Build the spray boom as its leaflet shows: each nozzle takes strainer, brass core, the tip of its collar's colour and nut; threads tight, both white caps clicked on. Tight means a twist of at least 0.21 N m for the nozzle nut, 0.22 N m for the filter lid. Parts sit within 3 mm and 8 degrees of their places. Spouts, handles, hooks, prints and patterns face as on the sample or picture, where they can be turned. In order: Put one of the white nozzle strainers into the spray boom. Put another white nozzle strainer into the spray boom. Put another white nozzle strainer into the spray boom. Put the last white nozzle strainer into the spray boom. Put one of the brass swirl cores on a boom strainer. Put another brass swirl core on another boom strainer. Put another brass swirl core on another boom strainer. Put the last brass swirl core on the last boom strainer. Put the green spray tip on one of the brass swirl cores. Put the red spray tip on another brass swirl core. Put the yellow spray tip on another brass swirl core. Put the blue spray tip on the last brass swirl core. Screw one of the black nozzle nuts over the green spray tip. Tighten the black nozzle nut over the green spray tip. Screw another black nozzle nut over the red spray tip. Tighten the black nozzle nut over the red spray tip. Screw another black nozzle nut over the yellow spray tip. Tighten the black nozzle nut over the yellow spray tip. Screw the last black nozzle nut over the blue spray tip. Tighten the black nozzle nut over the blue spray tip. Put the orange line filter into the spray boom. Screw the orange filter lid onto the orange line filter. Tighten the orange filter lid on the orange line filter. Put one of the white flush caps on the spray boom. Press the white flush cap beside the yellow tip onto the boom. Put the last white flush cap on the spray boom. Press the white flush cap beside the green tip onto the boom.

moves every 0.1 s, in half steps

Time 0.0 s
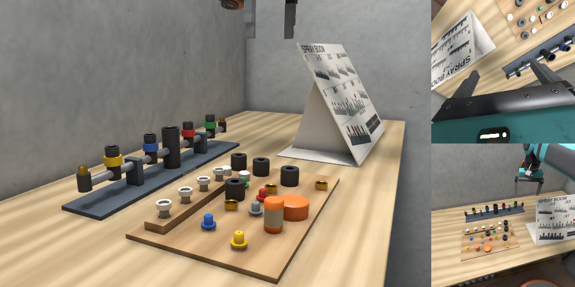C514 R530492449500600500423500436110

R503498500500500500460
R498506490500500500460
R491518480500500500460
R478540458500502500460
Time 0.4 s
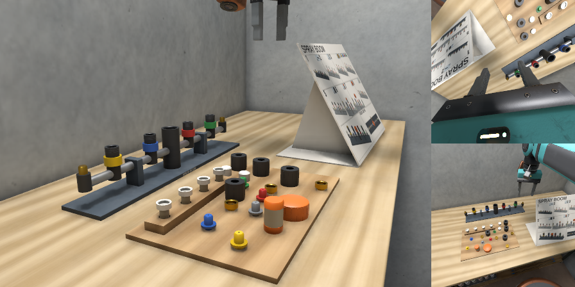C514 R529494447500600500423500436052

R466560441500502500470
R455578422500504500500
R450590413
R446594408499504502500
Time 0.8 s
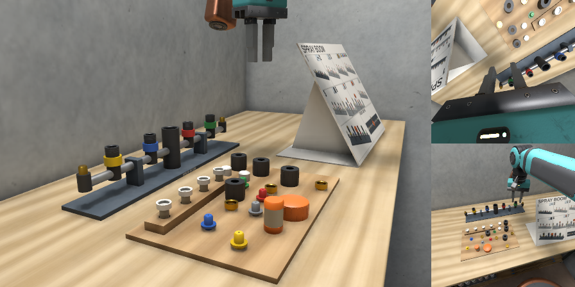C514 R522506436501600500422501438032

R446596408499504502500
R446596407
R446596407500504503500
R447596406
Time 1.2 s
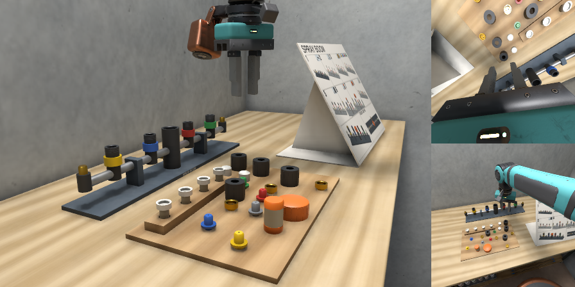C514 R513521422500600500421500439032

R446596406499504502500
R448596410499504502500
R452594414
R459582427500504500500
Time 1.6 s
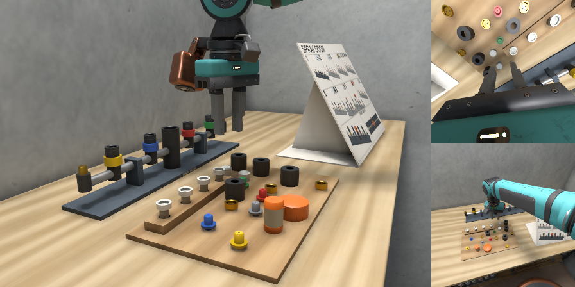C514 R506535409500600500419500441032

R469566445
R482544464
hold
hold
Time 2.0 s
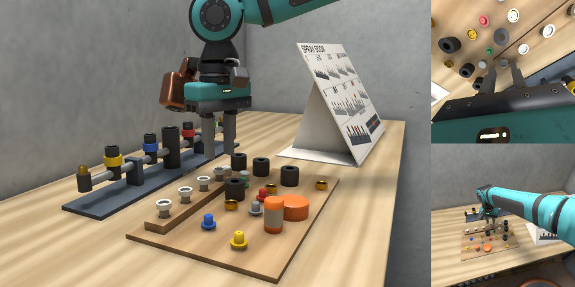C514 R502544402500600501419501442032

R501500498
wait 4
R503496500
R504494501
hold
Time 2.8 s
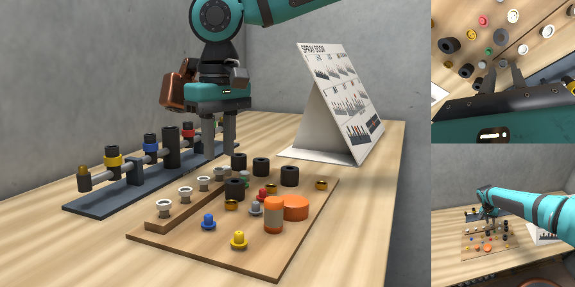C514 R502544402500600500419500442032

hold
hold
R503500500
R503512500
R502526501
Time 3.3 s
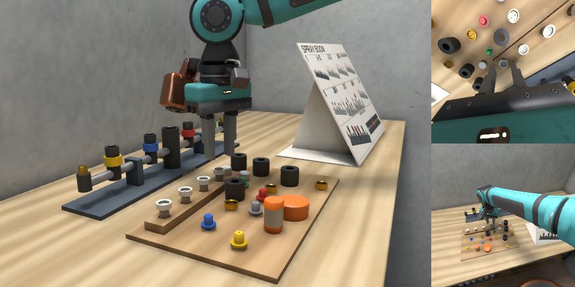C514 R502545402500600500419500442032

R502534501
R502536501
R502528501499500502500
R503520500
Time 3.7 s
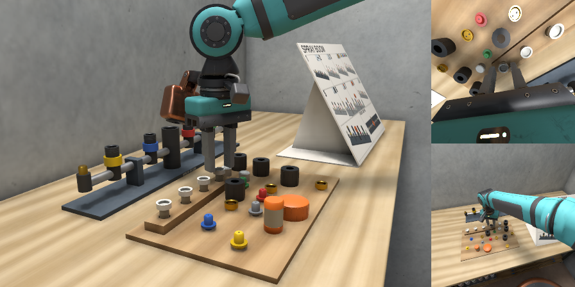C514 R502550402500600500419500442032

hold
hold
hold
R503498500500500500468
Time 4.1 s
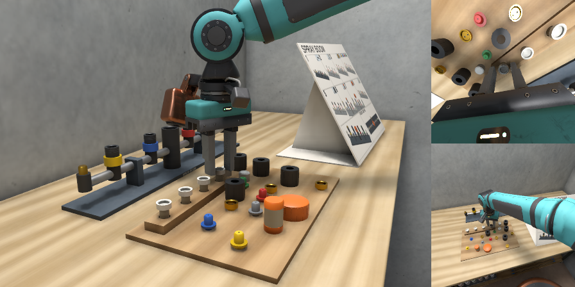C514 R502552402500600500419500442032

hold
hold
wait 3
R502478501
R502456501
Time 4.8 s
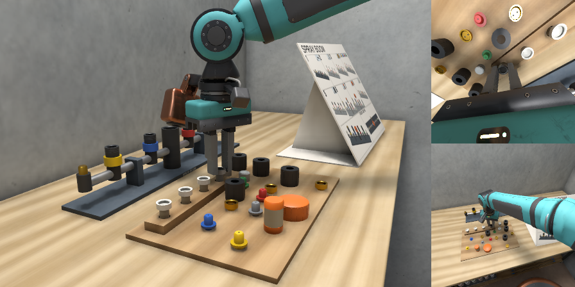C514 R502551402500600500419500442021

R501422508
R502398518
R499392549
R497400579
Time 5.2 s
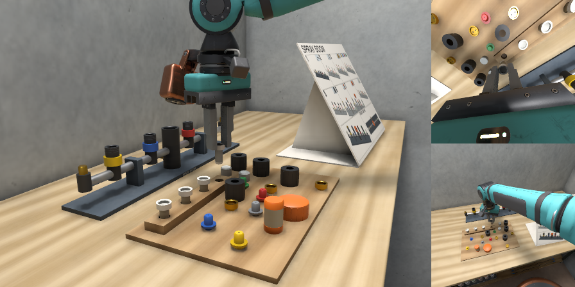C514 R501538405500600500419500442021

R495422610
R494442629
R493460640
R493472645
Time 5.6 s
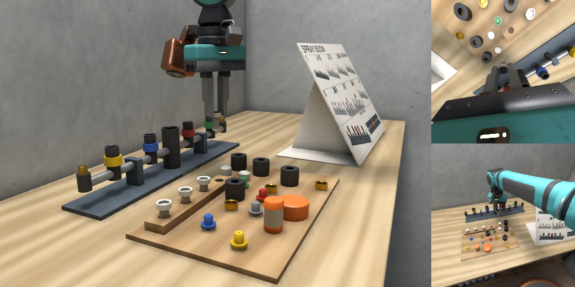C514 R500528423500600499419499442021

R494480646
R494484646
R494484646
R494486646
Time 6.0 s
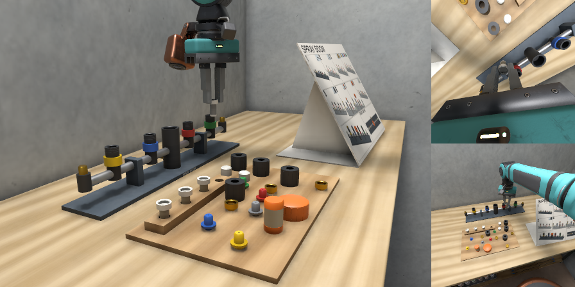C514 R499525445500600499419499442021

R493488640
R496492630
R497502601
R499510570
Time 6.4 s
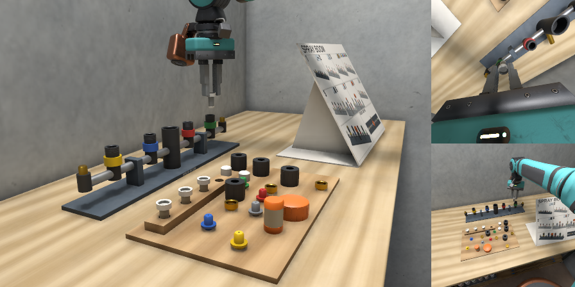C514 R497524466500600499419499442021

R500512537
hold
hold
R503498502
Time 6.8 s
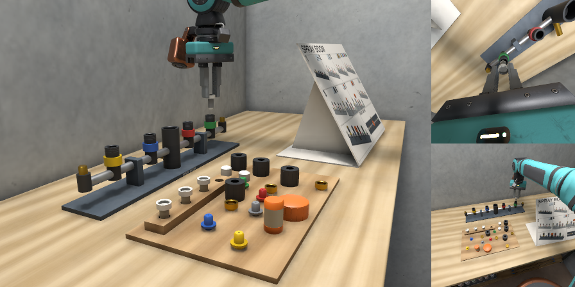C514 R497526471500600500419500442021

hold
hold
R500506500
R499516502
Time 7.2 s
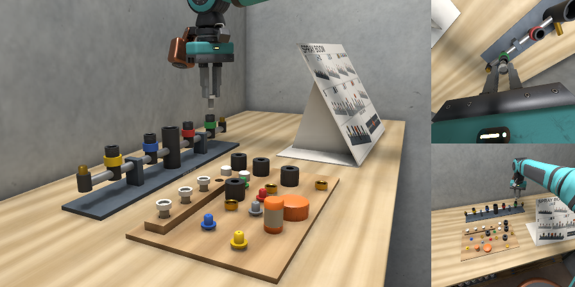C514 R497526471500600500419500442021

R499522502
R499524502
R502526501
R503530500
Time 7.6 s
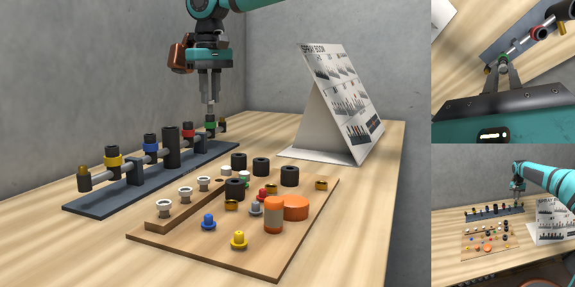C514 R497530471500600500419500442021

R503532500
R503530500
R503524500
R503518500
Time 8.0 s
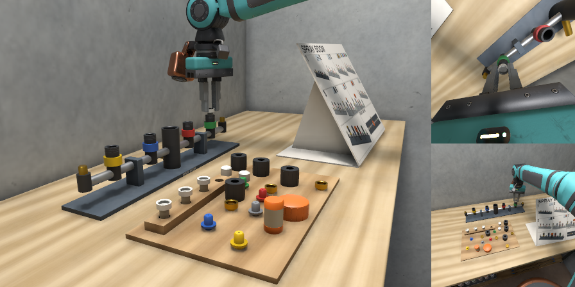C514 R497535471500600500419500442021

R503510500
hold
hold
hold
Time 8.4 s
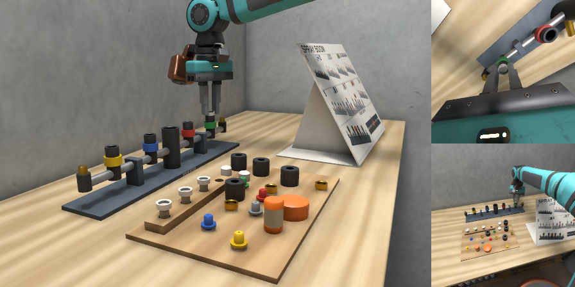C514 R497537471500600500419500442021

R503500500500500500511
hold
R503498500
hold
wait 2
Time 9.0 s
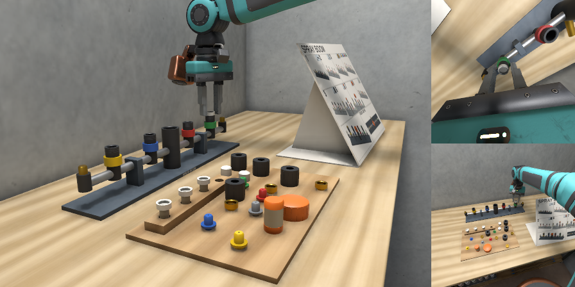C514 R497537471500600500419500442032

R503474500
R502454497
R501438474
R501440447
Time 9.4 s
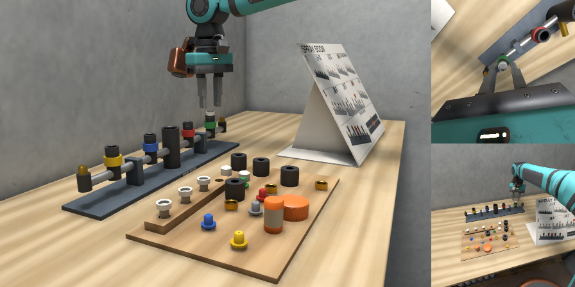C514 R497532471500600500419500442032

R499462408
R500486377
R499510357
R500526350
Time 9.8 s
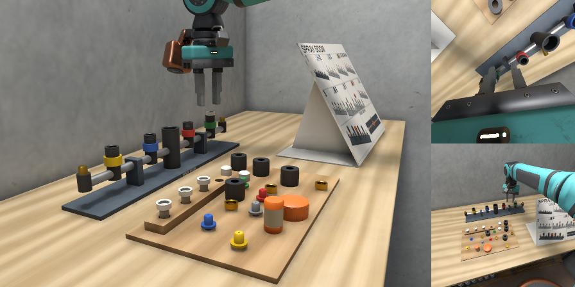C514 R496529454500600500419500442032

R499536347
R501538348
R499540347
R499540347
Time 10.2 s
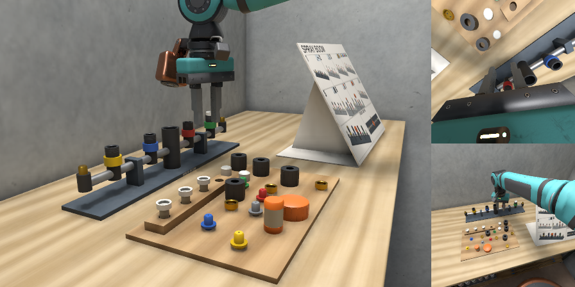C514 R496535428500600500419500442032

R499540347
R501540348
R500538352
R500536360
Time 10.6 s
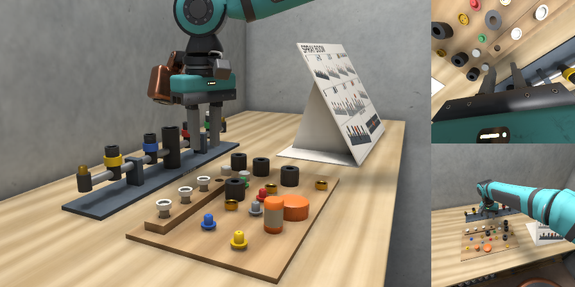C514 R495542405500600501419500442032

R500530384
R500522411
R501514447
hold
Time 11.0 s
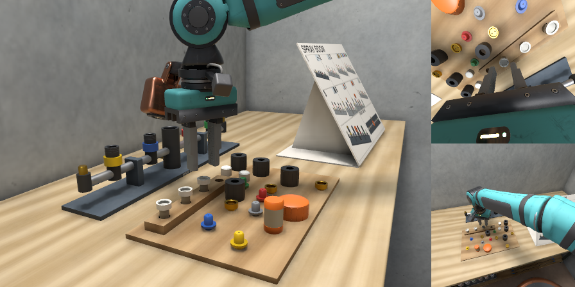C514 R495546391500600500419500442032

R503500490
hold
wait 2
R503508500
R503518500
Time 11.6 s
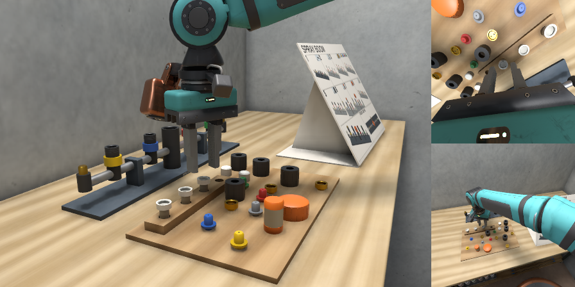C514 R495546390500600500419500442032

R500528500
R500528500
R502522501
R503514500
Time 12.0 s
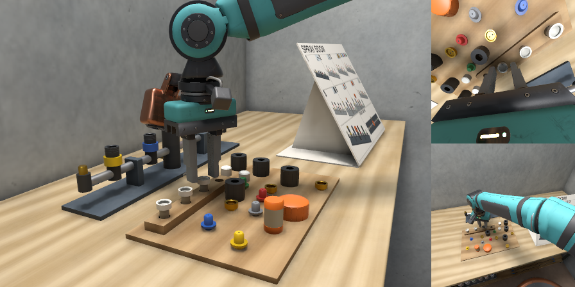C514 R495551390500600500419500442032

hold
hold
R503498500
R503498500500500500468
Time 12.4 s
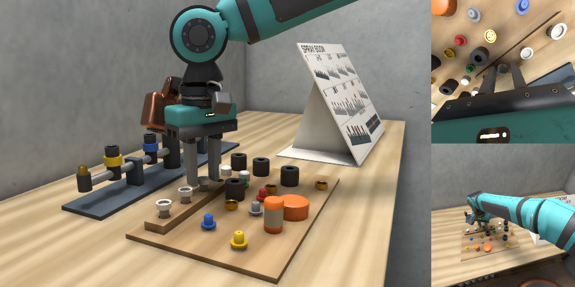C514 R495552390500600500419500442032

hold
hold
hold
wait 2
R503476500
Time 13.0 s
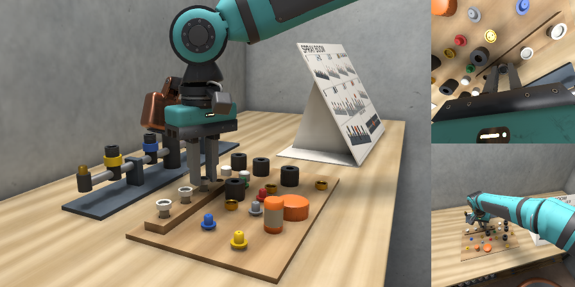C514 R495552390500600500419500442021

R502452501
R501416508
R499394522
R494390553
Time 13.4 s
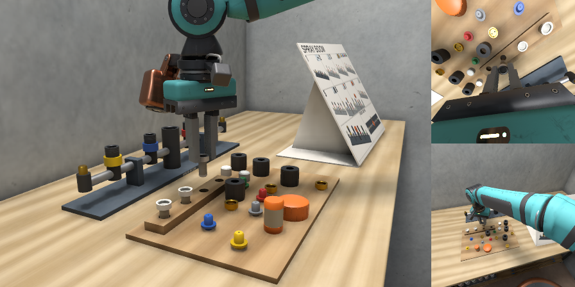C514 R494540392500600500419500442021

R488400585
R482424615
R479444632
R478462641
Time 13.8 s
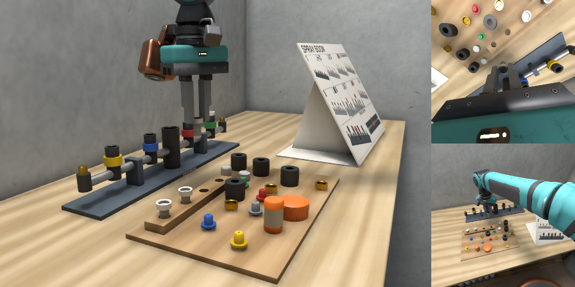C514 R491528409500600499419500442021

R477472646
R478478649
R476482647
R477486643
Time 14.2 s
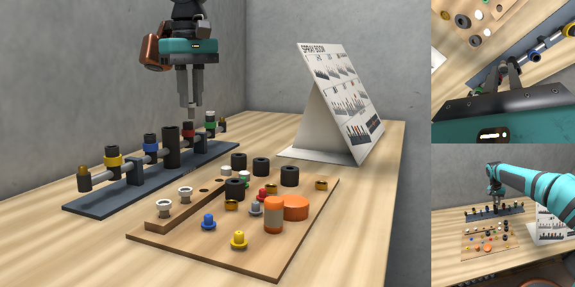C514 R487525432500600499419500442021

R480490631
R484502604
R491510572
R497512539
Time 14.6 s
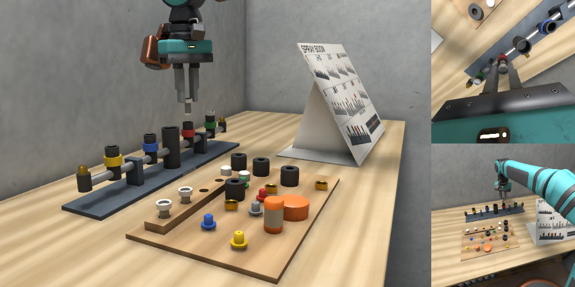C514 R485525447500600499419500442021

R499506519
hold
hold
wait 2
R503504500
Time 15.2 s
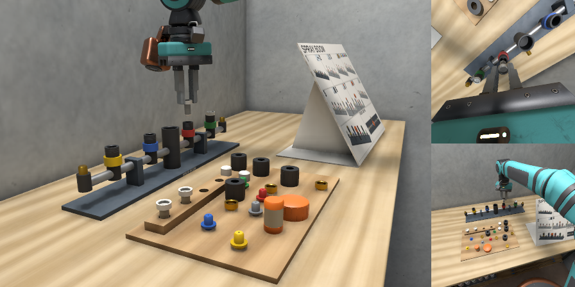C514 R484527449500600500419500442021

R503512500
R503520500
R503522500
R504526498
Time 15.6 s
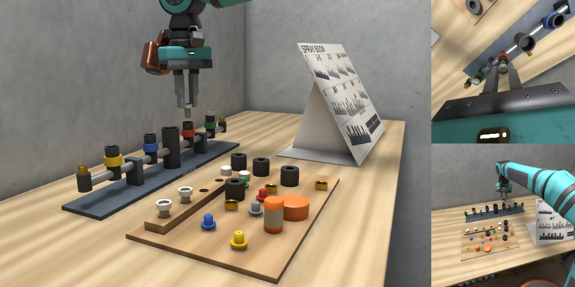C514 R484529449500600500419500442021

R504530498
R503532500
R503530500
R503526500
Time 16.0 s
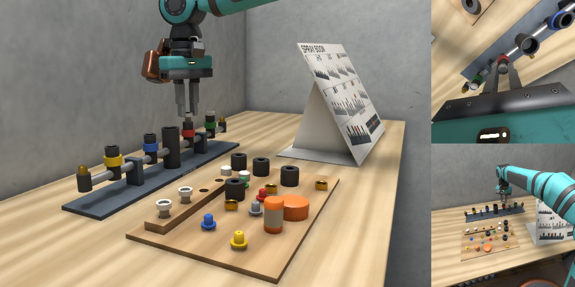C514 R484534449500600500419500442021

R503520500
hold
hold
hold
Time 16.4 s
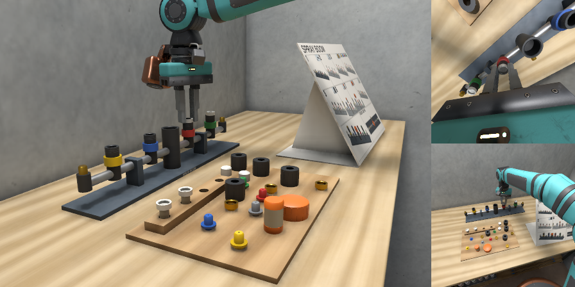C514 R484537449500600500419500442021

hold
R503498500500500500511
hold
hold
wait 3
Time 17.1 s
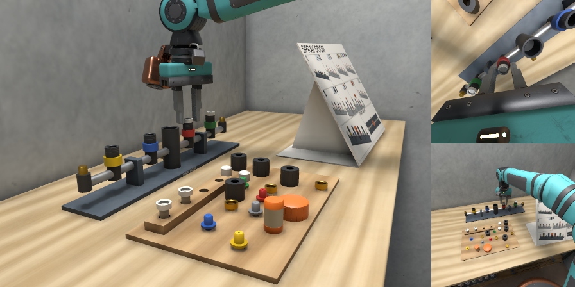C514 R484537449500600500419500442032

R503478500
R502458497502502501500
R503442482
R503438461500504500500
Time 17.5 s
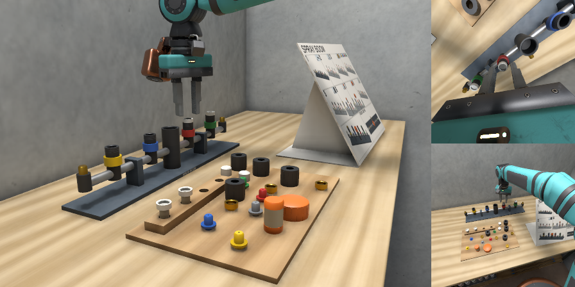C514 R484532448500600500418500442032

R506458426
R509480396500504500500
R509506375
R510524366499504502500
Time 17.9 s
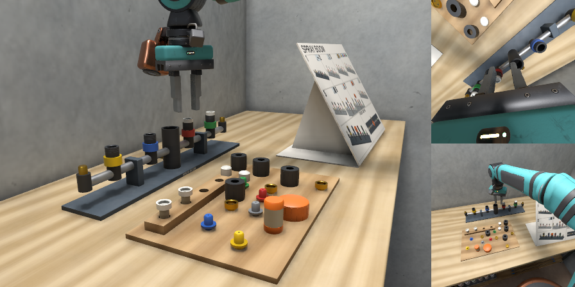C514 R485529432500600501417500444032

R510536364
R511538363
R510540362500502500500
R511540361500504500500
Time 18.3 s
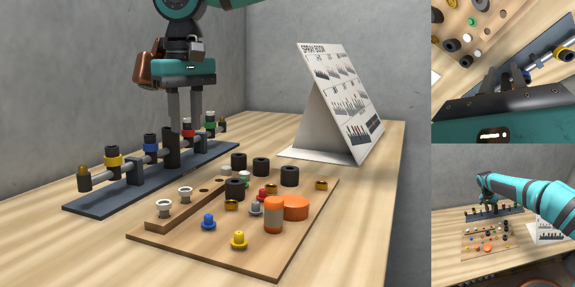C514 R486535411500600500416500445032

R510540362
R511540363
R511538369497504501500
R510536378
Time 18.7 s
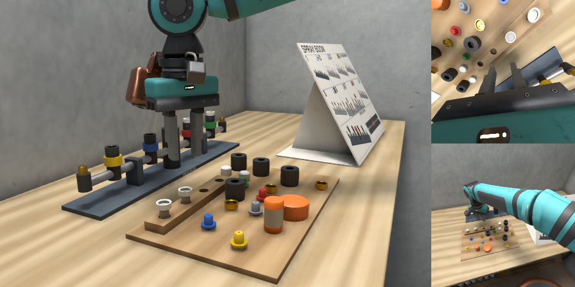C514 R487541393500600501416500446032

R510528399
R507520424500502500500
R505510454
hold
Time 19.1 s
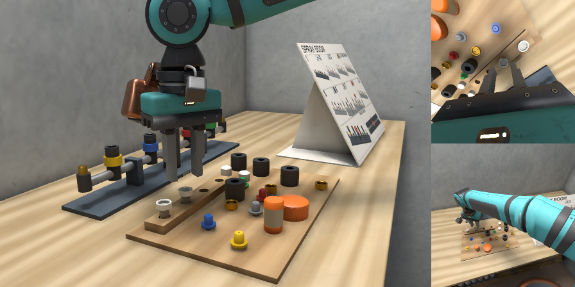C514 R488546379500600501415500448032

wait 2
R503498499
hold
R503500499
R502508501
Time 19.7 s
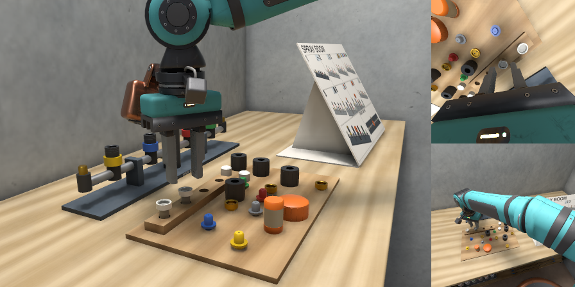C514 R488546378500600500415500448032

R502520501
R502526501
R503528499
R503522499
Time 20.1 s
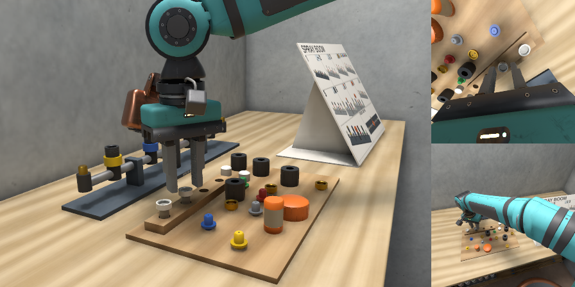C514 R488550378500600500415500448032

R503516499
hold
hold
hold
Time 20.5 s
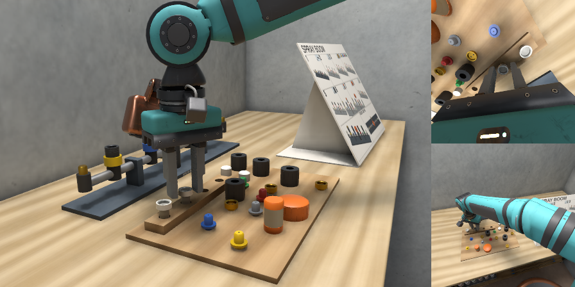C514 R488552378500600500415500448032

R503498499500500500468
hold
hold
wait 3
R502480501499502502500
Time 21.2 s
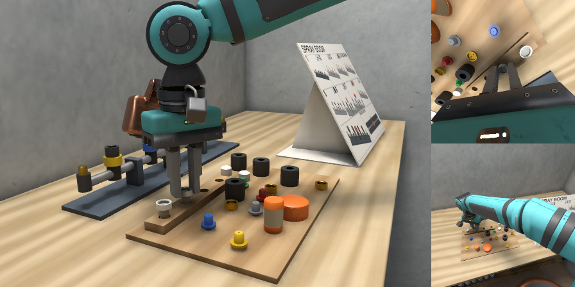C514 R488552378500600500415500448021

R502458501499504502500
R497426505499506502500
R488404509500508500500
R464398521500510500500
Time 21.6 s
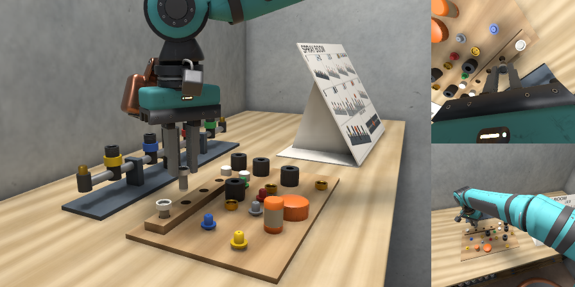C514 R487542379499600500413499451021

R441402535500510500500
R418416548500510500500
R403430557500510500500
R395440562500512500500
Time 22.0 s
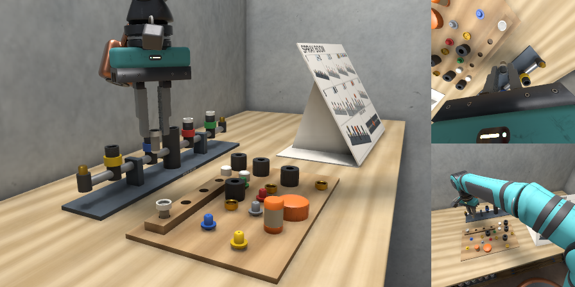C514 R476530385500600500411500455021

R392450562500512500500
R400464560500512500500
R413480550500510500500
R440502537500508500500
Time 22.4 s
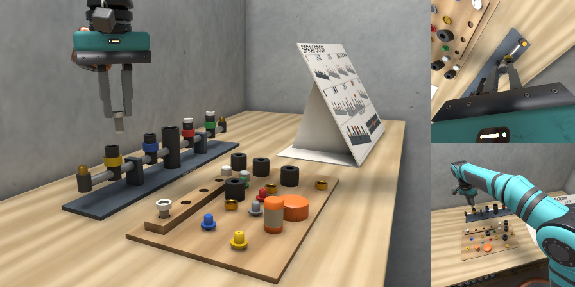C514 R460524394500600500408500461021

R465518522500506500500
R485520509
hold
hold
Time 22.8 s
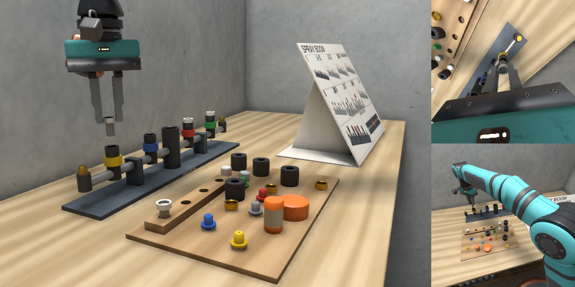C514 R456527397500600500407500463021

hold
hold
R504506501
R504512500502502501500
R504520500
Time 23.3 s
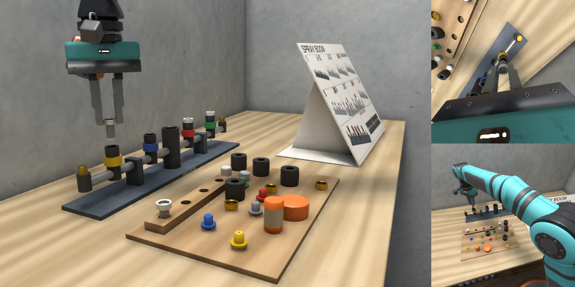C514 R456528397500600500407500463021

R503522499
R503526499
R502528501
R502530501
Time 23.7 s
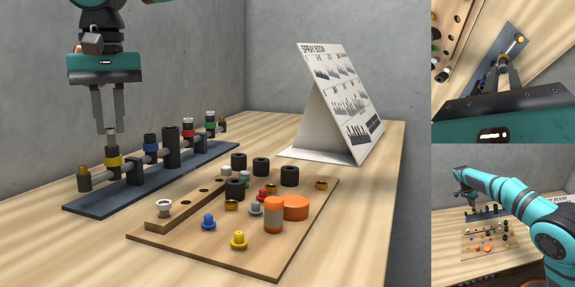C514 R456532397500600500407500464021

R502530501
R503526499
R503518499
R503510499
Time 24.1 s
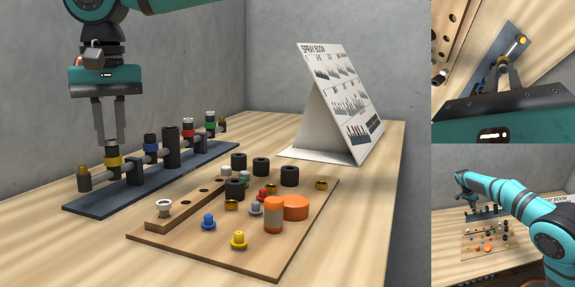C514 R456537397500600500407500464021

hold
hold
hold
R504498501500500500511
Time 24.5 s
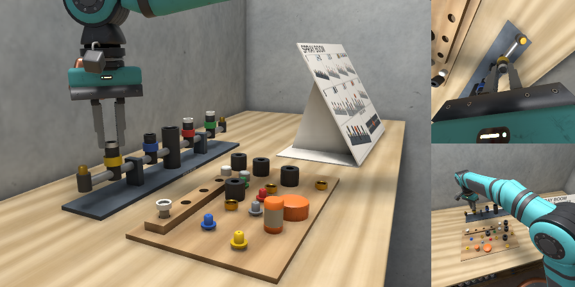C514 R456537397500600500407500464023

hold
hold
R503496499
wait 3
R503476499
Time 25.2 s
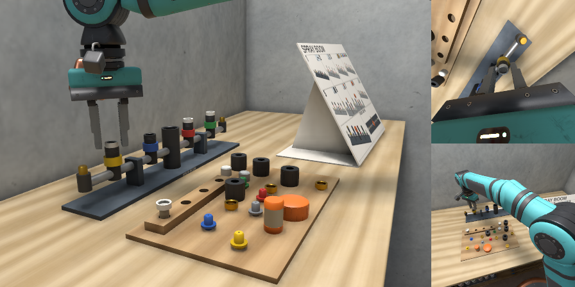C514 R456537397500600500407500464032

R505456498
R517442485
R533446466
R554476439
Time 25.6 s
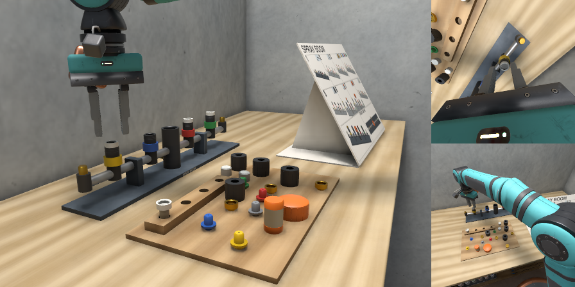C514 R457531395500600500407500464032

R571510416
R583542403
R589560399
R589566399
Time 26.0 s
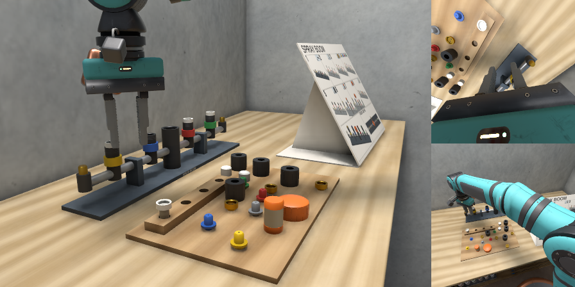C514 R468535382500600501407500464032

R585564404
R570554420
R554540439
R534524464
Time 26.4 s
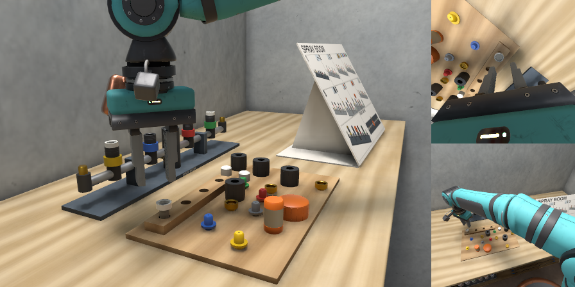C514 R479544369500600501407500464032

hold
hold
hold
hold
R503508499
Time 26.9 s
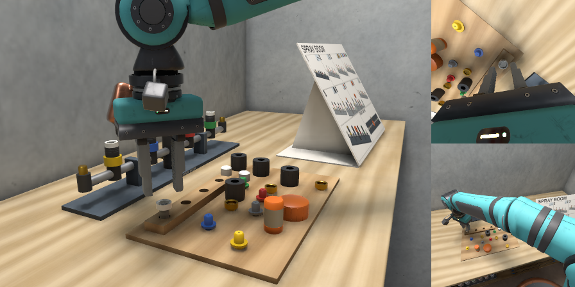C514 R482546366500600500407500464032

R503520499
R503528499
R502528501
R502520501
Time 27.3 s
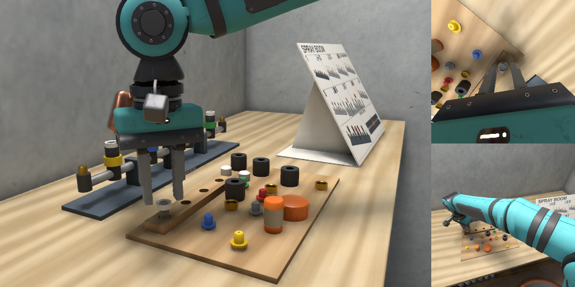C514 R482550366500600500407500464032

R502514501
hold
hold
hold
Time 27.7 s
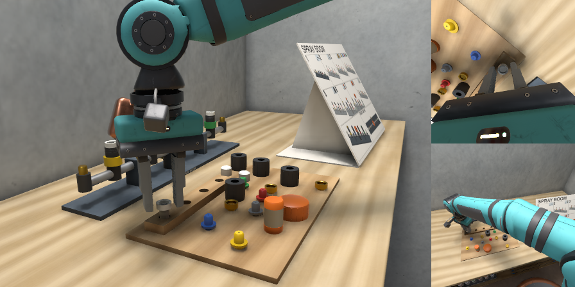C514 R481552366500600500407500464032

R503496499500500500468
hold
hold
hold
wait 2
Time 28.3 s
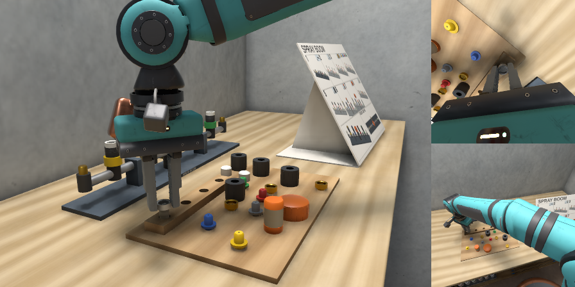C514 R482552366500600500407500464021

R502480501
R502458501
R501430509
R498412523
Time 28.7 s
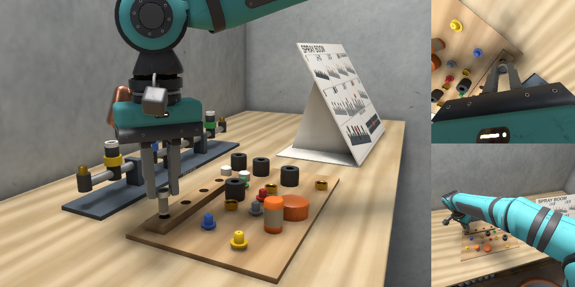C514 R481547366500600500407500464021

R490408552
R482414579
R476430606
R473444620
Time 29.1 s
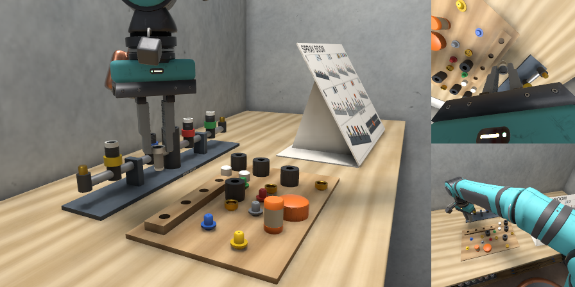C514 R478533379500600500407500464021

R472456628500500500500
R468462631
R468468633
R468470633
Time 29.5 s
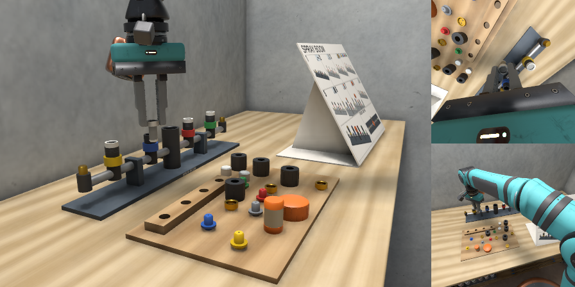C514 R473528399500600499407500464021

R471474626
R475480615
R481492589
R487504561
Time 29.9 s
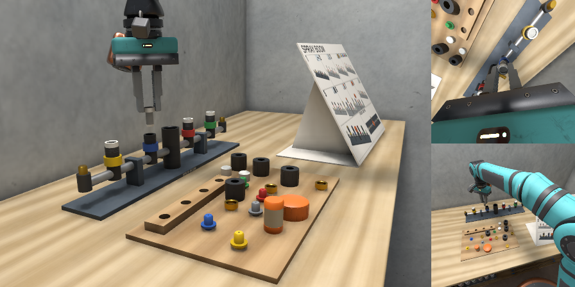C514 R469525415500600499407500464021

R495508535
hold
R502500505
hold
hold
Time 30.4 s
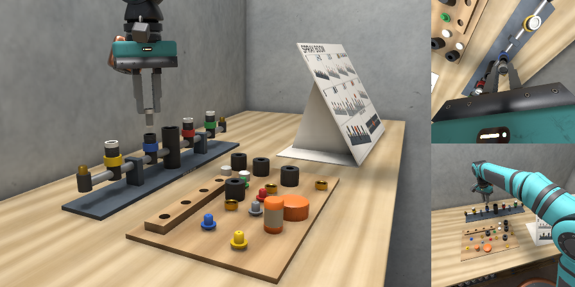C514 R468527419500600500407500464021

R503506499
R503514499
R503520499
R502522501
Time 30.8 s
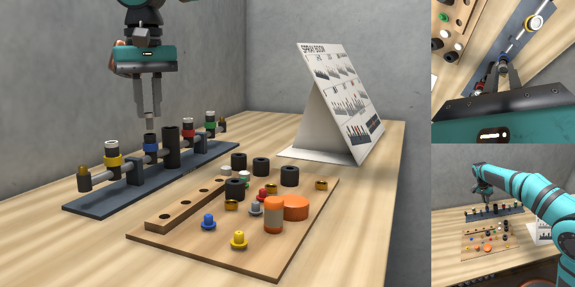C514 R468529419500600500407500464021

R502524501
R502528501
R503530499
R503532499
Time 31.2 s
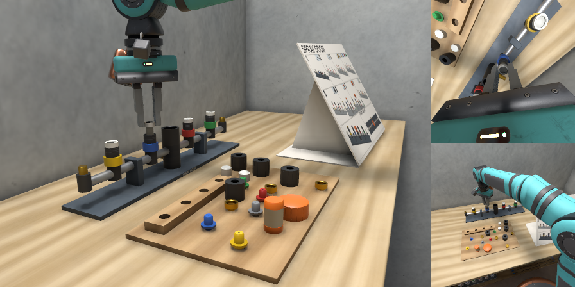C514 R468534419500600500407500464021

R503526499
R502518501
R502510501
hold
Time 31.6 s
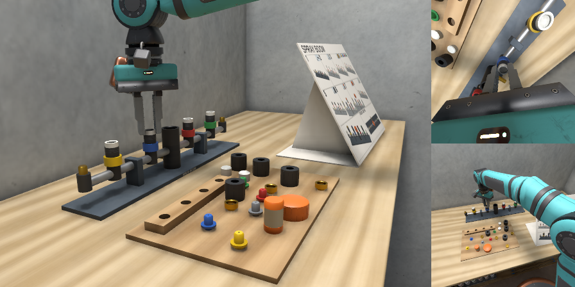C514 R468537419500600500407500464021

hold
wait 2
R503498499500498500511
hold
R503498499
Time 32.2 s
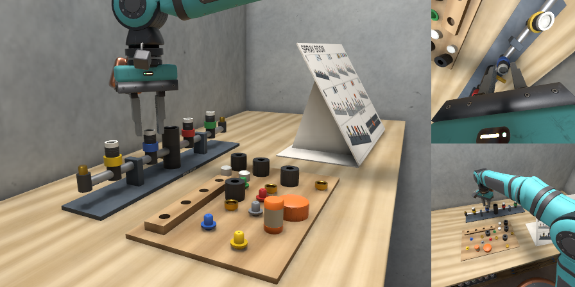C514 R468537419500600500407500463032

hold
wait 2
R503478499
R504458500499498502500
R511438500499496502500
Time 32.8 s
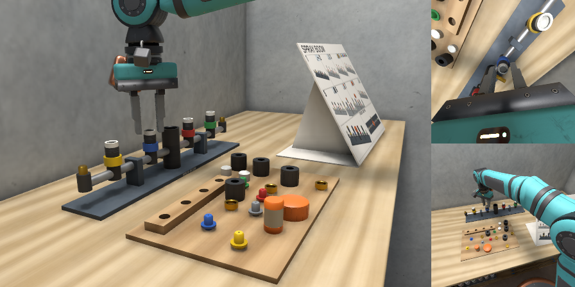C514 R468535419500600500407500463032

R523432501500492500500
R553450502500490500500
R584476501500490500500
R615506502500490500500
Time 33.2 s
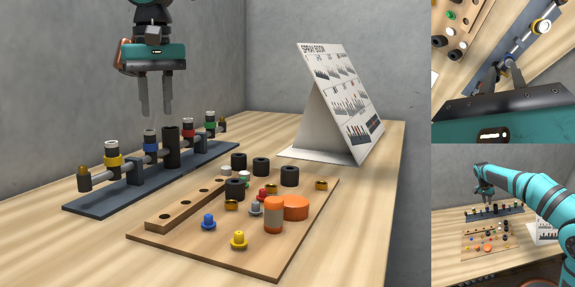C514 R474528419500600500409500459032

R631524502500490500500
R640536504500490500500
R641540502500490500500
R642542502500490500500
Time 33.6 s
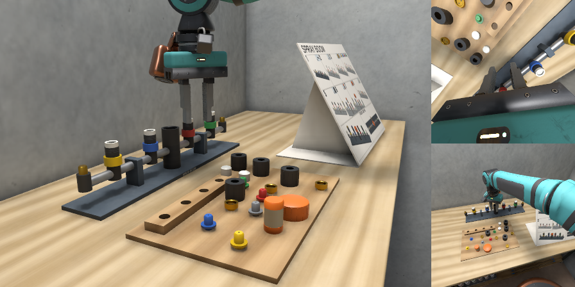C514 R494532420500600500411499454032

R641544501500492500500
R642544501500492500500
R642544503500490500500
R637542501500490500500
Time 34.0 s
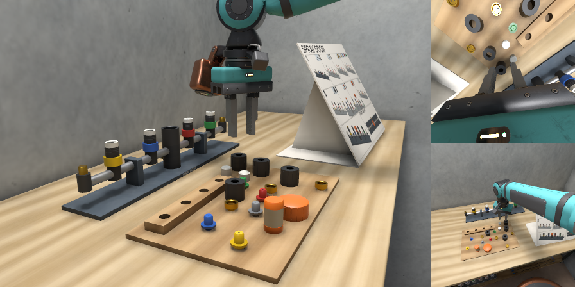C514 R516540420499600499414499450032

R628540503500490500500
R605532500501492498500
R580524500501494498500
R549512501
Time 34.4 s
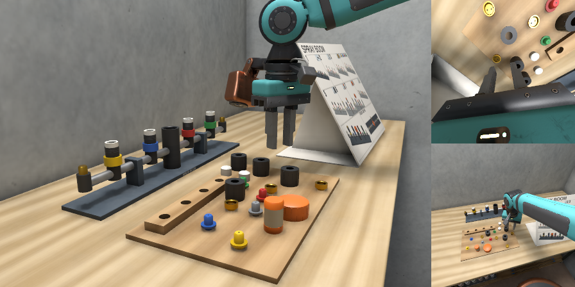C514 R533545420500600500416499446032

hold
hold
hold
hold
R503512499
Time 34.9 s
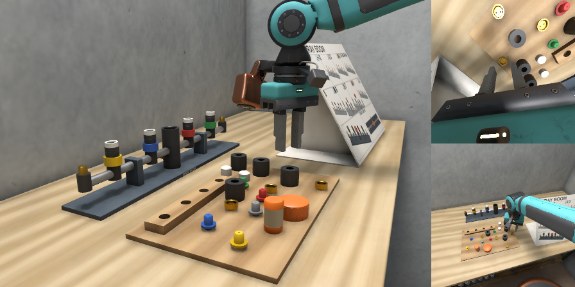C514 R536546420500600500416500445032

R503528502
R503542502
R503548502
R503544499
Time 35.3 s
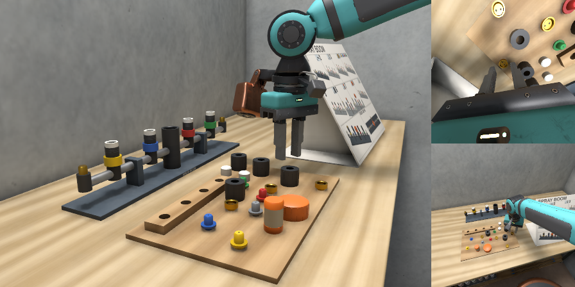C514 R536552421500600500417500445032

R503538499
R501528498
R501518498
hold
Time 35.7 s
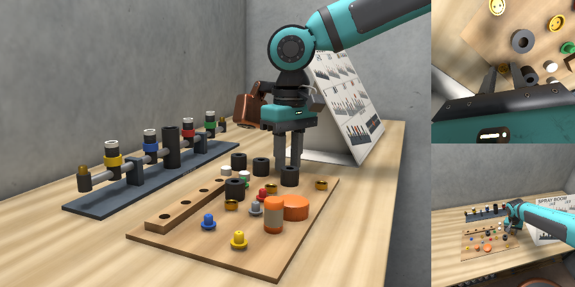C514 R536557421500600500416500445032

R503504499
hold
R502498501502500501468
hold
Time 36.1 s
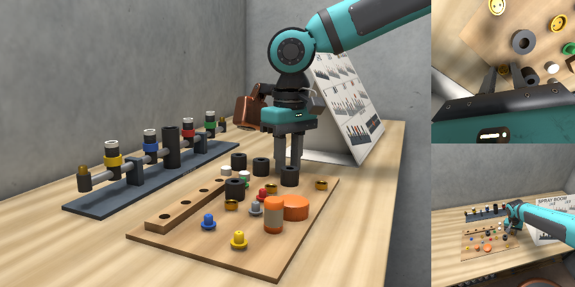C514 R536558421500600500416500445022

hold
hold
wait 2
R503478499
R502452501
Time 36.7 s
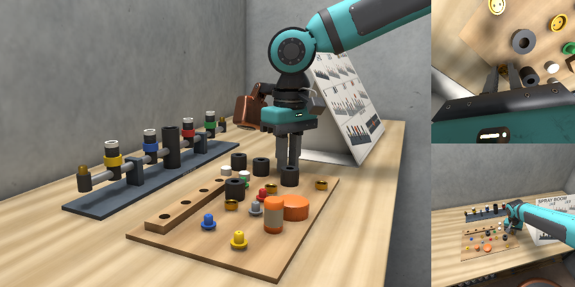C514 R536558421500600500416500445021

R494418508
R485392523
R464390548
R444400573
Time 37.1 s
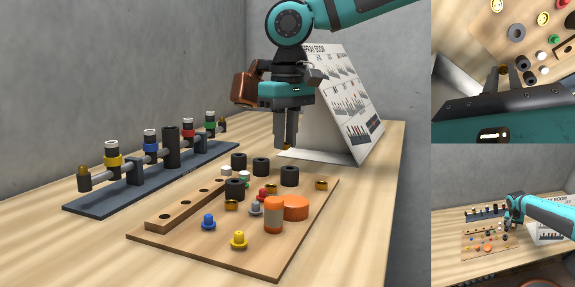C514 R534544424500600500417500445021

R427424596
R416446610
R410462618
R408474621500500500500
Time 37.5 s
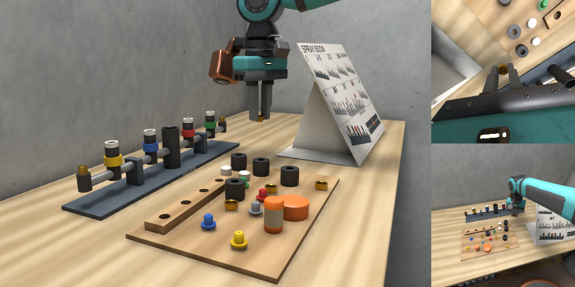C514 R524534437500600500416500445021

R408480621
R408484621
R410486618
R417486611
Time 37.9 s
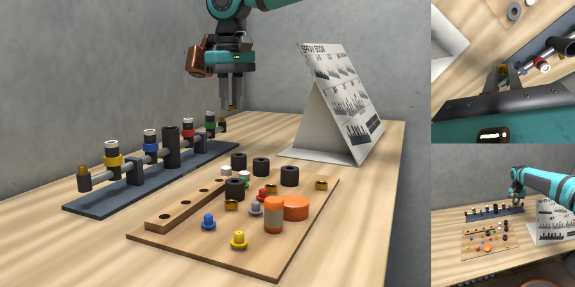C514 R507531458500600500417500445021

R431488591
R449490570
R471492541
hold
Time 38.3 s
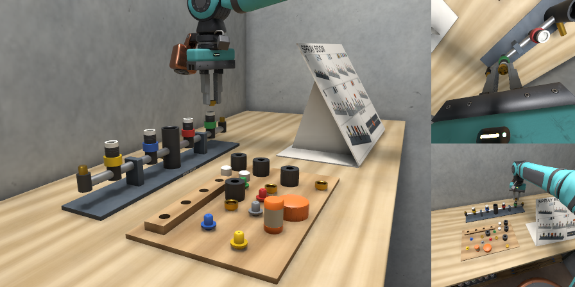C514 R497530470500600500417500445021

R497496508
hold
hold
hold
R503508499
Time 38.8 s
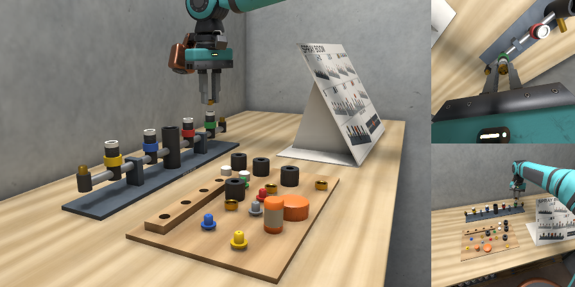C514 R497530471500600500417500445021

R501518498
R501524498
R501524498
R503518499
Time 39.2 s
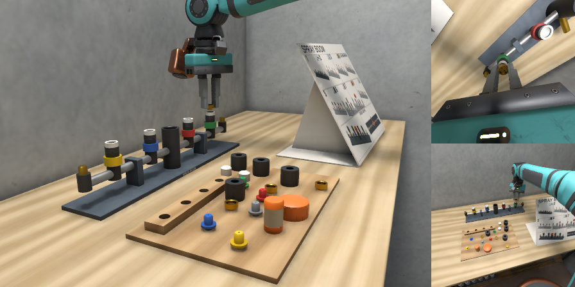C514 R496533471500600500417500445021

R503514499
hold
hold
hold
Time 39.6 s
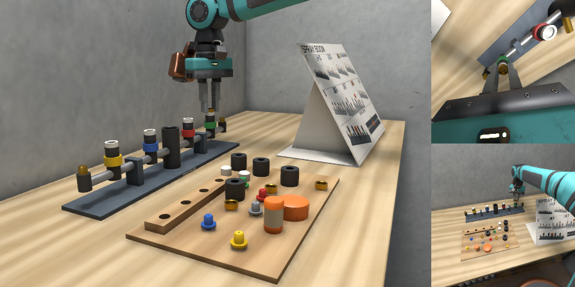C514 R496535471500600500417500445021

R503498499500500500511
hold
hold
hold
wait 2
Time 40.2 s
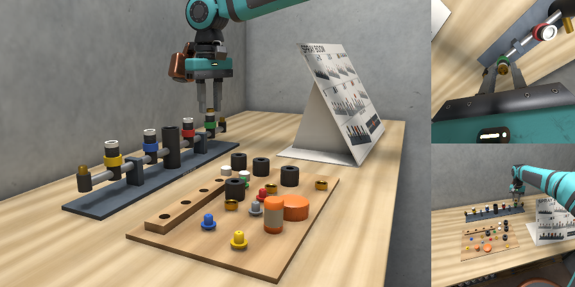C514 R496535471500600500417500445032

R505478496
R509460487500504500500
R518452459500508500500
R529460426499510502500
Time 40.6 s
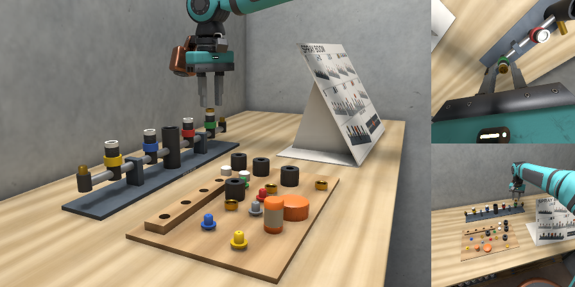C514 R498531468500600500415500447032

R541482395499512502500
R549502375500512500500
R551518367500512500500
R551526363500512500500
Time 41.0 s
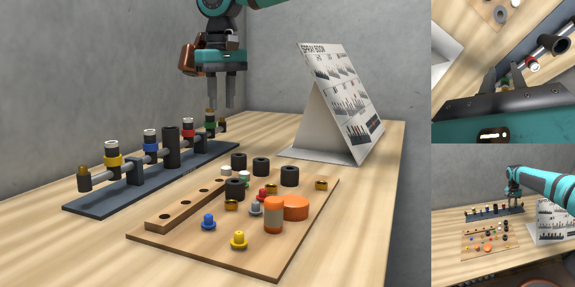C514 R504531449500600500412500452032

R553528363500512500500
R554530361500512500500
R553532361500514500500
R553532361499514502500
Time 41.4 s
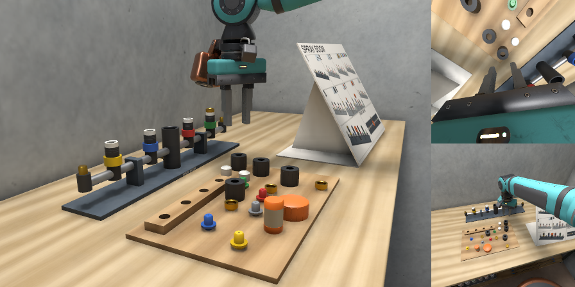C514 R511535431500600501409500458032

R554532362497514501500
R554532364497512501500
R552532368498512499500
R547532377498512499500
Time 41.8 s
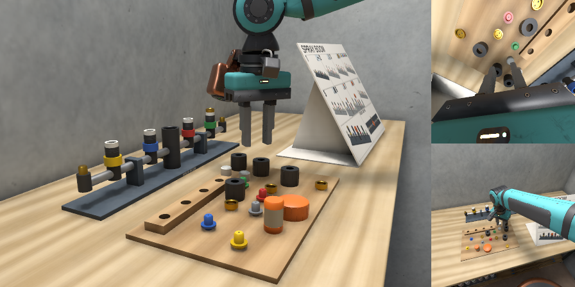C514 R520542407500600501406500465032

R539532399498510499500
R529528426498508499500
R520518456
R510508478
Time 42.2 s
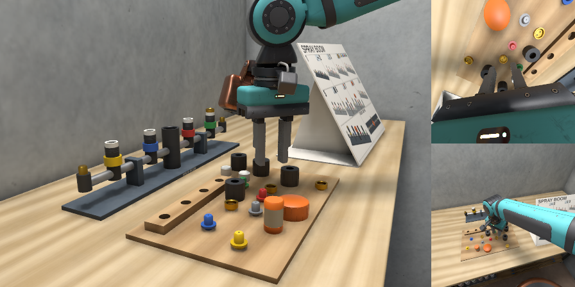C514 R524546396500600500405500469032

R504502493499502502500
hold
hold
R503498499500500500500
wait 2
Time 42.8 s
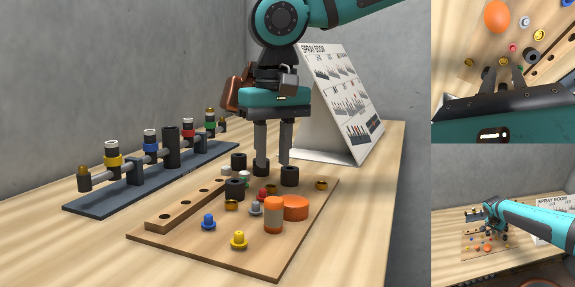C514 R524546395500600500405500470032

hold
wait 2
R500512500
R500526500
R500542500
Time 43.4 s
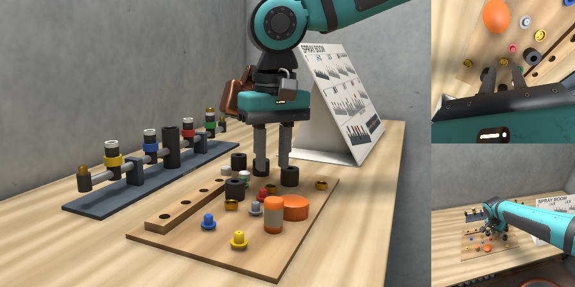C514 R524549395500600500405500470032

R502548501
R502544501
R504538501
R502526501
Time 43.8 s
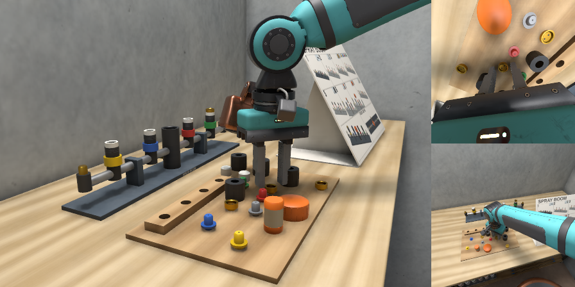C514 R524555395500600500405500470032

R502518501
hold
hold
hold
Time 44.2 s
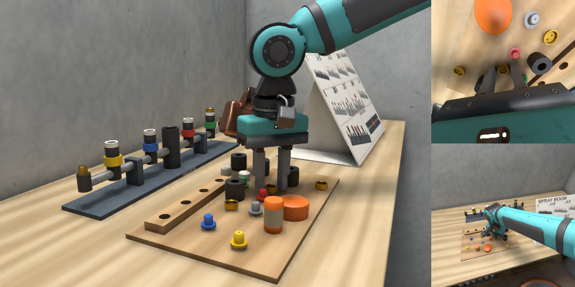C514 R524558395500600500405500470032

R503498499500500500468
hold
hold
hold
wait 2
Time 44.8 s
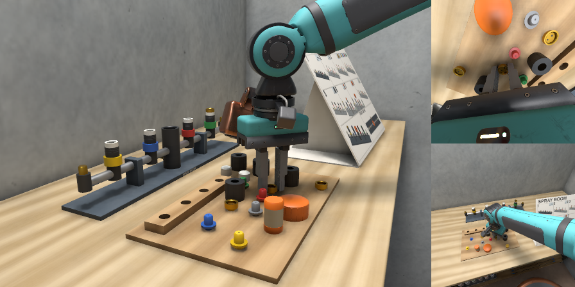C514 R524558395500600500405500470021

R499478504
R494456511
R480432531
R464418554
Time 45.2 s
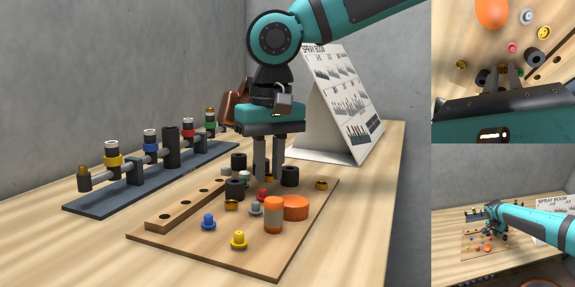C514 R522552397500600500405500470021

R443420579
R430428595
R422438607
R420444613
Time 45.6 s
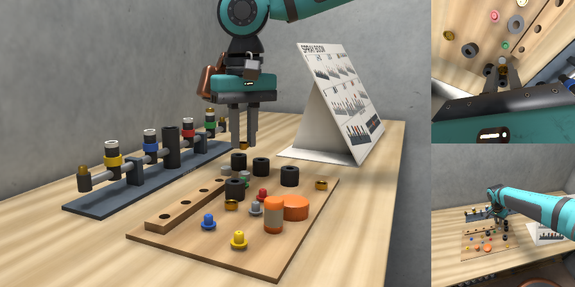C514 R511541412500600499405500470021

R419448615
R419450615
R418450614
R418450614
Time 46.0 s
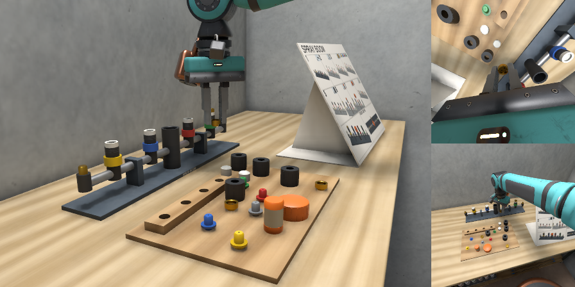C514 R498533430500600500405500470021

R421456611
R425466604
R439484586
R455498563
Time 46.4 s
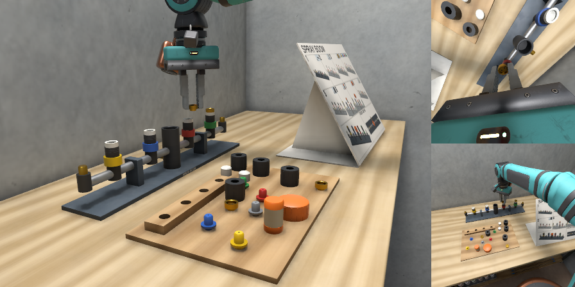C514 R487529445500600500405500470021

R475504538
R490504520
hold
hold
hold
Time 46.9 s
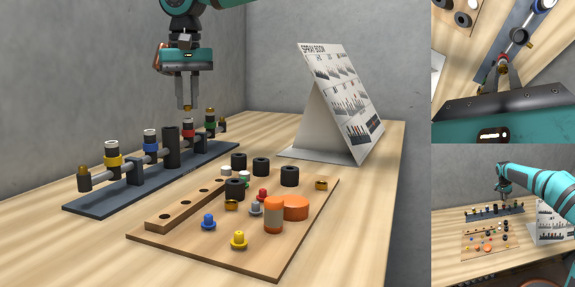C514 R484530449500600500405500470021

R503508499
R502518501
R502524501
R502524501
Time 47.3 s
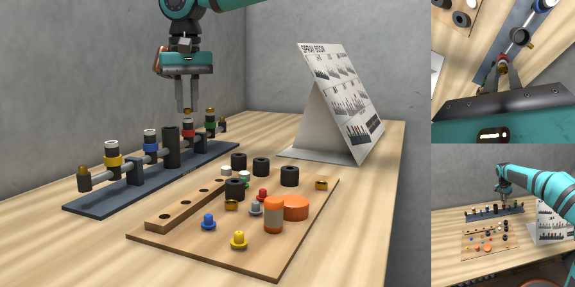C514 R484532449500600500405500470021

R503520499
R503514499
R503508499
hold
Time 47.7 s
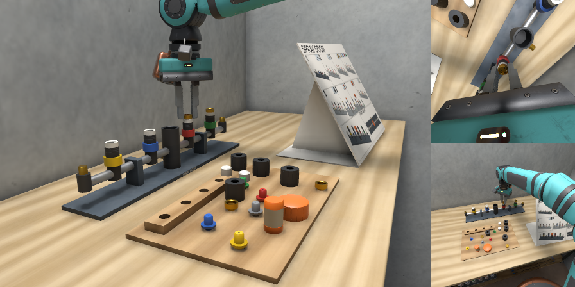C514 R484535449500600500405500470021

hold
hold
R504498501500500500511
hold
hold
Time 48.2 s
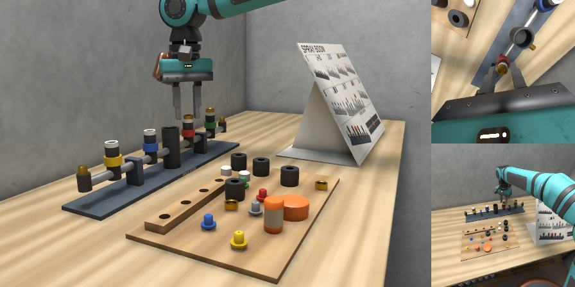C514 R484535449500600500405500470032

R503498499
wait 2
R504476495
R507458483
R517452453
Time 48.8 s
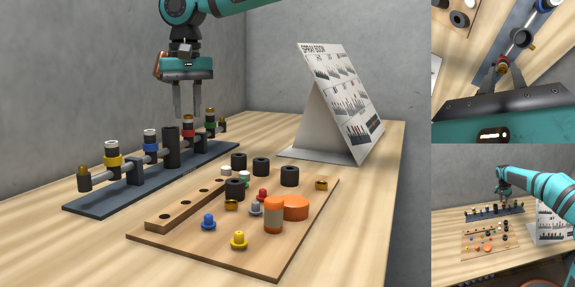C514 R484533448500600500405500470032

R528462419
R538486386
R545508367
R548526358
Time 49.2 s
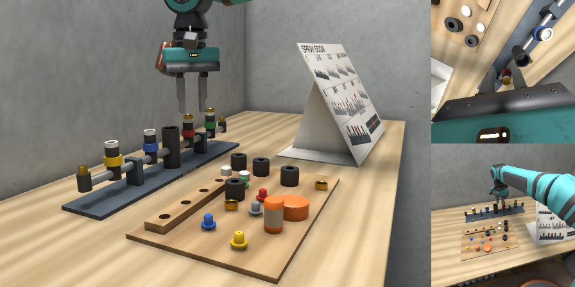C514 R489530434500600500405500470032

R549534354
R547536353
R547536353
R547536353
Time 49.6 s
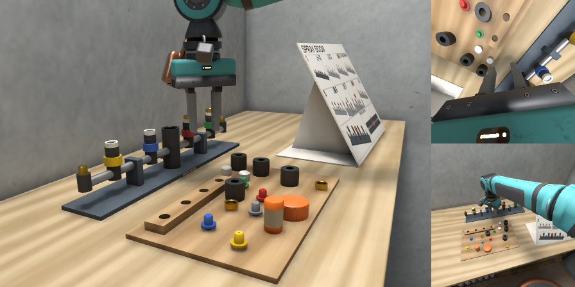C514 R496536411500600501405500470032

R548536356
R547536360
R545538367
R535536391
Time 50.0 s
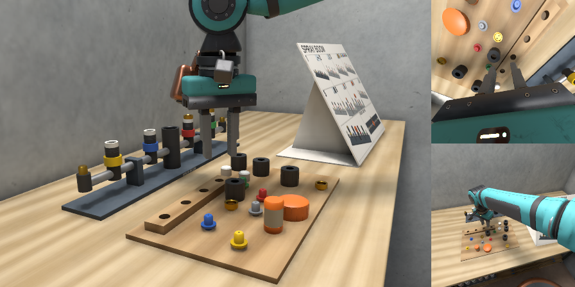C514 R503542389500600501405500470032

R526530418
R517520453
R510510476
hold
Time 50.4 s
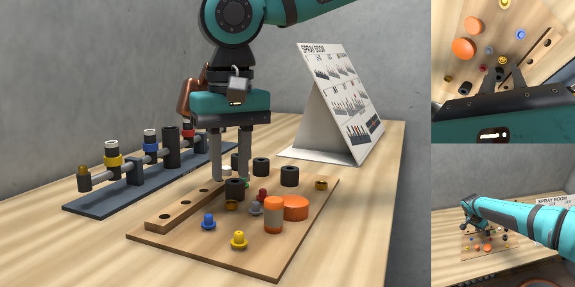C514 R506546379500600500405500470032

hold
hold
R502512501
R504526501
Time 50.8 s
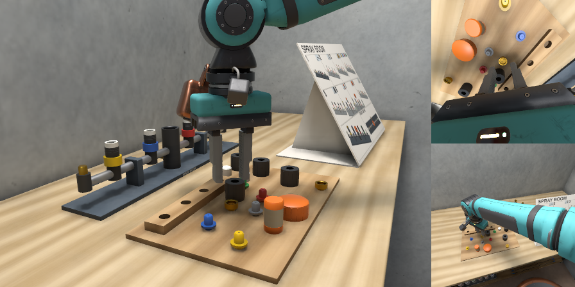C514 R506547379500600500405500470032

R504542501
R504548501
R502544501
R502538501
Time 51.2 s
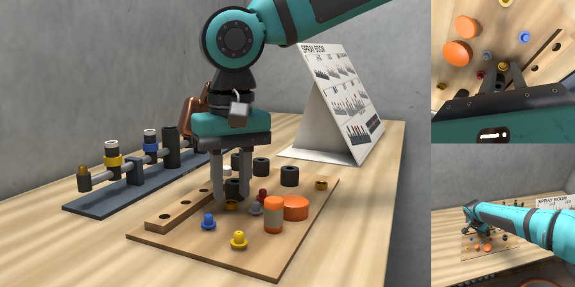C514 R506555379500600500405500470032

R503526499
R503516499
R503508499
hold
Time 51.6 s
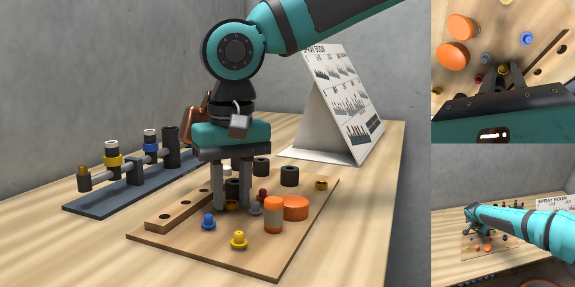C514 R506558379500600500405500470032

hold
R502498501500502500468
hold
hold
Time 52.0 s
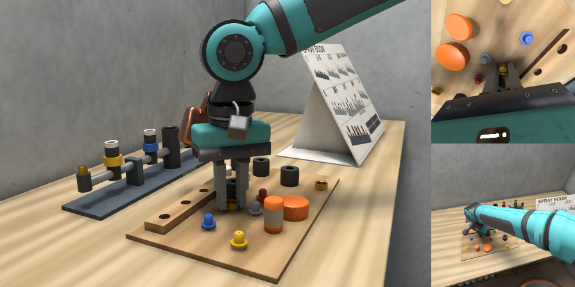C514 R506558379500600500405500470021

R502498501500500500500
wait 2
R503478499
R502456501
R497424501
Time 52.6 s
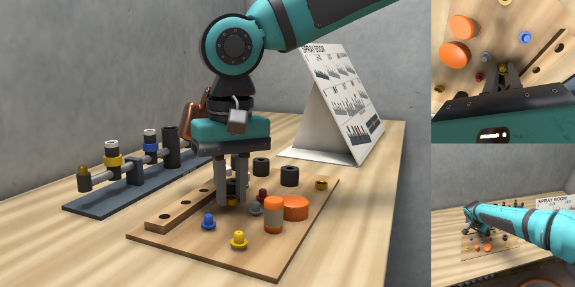C514 R506556379500600500405500470021

R486400506
R462390515
R434394523
R408412534
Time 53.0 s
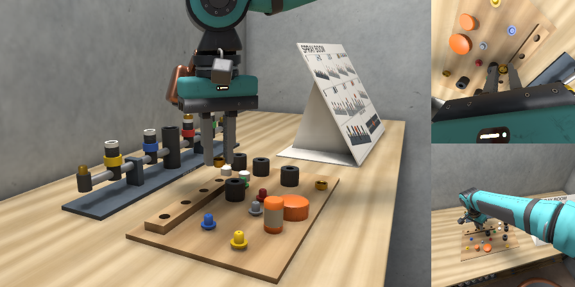C514 R499539381500600500405500470021

R391432539
R379450544
R374462547
R370470547
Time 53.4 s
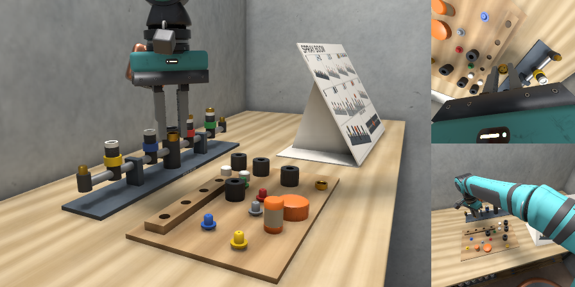C514 R481531388500600500405500470021

R371474550
R377480545
R388484543
R415496532
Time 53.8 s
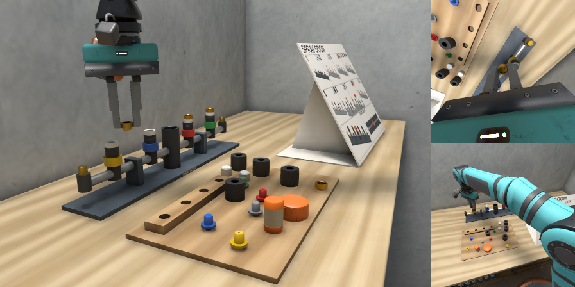C514 R461528395500600500405500470021

R441506521
R469508511
hold
hold
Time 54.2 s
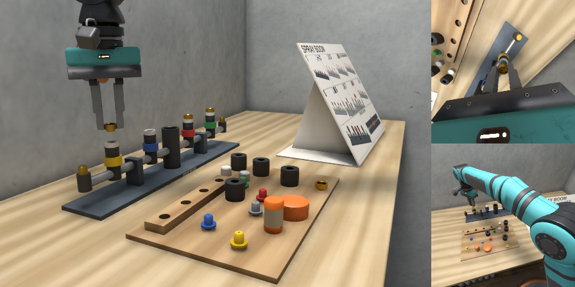C514 R456529397500600500405500470021

hold
hold
R502510501
R503520499
R503526499
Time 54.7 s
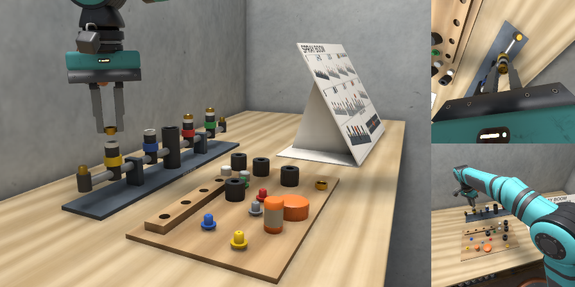C514 R456531397500600500405500470021

R503524499
R503518499
R502514501
R502508501
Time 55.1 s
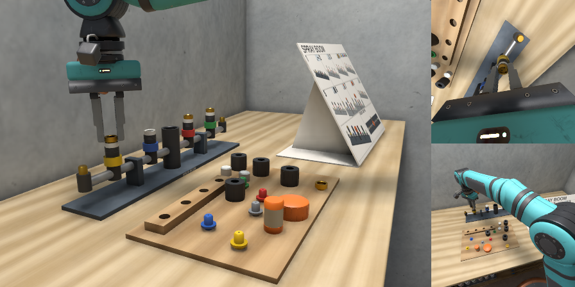C514 R456535397500600500405500470021

hold
hold
R503500499500500500511
hold
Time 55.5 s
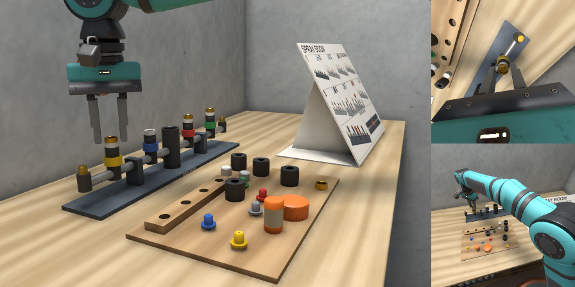C514 R455535397500600500405500470031

R503498499
hold
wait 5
R504496501
hold
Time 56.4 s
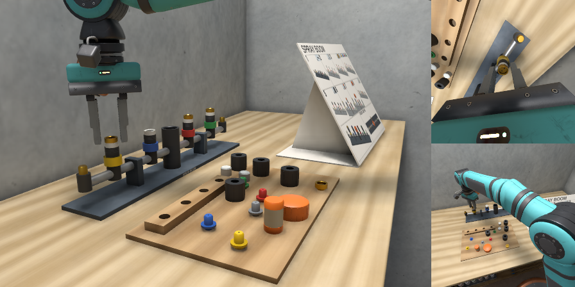C514 R456535397500600500405500470032

hold
R502476501
R504456499
R511436499
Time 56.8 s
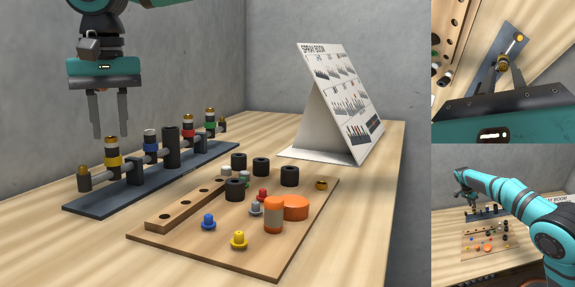C514 R456532397500600500405500470032

R523432499
R552450500
R585472502
R616498503
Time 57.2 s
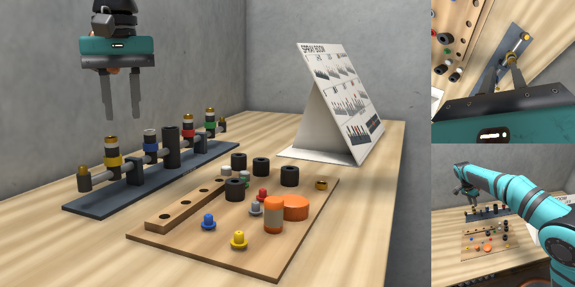C514 R464525397500600500405500470032

R634516502
R642528502
R644534501
R644534501
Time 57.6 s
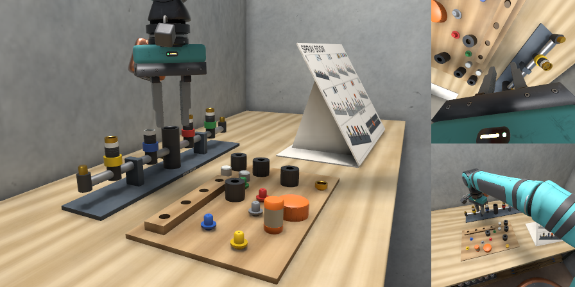C514 R485530397500600500405500470032

R644534501
R644534501
R646536502
R646536502
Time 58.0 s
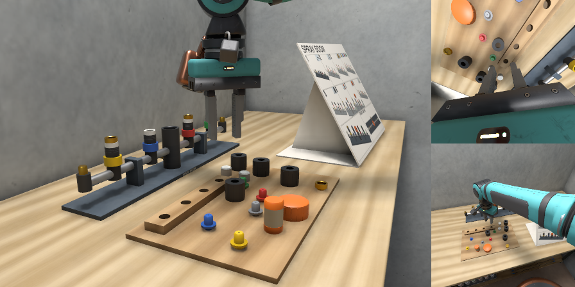C514 R507535398500600500405500470032

R646536502
R644536501
R642536500
R638534501
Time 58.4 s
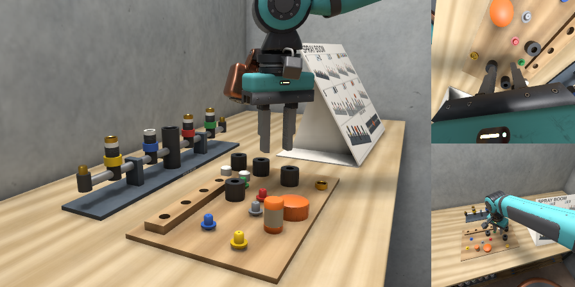C514 R529541398500600500405500470032

R630532501
R606524502
R582518500
R550510501
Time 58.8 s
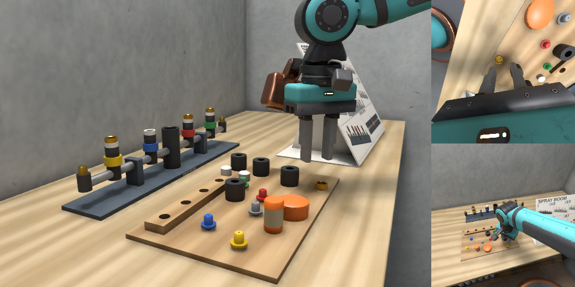C514 R545546398500600500405500470032

hold
hold
hold
hold
R503512499
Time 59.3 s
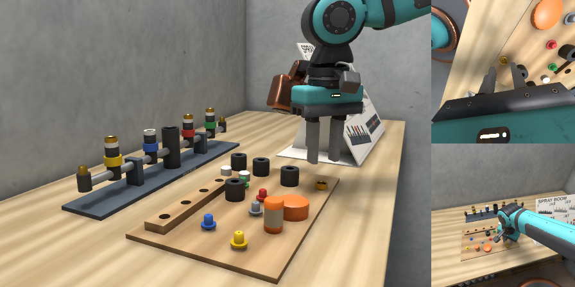C514 R547546398500600500405500470032

R503528499
R503542499
R501548498
R503546499
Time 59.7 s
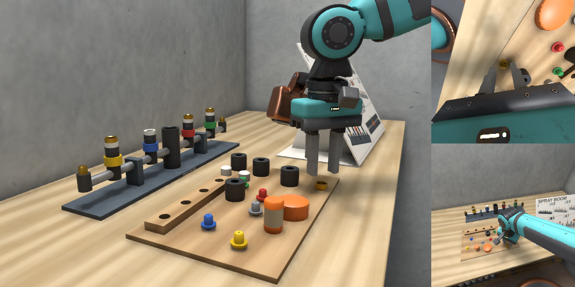C514 R547553398500600500405500470032

R503540499
R503528499
R503520499
hold
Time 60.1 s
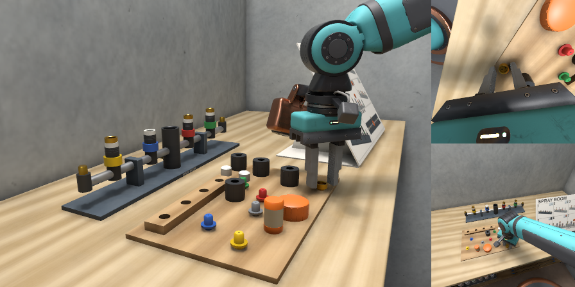C514 R547557398500600500405500470032

hold
hold
R502498501500500500468
hold
hold
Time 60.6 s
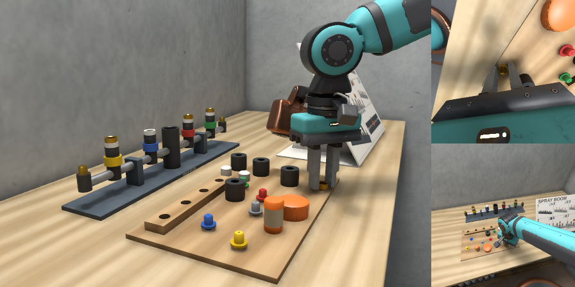C514 R547558398500600500405500470021

hold
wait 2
R500480500
R496458501
R484426503
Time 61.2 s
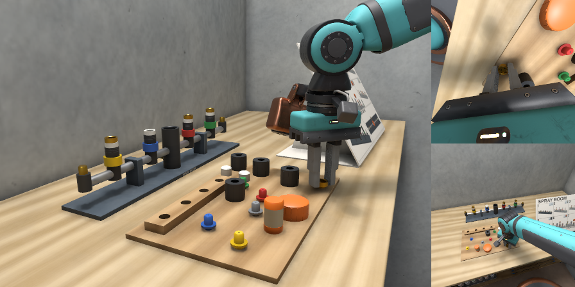C514 R547557398500600500405500470021

R469404507
R443398516
R418404522
R395422528
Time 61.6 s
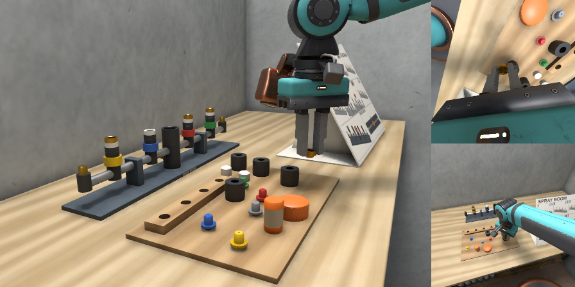C514 R540541400500600500405500470021

R379440531
R370460533
R365472536
R365482537
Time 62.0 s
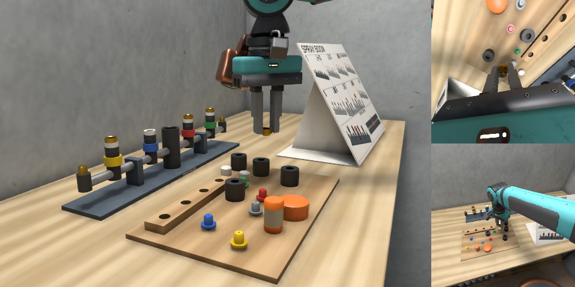C514 R520534405501600500405501470021

R365486537
R365488537
R365488537
R365488537
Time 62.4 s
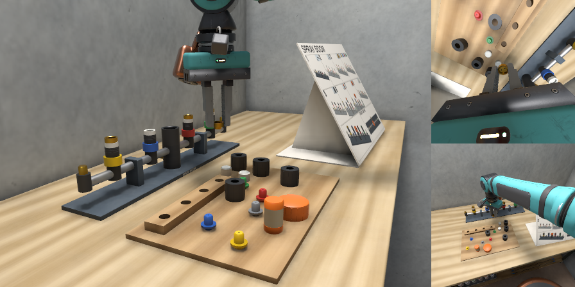C514 R499532411501600500405501470021

R365488537
R370488535
R379490531
R402490526
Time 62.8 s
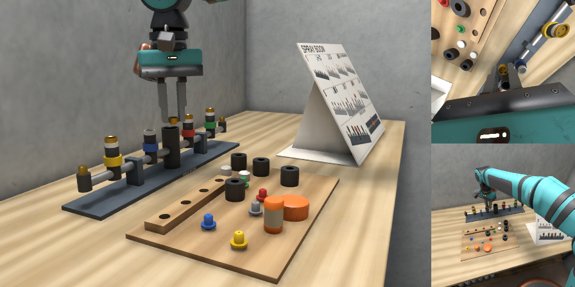C514 R478530417501600500405501470021

R427492519
R457494512
hold
hold
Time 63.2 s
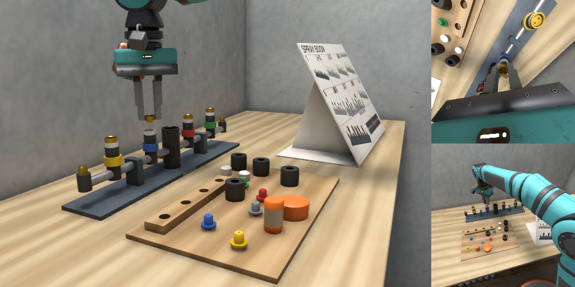C514 R468530419501600500405500470021

hold
R502496501
hold
R502498501
R502508501
R502518501
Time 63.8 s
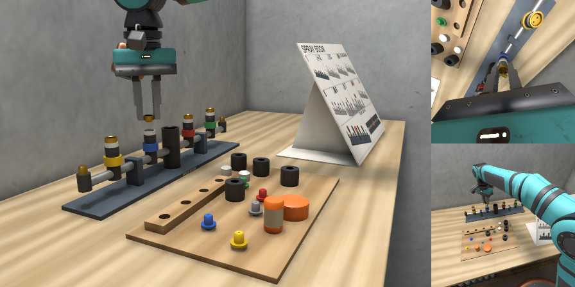C514 R468530419500600500405500470021

R504524501
R504522499
R504518499
R503514499
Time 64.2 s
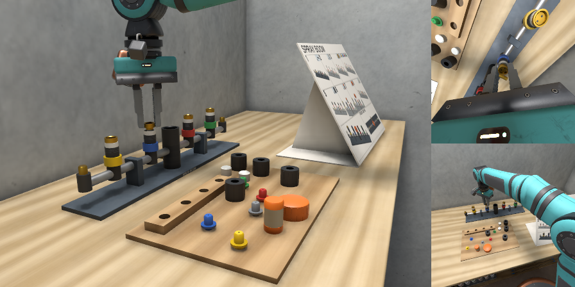C514 R468534419500600500405500470021

hold
hold
hold
hold
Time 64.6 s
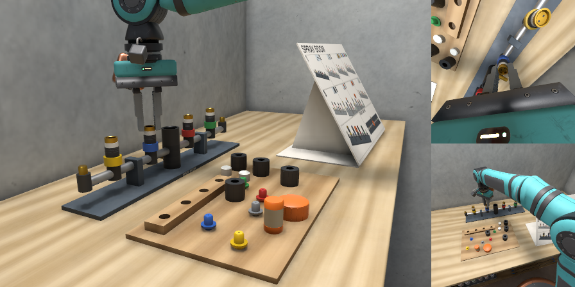C514 R468535419500600500405500470021

R502498501499500502511
hold
hold
hold
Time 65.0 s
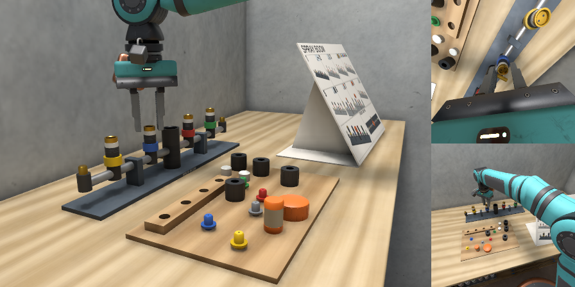C514 R468535419500600500405500470032

hold
hold
R504476499500494500500
R504454499500490500500
R512436495500482500500
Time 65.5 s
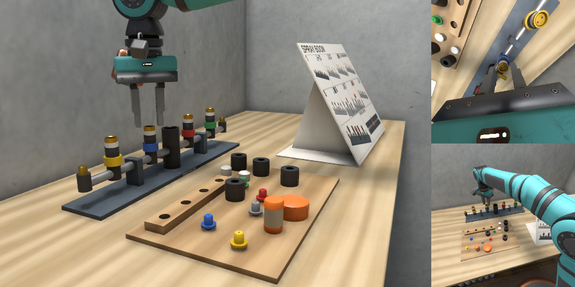C514 R468532419500600500406500467032

R527438490502476501500
R555466477502472501500
R585496465500470500491
R608530454500470500500
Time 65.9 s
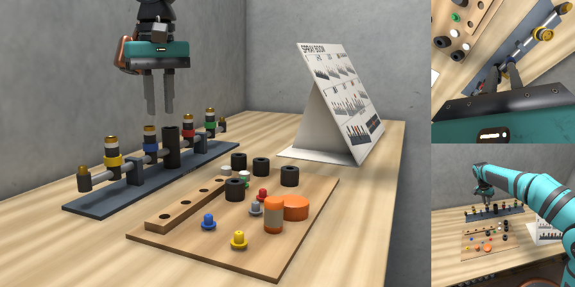C514 R476527416500600500411500454023

R623550450500470500500
R629562448500470500500
R633566447500470500500
R628566448500470500500
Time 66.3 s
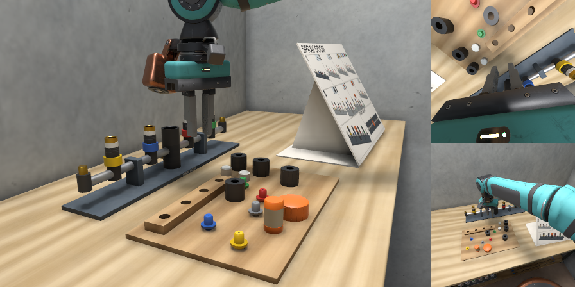C514 R493536409500600500419500442023

R621562449500472500500
R601552459500476500500
R577538468500480500500
R547522481
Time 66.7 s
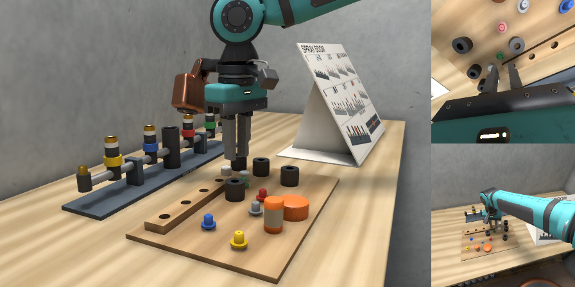C514 R510545401499600500429500430023

R525510491
hold
hold
hold
R503508500
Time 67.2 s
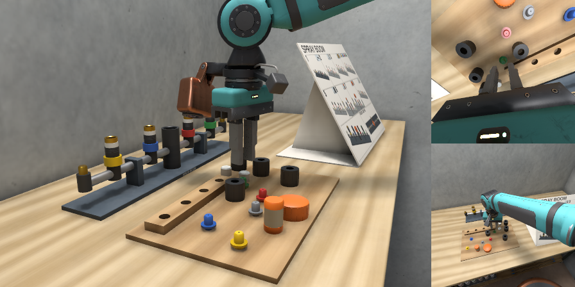C514 R512546401500600500430500429023

R503522500
R503536500499498499500
R503542500
R503540500
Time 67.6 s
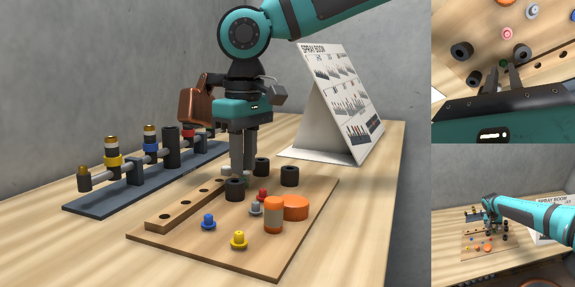C514 R512551401500600500430500428023

R501534499500500500500
R501524499
R501516499
R503508500
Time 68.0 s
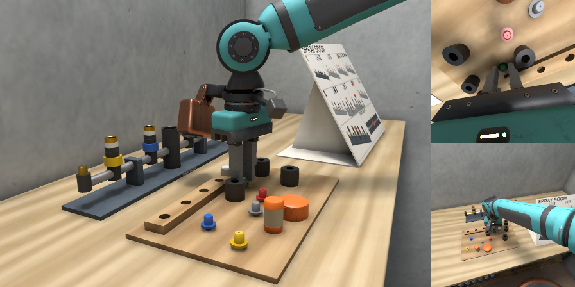C514 R512556401500600500430500428023

hold
hold
R503498500500500500477
hold
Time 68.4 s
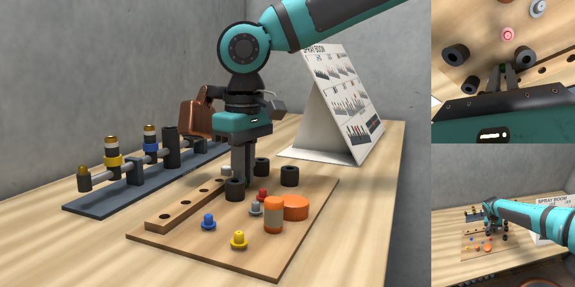C514 R512557401500600500430500428012

hold
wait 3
R503476500
R501452501
R500416506
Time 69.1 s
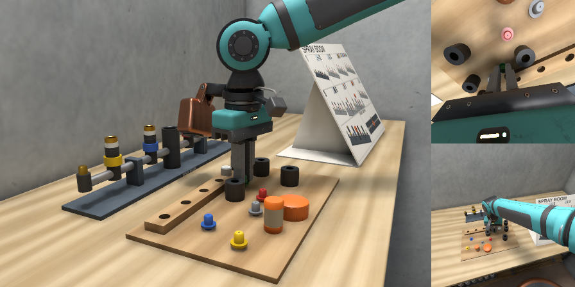C514 R512554401500600500430500428012

R497390517
R492380544
R486386575
R480408603
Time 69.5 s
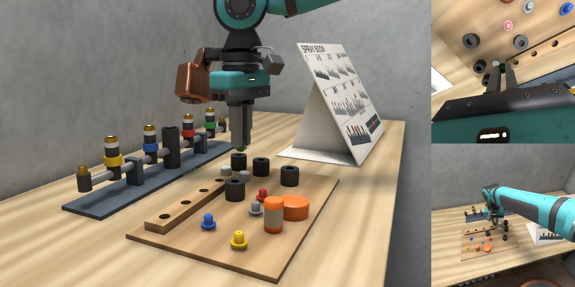C514 R511538406500600500430500428012

R475430626
R473454638
R470470647
R470480650501500501500
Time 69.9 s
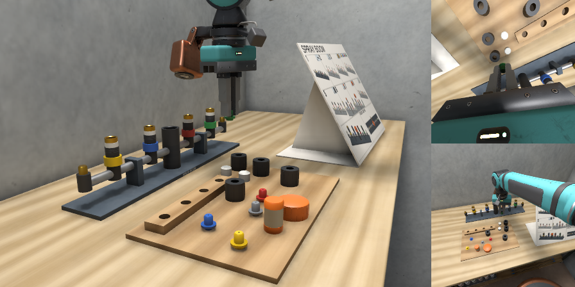C514 R507529423500600499430500429012

R470486650
R470490650
R470492650
R472494645
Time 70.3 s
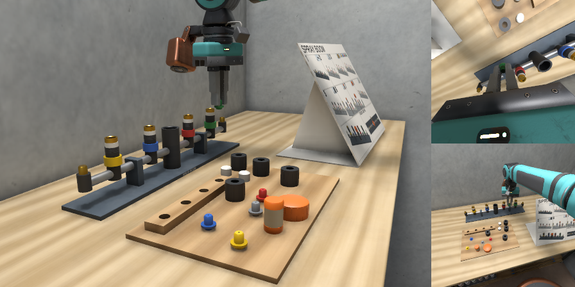C514 R501527449500600499430499428012

R472494637
R476494613
R484494586
R492496552
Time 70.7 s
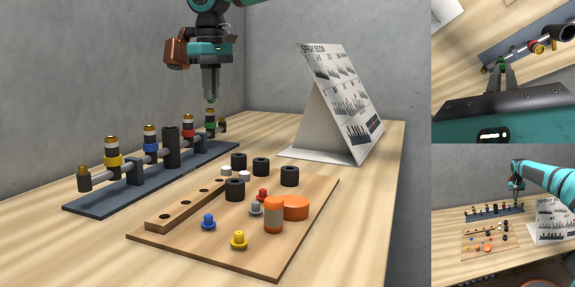C514 R497527468500600499430499429012

hold
hold
hold
hold
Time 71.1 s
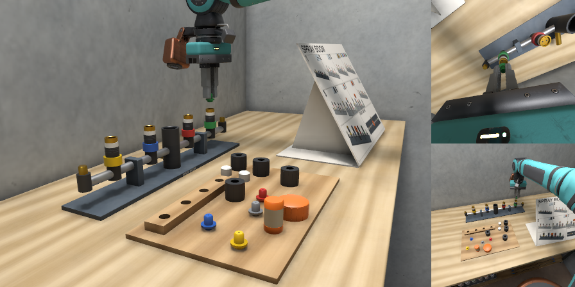C514 R497526471500600500430500428012

R501508499
R501518499
R501524499
R500524500
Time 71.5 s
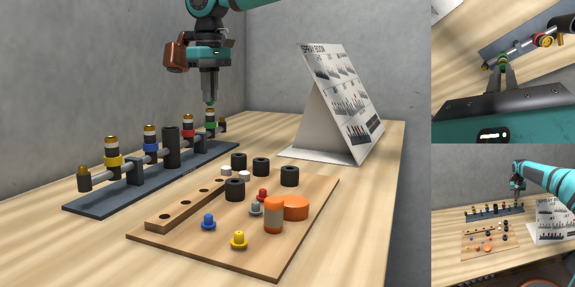C514 R496529471500600500430500428012

R503520500
R503516500
hold
hold
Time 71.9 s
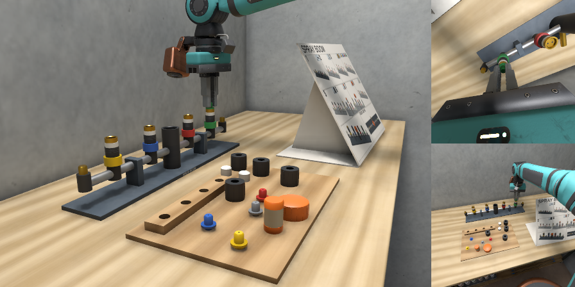C514 R496532471500600500430500428012

hold
R503498500500500500511
hold
hold
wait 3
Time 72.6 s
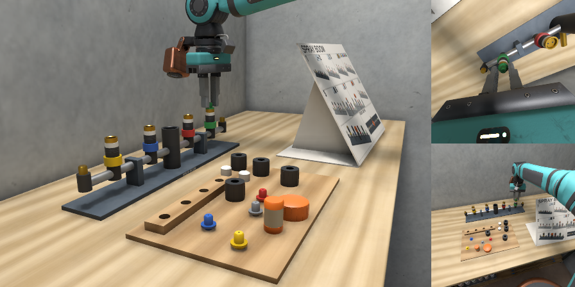C514 R496532471500600500430500428023

R501476499
R503456497
R507440479
R515440455
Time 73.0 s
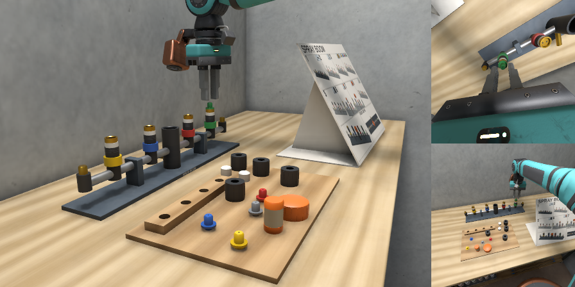C514 R497526470500600500430500428023

R524460421
R532486390
R538512370
R540530360
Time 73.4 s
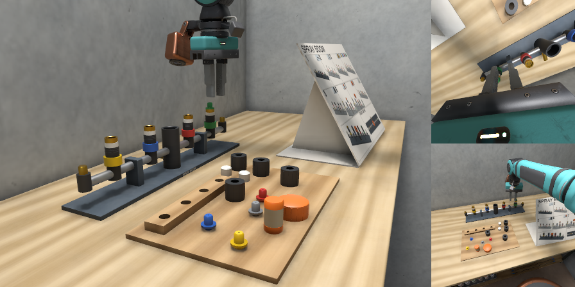C514 R501524454500600500430500428023

R541538359
R541542359
R541544359
R541544359
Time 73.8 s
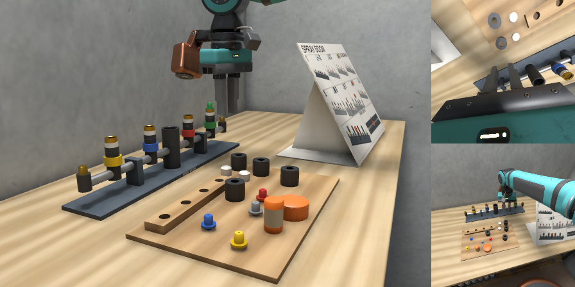C514 R506530435500600500430500428023

R540542358
R540542358
R540542358
R541544359
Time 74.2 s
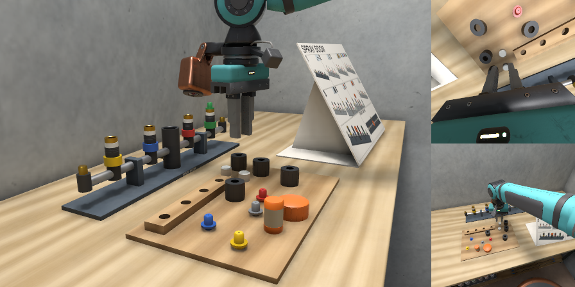C514 R512537413500600500430500428023

R540542363
R538538373
R531532394
R525522420
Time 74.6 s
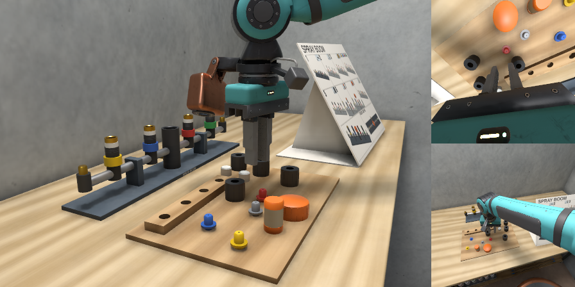C514 R518545391500600501430500428023

R516514451
hold
hold
hold
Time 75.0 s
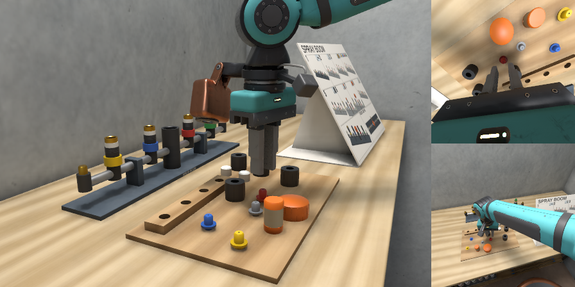C514 R519546387500600500430500428023

hold
R501510499
R501524499
R501538499
R501542499
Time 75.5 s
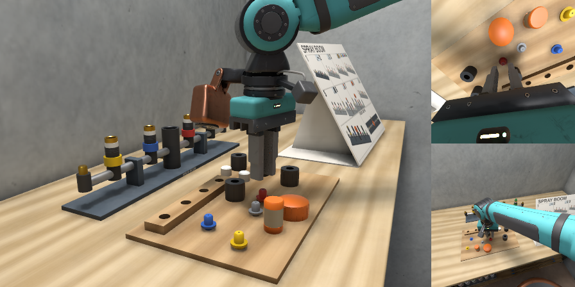C514 R519549386500600500430500428023

R501540499
R503534500
R503524500
R503514500
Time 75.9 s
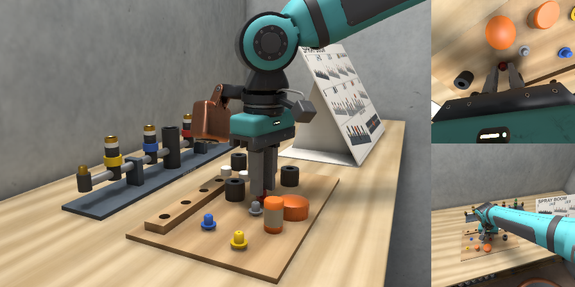C514 R519555386500600500430500428023

R503506500
R503502500
hold
R501498499500500500478
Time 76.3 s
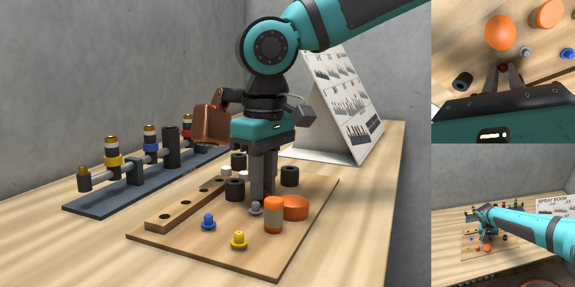C514 R519556386500600500430500428023

R501498499
hold
R503498500
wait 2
R501478501
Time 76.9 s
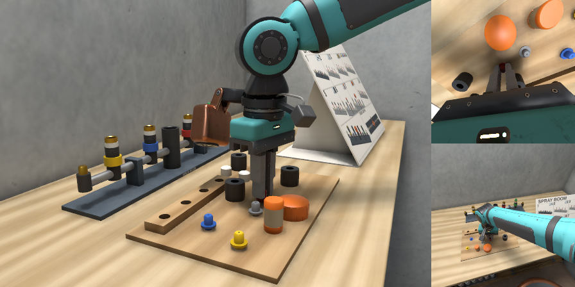C514 R519556386500600500430500428012

R500454503
R496420513
R488394525
R477384548
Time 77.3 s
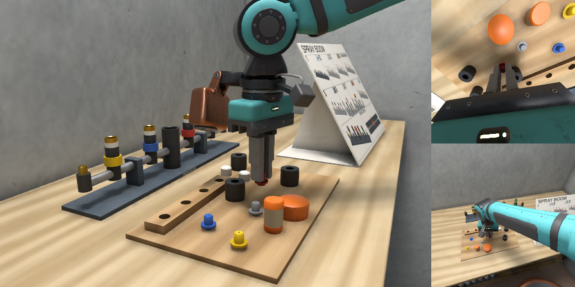C514 R519550387500600500430500428012

R464386569
R452406591
R444426608
R437448621
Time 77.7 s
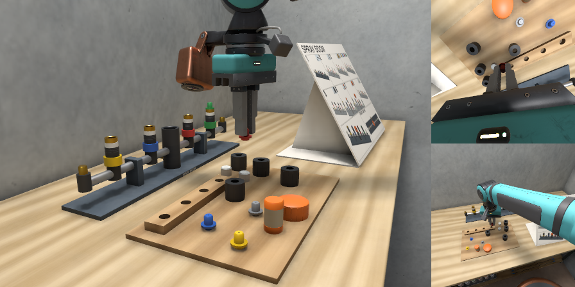C514 R512532400500600499430500428012

R432466625
R431478629
R430488631
R430490631
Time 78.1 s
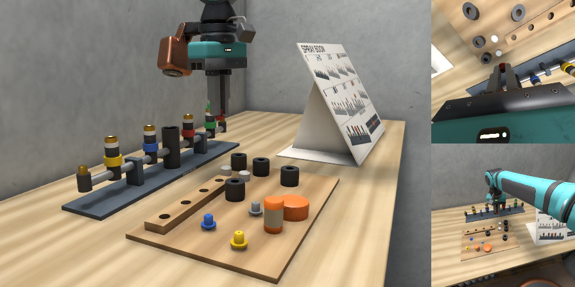C514 R501527420500600499430500428012

R431492630
R432492625
R437494618
R448494599
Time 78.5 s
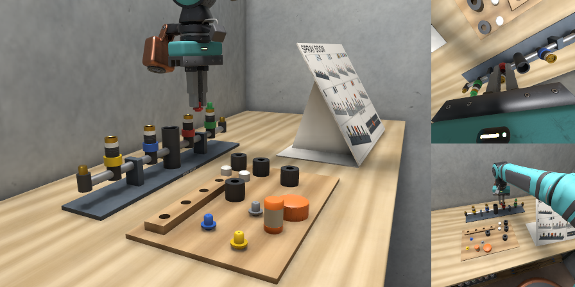C514 R489527439500600499430500428012

R463494573
R478494544
hold
hold
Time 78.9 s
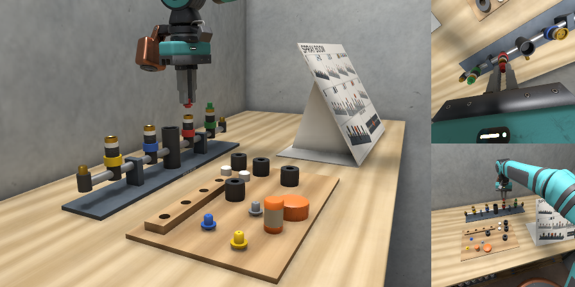C514 R484526449500600500430500428012

hold
hold
R503510500
R503520500
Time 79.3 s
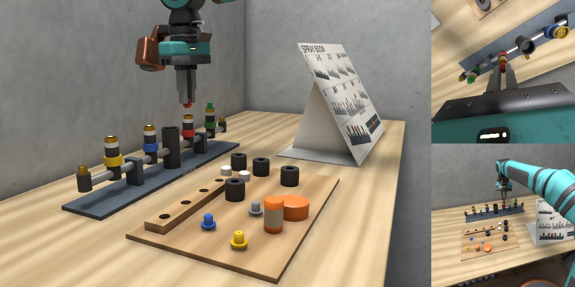C514 R484526449500600500430500428012

R503526500
R503524500
R503520500
R503514500
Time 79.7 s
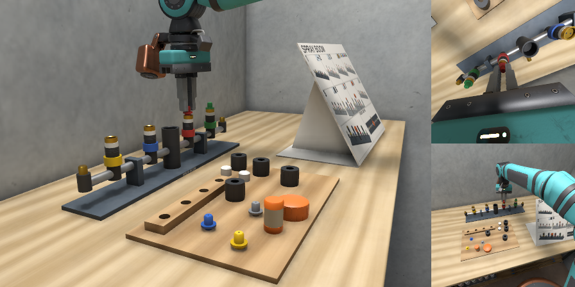C514 R484531449500600500430500428012

R503508500
hold
hold
hold
R503498500500500500511
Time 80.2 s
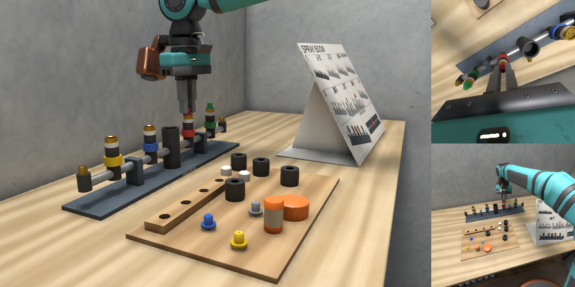C514 R484532449500600500430500428012

hold
hold
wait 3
R501476499
R504452496
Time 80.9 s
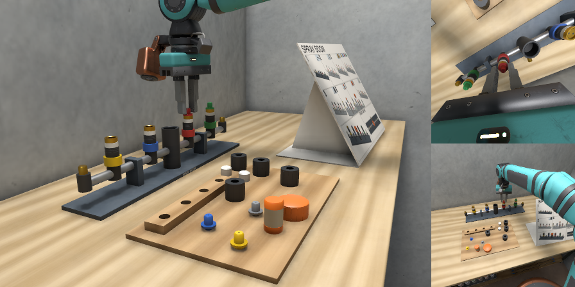C514 R484532449500600500430500428023

R507428482
R513422462
R519440425
R527466393
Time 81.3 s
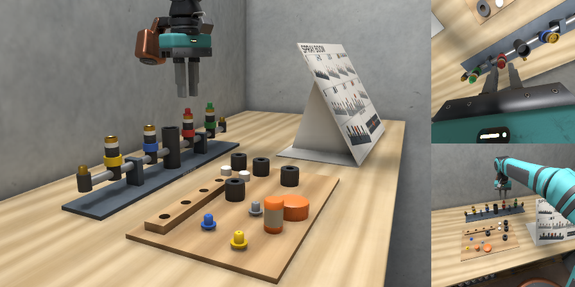C514 R485521444500600500430500428023

R533500367
R536522356
R539534353
R539540353
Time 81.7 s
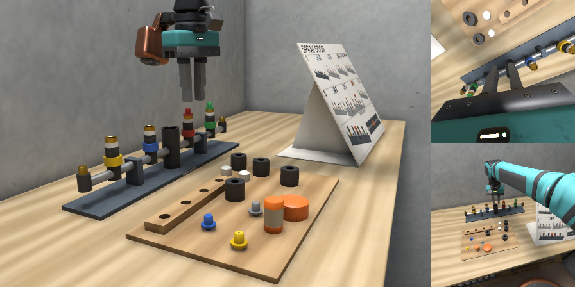C514 R490523423500600500430500428023

R539542353
R539544353
R537544355
R536544353
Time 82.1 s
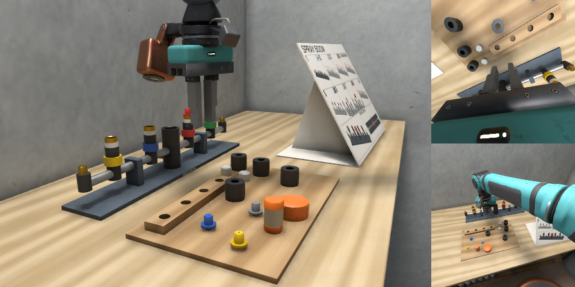C514 R496530401500600500430500428023

R536544353
R539544353
R537544355
R537544355
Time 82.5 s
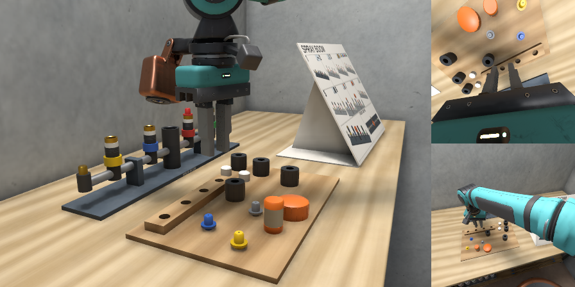C514 R501537378500600500430500428023

R536544356
R533540365
R528534389
R521524415
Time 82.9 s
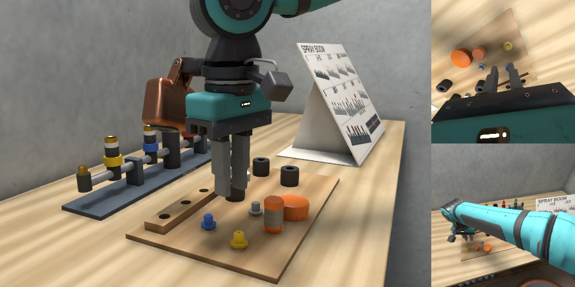C514 R506544357500600501430500428023

R515514449
hold
hold
hold
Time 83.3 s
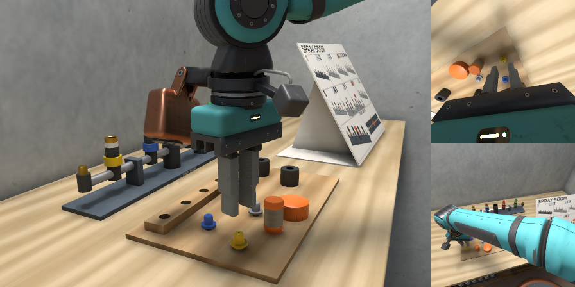C514 R507546351500600500430500428023

R501498499
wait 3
R503510500
R503522500
R503536500
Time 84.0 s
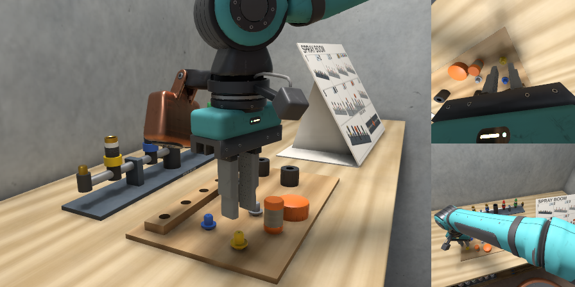C514 R507547351500600500430500428023

R501542499
R501540499
R503534500
R503524500
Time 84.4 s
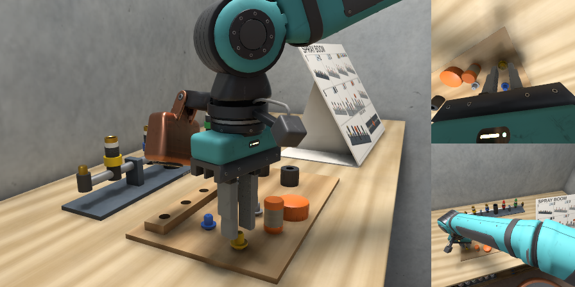C514 R507554351500600500430500428023

R503516500
hold
hold
hold
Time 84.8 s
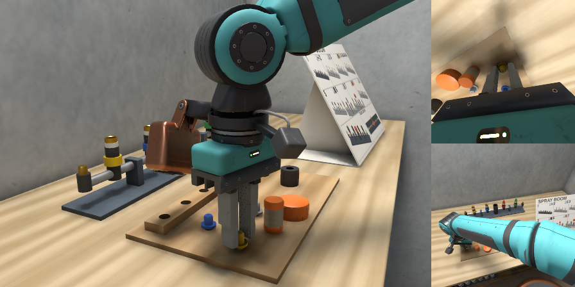C514 R507557351500600500430500428023

R503498500501500501478
hold
hold
hold
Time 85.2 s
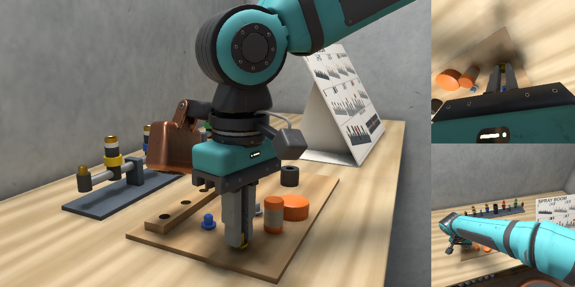C514 R507557351500600500430500428012

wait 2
R497478506
R488458514
R466438533
R441428554
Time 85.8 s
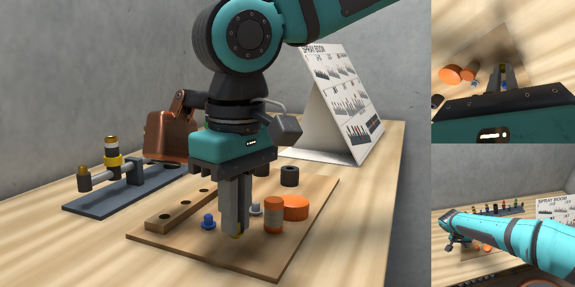C514 R505552352500600500430500428012

R420428572
R405432586
R400436592
R398438594
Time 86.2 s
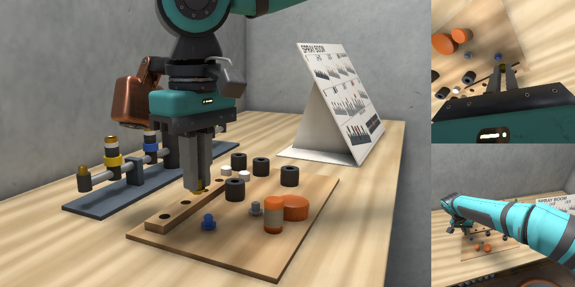C514 R492542364500600500430500428012

R397438595
R397438595
R397440595
R397440595
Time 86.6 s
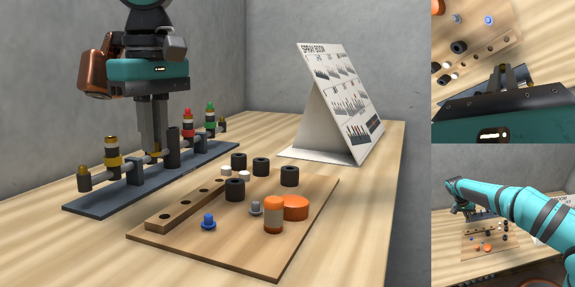C514 R475533379500600500430500428012

R400446592
R404456588
R423476573
R443494553
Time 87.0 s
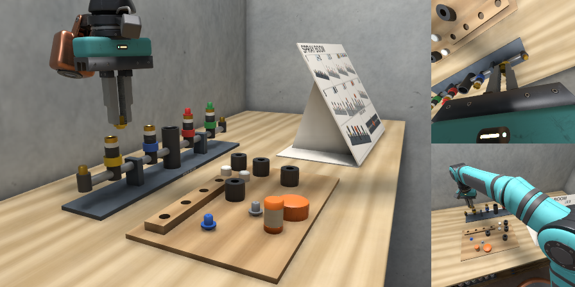C514 R460526393500600500430500428012

R467502532
hold
R497500506
hold
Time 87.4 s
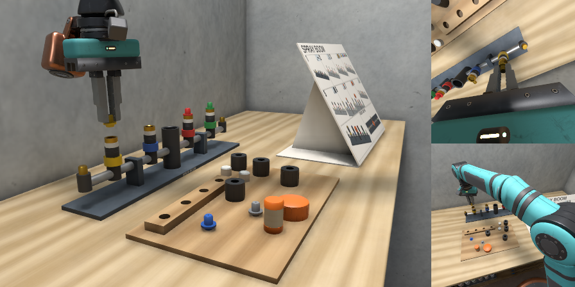C514 R456526397500600500430500428012

hold
hold
R503508500
R503518500
R503526500
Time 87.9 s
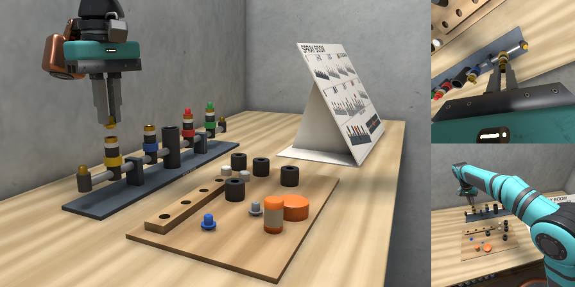C514 R456528397500600500430500428012

R503524500
R503520500
R503514500
hold
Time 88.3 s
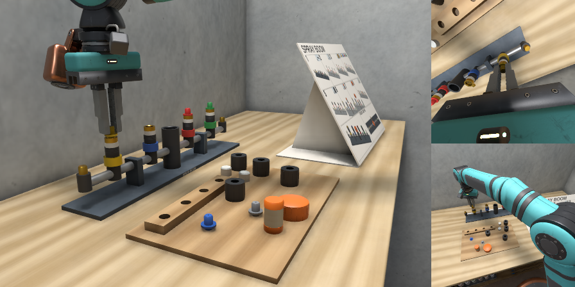C514 R456532397500600500430500428012

hold
hold
hold
R503498500499502499511
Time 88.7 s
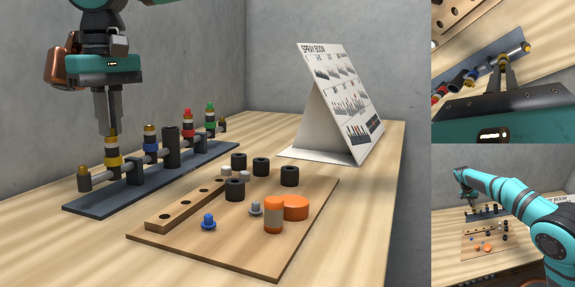C514 R456532397500600500430500428012

hold
hold
R503496500500500500500
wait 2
R504476499
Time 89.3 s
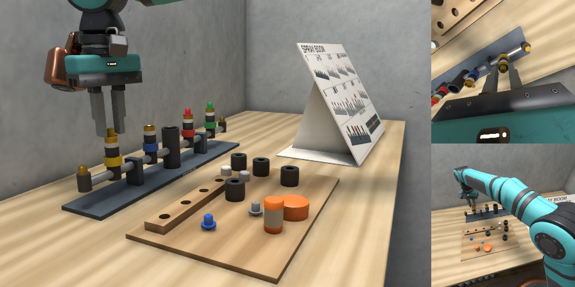C514 R456532397500600500430500429023

R509458494
R527446479
R551452461
R577482438
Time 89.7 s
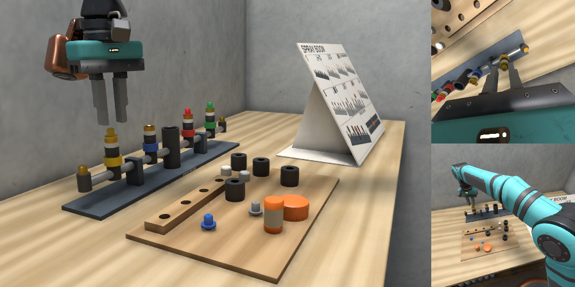C514 R458526395500600500430500429023

R597512424
R606540417
R609554414
R611562413
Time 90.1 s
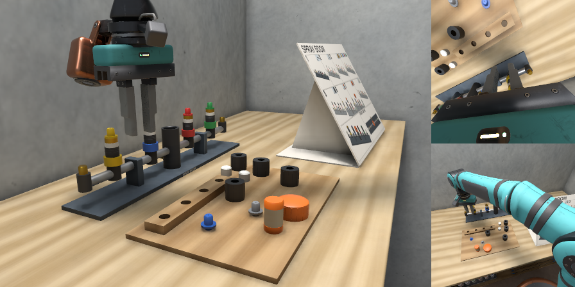C514 R473530383500600500430500429023

R611564413
R607564417
R599562421
R582552435
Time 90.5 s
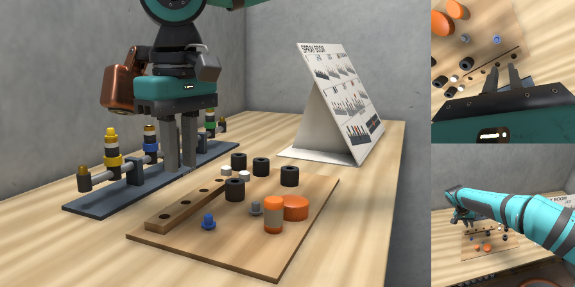C514 R488539371500600500430500429023

R563540452
R538524471
hold
hold
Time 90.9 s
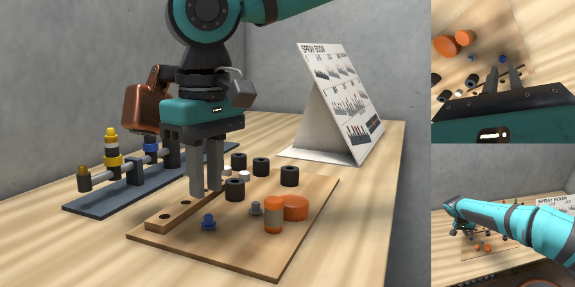C514 R497546363500600500430500429023

R504498499
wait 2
R503510500
R503522500
R503536500
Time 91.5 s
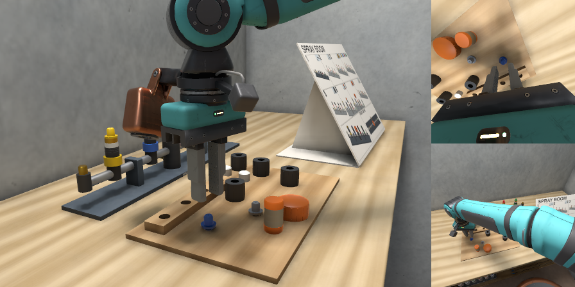C514 R497548363500600500430500429023

R503542500
R503540500
R504536501
R503524500
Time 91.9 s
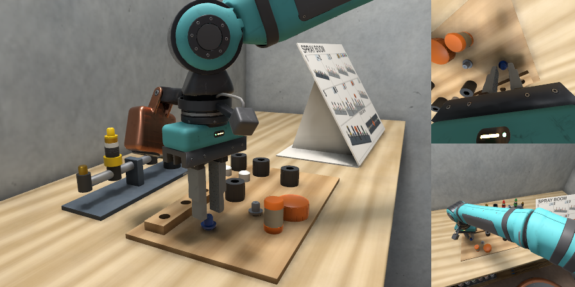C514 R497554363500600500430500429023

R503516500
hold
hold
hold
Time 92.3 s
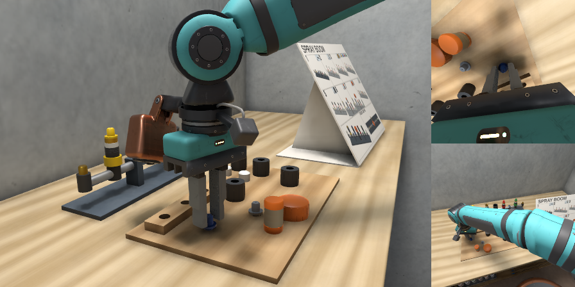C514 R497556363500600500430500429023

R503498500500500500478
hold
hold
hold
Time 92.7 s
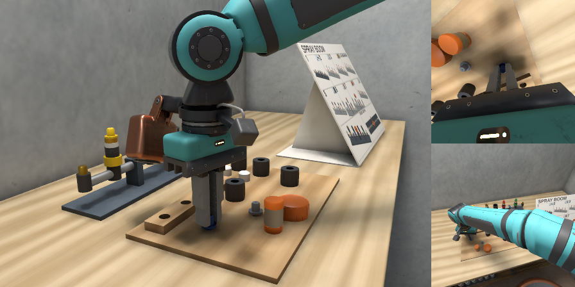C514 R498556363501600500430500429012

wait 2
R499480504
R494462514
R481440538
R470428563
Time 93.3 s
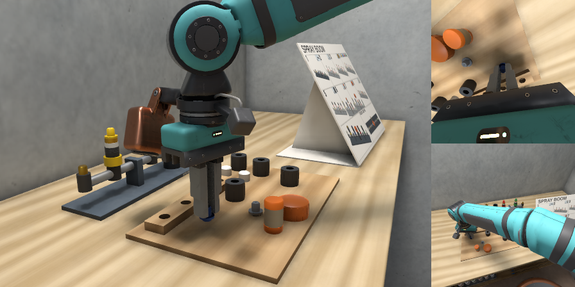C514 R497554364501600500430500429012

R456426589
R449430604
R444434612501500501500
R442436614
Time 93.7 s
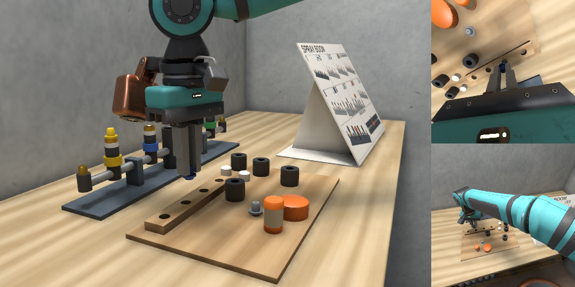C514 R489542380501600499430500429012

R442436614
R442436617
R441438617
R441440617
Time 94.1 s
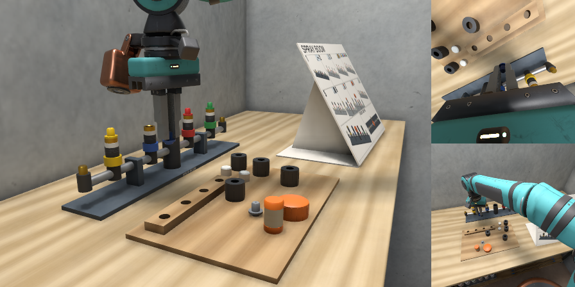C514 R480534395500600500430500429012

R443446613
R447456606
R457476587
R469494565
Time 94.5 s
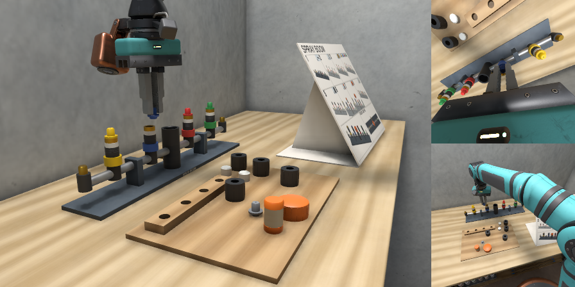C514 R470525414500600500430500429012

R483504540
hold
hold
hold
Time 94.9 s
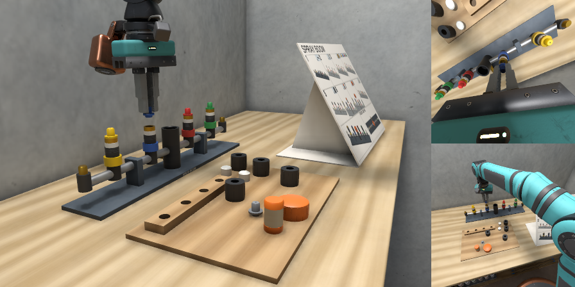C514 R468526419500600500430500429012

hold
R503508500
R501518499
R501526499
R501526499
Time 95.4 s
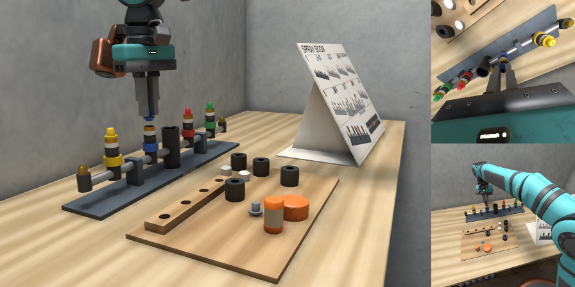C514 R468529419500600500430500429012

R503520500
R503514500
hold
hold
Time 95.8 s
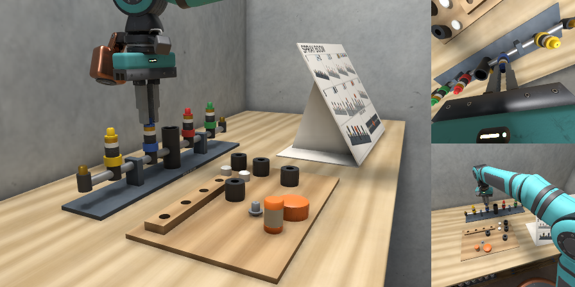C514 R468532419500600500430500429012

hold
hold
hold
R503498500500500500511
hold
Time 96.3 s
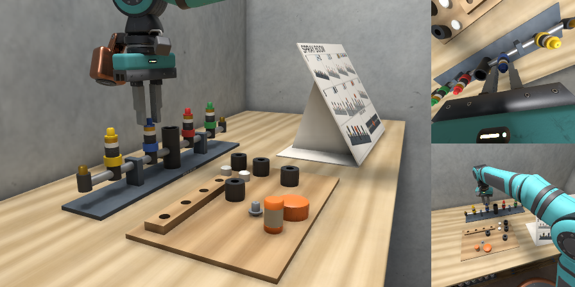C514 R468532419500600500430500429023

hold
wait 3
R503478500499492501500
R504458499499484501500
R514436500500474500500
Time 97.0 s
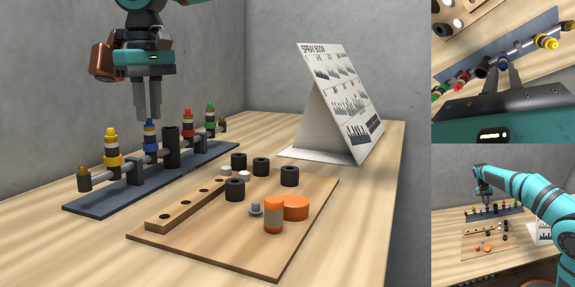C514 R468530419500600500432500427023

R530428500500466500500
R560448499500460500500
R591478499500456500520
R615516500500456500500
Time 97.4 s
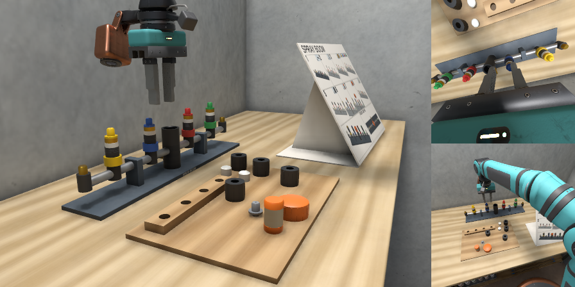C514 R477522419500600500450500413042

R625540500500456500500
R630558501500456500500
R630568500500456500500
R631570500500456500500
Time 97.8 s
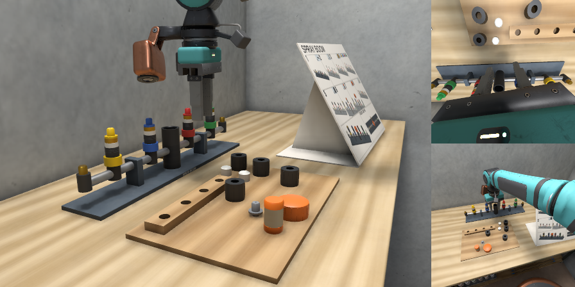C514 R496531419500600500472500404043

R632570499500456500500
R626568500500456500500
R618564499500458500500
R597552499500462500500
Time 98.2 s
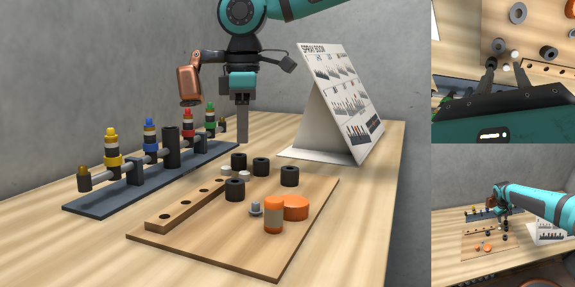C514 R515542419500600500495500400043

R574538500500470500500
R546522499500480500500
hold
hold
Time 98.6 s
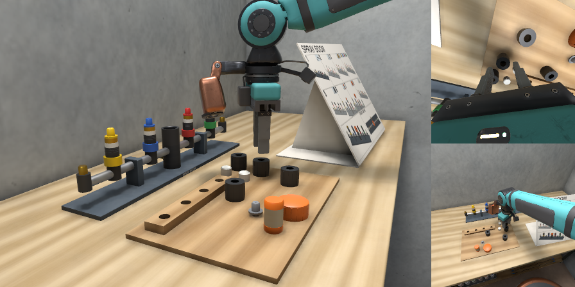C514 R522546419500600500506500400043

hold
hold
R504510500
R504522500
R504536500
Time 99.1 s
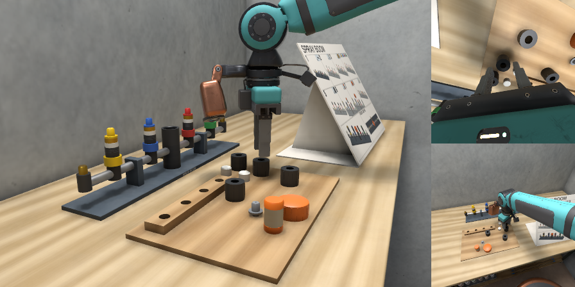C514 R523548419500600500506500400043

R502540500
R502538500
R502534500
R502524500
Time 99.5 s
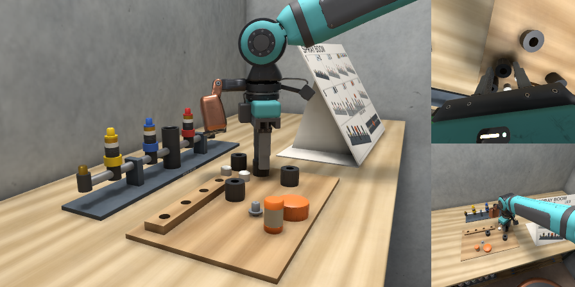C514 R523555419500600500506500400043

R502514500
hold
hold
hold
R502498498500500500460
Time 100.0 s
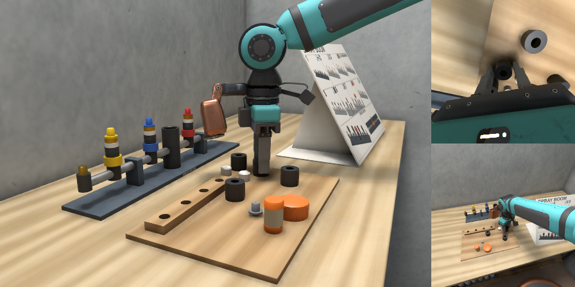C514 R523556419500600500506500400043

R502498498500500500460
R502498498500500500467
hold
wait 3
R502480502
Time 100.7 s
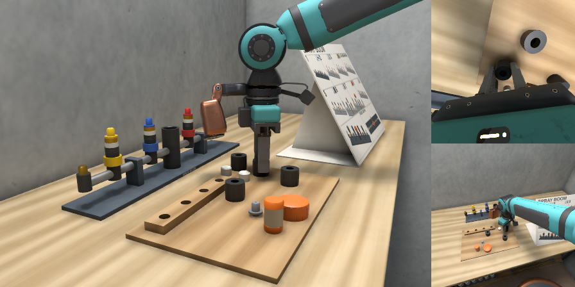C514 R523556419500600500506500400032

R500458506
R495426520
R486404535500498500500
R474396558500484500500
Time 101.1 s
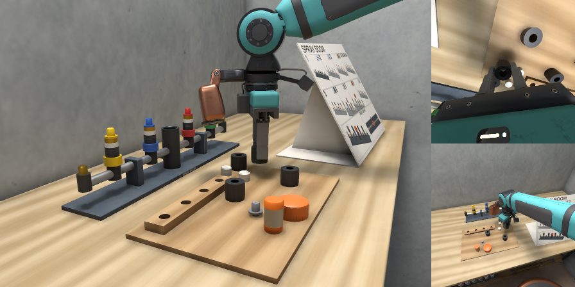C514 R522550421500600500506500400032

R463400580500468500500
R452412596500456500500
R447426610502450500500
R443438617502446500500
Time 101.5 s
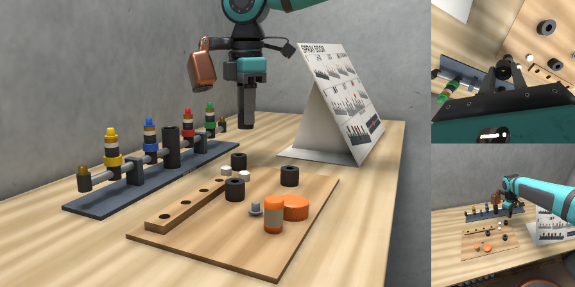C514 R516535433500600499522499402032

R443444621502446501500
R441448621500446500500
R442452623500446500500
R444460620502446501500
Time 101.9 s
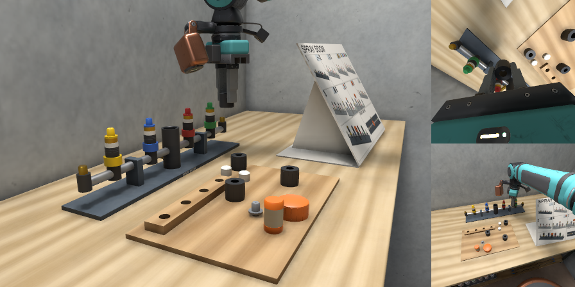C514 R505525454500600499552499415032

R447468613502446501500
R459486591502446501500
R469500568502448501500
R482506538500462500500
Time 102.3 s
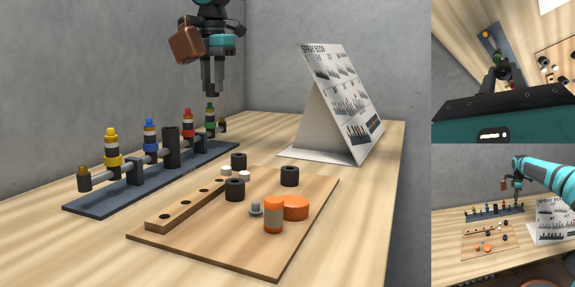C514 R498522468500600500572500431032

hold
R499500506
hold
hold
R503498500
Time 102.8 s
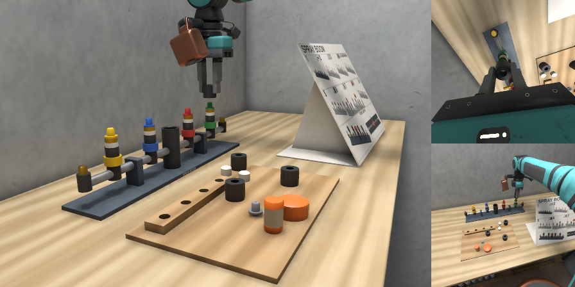C514 R497523471500600500581500441032

R503500500
R503508500
R503518500
R502526499
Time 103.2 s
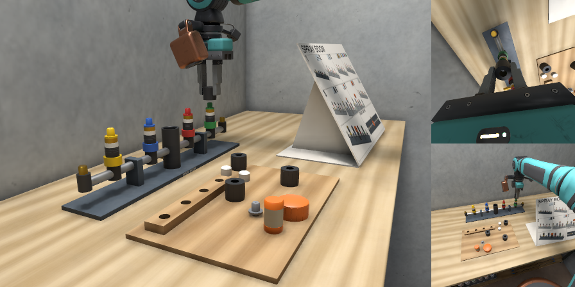C514 R497525472500600500581500441032

R502532499
R502532499
R503530500
R503528500501500502500
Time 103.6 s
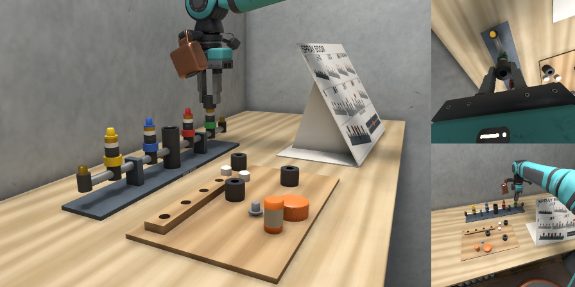C514 R496530471500600500581500441032

R503528500
R504524499
R502518499
hold
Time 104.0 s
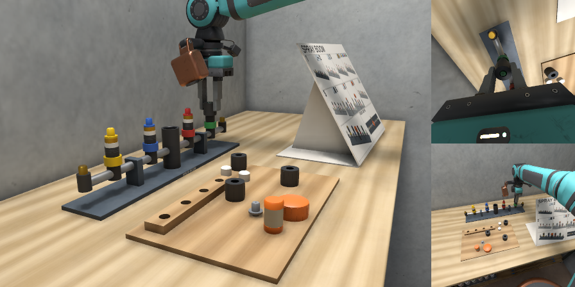C514 R496534472500600500581500441032

hold
hold
R503502500500544500500
R503502500500588500500
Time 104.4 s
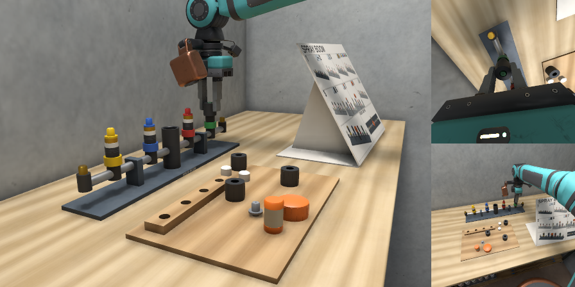C514 R496534472500600500575500434032

R503502500500628500500
R503502500500644500500
R503502499500650500500
R503502499500652500500
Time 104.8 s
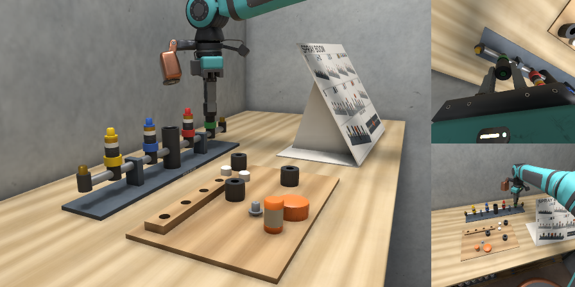C514 R497534471500600500510500401032

R502502500500652500500
R502502500500652500500
R502502500500652500500
R503502501500652500500
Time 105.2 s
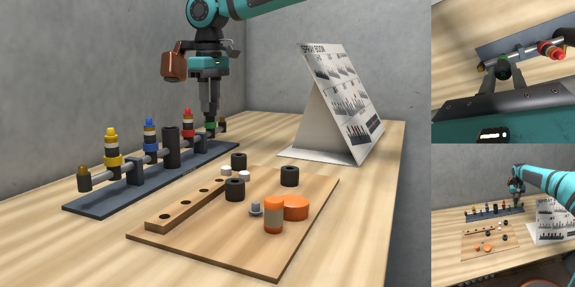C514 R496535471500600500435500424032

R503502501500652500500
R503502500500652500500
R502502501500652500500
R504502501500652500500
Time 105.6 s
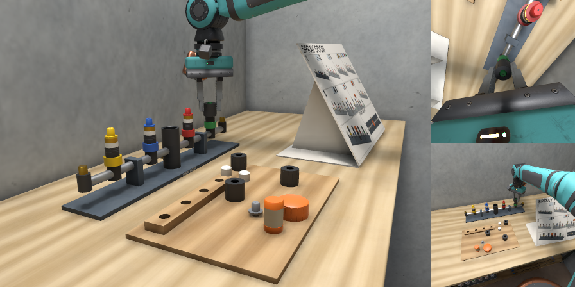C514 R496535471500600500401500484032

R504502501500652500500
R504502502500652500500
R504502501500652500500
R504502500500650500500
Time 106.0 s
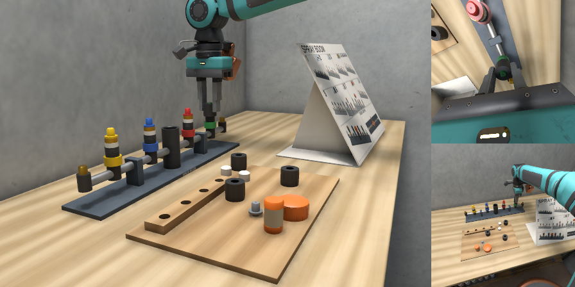C514 R496535471500600500427500568032

R504502502500650500500
R504502501500646500500
R504502500500626500500
R504502499500596500510
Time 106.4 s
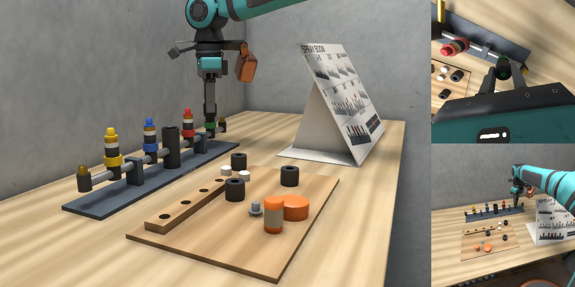C514 R496535471500600500492500600032

R504502501500560500508
hold
hold
R504496500500496500500
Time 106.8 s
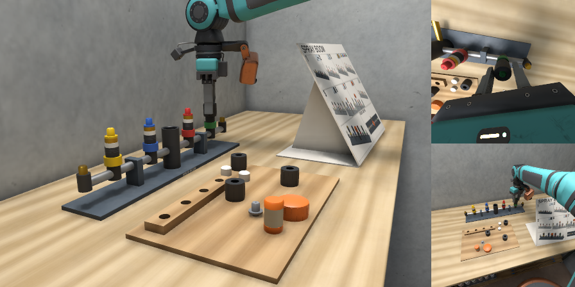C514 R496536472500600500511500599040

R504496500500456500500
R504496500500410500500
R502496500500372500500
R502496500500352500500
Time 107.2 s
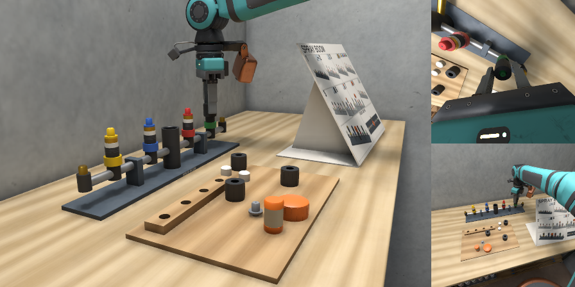C514 R497535472500600500466500594040

R502498499500346500500
R503498499500344500500
R503498500502346501500
R503496500501346502500
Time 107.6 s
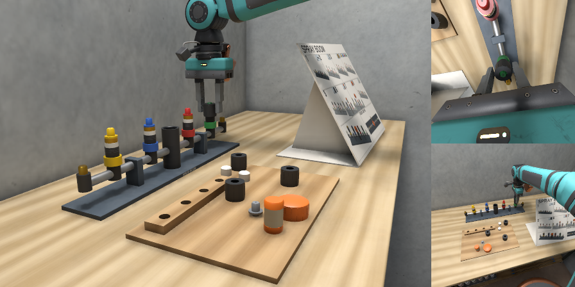C514 R496536471500600500408500539040

R502496499501346502500
R502496499500344500500
R502496500500344500500
R504496500500344500500
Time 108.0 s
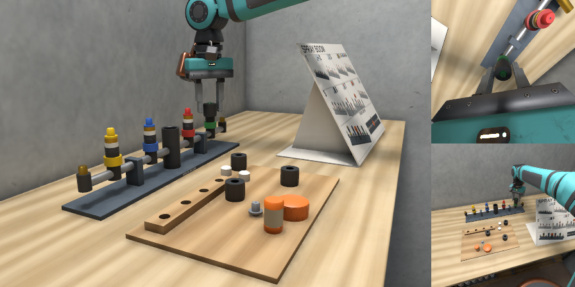C514 R496535471500600500409500458040

R504496499500344500500
R503496499500346500500
R503498500500346500500
R503498500500346500500
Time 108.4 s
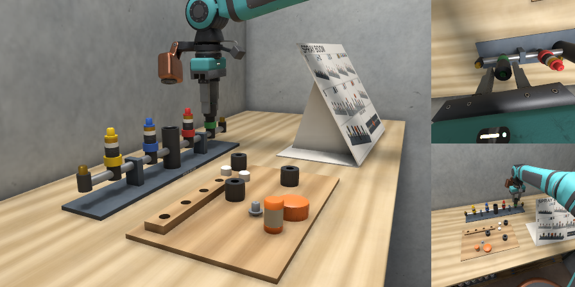C514 R496535471500600501470501405040

R503498501498344501500
R502496500498344500500
R502496500500344500500
R502496498500344500500
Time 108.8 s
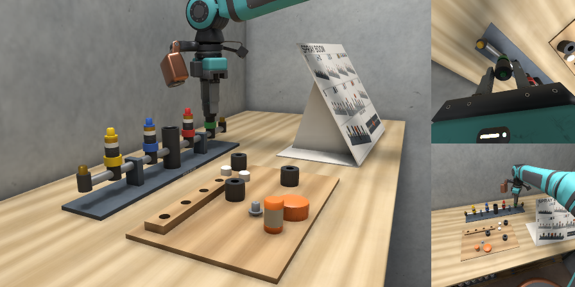C514 R496535471500600500542500409040

R503496499500344500500
R503496500500346500500
R503498500500346500500
R503498501500346500500
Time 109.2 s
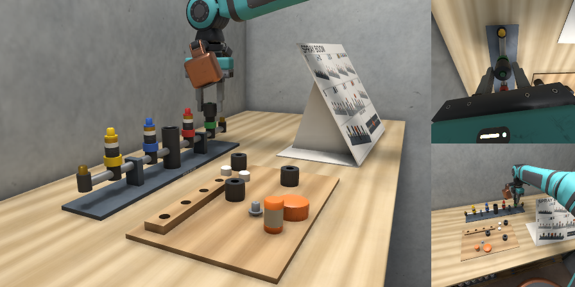C514 R497535471499600500598501480040

R502498499500344500500
R502496500500348500500
R502496500500372500500
R502496501501402498500
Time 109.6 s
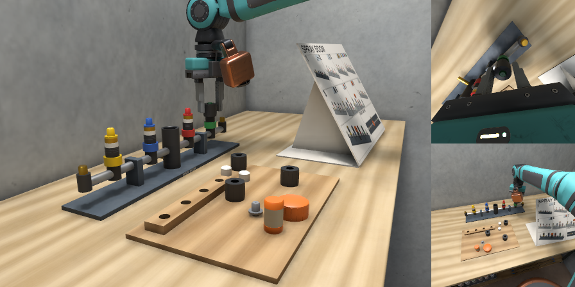C514 R496535471499600500584501554040

R503498499501442498500
R503498500501470498500
hold
R503496500501496501485
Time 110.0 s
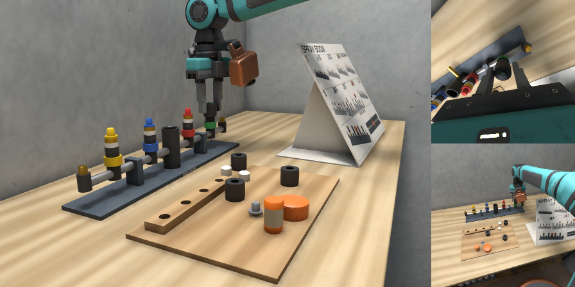C514 R496535471500600500573500569040

hold
hold
hold
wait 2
R503496500500548500504
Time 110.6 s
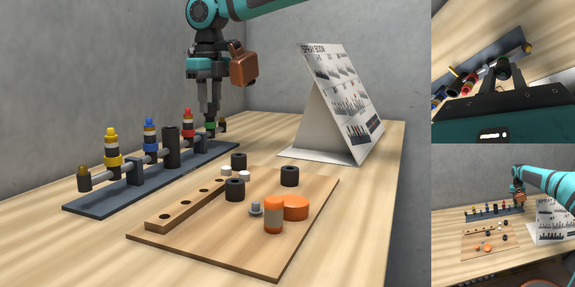C514 R496535471500600500572500569032

R503498500500594500500
R503498500500634500500
R503498499499648502500
R504498500499652502500
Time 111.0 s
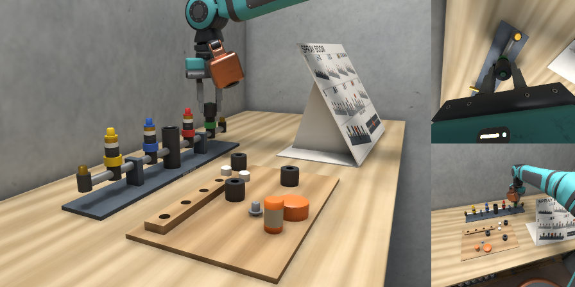C514 R496535471500600500600500509032

R504498501500654502500
R504498500500654500500
R504498499500656500500
R504498500500656500500
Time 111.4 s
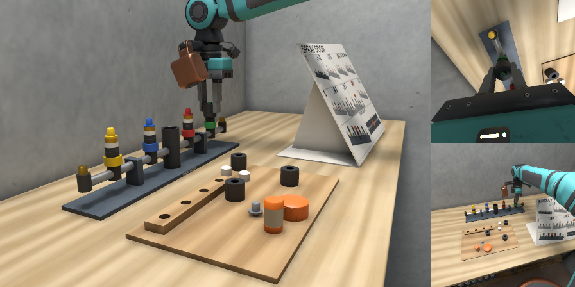C514 R496535471500600500581500441032

R503498500501656502500
R503498500501656501500
R503498499500656500500
R504498499500656500500
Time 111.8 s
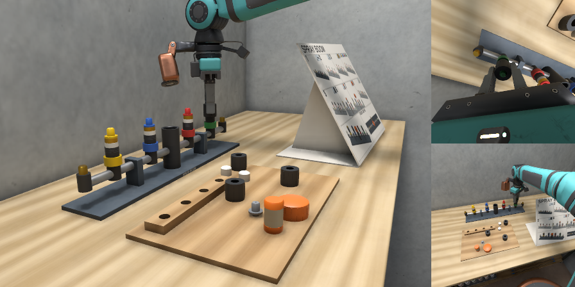C514 R496535471500600500500500400032

R504498500500654500500
R504498500500654500500
R504498501500654500500
R504498500500656500500
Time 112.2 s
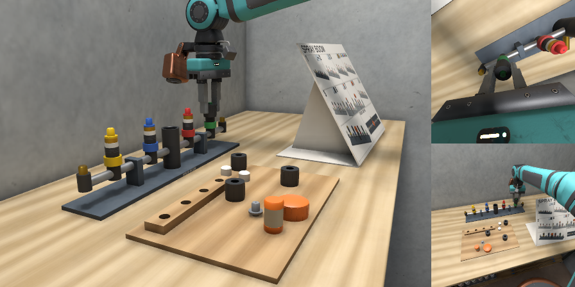C514 R496536471500600500426500433032

R503498500500656500500
R503498500500656500500
R504498500500656500500
R504498501500656500500
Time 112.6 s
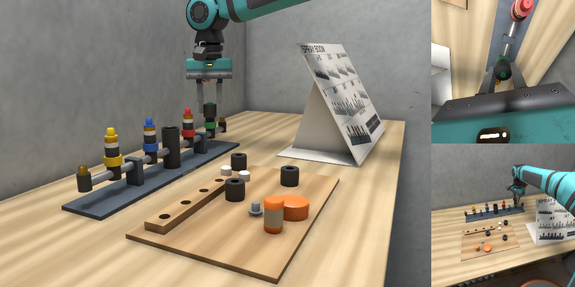C514 R496536471500600500400500510032

R504498500500656500500
R504498499500656500500
R504498500500654500500
R503498500500654500500
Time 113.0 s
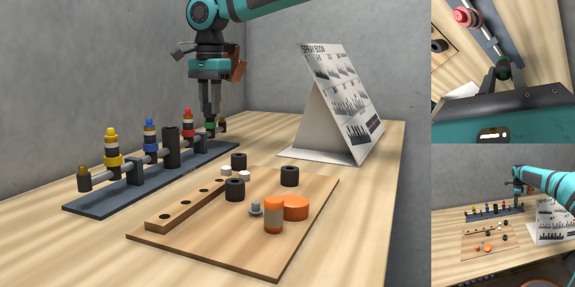C514 R496536471500600500440500580032

R503498500500650500500
R503498499500628500500
R504498499500598500510
R504496501500560500508
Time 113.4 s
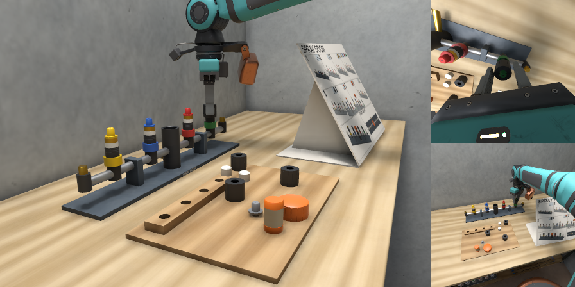C514 R497536471500600500503500600041

hold
R502496500
R502498500500496500500
R502498500500454500500
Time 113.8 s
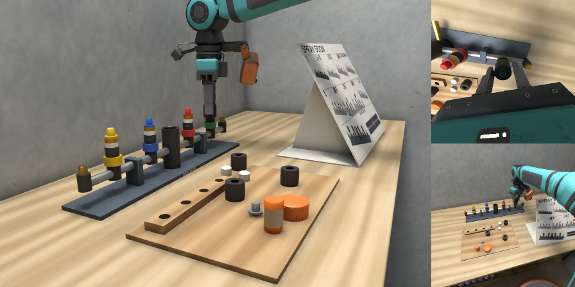C514 R497536471500600500510500600040

R502498500500408500500
R502498500500372500500
R502496500500354500500
R502496499500348500500
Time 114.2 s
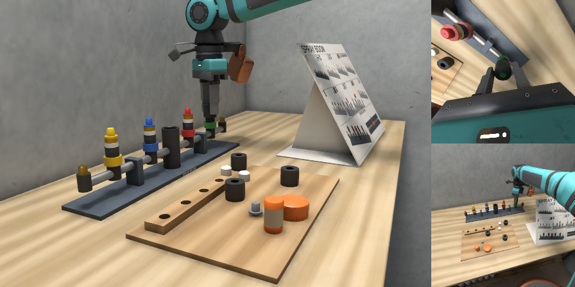C514 R496536472500600500457500590040

R503496499500346500500
R503498500500344500500
R503498500500344500500
R503498501500344500500
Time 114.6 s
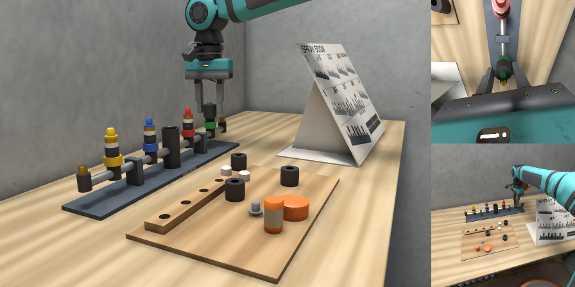C514 R496536471500600500404500529040

R504496499501344502500
R504496500500346502500
R504496499500346502500
R503496499500346500500
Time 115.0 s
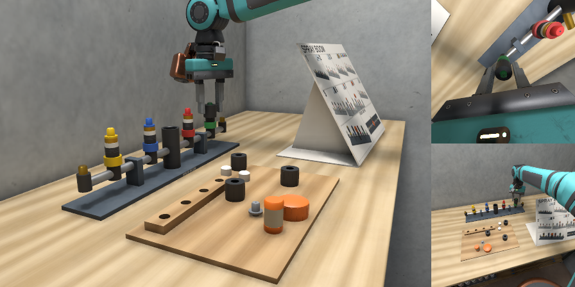C514 R497536471500600500414500449040

R503498499500344500500
R503498500500344500500
R503498500500344500500
R503496501500344500500
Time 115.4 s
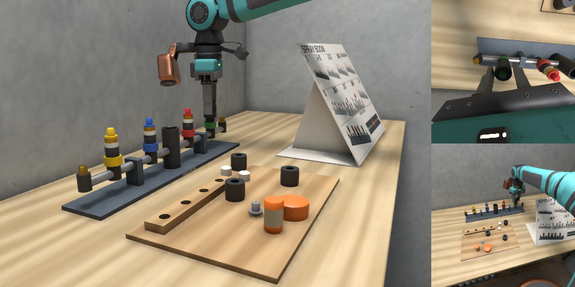C514 R497536471500600500491500400040

R502496500500344500500
R502496500500346500500
R502498500500346500500
R502498501500346500500
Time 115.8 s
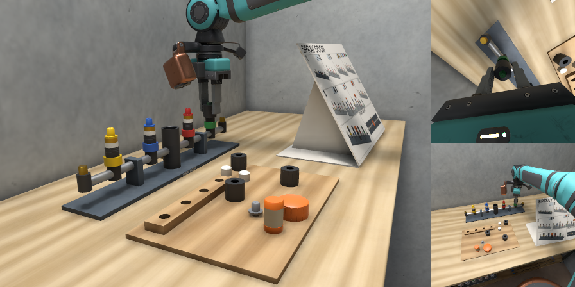C514 R497536471500600501568501426040

R503498500500344500500
R503496500499344499500
R502496499499344498500
R502496499500346500500
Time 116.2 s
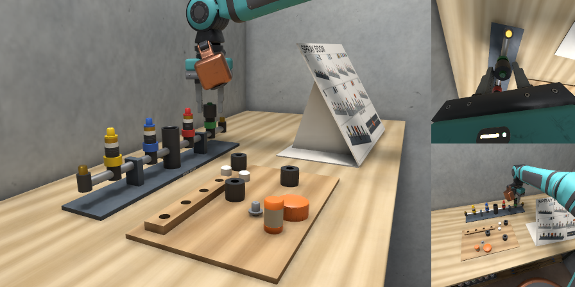C514 R496536471500600500600500501040

R502498500500350500500
R504498500500372500500
R502498501500402500500
R503498499500440500500
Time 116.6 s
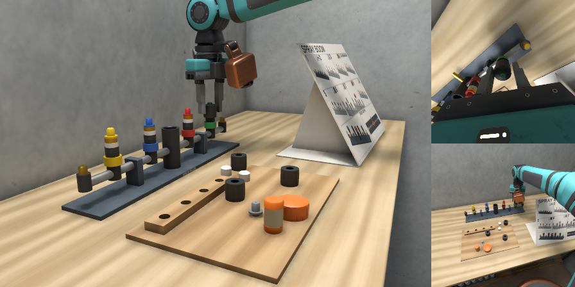C514 R496536472500600500578500563040

hold
hold
R503496500500498500485
hold
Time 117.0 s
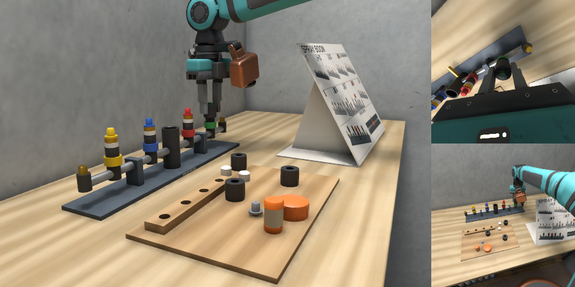C514 R496536471500600500572500569033

hold
hold
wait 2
R503496500500546500500
R503496500500592500500
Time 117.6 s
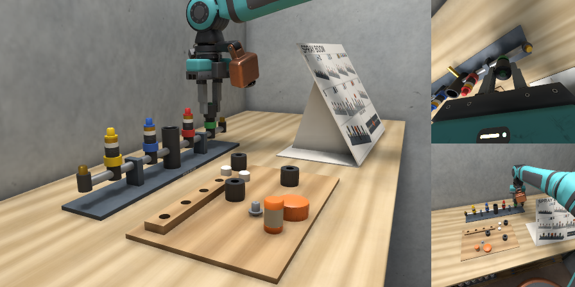C514 R496536471500600500575501567032

R503498500501632499500
R502498501500648500500
R504498502500654500500
R504498501500656500500
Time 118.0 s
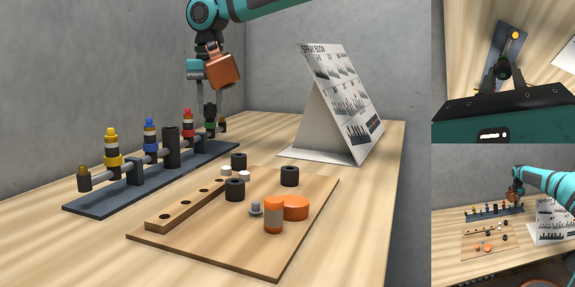C514 R496536471500600500600500499032

R504498502500656500500
R504498501500656500500
R504498500500656500500
R504498502500656500500
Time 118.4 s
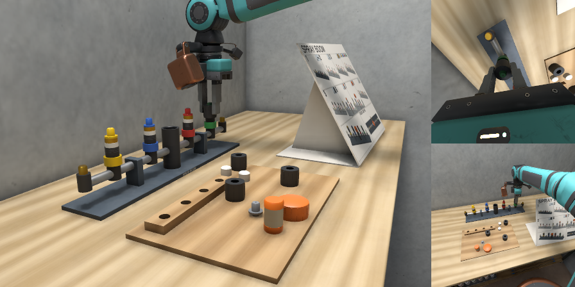C514 R496536471500600500567500425032

R504498501500656500500
R504498500500656500500
R504498499500656500500
R504498500500656500500
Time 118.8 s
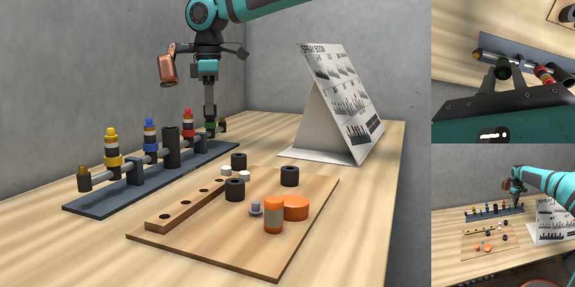C514 R496536471500600500489500401032

R504498500498654500500
R504498501498654501500
R504498500498656501500
R504498499500656500500
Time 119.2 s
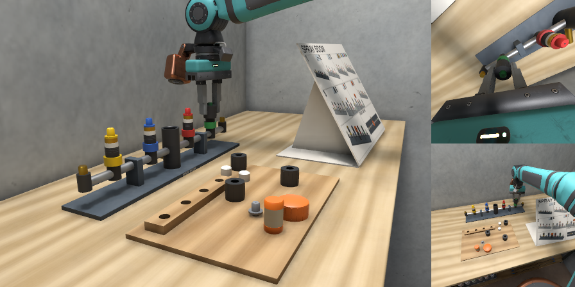C514 R496536472500600500419500441032

R504498498500656500500
R504498500500656500500
R504498499500656500500
R504498500500656500500
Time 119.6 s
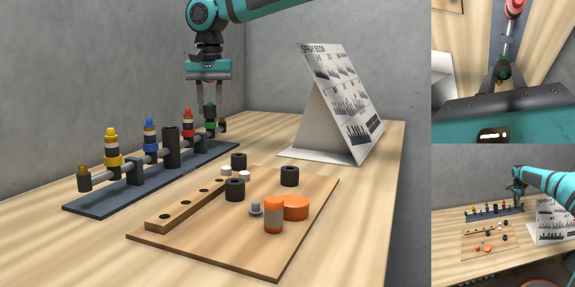C514 R496536472500600500402500520032

R504498499500654500500
R504498498500654500500
R502498499500654500500
R503498500500652500500
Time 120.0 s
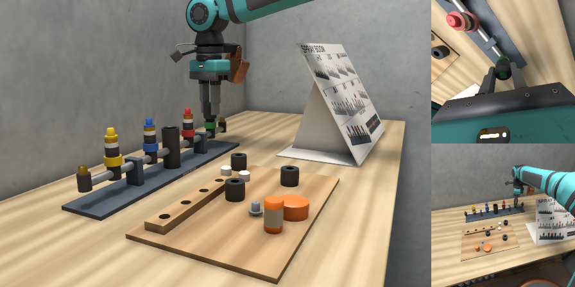C514 R497536471500600500449500586032

R503498499500628500500
R502496501500598500510
R502496500500560500508
hold
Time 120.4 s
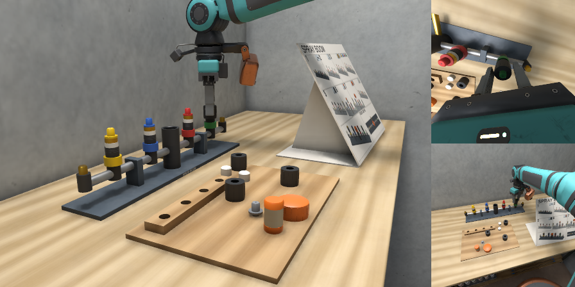C514 R496536471500600500507500600040

hold
R502498500500496500500
R502498500500454500500
R502498500500408500500
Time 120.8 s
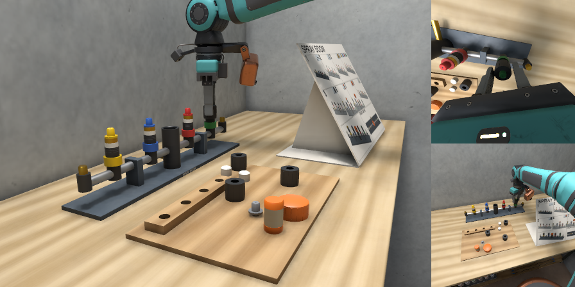C514 R496536471500600500510500599040

R504498500500370500500
R504496498502354500500
R504496499502348500500
R503496499502346501500
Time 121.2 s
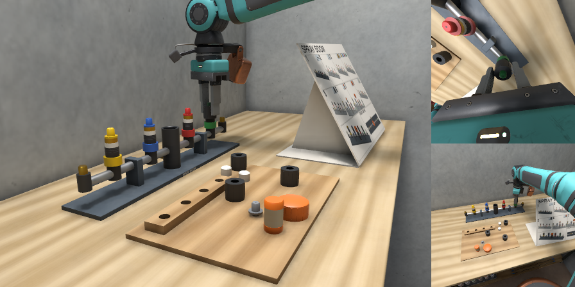C514 R497537471500600500448500585040

R503498500500344500500
R503498500500344500500
R502498499500344500500
R502496499501344502500
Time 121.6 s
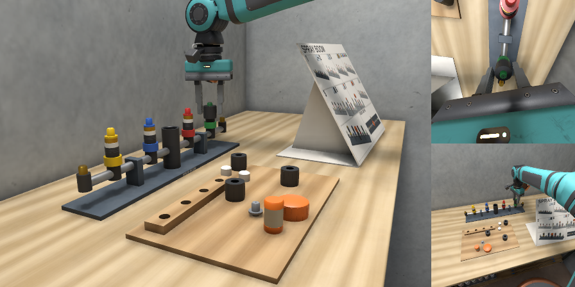C514 R497537471500600500400500508040

R502496500500346502500
R502496500500346500500
R504496501500346500500
R503498499500344500500
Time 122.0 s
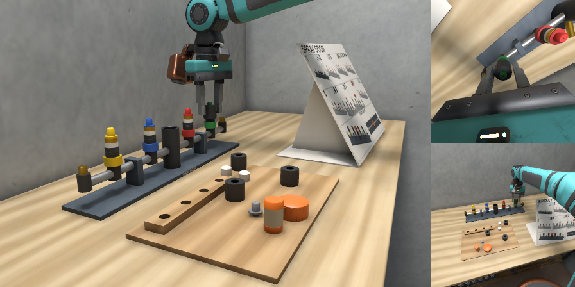C514 R496536471500600500427500432040

R503498500500344500500
R503498500500344500500
R503496501500344500500
R502496500500346500500
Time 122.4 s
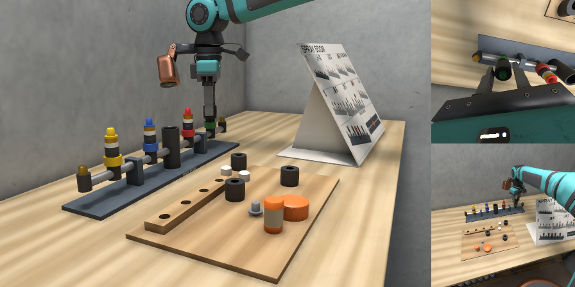C514 R496537471500600501491501400040

R502496500498346500500
R502498498500346500500
R502498501500344500500
R503498500500344500500
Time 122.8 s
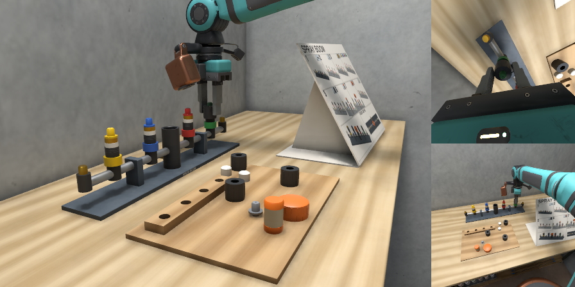C514 R496537471500600500575501434040

R503496500500344500500
R503496501500344500500
R502496499500346500500
R502498500500350498500
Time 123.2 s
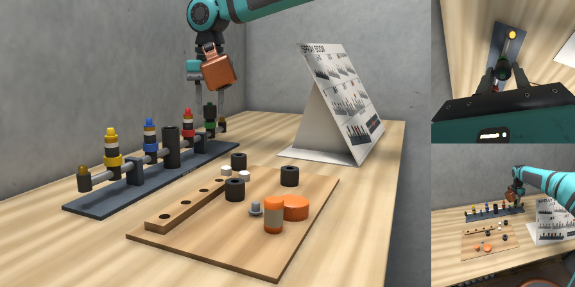C514 R497536472499600500599501511040

R502498498500372498500
R503498499501402498500
R503496499500440500500
hold
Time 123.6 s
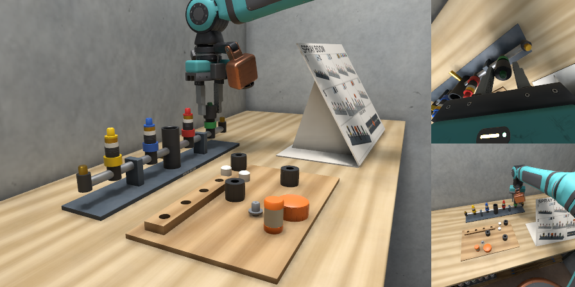C514 R496537471500600500576500565040

hold
R503498500500498500485
hold
hold
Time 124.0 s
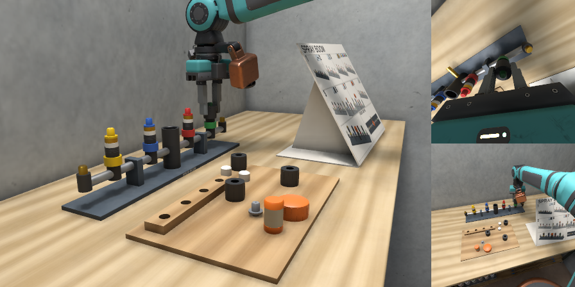C514 R496536471500600500572500569033

hold
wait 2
R503498500500544500500
R503498500500588500500
R503498500500624500500
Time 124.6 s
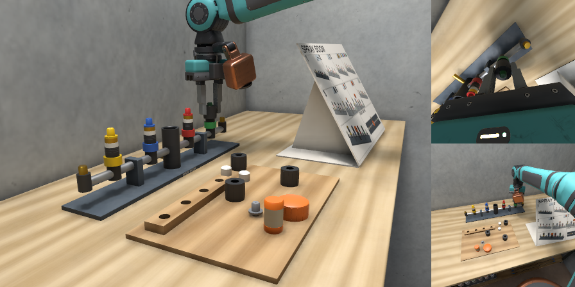C514 R496536471500600500587500549032

R503498499500638500500
R504498500500644500500
R504498501500646500500
R504498500500646500500
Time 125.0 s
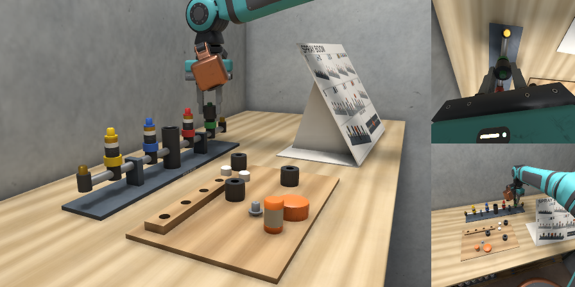C514 R496537471500600500597500474032

R504498499500646500500
R504498500500646500500
R503498501500646500500
R503498500500646500500
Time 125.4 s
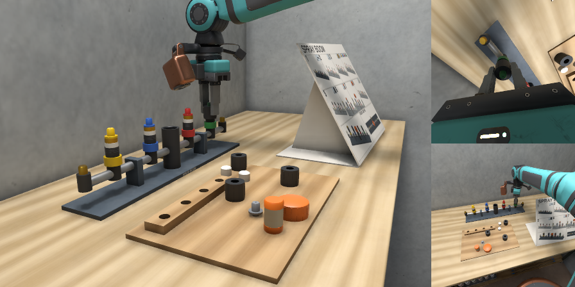C514 R496537471500600500550500414032

R503498500500648500500
R504498500500648500500
R504498501500648500500
R504498500500646500500
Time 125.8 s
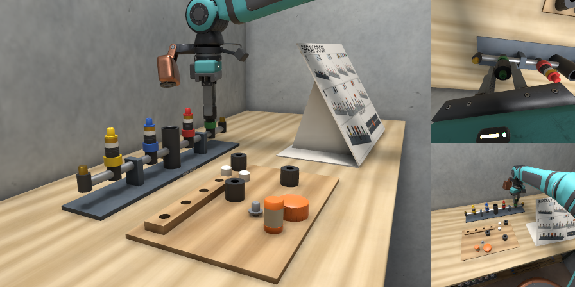C514 R496537471500600500474500403032

R504498499500646500500
R504498500500646500500
R504498500500646500500
R503498500500646500500
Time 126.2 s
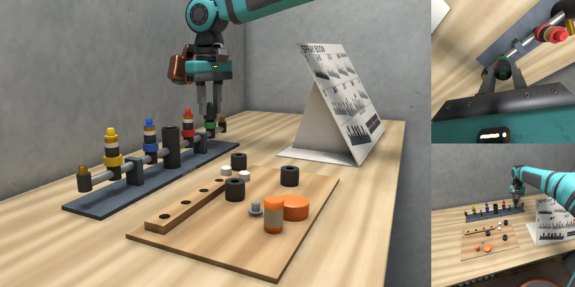C514 R496537471500600500413500450032

R503498500500646500500
R503498499500646500500
R504498499500642500500
R504498500500620500500
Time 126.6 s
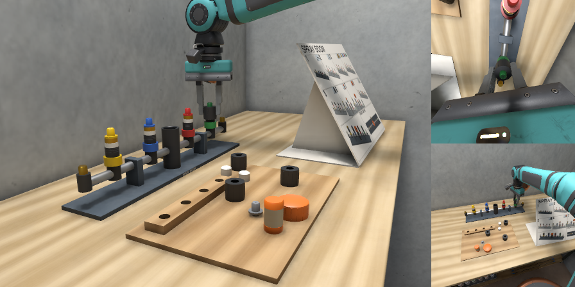C514 R496537471500600500401500516032

R504498499500592500500
R504498501500558500500
R504498500500532500500
hold
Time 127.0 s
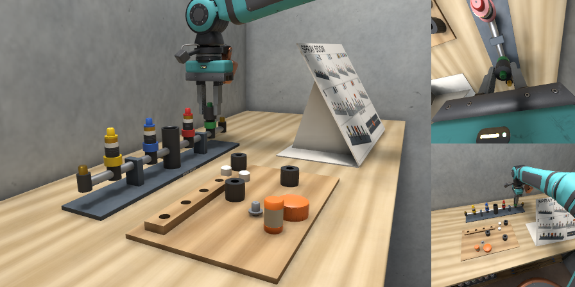C514 R496537471500600500415500553032

hold
hold
hold
R503498501500502500511
hold
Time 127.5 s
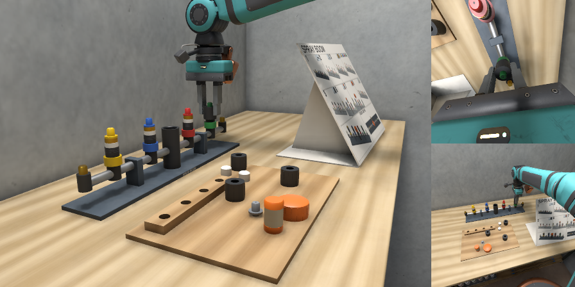C514 R496537471500600500416500555032

hold
hold
hold
hold
R504478499500494500500
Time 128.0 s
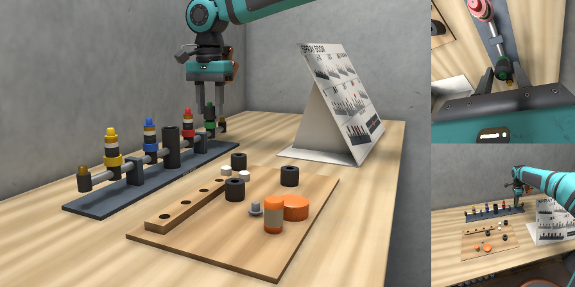C514 R496537471500600500417500555043

R504456499500488500500
R503428498500478500500
R506416494500470500500
R511430472500466500500
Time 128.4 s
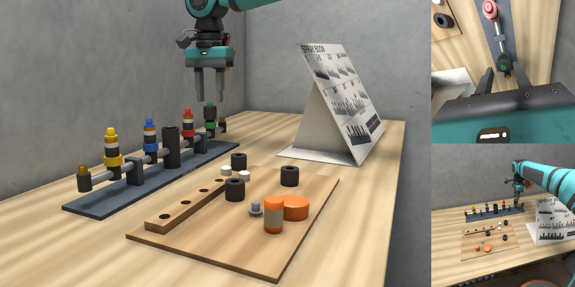C514 R497529471500600500412500547043

R522458447500464500500
R533494416500464500500
R542520393501464502500
R546540379501464502500
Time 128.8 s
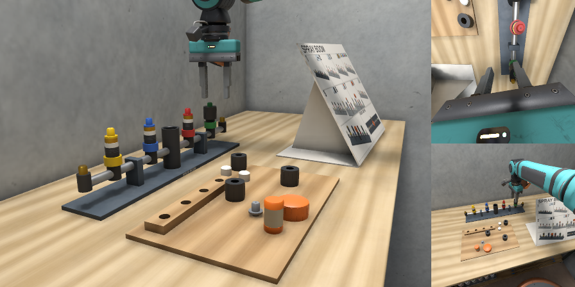C514 R500525461500600500404500529043

R549550374500464500500
R548556372500462500500
R549560376498462500500
R544560386498462500500
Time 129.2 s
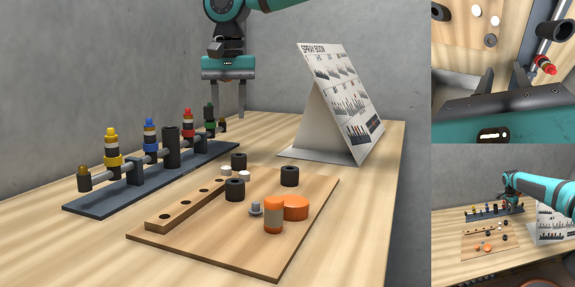C514 R508535439500600501400500507043

R539560404498464500500
R527558433500470500500
R516552462500476500500
R507536484500484500500
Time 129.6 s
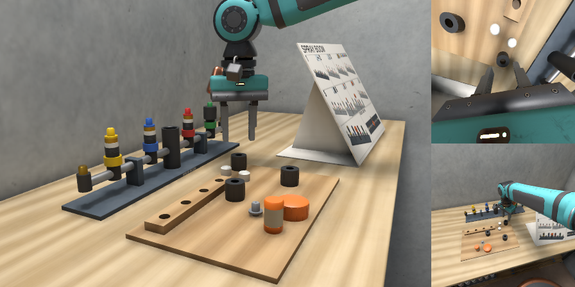C514 R512544429500600501400500491043

R504520496
hold
hold
hold
R502508500
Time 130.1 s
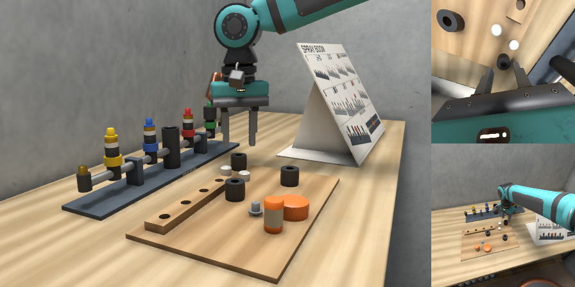C514 R512546428500600500401500488043

R502522500
R502534500
R502540500
R502538498
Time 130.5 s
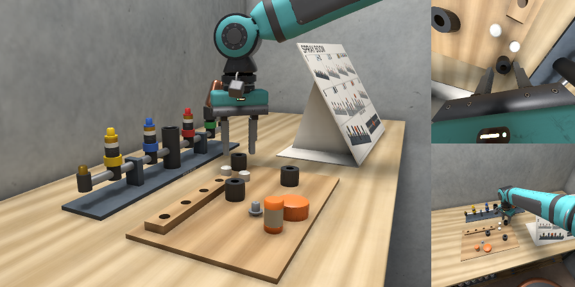C514 R512552429500600500401500488043

R502534498
R502524498
R502516500
hold
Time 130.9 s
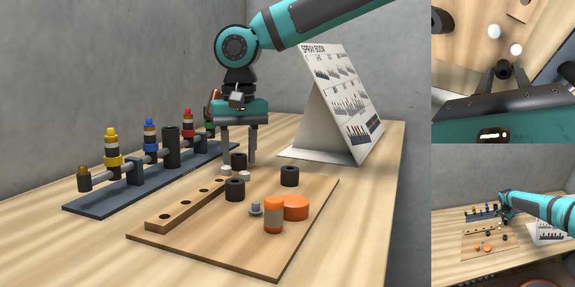C514 R512556428500600500401500488043

hold
hold
R502498500500500502460
R502498500500500502460
R502496500500500500460
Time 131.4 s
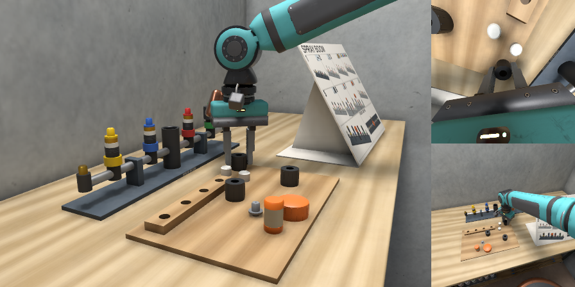C514 R512556429500600500401500488032

R502496498500500500490
R502496498500500500490
R504498498500500500490
R504498500
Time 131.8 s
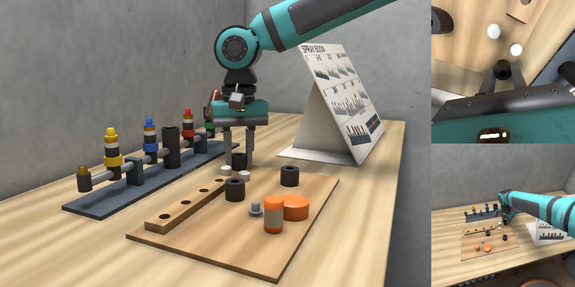C514 R512556428500600500401500488032

hold
hold
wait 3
R500480500
R498462502
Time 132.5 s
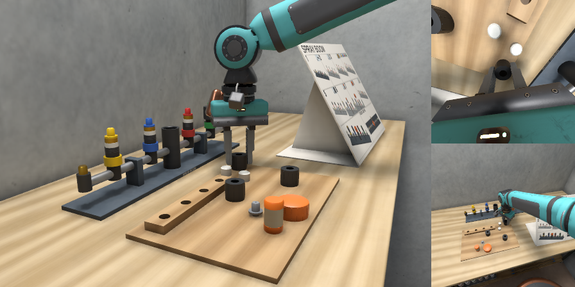C514 R512555429500600500401500488032

R489436509
R478416517500498500500
R462404532500484500500
R449400540500468500500
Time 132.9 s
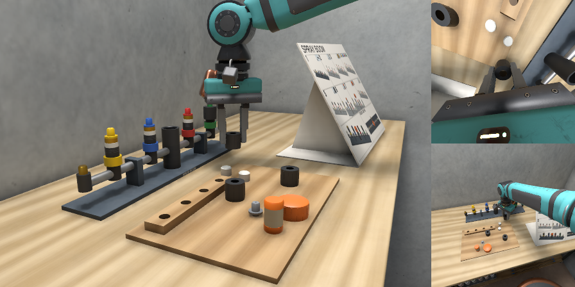C514 R509545431500600500401500487032

R437402548500456500500
R429404552500450500500
R426408556500448500500
R425414558499448502500
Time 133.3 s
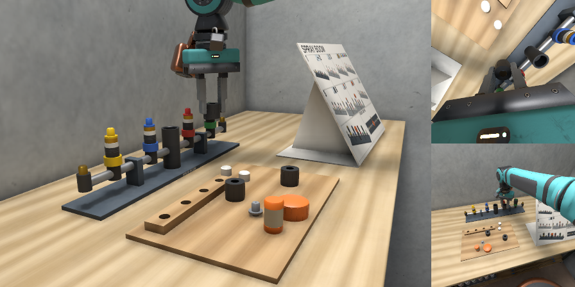C514 R497529440500600500409500460032

R428430557499448502500
R433452552499448502500
R446480542500446500500
R461504529500450500500
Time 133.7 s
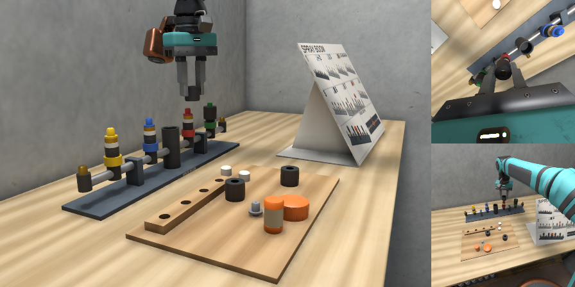C514 R487522447500600500421500438032

R479510517500462500500
hold
hold
hold
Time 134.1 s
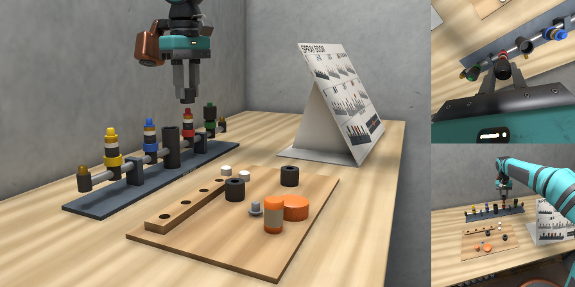C514 R484523449500600500432500426032

hold
hold
R503508500
R503518500501500501500
R501528501
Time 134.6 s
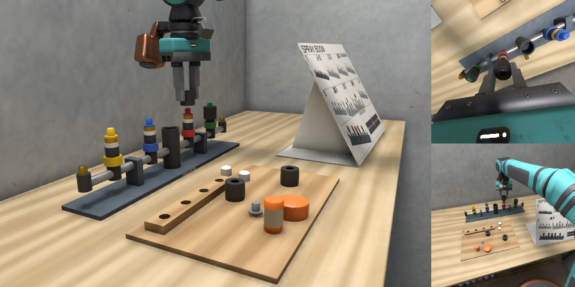C514 R484525449500600500433500426032

R501532501
R501530499
R503530500
R503528500
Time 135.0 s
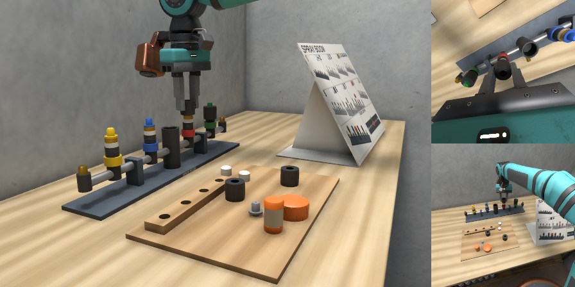C514 R484530449500600500433500426032

R503528500
R503522500
R501518499
R501510499
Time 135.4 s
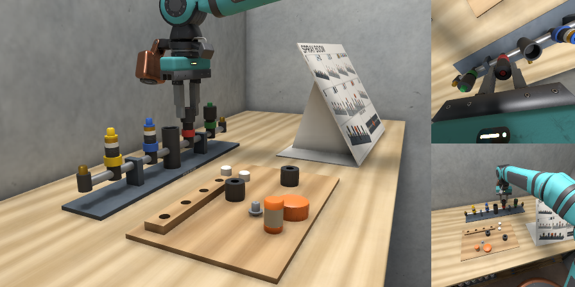C514 R484534449500600500433500426032

hold
hold
R503502500500542500500
R503502500500586500500
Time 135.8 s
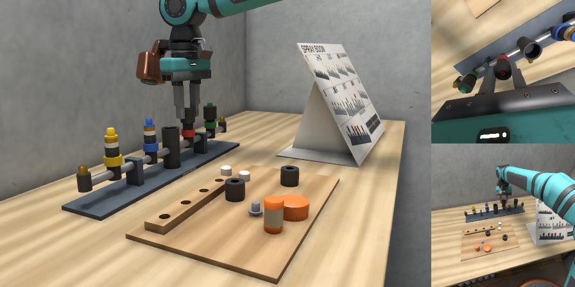C514 R484535449500600500427500432032

R503502500499624501500
R503502500500638500500
R503502499500644500500
R503502499500644500500
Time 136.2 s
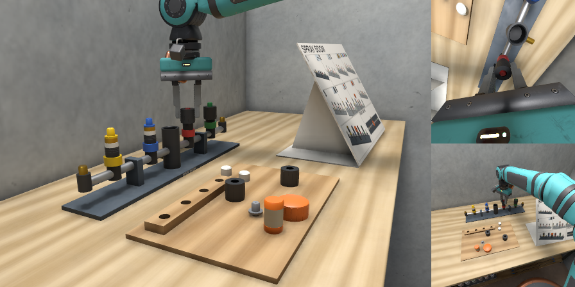C514 R484535449500600500400500497032

R502502500500646500500
R502502500498646500500
R502502499498646501500
R502502499498646501500
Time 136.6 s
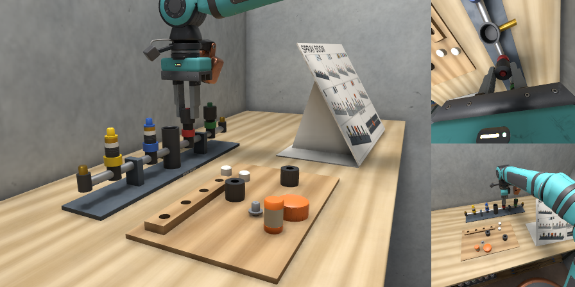C514 R484535449500600500427500568032

R503502500498646501500
R503502500499640501500
R503502499499620502500
R503502499500592500510
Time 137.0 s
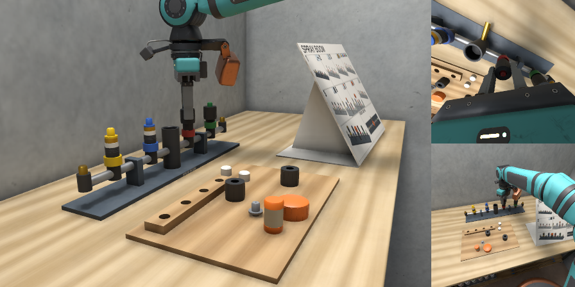C514 R484535449500600500489500599032

R502502500500556500508
R502500500500530500500
hold
R504496500500496502500
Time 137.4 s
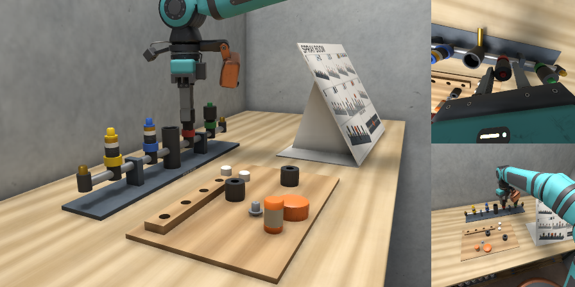C514 R484535449500600500508500600040

R504496500500456500500
R502496500500412500500
R502496500500376500500
R502498500500358500500
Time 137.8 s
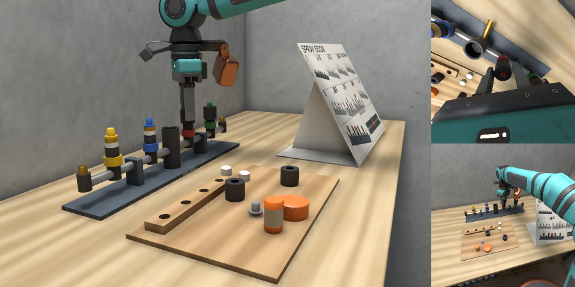C514 R484535449500600500473500596040

R502498499500352500500
R503496499500350500500
R503496500500350500500
R503496500501350502500
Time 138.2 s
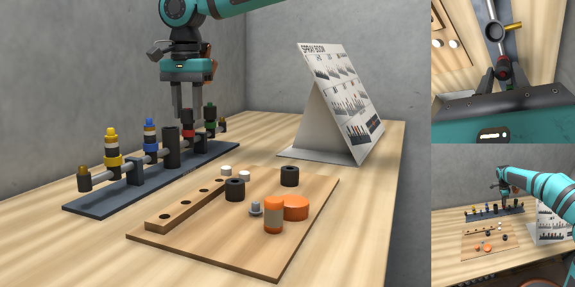C514 R484535449500600500408500539040

R502496499501350502500
R502496499501350502500
R504496500500350500500
R504498500500350500500
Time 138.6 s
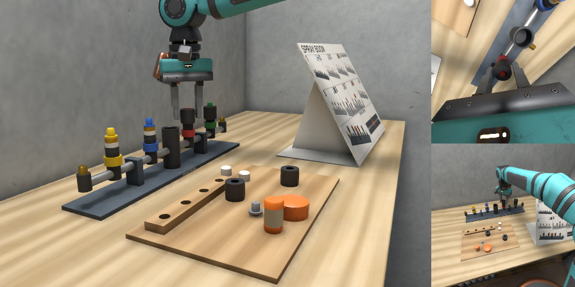C514 R484535449500600500408500460040

R504498499500352500500
R503498499500352500500
R503496500499350502500
R503496500500350500500
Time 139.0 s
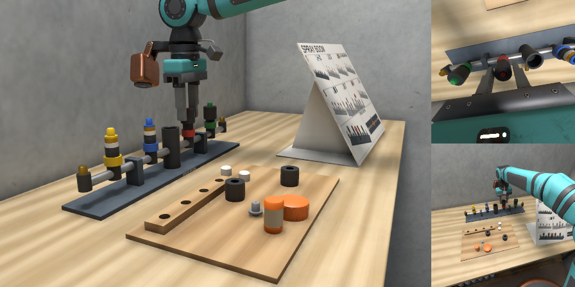C514 R484535449500600500465500406040

R503496501500350500500
R502496499500350500500
R502496500500350500500
R502496500500350500500
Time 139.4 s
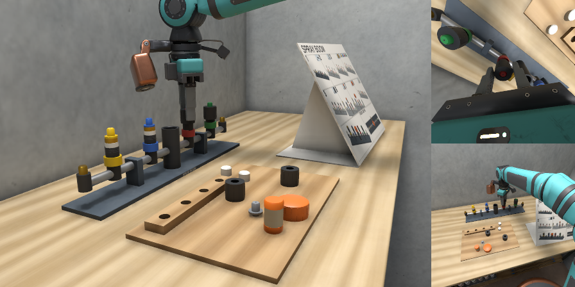C514 R484535449500600500543500410040

R503496499500350500500
R503496499500350500500
R503498500500350500500
R503498500500350500500
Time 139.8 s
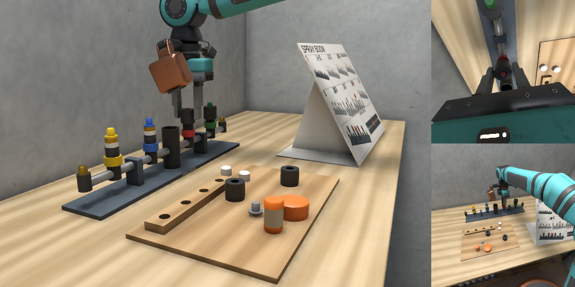C514 R484535449500600501595501469040

R502498499500352500500
R502496500500352500500
R502496500500350500500
R502496500500354498500
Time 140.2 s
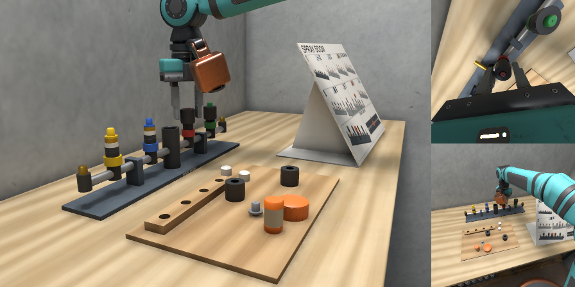C514 R484535449499600500589501546040

R503496499501376498500
R503496499501406498500
R503496500500444500500
R503498500500472500500
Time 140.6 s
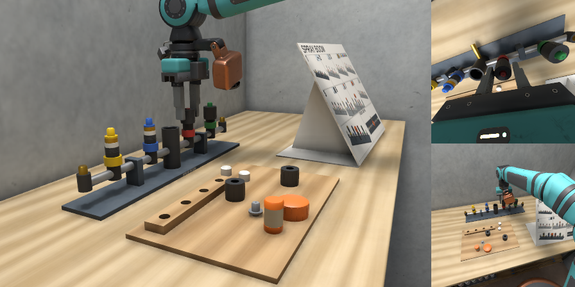C514 R484535449500600500556500583040

hold
R502498499500496500485
hold
hold
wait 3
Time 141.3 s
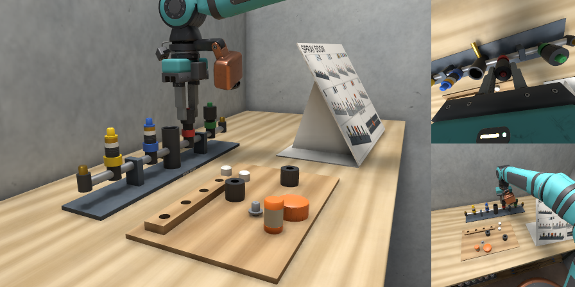C514 R484535449500600500553500585032

R503496501500546500500
R503496501500590500500
R503496501500628500500
R503496500500642500500
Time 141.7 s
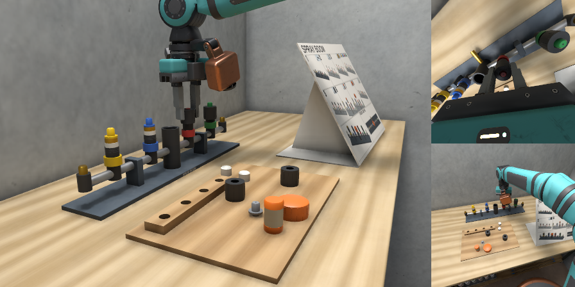C514 R484535449500600500579500561032

R503496500500648500500
R503496499500650500500
R502496499500650500500
R502496500500650502500
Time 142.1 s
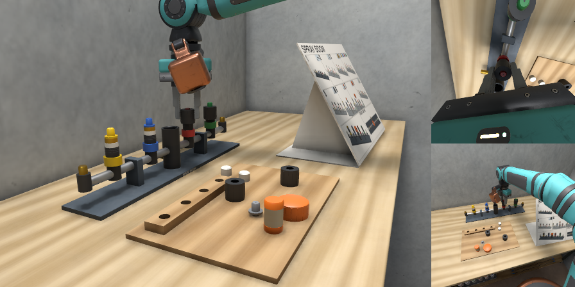C514 R484535449500600500599500486032

R502496500500650500500
R502496499500650500500
R503496501500650500500
R503496500500650500500
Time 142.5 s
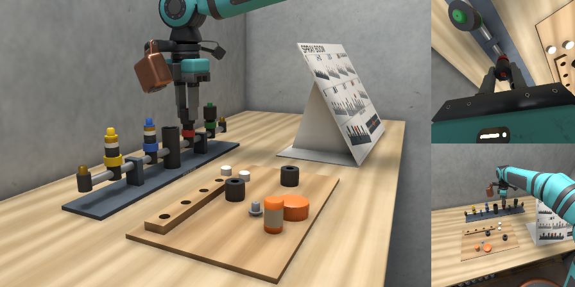C514 R484535449500600500559500419032

R503496500500650500500
R503496499500650500500
R502496500500650500500
R502498500500650500500
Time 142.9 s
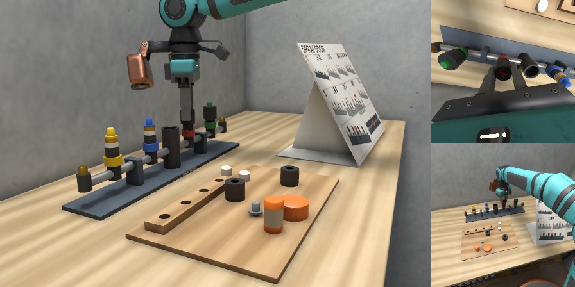C514 R484535449500600500482500402032

R502498500500650500500
R502498499500650500500
R503498501500650500500
R503498500499650501500
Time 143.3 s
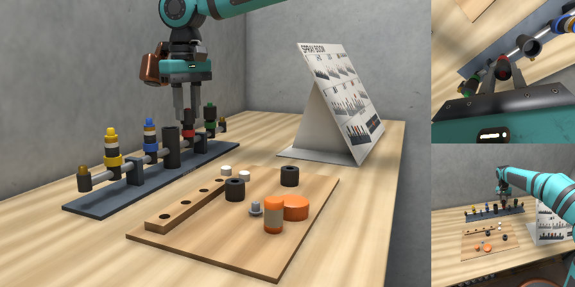C514 R484536449500600500417500445032

R503498499499650502500
R503498499499650502500
R502498500500650500500
R502498500500650500500
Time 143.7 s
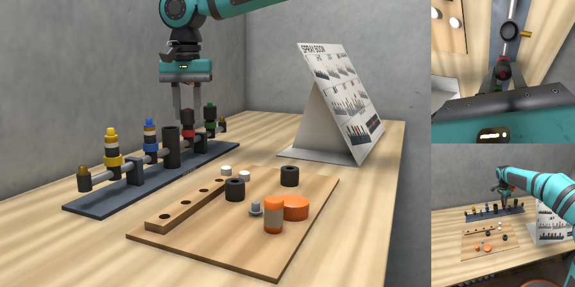C514 R484536449500600500402500522032

R502498500500648500500
R503498501500648500500
R503498500500650500500
R503498500500646500500
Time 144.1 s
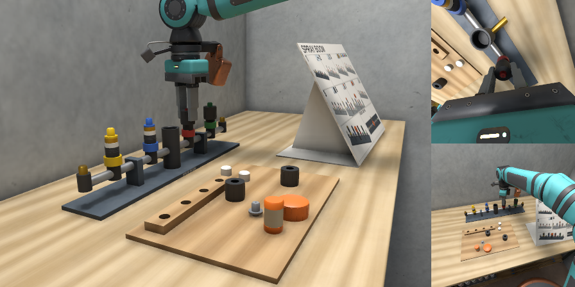C514 R484536449500600500447500585032

R503498499500624500500
R503496499500594500510
R502496500500558500508
hold
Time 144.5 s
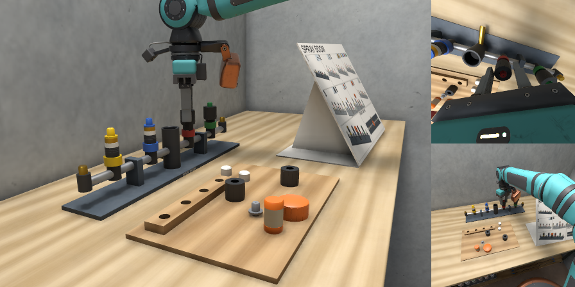C514 R484536449500600500503500600040

hold
R504498500500496500500
R504498500500456500500
R504498500500412500500
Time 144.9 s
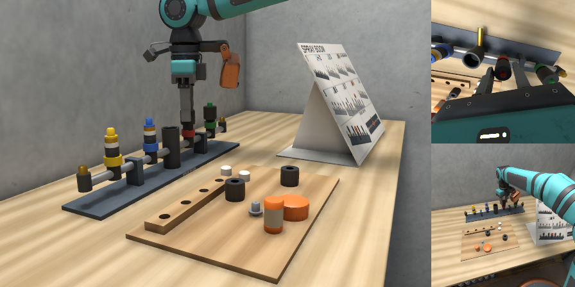C514 R484536449500600500503500600040

R502496500500376500500
R502496500500358502500
R502496499499352502500
R503498499502350501500
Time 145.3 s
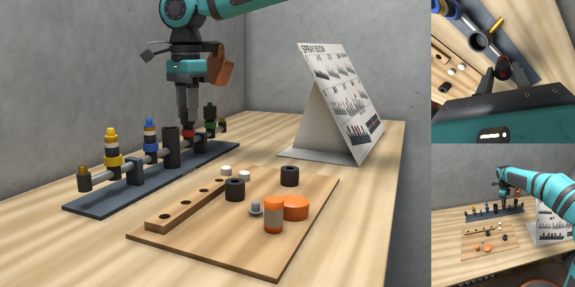C514 R484536449500600500447500585040

R503498500502350501500
R502498499501350502500
R502496499500350500500
R504496499500350500500
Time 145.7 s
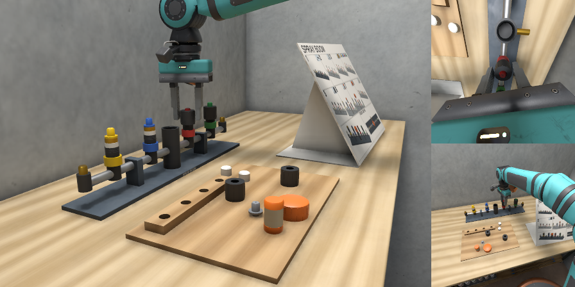C514 R484536449500600500400500510040

R504496500500350500500
R504498500500350502500
R502498501499350502500
R502496501501350503500
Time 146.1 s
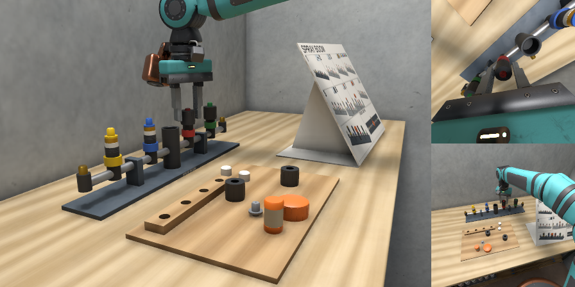C514 R484536449500600500424500435040

R503496500502350501500
R503496500500350500500
R504496498500350500500
R502498499500352500500
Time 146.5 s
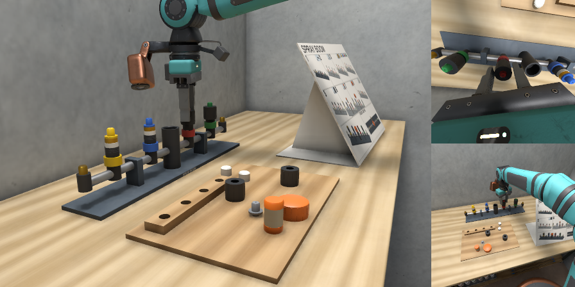C514 R484536449500600500494500400040

R502498500500352500500
R502496500500350500500
R502496501500350500500
R503496499500350500500
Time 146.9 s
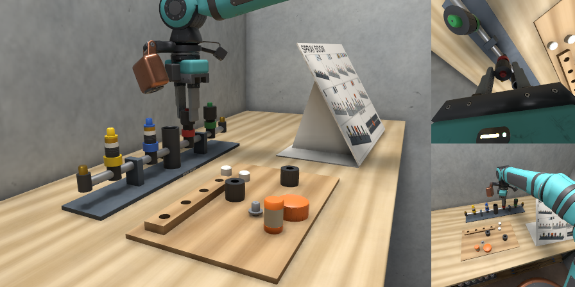C514 R484536449500600500568500427040

R503498500500350500500
R503498500500350500500
R502498499500350500500
R502496500500350500500
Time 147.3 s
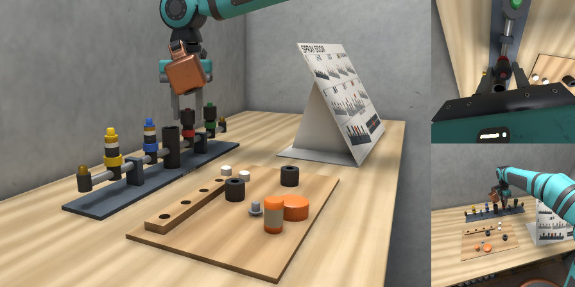C514 R484536449500600500599500488040

R502496500500350500500
R502496500500356500500
R503498499500378500500
R503498499502406501500
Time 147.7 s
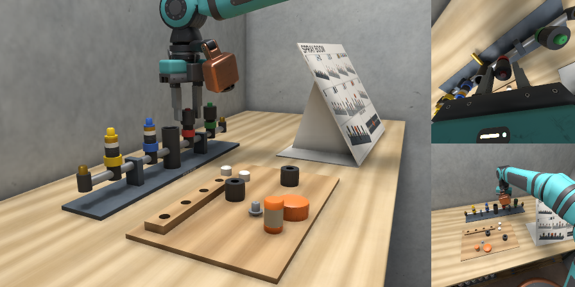C514 R484536449500600499573501568040

R503498500503442500500
hold
hold
R502496499500498500485
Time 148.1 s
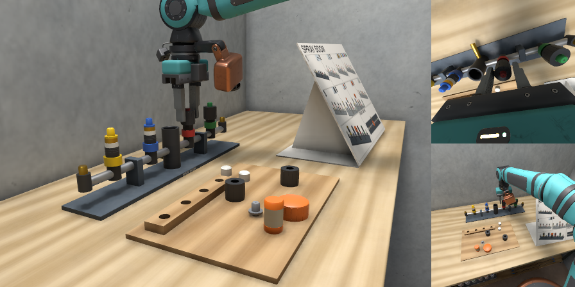C514 R484536449500600500554500584040

hold
hold
hold
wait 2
R504496500500544500504
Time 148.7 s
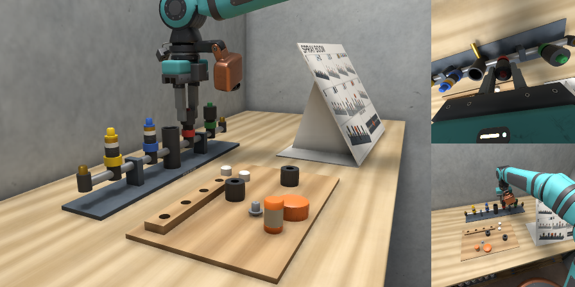C514 R484536449500600500554500584032

R504496500498590501500
R504496499498628501500
R503498500499642501500
R503498500499648502500
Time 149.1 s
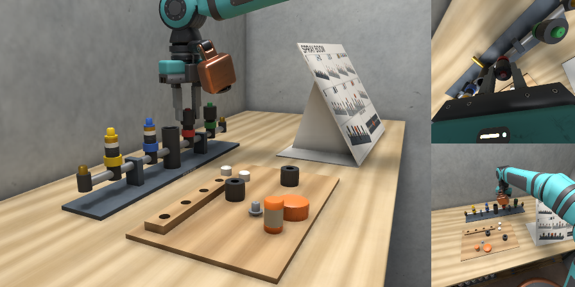C514 R484536449500600501589500545032

R503498499499650502500
R502498499499650502500
R502498498498650502500
R502498500498650502500
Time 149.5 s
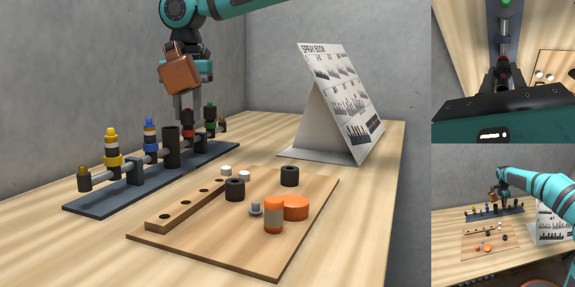C514 R484536449500600500594500467032

R502498499499650503500
R502498499499650503500
R503498500500650503500
R503498500499650502500
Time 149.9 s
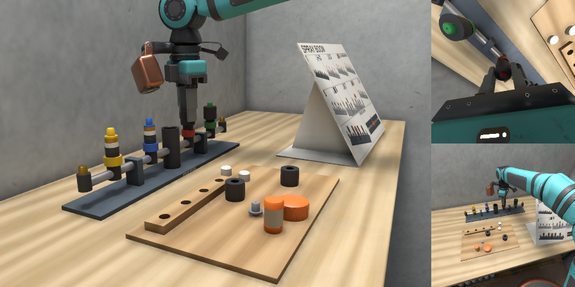C514 R484536449500600500541500409032

R503498499499650502500
R502498500500650502500
R502498500500650502500
R502498500500650502500
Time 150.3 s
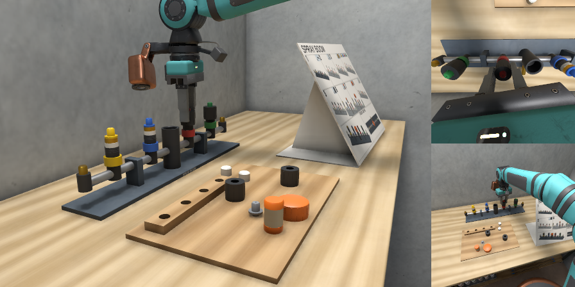C514 R484536449500600500463500407032

R502498499501650502500
R503498501500650500500
R503498500500648500500
R503498499500650500500
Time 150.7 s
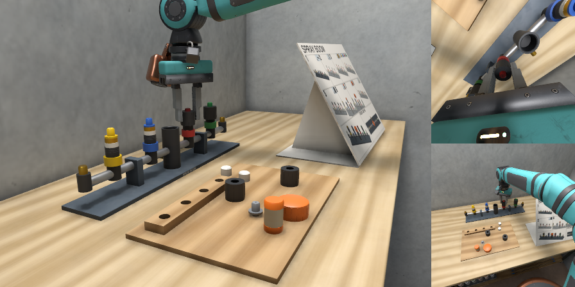C514 R484536449500600500407500462032

R502498501500650500500
R502498500500650500500
R502498500500650500500
R502498500500650500500
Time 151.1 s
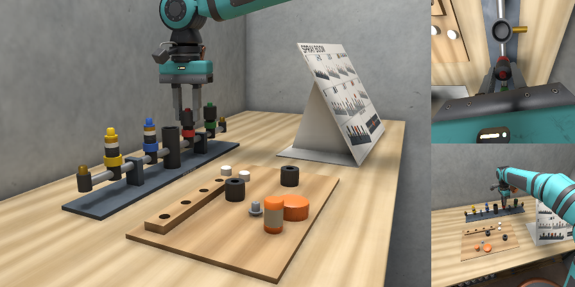C514 R484536449500600500409500541032

R503498501500650500500
R503498500500650500500
R503498500500644500500
R503498499500622500500
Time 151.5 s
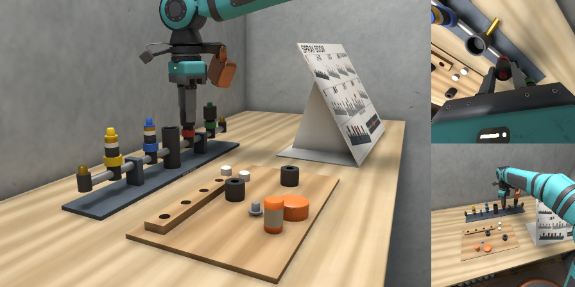C514 R484536449500600500457500590032

R504498499500594500510
R504496501500558500508
hold
R502496500
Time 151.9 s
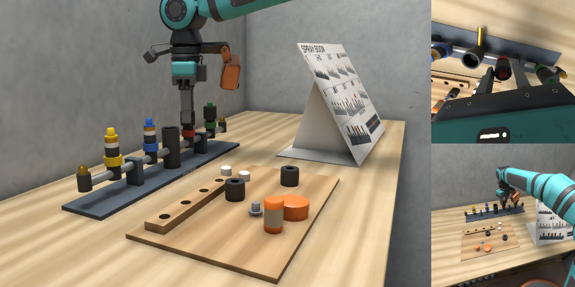C514 R484537449500600500505500600040

R502498500500496500500
R502498500500456500500
R502498500500412500500
R502496500500376500500
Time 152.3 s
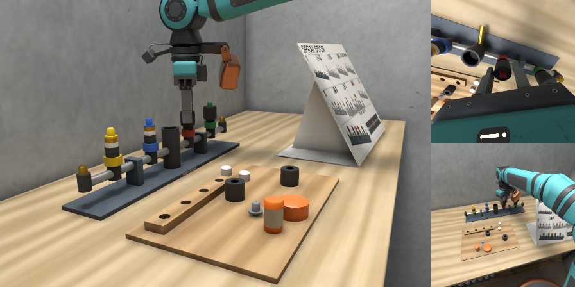C514 R484537449500600500490500600040

R502496498500358500500
R502496499500352500500
R503496499500350500500
R503498500502350501500
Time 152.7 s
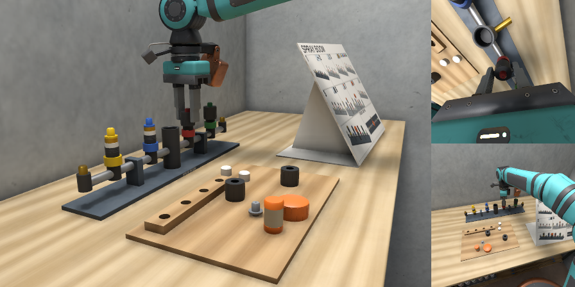C514 R484536449500600500424500565040

R503498500501350502500
R504498500501350502500
R504496499500350500500
R502496500500350500500
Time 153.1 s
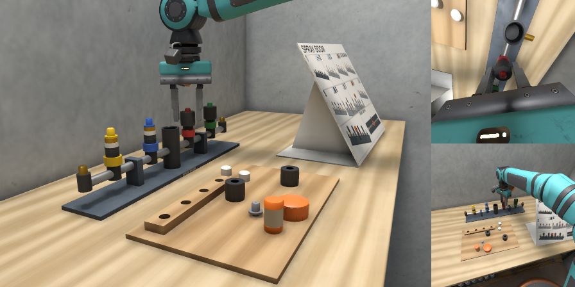C514 R484537449500600500401500490040

R502496500500350500500
R502496501500352500500
R503498499500352500500
R503498500500350500500
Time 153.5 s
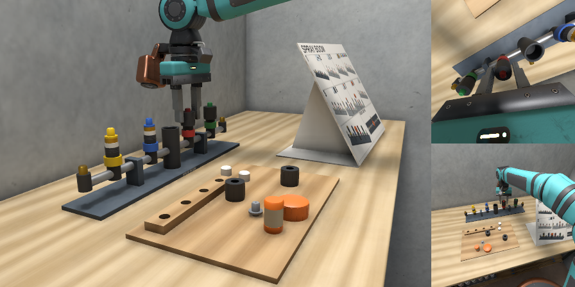C514 R484536449500600500438500421040

R503498500498350501500
R503496501498350501500
R502496499500350500500
R502496500500350502500
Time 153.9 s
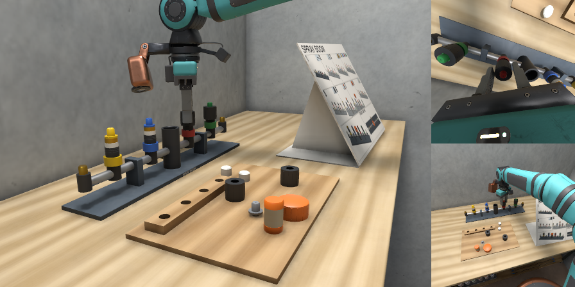C514 R484537449500600500504500400040

R502496498500350500500
R504496499500350500500
R503498499500350500500
R503498500500350500500
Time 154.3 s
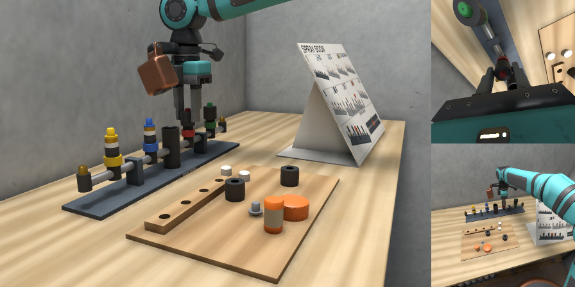C514 R484536449500600500581500442040

R503498500500350500500
R503496501500352500500
R502496500500352500500
R502496500500350500500
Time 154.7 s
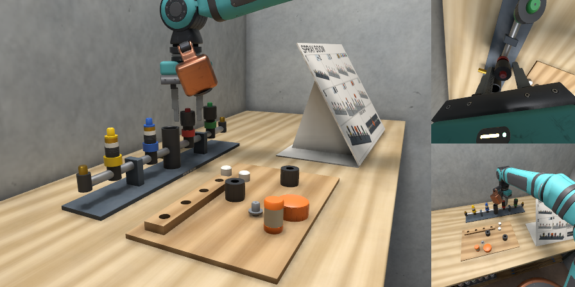C514 R484537449500600500600500508040

R502498498500354500500
R503498499500376500500
R503498499500406500500
R503496500501444499500
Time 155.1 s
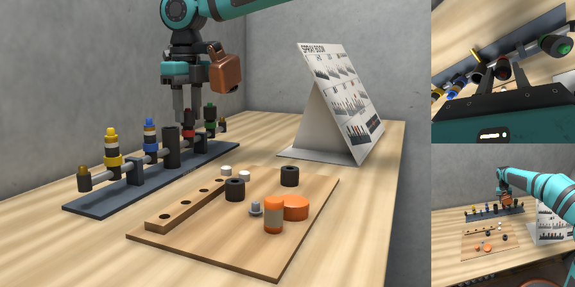C514 R484537449500600499564501577040

R503496500502472499500
hold
R502498499501496502485
hold
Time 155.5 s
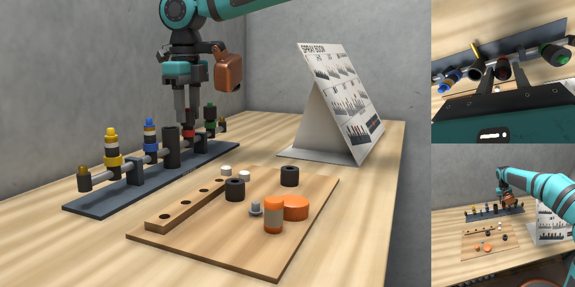C514 R484536449500600500553500585040

hold
hold
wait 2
R503496501500546500500
R503498501500590500500
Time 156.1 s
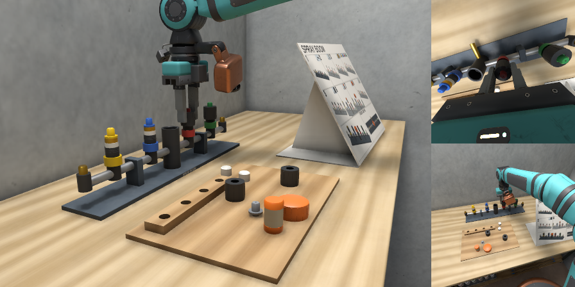C514 R484537449500600500556500583032

R503498501500628500500
R503498500499642501500
R503498500499648502500
R503498499499650502500
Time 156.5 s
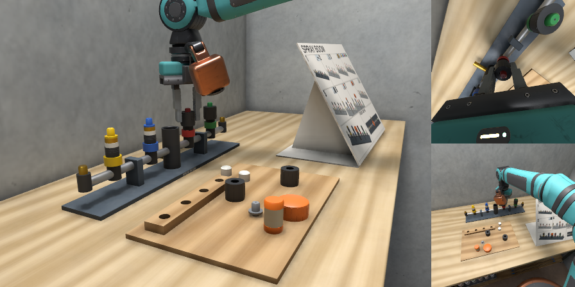C514 R484537449500600500596500526032

R502498501499650502500
R502498500500650502500
R502498500500650502500
R502498499500650500500
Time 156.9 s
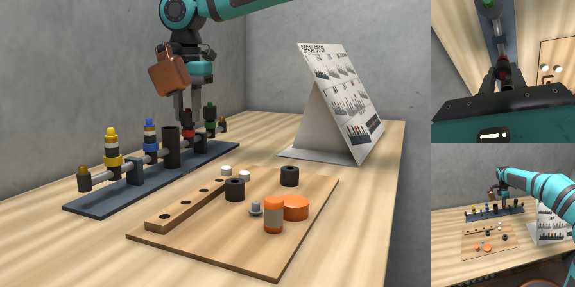C514 R484537449500600500586500449032

R503498501500650500500
R503498500499650501500
R503498500499650502500
R503498499499650502500
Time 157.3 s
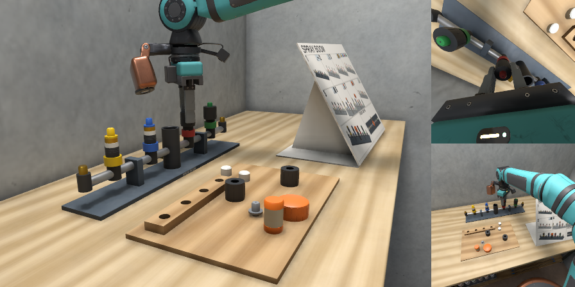C514 R484537449500600500522500403032

R504498501500650502500
R504498500500650502500
R504498499500648502500
R502498499500648500500
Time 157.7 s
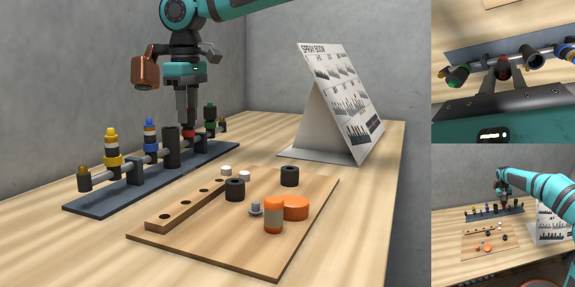C514 R484537449500600500445500416032

R503498501500650500500
R503498500500650500500
R503498499500650500500
R503498499500650500500
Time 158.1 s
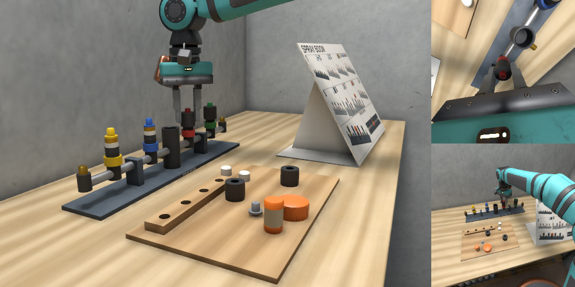C514 R484537449500600500402500481032

R502498500500650500500
R502498500500650500500
R502498500500650500500
R502498499500650500500
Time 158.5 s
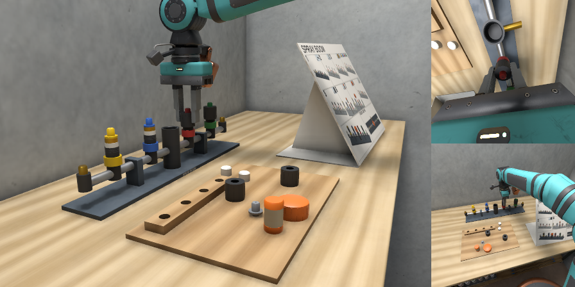C514 R484537449500600500413500549032

R503498500500650500500
R503498500500646500500
R503498499500622500500
R503498499500594500500
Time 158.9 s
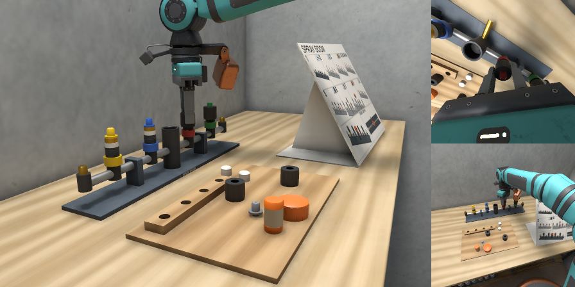C514 R484537449500600500481500598033

R502498500500560500500
hold
R502498500500514500500
hold
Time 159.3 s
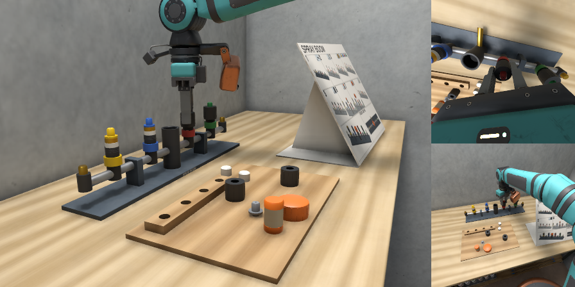C514 R484537449500600500506500600032

hold
hold
R504498500500502500511
hold
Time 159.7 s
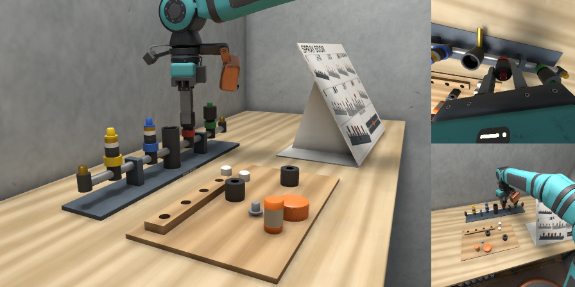C514 R484537449500600500507500600033

hold
R502496500
hold
hold
R502476500
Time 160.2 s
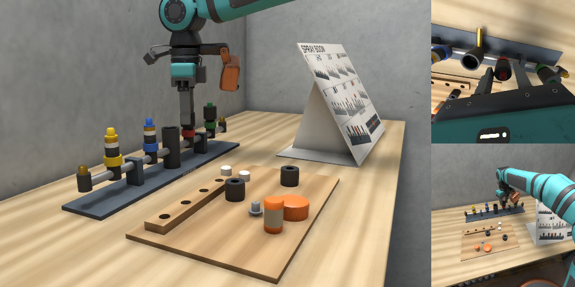C514 R484537449500600500508500600043

R504454500
R506426498
R510416493500496502500
R528432476500484502500
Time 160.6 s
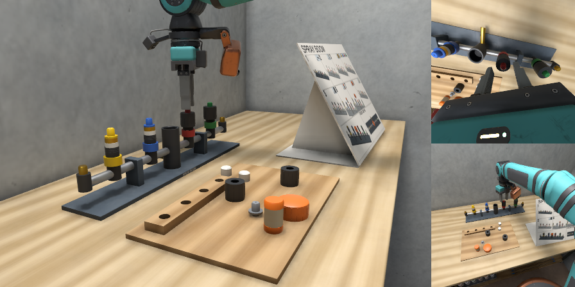C514 R485527449500600500507500600043

R551460456500470502500
R578494434500458500500
R595520419500452500500
R606538411500448500500
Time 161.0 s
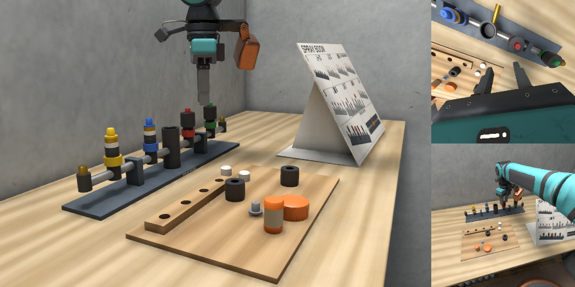C514 R496526439500600500485500599043

R609546408500448500500
R610552408500448500500
R609552406500448500500
R609554406500448500500
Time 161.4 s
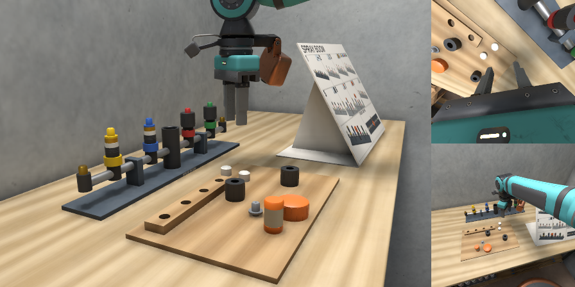C514 R510534426499600500462499592043

R610554407500448500500
R607552411500448500500
R601548416498448499500
R582540430498450499500
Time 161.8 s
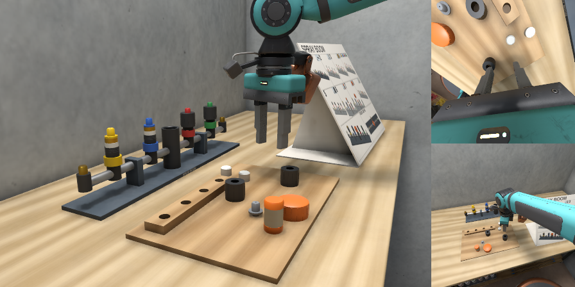C514 R528543411499600500435499576043

R563530448498452499500
R538518467500464500500
hold
hold
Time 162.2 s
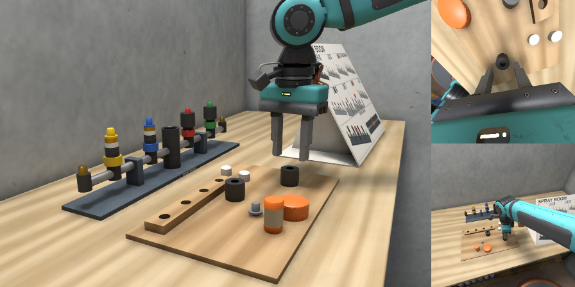C514 R534546405499600500422499562043

hold
hold
R502510499
R502522499
R502536499
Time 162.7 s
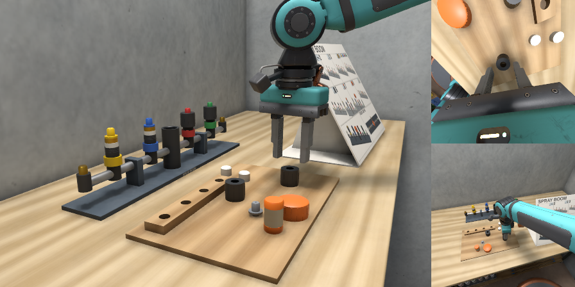C514 R534548405499600500421500562043

R502540499
R502538499500500500500
R503532500
R503524500
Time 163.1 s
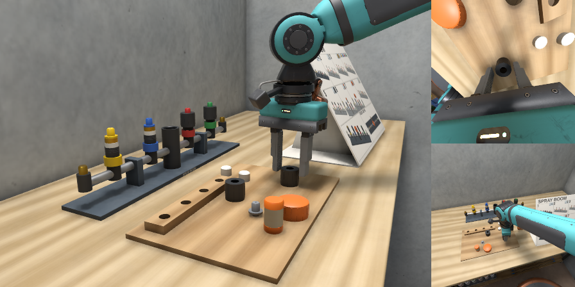C514 R534554405500600500421500562043

R503514500
hold
hold
R502500499
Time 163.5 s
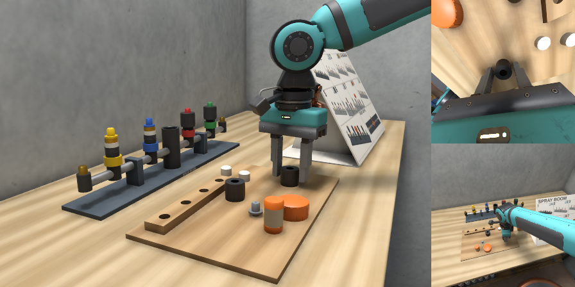C514 R534556405500600500421500562043

R502498499500500500460
R502498499500500500460
R503498500500500500463
hold
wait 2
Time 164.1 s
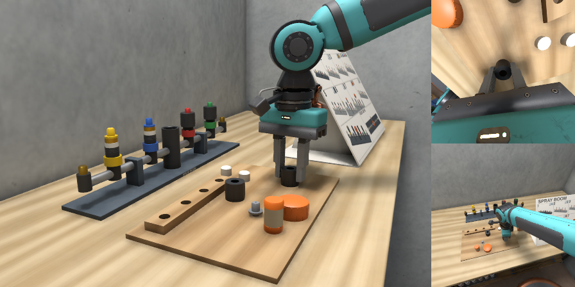C514 R534556405500600500421500562032

R496488498500484500500
R490478497500470500500
R474468495500456500500
R458462495500452500500
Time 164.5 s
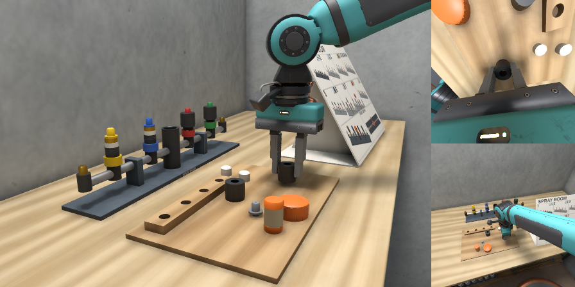C514 R532553405500600500413500549032

R438458494500450500500
R423456490500450500500
R415456489500448500500
R409456490501448502500
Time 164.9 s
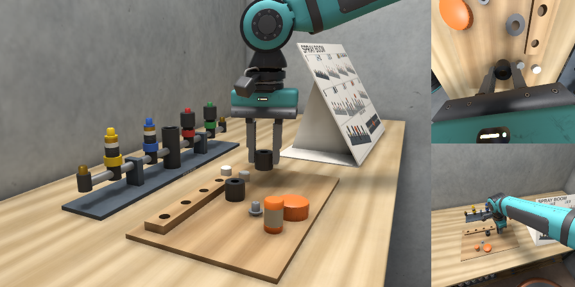C514 R520547404501600500403501523032

R408456490501448502500
R408456490500450502500
R410456490500450500500
R409456489500450500500
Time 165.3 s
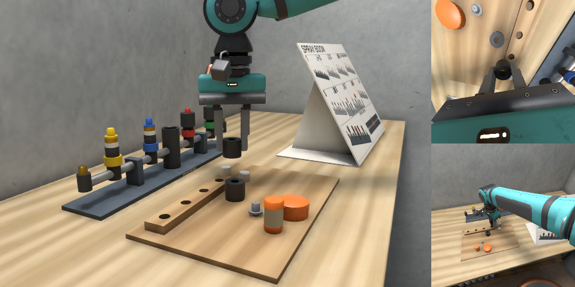C514 R507541402500600500400500499032

R408456489500448500500
R409456489500448502500
R408456491500448502500
R410456490500450502500
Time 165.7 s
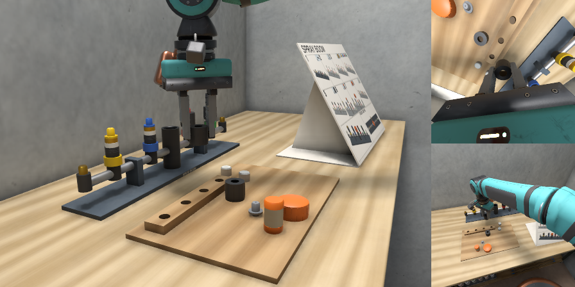C514 R491534401500600501405500468032

R409456490499450502500
R408456489500450500500
R408456489500450500500
R408458489500450500500
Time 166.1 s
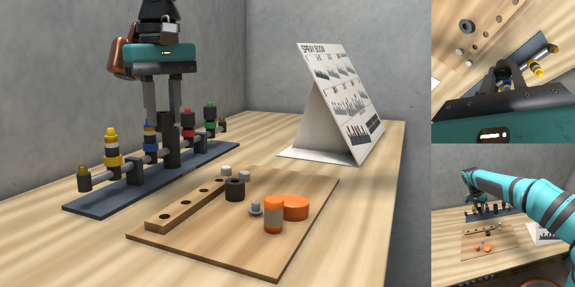C514 R476528399500600501417501444032

R409460490499448502500
R411462490499448502500
R418472491499448502500
R429484492500450500500
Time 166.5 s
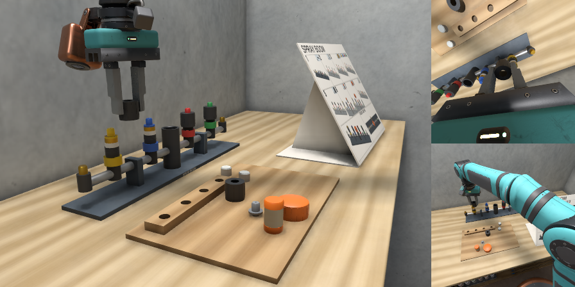C514 R462523397500600500436500423032

R447498494500450500500
R462504497500452500500
R479506497500464500500
hold
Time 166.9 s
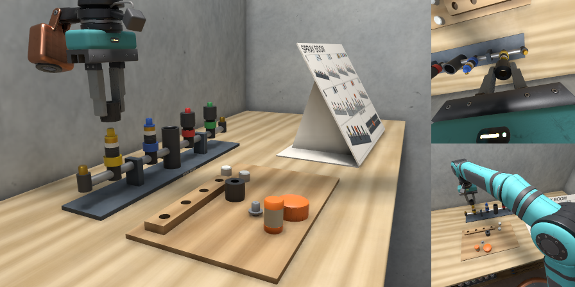C514 R456523397500600500455500411032

hold
hold
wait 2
R502508499
R502518499
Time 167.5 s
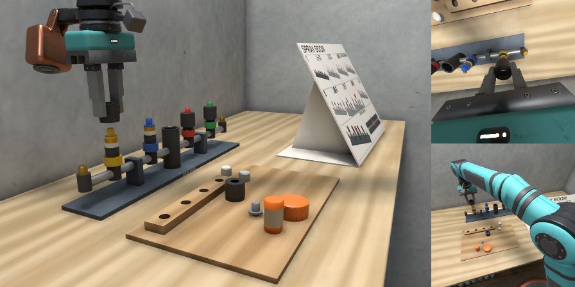C514 R456524397500600500458500409032

R502528499
R503532501
R503530501
R503530501
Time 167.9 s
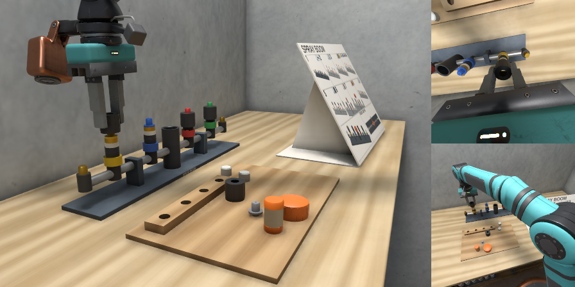C514 R456529397500600500458500409032

R502528499
R502528499
R502522499
R503516501
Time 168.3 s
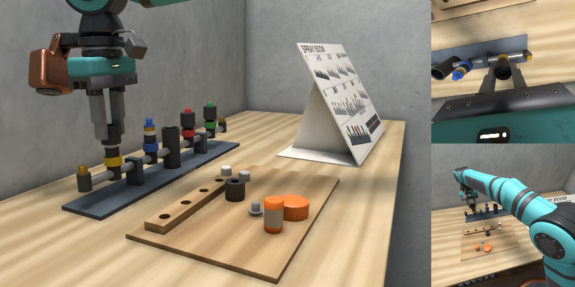C514 R455533397500600500458500409032

R504510500
hold
hold
hold
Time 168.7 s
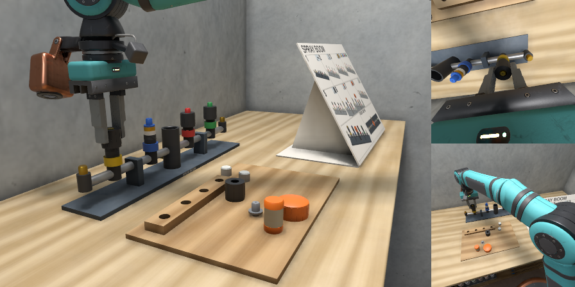C514 R455535397500600500458500409032

R504502498500542500500
R504502498500586500500
R504502498500624500500
R504502499500638500500
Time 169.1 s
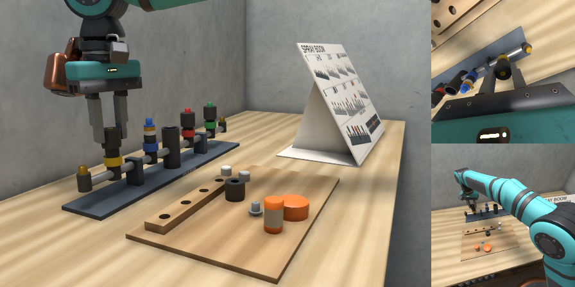C514 R455535397500600500431500428032

R503502500500644500500
R503502500500644500500
R503502499500646500500
R502502499500646500500
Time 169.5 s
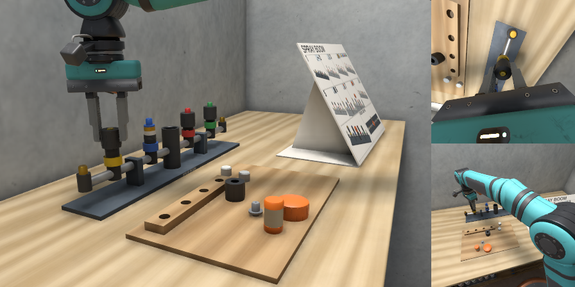C514 R456535397500600500400500506032

R502502498500646500500
R502502500500646500500
R502502499500646500500
R502502499500640500500
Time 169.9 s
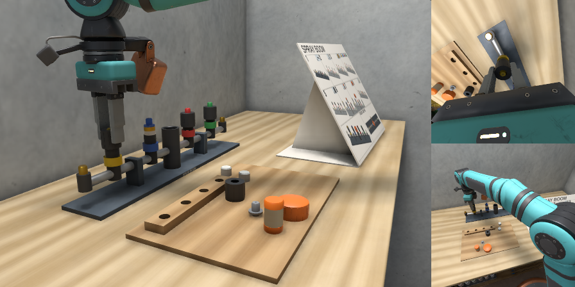C514 R456535397500600500433500574032

R503502500500620500500
R503502500500592500510
R503502499500556500508
R503500499500530500500
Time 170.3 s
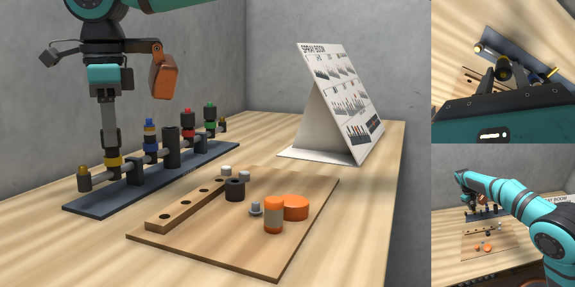C514 R455536397500600500475500597040

hold
R502494500500496500500
R502496500500456500500
R502496500500412500500
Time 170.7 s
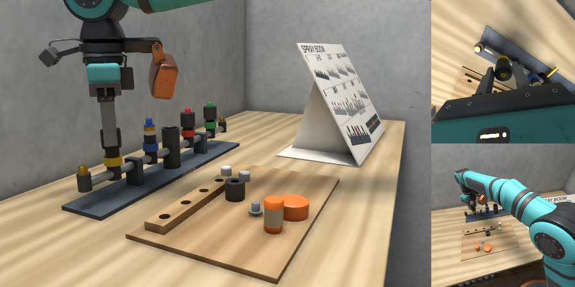C514 R455535397500600500468500595040

R504496499500376500500
R504496500500358500500
R503496499500352500500
R503496500500350500500
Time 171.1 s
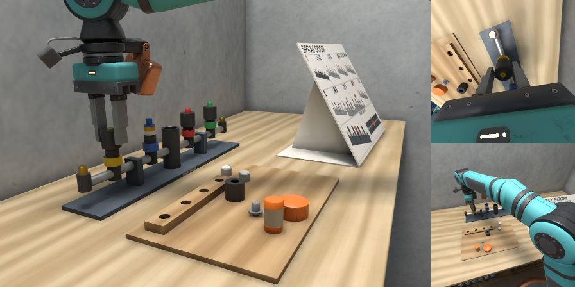C514 R456535397500600500418500557040

R502496499501350502500
R502496499501350502500
R504496499500350502500
R504496500500350500500
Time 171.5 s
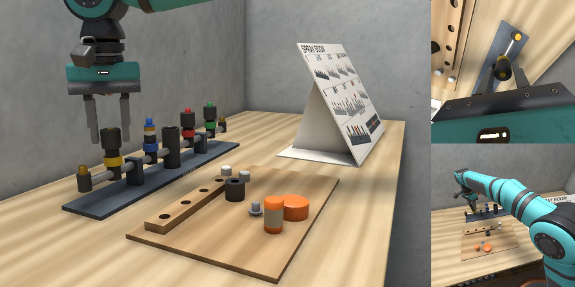C514 R455535397500600500402500480040

R504496501500350500500
R502496501500350500500
R503496500499352502500
R503496500499352501500
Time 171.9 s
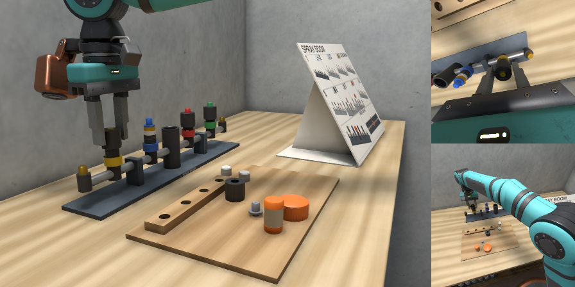C514 R456535397500600500455500411040

R503496501500350500500
R502496499500350500500
R502498500500350500500
R502498500500350500500
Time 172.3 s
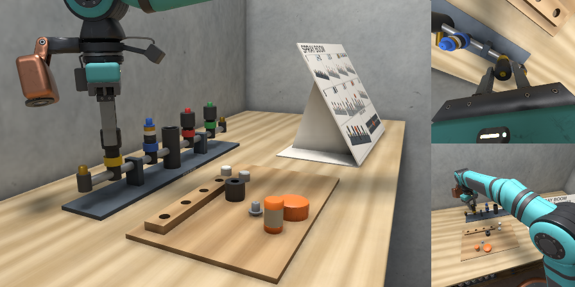C514 R456535397500600500534500406040

R502496500500350500500
R503496499500350500500
R503496500500350500500
R503496500500350500500
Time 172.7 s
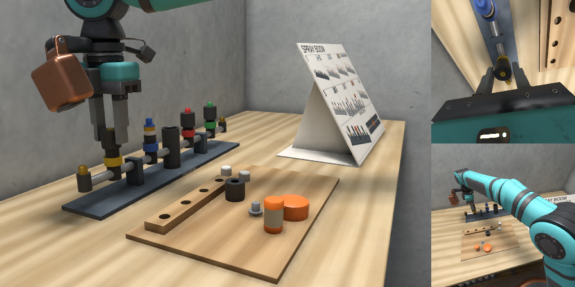C514 R456535397500600500587500450040

R503496501500350500500
R502496499500350500500
R502496500500352500500
R502496500500352500500
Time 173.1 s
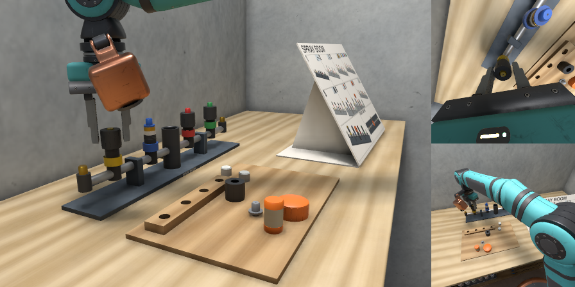C514 R456535397500600500593500537040

R502496501500350500500
R503496499500354500500
R503498500500376500500
R503498500502406499500
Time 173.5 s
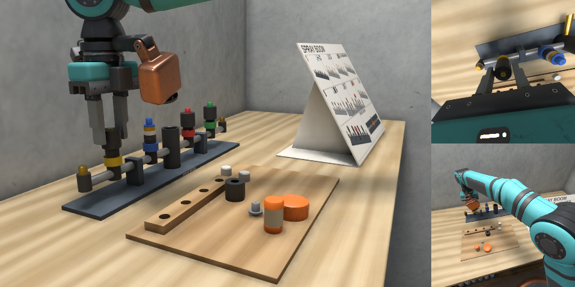C514 R456535397500600499543501590040

R503498501502444499500
R502496499
R504496499500490500500
R504496499500496500485
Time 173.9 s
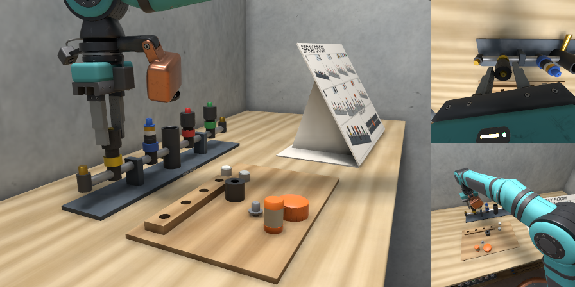C514 R455535397500600500526500596040

hold
hold
hold
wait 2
R502496499501546502504
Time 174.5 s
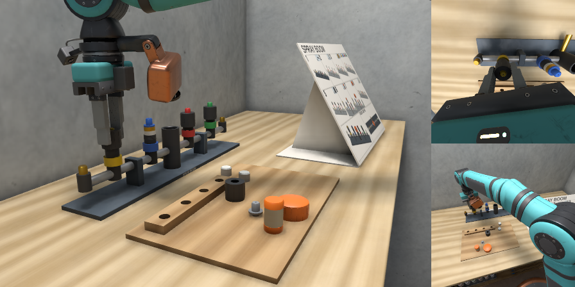C514 R456535397500600500526500597032

R502496499500590500500
R502498499500628500500
R502498499500642500500
R503498500500648500500
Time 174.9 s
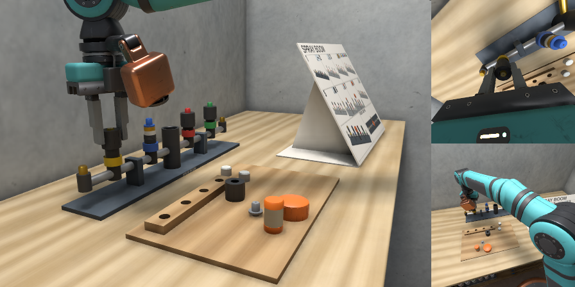C514 R456535397500600500572500569032

R503498500500650500500
R503498499500650500500
R502498501500650500500
R502498500500650500500
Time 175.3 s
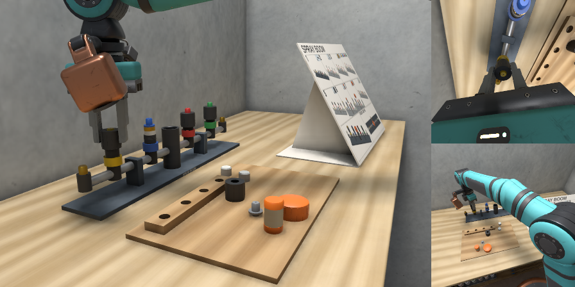C514 R455535397500600500599500486032

R502498500500650500500
R502498500500650500500
R503498501500650500500
R503498500500650500500
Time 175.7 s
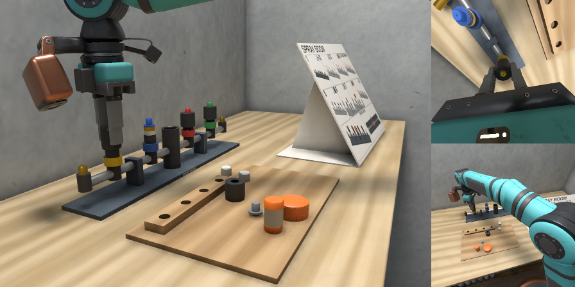C514 R455535397500600500559500419032

R503498500500650500500
R503498499500650500500
R504498499500650500500
R504498500500650500500
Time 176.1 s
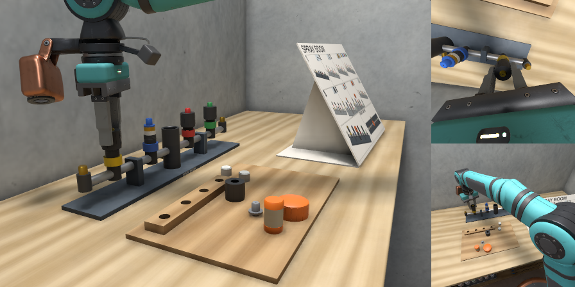C514 R455535397500600500482500402032

R504498500500648500500
R504498499500648500500
R504498500500650500500
R504498499500650500500
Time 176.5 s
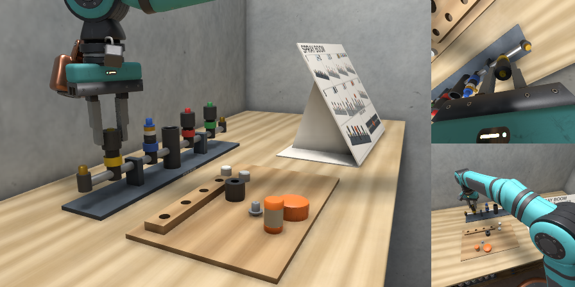C514 R455536397500600500417500444032

R503498500500650500500
R503498499500650500500
R502498499500650500500
R502498498500650500500
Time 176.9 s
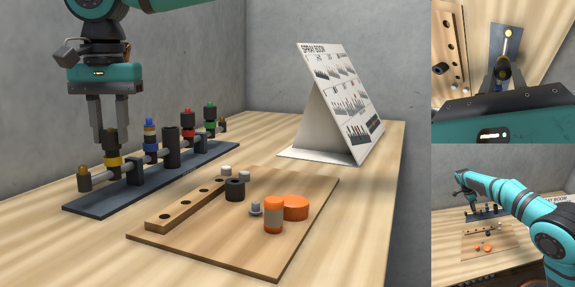C514 R456536397500600500402500521032

R502498500500650500500
R502498499498650501500
R502498499498646501500
R503498500500624500500
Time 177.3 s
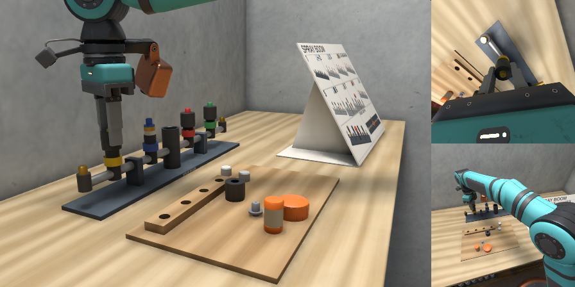C514 R456536397500600500447500585032

R503498500500594500510
R503498499500558500508
hold
hold
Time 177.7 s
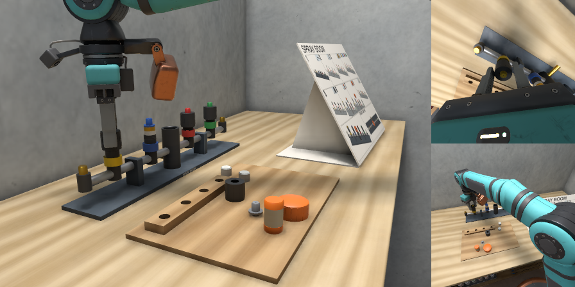C514 R456536397500600500477500597040

R502496500500496502500
R502496500500456500500
R502496500500412500500
R502496499500374500500
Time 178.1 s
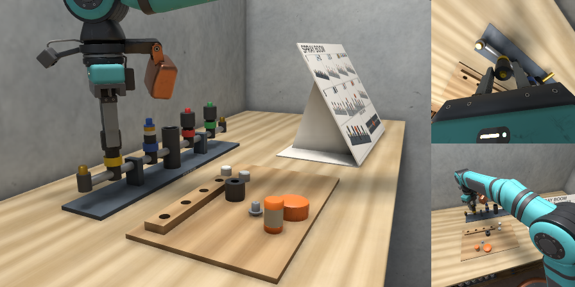C514 R455536397500600500454500589040

R503496499500358500500
R503496499500352500500
R503496500500350500500
R503496501500350500500
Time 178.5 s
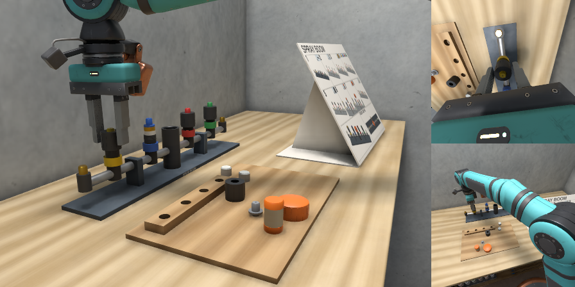C514 R455536397500600500404500529040

R504496500500350500500
R504496499500350502500
R504498500500350502500
R502498498500350502500
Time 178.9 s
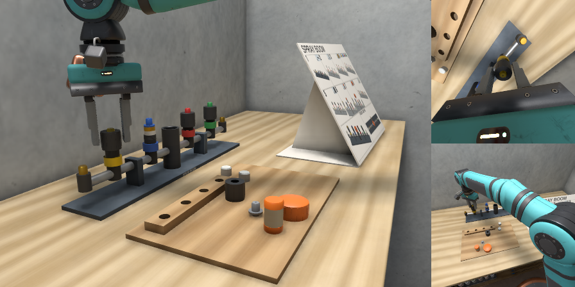C514 R456536397500600500413500451040

R502498501500350500500
R503496500500352500500
R503496500500352500500
R503496501500350500500
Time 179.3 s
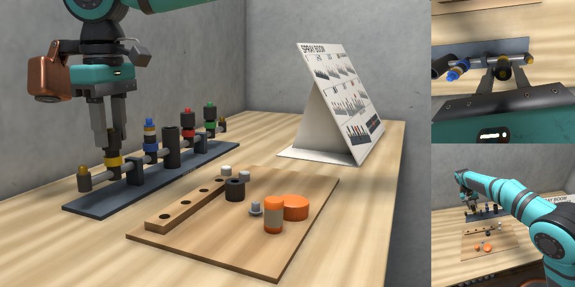C514 R456536397500600500474500403040

R502496499500350500500
R502496500500350500500
R502496500500350500500
R502496500500350500500
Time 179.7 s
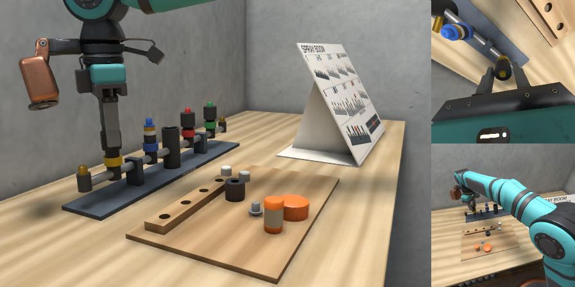C514 R456536397500600501543500410040

R503498499500350500500
R503498500500350500500
R503498500499350499500
R503496501500350500500
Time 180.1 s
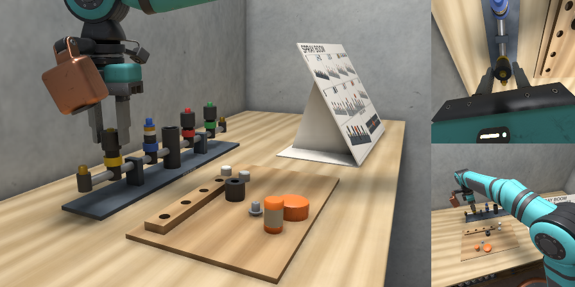C514 R456536397500600500598500478040

R502496499500350500500
R502496500500352500500
R502496500500352500500
R502498501500350500500
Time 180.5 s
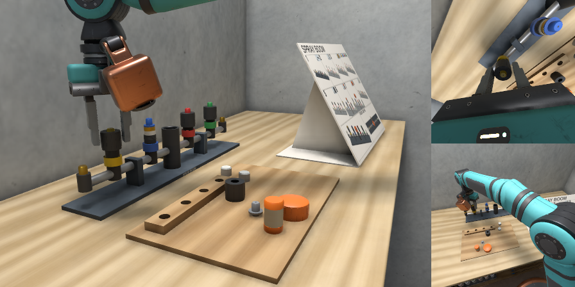C514 R455536397499600500584500555040

R503498499500354500500
R503496500500376500500
R503496500502406499500
R503496501502444499500
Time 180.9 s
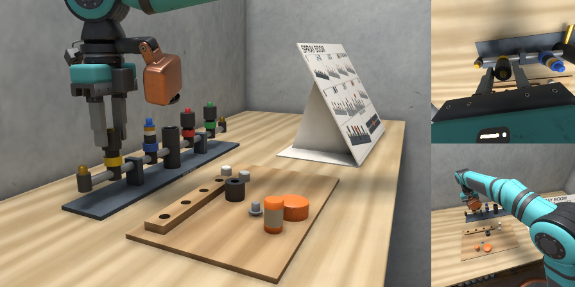C514 R456536397500600500533500594040

hold
R504496499500490500500
R504496499500496500485
hold
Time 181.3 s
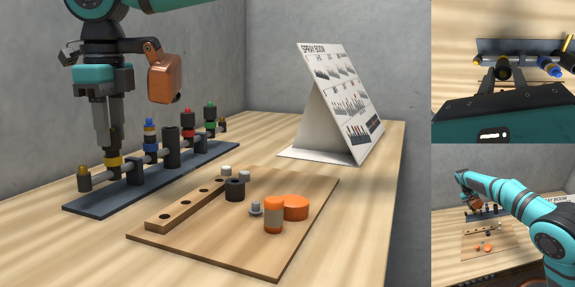C514 R456536397500600500526500597033

hold
hold
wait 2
R502498499500546500500
R502498499500590500500
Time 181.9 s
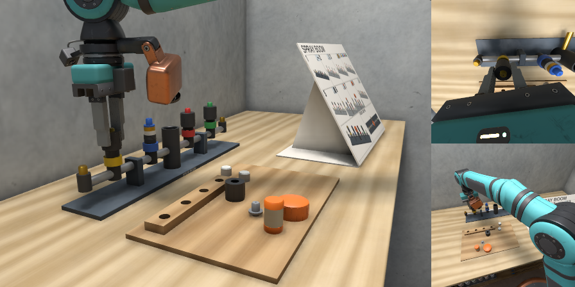C514 R456536397500600500535500594032

R502498499500628500500
R502498499500642500500
R503498500500648500500
R503498500500650500500
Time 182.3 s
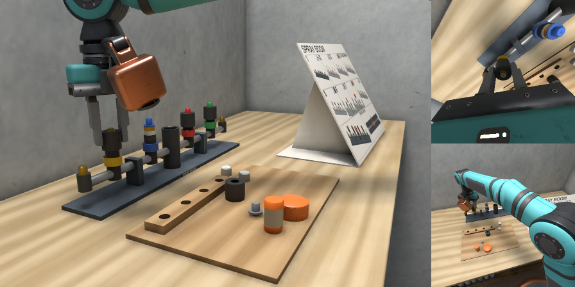C514 R456536397500600500584500554032

R503498499500650500500
R502498501500650500500
R502498500500650500500
R502498500500650500500
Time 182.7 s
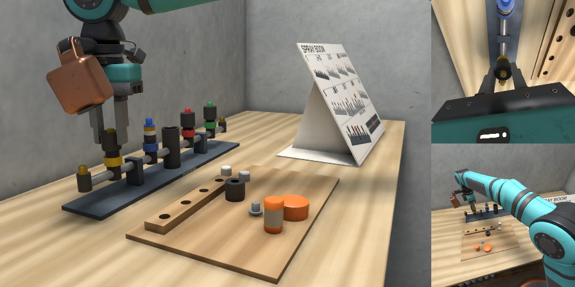C514 R455536397500600500594500467032

R502498500500650500500
R503498501500650500500
R503498500500650500500
R503498500500650500500
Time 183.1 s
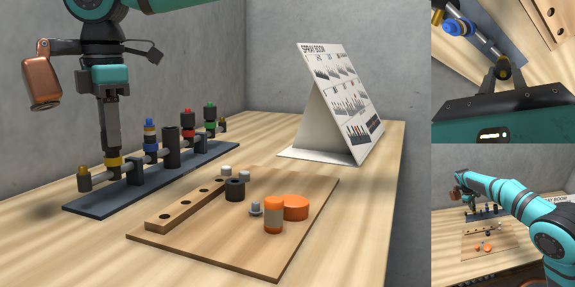C514 R455536397500600500550500413032

R504498500500650500500
R504498499500650500500
R504498500500650500500
R504498500500648500500
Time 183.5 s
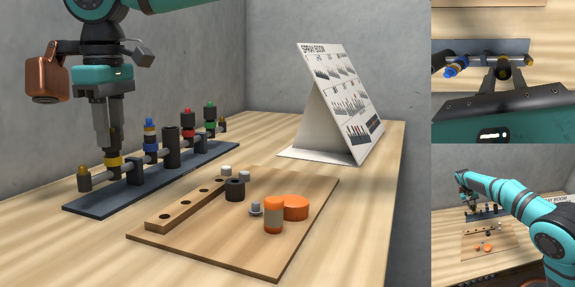C514 R455536397500600500472500404032

R504498499500648500500
R504498498500650500500
R504498499500650500500
R503498500500650500500
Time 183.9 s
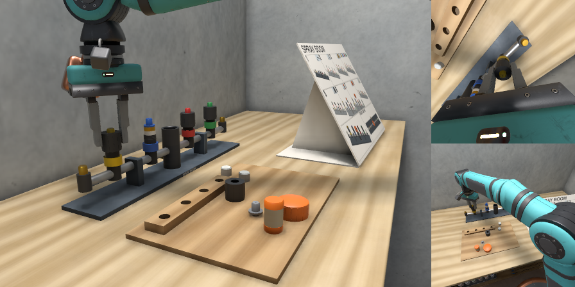C514 R455536397500600500407500462032

R503498499500650500500
R502498499500650500500
R502498498500650500500
R502498500500650500500
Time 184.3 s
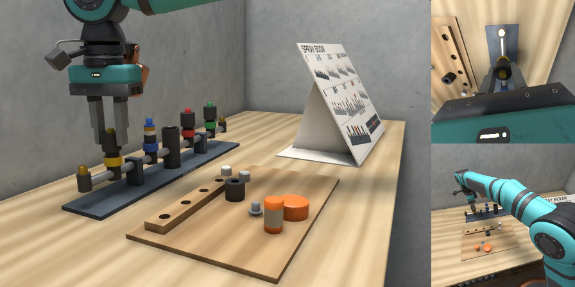C514 R456536397500600500409500540032

R502498499500650500500
R502498499500646500500
R503498500500624500500
R503498500500594500510
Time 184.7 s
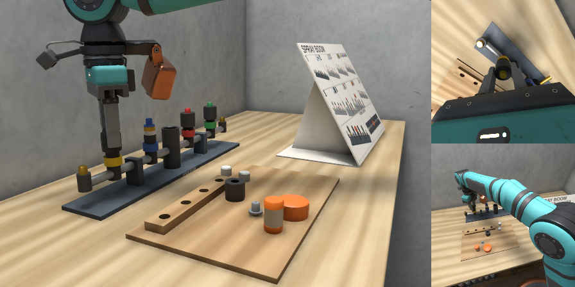C514 R456536397500600500454500589032

R503498499500558500508
hold
hold
R502496500500496502500
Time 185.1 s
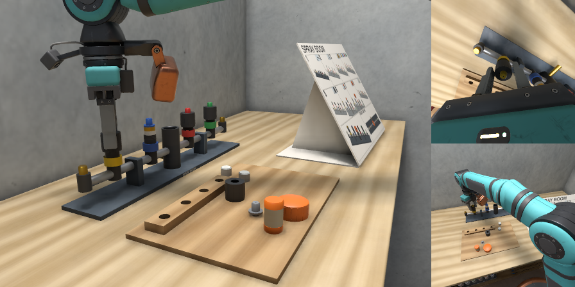C514 R456537397500600500478500597040

R502496500500456502500
R502496500500412500500
R502496499500374500500
R503498499500358500500
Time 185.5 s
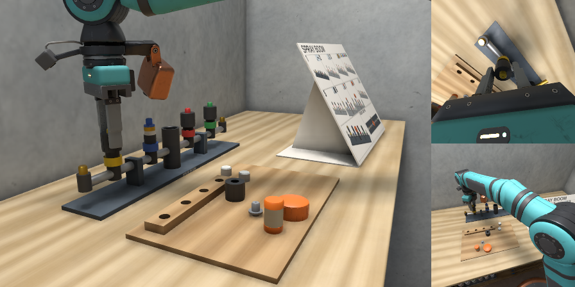C514 R455537397500600500438500578040

R503496499500352500500
R503496500501350501500
R503496501501350502500
R504496498501350502500
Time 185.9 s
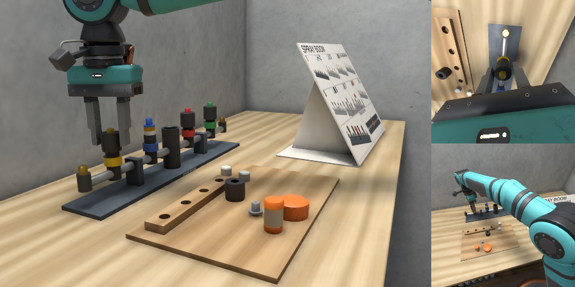C514 R455536397500600500400500510040

R504496499500350500500
R502498500500350500500
R502498500500350500500
R502498501499350502500
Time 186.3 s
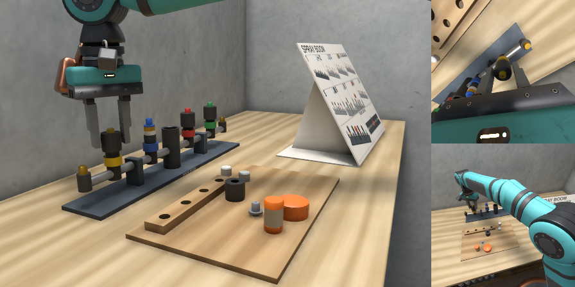C514 R455537397500600500424500435040

R503496500499352502500
R503496500499352501500
R503496501500350500500
R503496501500350500500
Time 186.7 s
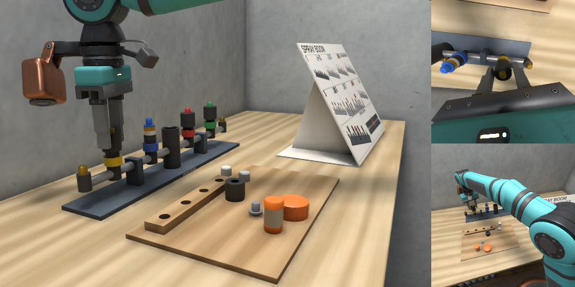C514 R455537397500600500494500400040

R504496499500350500500
R504496500500350500500
R502496499500350500500
R503498499500350500500
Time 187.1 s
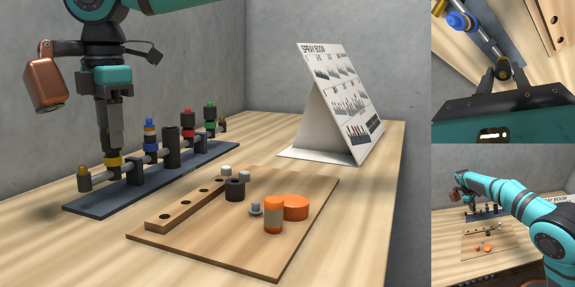C514 R456536397500600500568500427040

R503498500500350500500
R503498500500350500500
R503496501500350500500
R502496499500350500500
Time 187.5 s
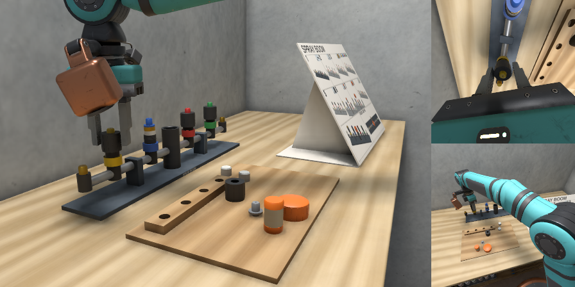C514 R456537397500600500600500498040

R502496500500350500500
R502496500500352500500
R502498501500352500500
R503498499500356500500
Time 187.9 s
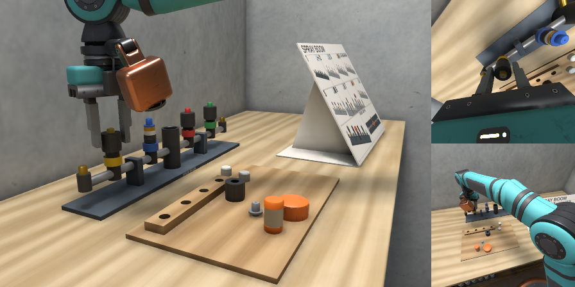C514 R456536397500600500571500570040

R503498500500376500500
R503496500500406500500
R503496501502442499500
hold
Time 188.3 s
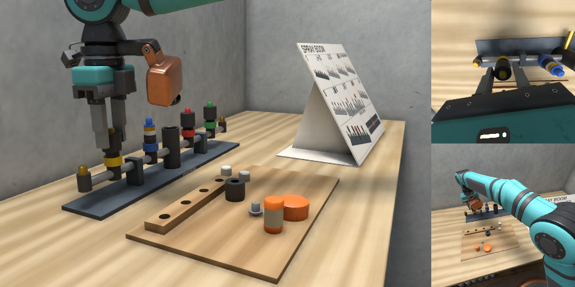C514 R456536397500600500528500596040

hold
R502496499500498500484
hold
hold
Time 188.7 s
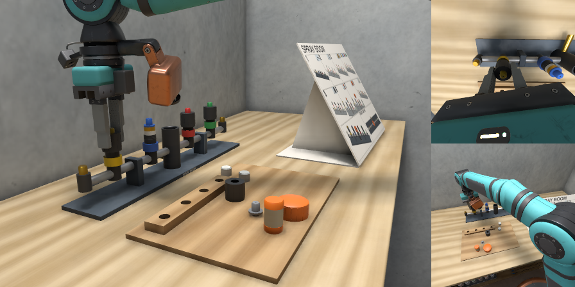C514 R456537397500600500526500597032

hold
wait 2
R502496499500544500504
R502498499500588500500
R502498499500628500500
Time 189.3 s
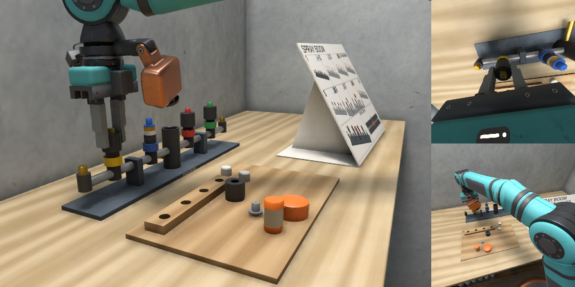C514 R456537397500600500550500587032

R502498499499642503500
R503498500500648500500
R503498500499648501500
R503498499499650502500
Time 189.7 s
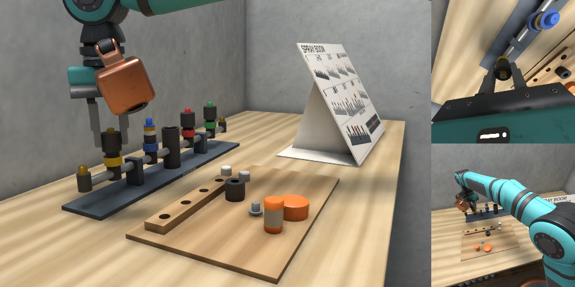C514 R456537397500600500596500526032

R502498501499650502500
R502498500500650502500
R502498500500650500500
R502498500500650500500
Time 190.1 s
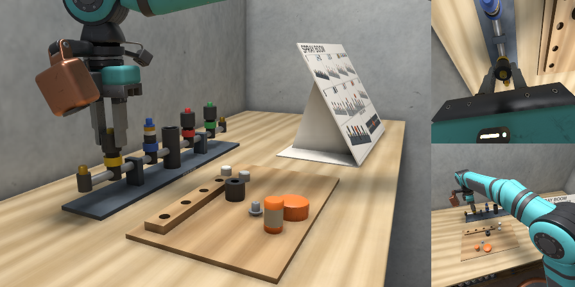C514 R455537397500600500586500449032

R503498501500650500500
R503498500500650500500
R503498500500650500500
R503498499500650500500
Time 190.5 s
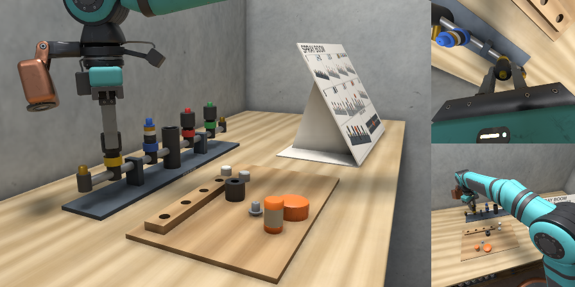C514 R455537397500600500522500403032

R503498499500650500500
R504498501500650500500
R504498500500650500500
R504498499500650500500
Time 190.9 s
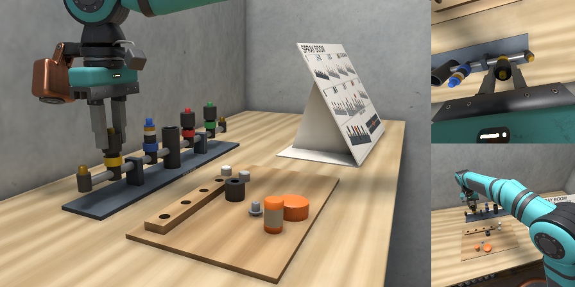C514 R455537397500600500445500416032

R504498500500650500500
R503498500500650500500
R503498500500650500500
R503498499500650500500
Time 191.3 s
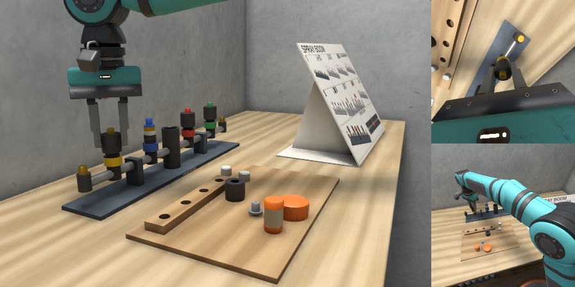C514 R455537397500600500402500481032

R502498499500650500500
R502498498500648500500
R502498500500648500500
R502498499500650500500
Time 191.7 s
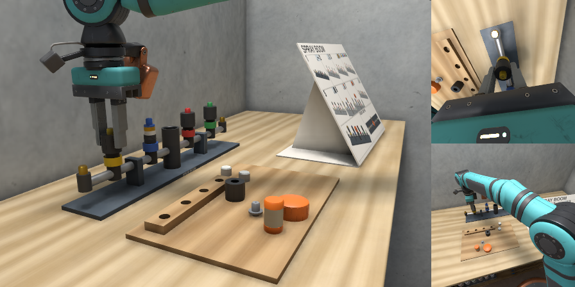C514 R456537397500600500418500557032

R502498499500646500500
R503498500498624501500
R503498500499594502500
R503498499500560500500
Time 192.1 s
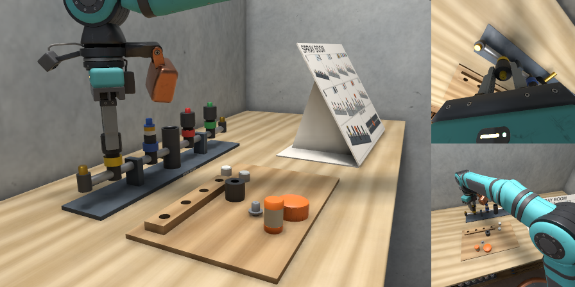C514 R455537397500600500464500593033

hold
hold
hold
hold
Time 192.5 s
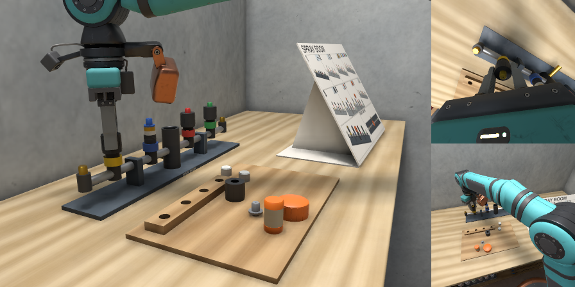C514 R456537397500600500477500597032

hold
R502496500500500502511
hold
hold
hold
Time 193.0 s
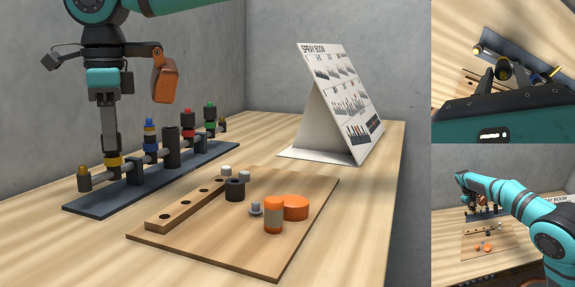C514 R456537397500600500477500597043

hold
R502498499
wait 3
R502490500
R502482500
R502470500
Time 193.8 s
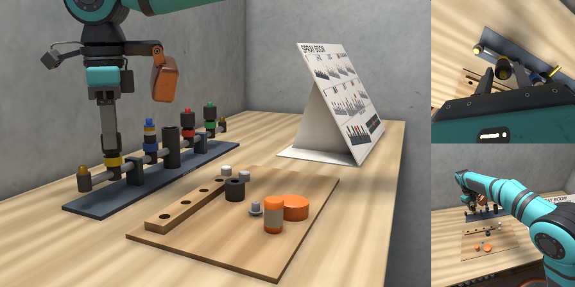C514 R455536397500600500477500597043

R504462501500498500500
R504454499500484500500
R506450499500468500500
R511452499500456500500
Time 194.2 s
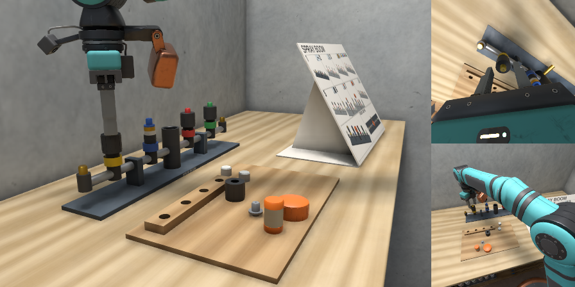C514 R456530397500600500468500595043

R518456497500450500500
R531466497500448500500
R543476493500446500500
R554488493500446500500
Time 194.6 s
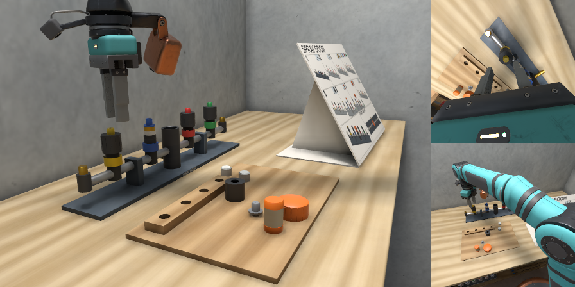C514 R460525396500600500443500582043

R563498490500446500500
R567510490500446500500
R570514489500446500500
R572520490500448500500
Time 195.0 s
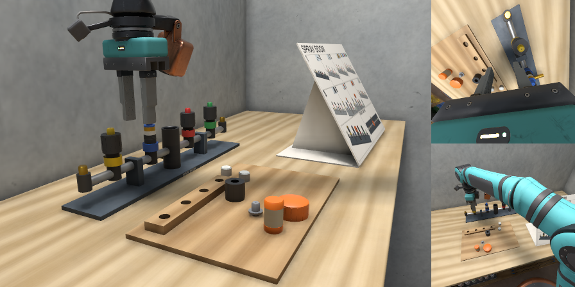C514 R470527395500600500422500562043

R570522490500448500500
R570524490500448500500
R569524489500446500500
R568526491500446500500
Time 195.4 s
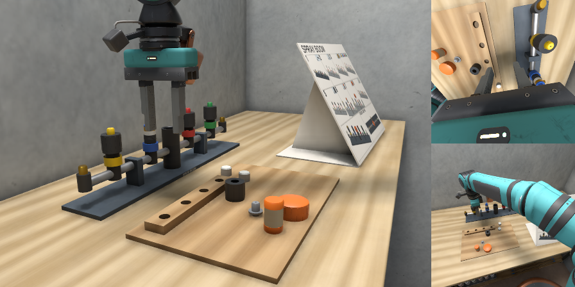C514 R480531393500600500407500538043

R568526491500446500500
R569526492500446500500
R568526491501448502500
R569526490500448502500
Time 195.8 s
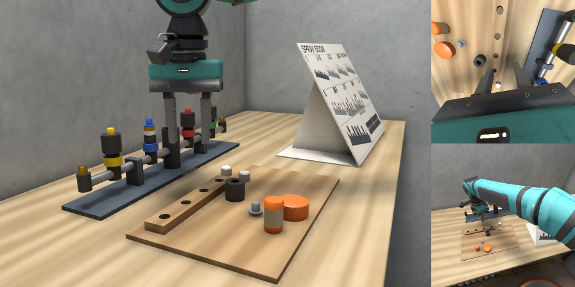C514 R489535392500600500401500513043

R567526491500448500500
R568526492500446500500
R566528493500446500500
R561526491500446500500
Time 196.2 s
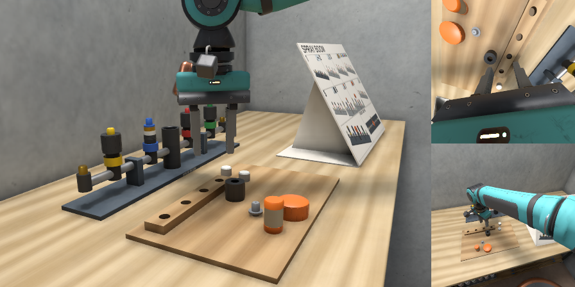C514 R501540391500600500402500481043

R556526493500448500500
R545524494500448500500
R535522496500448500500
R523520496500446500500
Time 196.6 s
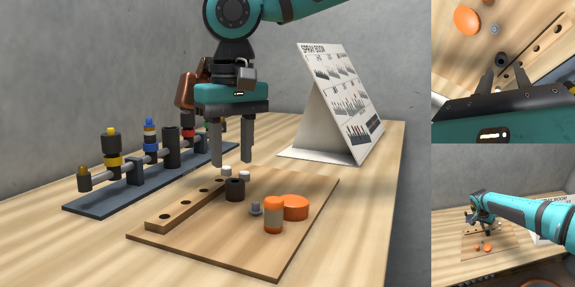C514 R507544390500600500410500457043

R514516498500448500500
R508510498500462500500
hold
hold
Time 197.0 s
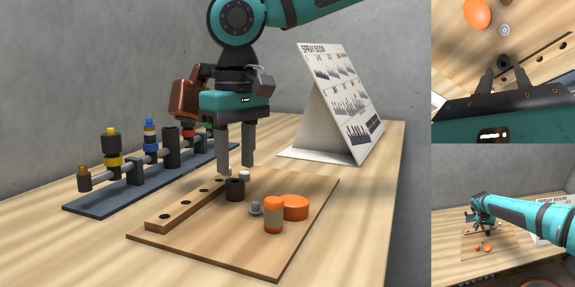C514 R508546390500600500422500437043

hold
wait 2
R502510501
R500522500
R500536500
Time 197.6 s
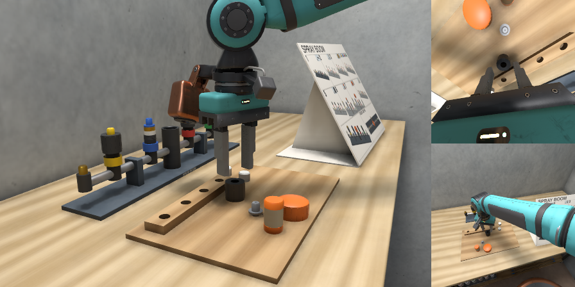C514 R508548390500600500422500437043

R503540500
R503538500
R503532500
R503524500
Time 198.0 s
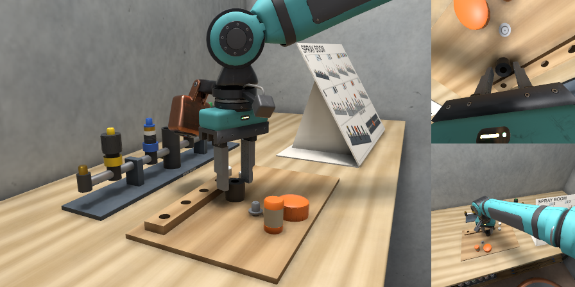C514 R508554390500600500422500437043

R503516500
hold
hold
hold
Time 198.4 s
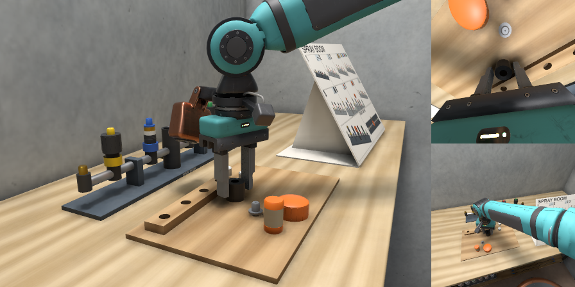C514 R508556390500600500422500437043

R503498500502500501460
R503498500502500501460
R503498500500500500468
hold
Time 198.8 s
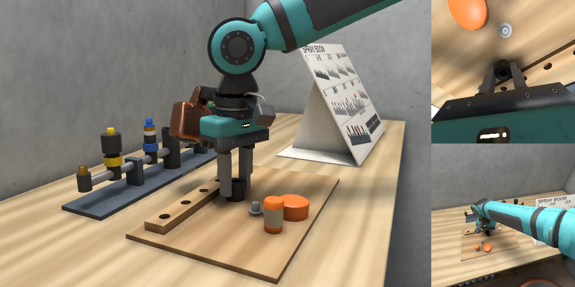C514 R508556390500600500422500437032

hold
hold
R503478500502494501500
R500456500502486501500
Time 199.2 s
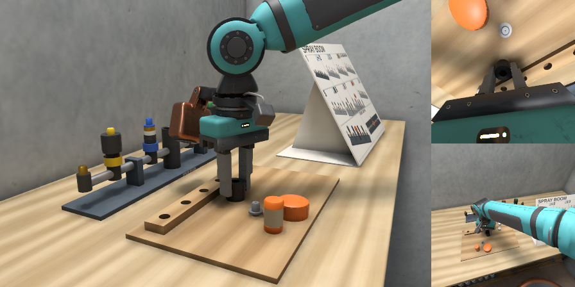C514 R508556390500600500423500437032

R496420505500476503500
R488396511499468502500
R470382524500462500500
R451384538500460500500
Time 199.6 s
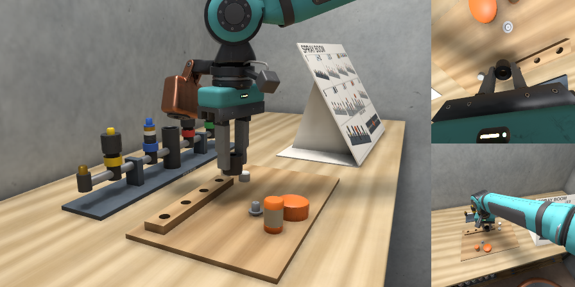C514 R506542391499600500433500426032

R428398554500460500500
R411414569500460500500
R400430577500460500500
R395442581500458500500
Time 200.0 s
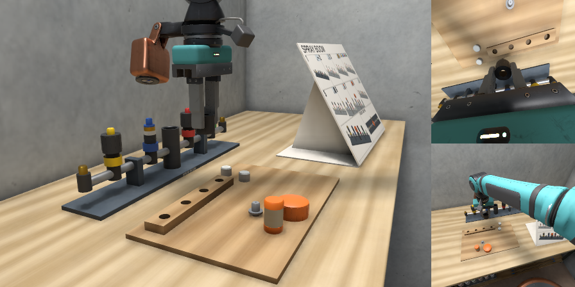C514 R494528400500600500451500413032

R392450582500458500500
R392454583500458500500
R398466578503460501500
R410480569503460501500
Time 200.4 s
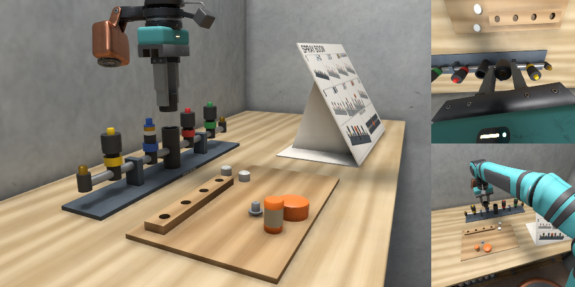C514 R477521413500600499471500404032

R437502548501466502500
R462518530500472500500
R484518513500482500500
R495512505
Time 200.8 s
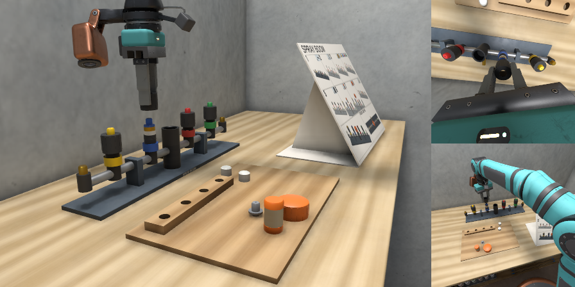C514 R468523419500600500488500401032

hold
hold
hold
hold
R504508500
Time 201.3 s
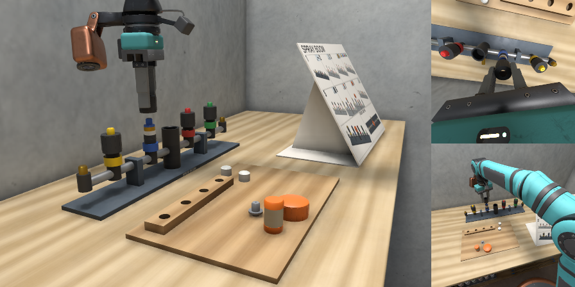C514 R468523419500600500489500401032

R504518500
R504528500
R502530500
R502532500
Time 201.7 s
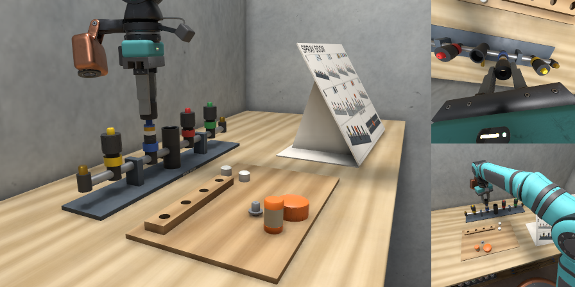C514 R468527419500600500489500401032

R502530500
R502530500
R502526500
R504522500
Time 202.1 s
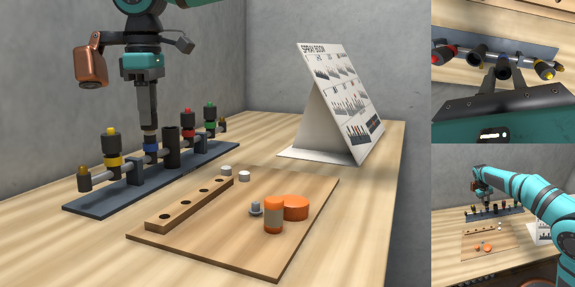C514 R468532419500600500489500401032

R504518500
hold
R502504500
hold
hold
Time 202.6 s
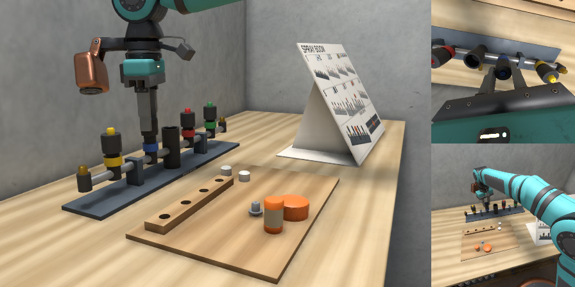C514 R468534419500600500489500401032

R504502500500544500500
R504502500500588500500
R504502499500626500500
R504502499500642500500
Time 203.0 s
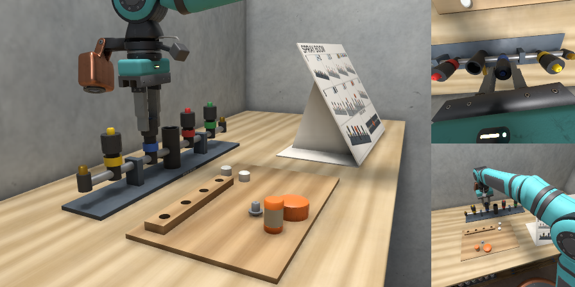C514 R468535419500600500457500410032

R503502501500646500500
R503502500500648500500
R503502500500648500500
R503502499500648500500
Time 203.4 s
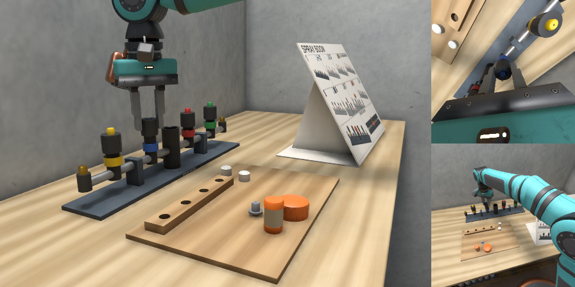C514 R468535419500600500406500466032

R503502499500648500500
R504502501500648500500
R504502500500650500500
R504502499500650500500
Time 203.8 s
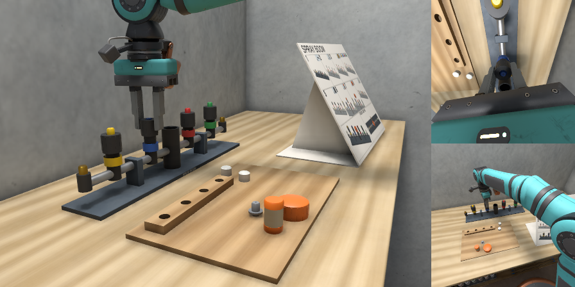C514 R468535419500600500406500534032

R504502500500650500500
R503502500500644500500
R503502500500622500500
R503502499500594500510
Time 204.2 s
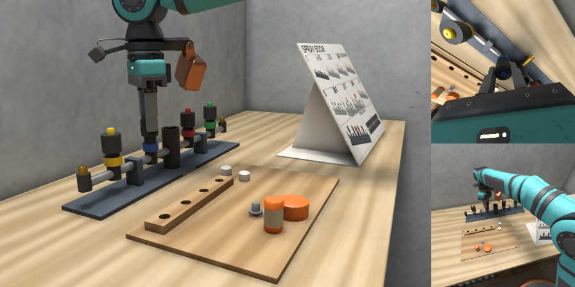C514 R468535419500600500465500594032

R504502500500558500508
hold
hold
R502496500500496502500
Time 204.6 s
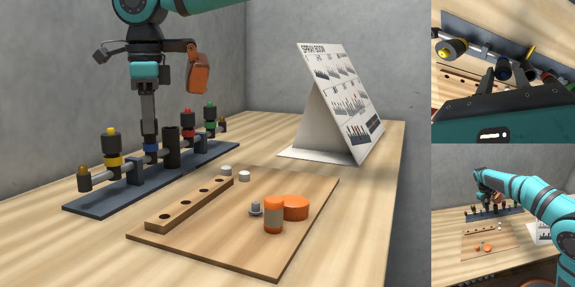C514 R468535419500600500489500599040

R502496500500456500500
R502496500500412500500
R502496500500376500500
R502496501500358500500
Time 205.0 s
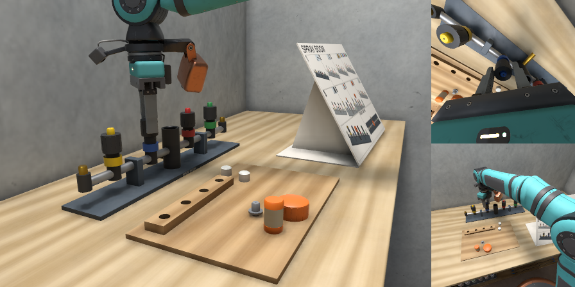C514 R468535419500600500456500590040

R503496499500352500500
R503496500502350501500
R503496500501350502500
R502496499501350502500
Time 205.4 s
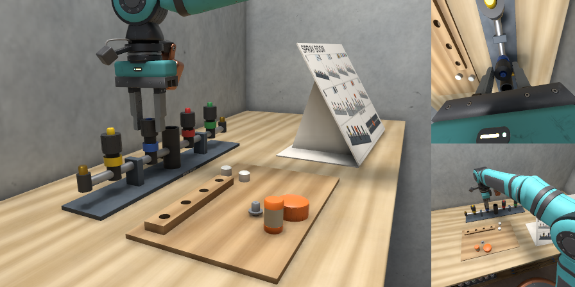C514 R468535419500600500405500531040

R502496499500352500500
R502496500500352500500
R504496500500350500500
R504496499499350502500
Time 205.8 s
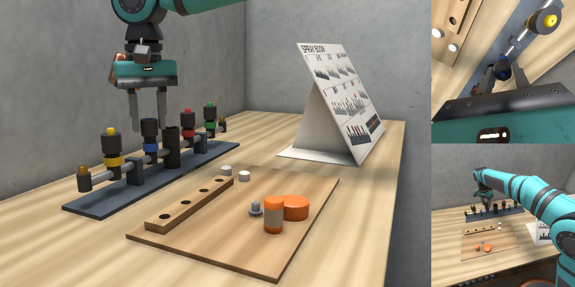C514 R468535419500600500411500454040

R503496499499350502500
R503498500500350500500
R503498500500350500500
R503498501500350500500
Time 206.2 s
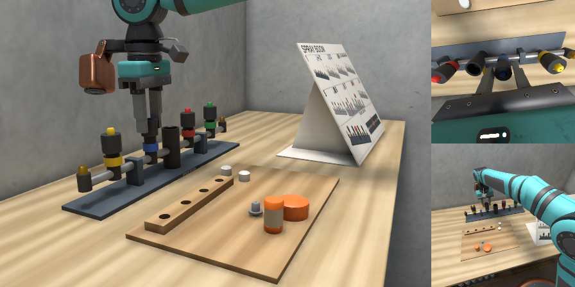C514 R468535419500600500472500404040

R502496499500350500500
R502496500500350502500
R502496500500350502500
R503496499500350500500
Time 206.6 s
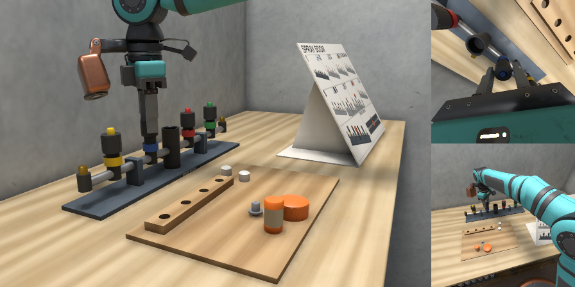C514 R468535419500600500550500414040

R503496499500352500500
R503496500500352500500
R503496500500350500500
R503496501500350500500
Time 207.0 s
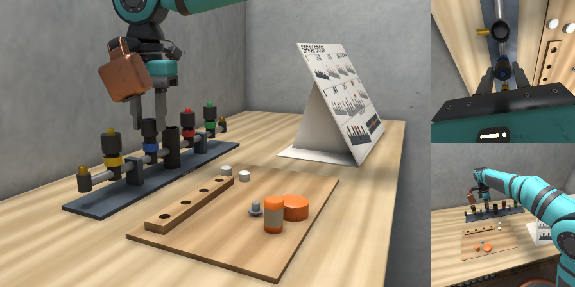C514 R468535419499600500594501466040

R502496500500350500500
R502496500502350500500
R502496500502350500500
R503496499502354501500
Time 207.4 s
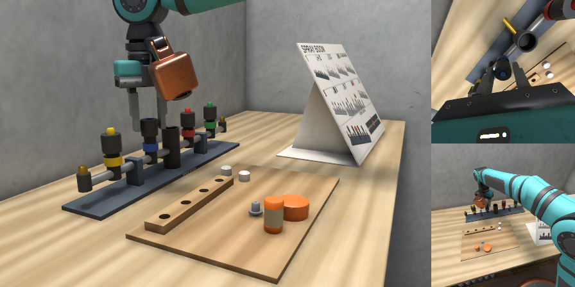C514 R468535419499600500589501545040

R503498499500378500500
R503498500501406499500
R503498500502444499500
R502496499500470500500
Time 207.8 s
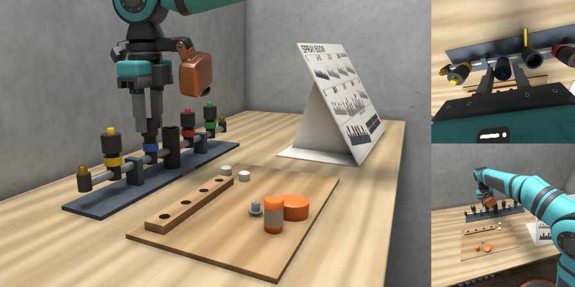C514 R468535419500600500542500591040

hold
R504496498500496500485
hold
hold
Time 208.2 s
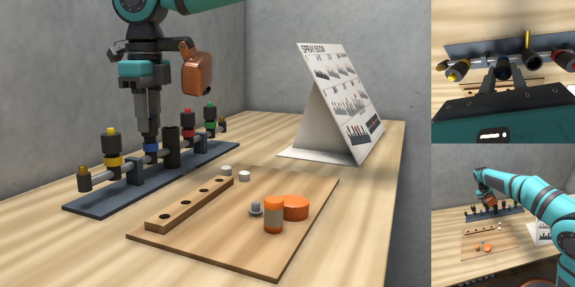C514 R468535419500600500537500593032

hold
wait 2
R503498501500546500504
R503498501500590500500
R503498501500628500500
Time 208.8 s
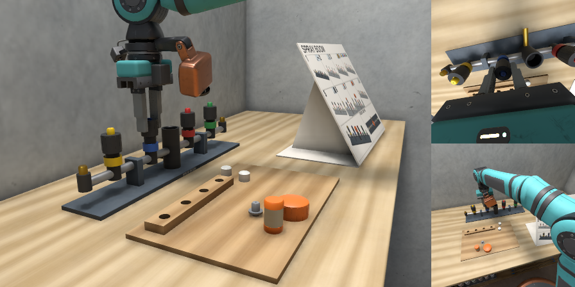C514 R468535419500600500552500585032

R503498501500642500500
R503498500500648500500
R503498500500650500500
R503498499500650500500
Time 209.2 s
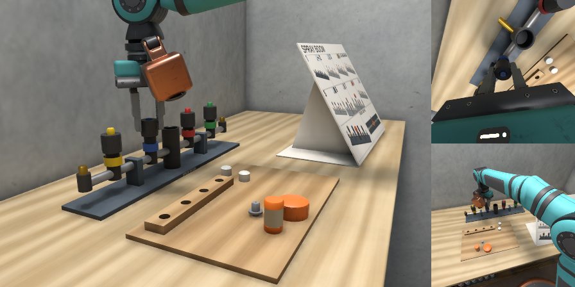C514 R468535419500600500597500524032

R504498499500650500500
R504498500500650500500
R504498499500650500500
R504498500498650501500
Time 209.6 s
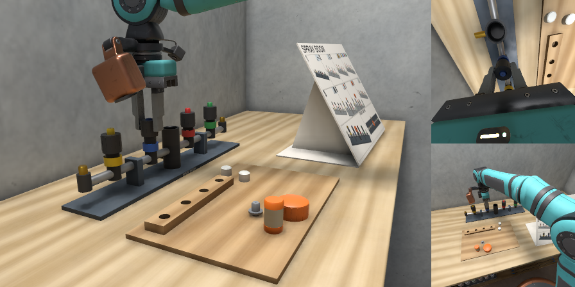C514 R468535419500600500585500447032

R503498501498650501500
R503498500499650501500
R503498500500650500500
R504498500500650500500
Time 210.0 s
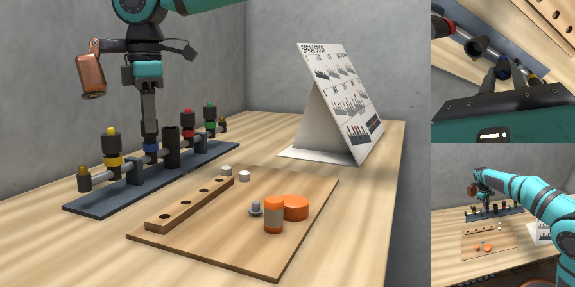C514 R468535419500600500521500402032

R504498501500650500500
R504498500500650500500
R504498499500650500500
R504498500500650500500
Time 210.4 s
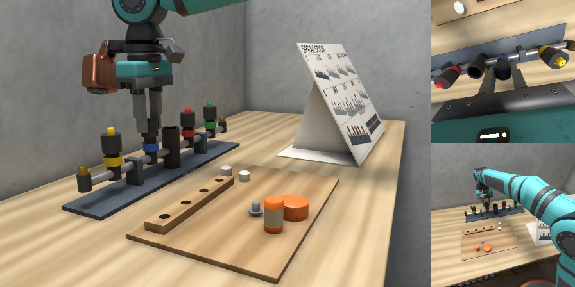C514 R468535419500600500444500417032

R503498501500650500500
R503498500500650500500
R503498499500650500500
R503498499500650500500
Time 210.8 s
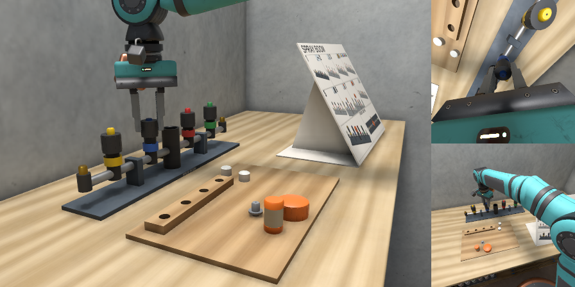C514 R468535419500600500404500474032

R504498501500650500500
R504498500500650500500
R504498499500650500500
R503498501500650500500
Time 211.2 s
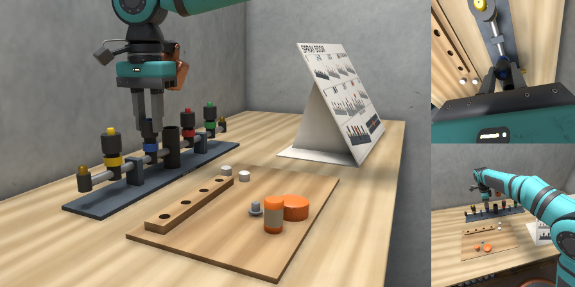C514 R468536419500600500420500560032

R503498500500644500500
R503498500500622500500
R503498499500594500510
R503498499500558500508
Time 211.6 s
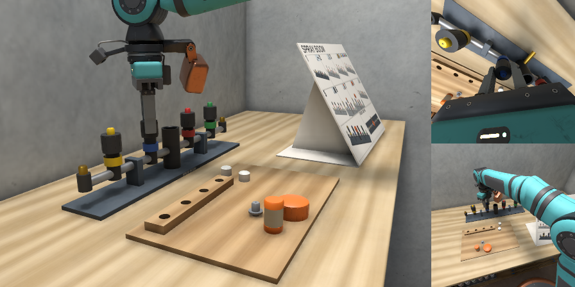C514 R468536419500600500471500596033

hold
hold
R502496500500496500500
R504496500500456502500
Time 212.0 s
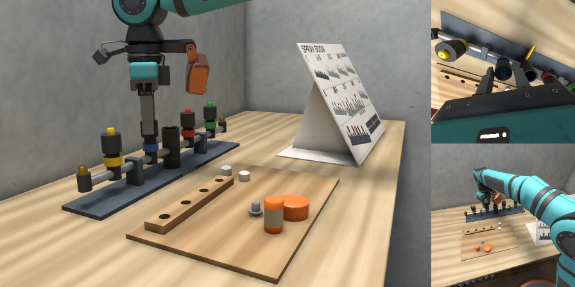C514 R468536419500600500489500599040

R504496500500412502500
R504496501500376500500
R502496501500358500500
R502498501502352501500
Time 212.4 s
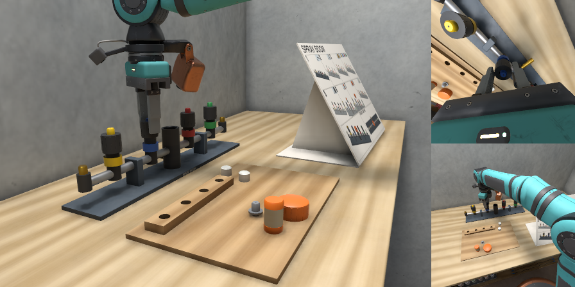C514 R468536419500600500440500580040

R503498500502350501500
R503496500501350502500
R503496498500350500500
R502496499500350500500
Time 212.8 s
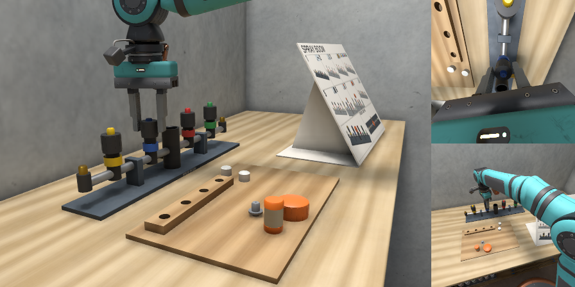C514 R468536419500600500402500522040

R502498500500350500500
R502498500500350502500
R502496499499350502500
R503496499500352500500
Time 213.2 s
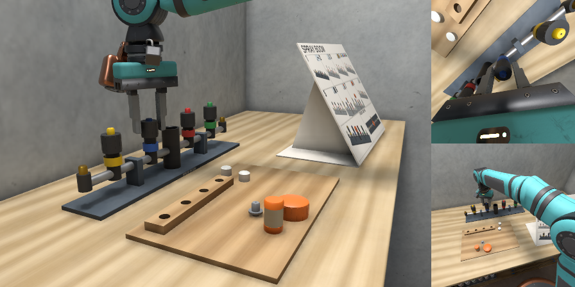C514 R468536419500600500423500436040

R503496500502352501500
R503498500501350502500
R503498501500350500500
R504496499500350500500
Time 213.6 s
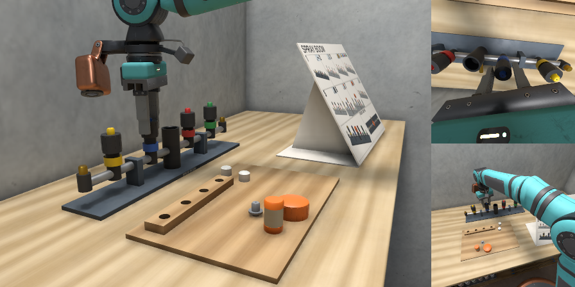C514 R468536419500600500492500400040

R502496500500350500500
R502496500500350500500
R502496501500350500500
R503498499500350500500
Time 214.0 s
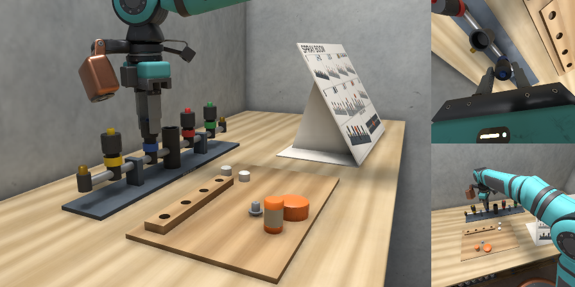C514 R468536419500600500566500425040

R503498500500350500500
R503496500500350500500
R503496501500350500500
R502496500500352500500
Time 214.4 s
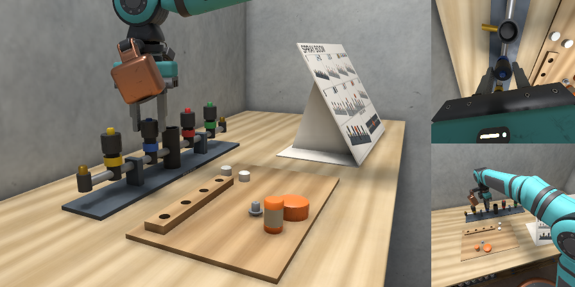C514 R468536419499600500600501496040

R502498500500352500500
R502498498500350500500
R503498499502354501500
R503496499503376499500
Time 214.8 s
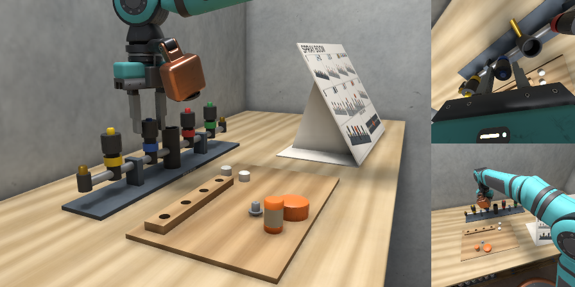C514 R468536419499600500572501569040

R503496500501406499500
R503496500502444499500
R503498501500472500500
hold
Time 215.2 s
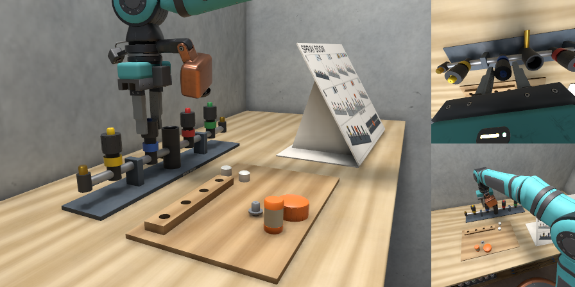C514 R468536419500600500540500592040

R504496498500496500485
R502496499
R502496499500500500500
hold
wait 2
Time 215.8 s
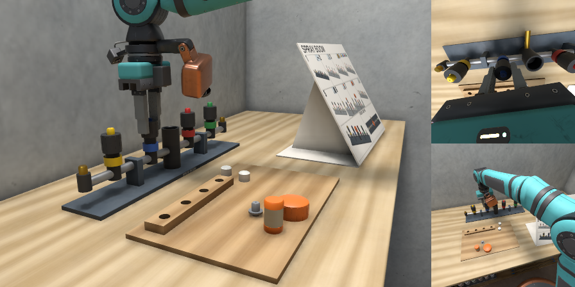C514 R468536419500600500537500593032

R503496501500546500500
R503496501500590500500
R503496501500628500500
R503496501500642500500
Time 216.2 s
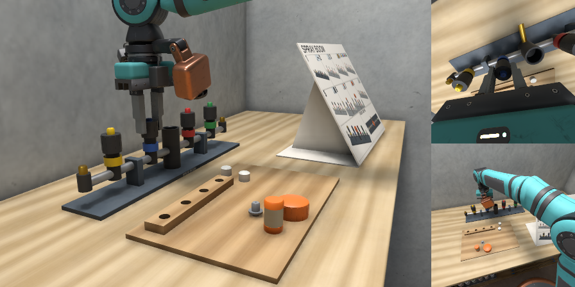C514 R468536419500600500560500580032

R503496500499648501500
R503496500499648502500
R503496499499650502500
R504496501500650500500
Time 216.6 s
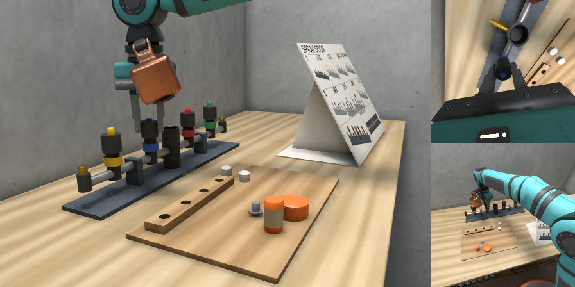C514 R468536419500600500599500515032

R504496500500650500500
R504496499498650500500
R504496500498650501500
R503496501498650501500
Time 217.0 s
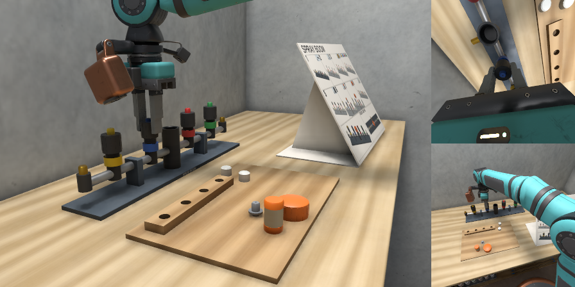C514 R468536419500600500572500431032

R503496500499650501500
R504496501500650500500
R504496500500650500500
R504496501500650500500
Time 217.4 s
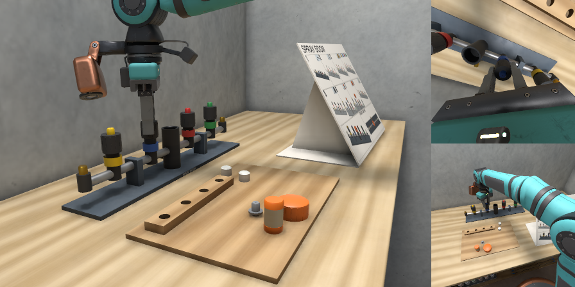C514 R468536419500600500511500401032

R504496500500650500500
R504496499500650500500
R504496500500650500500
R504496499500650500500
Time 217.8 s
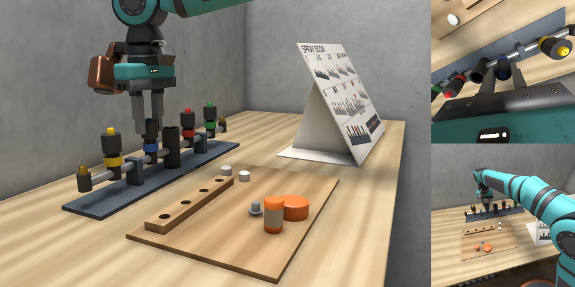C514 R468536419500600500428500430032

R503496500500650500500
R503496499500650500500
R504498500500650500500
R504498499500650500500
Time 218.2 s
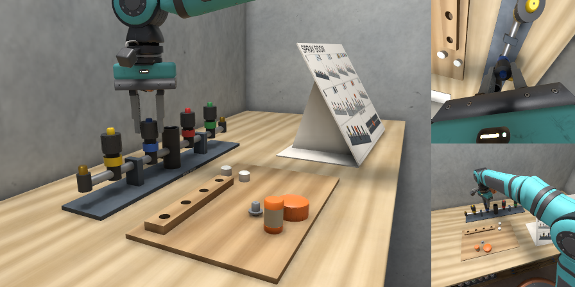C514 R468536419500600500400500503032

R504498500500650500500
R504498499500650500500
R502498499500650500500
R503498500500644500500
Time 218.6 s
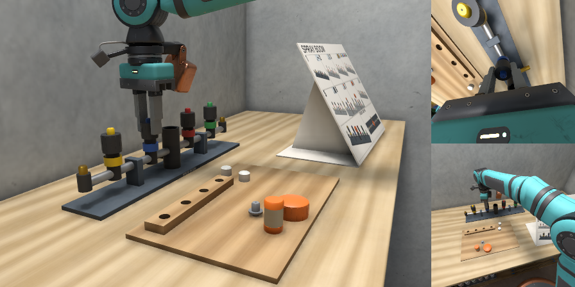C514 R468536419500600500426500567032

R503496500500622500500
R503496499500594500510
R503496499500558500508
hold
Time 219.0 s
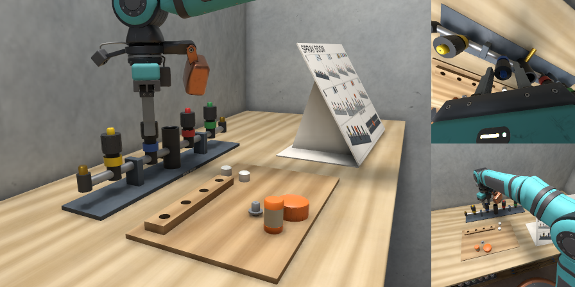C514 R468536419500600500485500599040

R502498500
R502498500500496502500
R502498500500456502500
R504496500500412500500
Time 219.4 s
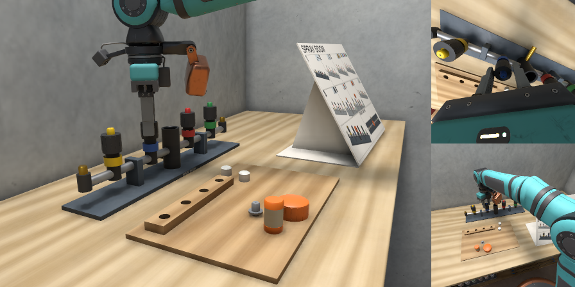C514 R468537419500600500485500599040

R504496501500376500500
R502496501500358500500
R503498499500352500500
R503498500502350501500
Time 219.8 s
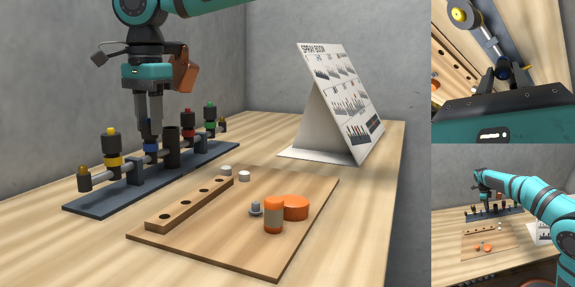C514 R468536419500600500425500566040

R503498500501350502500
R502496499501350502500
R502496499501350502500
R502496500500350500500
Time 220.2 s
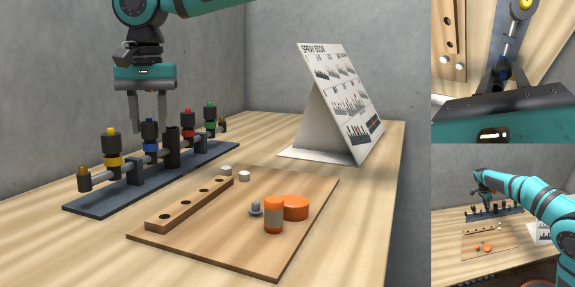C514 R468536419500600500400500491040

R504496500500350500500
R504496499500352500500
R503498499500352500500
R503498500502350501500
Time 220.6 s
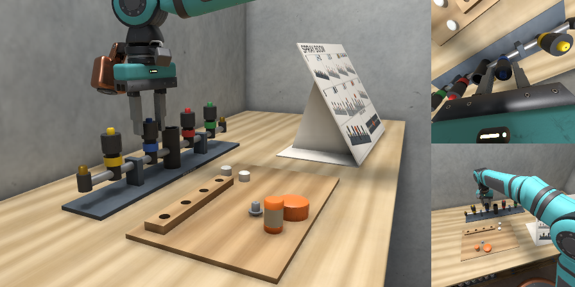C514 R468536419500600500429500429040

R503498500501350502500
R503496501500350500500
R502496499500350500500
R502496500500350500500
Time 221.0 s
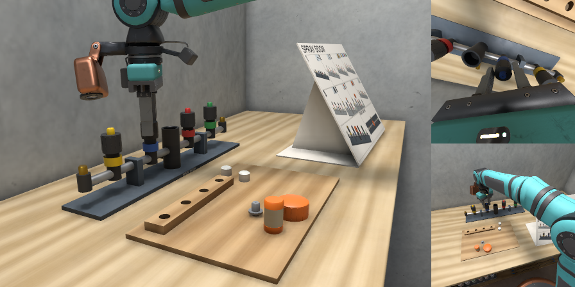C514 R468536419500600501502501400040

R502496498500350500500
R503496499500350500500
R503496499500350500500
R503498500500350500500
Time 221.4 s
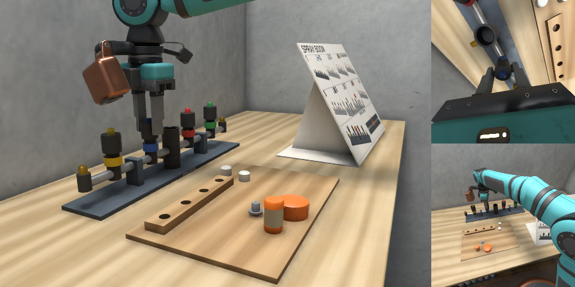C514 R468536419500600501574501432040

R503498500500350500500
R503498501500352500500
R502496500500352500500
R502496500500350498500
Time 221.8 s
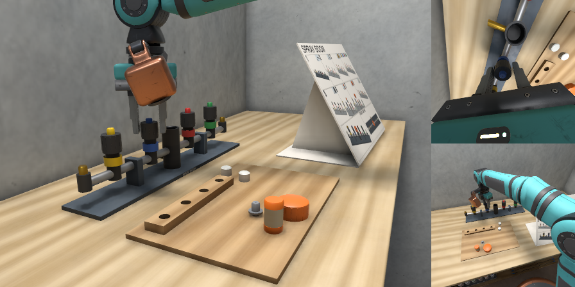C514 R468537419499600500600501506040

R502496500500350498500
R502498501501354498500
R503498499502378501500
R503496500501406501500
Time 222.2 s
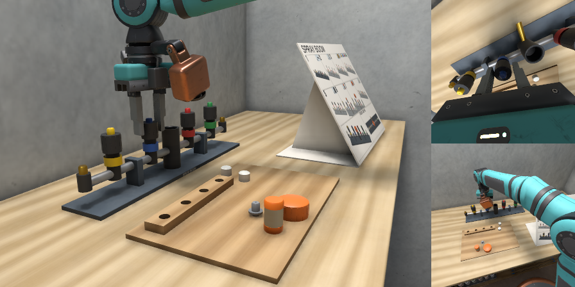C514 R468537419500600500566500575040

R504496499501442502500
hold
hold
R502496499500498500485
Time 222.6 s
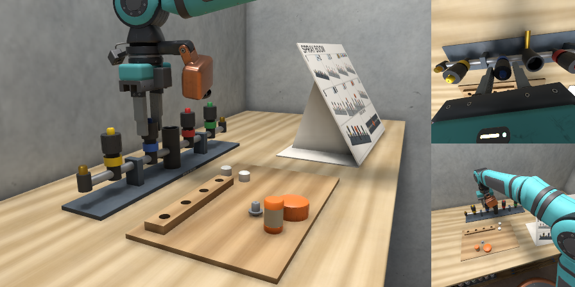C514 R468536419499600500537500593040

hold
hold
hold
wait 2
R503496501500544500500
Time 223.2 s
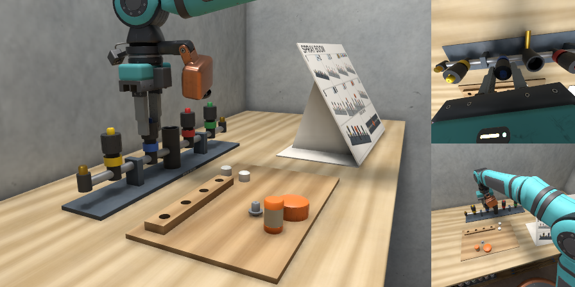C514 R468536419499600500537500593032

R503498501500588500500
R503498501500626500500
R503498501500642500500
R503498500500648500500
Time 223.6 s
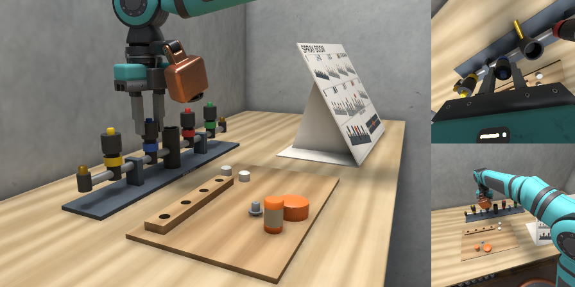C514 R468537419500600500573500569032

R502498501498650499500
R502498501498650499500
R502498501498650501500
R504498502500650500500
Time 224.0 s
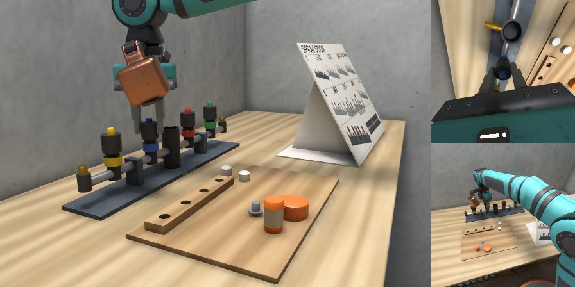C514 R468537419500600500599500486032

R504498501500650500500
R504498501500650500500
R503498501500650500500
R504498502499650501500
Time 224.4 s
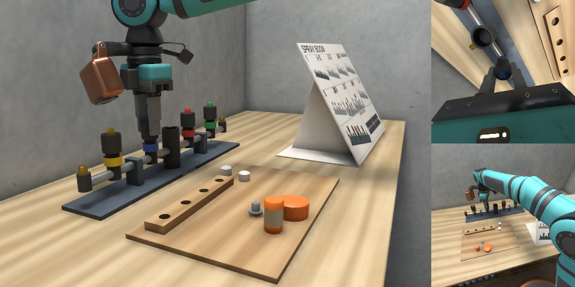C514 R468537419500600500559500419032

R504498501499650502500
R504498500499650502500
R504498501500650500500
R504498500500650500500
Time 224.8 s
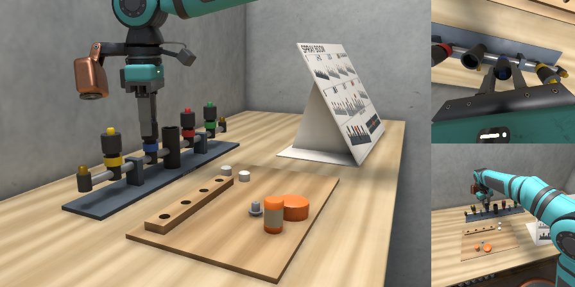C514 R468537419500600500484500401032

R504498499500650500500
R504498500500650500500
R504498500500650500500
R504498499499650501500
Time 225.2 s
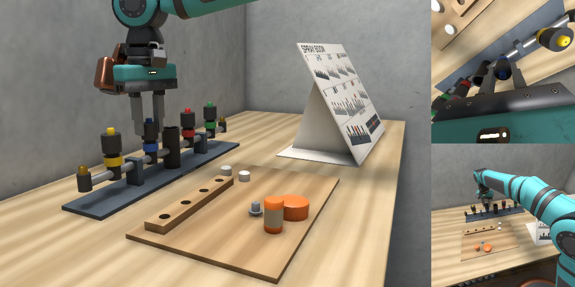C514 R468537419500600500418500443032

R504498498499650502500
R504498500499650502500
R504498499498650500500
R504498498498650500500
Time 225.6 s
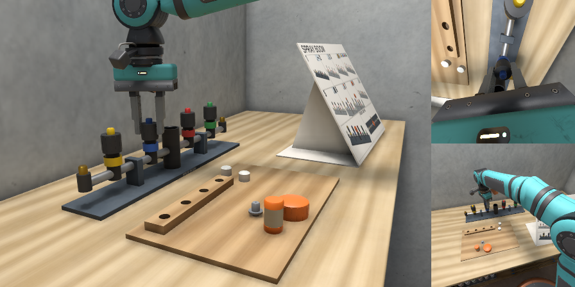C514 R468537419500600500402500519032

R504498499498646500500
R504498498500622500500
R502498499500594500500
R503498500500558500500
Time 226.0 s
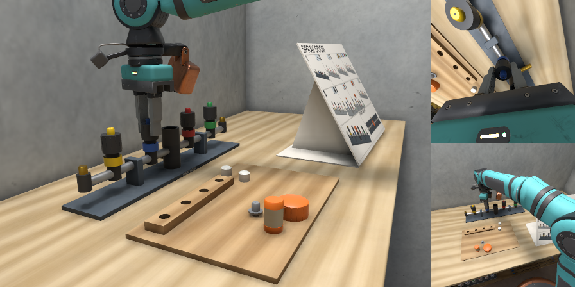C514 R468537419500600500432500573033

hold
R503498500500514500500
hold
hold
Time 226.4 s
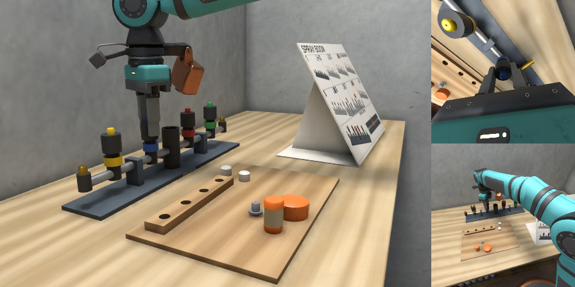C514 R468537419500600500446500584032

hold
R503498499500504500511
hold
hold
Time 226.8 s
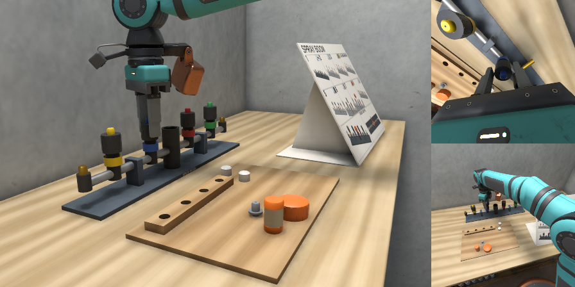C514 R468537419500600500447500585043

R503496499
hold
hold
R503476499499498502500
R503454499499494502500
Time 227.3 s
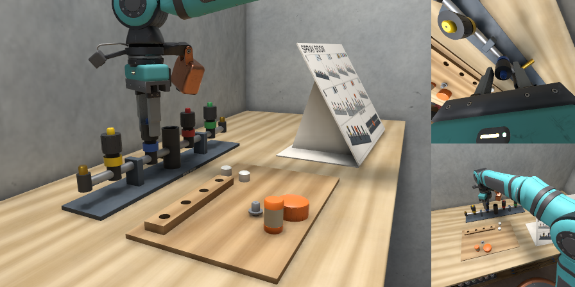C514 R468536419500600500447500585043

R504428498500490500500
R509414494500486500500
R525428476500484500500
R546452454500484500493
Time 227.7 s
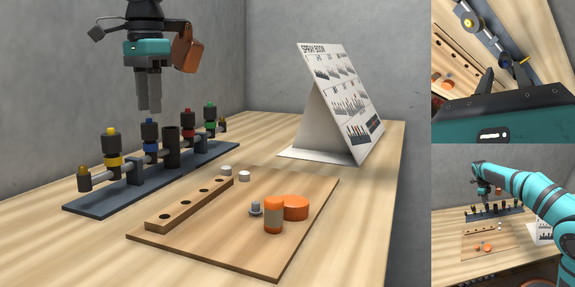C514 R469525418500600500441500581043

R569484426500482500500
R586508407500482500500
R594524398500482500500
R599534395500482500500
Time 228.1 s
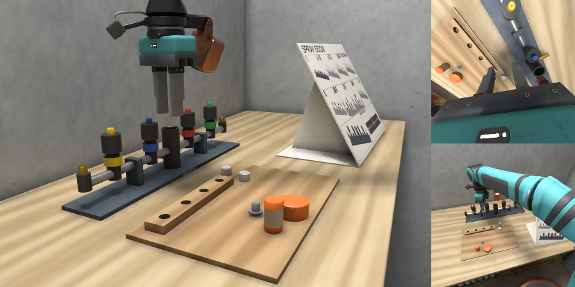C514 R480525406500600500435500576036

R598540395500484500500
R599540393500484500500
R599540392500484500500
R600540393500482500500
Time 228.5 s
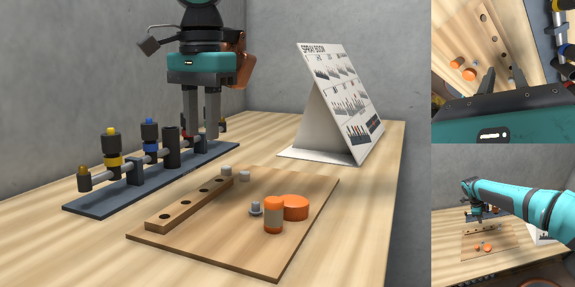C514 R497533387500600501428499569036

R599542395500482500500
R599542395499482501500
R596540397497482500500
R589536404499484498500
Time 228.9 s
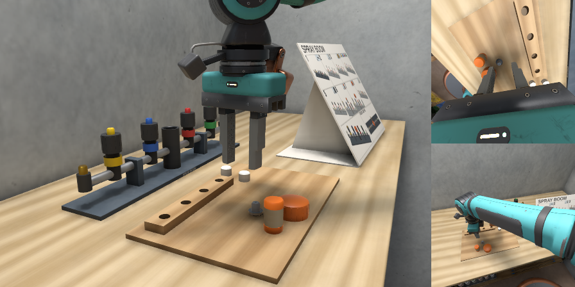C514 R511540371499600500421499562036

R574530423499486498500
R556522442500488500500
R536512464
hold
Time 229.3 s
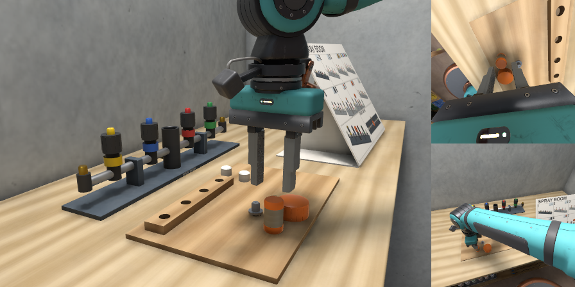C514 R520543362499600501418499557036

hold
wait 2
R502510499
R502522499499500498500
R502530499
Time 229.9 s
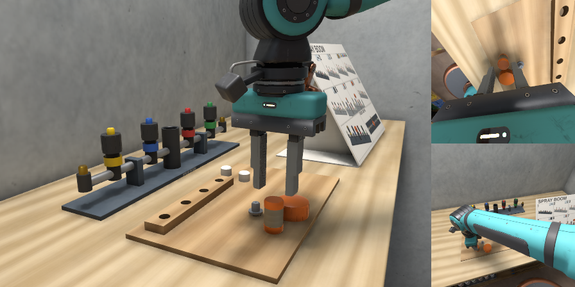C514 R520545361500600500417500556036

R502530499
R503522501
R503516501
hold
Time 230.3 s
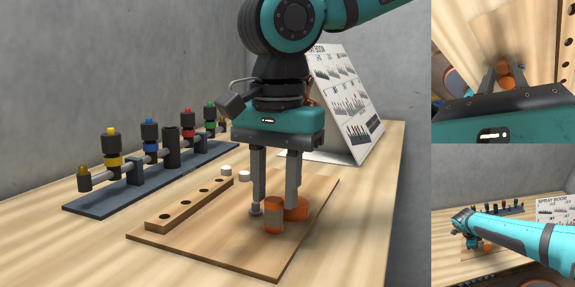C514 R520549361500600500417500556036

hold
hold
R502498499500500500464
hold
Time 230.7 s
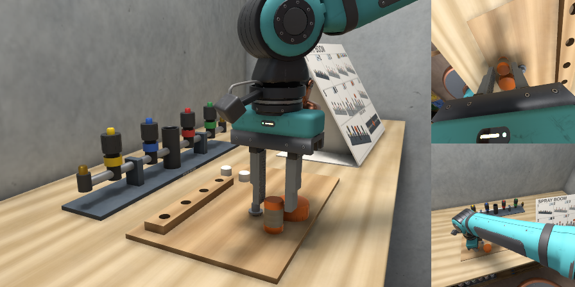C514 R520550361500600500417500556031

hold
hold
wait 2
R501476504
R495454513
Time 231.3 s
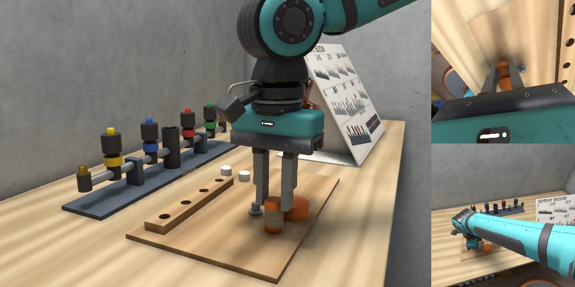C514 R520550361500600500417500556026

R478432539
R461424568
R445430596
R434440616501500502500
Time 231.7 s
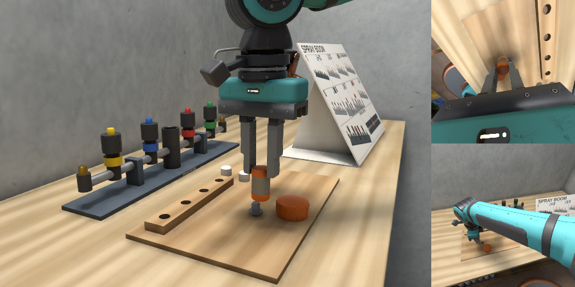C514 R515539370500600499417501556026

R428452625
R424458630
R425462631
R423462632
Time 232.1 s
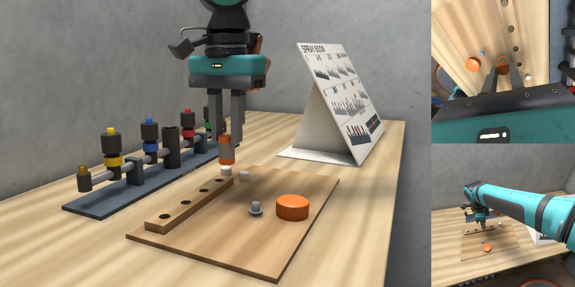C514 R505533386500600499417501556026

R423462632
R423462632
R423464632
R423464632
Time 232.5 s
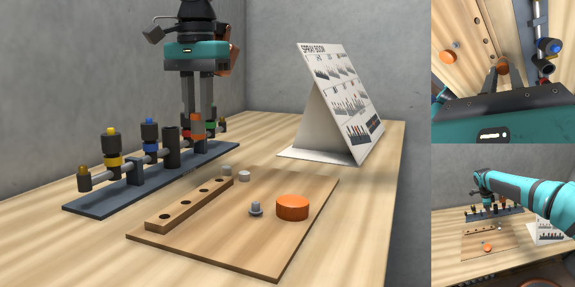C514 R491527409500600500417500556026

R425470628
R430476621
R442490600
R459502574
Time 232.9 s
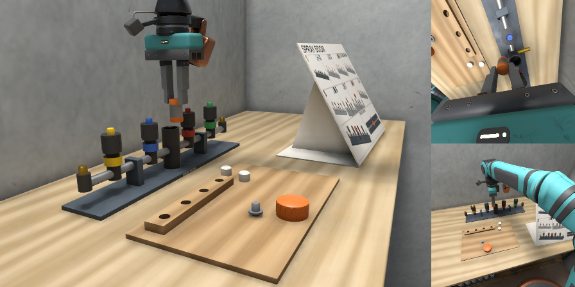C514 R479523429500600500417500556026

R476508543
hold
hold
hold
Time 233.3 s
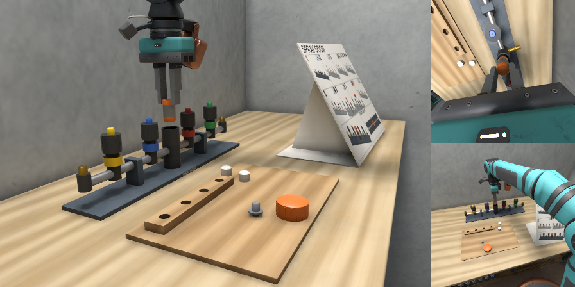C514 R476525434500600500417500556026

hold
R503506501
R503514501
R503520501
R503522501
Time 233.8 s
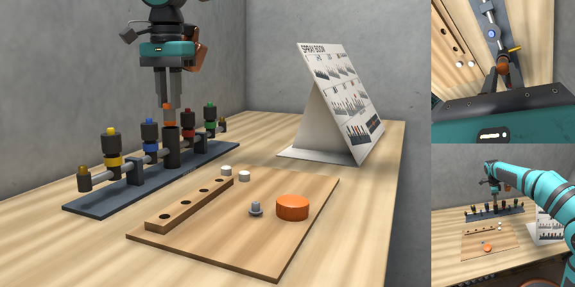C514 R476527434500600500417500556026

R503526501
R503532501
R502538499
R502540499
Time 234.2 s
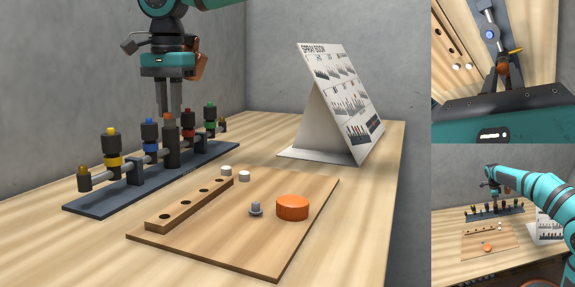C514 R476533434500600500417500556026

R502534499
R503526501
R503514501
hold
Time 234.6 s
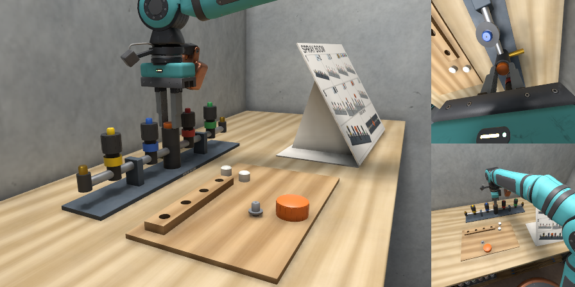C514 R476537434500600500417500556026

hold
R502498499500500500511
hold
hold
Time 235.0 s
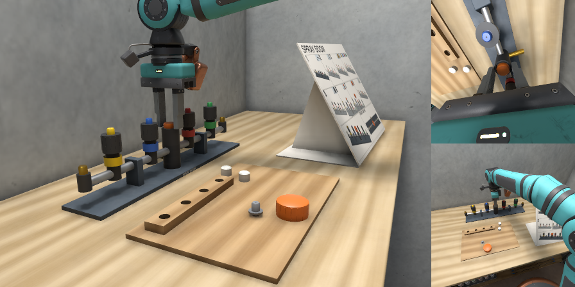C514 R476537434500600500417500556037

hold
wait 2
R503478501500494500500
R504458499500486500500
R508438494500474500500
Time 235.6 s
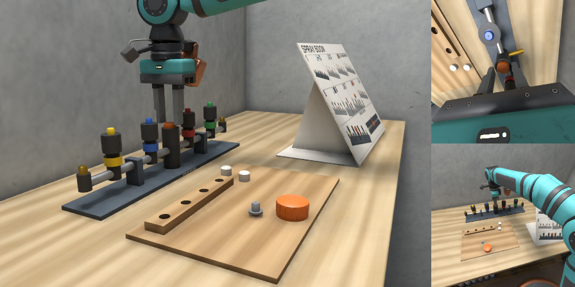C514 R476534434500600500415500553037

R516432485500464500500
R537450461500458500500
R557472438500454500521
R579500413500454500500
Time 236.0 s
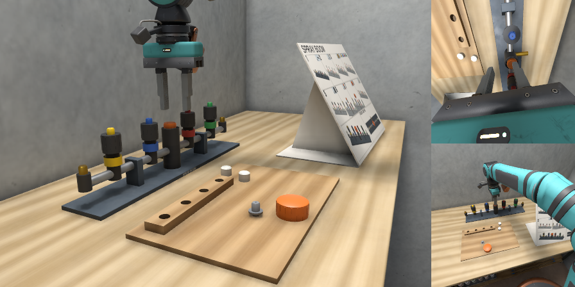C514 R481527428500600500406500533051

R588518401500454500500
R595530395500454500500
R595534394500454500500
R596536393498454500500
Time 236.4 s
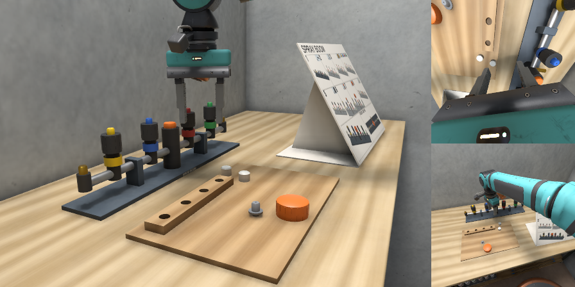C514 R495532412500600501400500509058

R596536392498454500500
R596538393498454500500
R597538393500454500500
R598538392500454500500
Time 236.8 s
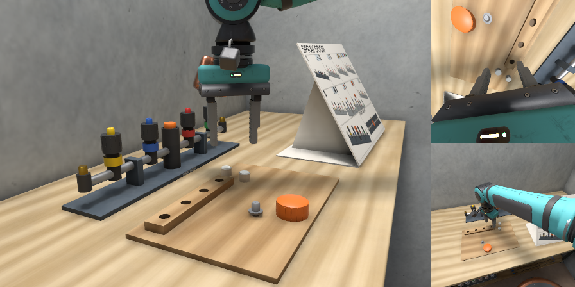C514 R510538395500600500401500484058

R597536394500454500500
R594536396498454500500
R588534403498456499500
R571528420498462499500
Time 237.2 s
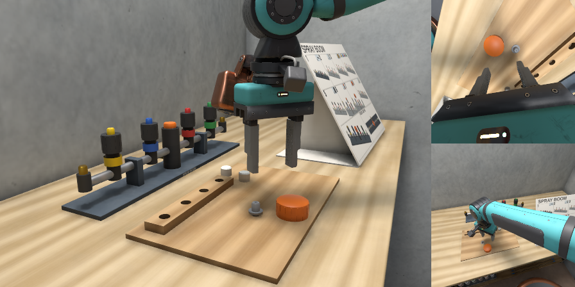C514 R522543381500600500407500463058

R554520440500470500500
R534510465499480502500
R518504482
hold
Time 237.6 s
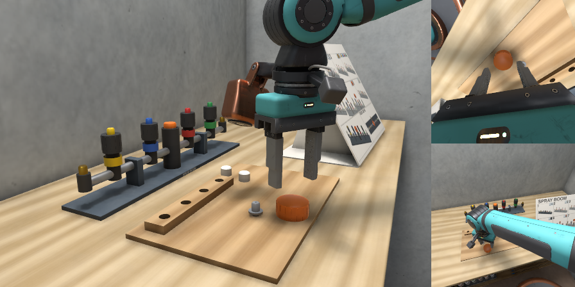C514 R529546374499600500413500450058

R504498498498500499500
hold
hold
R503510499
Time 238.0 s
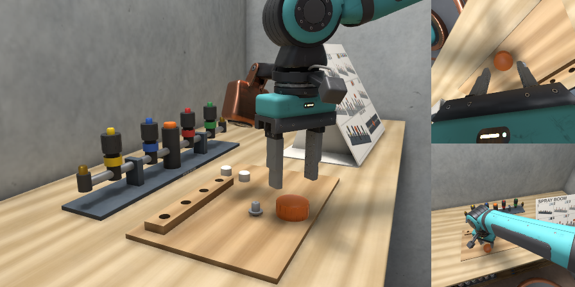C514 R529546373500600500413500451058

R503524499
R503540499
R503548499
R503544499
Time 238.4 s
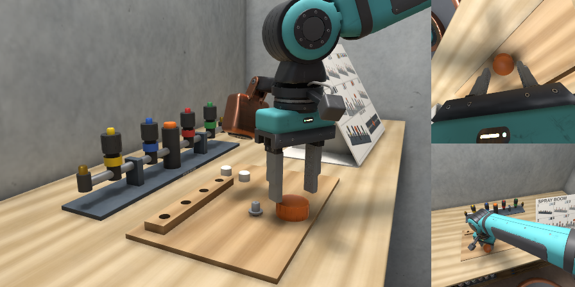C514 R529552373500600500413500451058

R503538499
R503528499
R503518499
hold
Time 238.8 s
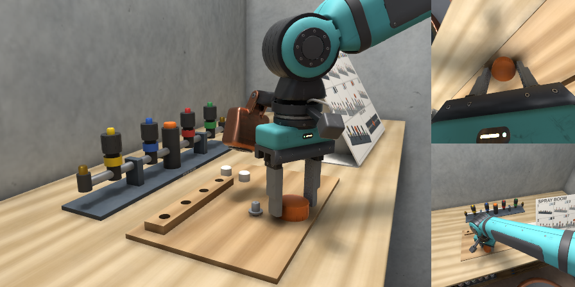C514 R529557373500600500413500451058

R502502501
hold
R502498501500500500460
R503498499500500500460
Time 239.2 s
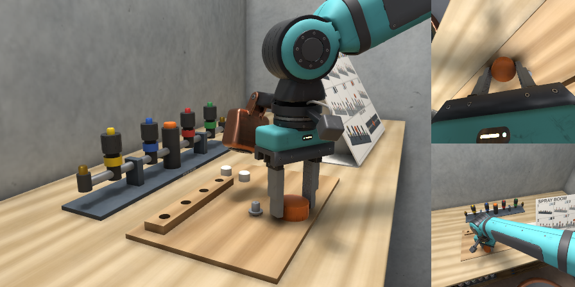C514 R529557373500600500413500451048

R503498499500500500460
R503498499500500500490
R501498498502500501490
R501498498500500500490
hold
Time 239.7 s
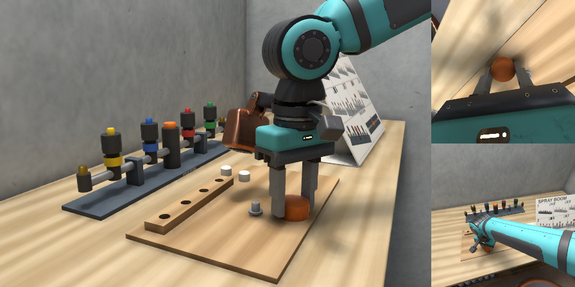C514 R529557373500600500413500451047

R502498501
hold
hold
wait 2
R502476501502492501500
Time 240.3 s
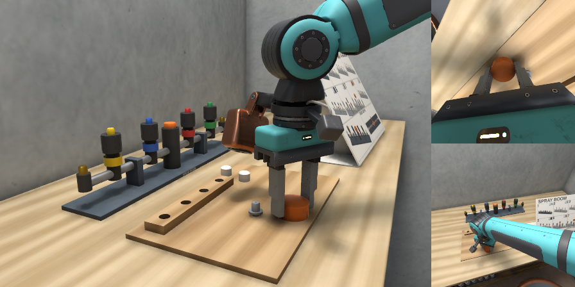C514 R529557373500600500413500451047

R497452505502482501500
R484420521500470500500
R468402541500458500500
R446402567500452500500
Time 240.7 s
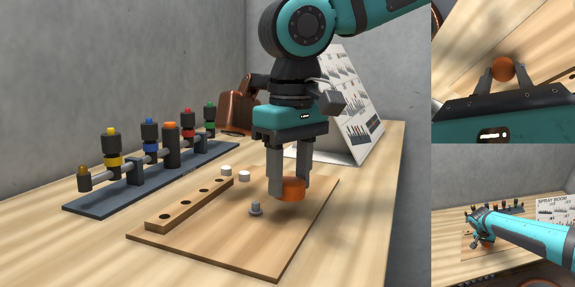C514 R527548376500600500420500440047

R428414586500448500500
R415434601500448500500
R407450611500448500500
R403460614501448502500
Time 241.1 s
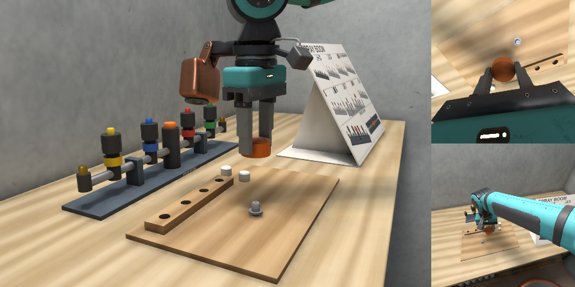C514 R514537390501600499440500420047

R403466616501448502500
R402470617501446502500
R401472619501446502500
R401472619501446502500
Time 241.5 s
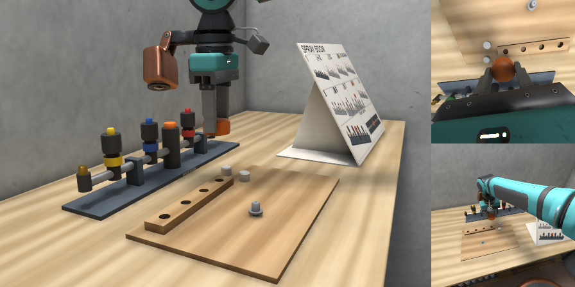C514 R501532406500600499462500408047

R403472618501448502500
R404476614501448502500
R410482605500448500500
R426496588502454500500
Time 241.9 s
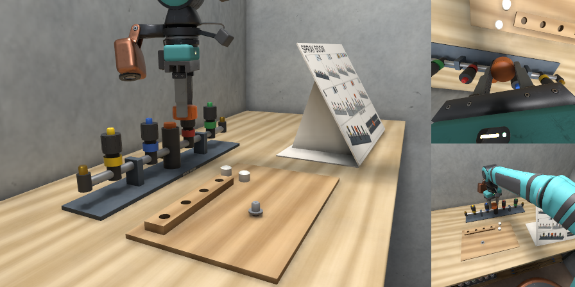C514 R483528426500600499493499400047

R447506566502464500500
R470508538502478502500
R487504520
hold
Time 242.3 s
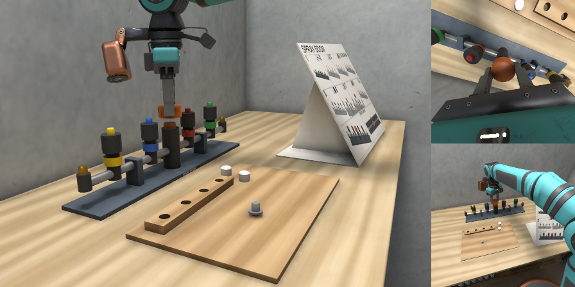C514 R476530434500600500508500400047

R500498500500498500500
hold
R502498498
R504500500
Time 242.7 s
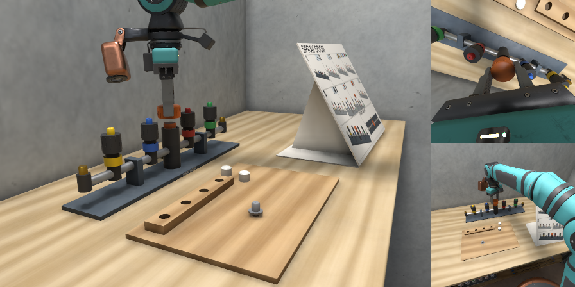C514 R476530434500600500509500400047

R504508500
R504518500
R502526498
R502526498
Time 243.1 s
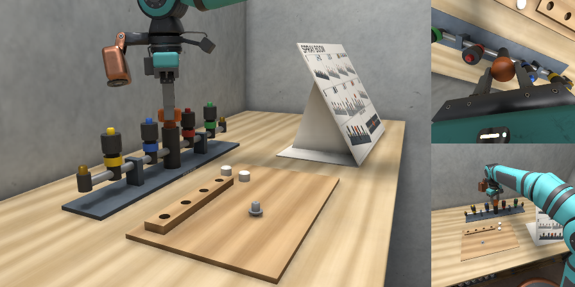C514 R476532434500600500509500400047

R502524498
R504518500
R502512500
R502504498
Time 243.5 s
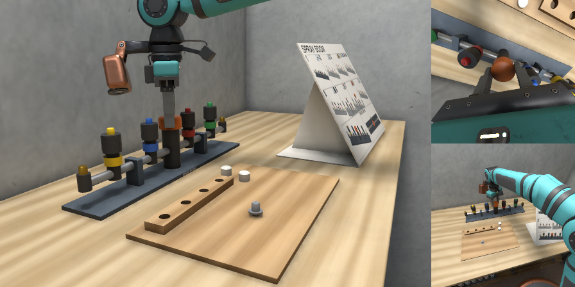C514 R476536434500600500509500400047

hold
hold
R502502498500542500500
R502502498500586500500
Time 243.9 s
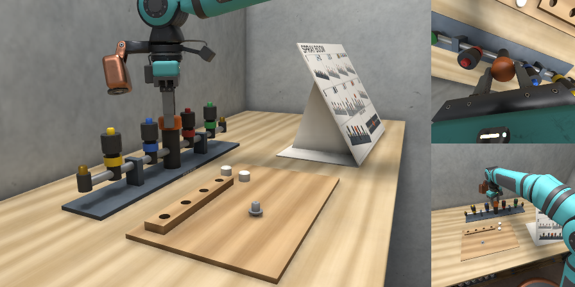C514 R476536434500600500501500400047

R502502498500622500500
R502502500500636500500
R502502500500642500500
R502502499500644500500
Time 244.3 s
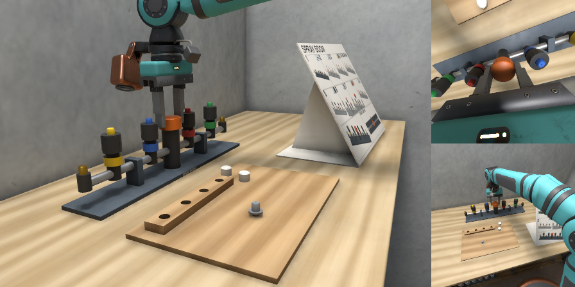C514 R476536434500600500435500424047

R502502499500644500500
R503502500500644500500
R503502499500644500500
R503502499500644500500
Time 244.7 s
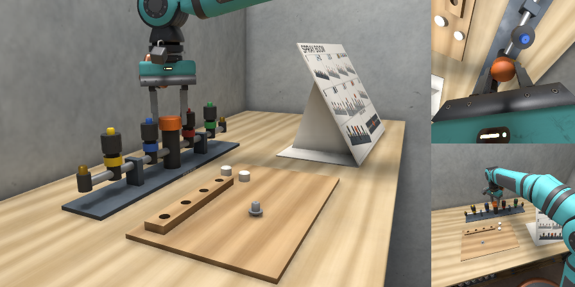C514 R476536434500600500402500481047

R502502498500644500500
R502502500500644500500
R502502500500644500500
R502502499500644500500
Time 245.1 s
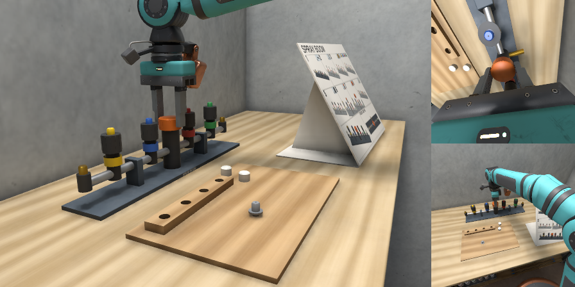C514 R476536434500600500416500554047

R503502501500644500500
R503502500500638500500
R503502500500618500500
R503502499500590500510
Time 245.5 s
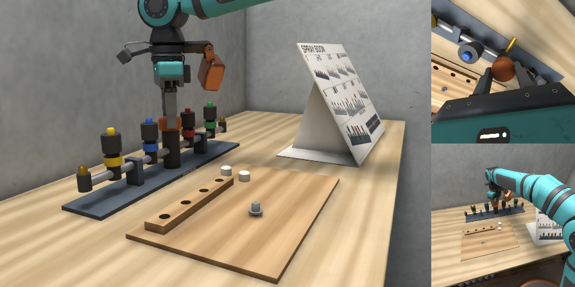C514 R476536434500600500480500598047

R502502499500556500508
hold
R504498500500512500500
R504496500500496500500
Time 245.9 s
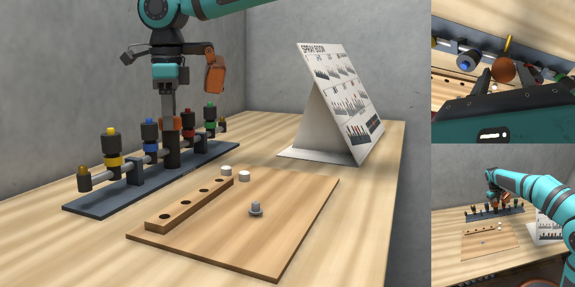C514 R476537434500600500498500600055

R504496500500456500500
R502496500500412500500
R502496500500376500500
R502496500500360500500
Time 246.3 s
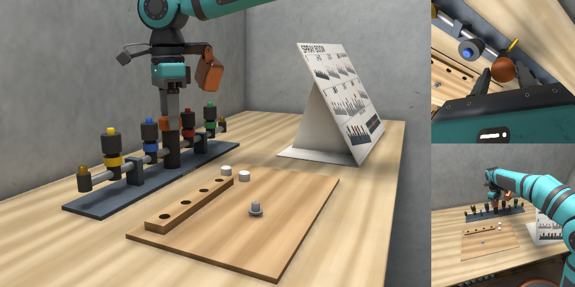C514 R476537434500600500464500593055

R503496499500352500500
R503496499500350500500
R503496500501350501500
R502498499501350502500
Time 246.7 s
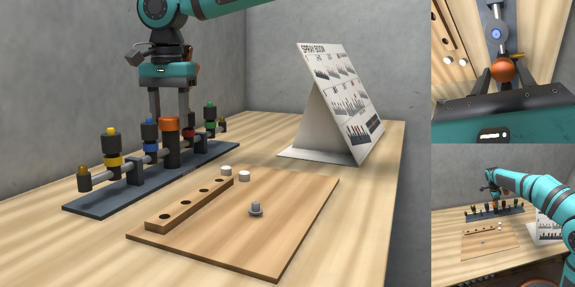C514 R476537434500600500405500530055

R502498499501350502500
R502496500500350500500
R504496500500350500500
R504496501500350500500
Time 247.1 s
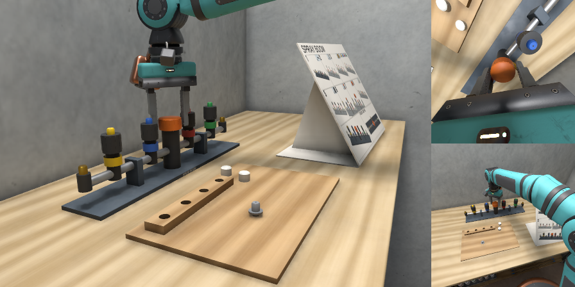C514 R476537434500600500408501461055

R503496499499350502500
R503496499499352502500
R503496500499352501500
R503496501500352500500
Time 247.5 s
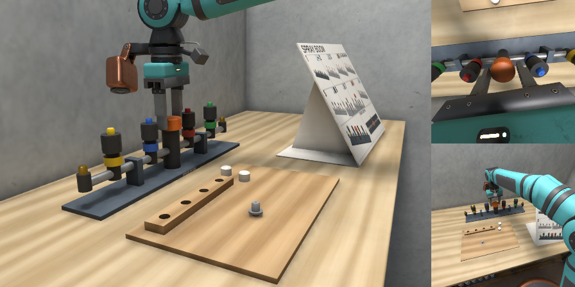C514 R476537434500600500473500404055

R502496499500350500500
R502496500500350500500
R502498500500350500500
R502498500500350500500
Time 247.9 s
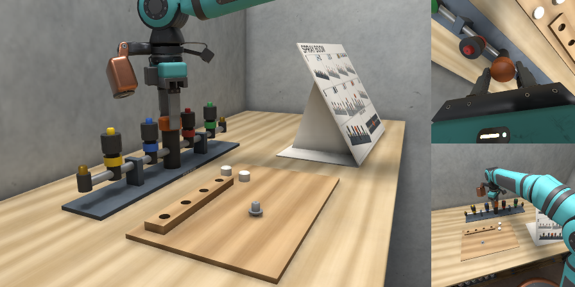C514 R476537434500600500551500414055

R503498499500350500500
R503496500500350500500
R503496500500350500500
R503496501500350500500
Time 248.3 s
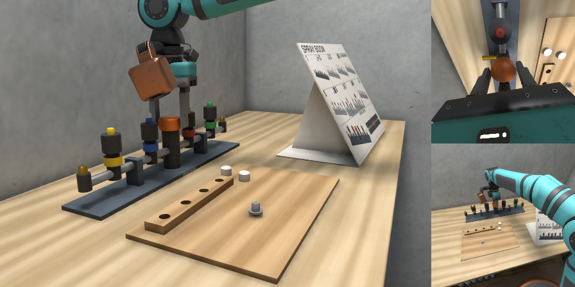C514 R476537434500600500597500477055

R502496499500350500500
R502496500500350498500
R502496498500350498500
R502496499500356500500
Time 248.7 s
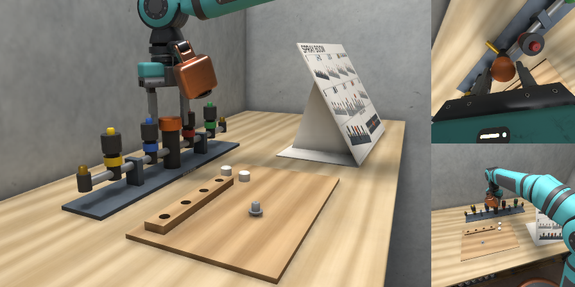C514 R476536434500600500584500555055

R503496499500378500500
R503496500500406500500
R503498500500442500500
R503498501
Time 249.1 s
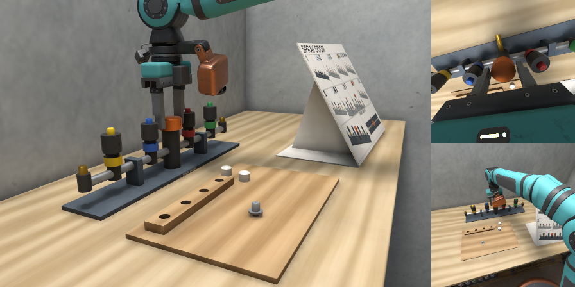C514 R476536434500600500547500588055

hold
R503496501500498500486
hold
hold
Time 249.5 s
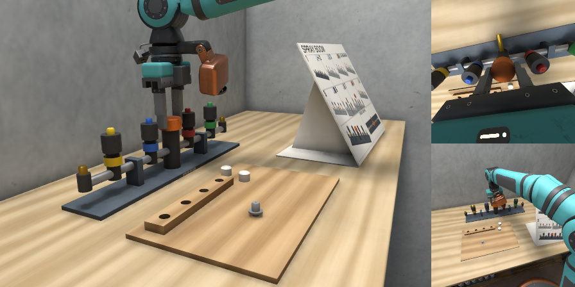C514 R476536434500600500545500589047

hold
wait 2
R502498499500544500500
R502498499500590500500
R502498499500628500500
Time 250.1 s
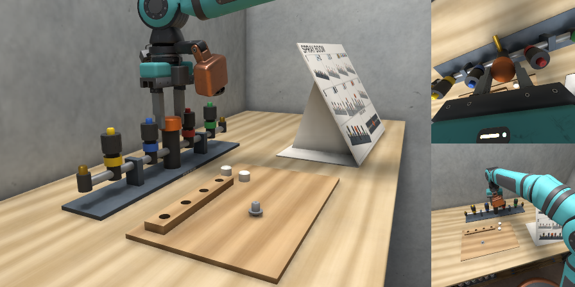C514 R476536434500600500567500575047

R502498499500642500500
R503498500500646500500
R503498499500648500500
R503498499500650500500
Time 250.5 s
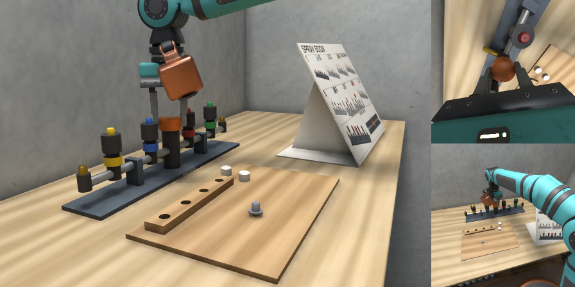C514 R476537434500600500600500506047

R502498500500650500500
R502498500500650500500
R504498499500650500500
R504498498500650500500
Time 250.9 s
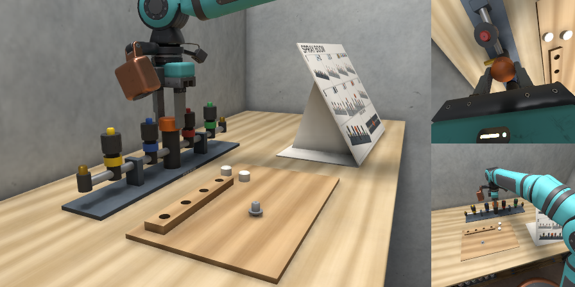C514 R476537434500600500573500432047

R503498500500650500500
R503498500500650500500
R503498499500650500500
R503498499500650500500
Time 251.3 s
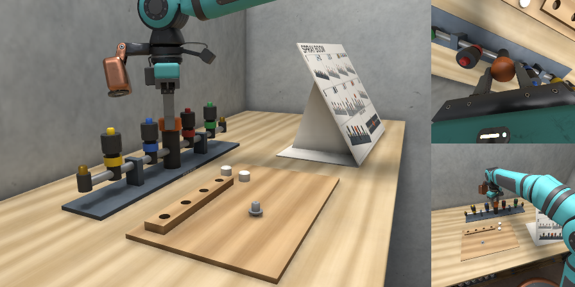C514 R476537434500600500502500400047

R504498498500650500500
R504498500500650500500
R504498499500650500500
R504498498500650500500
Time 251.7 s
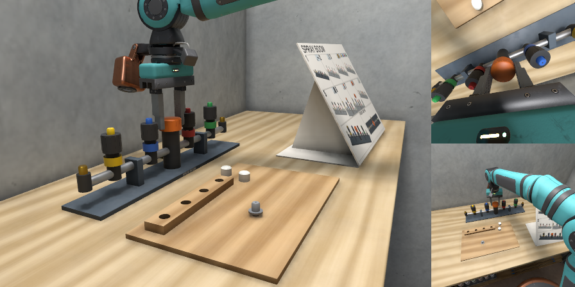C514 R476537434500600500429500429047

R503498497500650500500
R503498500500650500500
R503498499500650500500
R502498499500650500500
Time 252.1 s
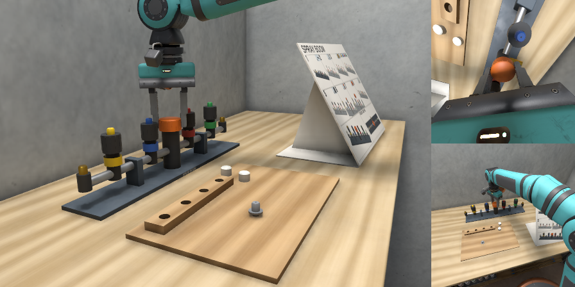C514 R476537434500600500400500502047

R502498498500650500500
R502498498500650500500
R502498499500650500500
R502498499500650500500
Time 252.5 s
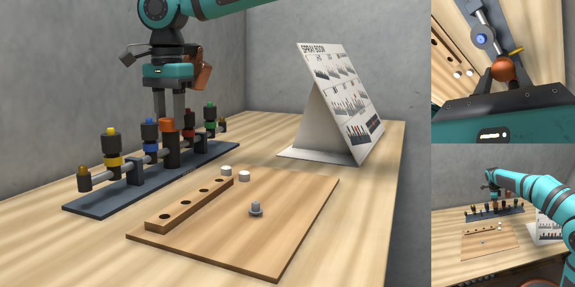C514 R476537434500600500432500574047

R501498499500644500500
R503498500500622500500
R503498499500594500510
R502498499500558500508
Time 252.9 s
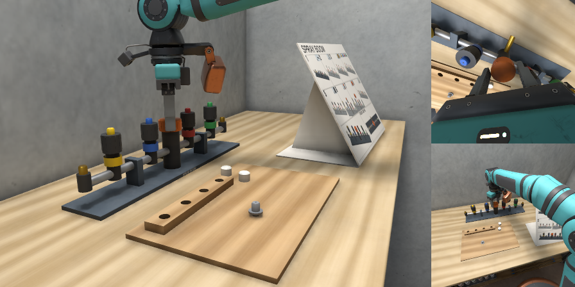C514 R476537434500600500490500599056

R502496498500522500500
R502496500500466500500
R502496500500414502500
R502498500500376502500
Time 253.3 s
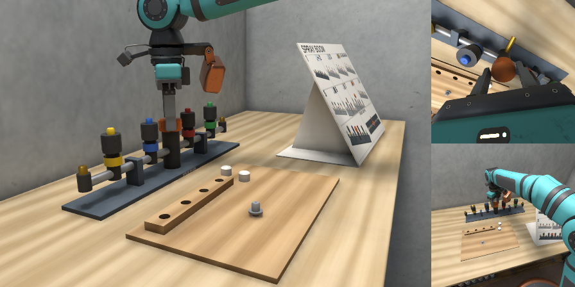C514 R476537434500600500481500598055

R504496501500358502500
R504496500500354500500
R503496499500352500500
R503498500500350500500
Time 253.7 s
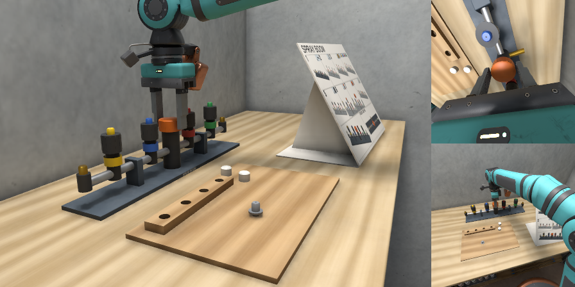C514 R476537434500600500413501549055

R502498499501350502500
R502498499501350502500
R502496500500350502500
R504496500500350500500
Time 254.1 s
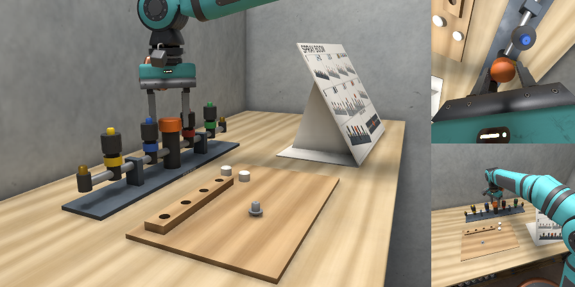C514 R476537434500600500402500481055

R504496501500350500500
R503496499500350500500
R503496499499350502500
R503496500499350501500
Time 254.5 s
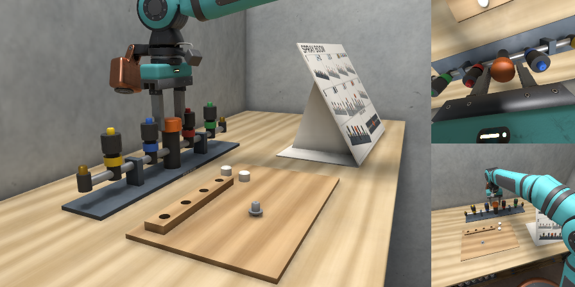C514 R476537434500600500455500411055

R503498501498350501500
R503498501500352500500
R502498500500352500500
R502496500500350500500
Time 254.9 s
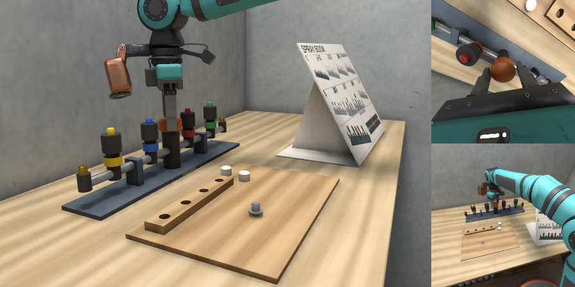C514 R476537434500600500533500405055

R502496499500350500500
R503496499500350500500
R503496500500350500500
R503498500500350500500
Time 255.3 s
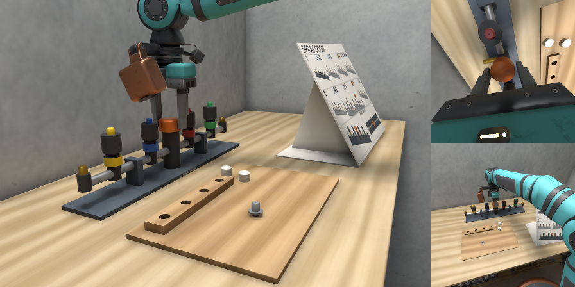C514 R476537434500600500586500449055

R503498501500350500500
R502498499500350500500
R502496500500350500500
R502496500500350500500
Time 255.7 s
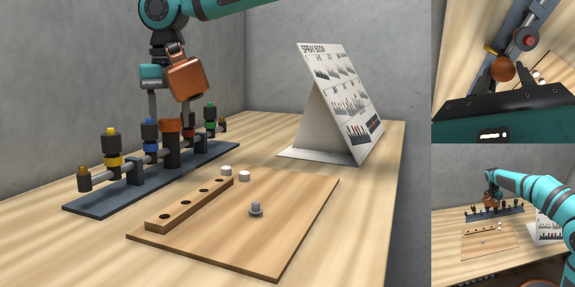C514 R476537434500600500593500537055

R502496501500356500500
R503496499500378500500
R503498500500406500500
R503498500501442499500
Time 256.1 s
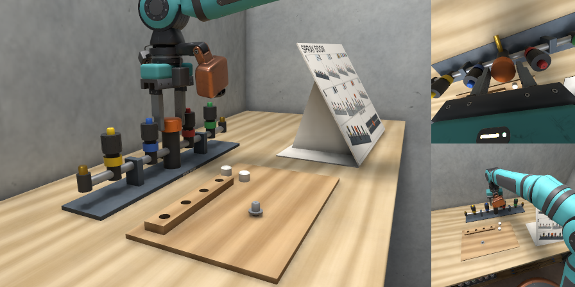C514 R476537434499600500552501585055

hold
hold
R502496499500498500486
hold
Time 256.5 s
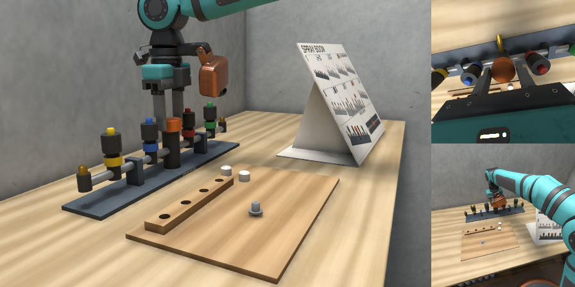C514 R476537434500600500545500589047

hold
hold
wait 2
R504496498500544500500
R504496498500590500500
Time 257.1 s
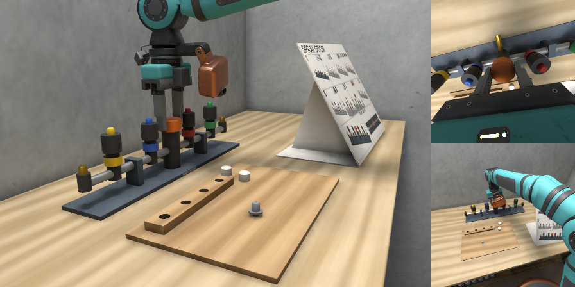C514 R476537434500600500553500585047

R504496498500628500500
R502496499498642501500
R503496500499648501500
R503496499499648502500
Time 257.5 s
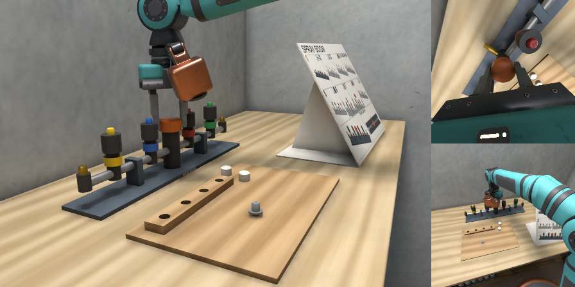C514 R476537434500600500597500525047

R503496499500650500500
R502496498500650500500
R502496500500650500500
R502496500500650502500
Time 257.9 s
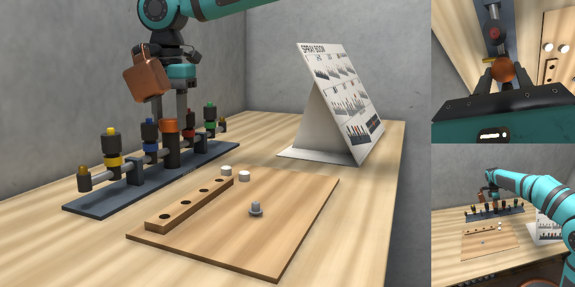C514 R476537434500600500585500448047

R502496499500650500500
R502496499500650500500
R503496500500650500500
R503496499500650500500
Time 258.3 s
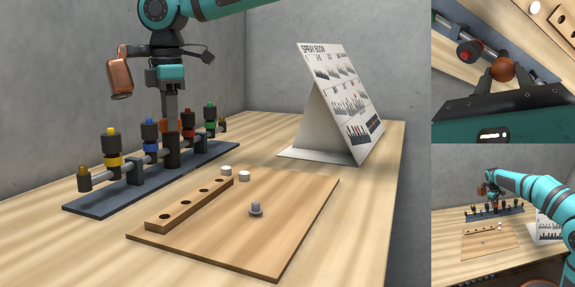C514 R476538434500600500522500402047

R503496499500650500500
R502496498500650500500
R502496500500650500500
R502496499500650500500
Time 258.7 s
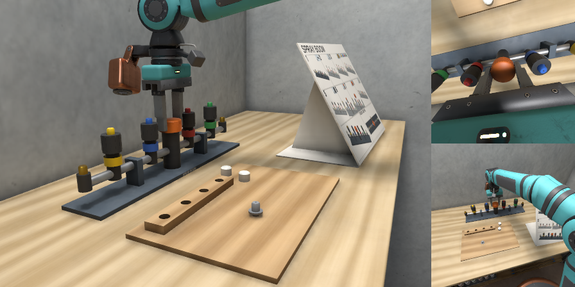C514 R476538434500600500445500417047

R502496499500650500500
R503496500500650500500
R503496500500650500500
R503496499500650500500
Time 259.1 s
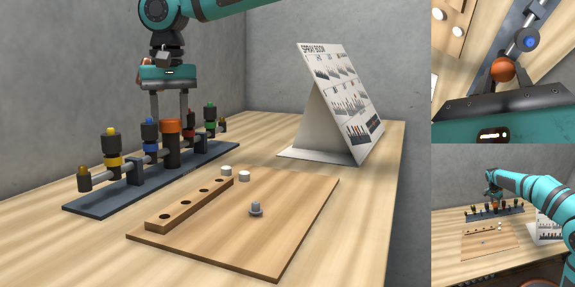C514 R476538434500600500402500482047

R502496499500650500500
R502496498500650500500
R502496500500650500500
R502496499500650500500
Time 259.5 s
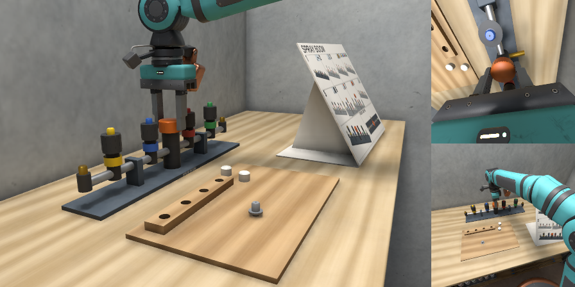C514 R476538434500600500414500550047

R502496499500650500500
R503496500500644500500
R503496500500622500500
R503496499500594500510
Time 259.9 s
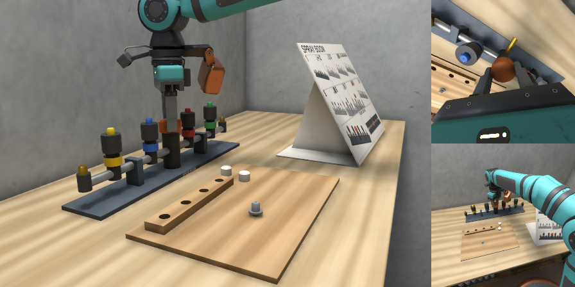C514 R476538434500600500480500598050

R502496499500558500508
R502498498500522500500
R502498500500466500500
R502498500500414500500
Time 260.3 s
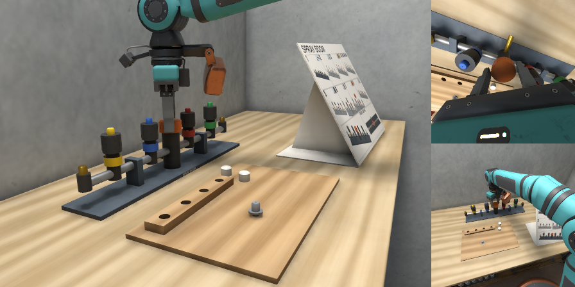C514 R476538434500600500488500599055

R504498500500376500500
R504496501500358500500
R503496499500354500500
R503496499500352500500
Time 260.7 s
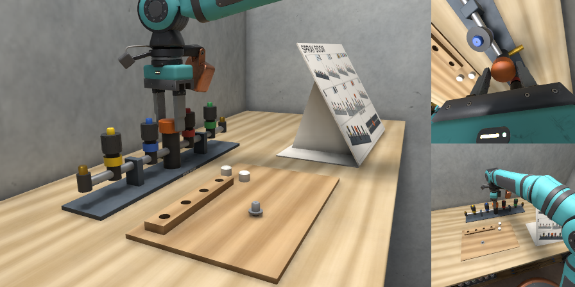C514 R476538434500600500424500565055

R503498500500350500500
R503498500500350500500
R502498499501350502500
R502496500500350502500
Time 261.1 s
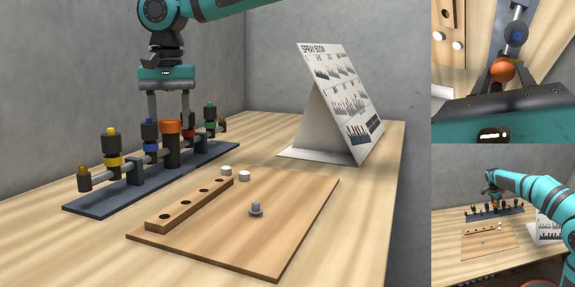C514 R476538434500600500400500491055

R502496500500350502500
R504496501500350500500
R503496499500350500500
R503498499500350500500
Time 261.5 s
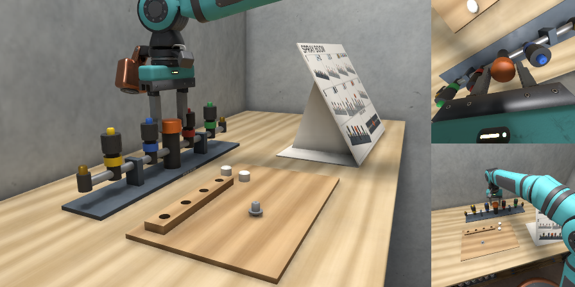C514 R476538434500600500438500422055

R503496500499350501500
R503498501498350501500
R503496501498350501500
R502498500500352500500
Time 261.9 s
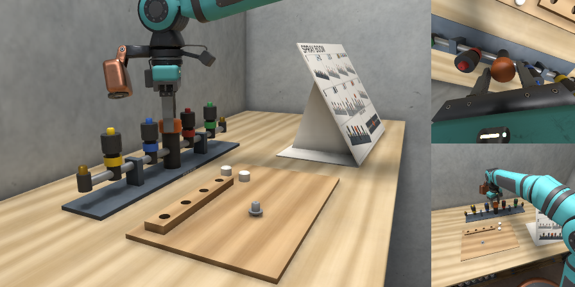C514 R476538434500600500514500401055

R502496500500352500500
R502496499500350500500
R503496499500350500500
R503498500500350500500
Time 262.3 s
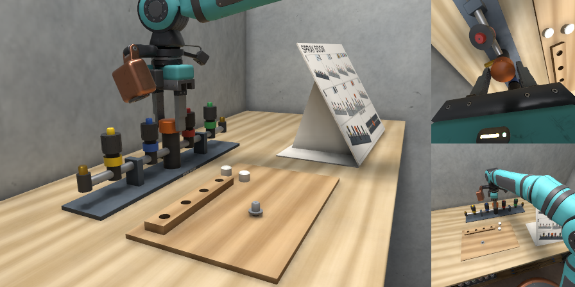C514 R476538434500600500581500441055

R503498500500350500500
R503498501500350500500
R502496499500350500500
R502496500500350500500
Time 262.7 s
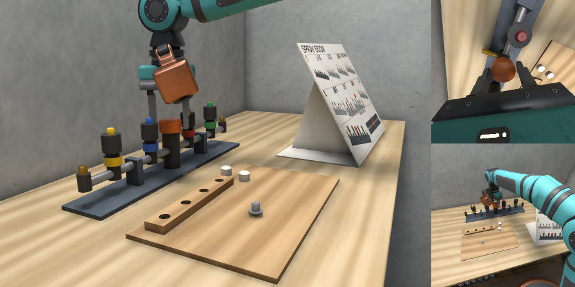C514 R476538434500600500600500507055

R502496498500350500500
R502496499500356500500
R503498499500378500500
R503498500500406500500
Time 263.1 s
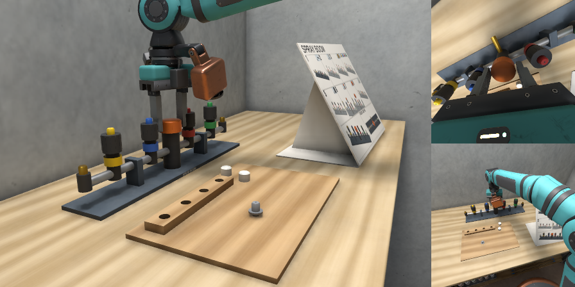C514 R476538434500600500561500579055

R503498500500442500500
hold
hold
R503496501500498500486
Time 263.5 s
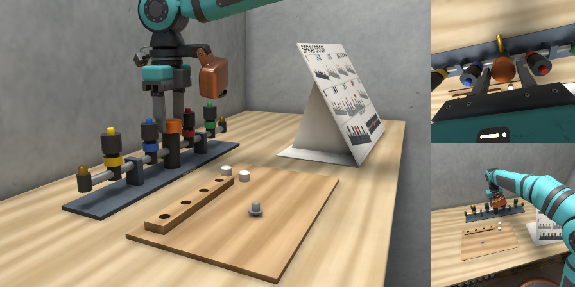C514 R476538434500600500545500589055

hold
hold
hold
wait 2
R502496499500544500500
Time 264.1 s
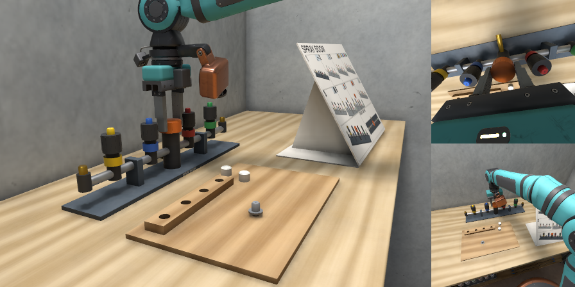C514 R476538434500600500546500589047

R502496499500590500500
R502496499500630500500
R502496499500644500500
R503496500500650500500
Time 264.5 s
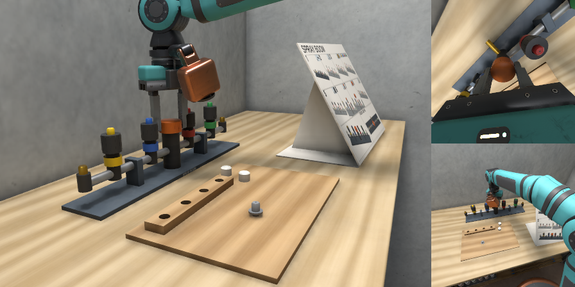C514 R476538434500600500590500544047

R503496499500650500500
R503496499500652500500
R502498500500652500500
R502498500500652500500
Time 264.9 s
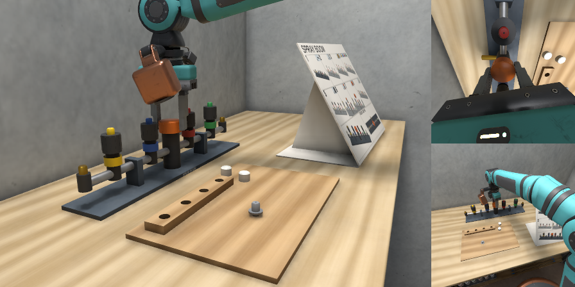C514 R476538434500600500593500464047

R504498499500652500500
R504498498500652500500
R503498500499652498500
R503498500498652499500
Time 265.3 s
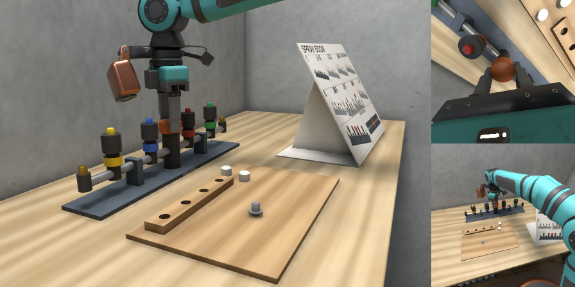C514 R476538434500600500547500412047

R503498499498652499500
R502498499498652499500
R504498498500652500500
R504498500500652500500
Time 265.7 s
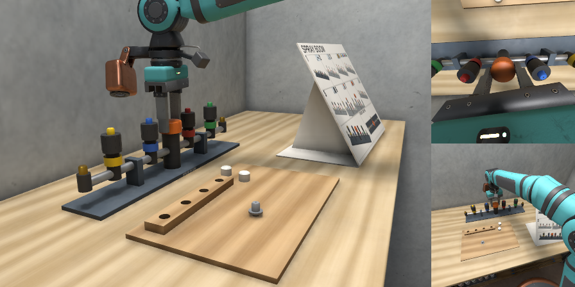C514 R476538434500600500459500409047

R504498499498652501500
R503498498498652501500
R504498499500652500500
R503498500500652500500
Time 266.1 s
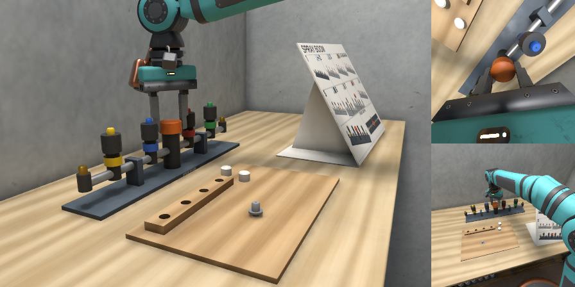C514 R476538434500600500405500468047

R503498499500652500500
R502498499500652500500
R502498498500646500500
R502498500500624500500
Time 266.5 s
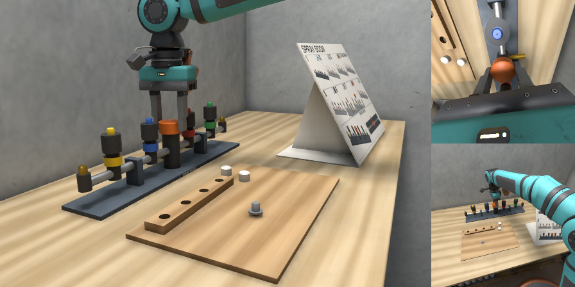C514 R476539434500600500407500537047

R502496499500594500500
R503496501500560500500
hold
hold
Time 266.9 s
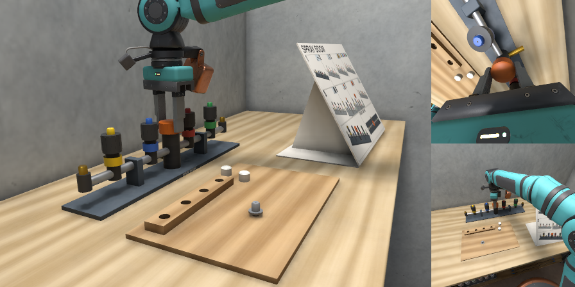C514 R476539434500600500429500570048

hold
R503496500500506500500
hold
R503496500500504500511
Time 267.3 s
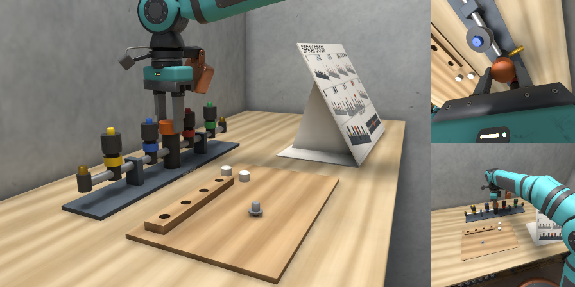C514 R476539434500600500430500572048

hold
hold
hold
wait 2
R504478498500496500500
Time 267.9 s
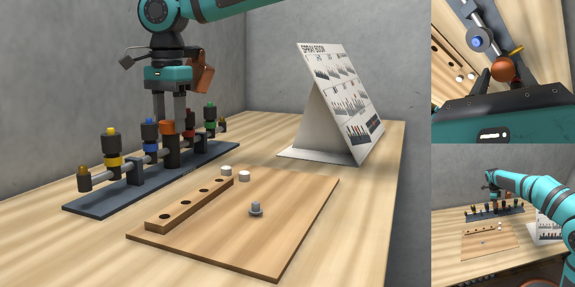C514 R476538434500600500431500572058

R504458498500492500500
R510426496500484500500
R517408491500476500500
R536414482500472500500
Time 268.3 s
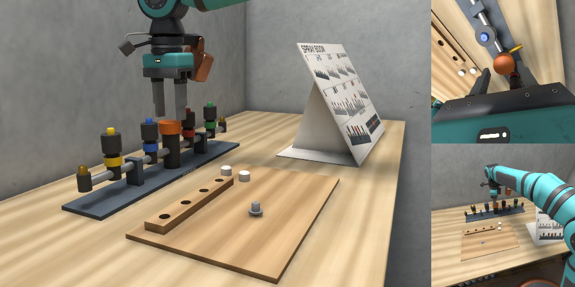C514 R477530434500600500426500568058

R555438474500470500474
R576484462500470500500
R591526454500470500500
R600558451500470500500
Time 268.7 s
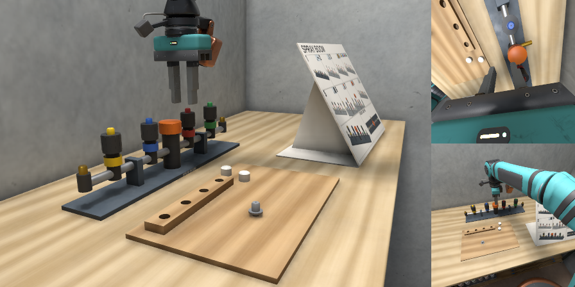C514 R486525429501600500416500555032

R601576450500470500500
R593586456500470500500
R579590461500470500500
R557580472500474500500
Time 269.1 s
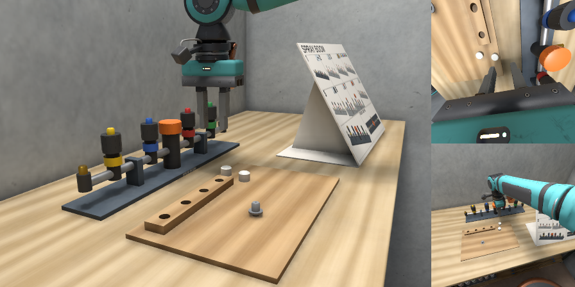C514 R499536422500600500409500542032

R539562480500480500500
R522538489
R511518496
hold
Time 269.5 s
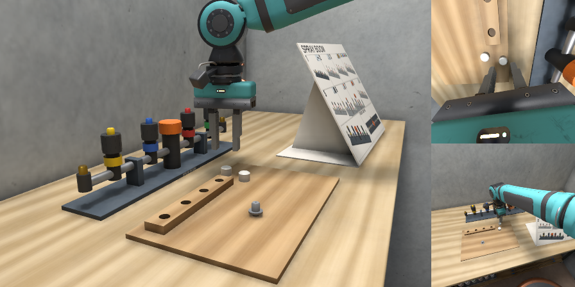C514 R505546419500600500405500532032

hold
hold
R502510499
R502524499
R502540499
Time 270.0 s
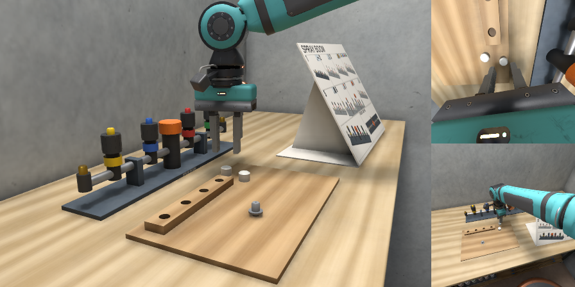C514 R505548419500600500405500532032

R503546501
R503544501
R503538501499498503500
R502528499
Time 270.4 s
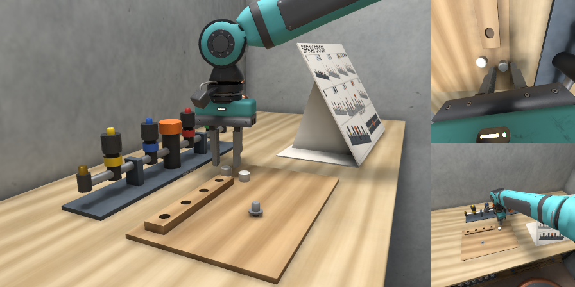C514 R505555419500600500405500532032

R502518499
R504508499500500500500
hold
hold
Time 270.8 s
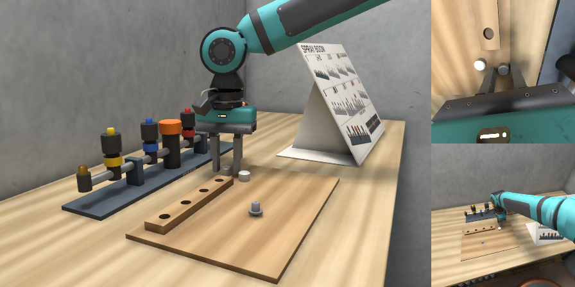C514 R505557419500600500405500532032

R502498499
R502498499500500500468
hold
hold
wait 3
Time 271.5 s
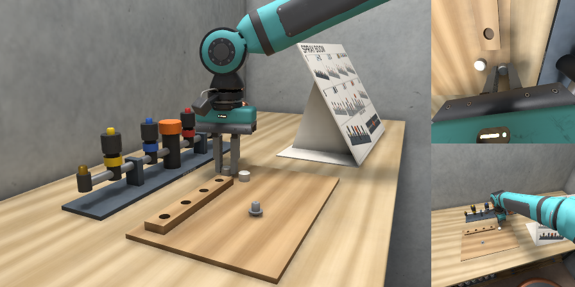C514 R505558419500600500405500532021

R494480494
R481462487
R456440470
R432426455
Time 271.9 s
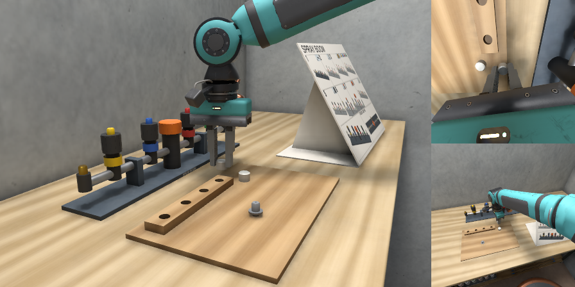C514 R501552417500600500405500532021

R413416443
R403412436
R399412432
R397412431
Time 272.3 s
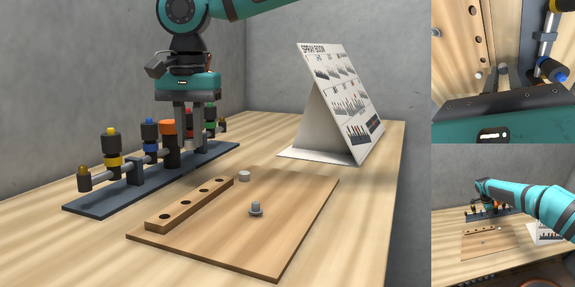C514 R486539407500600500405500532021

R397412431
R395412432
R394416428
R391428427
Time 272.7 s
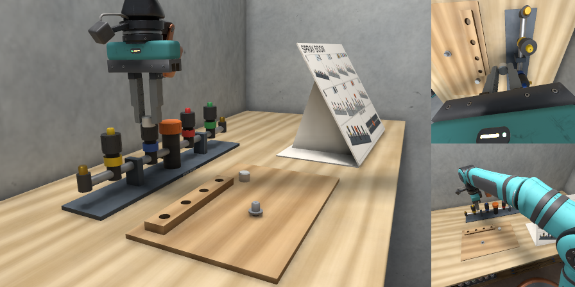C514 R470526396500600500405500532021

R389456425
R392488428
R406532439
R427566451
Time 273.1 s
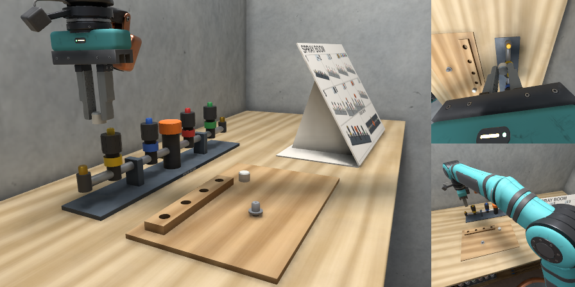C514 R453525386501600500405500532021

R451578466
R472568480
R488544489
hold
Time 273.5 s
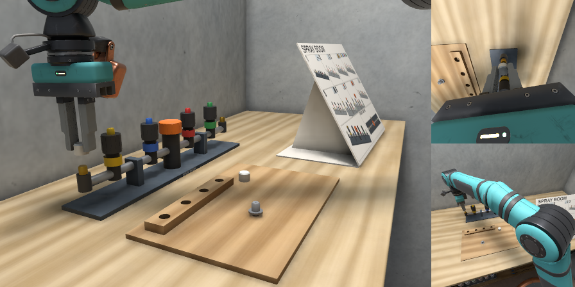C514 R448535382500600500405500532021

hold
hold
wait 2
R503506501
R503516501
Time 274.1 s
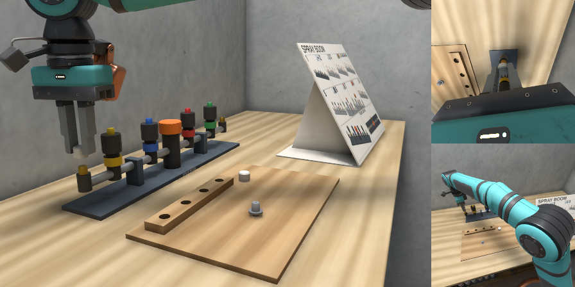C514 R448536382500600500405500532021

R503522501
R502524499
R502520499
R502518499
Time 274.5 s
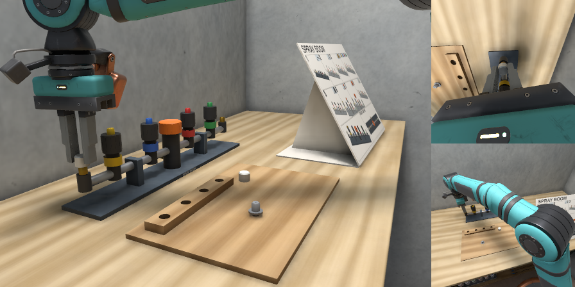C514 R448540382500600500405500532021

R502516499
R502514499
hold
hold
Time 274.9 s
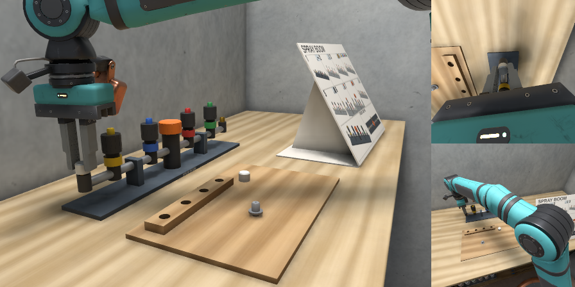C514 R448543382500600500405500532021

hold
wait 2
R502500499500500500510
R502500499500500500508
hold
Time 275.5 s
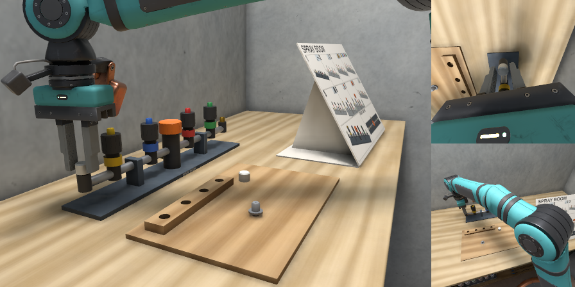C514 R448543382500600500405500532029

R504496501
R504490501
R504478501
R503472501
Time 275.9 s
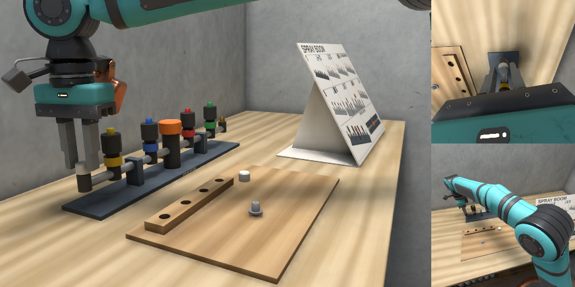C514 R448542383500600500405500532029

R502472499
R502478499
hold
hold
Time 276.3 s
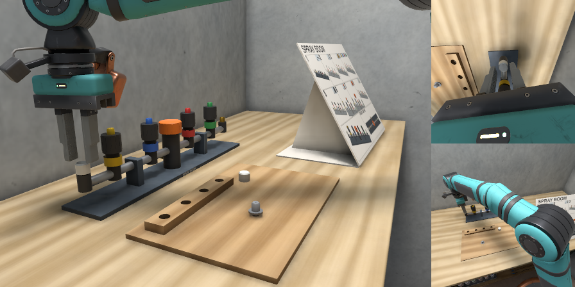C514 R448539382500600500405500532029

hold
R503496501500500500471
hold
hold
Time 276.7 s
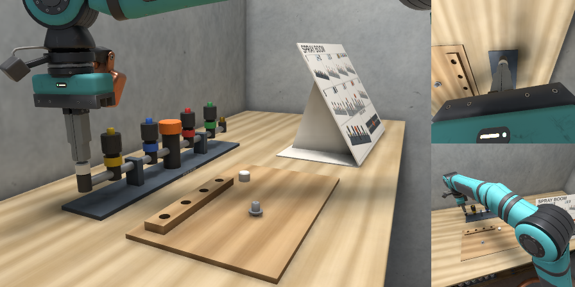C514 R448539383500600500405500532000

hold
R502500499
R502508499
R502514499
R502520499
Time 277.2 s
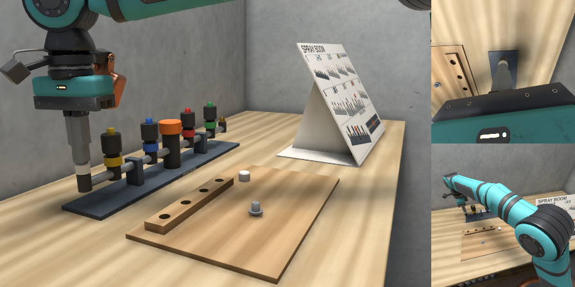C514 R448540383500600500405500532000

R504522499
R502528499
R502532499
hold
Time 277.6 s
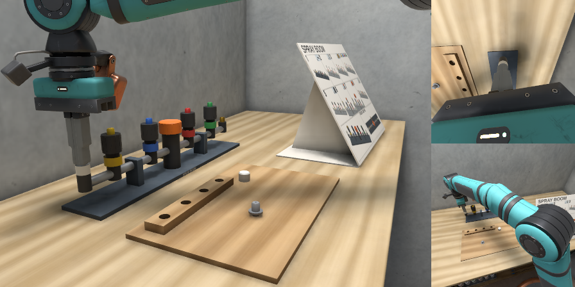C514 R448540383499600500405499532000

hold
hold
R502516499
R502504499
R504496499
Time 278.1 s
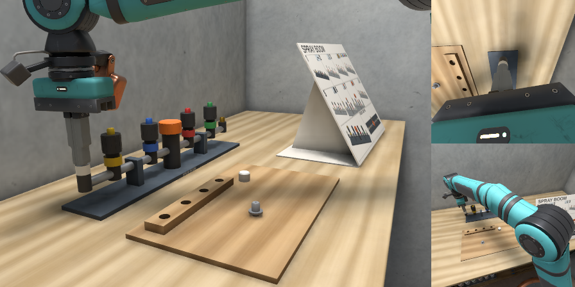C514 R448540383500600500405500532000

R504492499500500500530
R504490499
hold
hold
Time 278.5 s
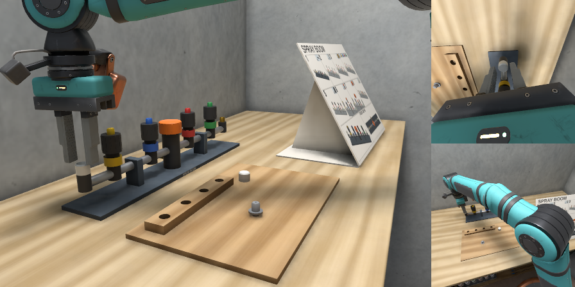C514 R448540383500600500405500532030

R503496501
R502506499
R502514499
R502518499
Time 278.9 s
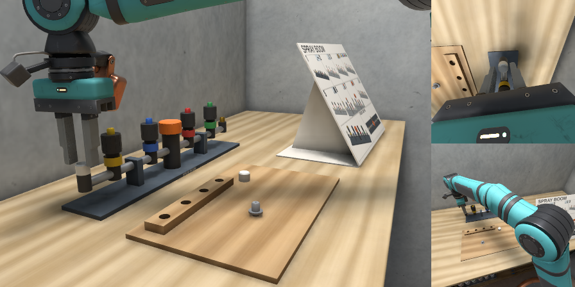C514 R448541383500600500405500532030

R502514499
R503508501
hold
hold
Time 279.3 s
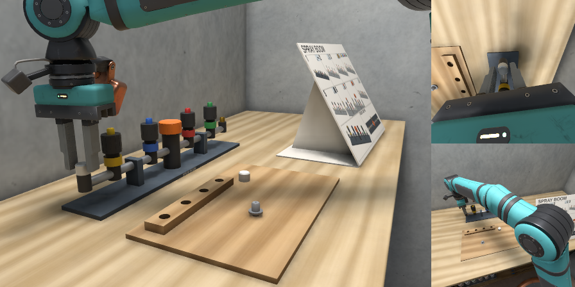C514 R448543383500600500405500532030

R504498499500500500470
hold
hold
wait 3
R502496499
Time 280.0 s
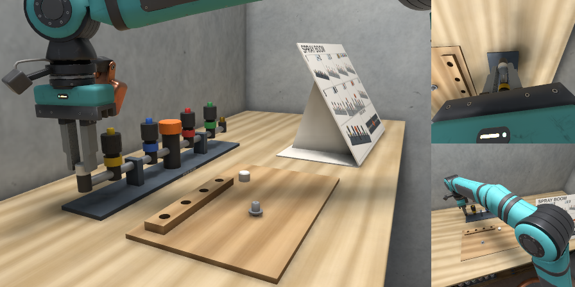C514 R448543383500600500405500532021

R502494499
hold
hold
R502494499500500500511
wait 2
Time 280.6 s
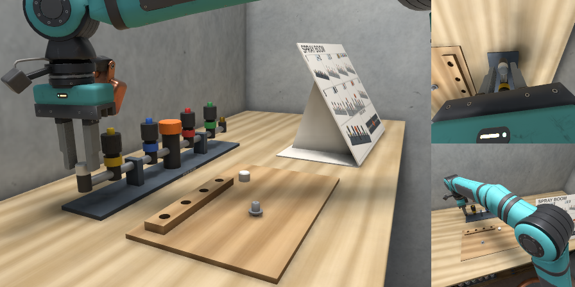C514 R448543383500600500405500532032

hold
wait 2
R504476501
R507452502
R516418505
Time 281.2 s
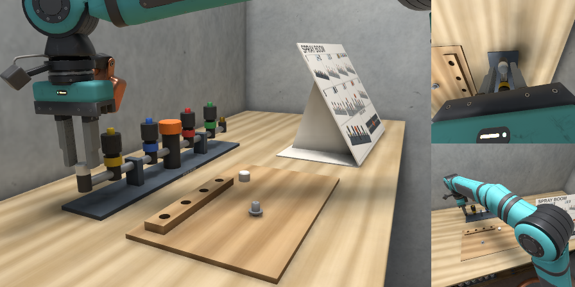C514 R448541383500600500405500532032

R534398512
R563402525
R593422539
R616458550
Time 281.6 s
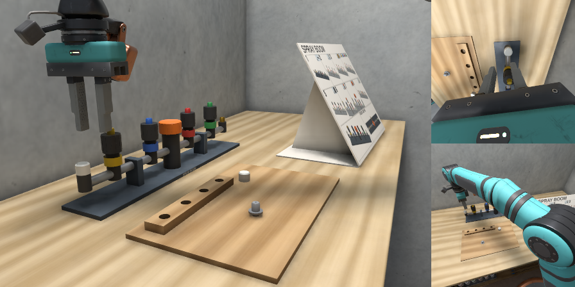C514 R453528385500600500405500532032

R630494554
R633524557
R635540556
R633550557
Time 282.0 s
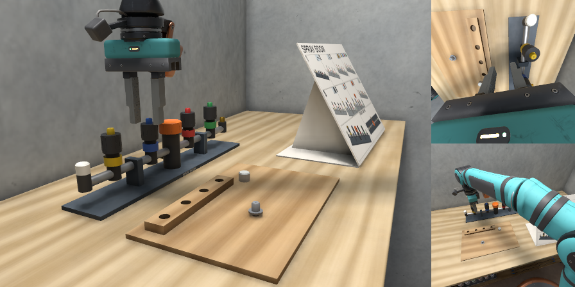C514 R475528394500600500405500532032

R634554554
R632556555
R632556555
R628556554
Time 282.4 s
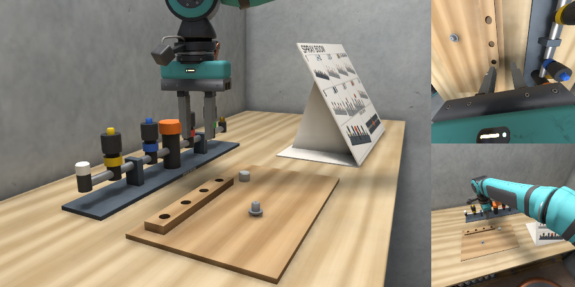C514 R495537403500600500405500532032

R620554550
R598546541
R573536530
R544522517
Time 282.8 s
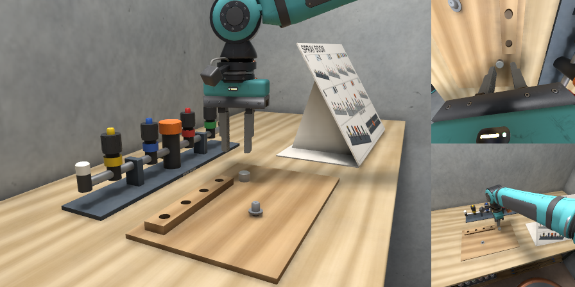C514 R510544409500600500405500532032

hold
R509502503
hold
hold
hold
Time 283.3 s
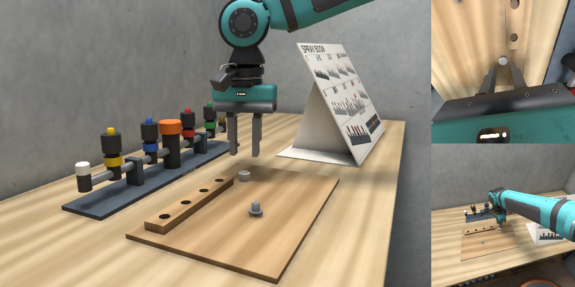C514 R514546411500600500405500532032

R502510499
R502526499
R502540499
R504546499
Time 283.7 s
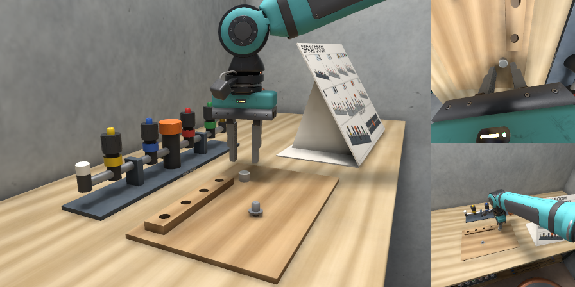C514 R514550411500600500405500532032

R504544499
R504538499
R503528501
R503518501
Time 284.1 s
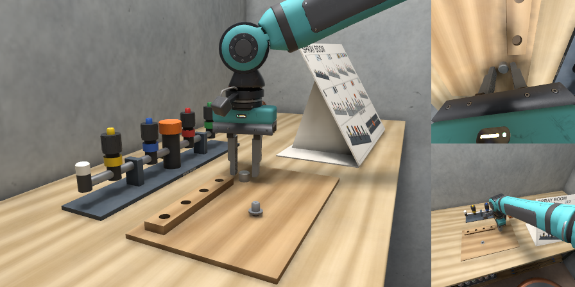C514 R514557411500600500405500532032

hold
R502502499
hold
R502498499501502502468
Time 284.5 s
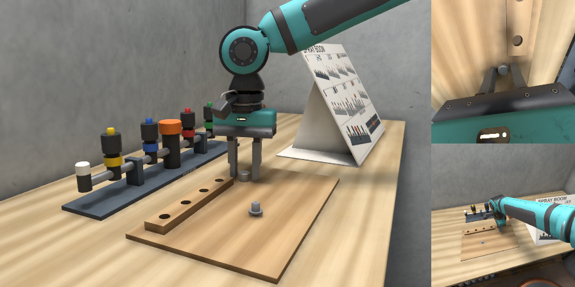C514 R514558411500600500405500532032

hold
hold
R502498499500500500500
hold
hold
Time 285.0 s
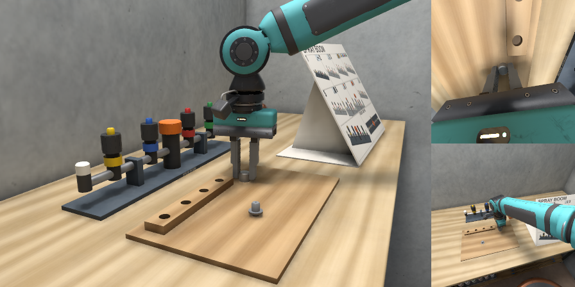C514 R514558411500600500405500532021

hold
R501482510
R500466525
R495448554
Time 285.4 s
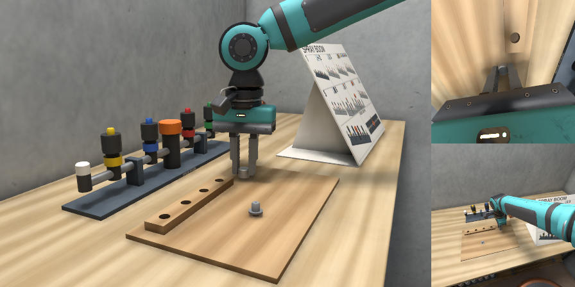C514 R513555413500600500405500532021

R492440583
R490436607
R488434620
R486434627
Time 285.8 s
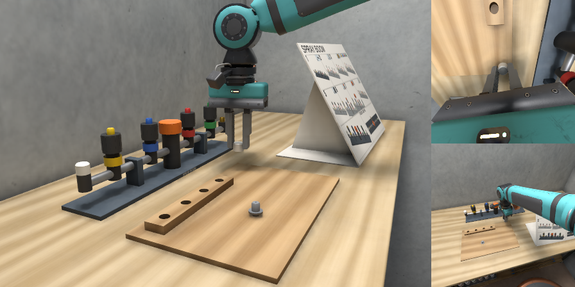C514 R511546429500600499405500532021

R487434629
R487434629
R488434631
R488432631
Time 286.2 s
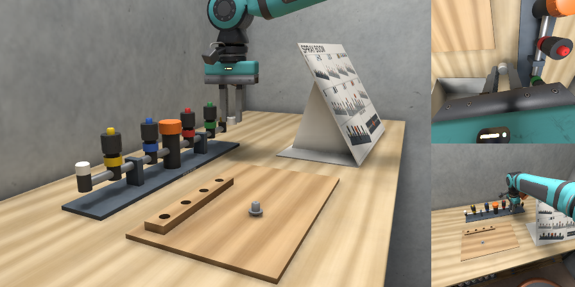C514 R509536449500600500405500532021

R488434631
R486438632
R486444632
R487462631
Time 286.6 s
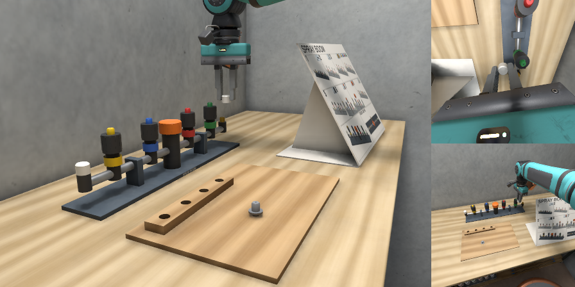C514 R506526469500600500405500532021

R489482622
R491518598
R495548567
R498564537
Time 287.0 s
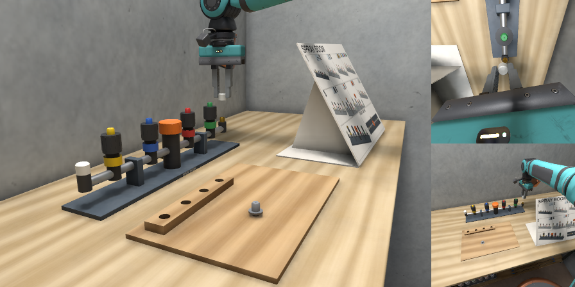C514 R505528484500600500405500532021

R501560516
R502540506
R503520501
hold
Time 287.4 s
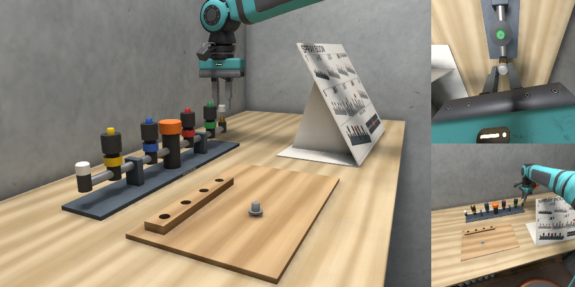C514 R504536486500600500405500532021

hold
hold
R502506499
R502514499
R502520499
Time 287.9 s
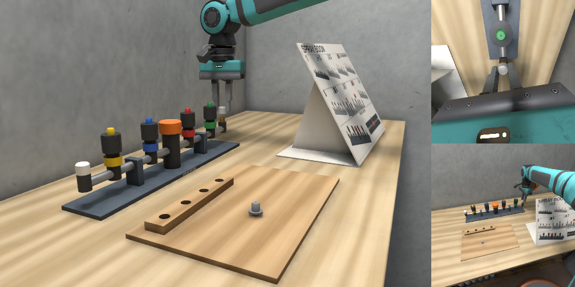C514 R504538486500600500405500532021

R502520499
R502520499
R502520499
R502518499
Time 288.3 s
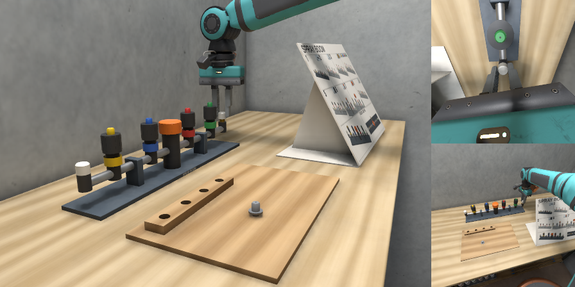C514 R504541486500600500405500532021

R502514499
hold
hold
hold
hold
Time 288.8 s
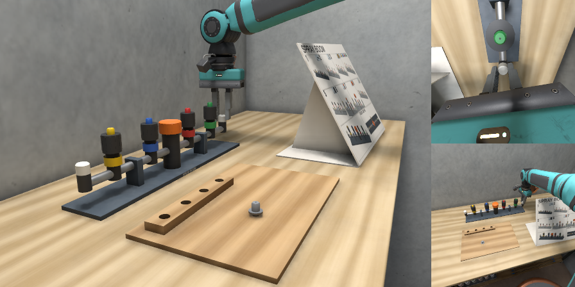C514 R504543486500600500405500532021

R502500499500500500510
R502500499500500500508
hold
hold
R504494501
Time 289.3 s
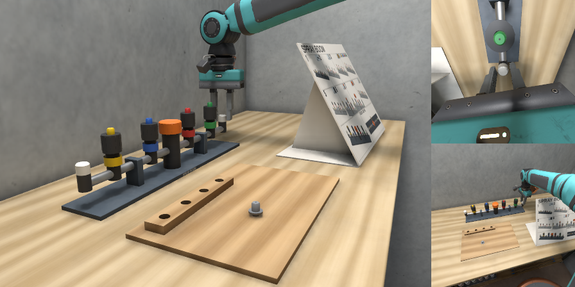C514 R504543486500600500405500532029

R503484501
R502474499
R502472499
R502476499
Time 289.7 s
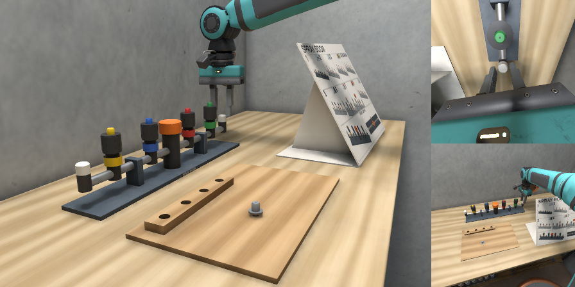C514 R504540486500600500405500532029

R504484499
hold
hold
R502496499500500500471
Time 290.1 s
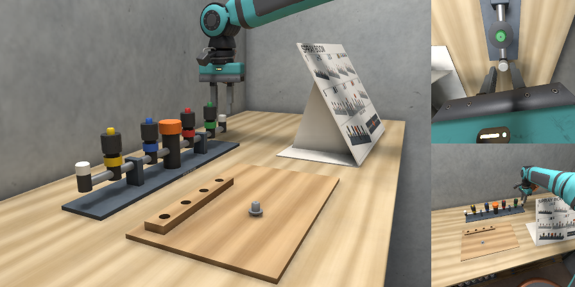C514 R504539485500600500405500532029

hold
hold
hold
hold
R502504499
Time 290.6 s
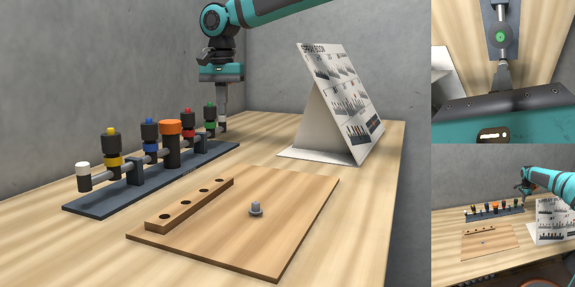C514 R504539486500600500405500532000

R502510499
R502518499
R502522499
R503526501
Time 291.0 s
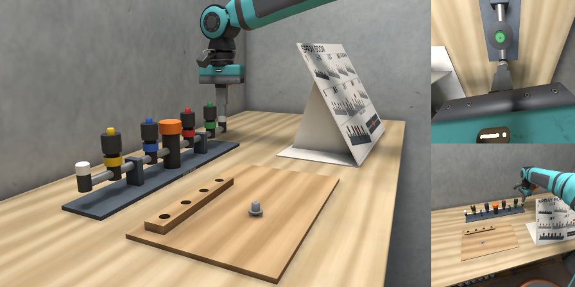C514 R504540485500600500405500532000

R503530501
R503532501
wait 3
R504516499
R504504499
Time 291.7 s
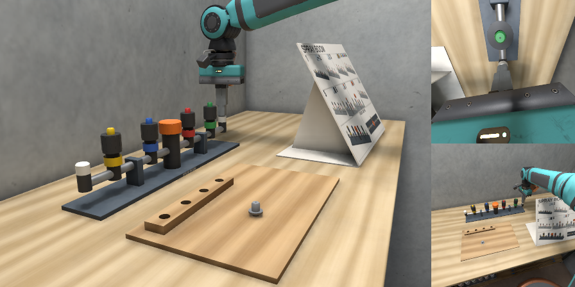C514 R504540486499600500405499532000

R504496499
R504492499500500500530
R504490499
hold
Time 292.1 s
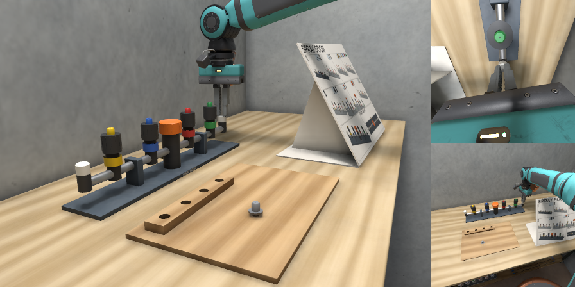C514 R504540486500600500405500532019

hold
R502496499
R502506499
R503516501
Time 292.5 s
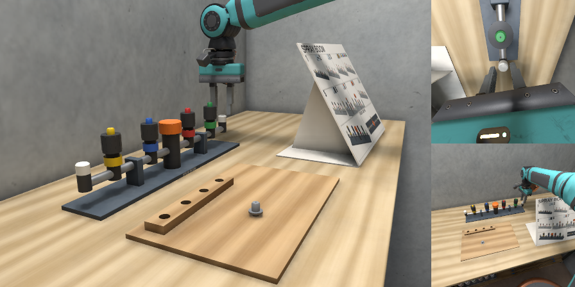C514 R504540485500600500405500532030

R503520501
R503516501
R502508499
hold
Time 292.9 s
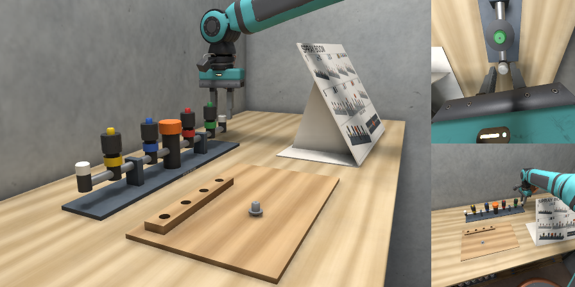C514 R504543486500600500405500532030

hold
R502498499500500500470
hold
hold
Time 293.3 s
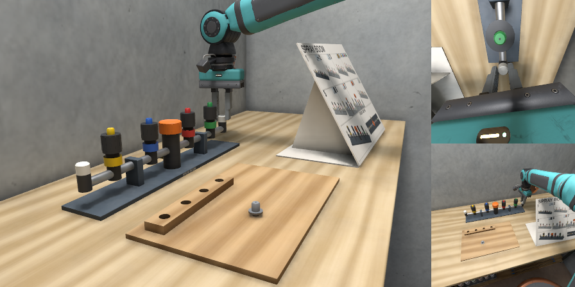C514 R504543486500600500405500532021

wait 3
R502496499
hold
R502494499
hold
hold
R502494499501500502511
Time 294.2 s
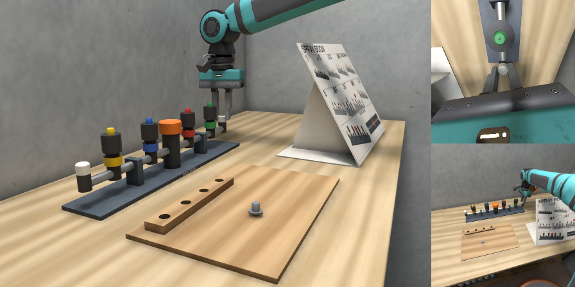C514 R504543486500600500405500532021

hold
hold
hold
hold
hold
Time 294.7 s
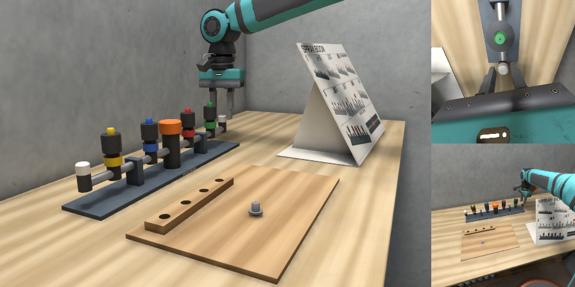C514 R504542485500600500405500532032

R504480501
R504458501
R504424501
R502400499
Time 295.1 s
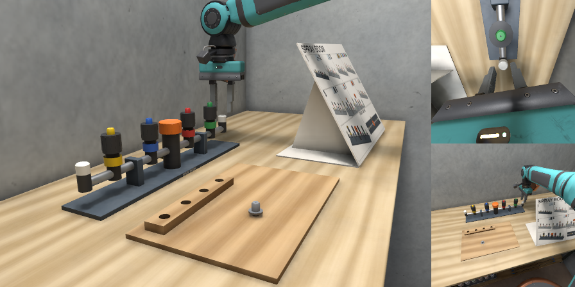C514 R504536486500600500405500532032

R502384499
R502384499
R504400499
R504424499
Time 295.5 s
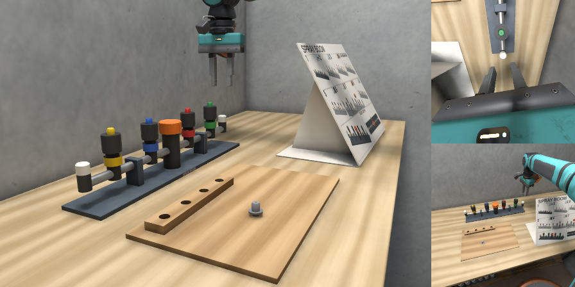C514 R504519486500600500405499532032

R504452499
hold
hold
hold
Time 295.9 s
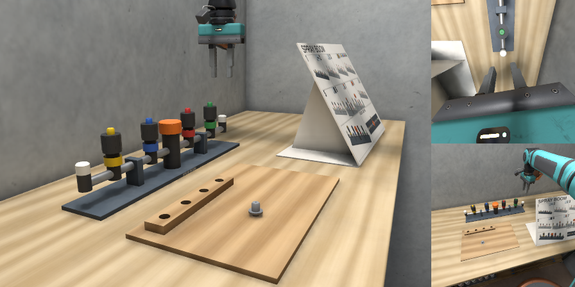C514 R504515485500600500405500532032

hold
hold
hold
hold
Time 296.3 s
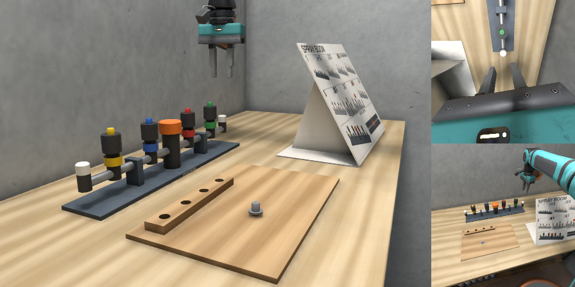C514 R504515485500600500405500532032

hold
hold
hold
hold
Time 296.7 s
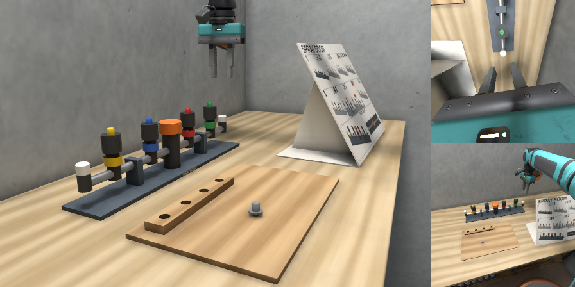C514 R504515485500600500405500532032

done
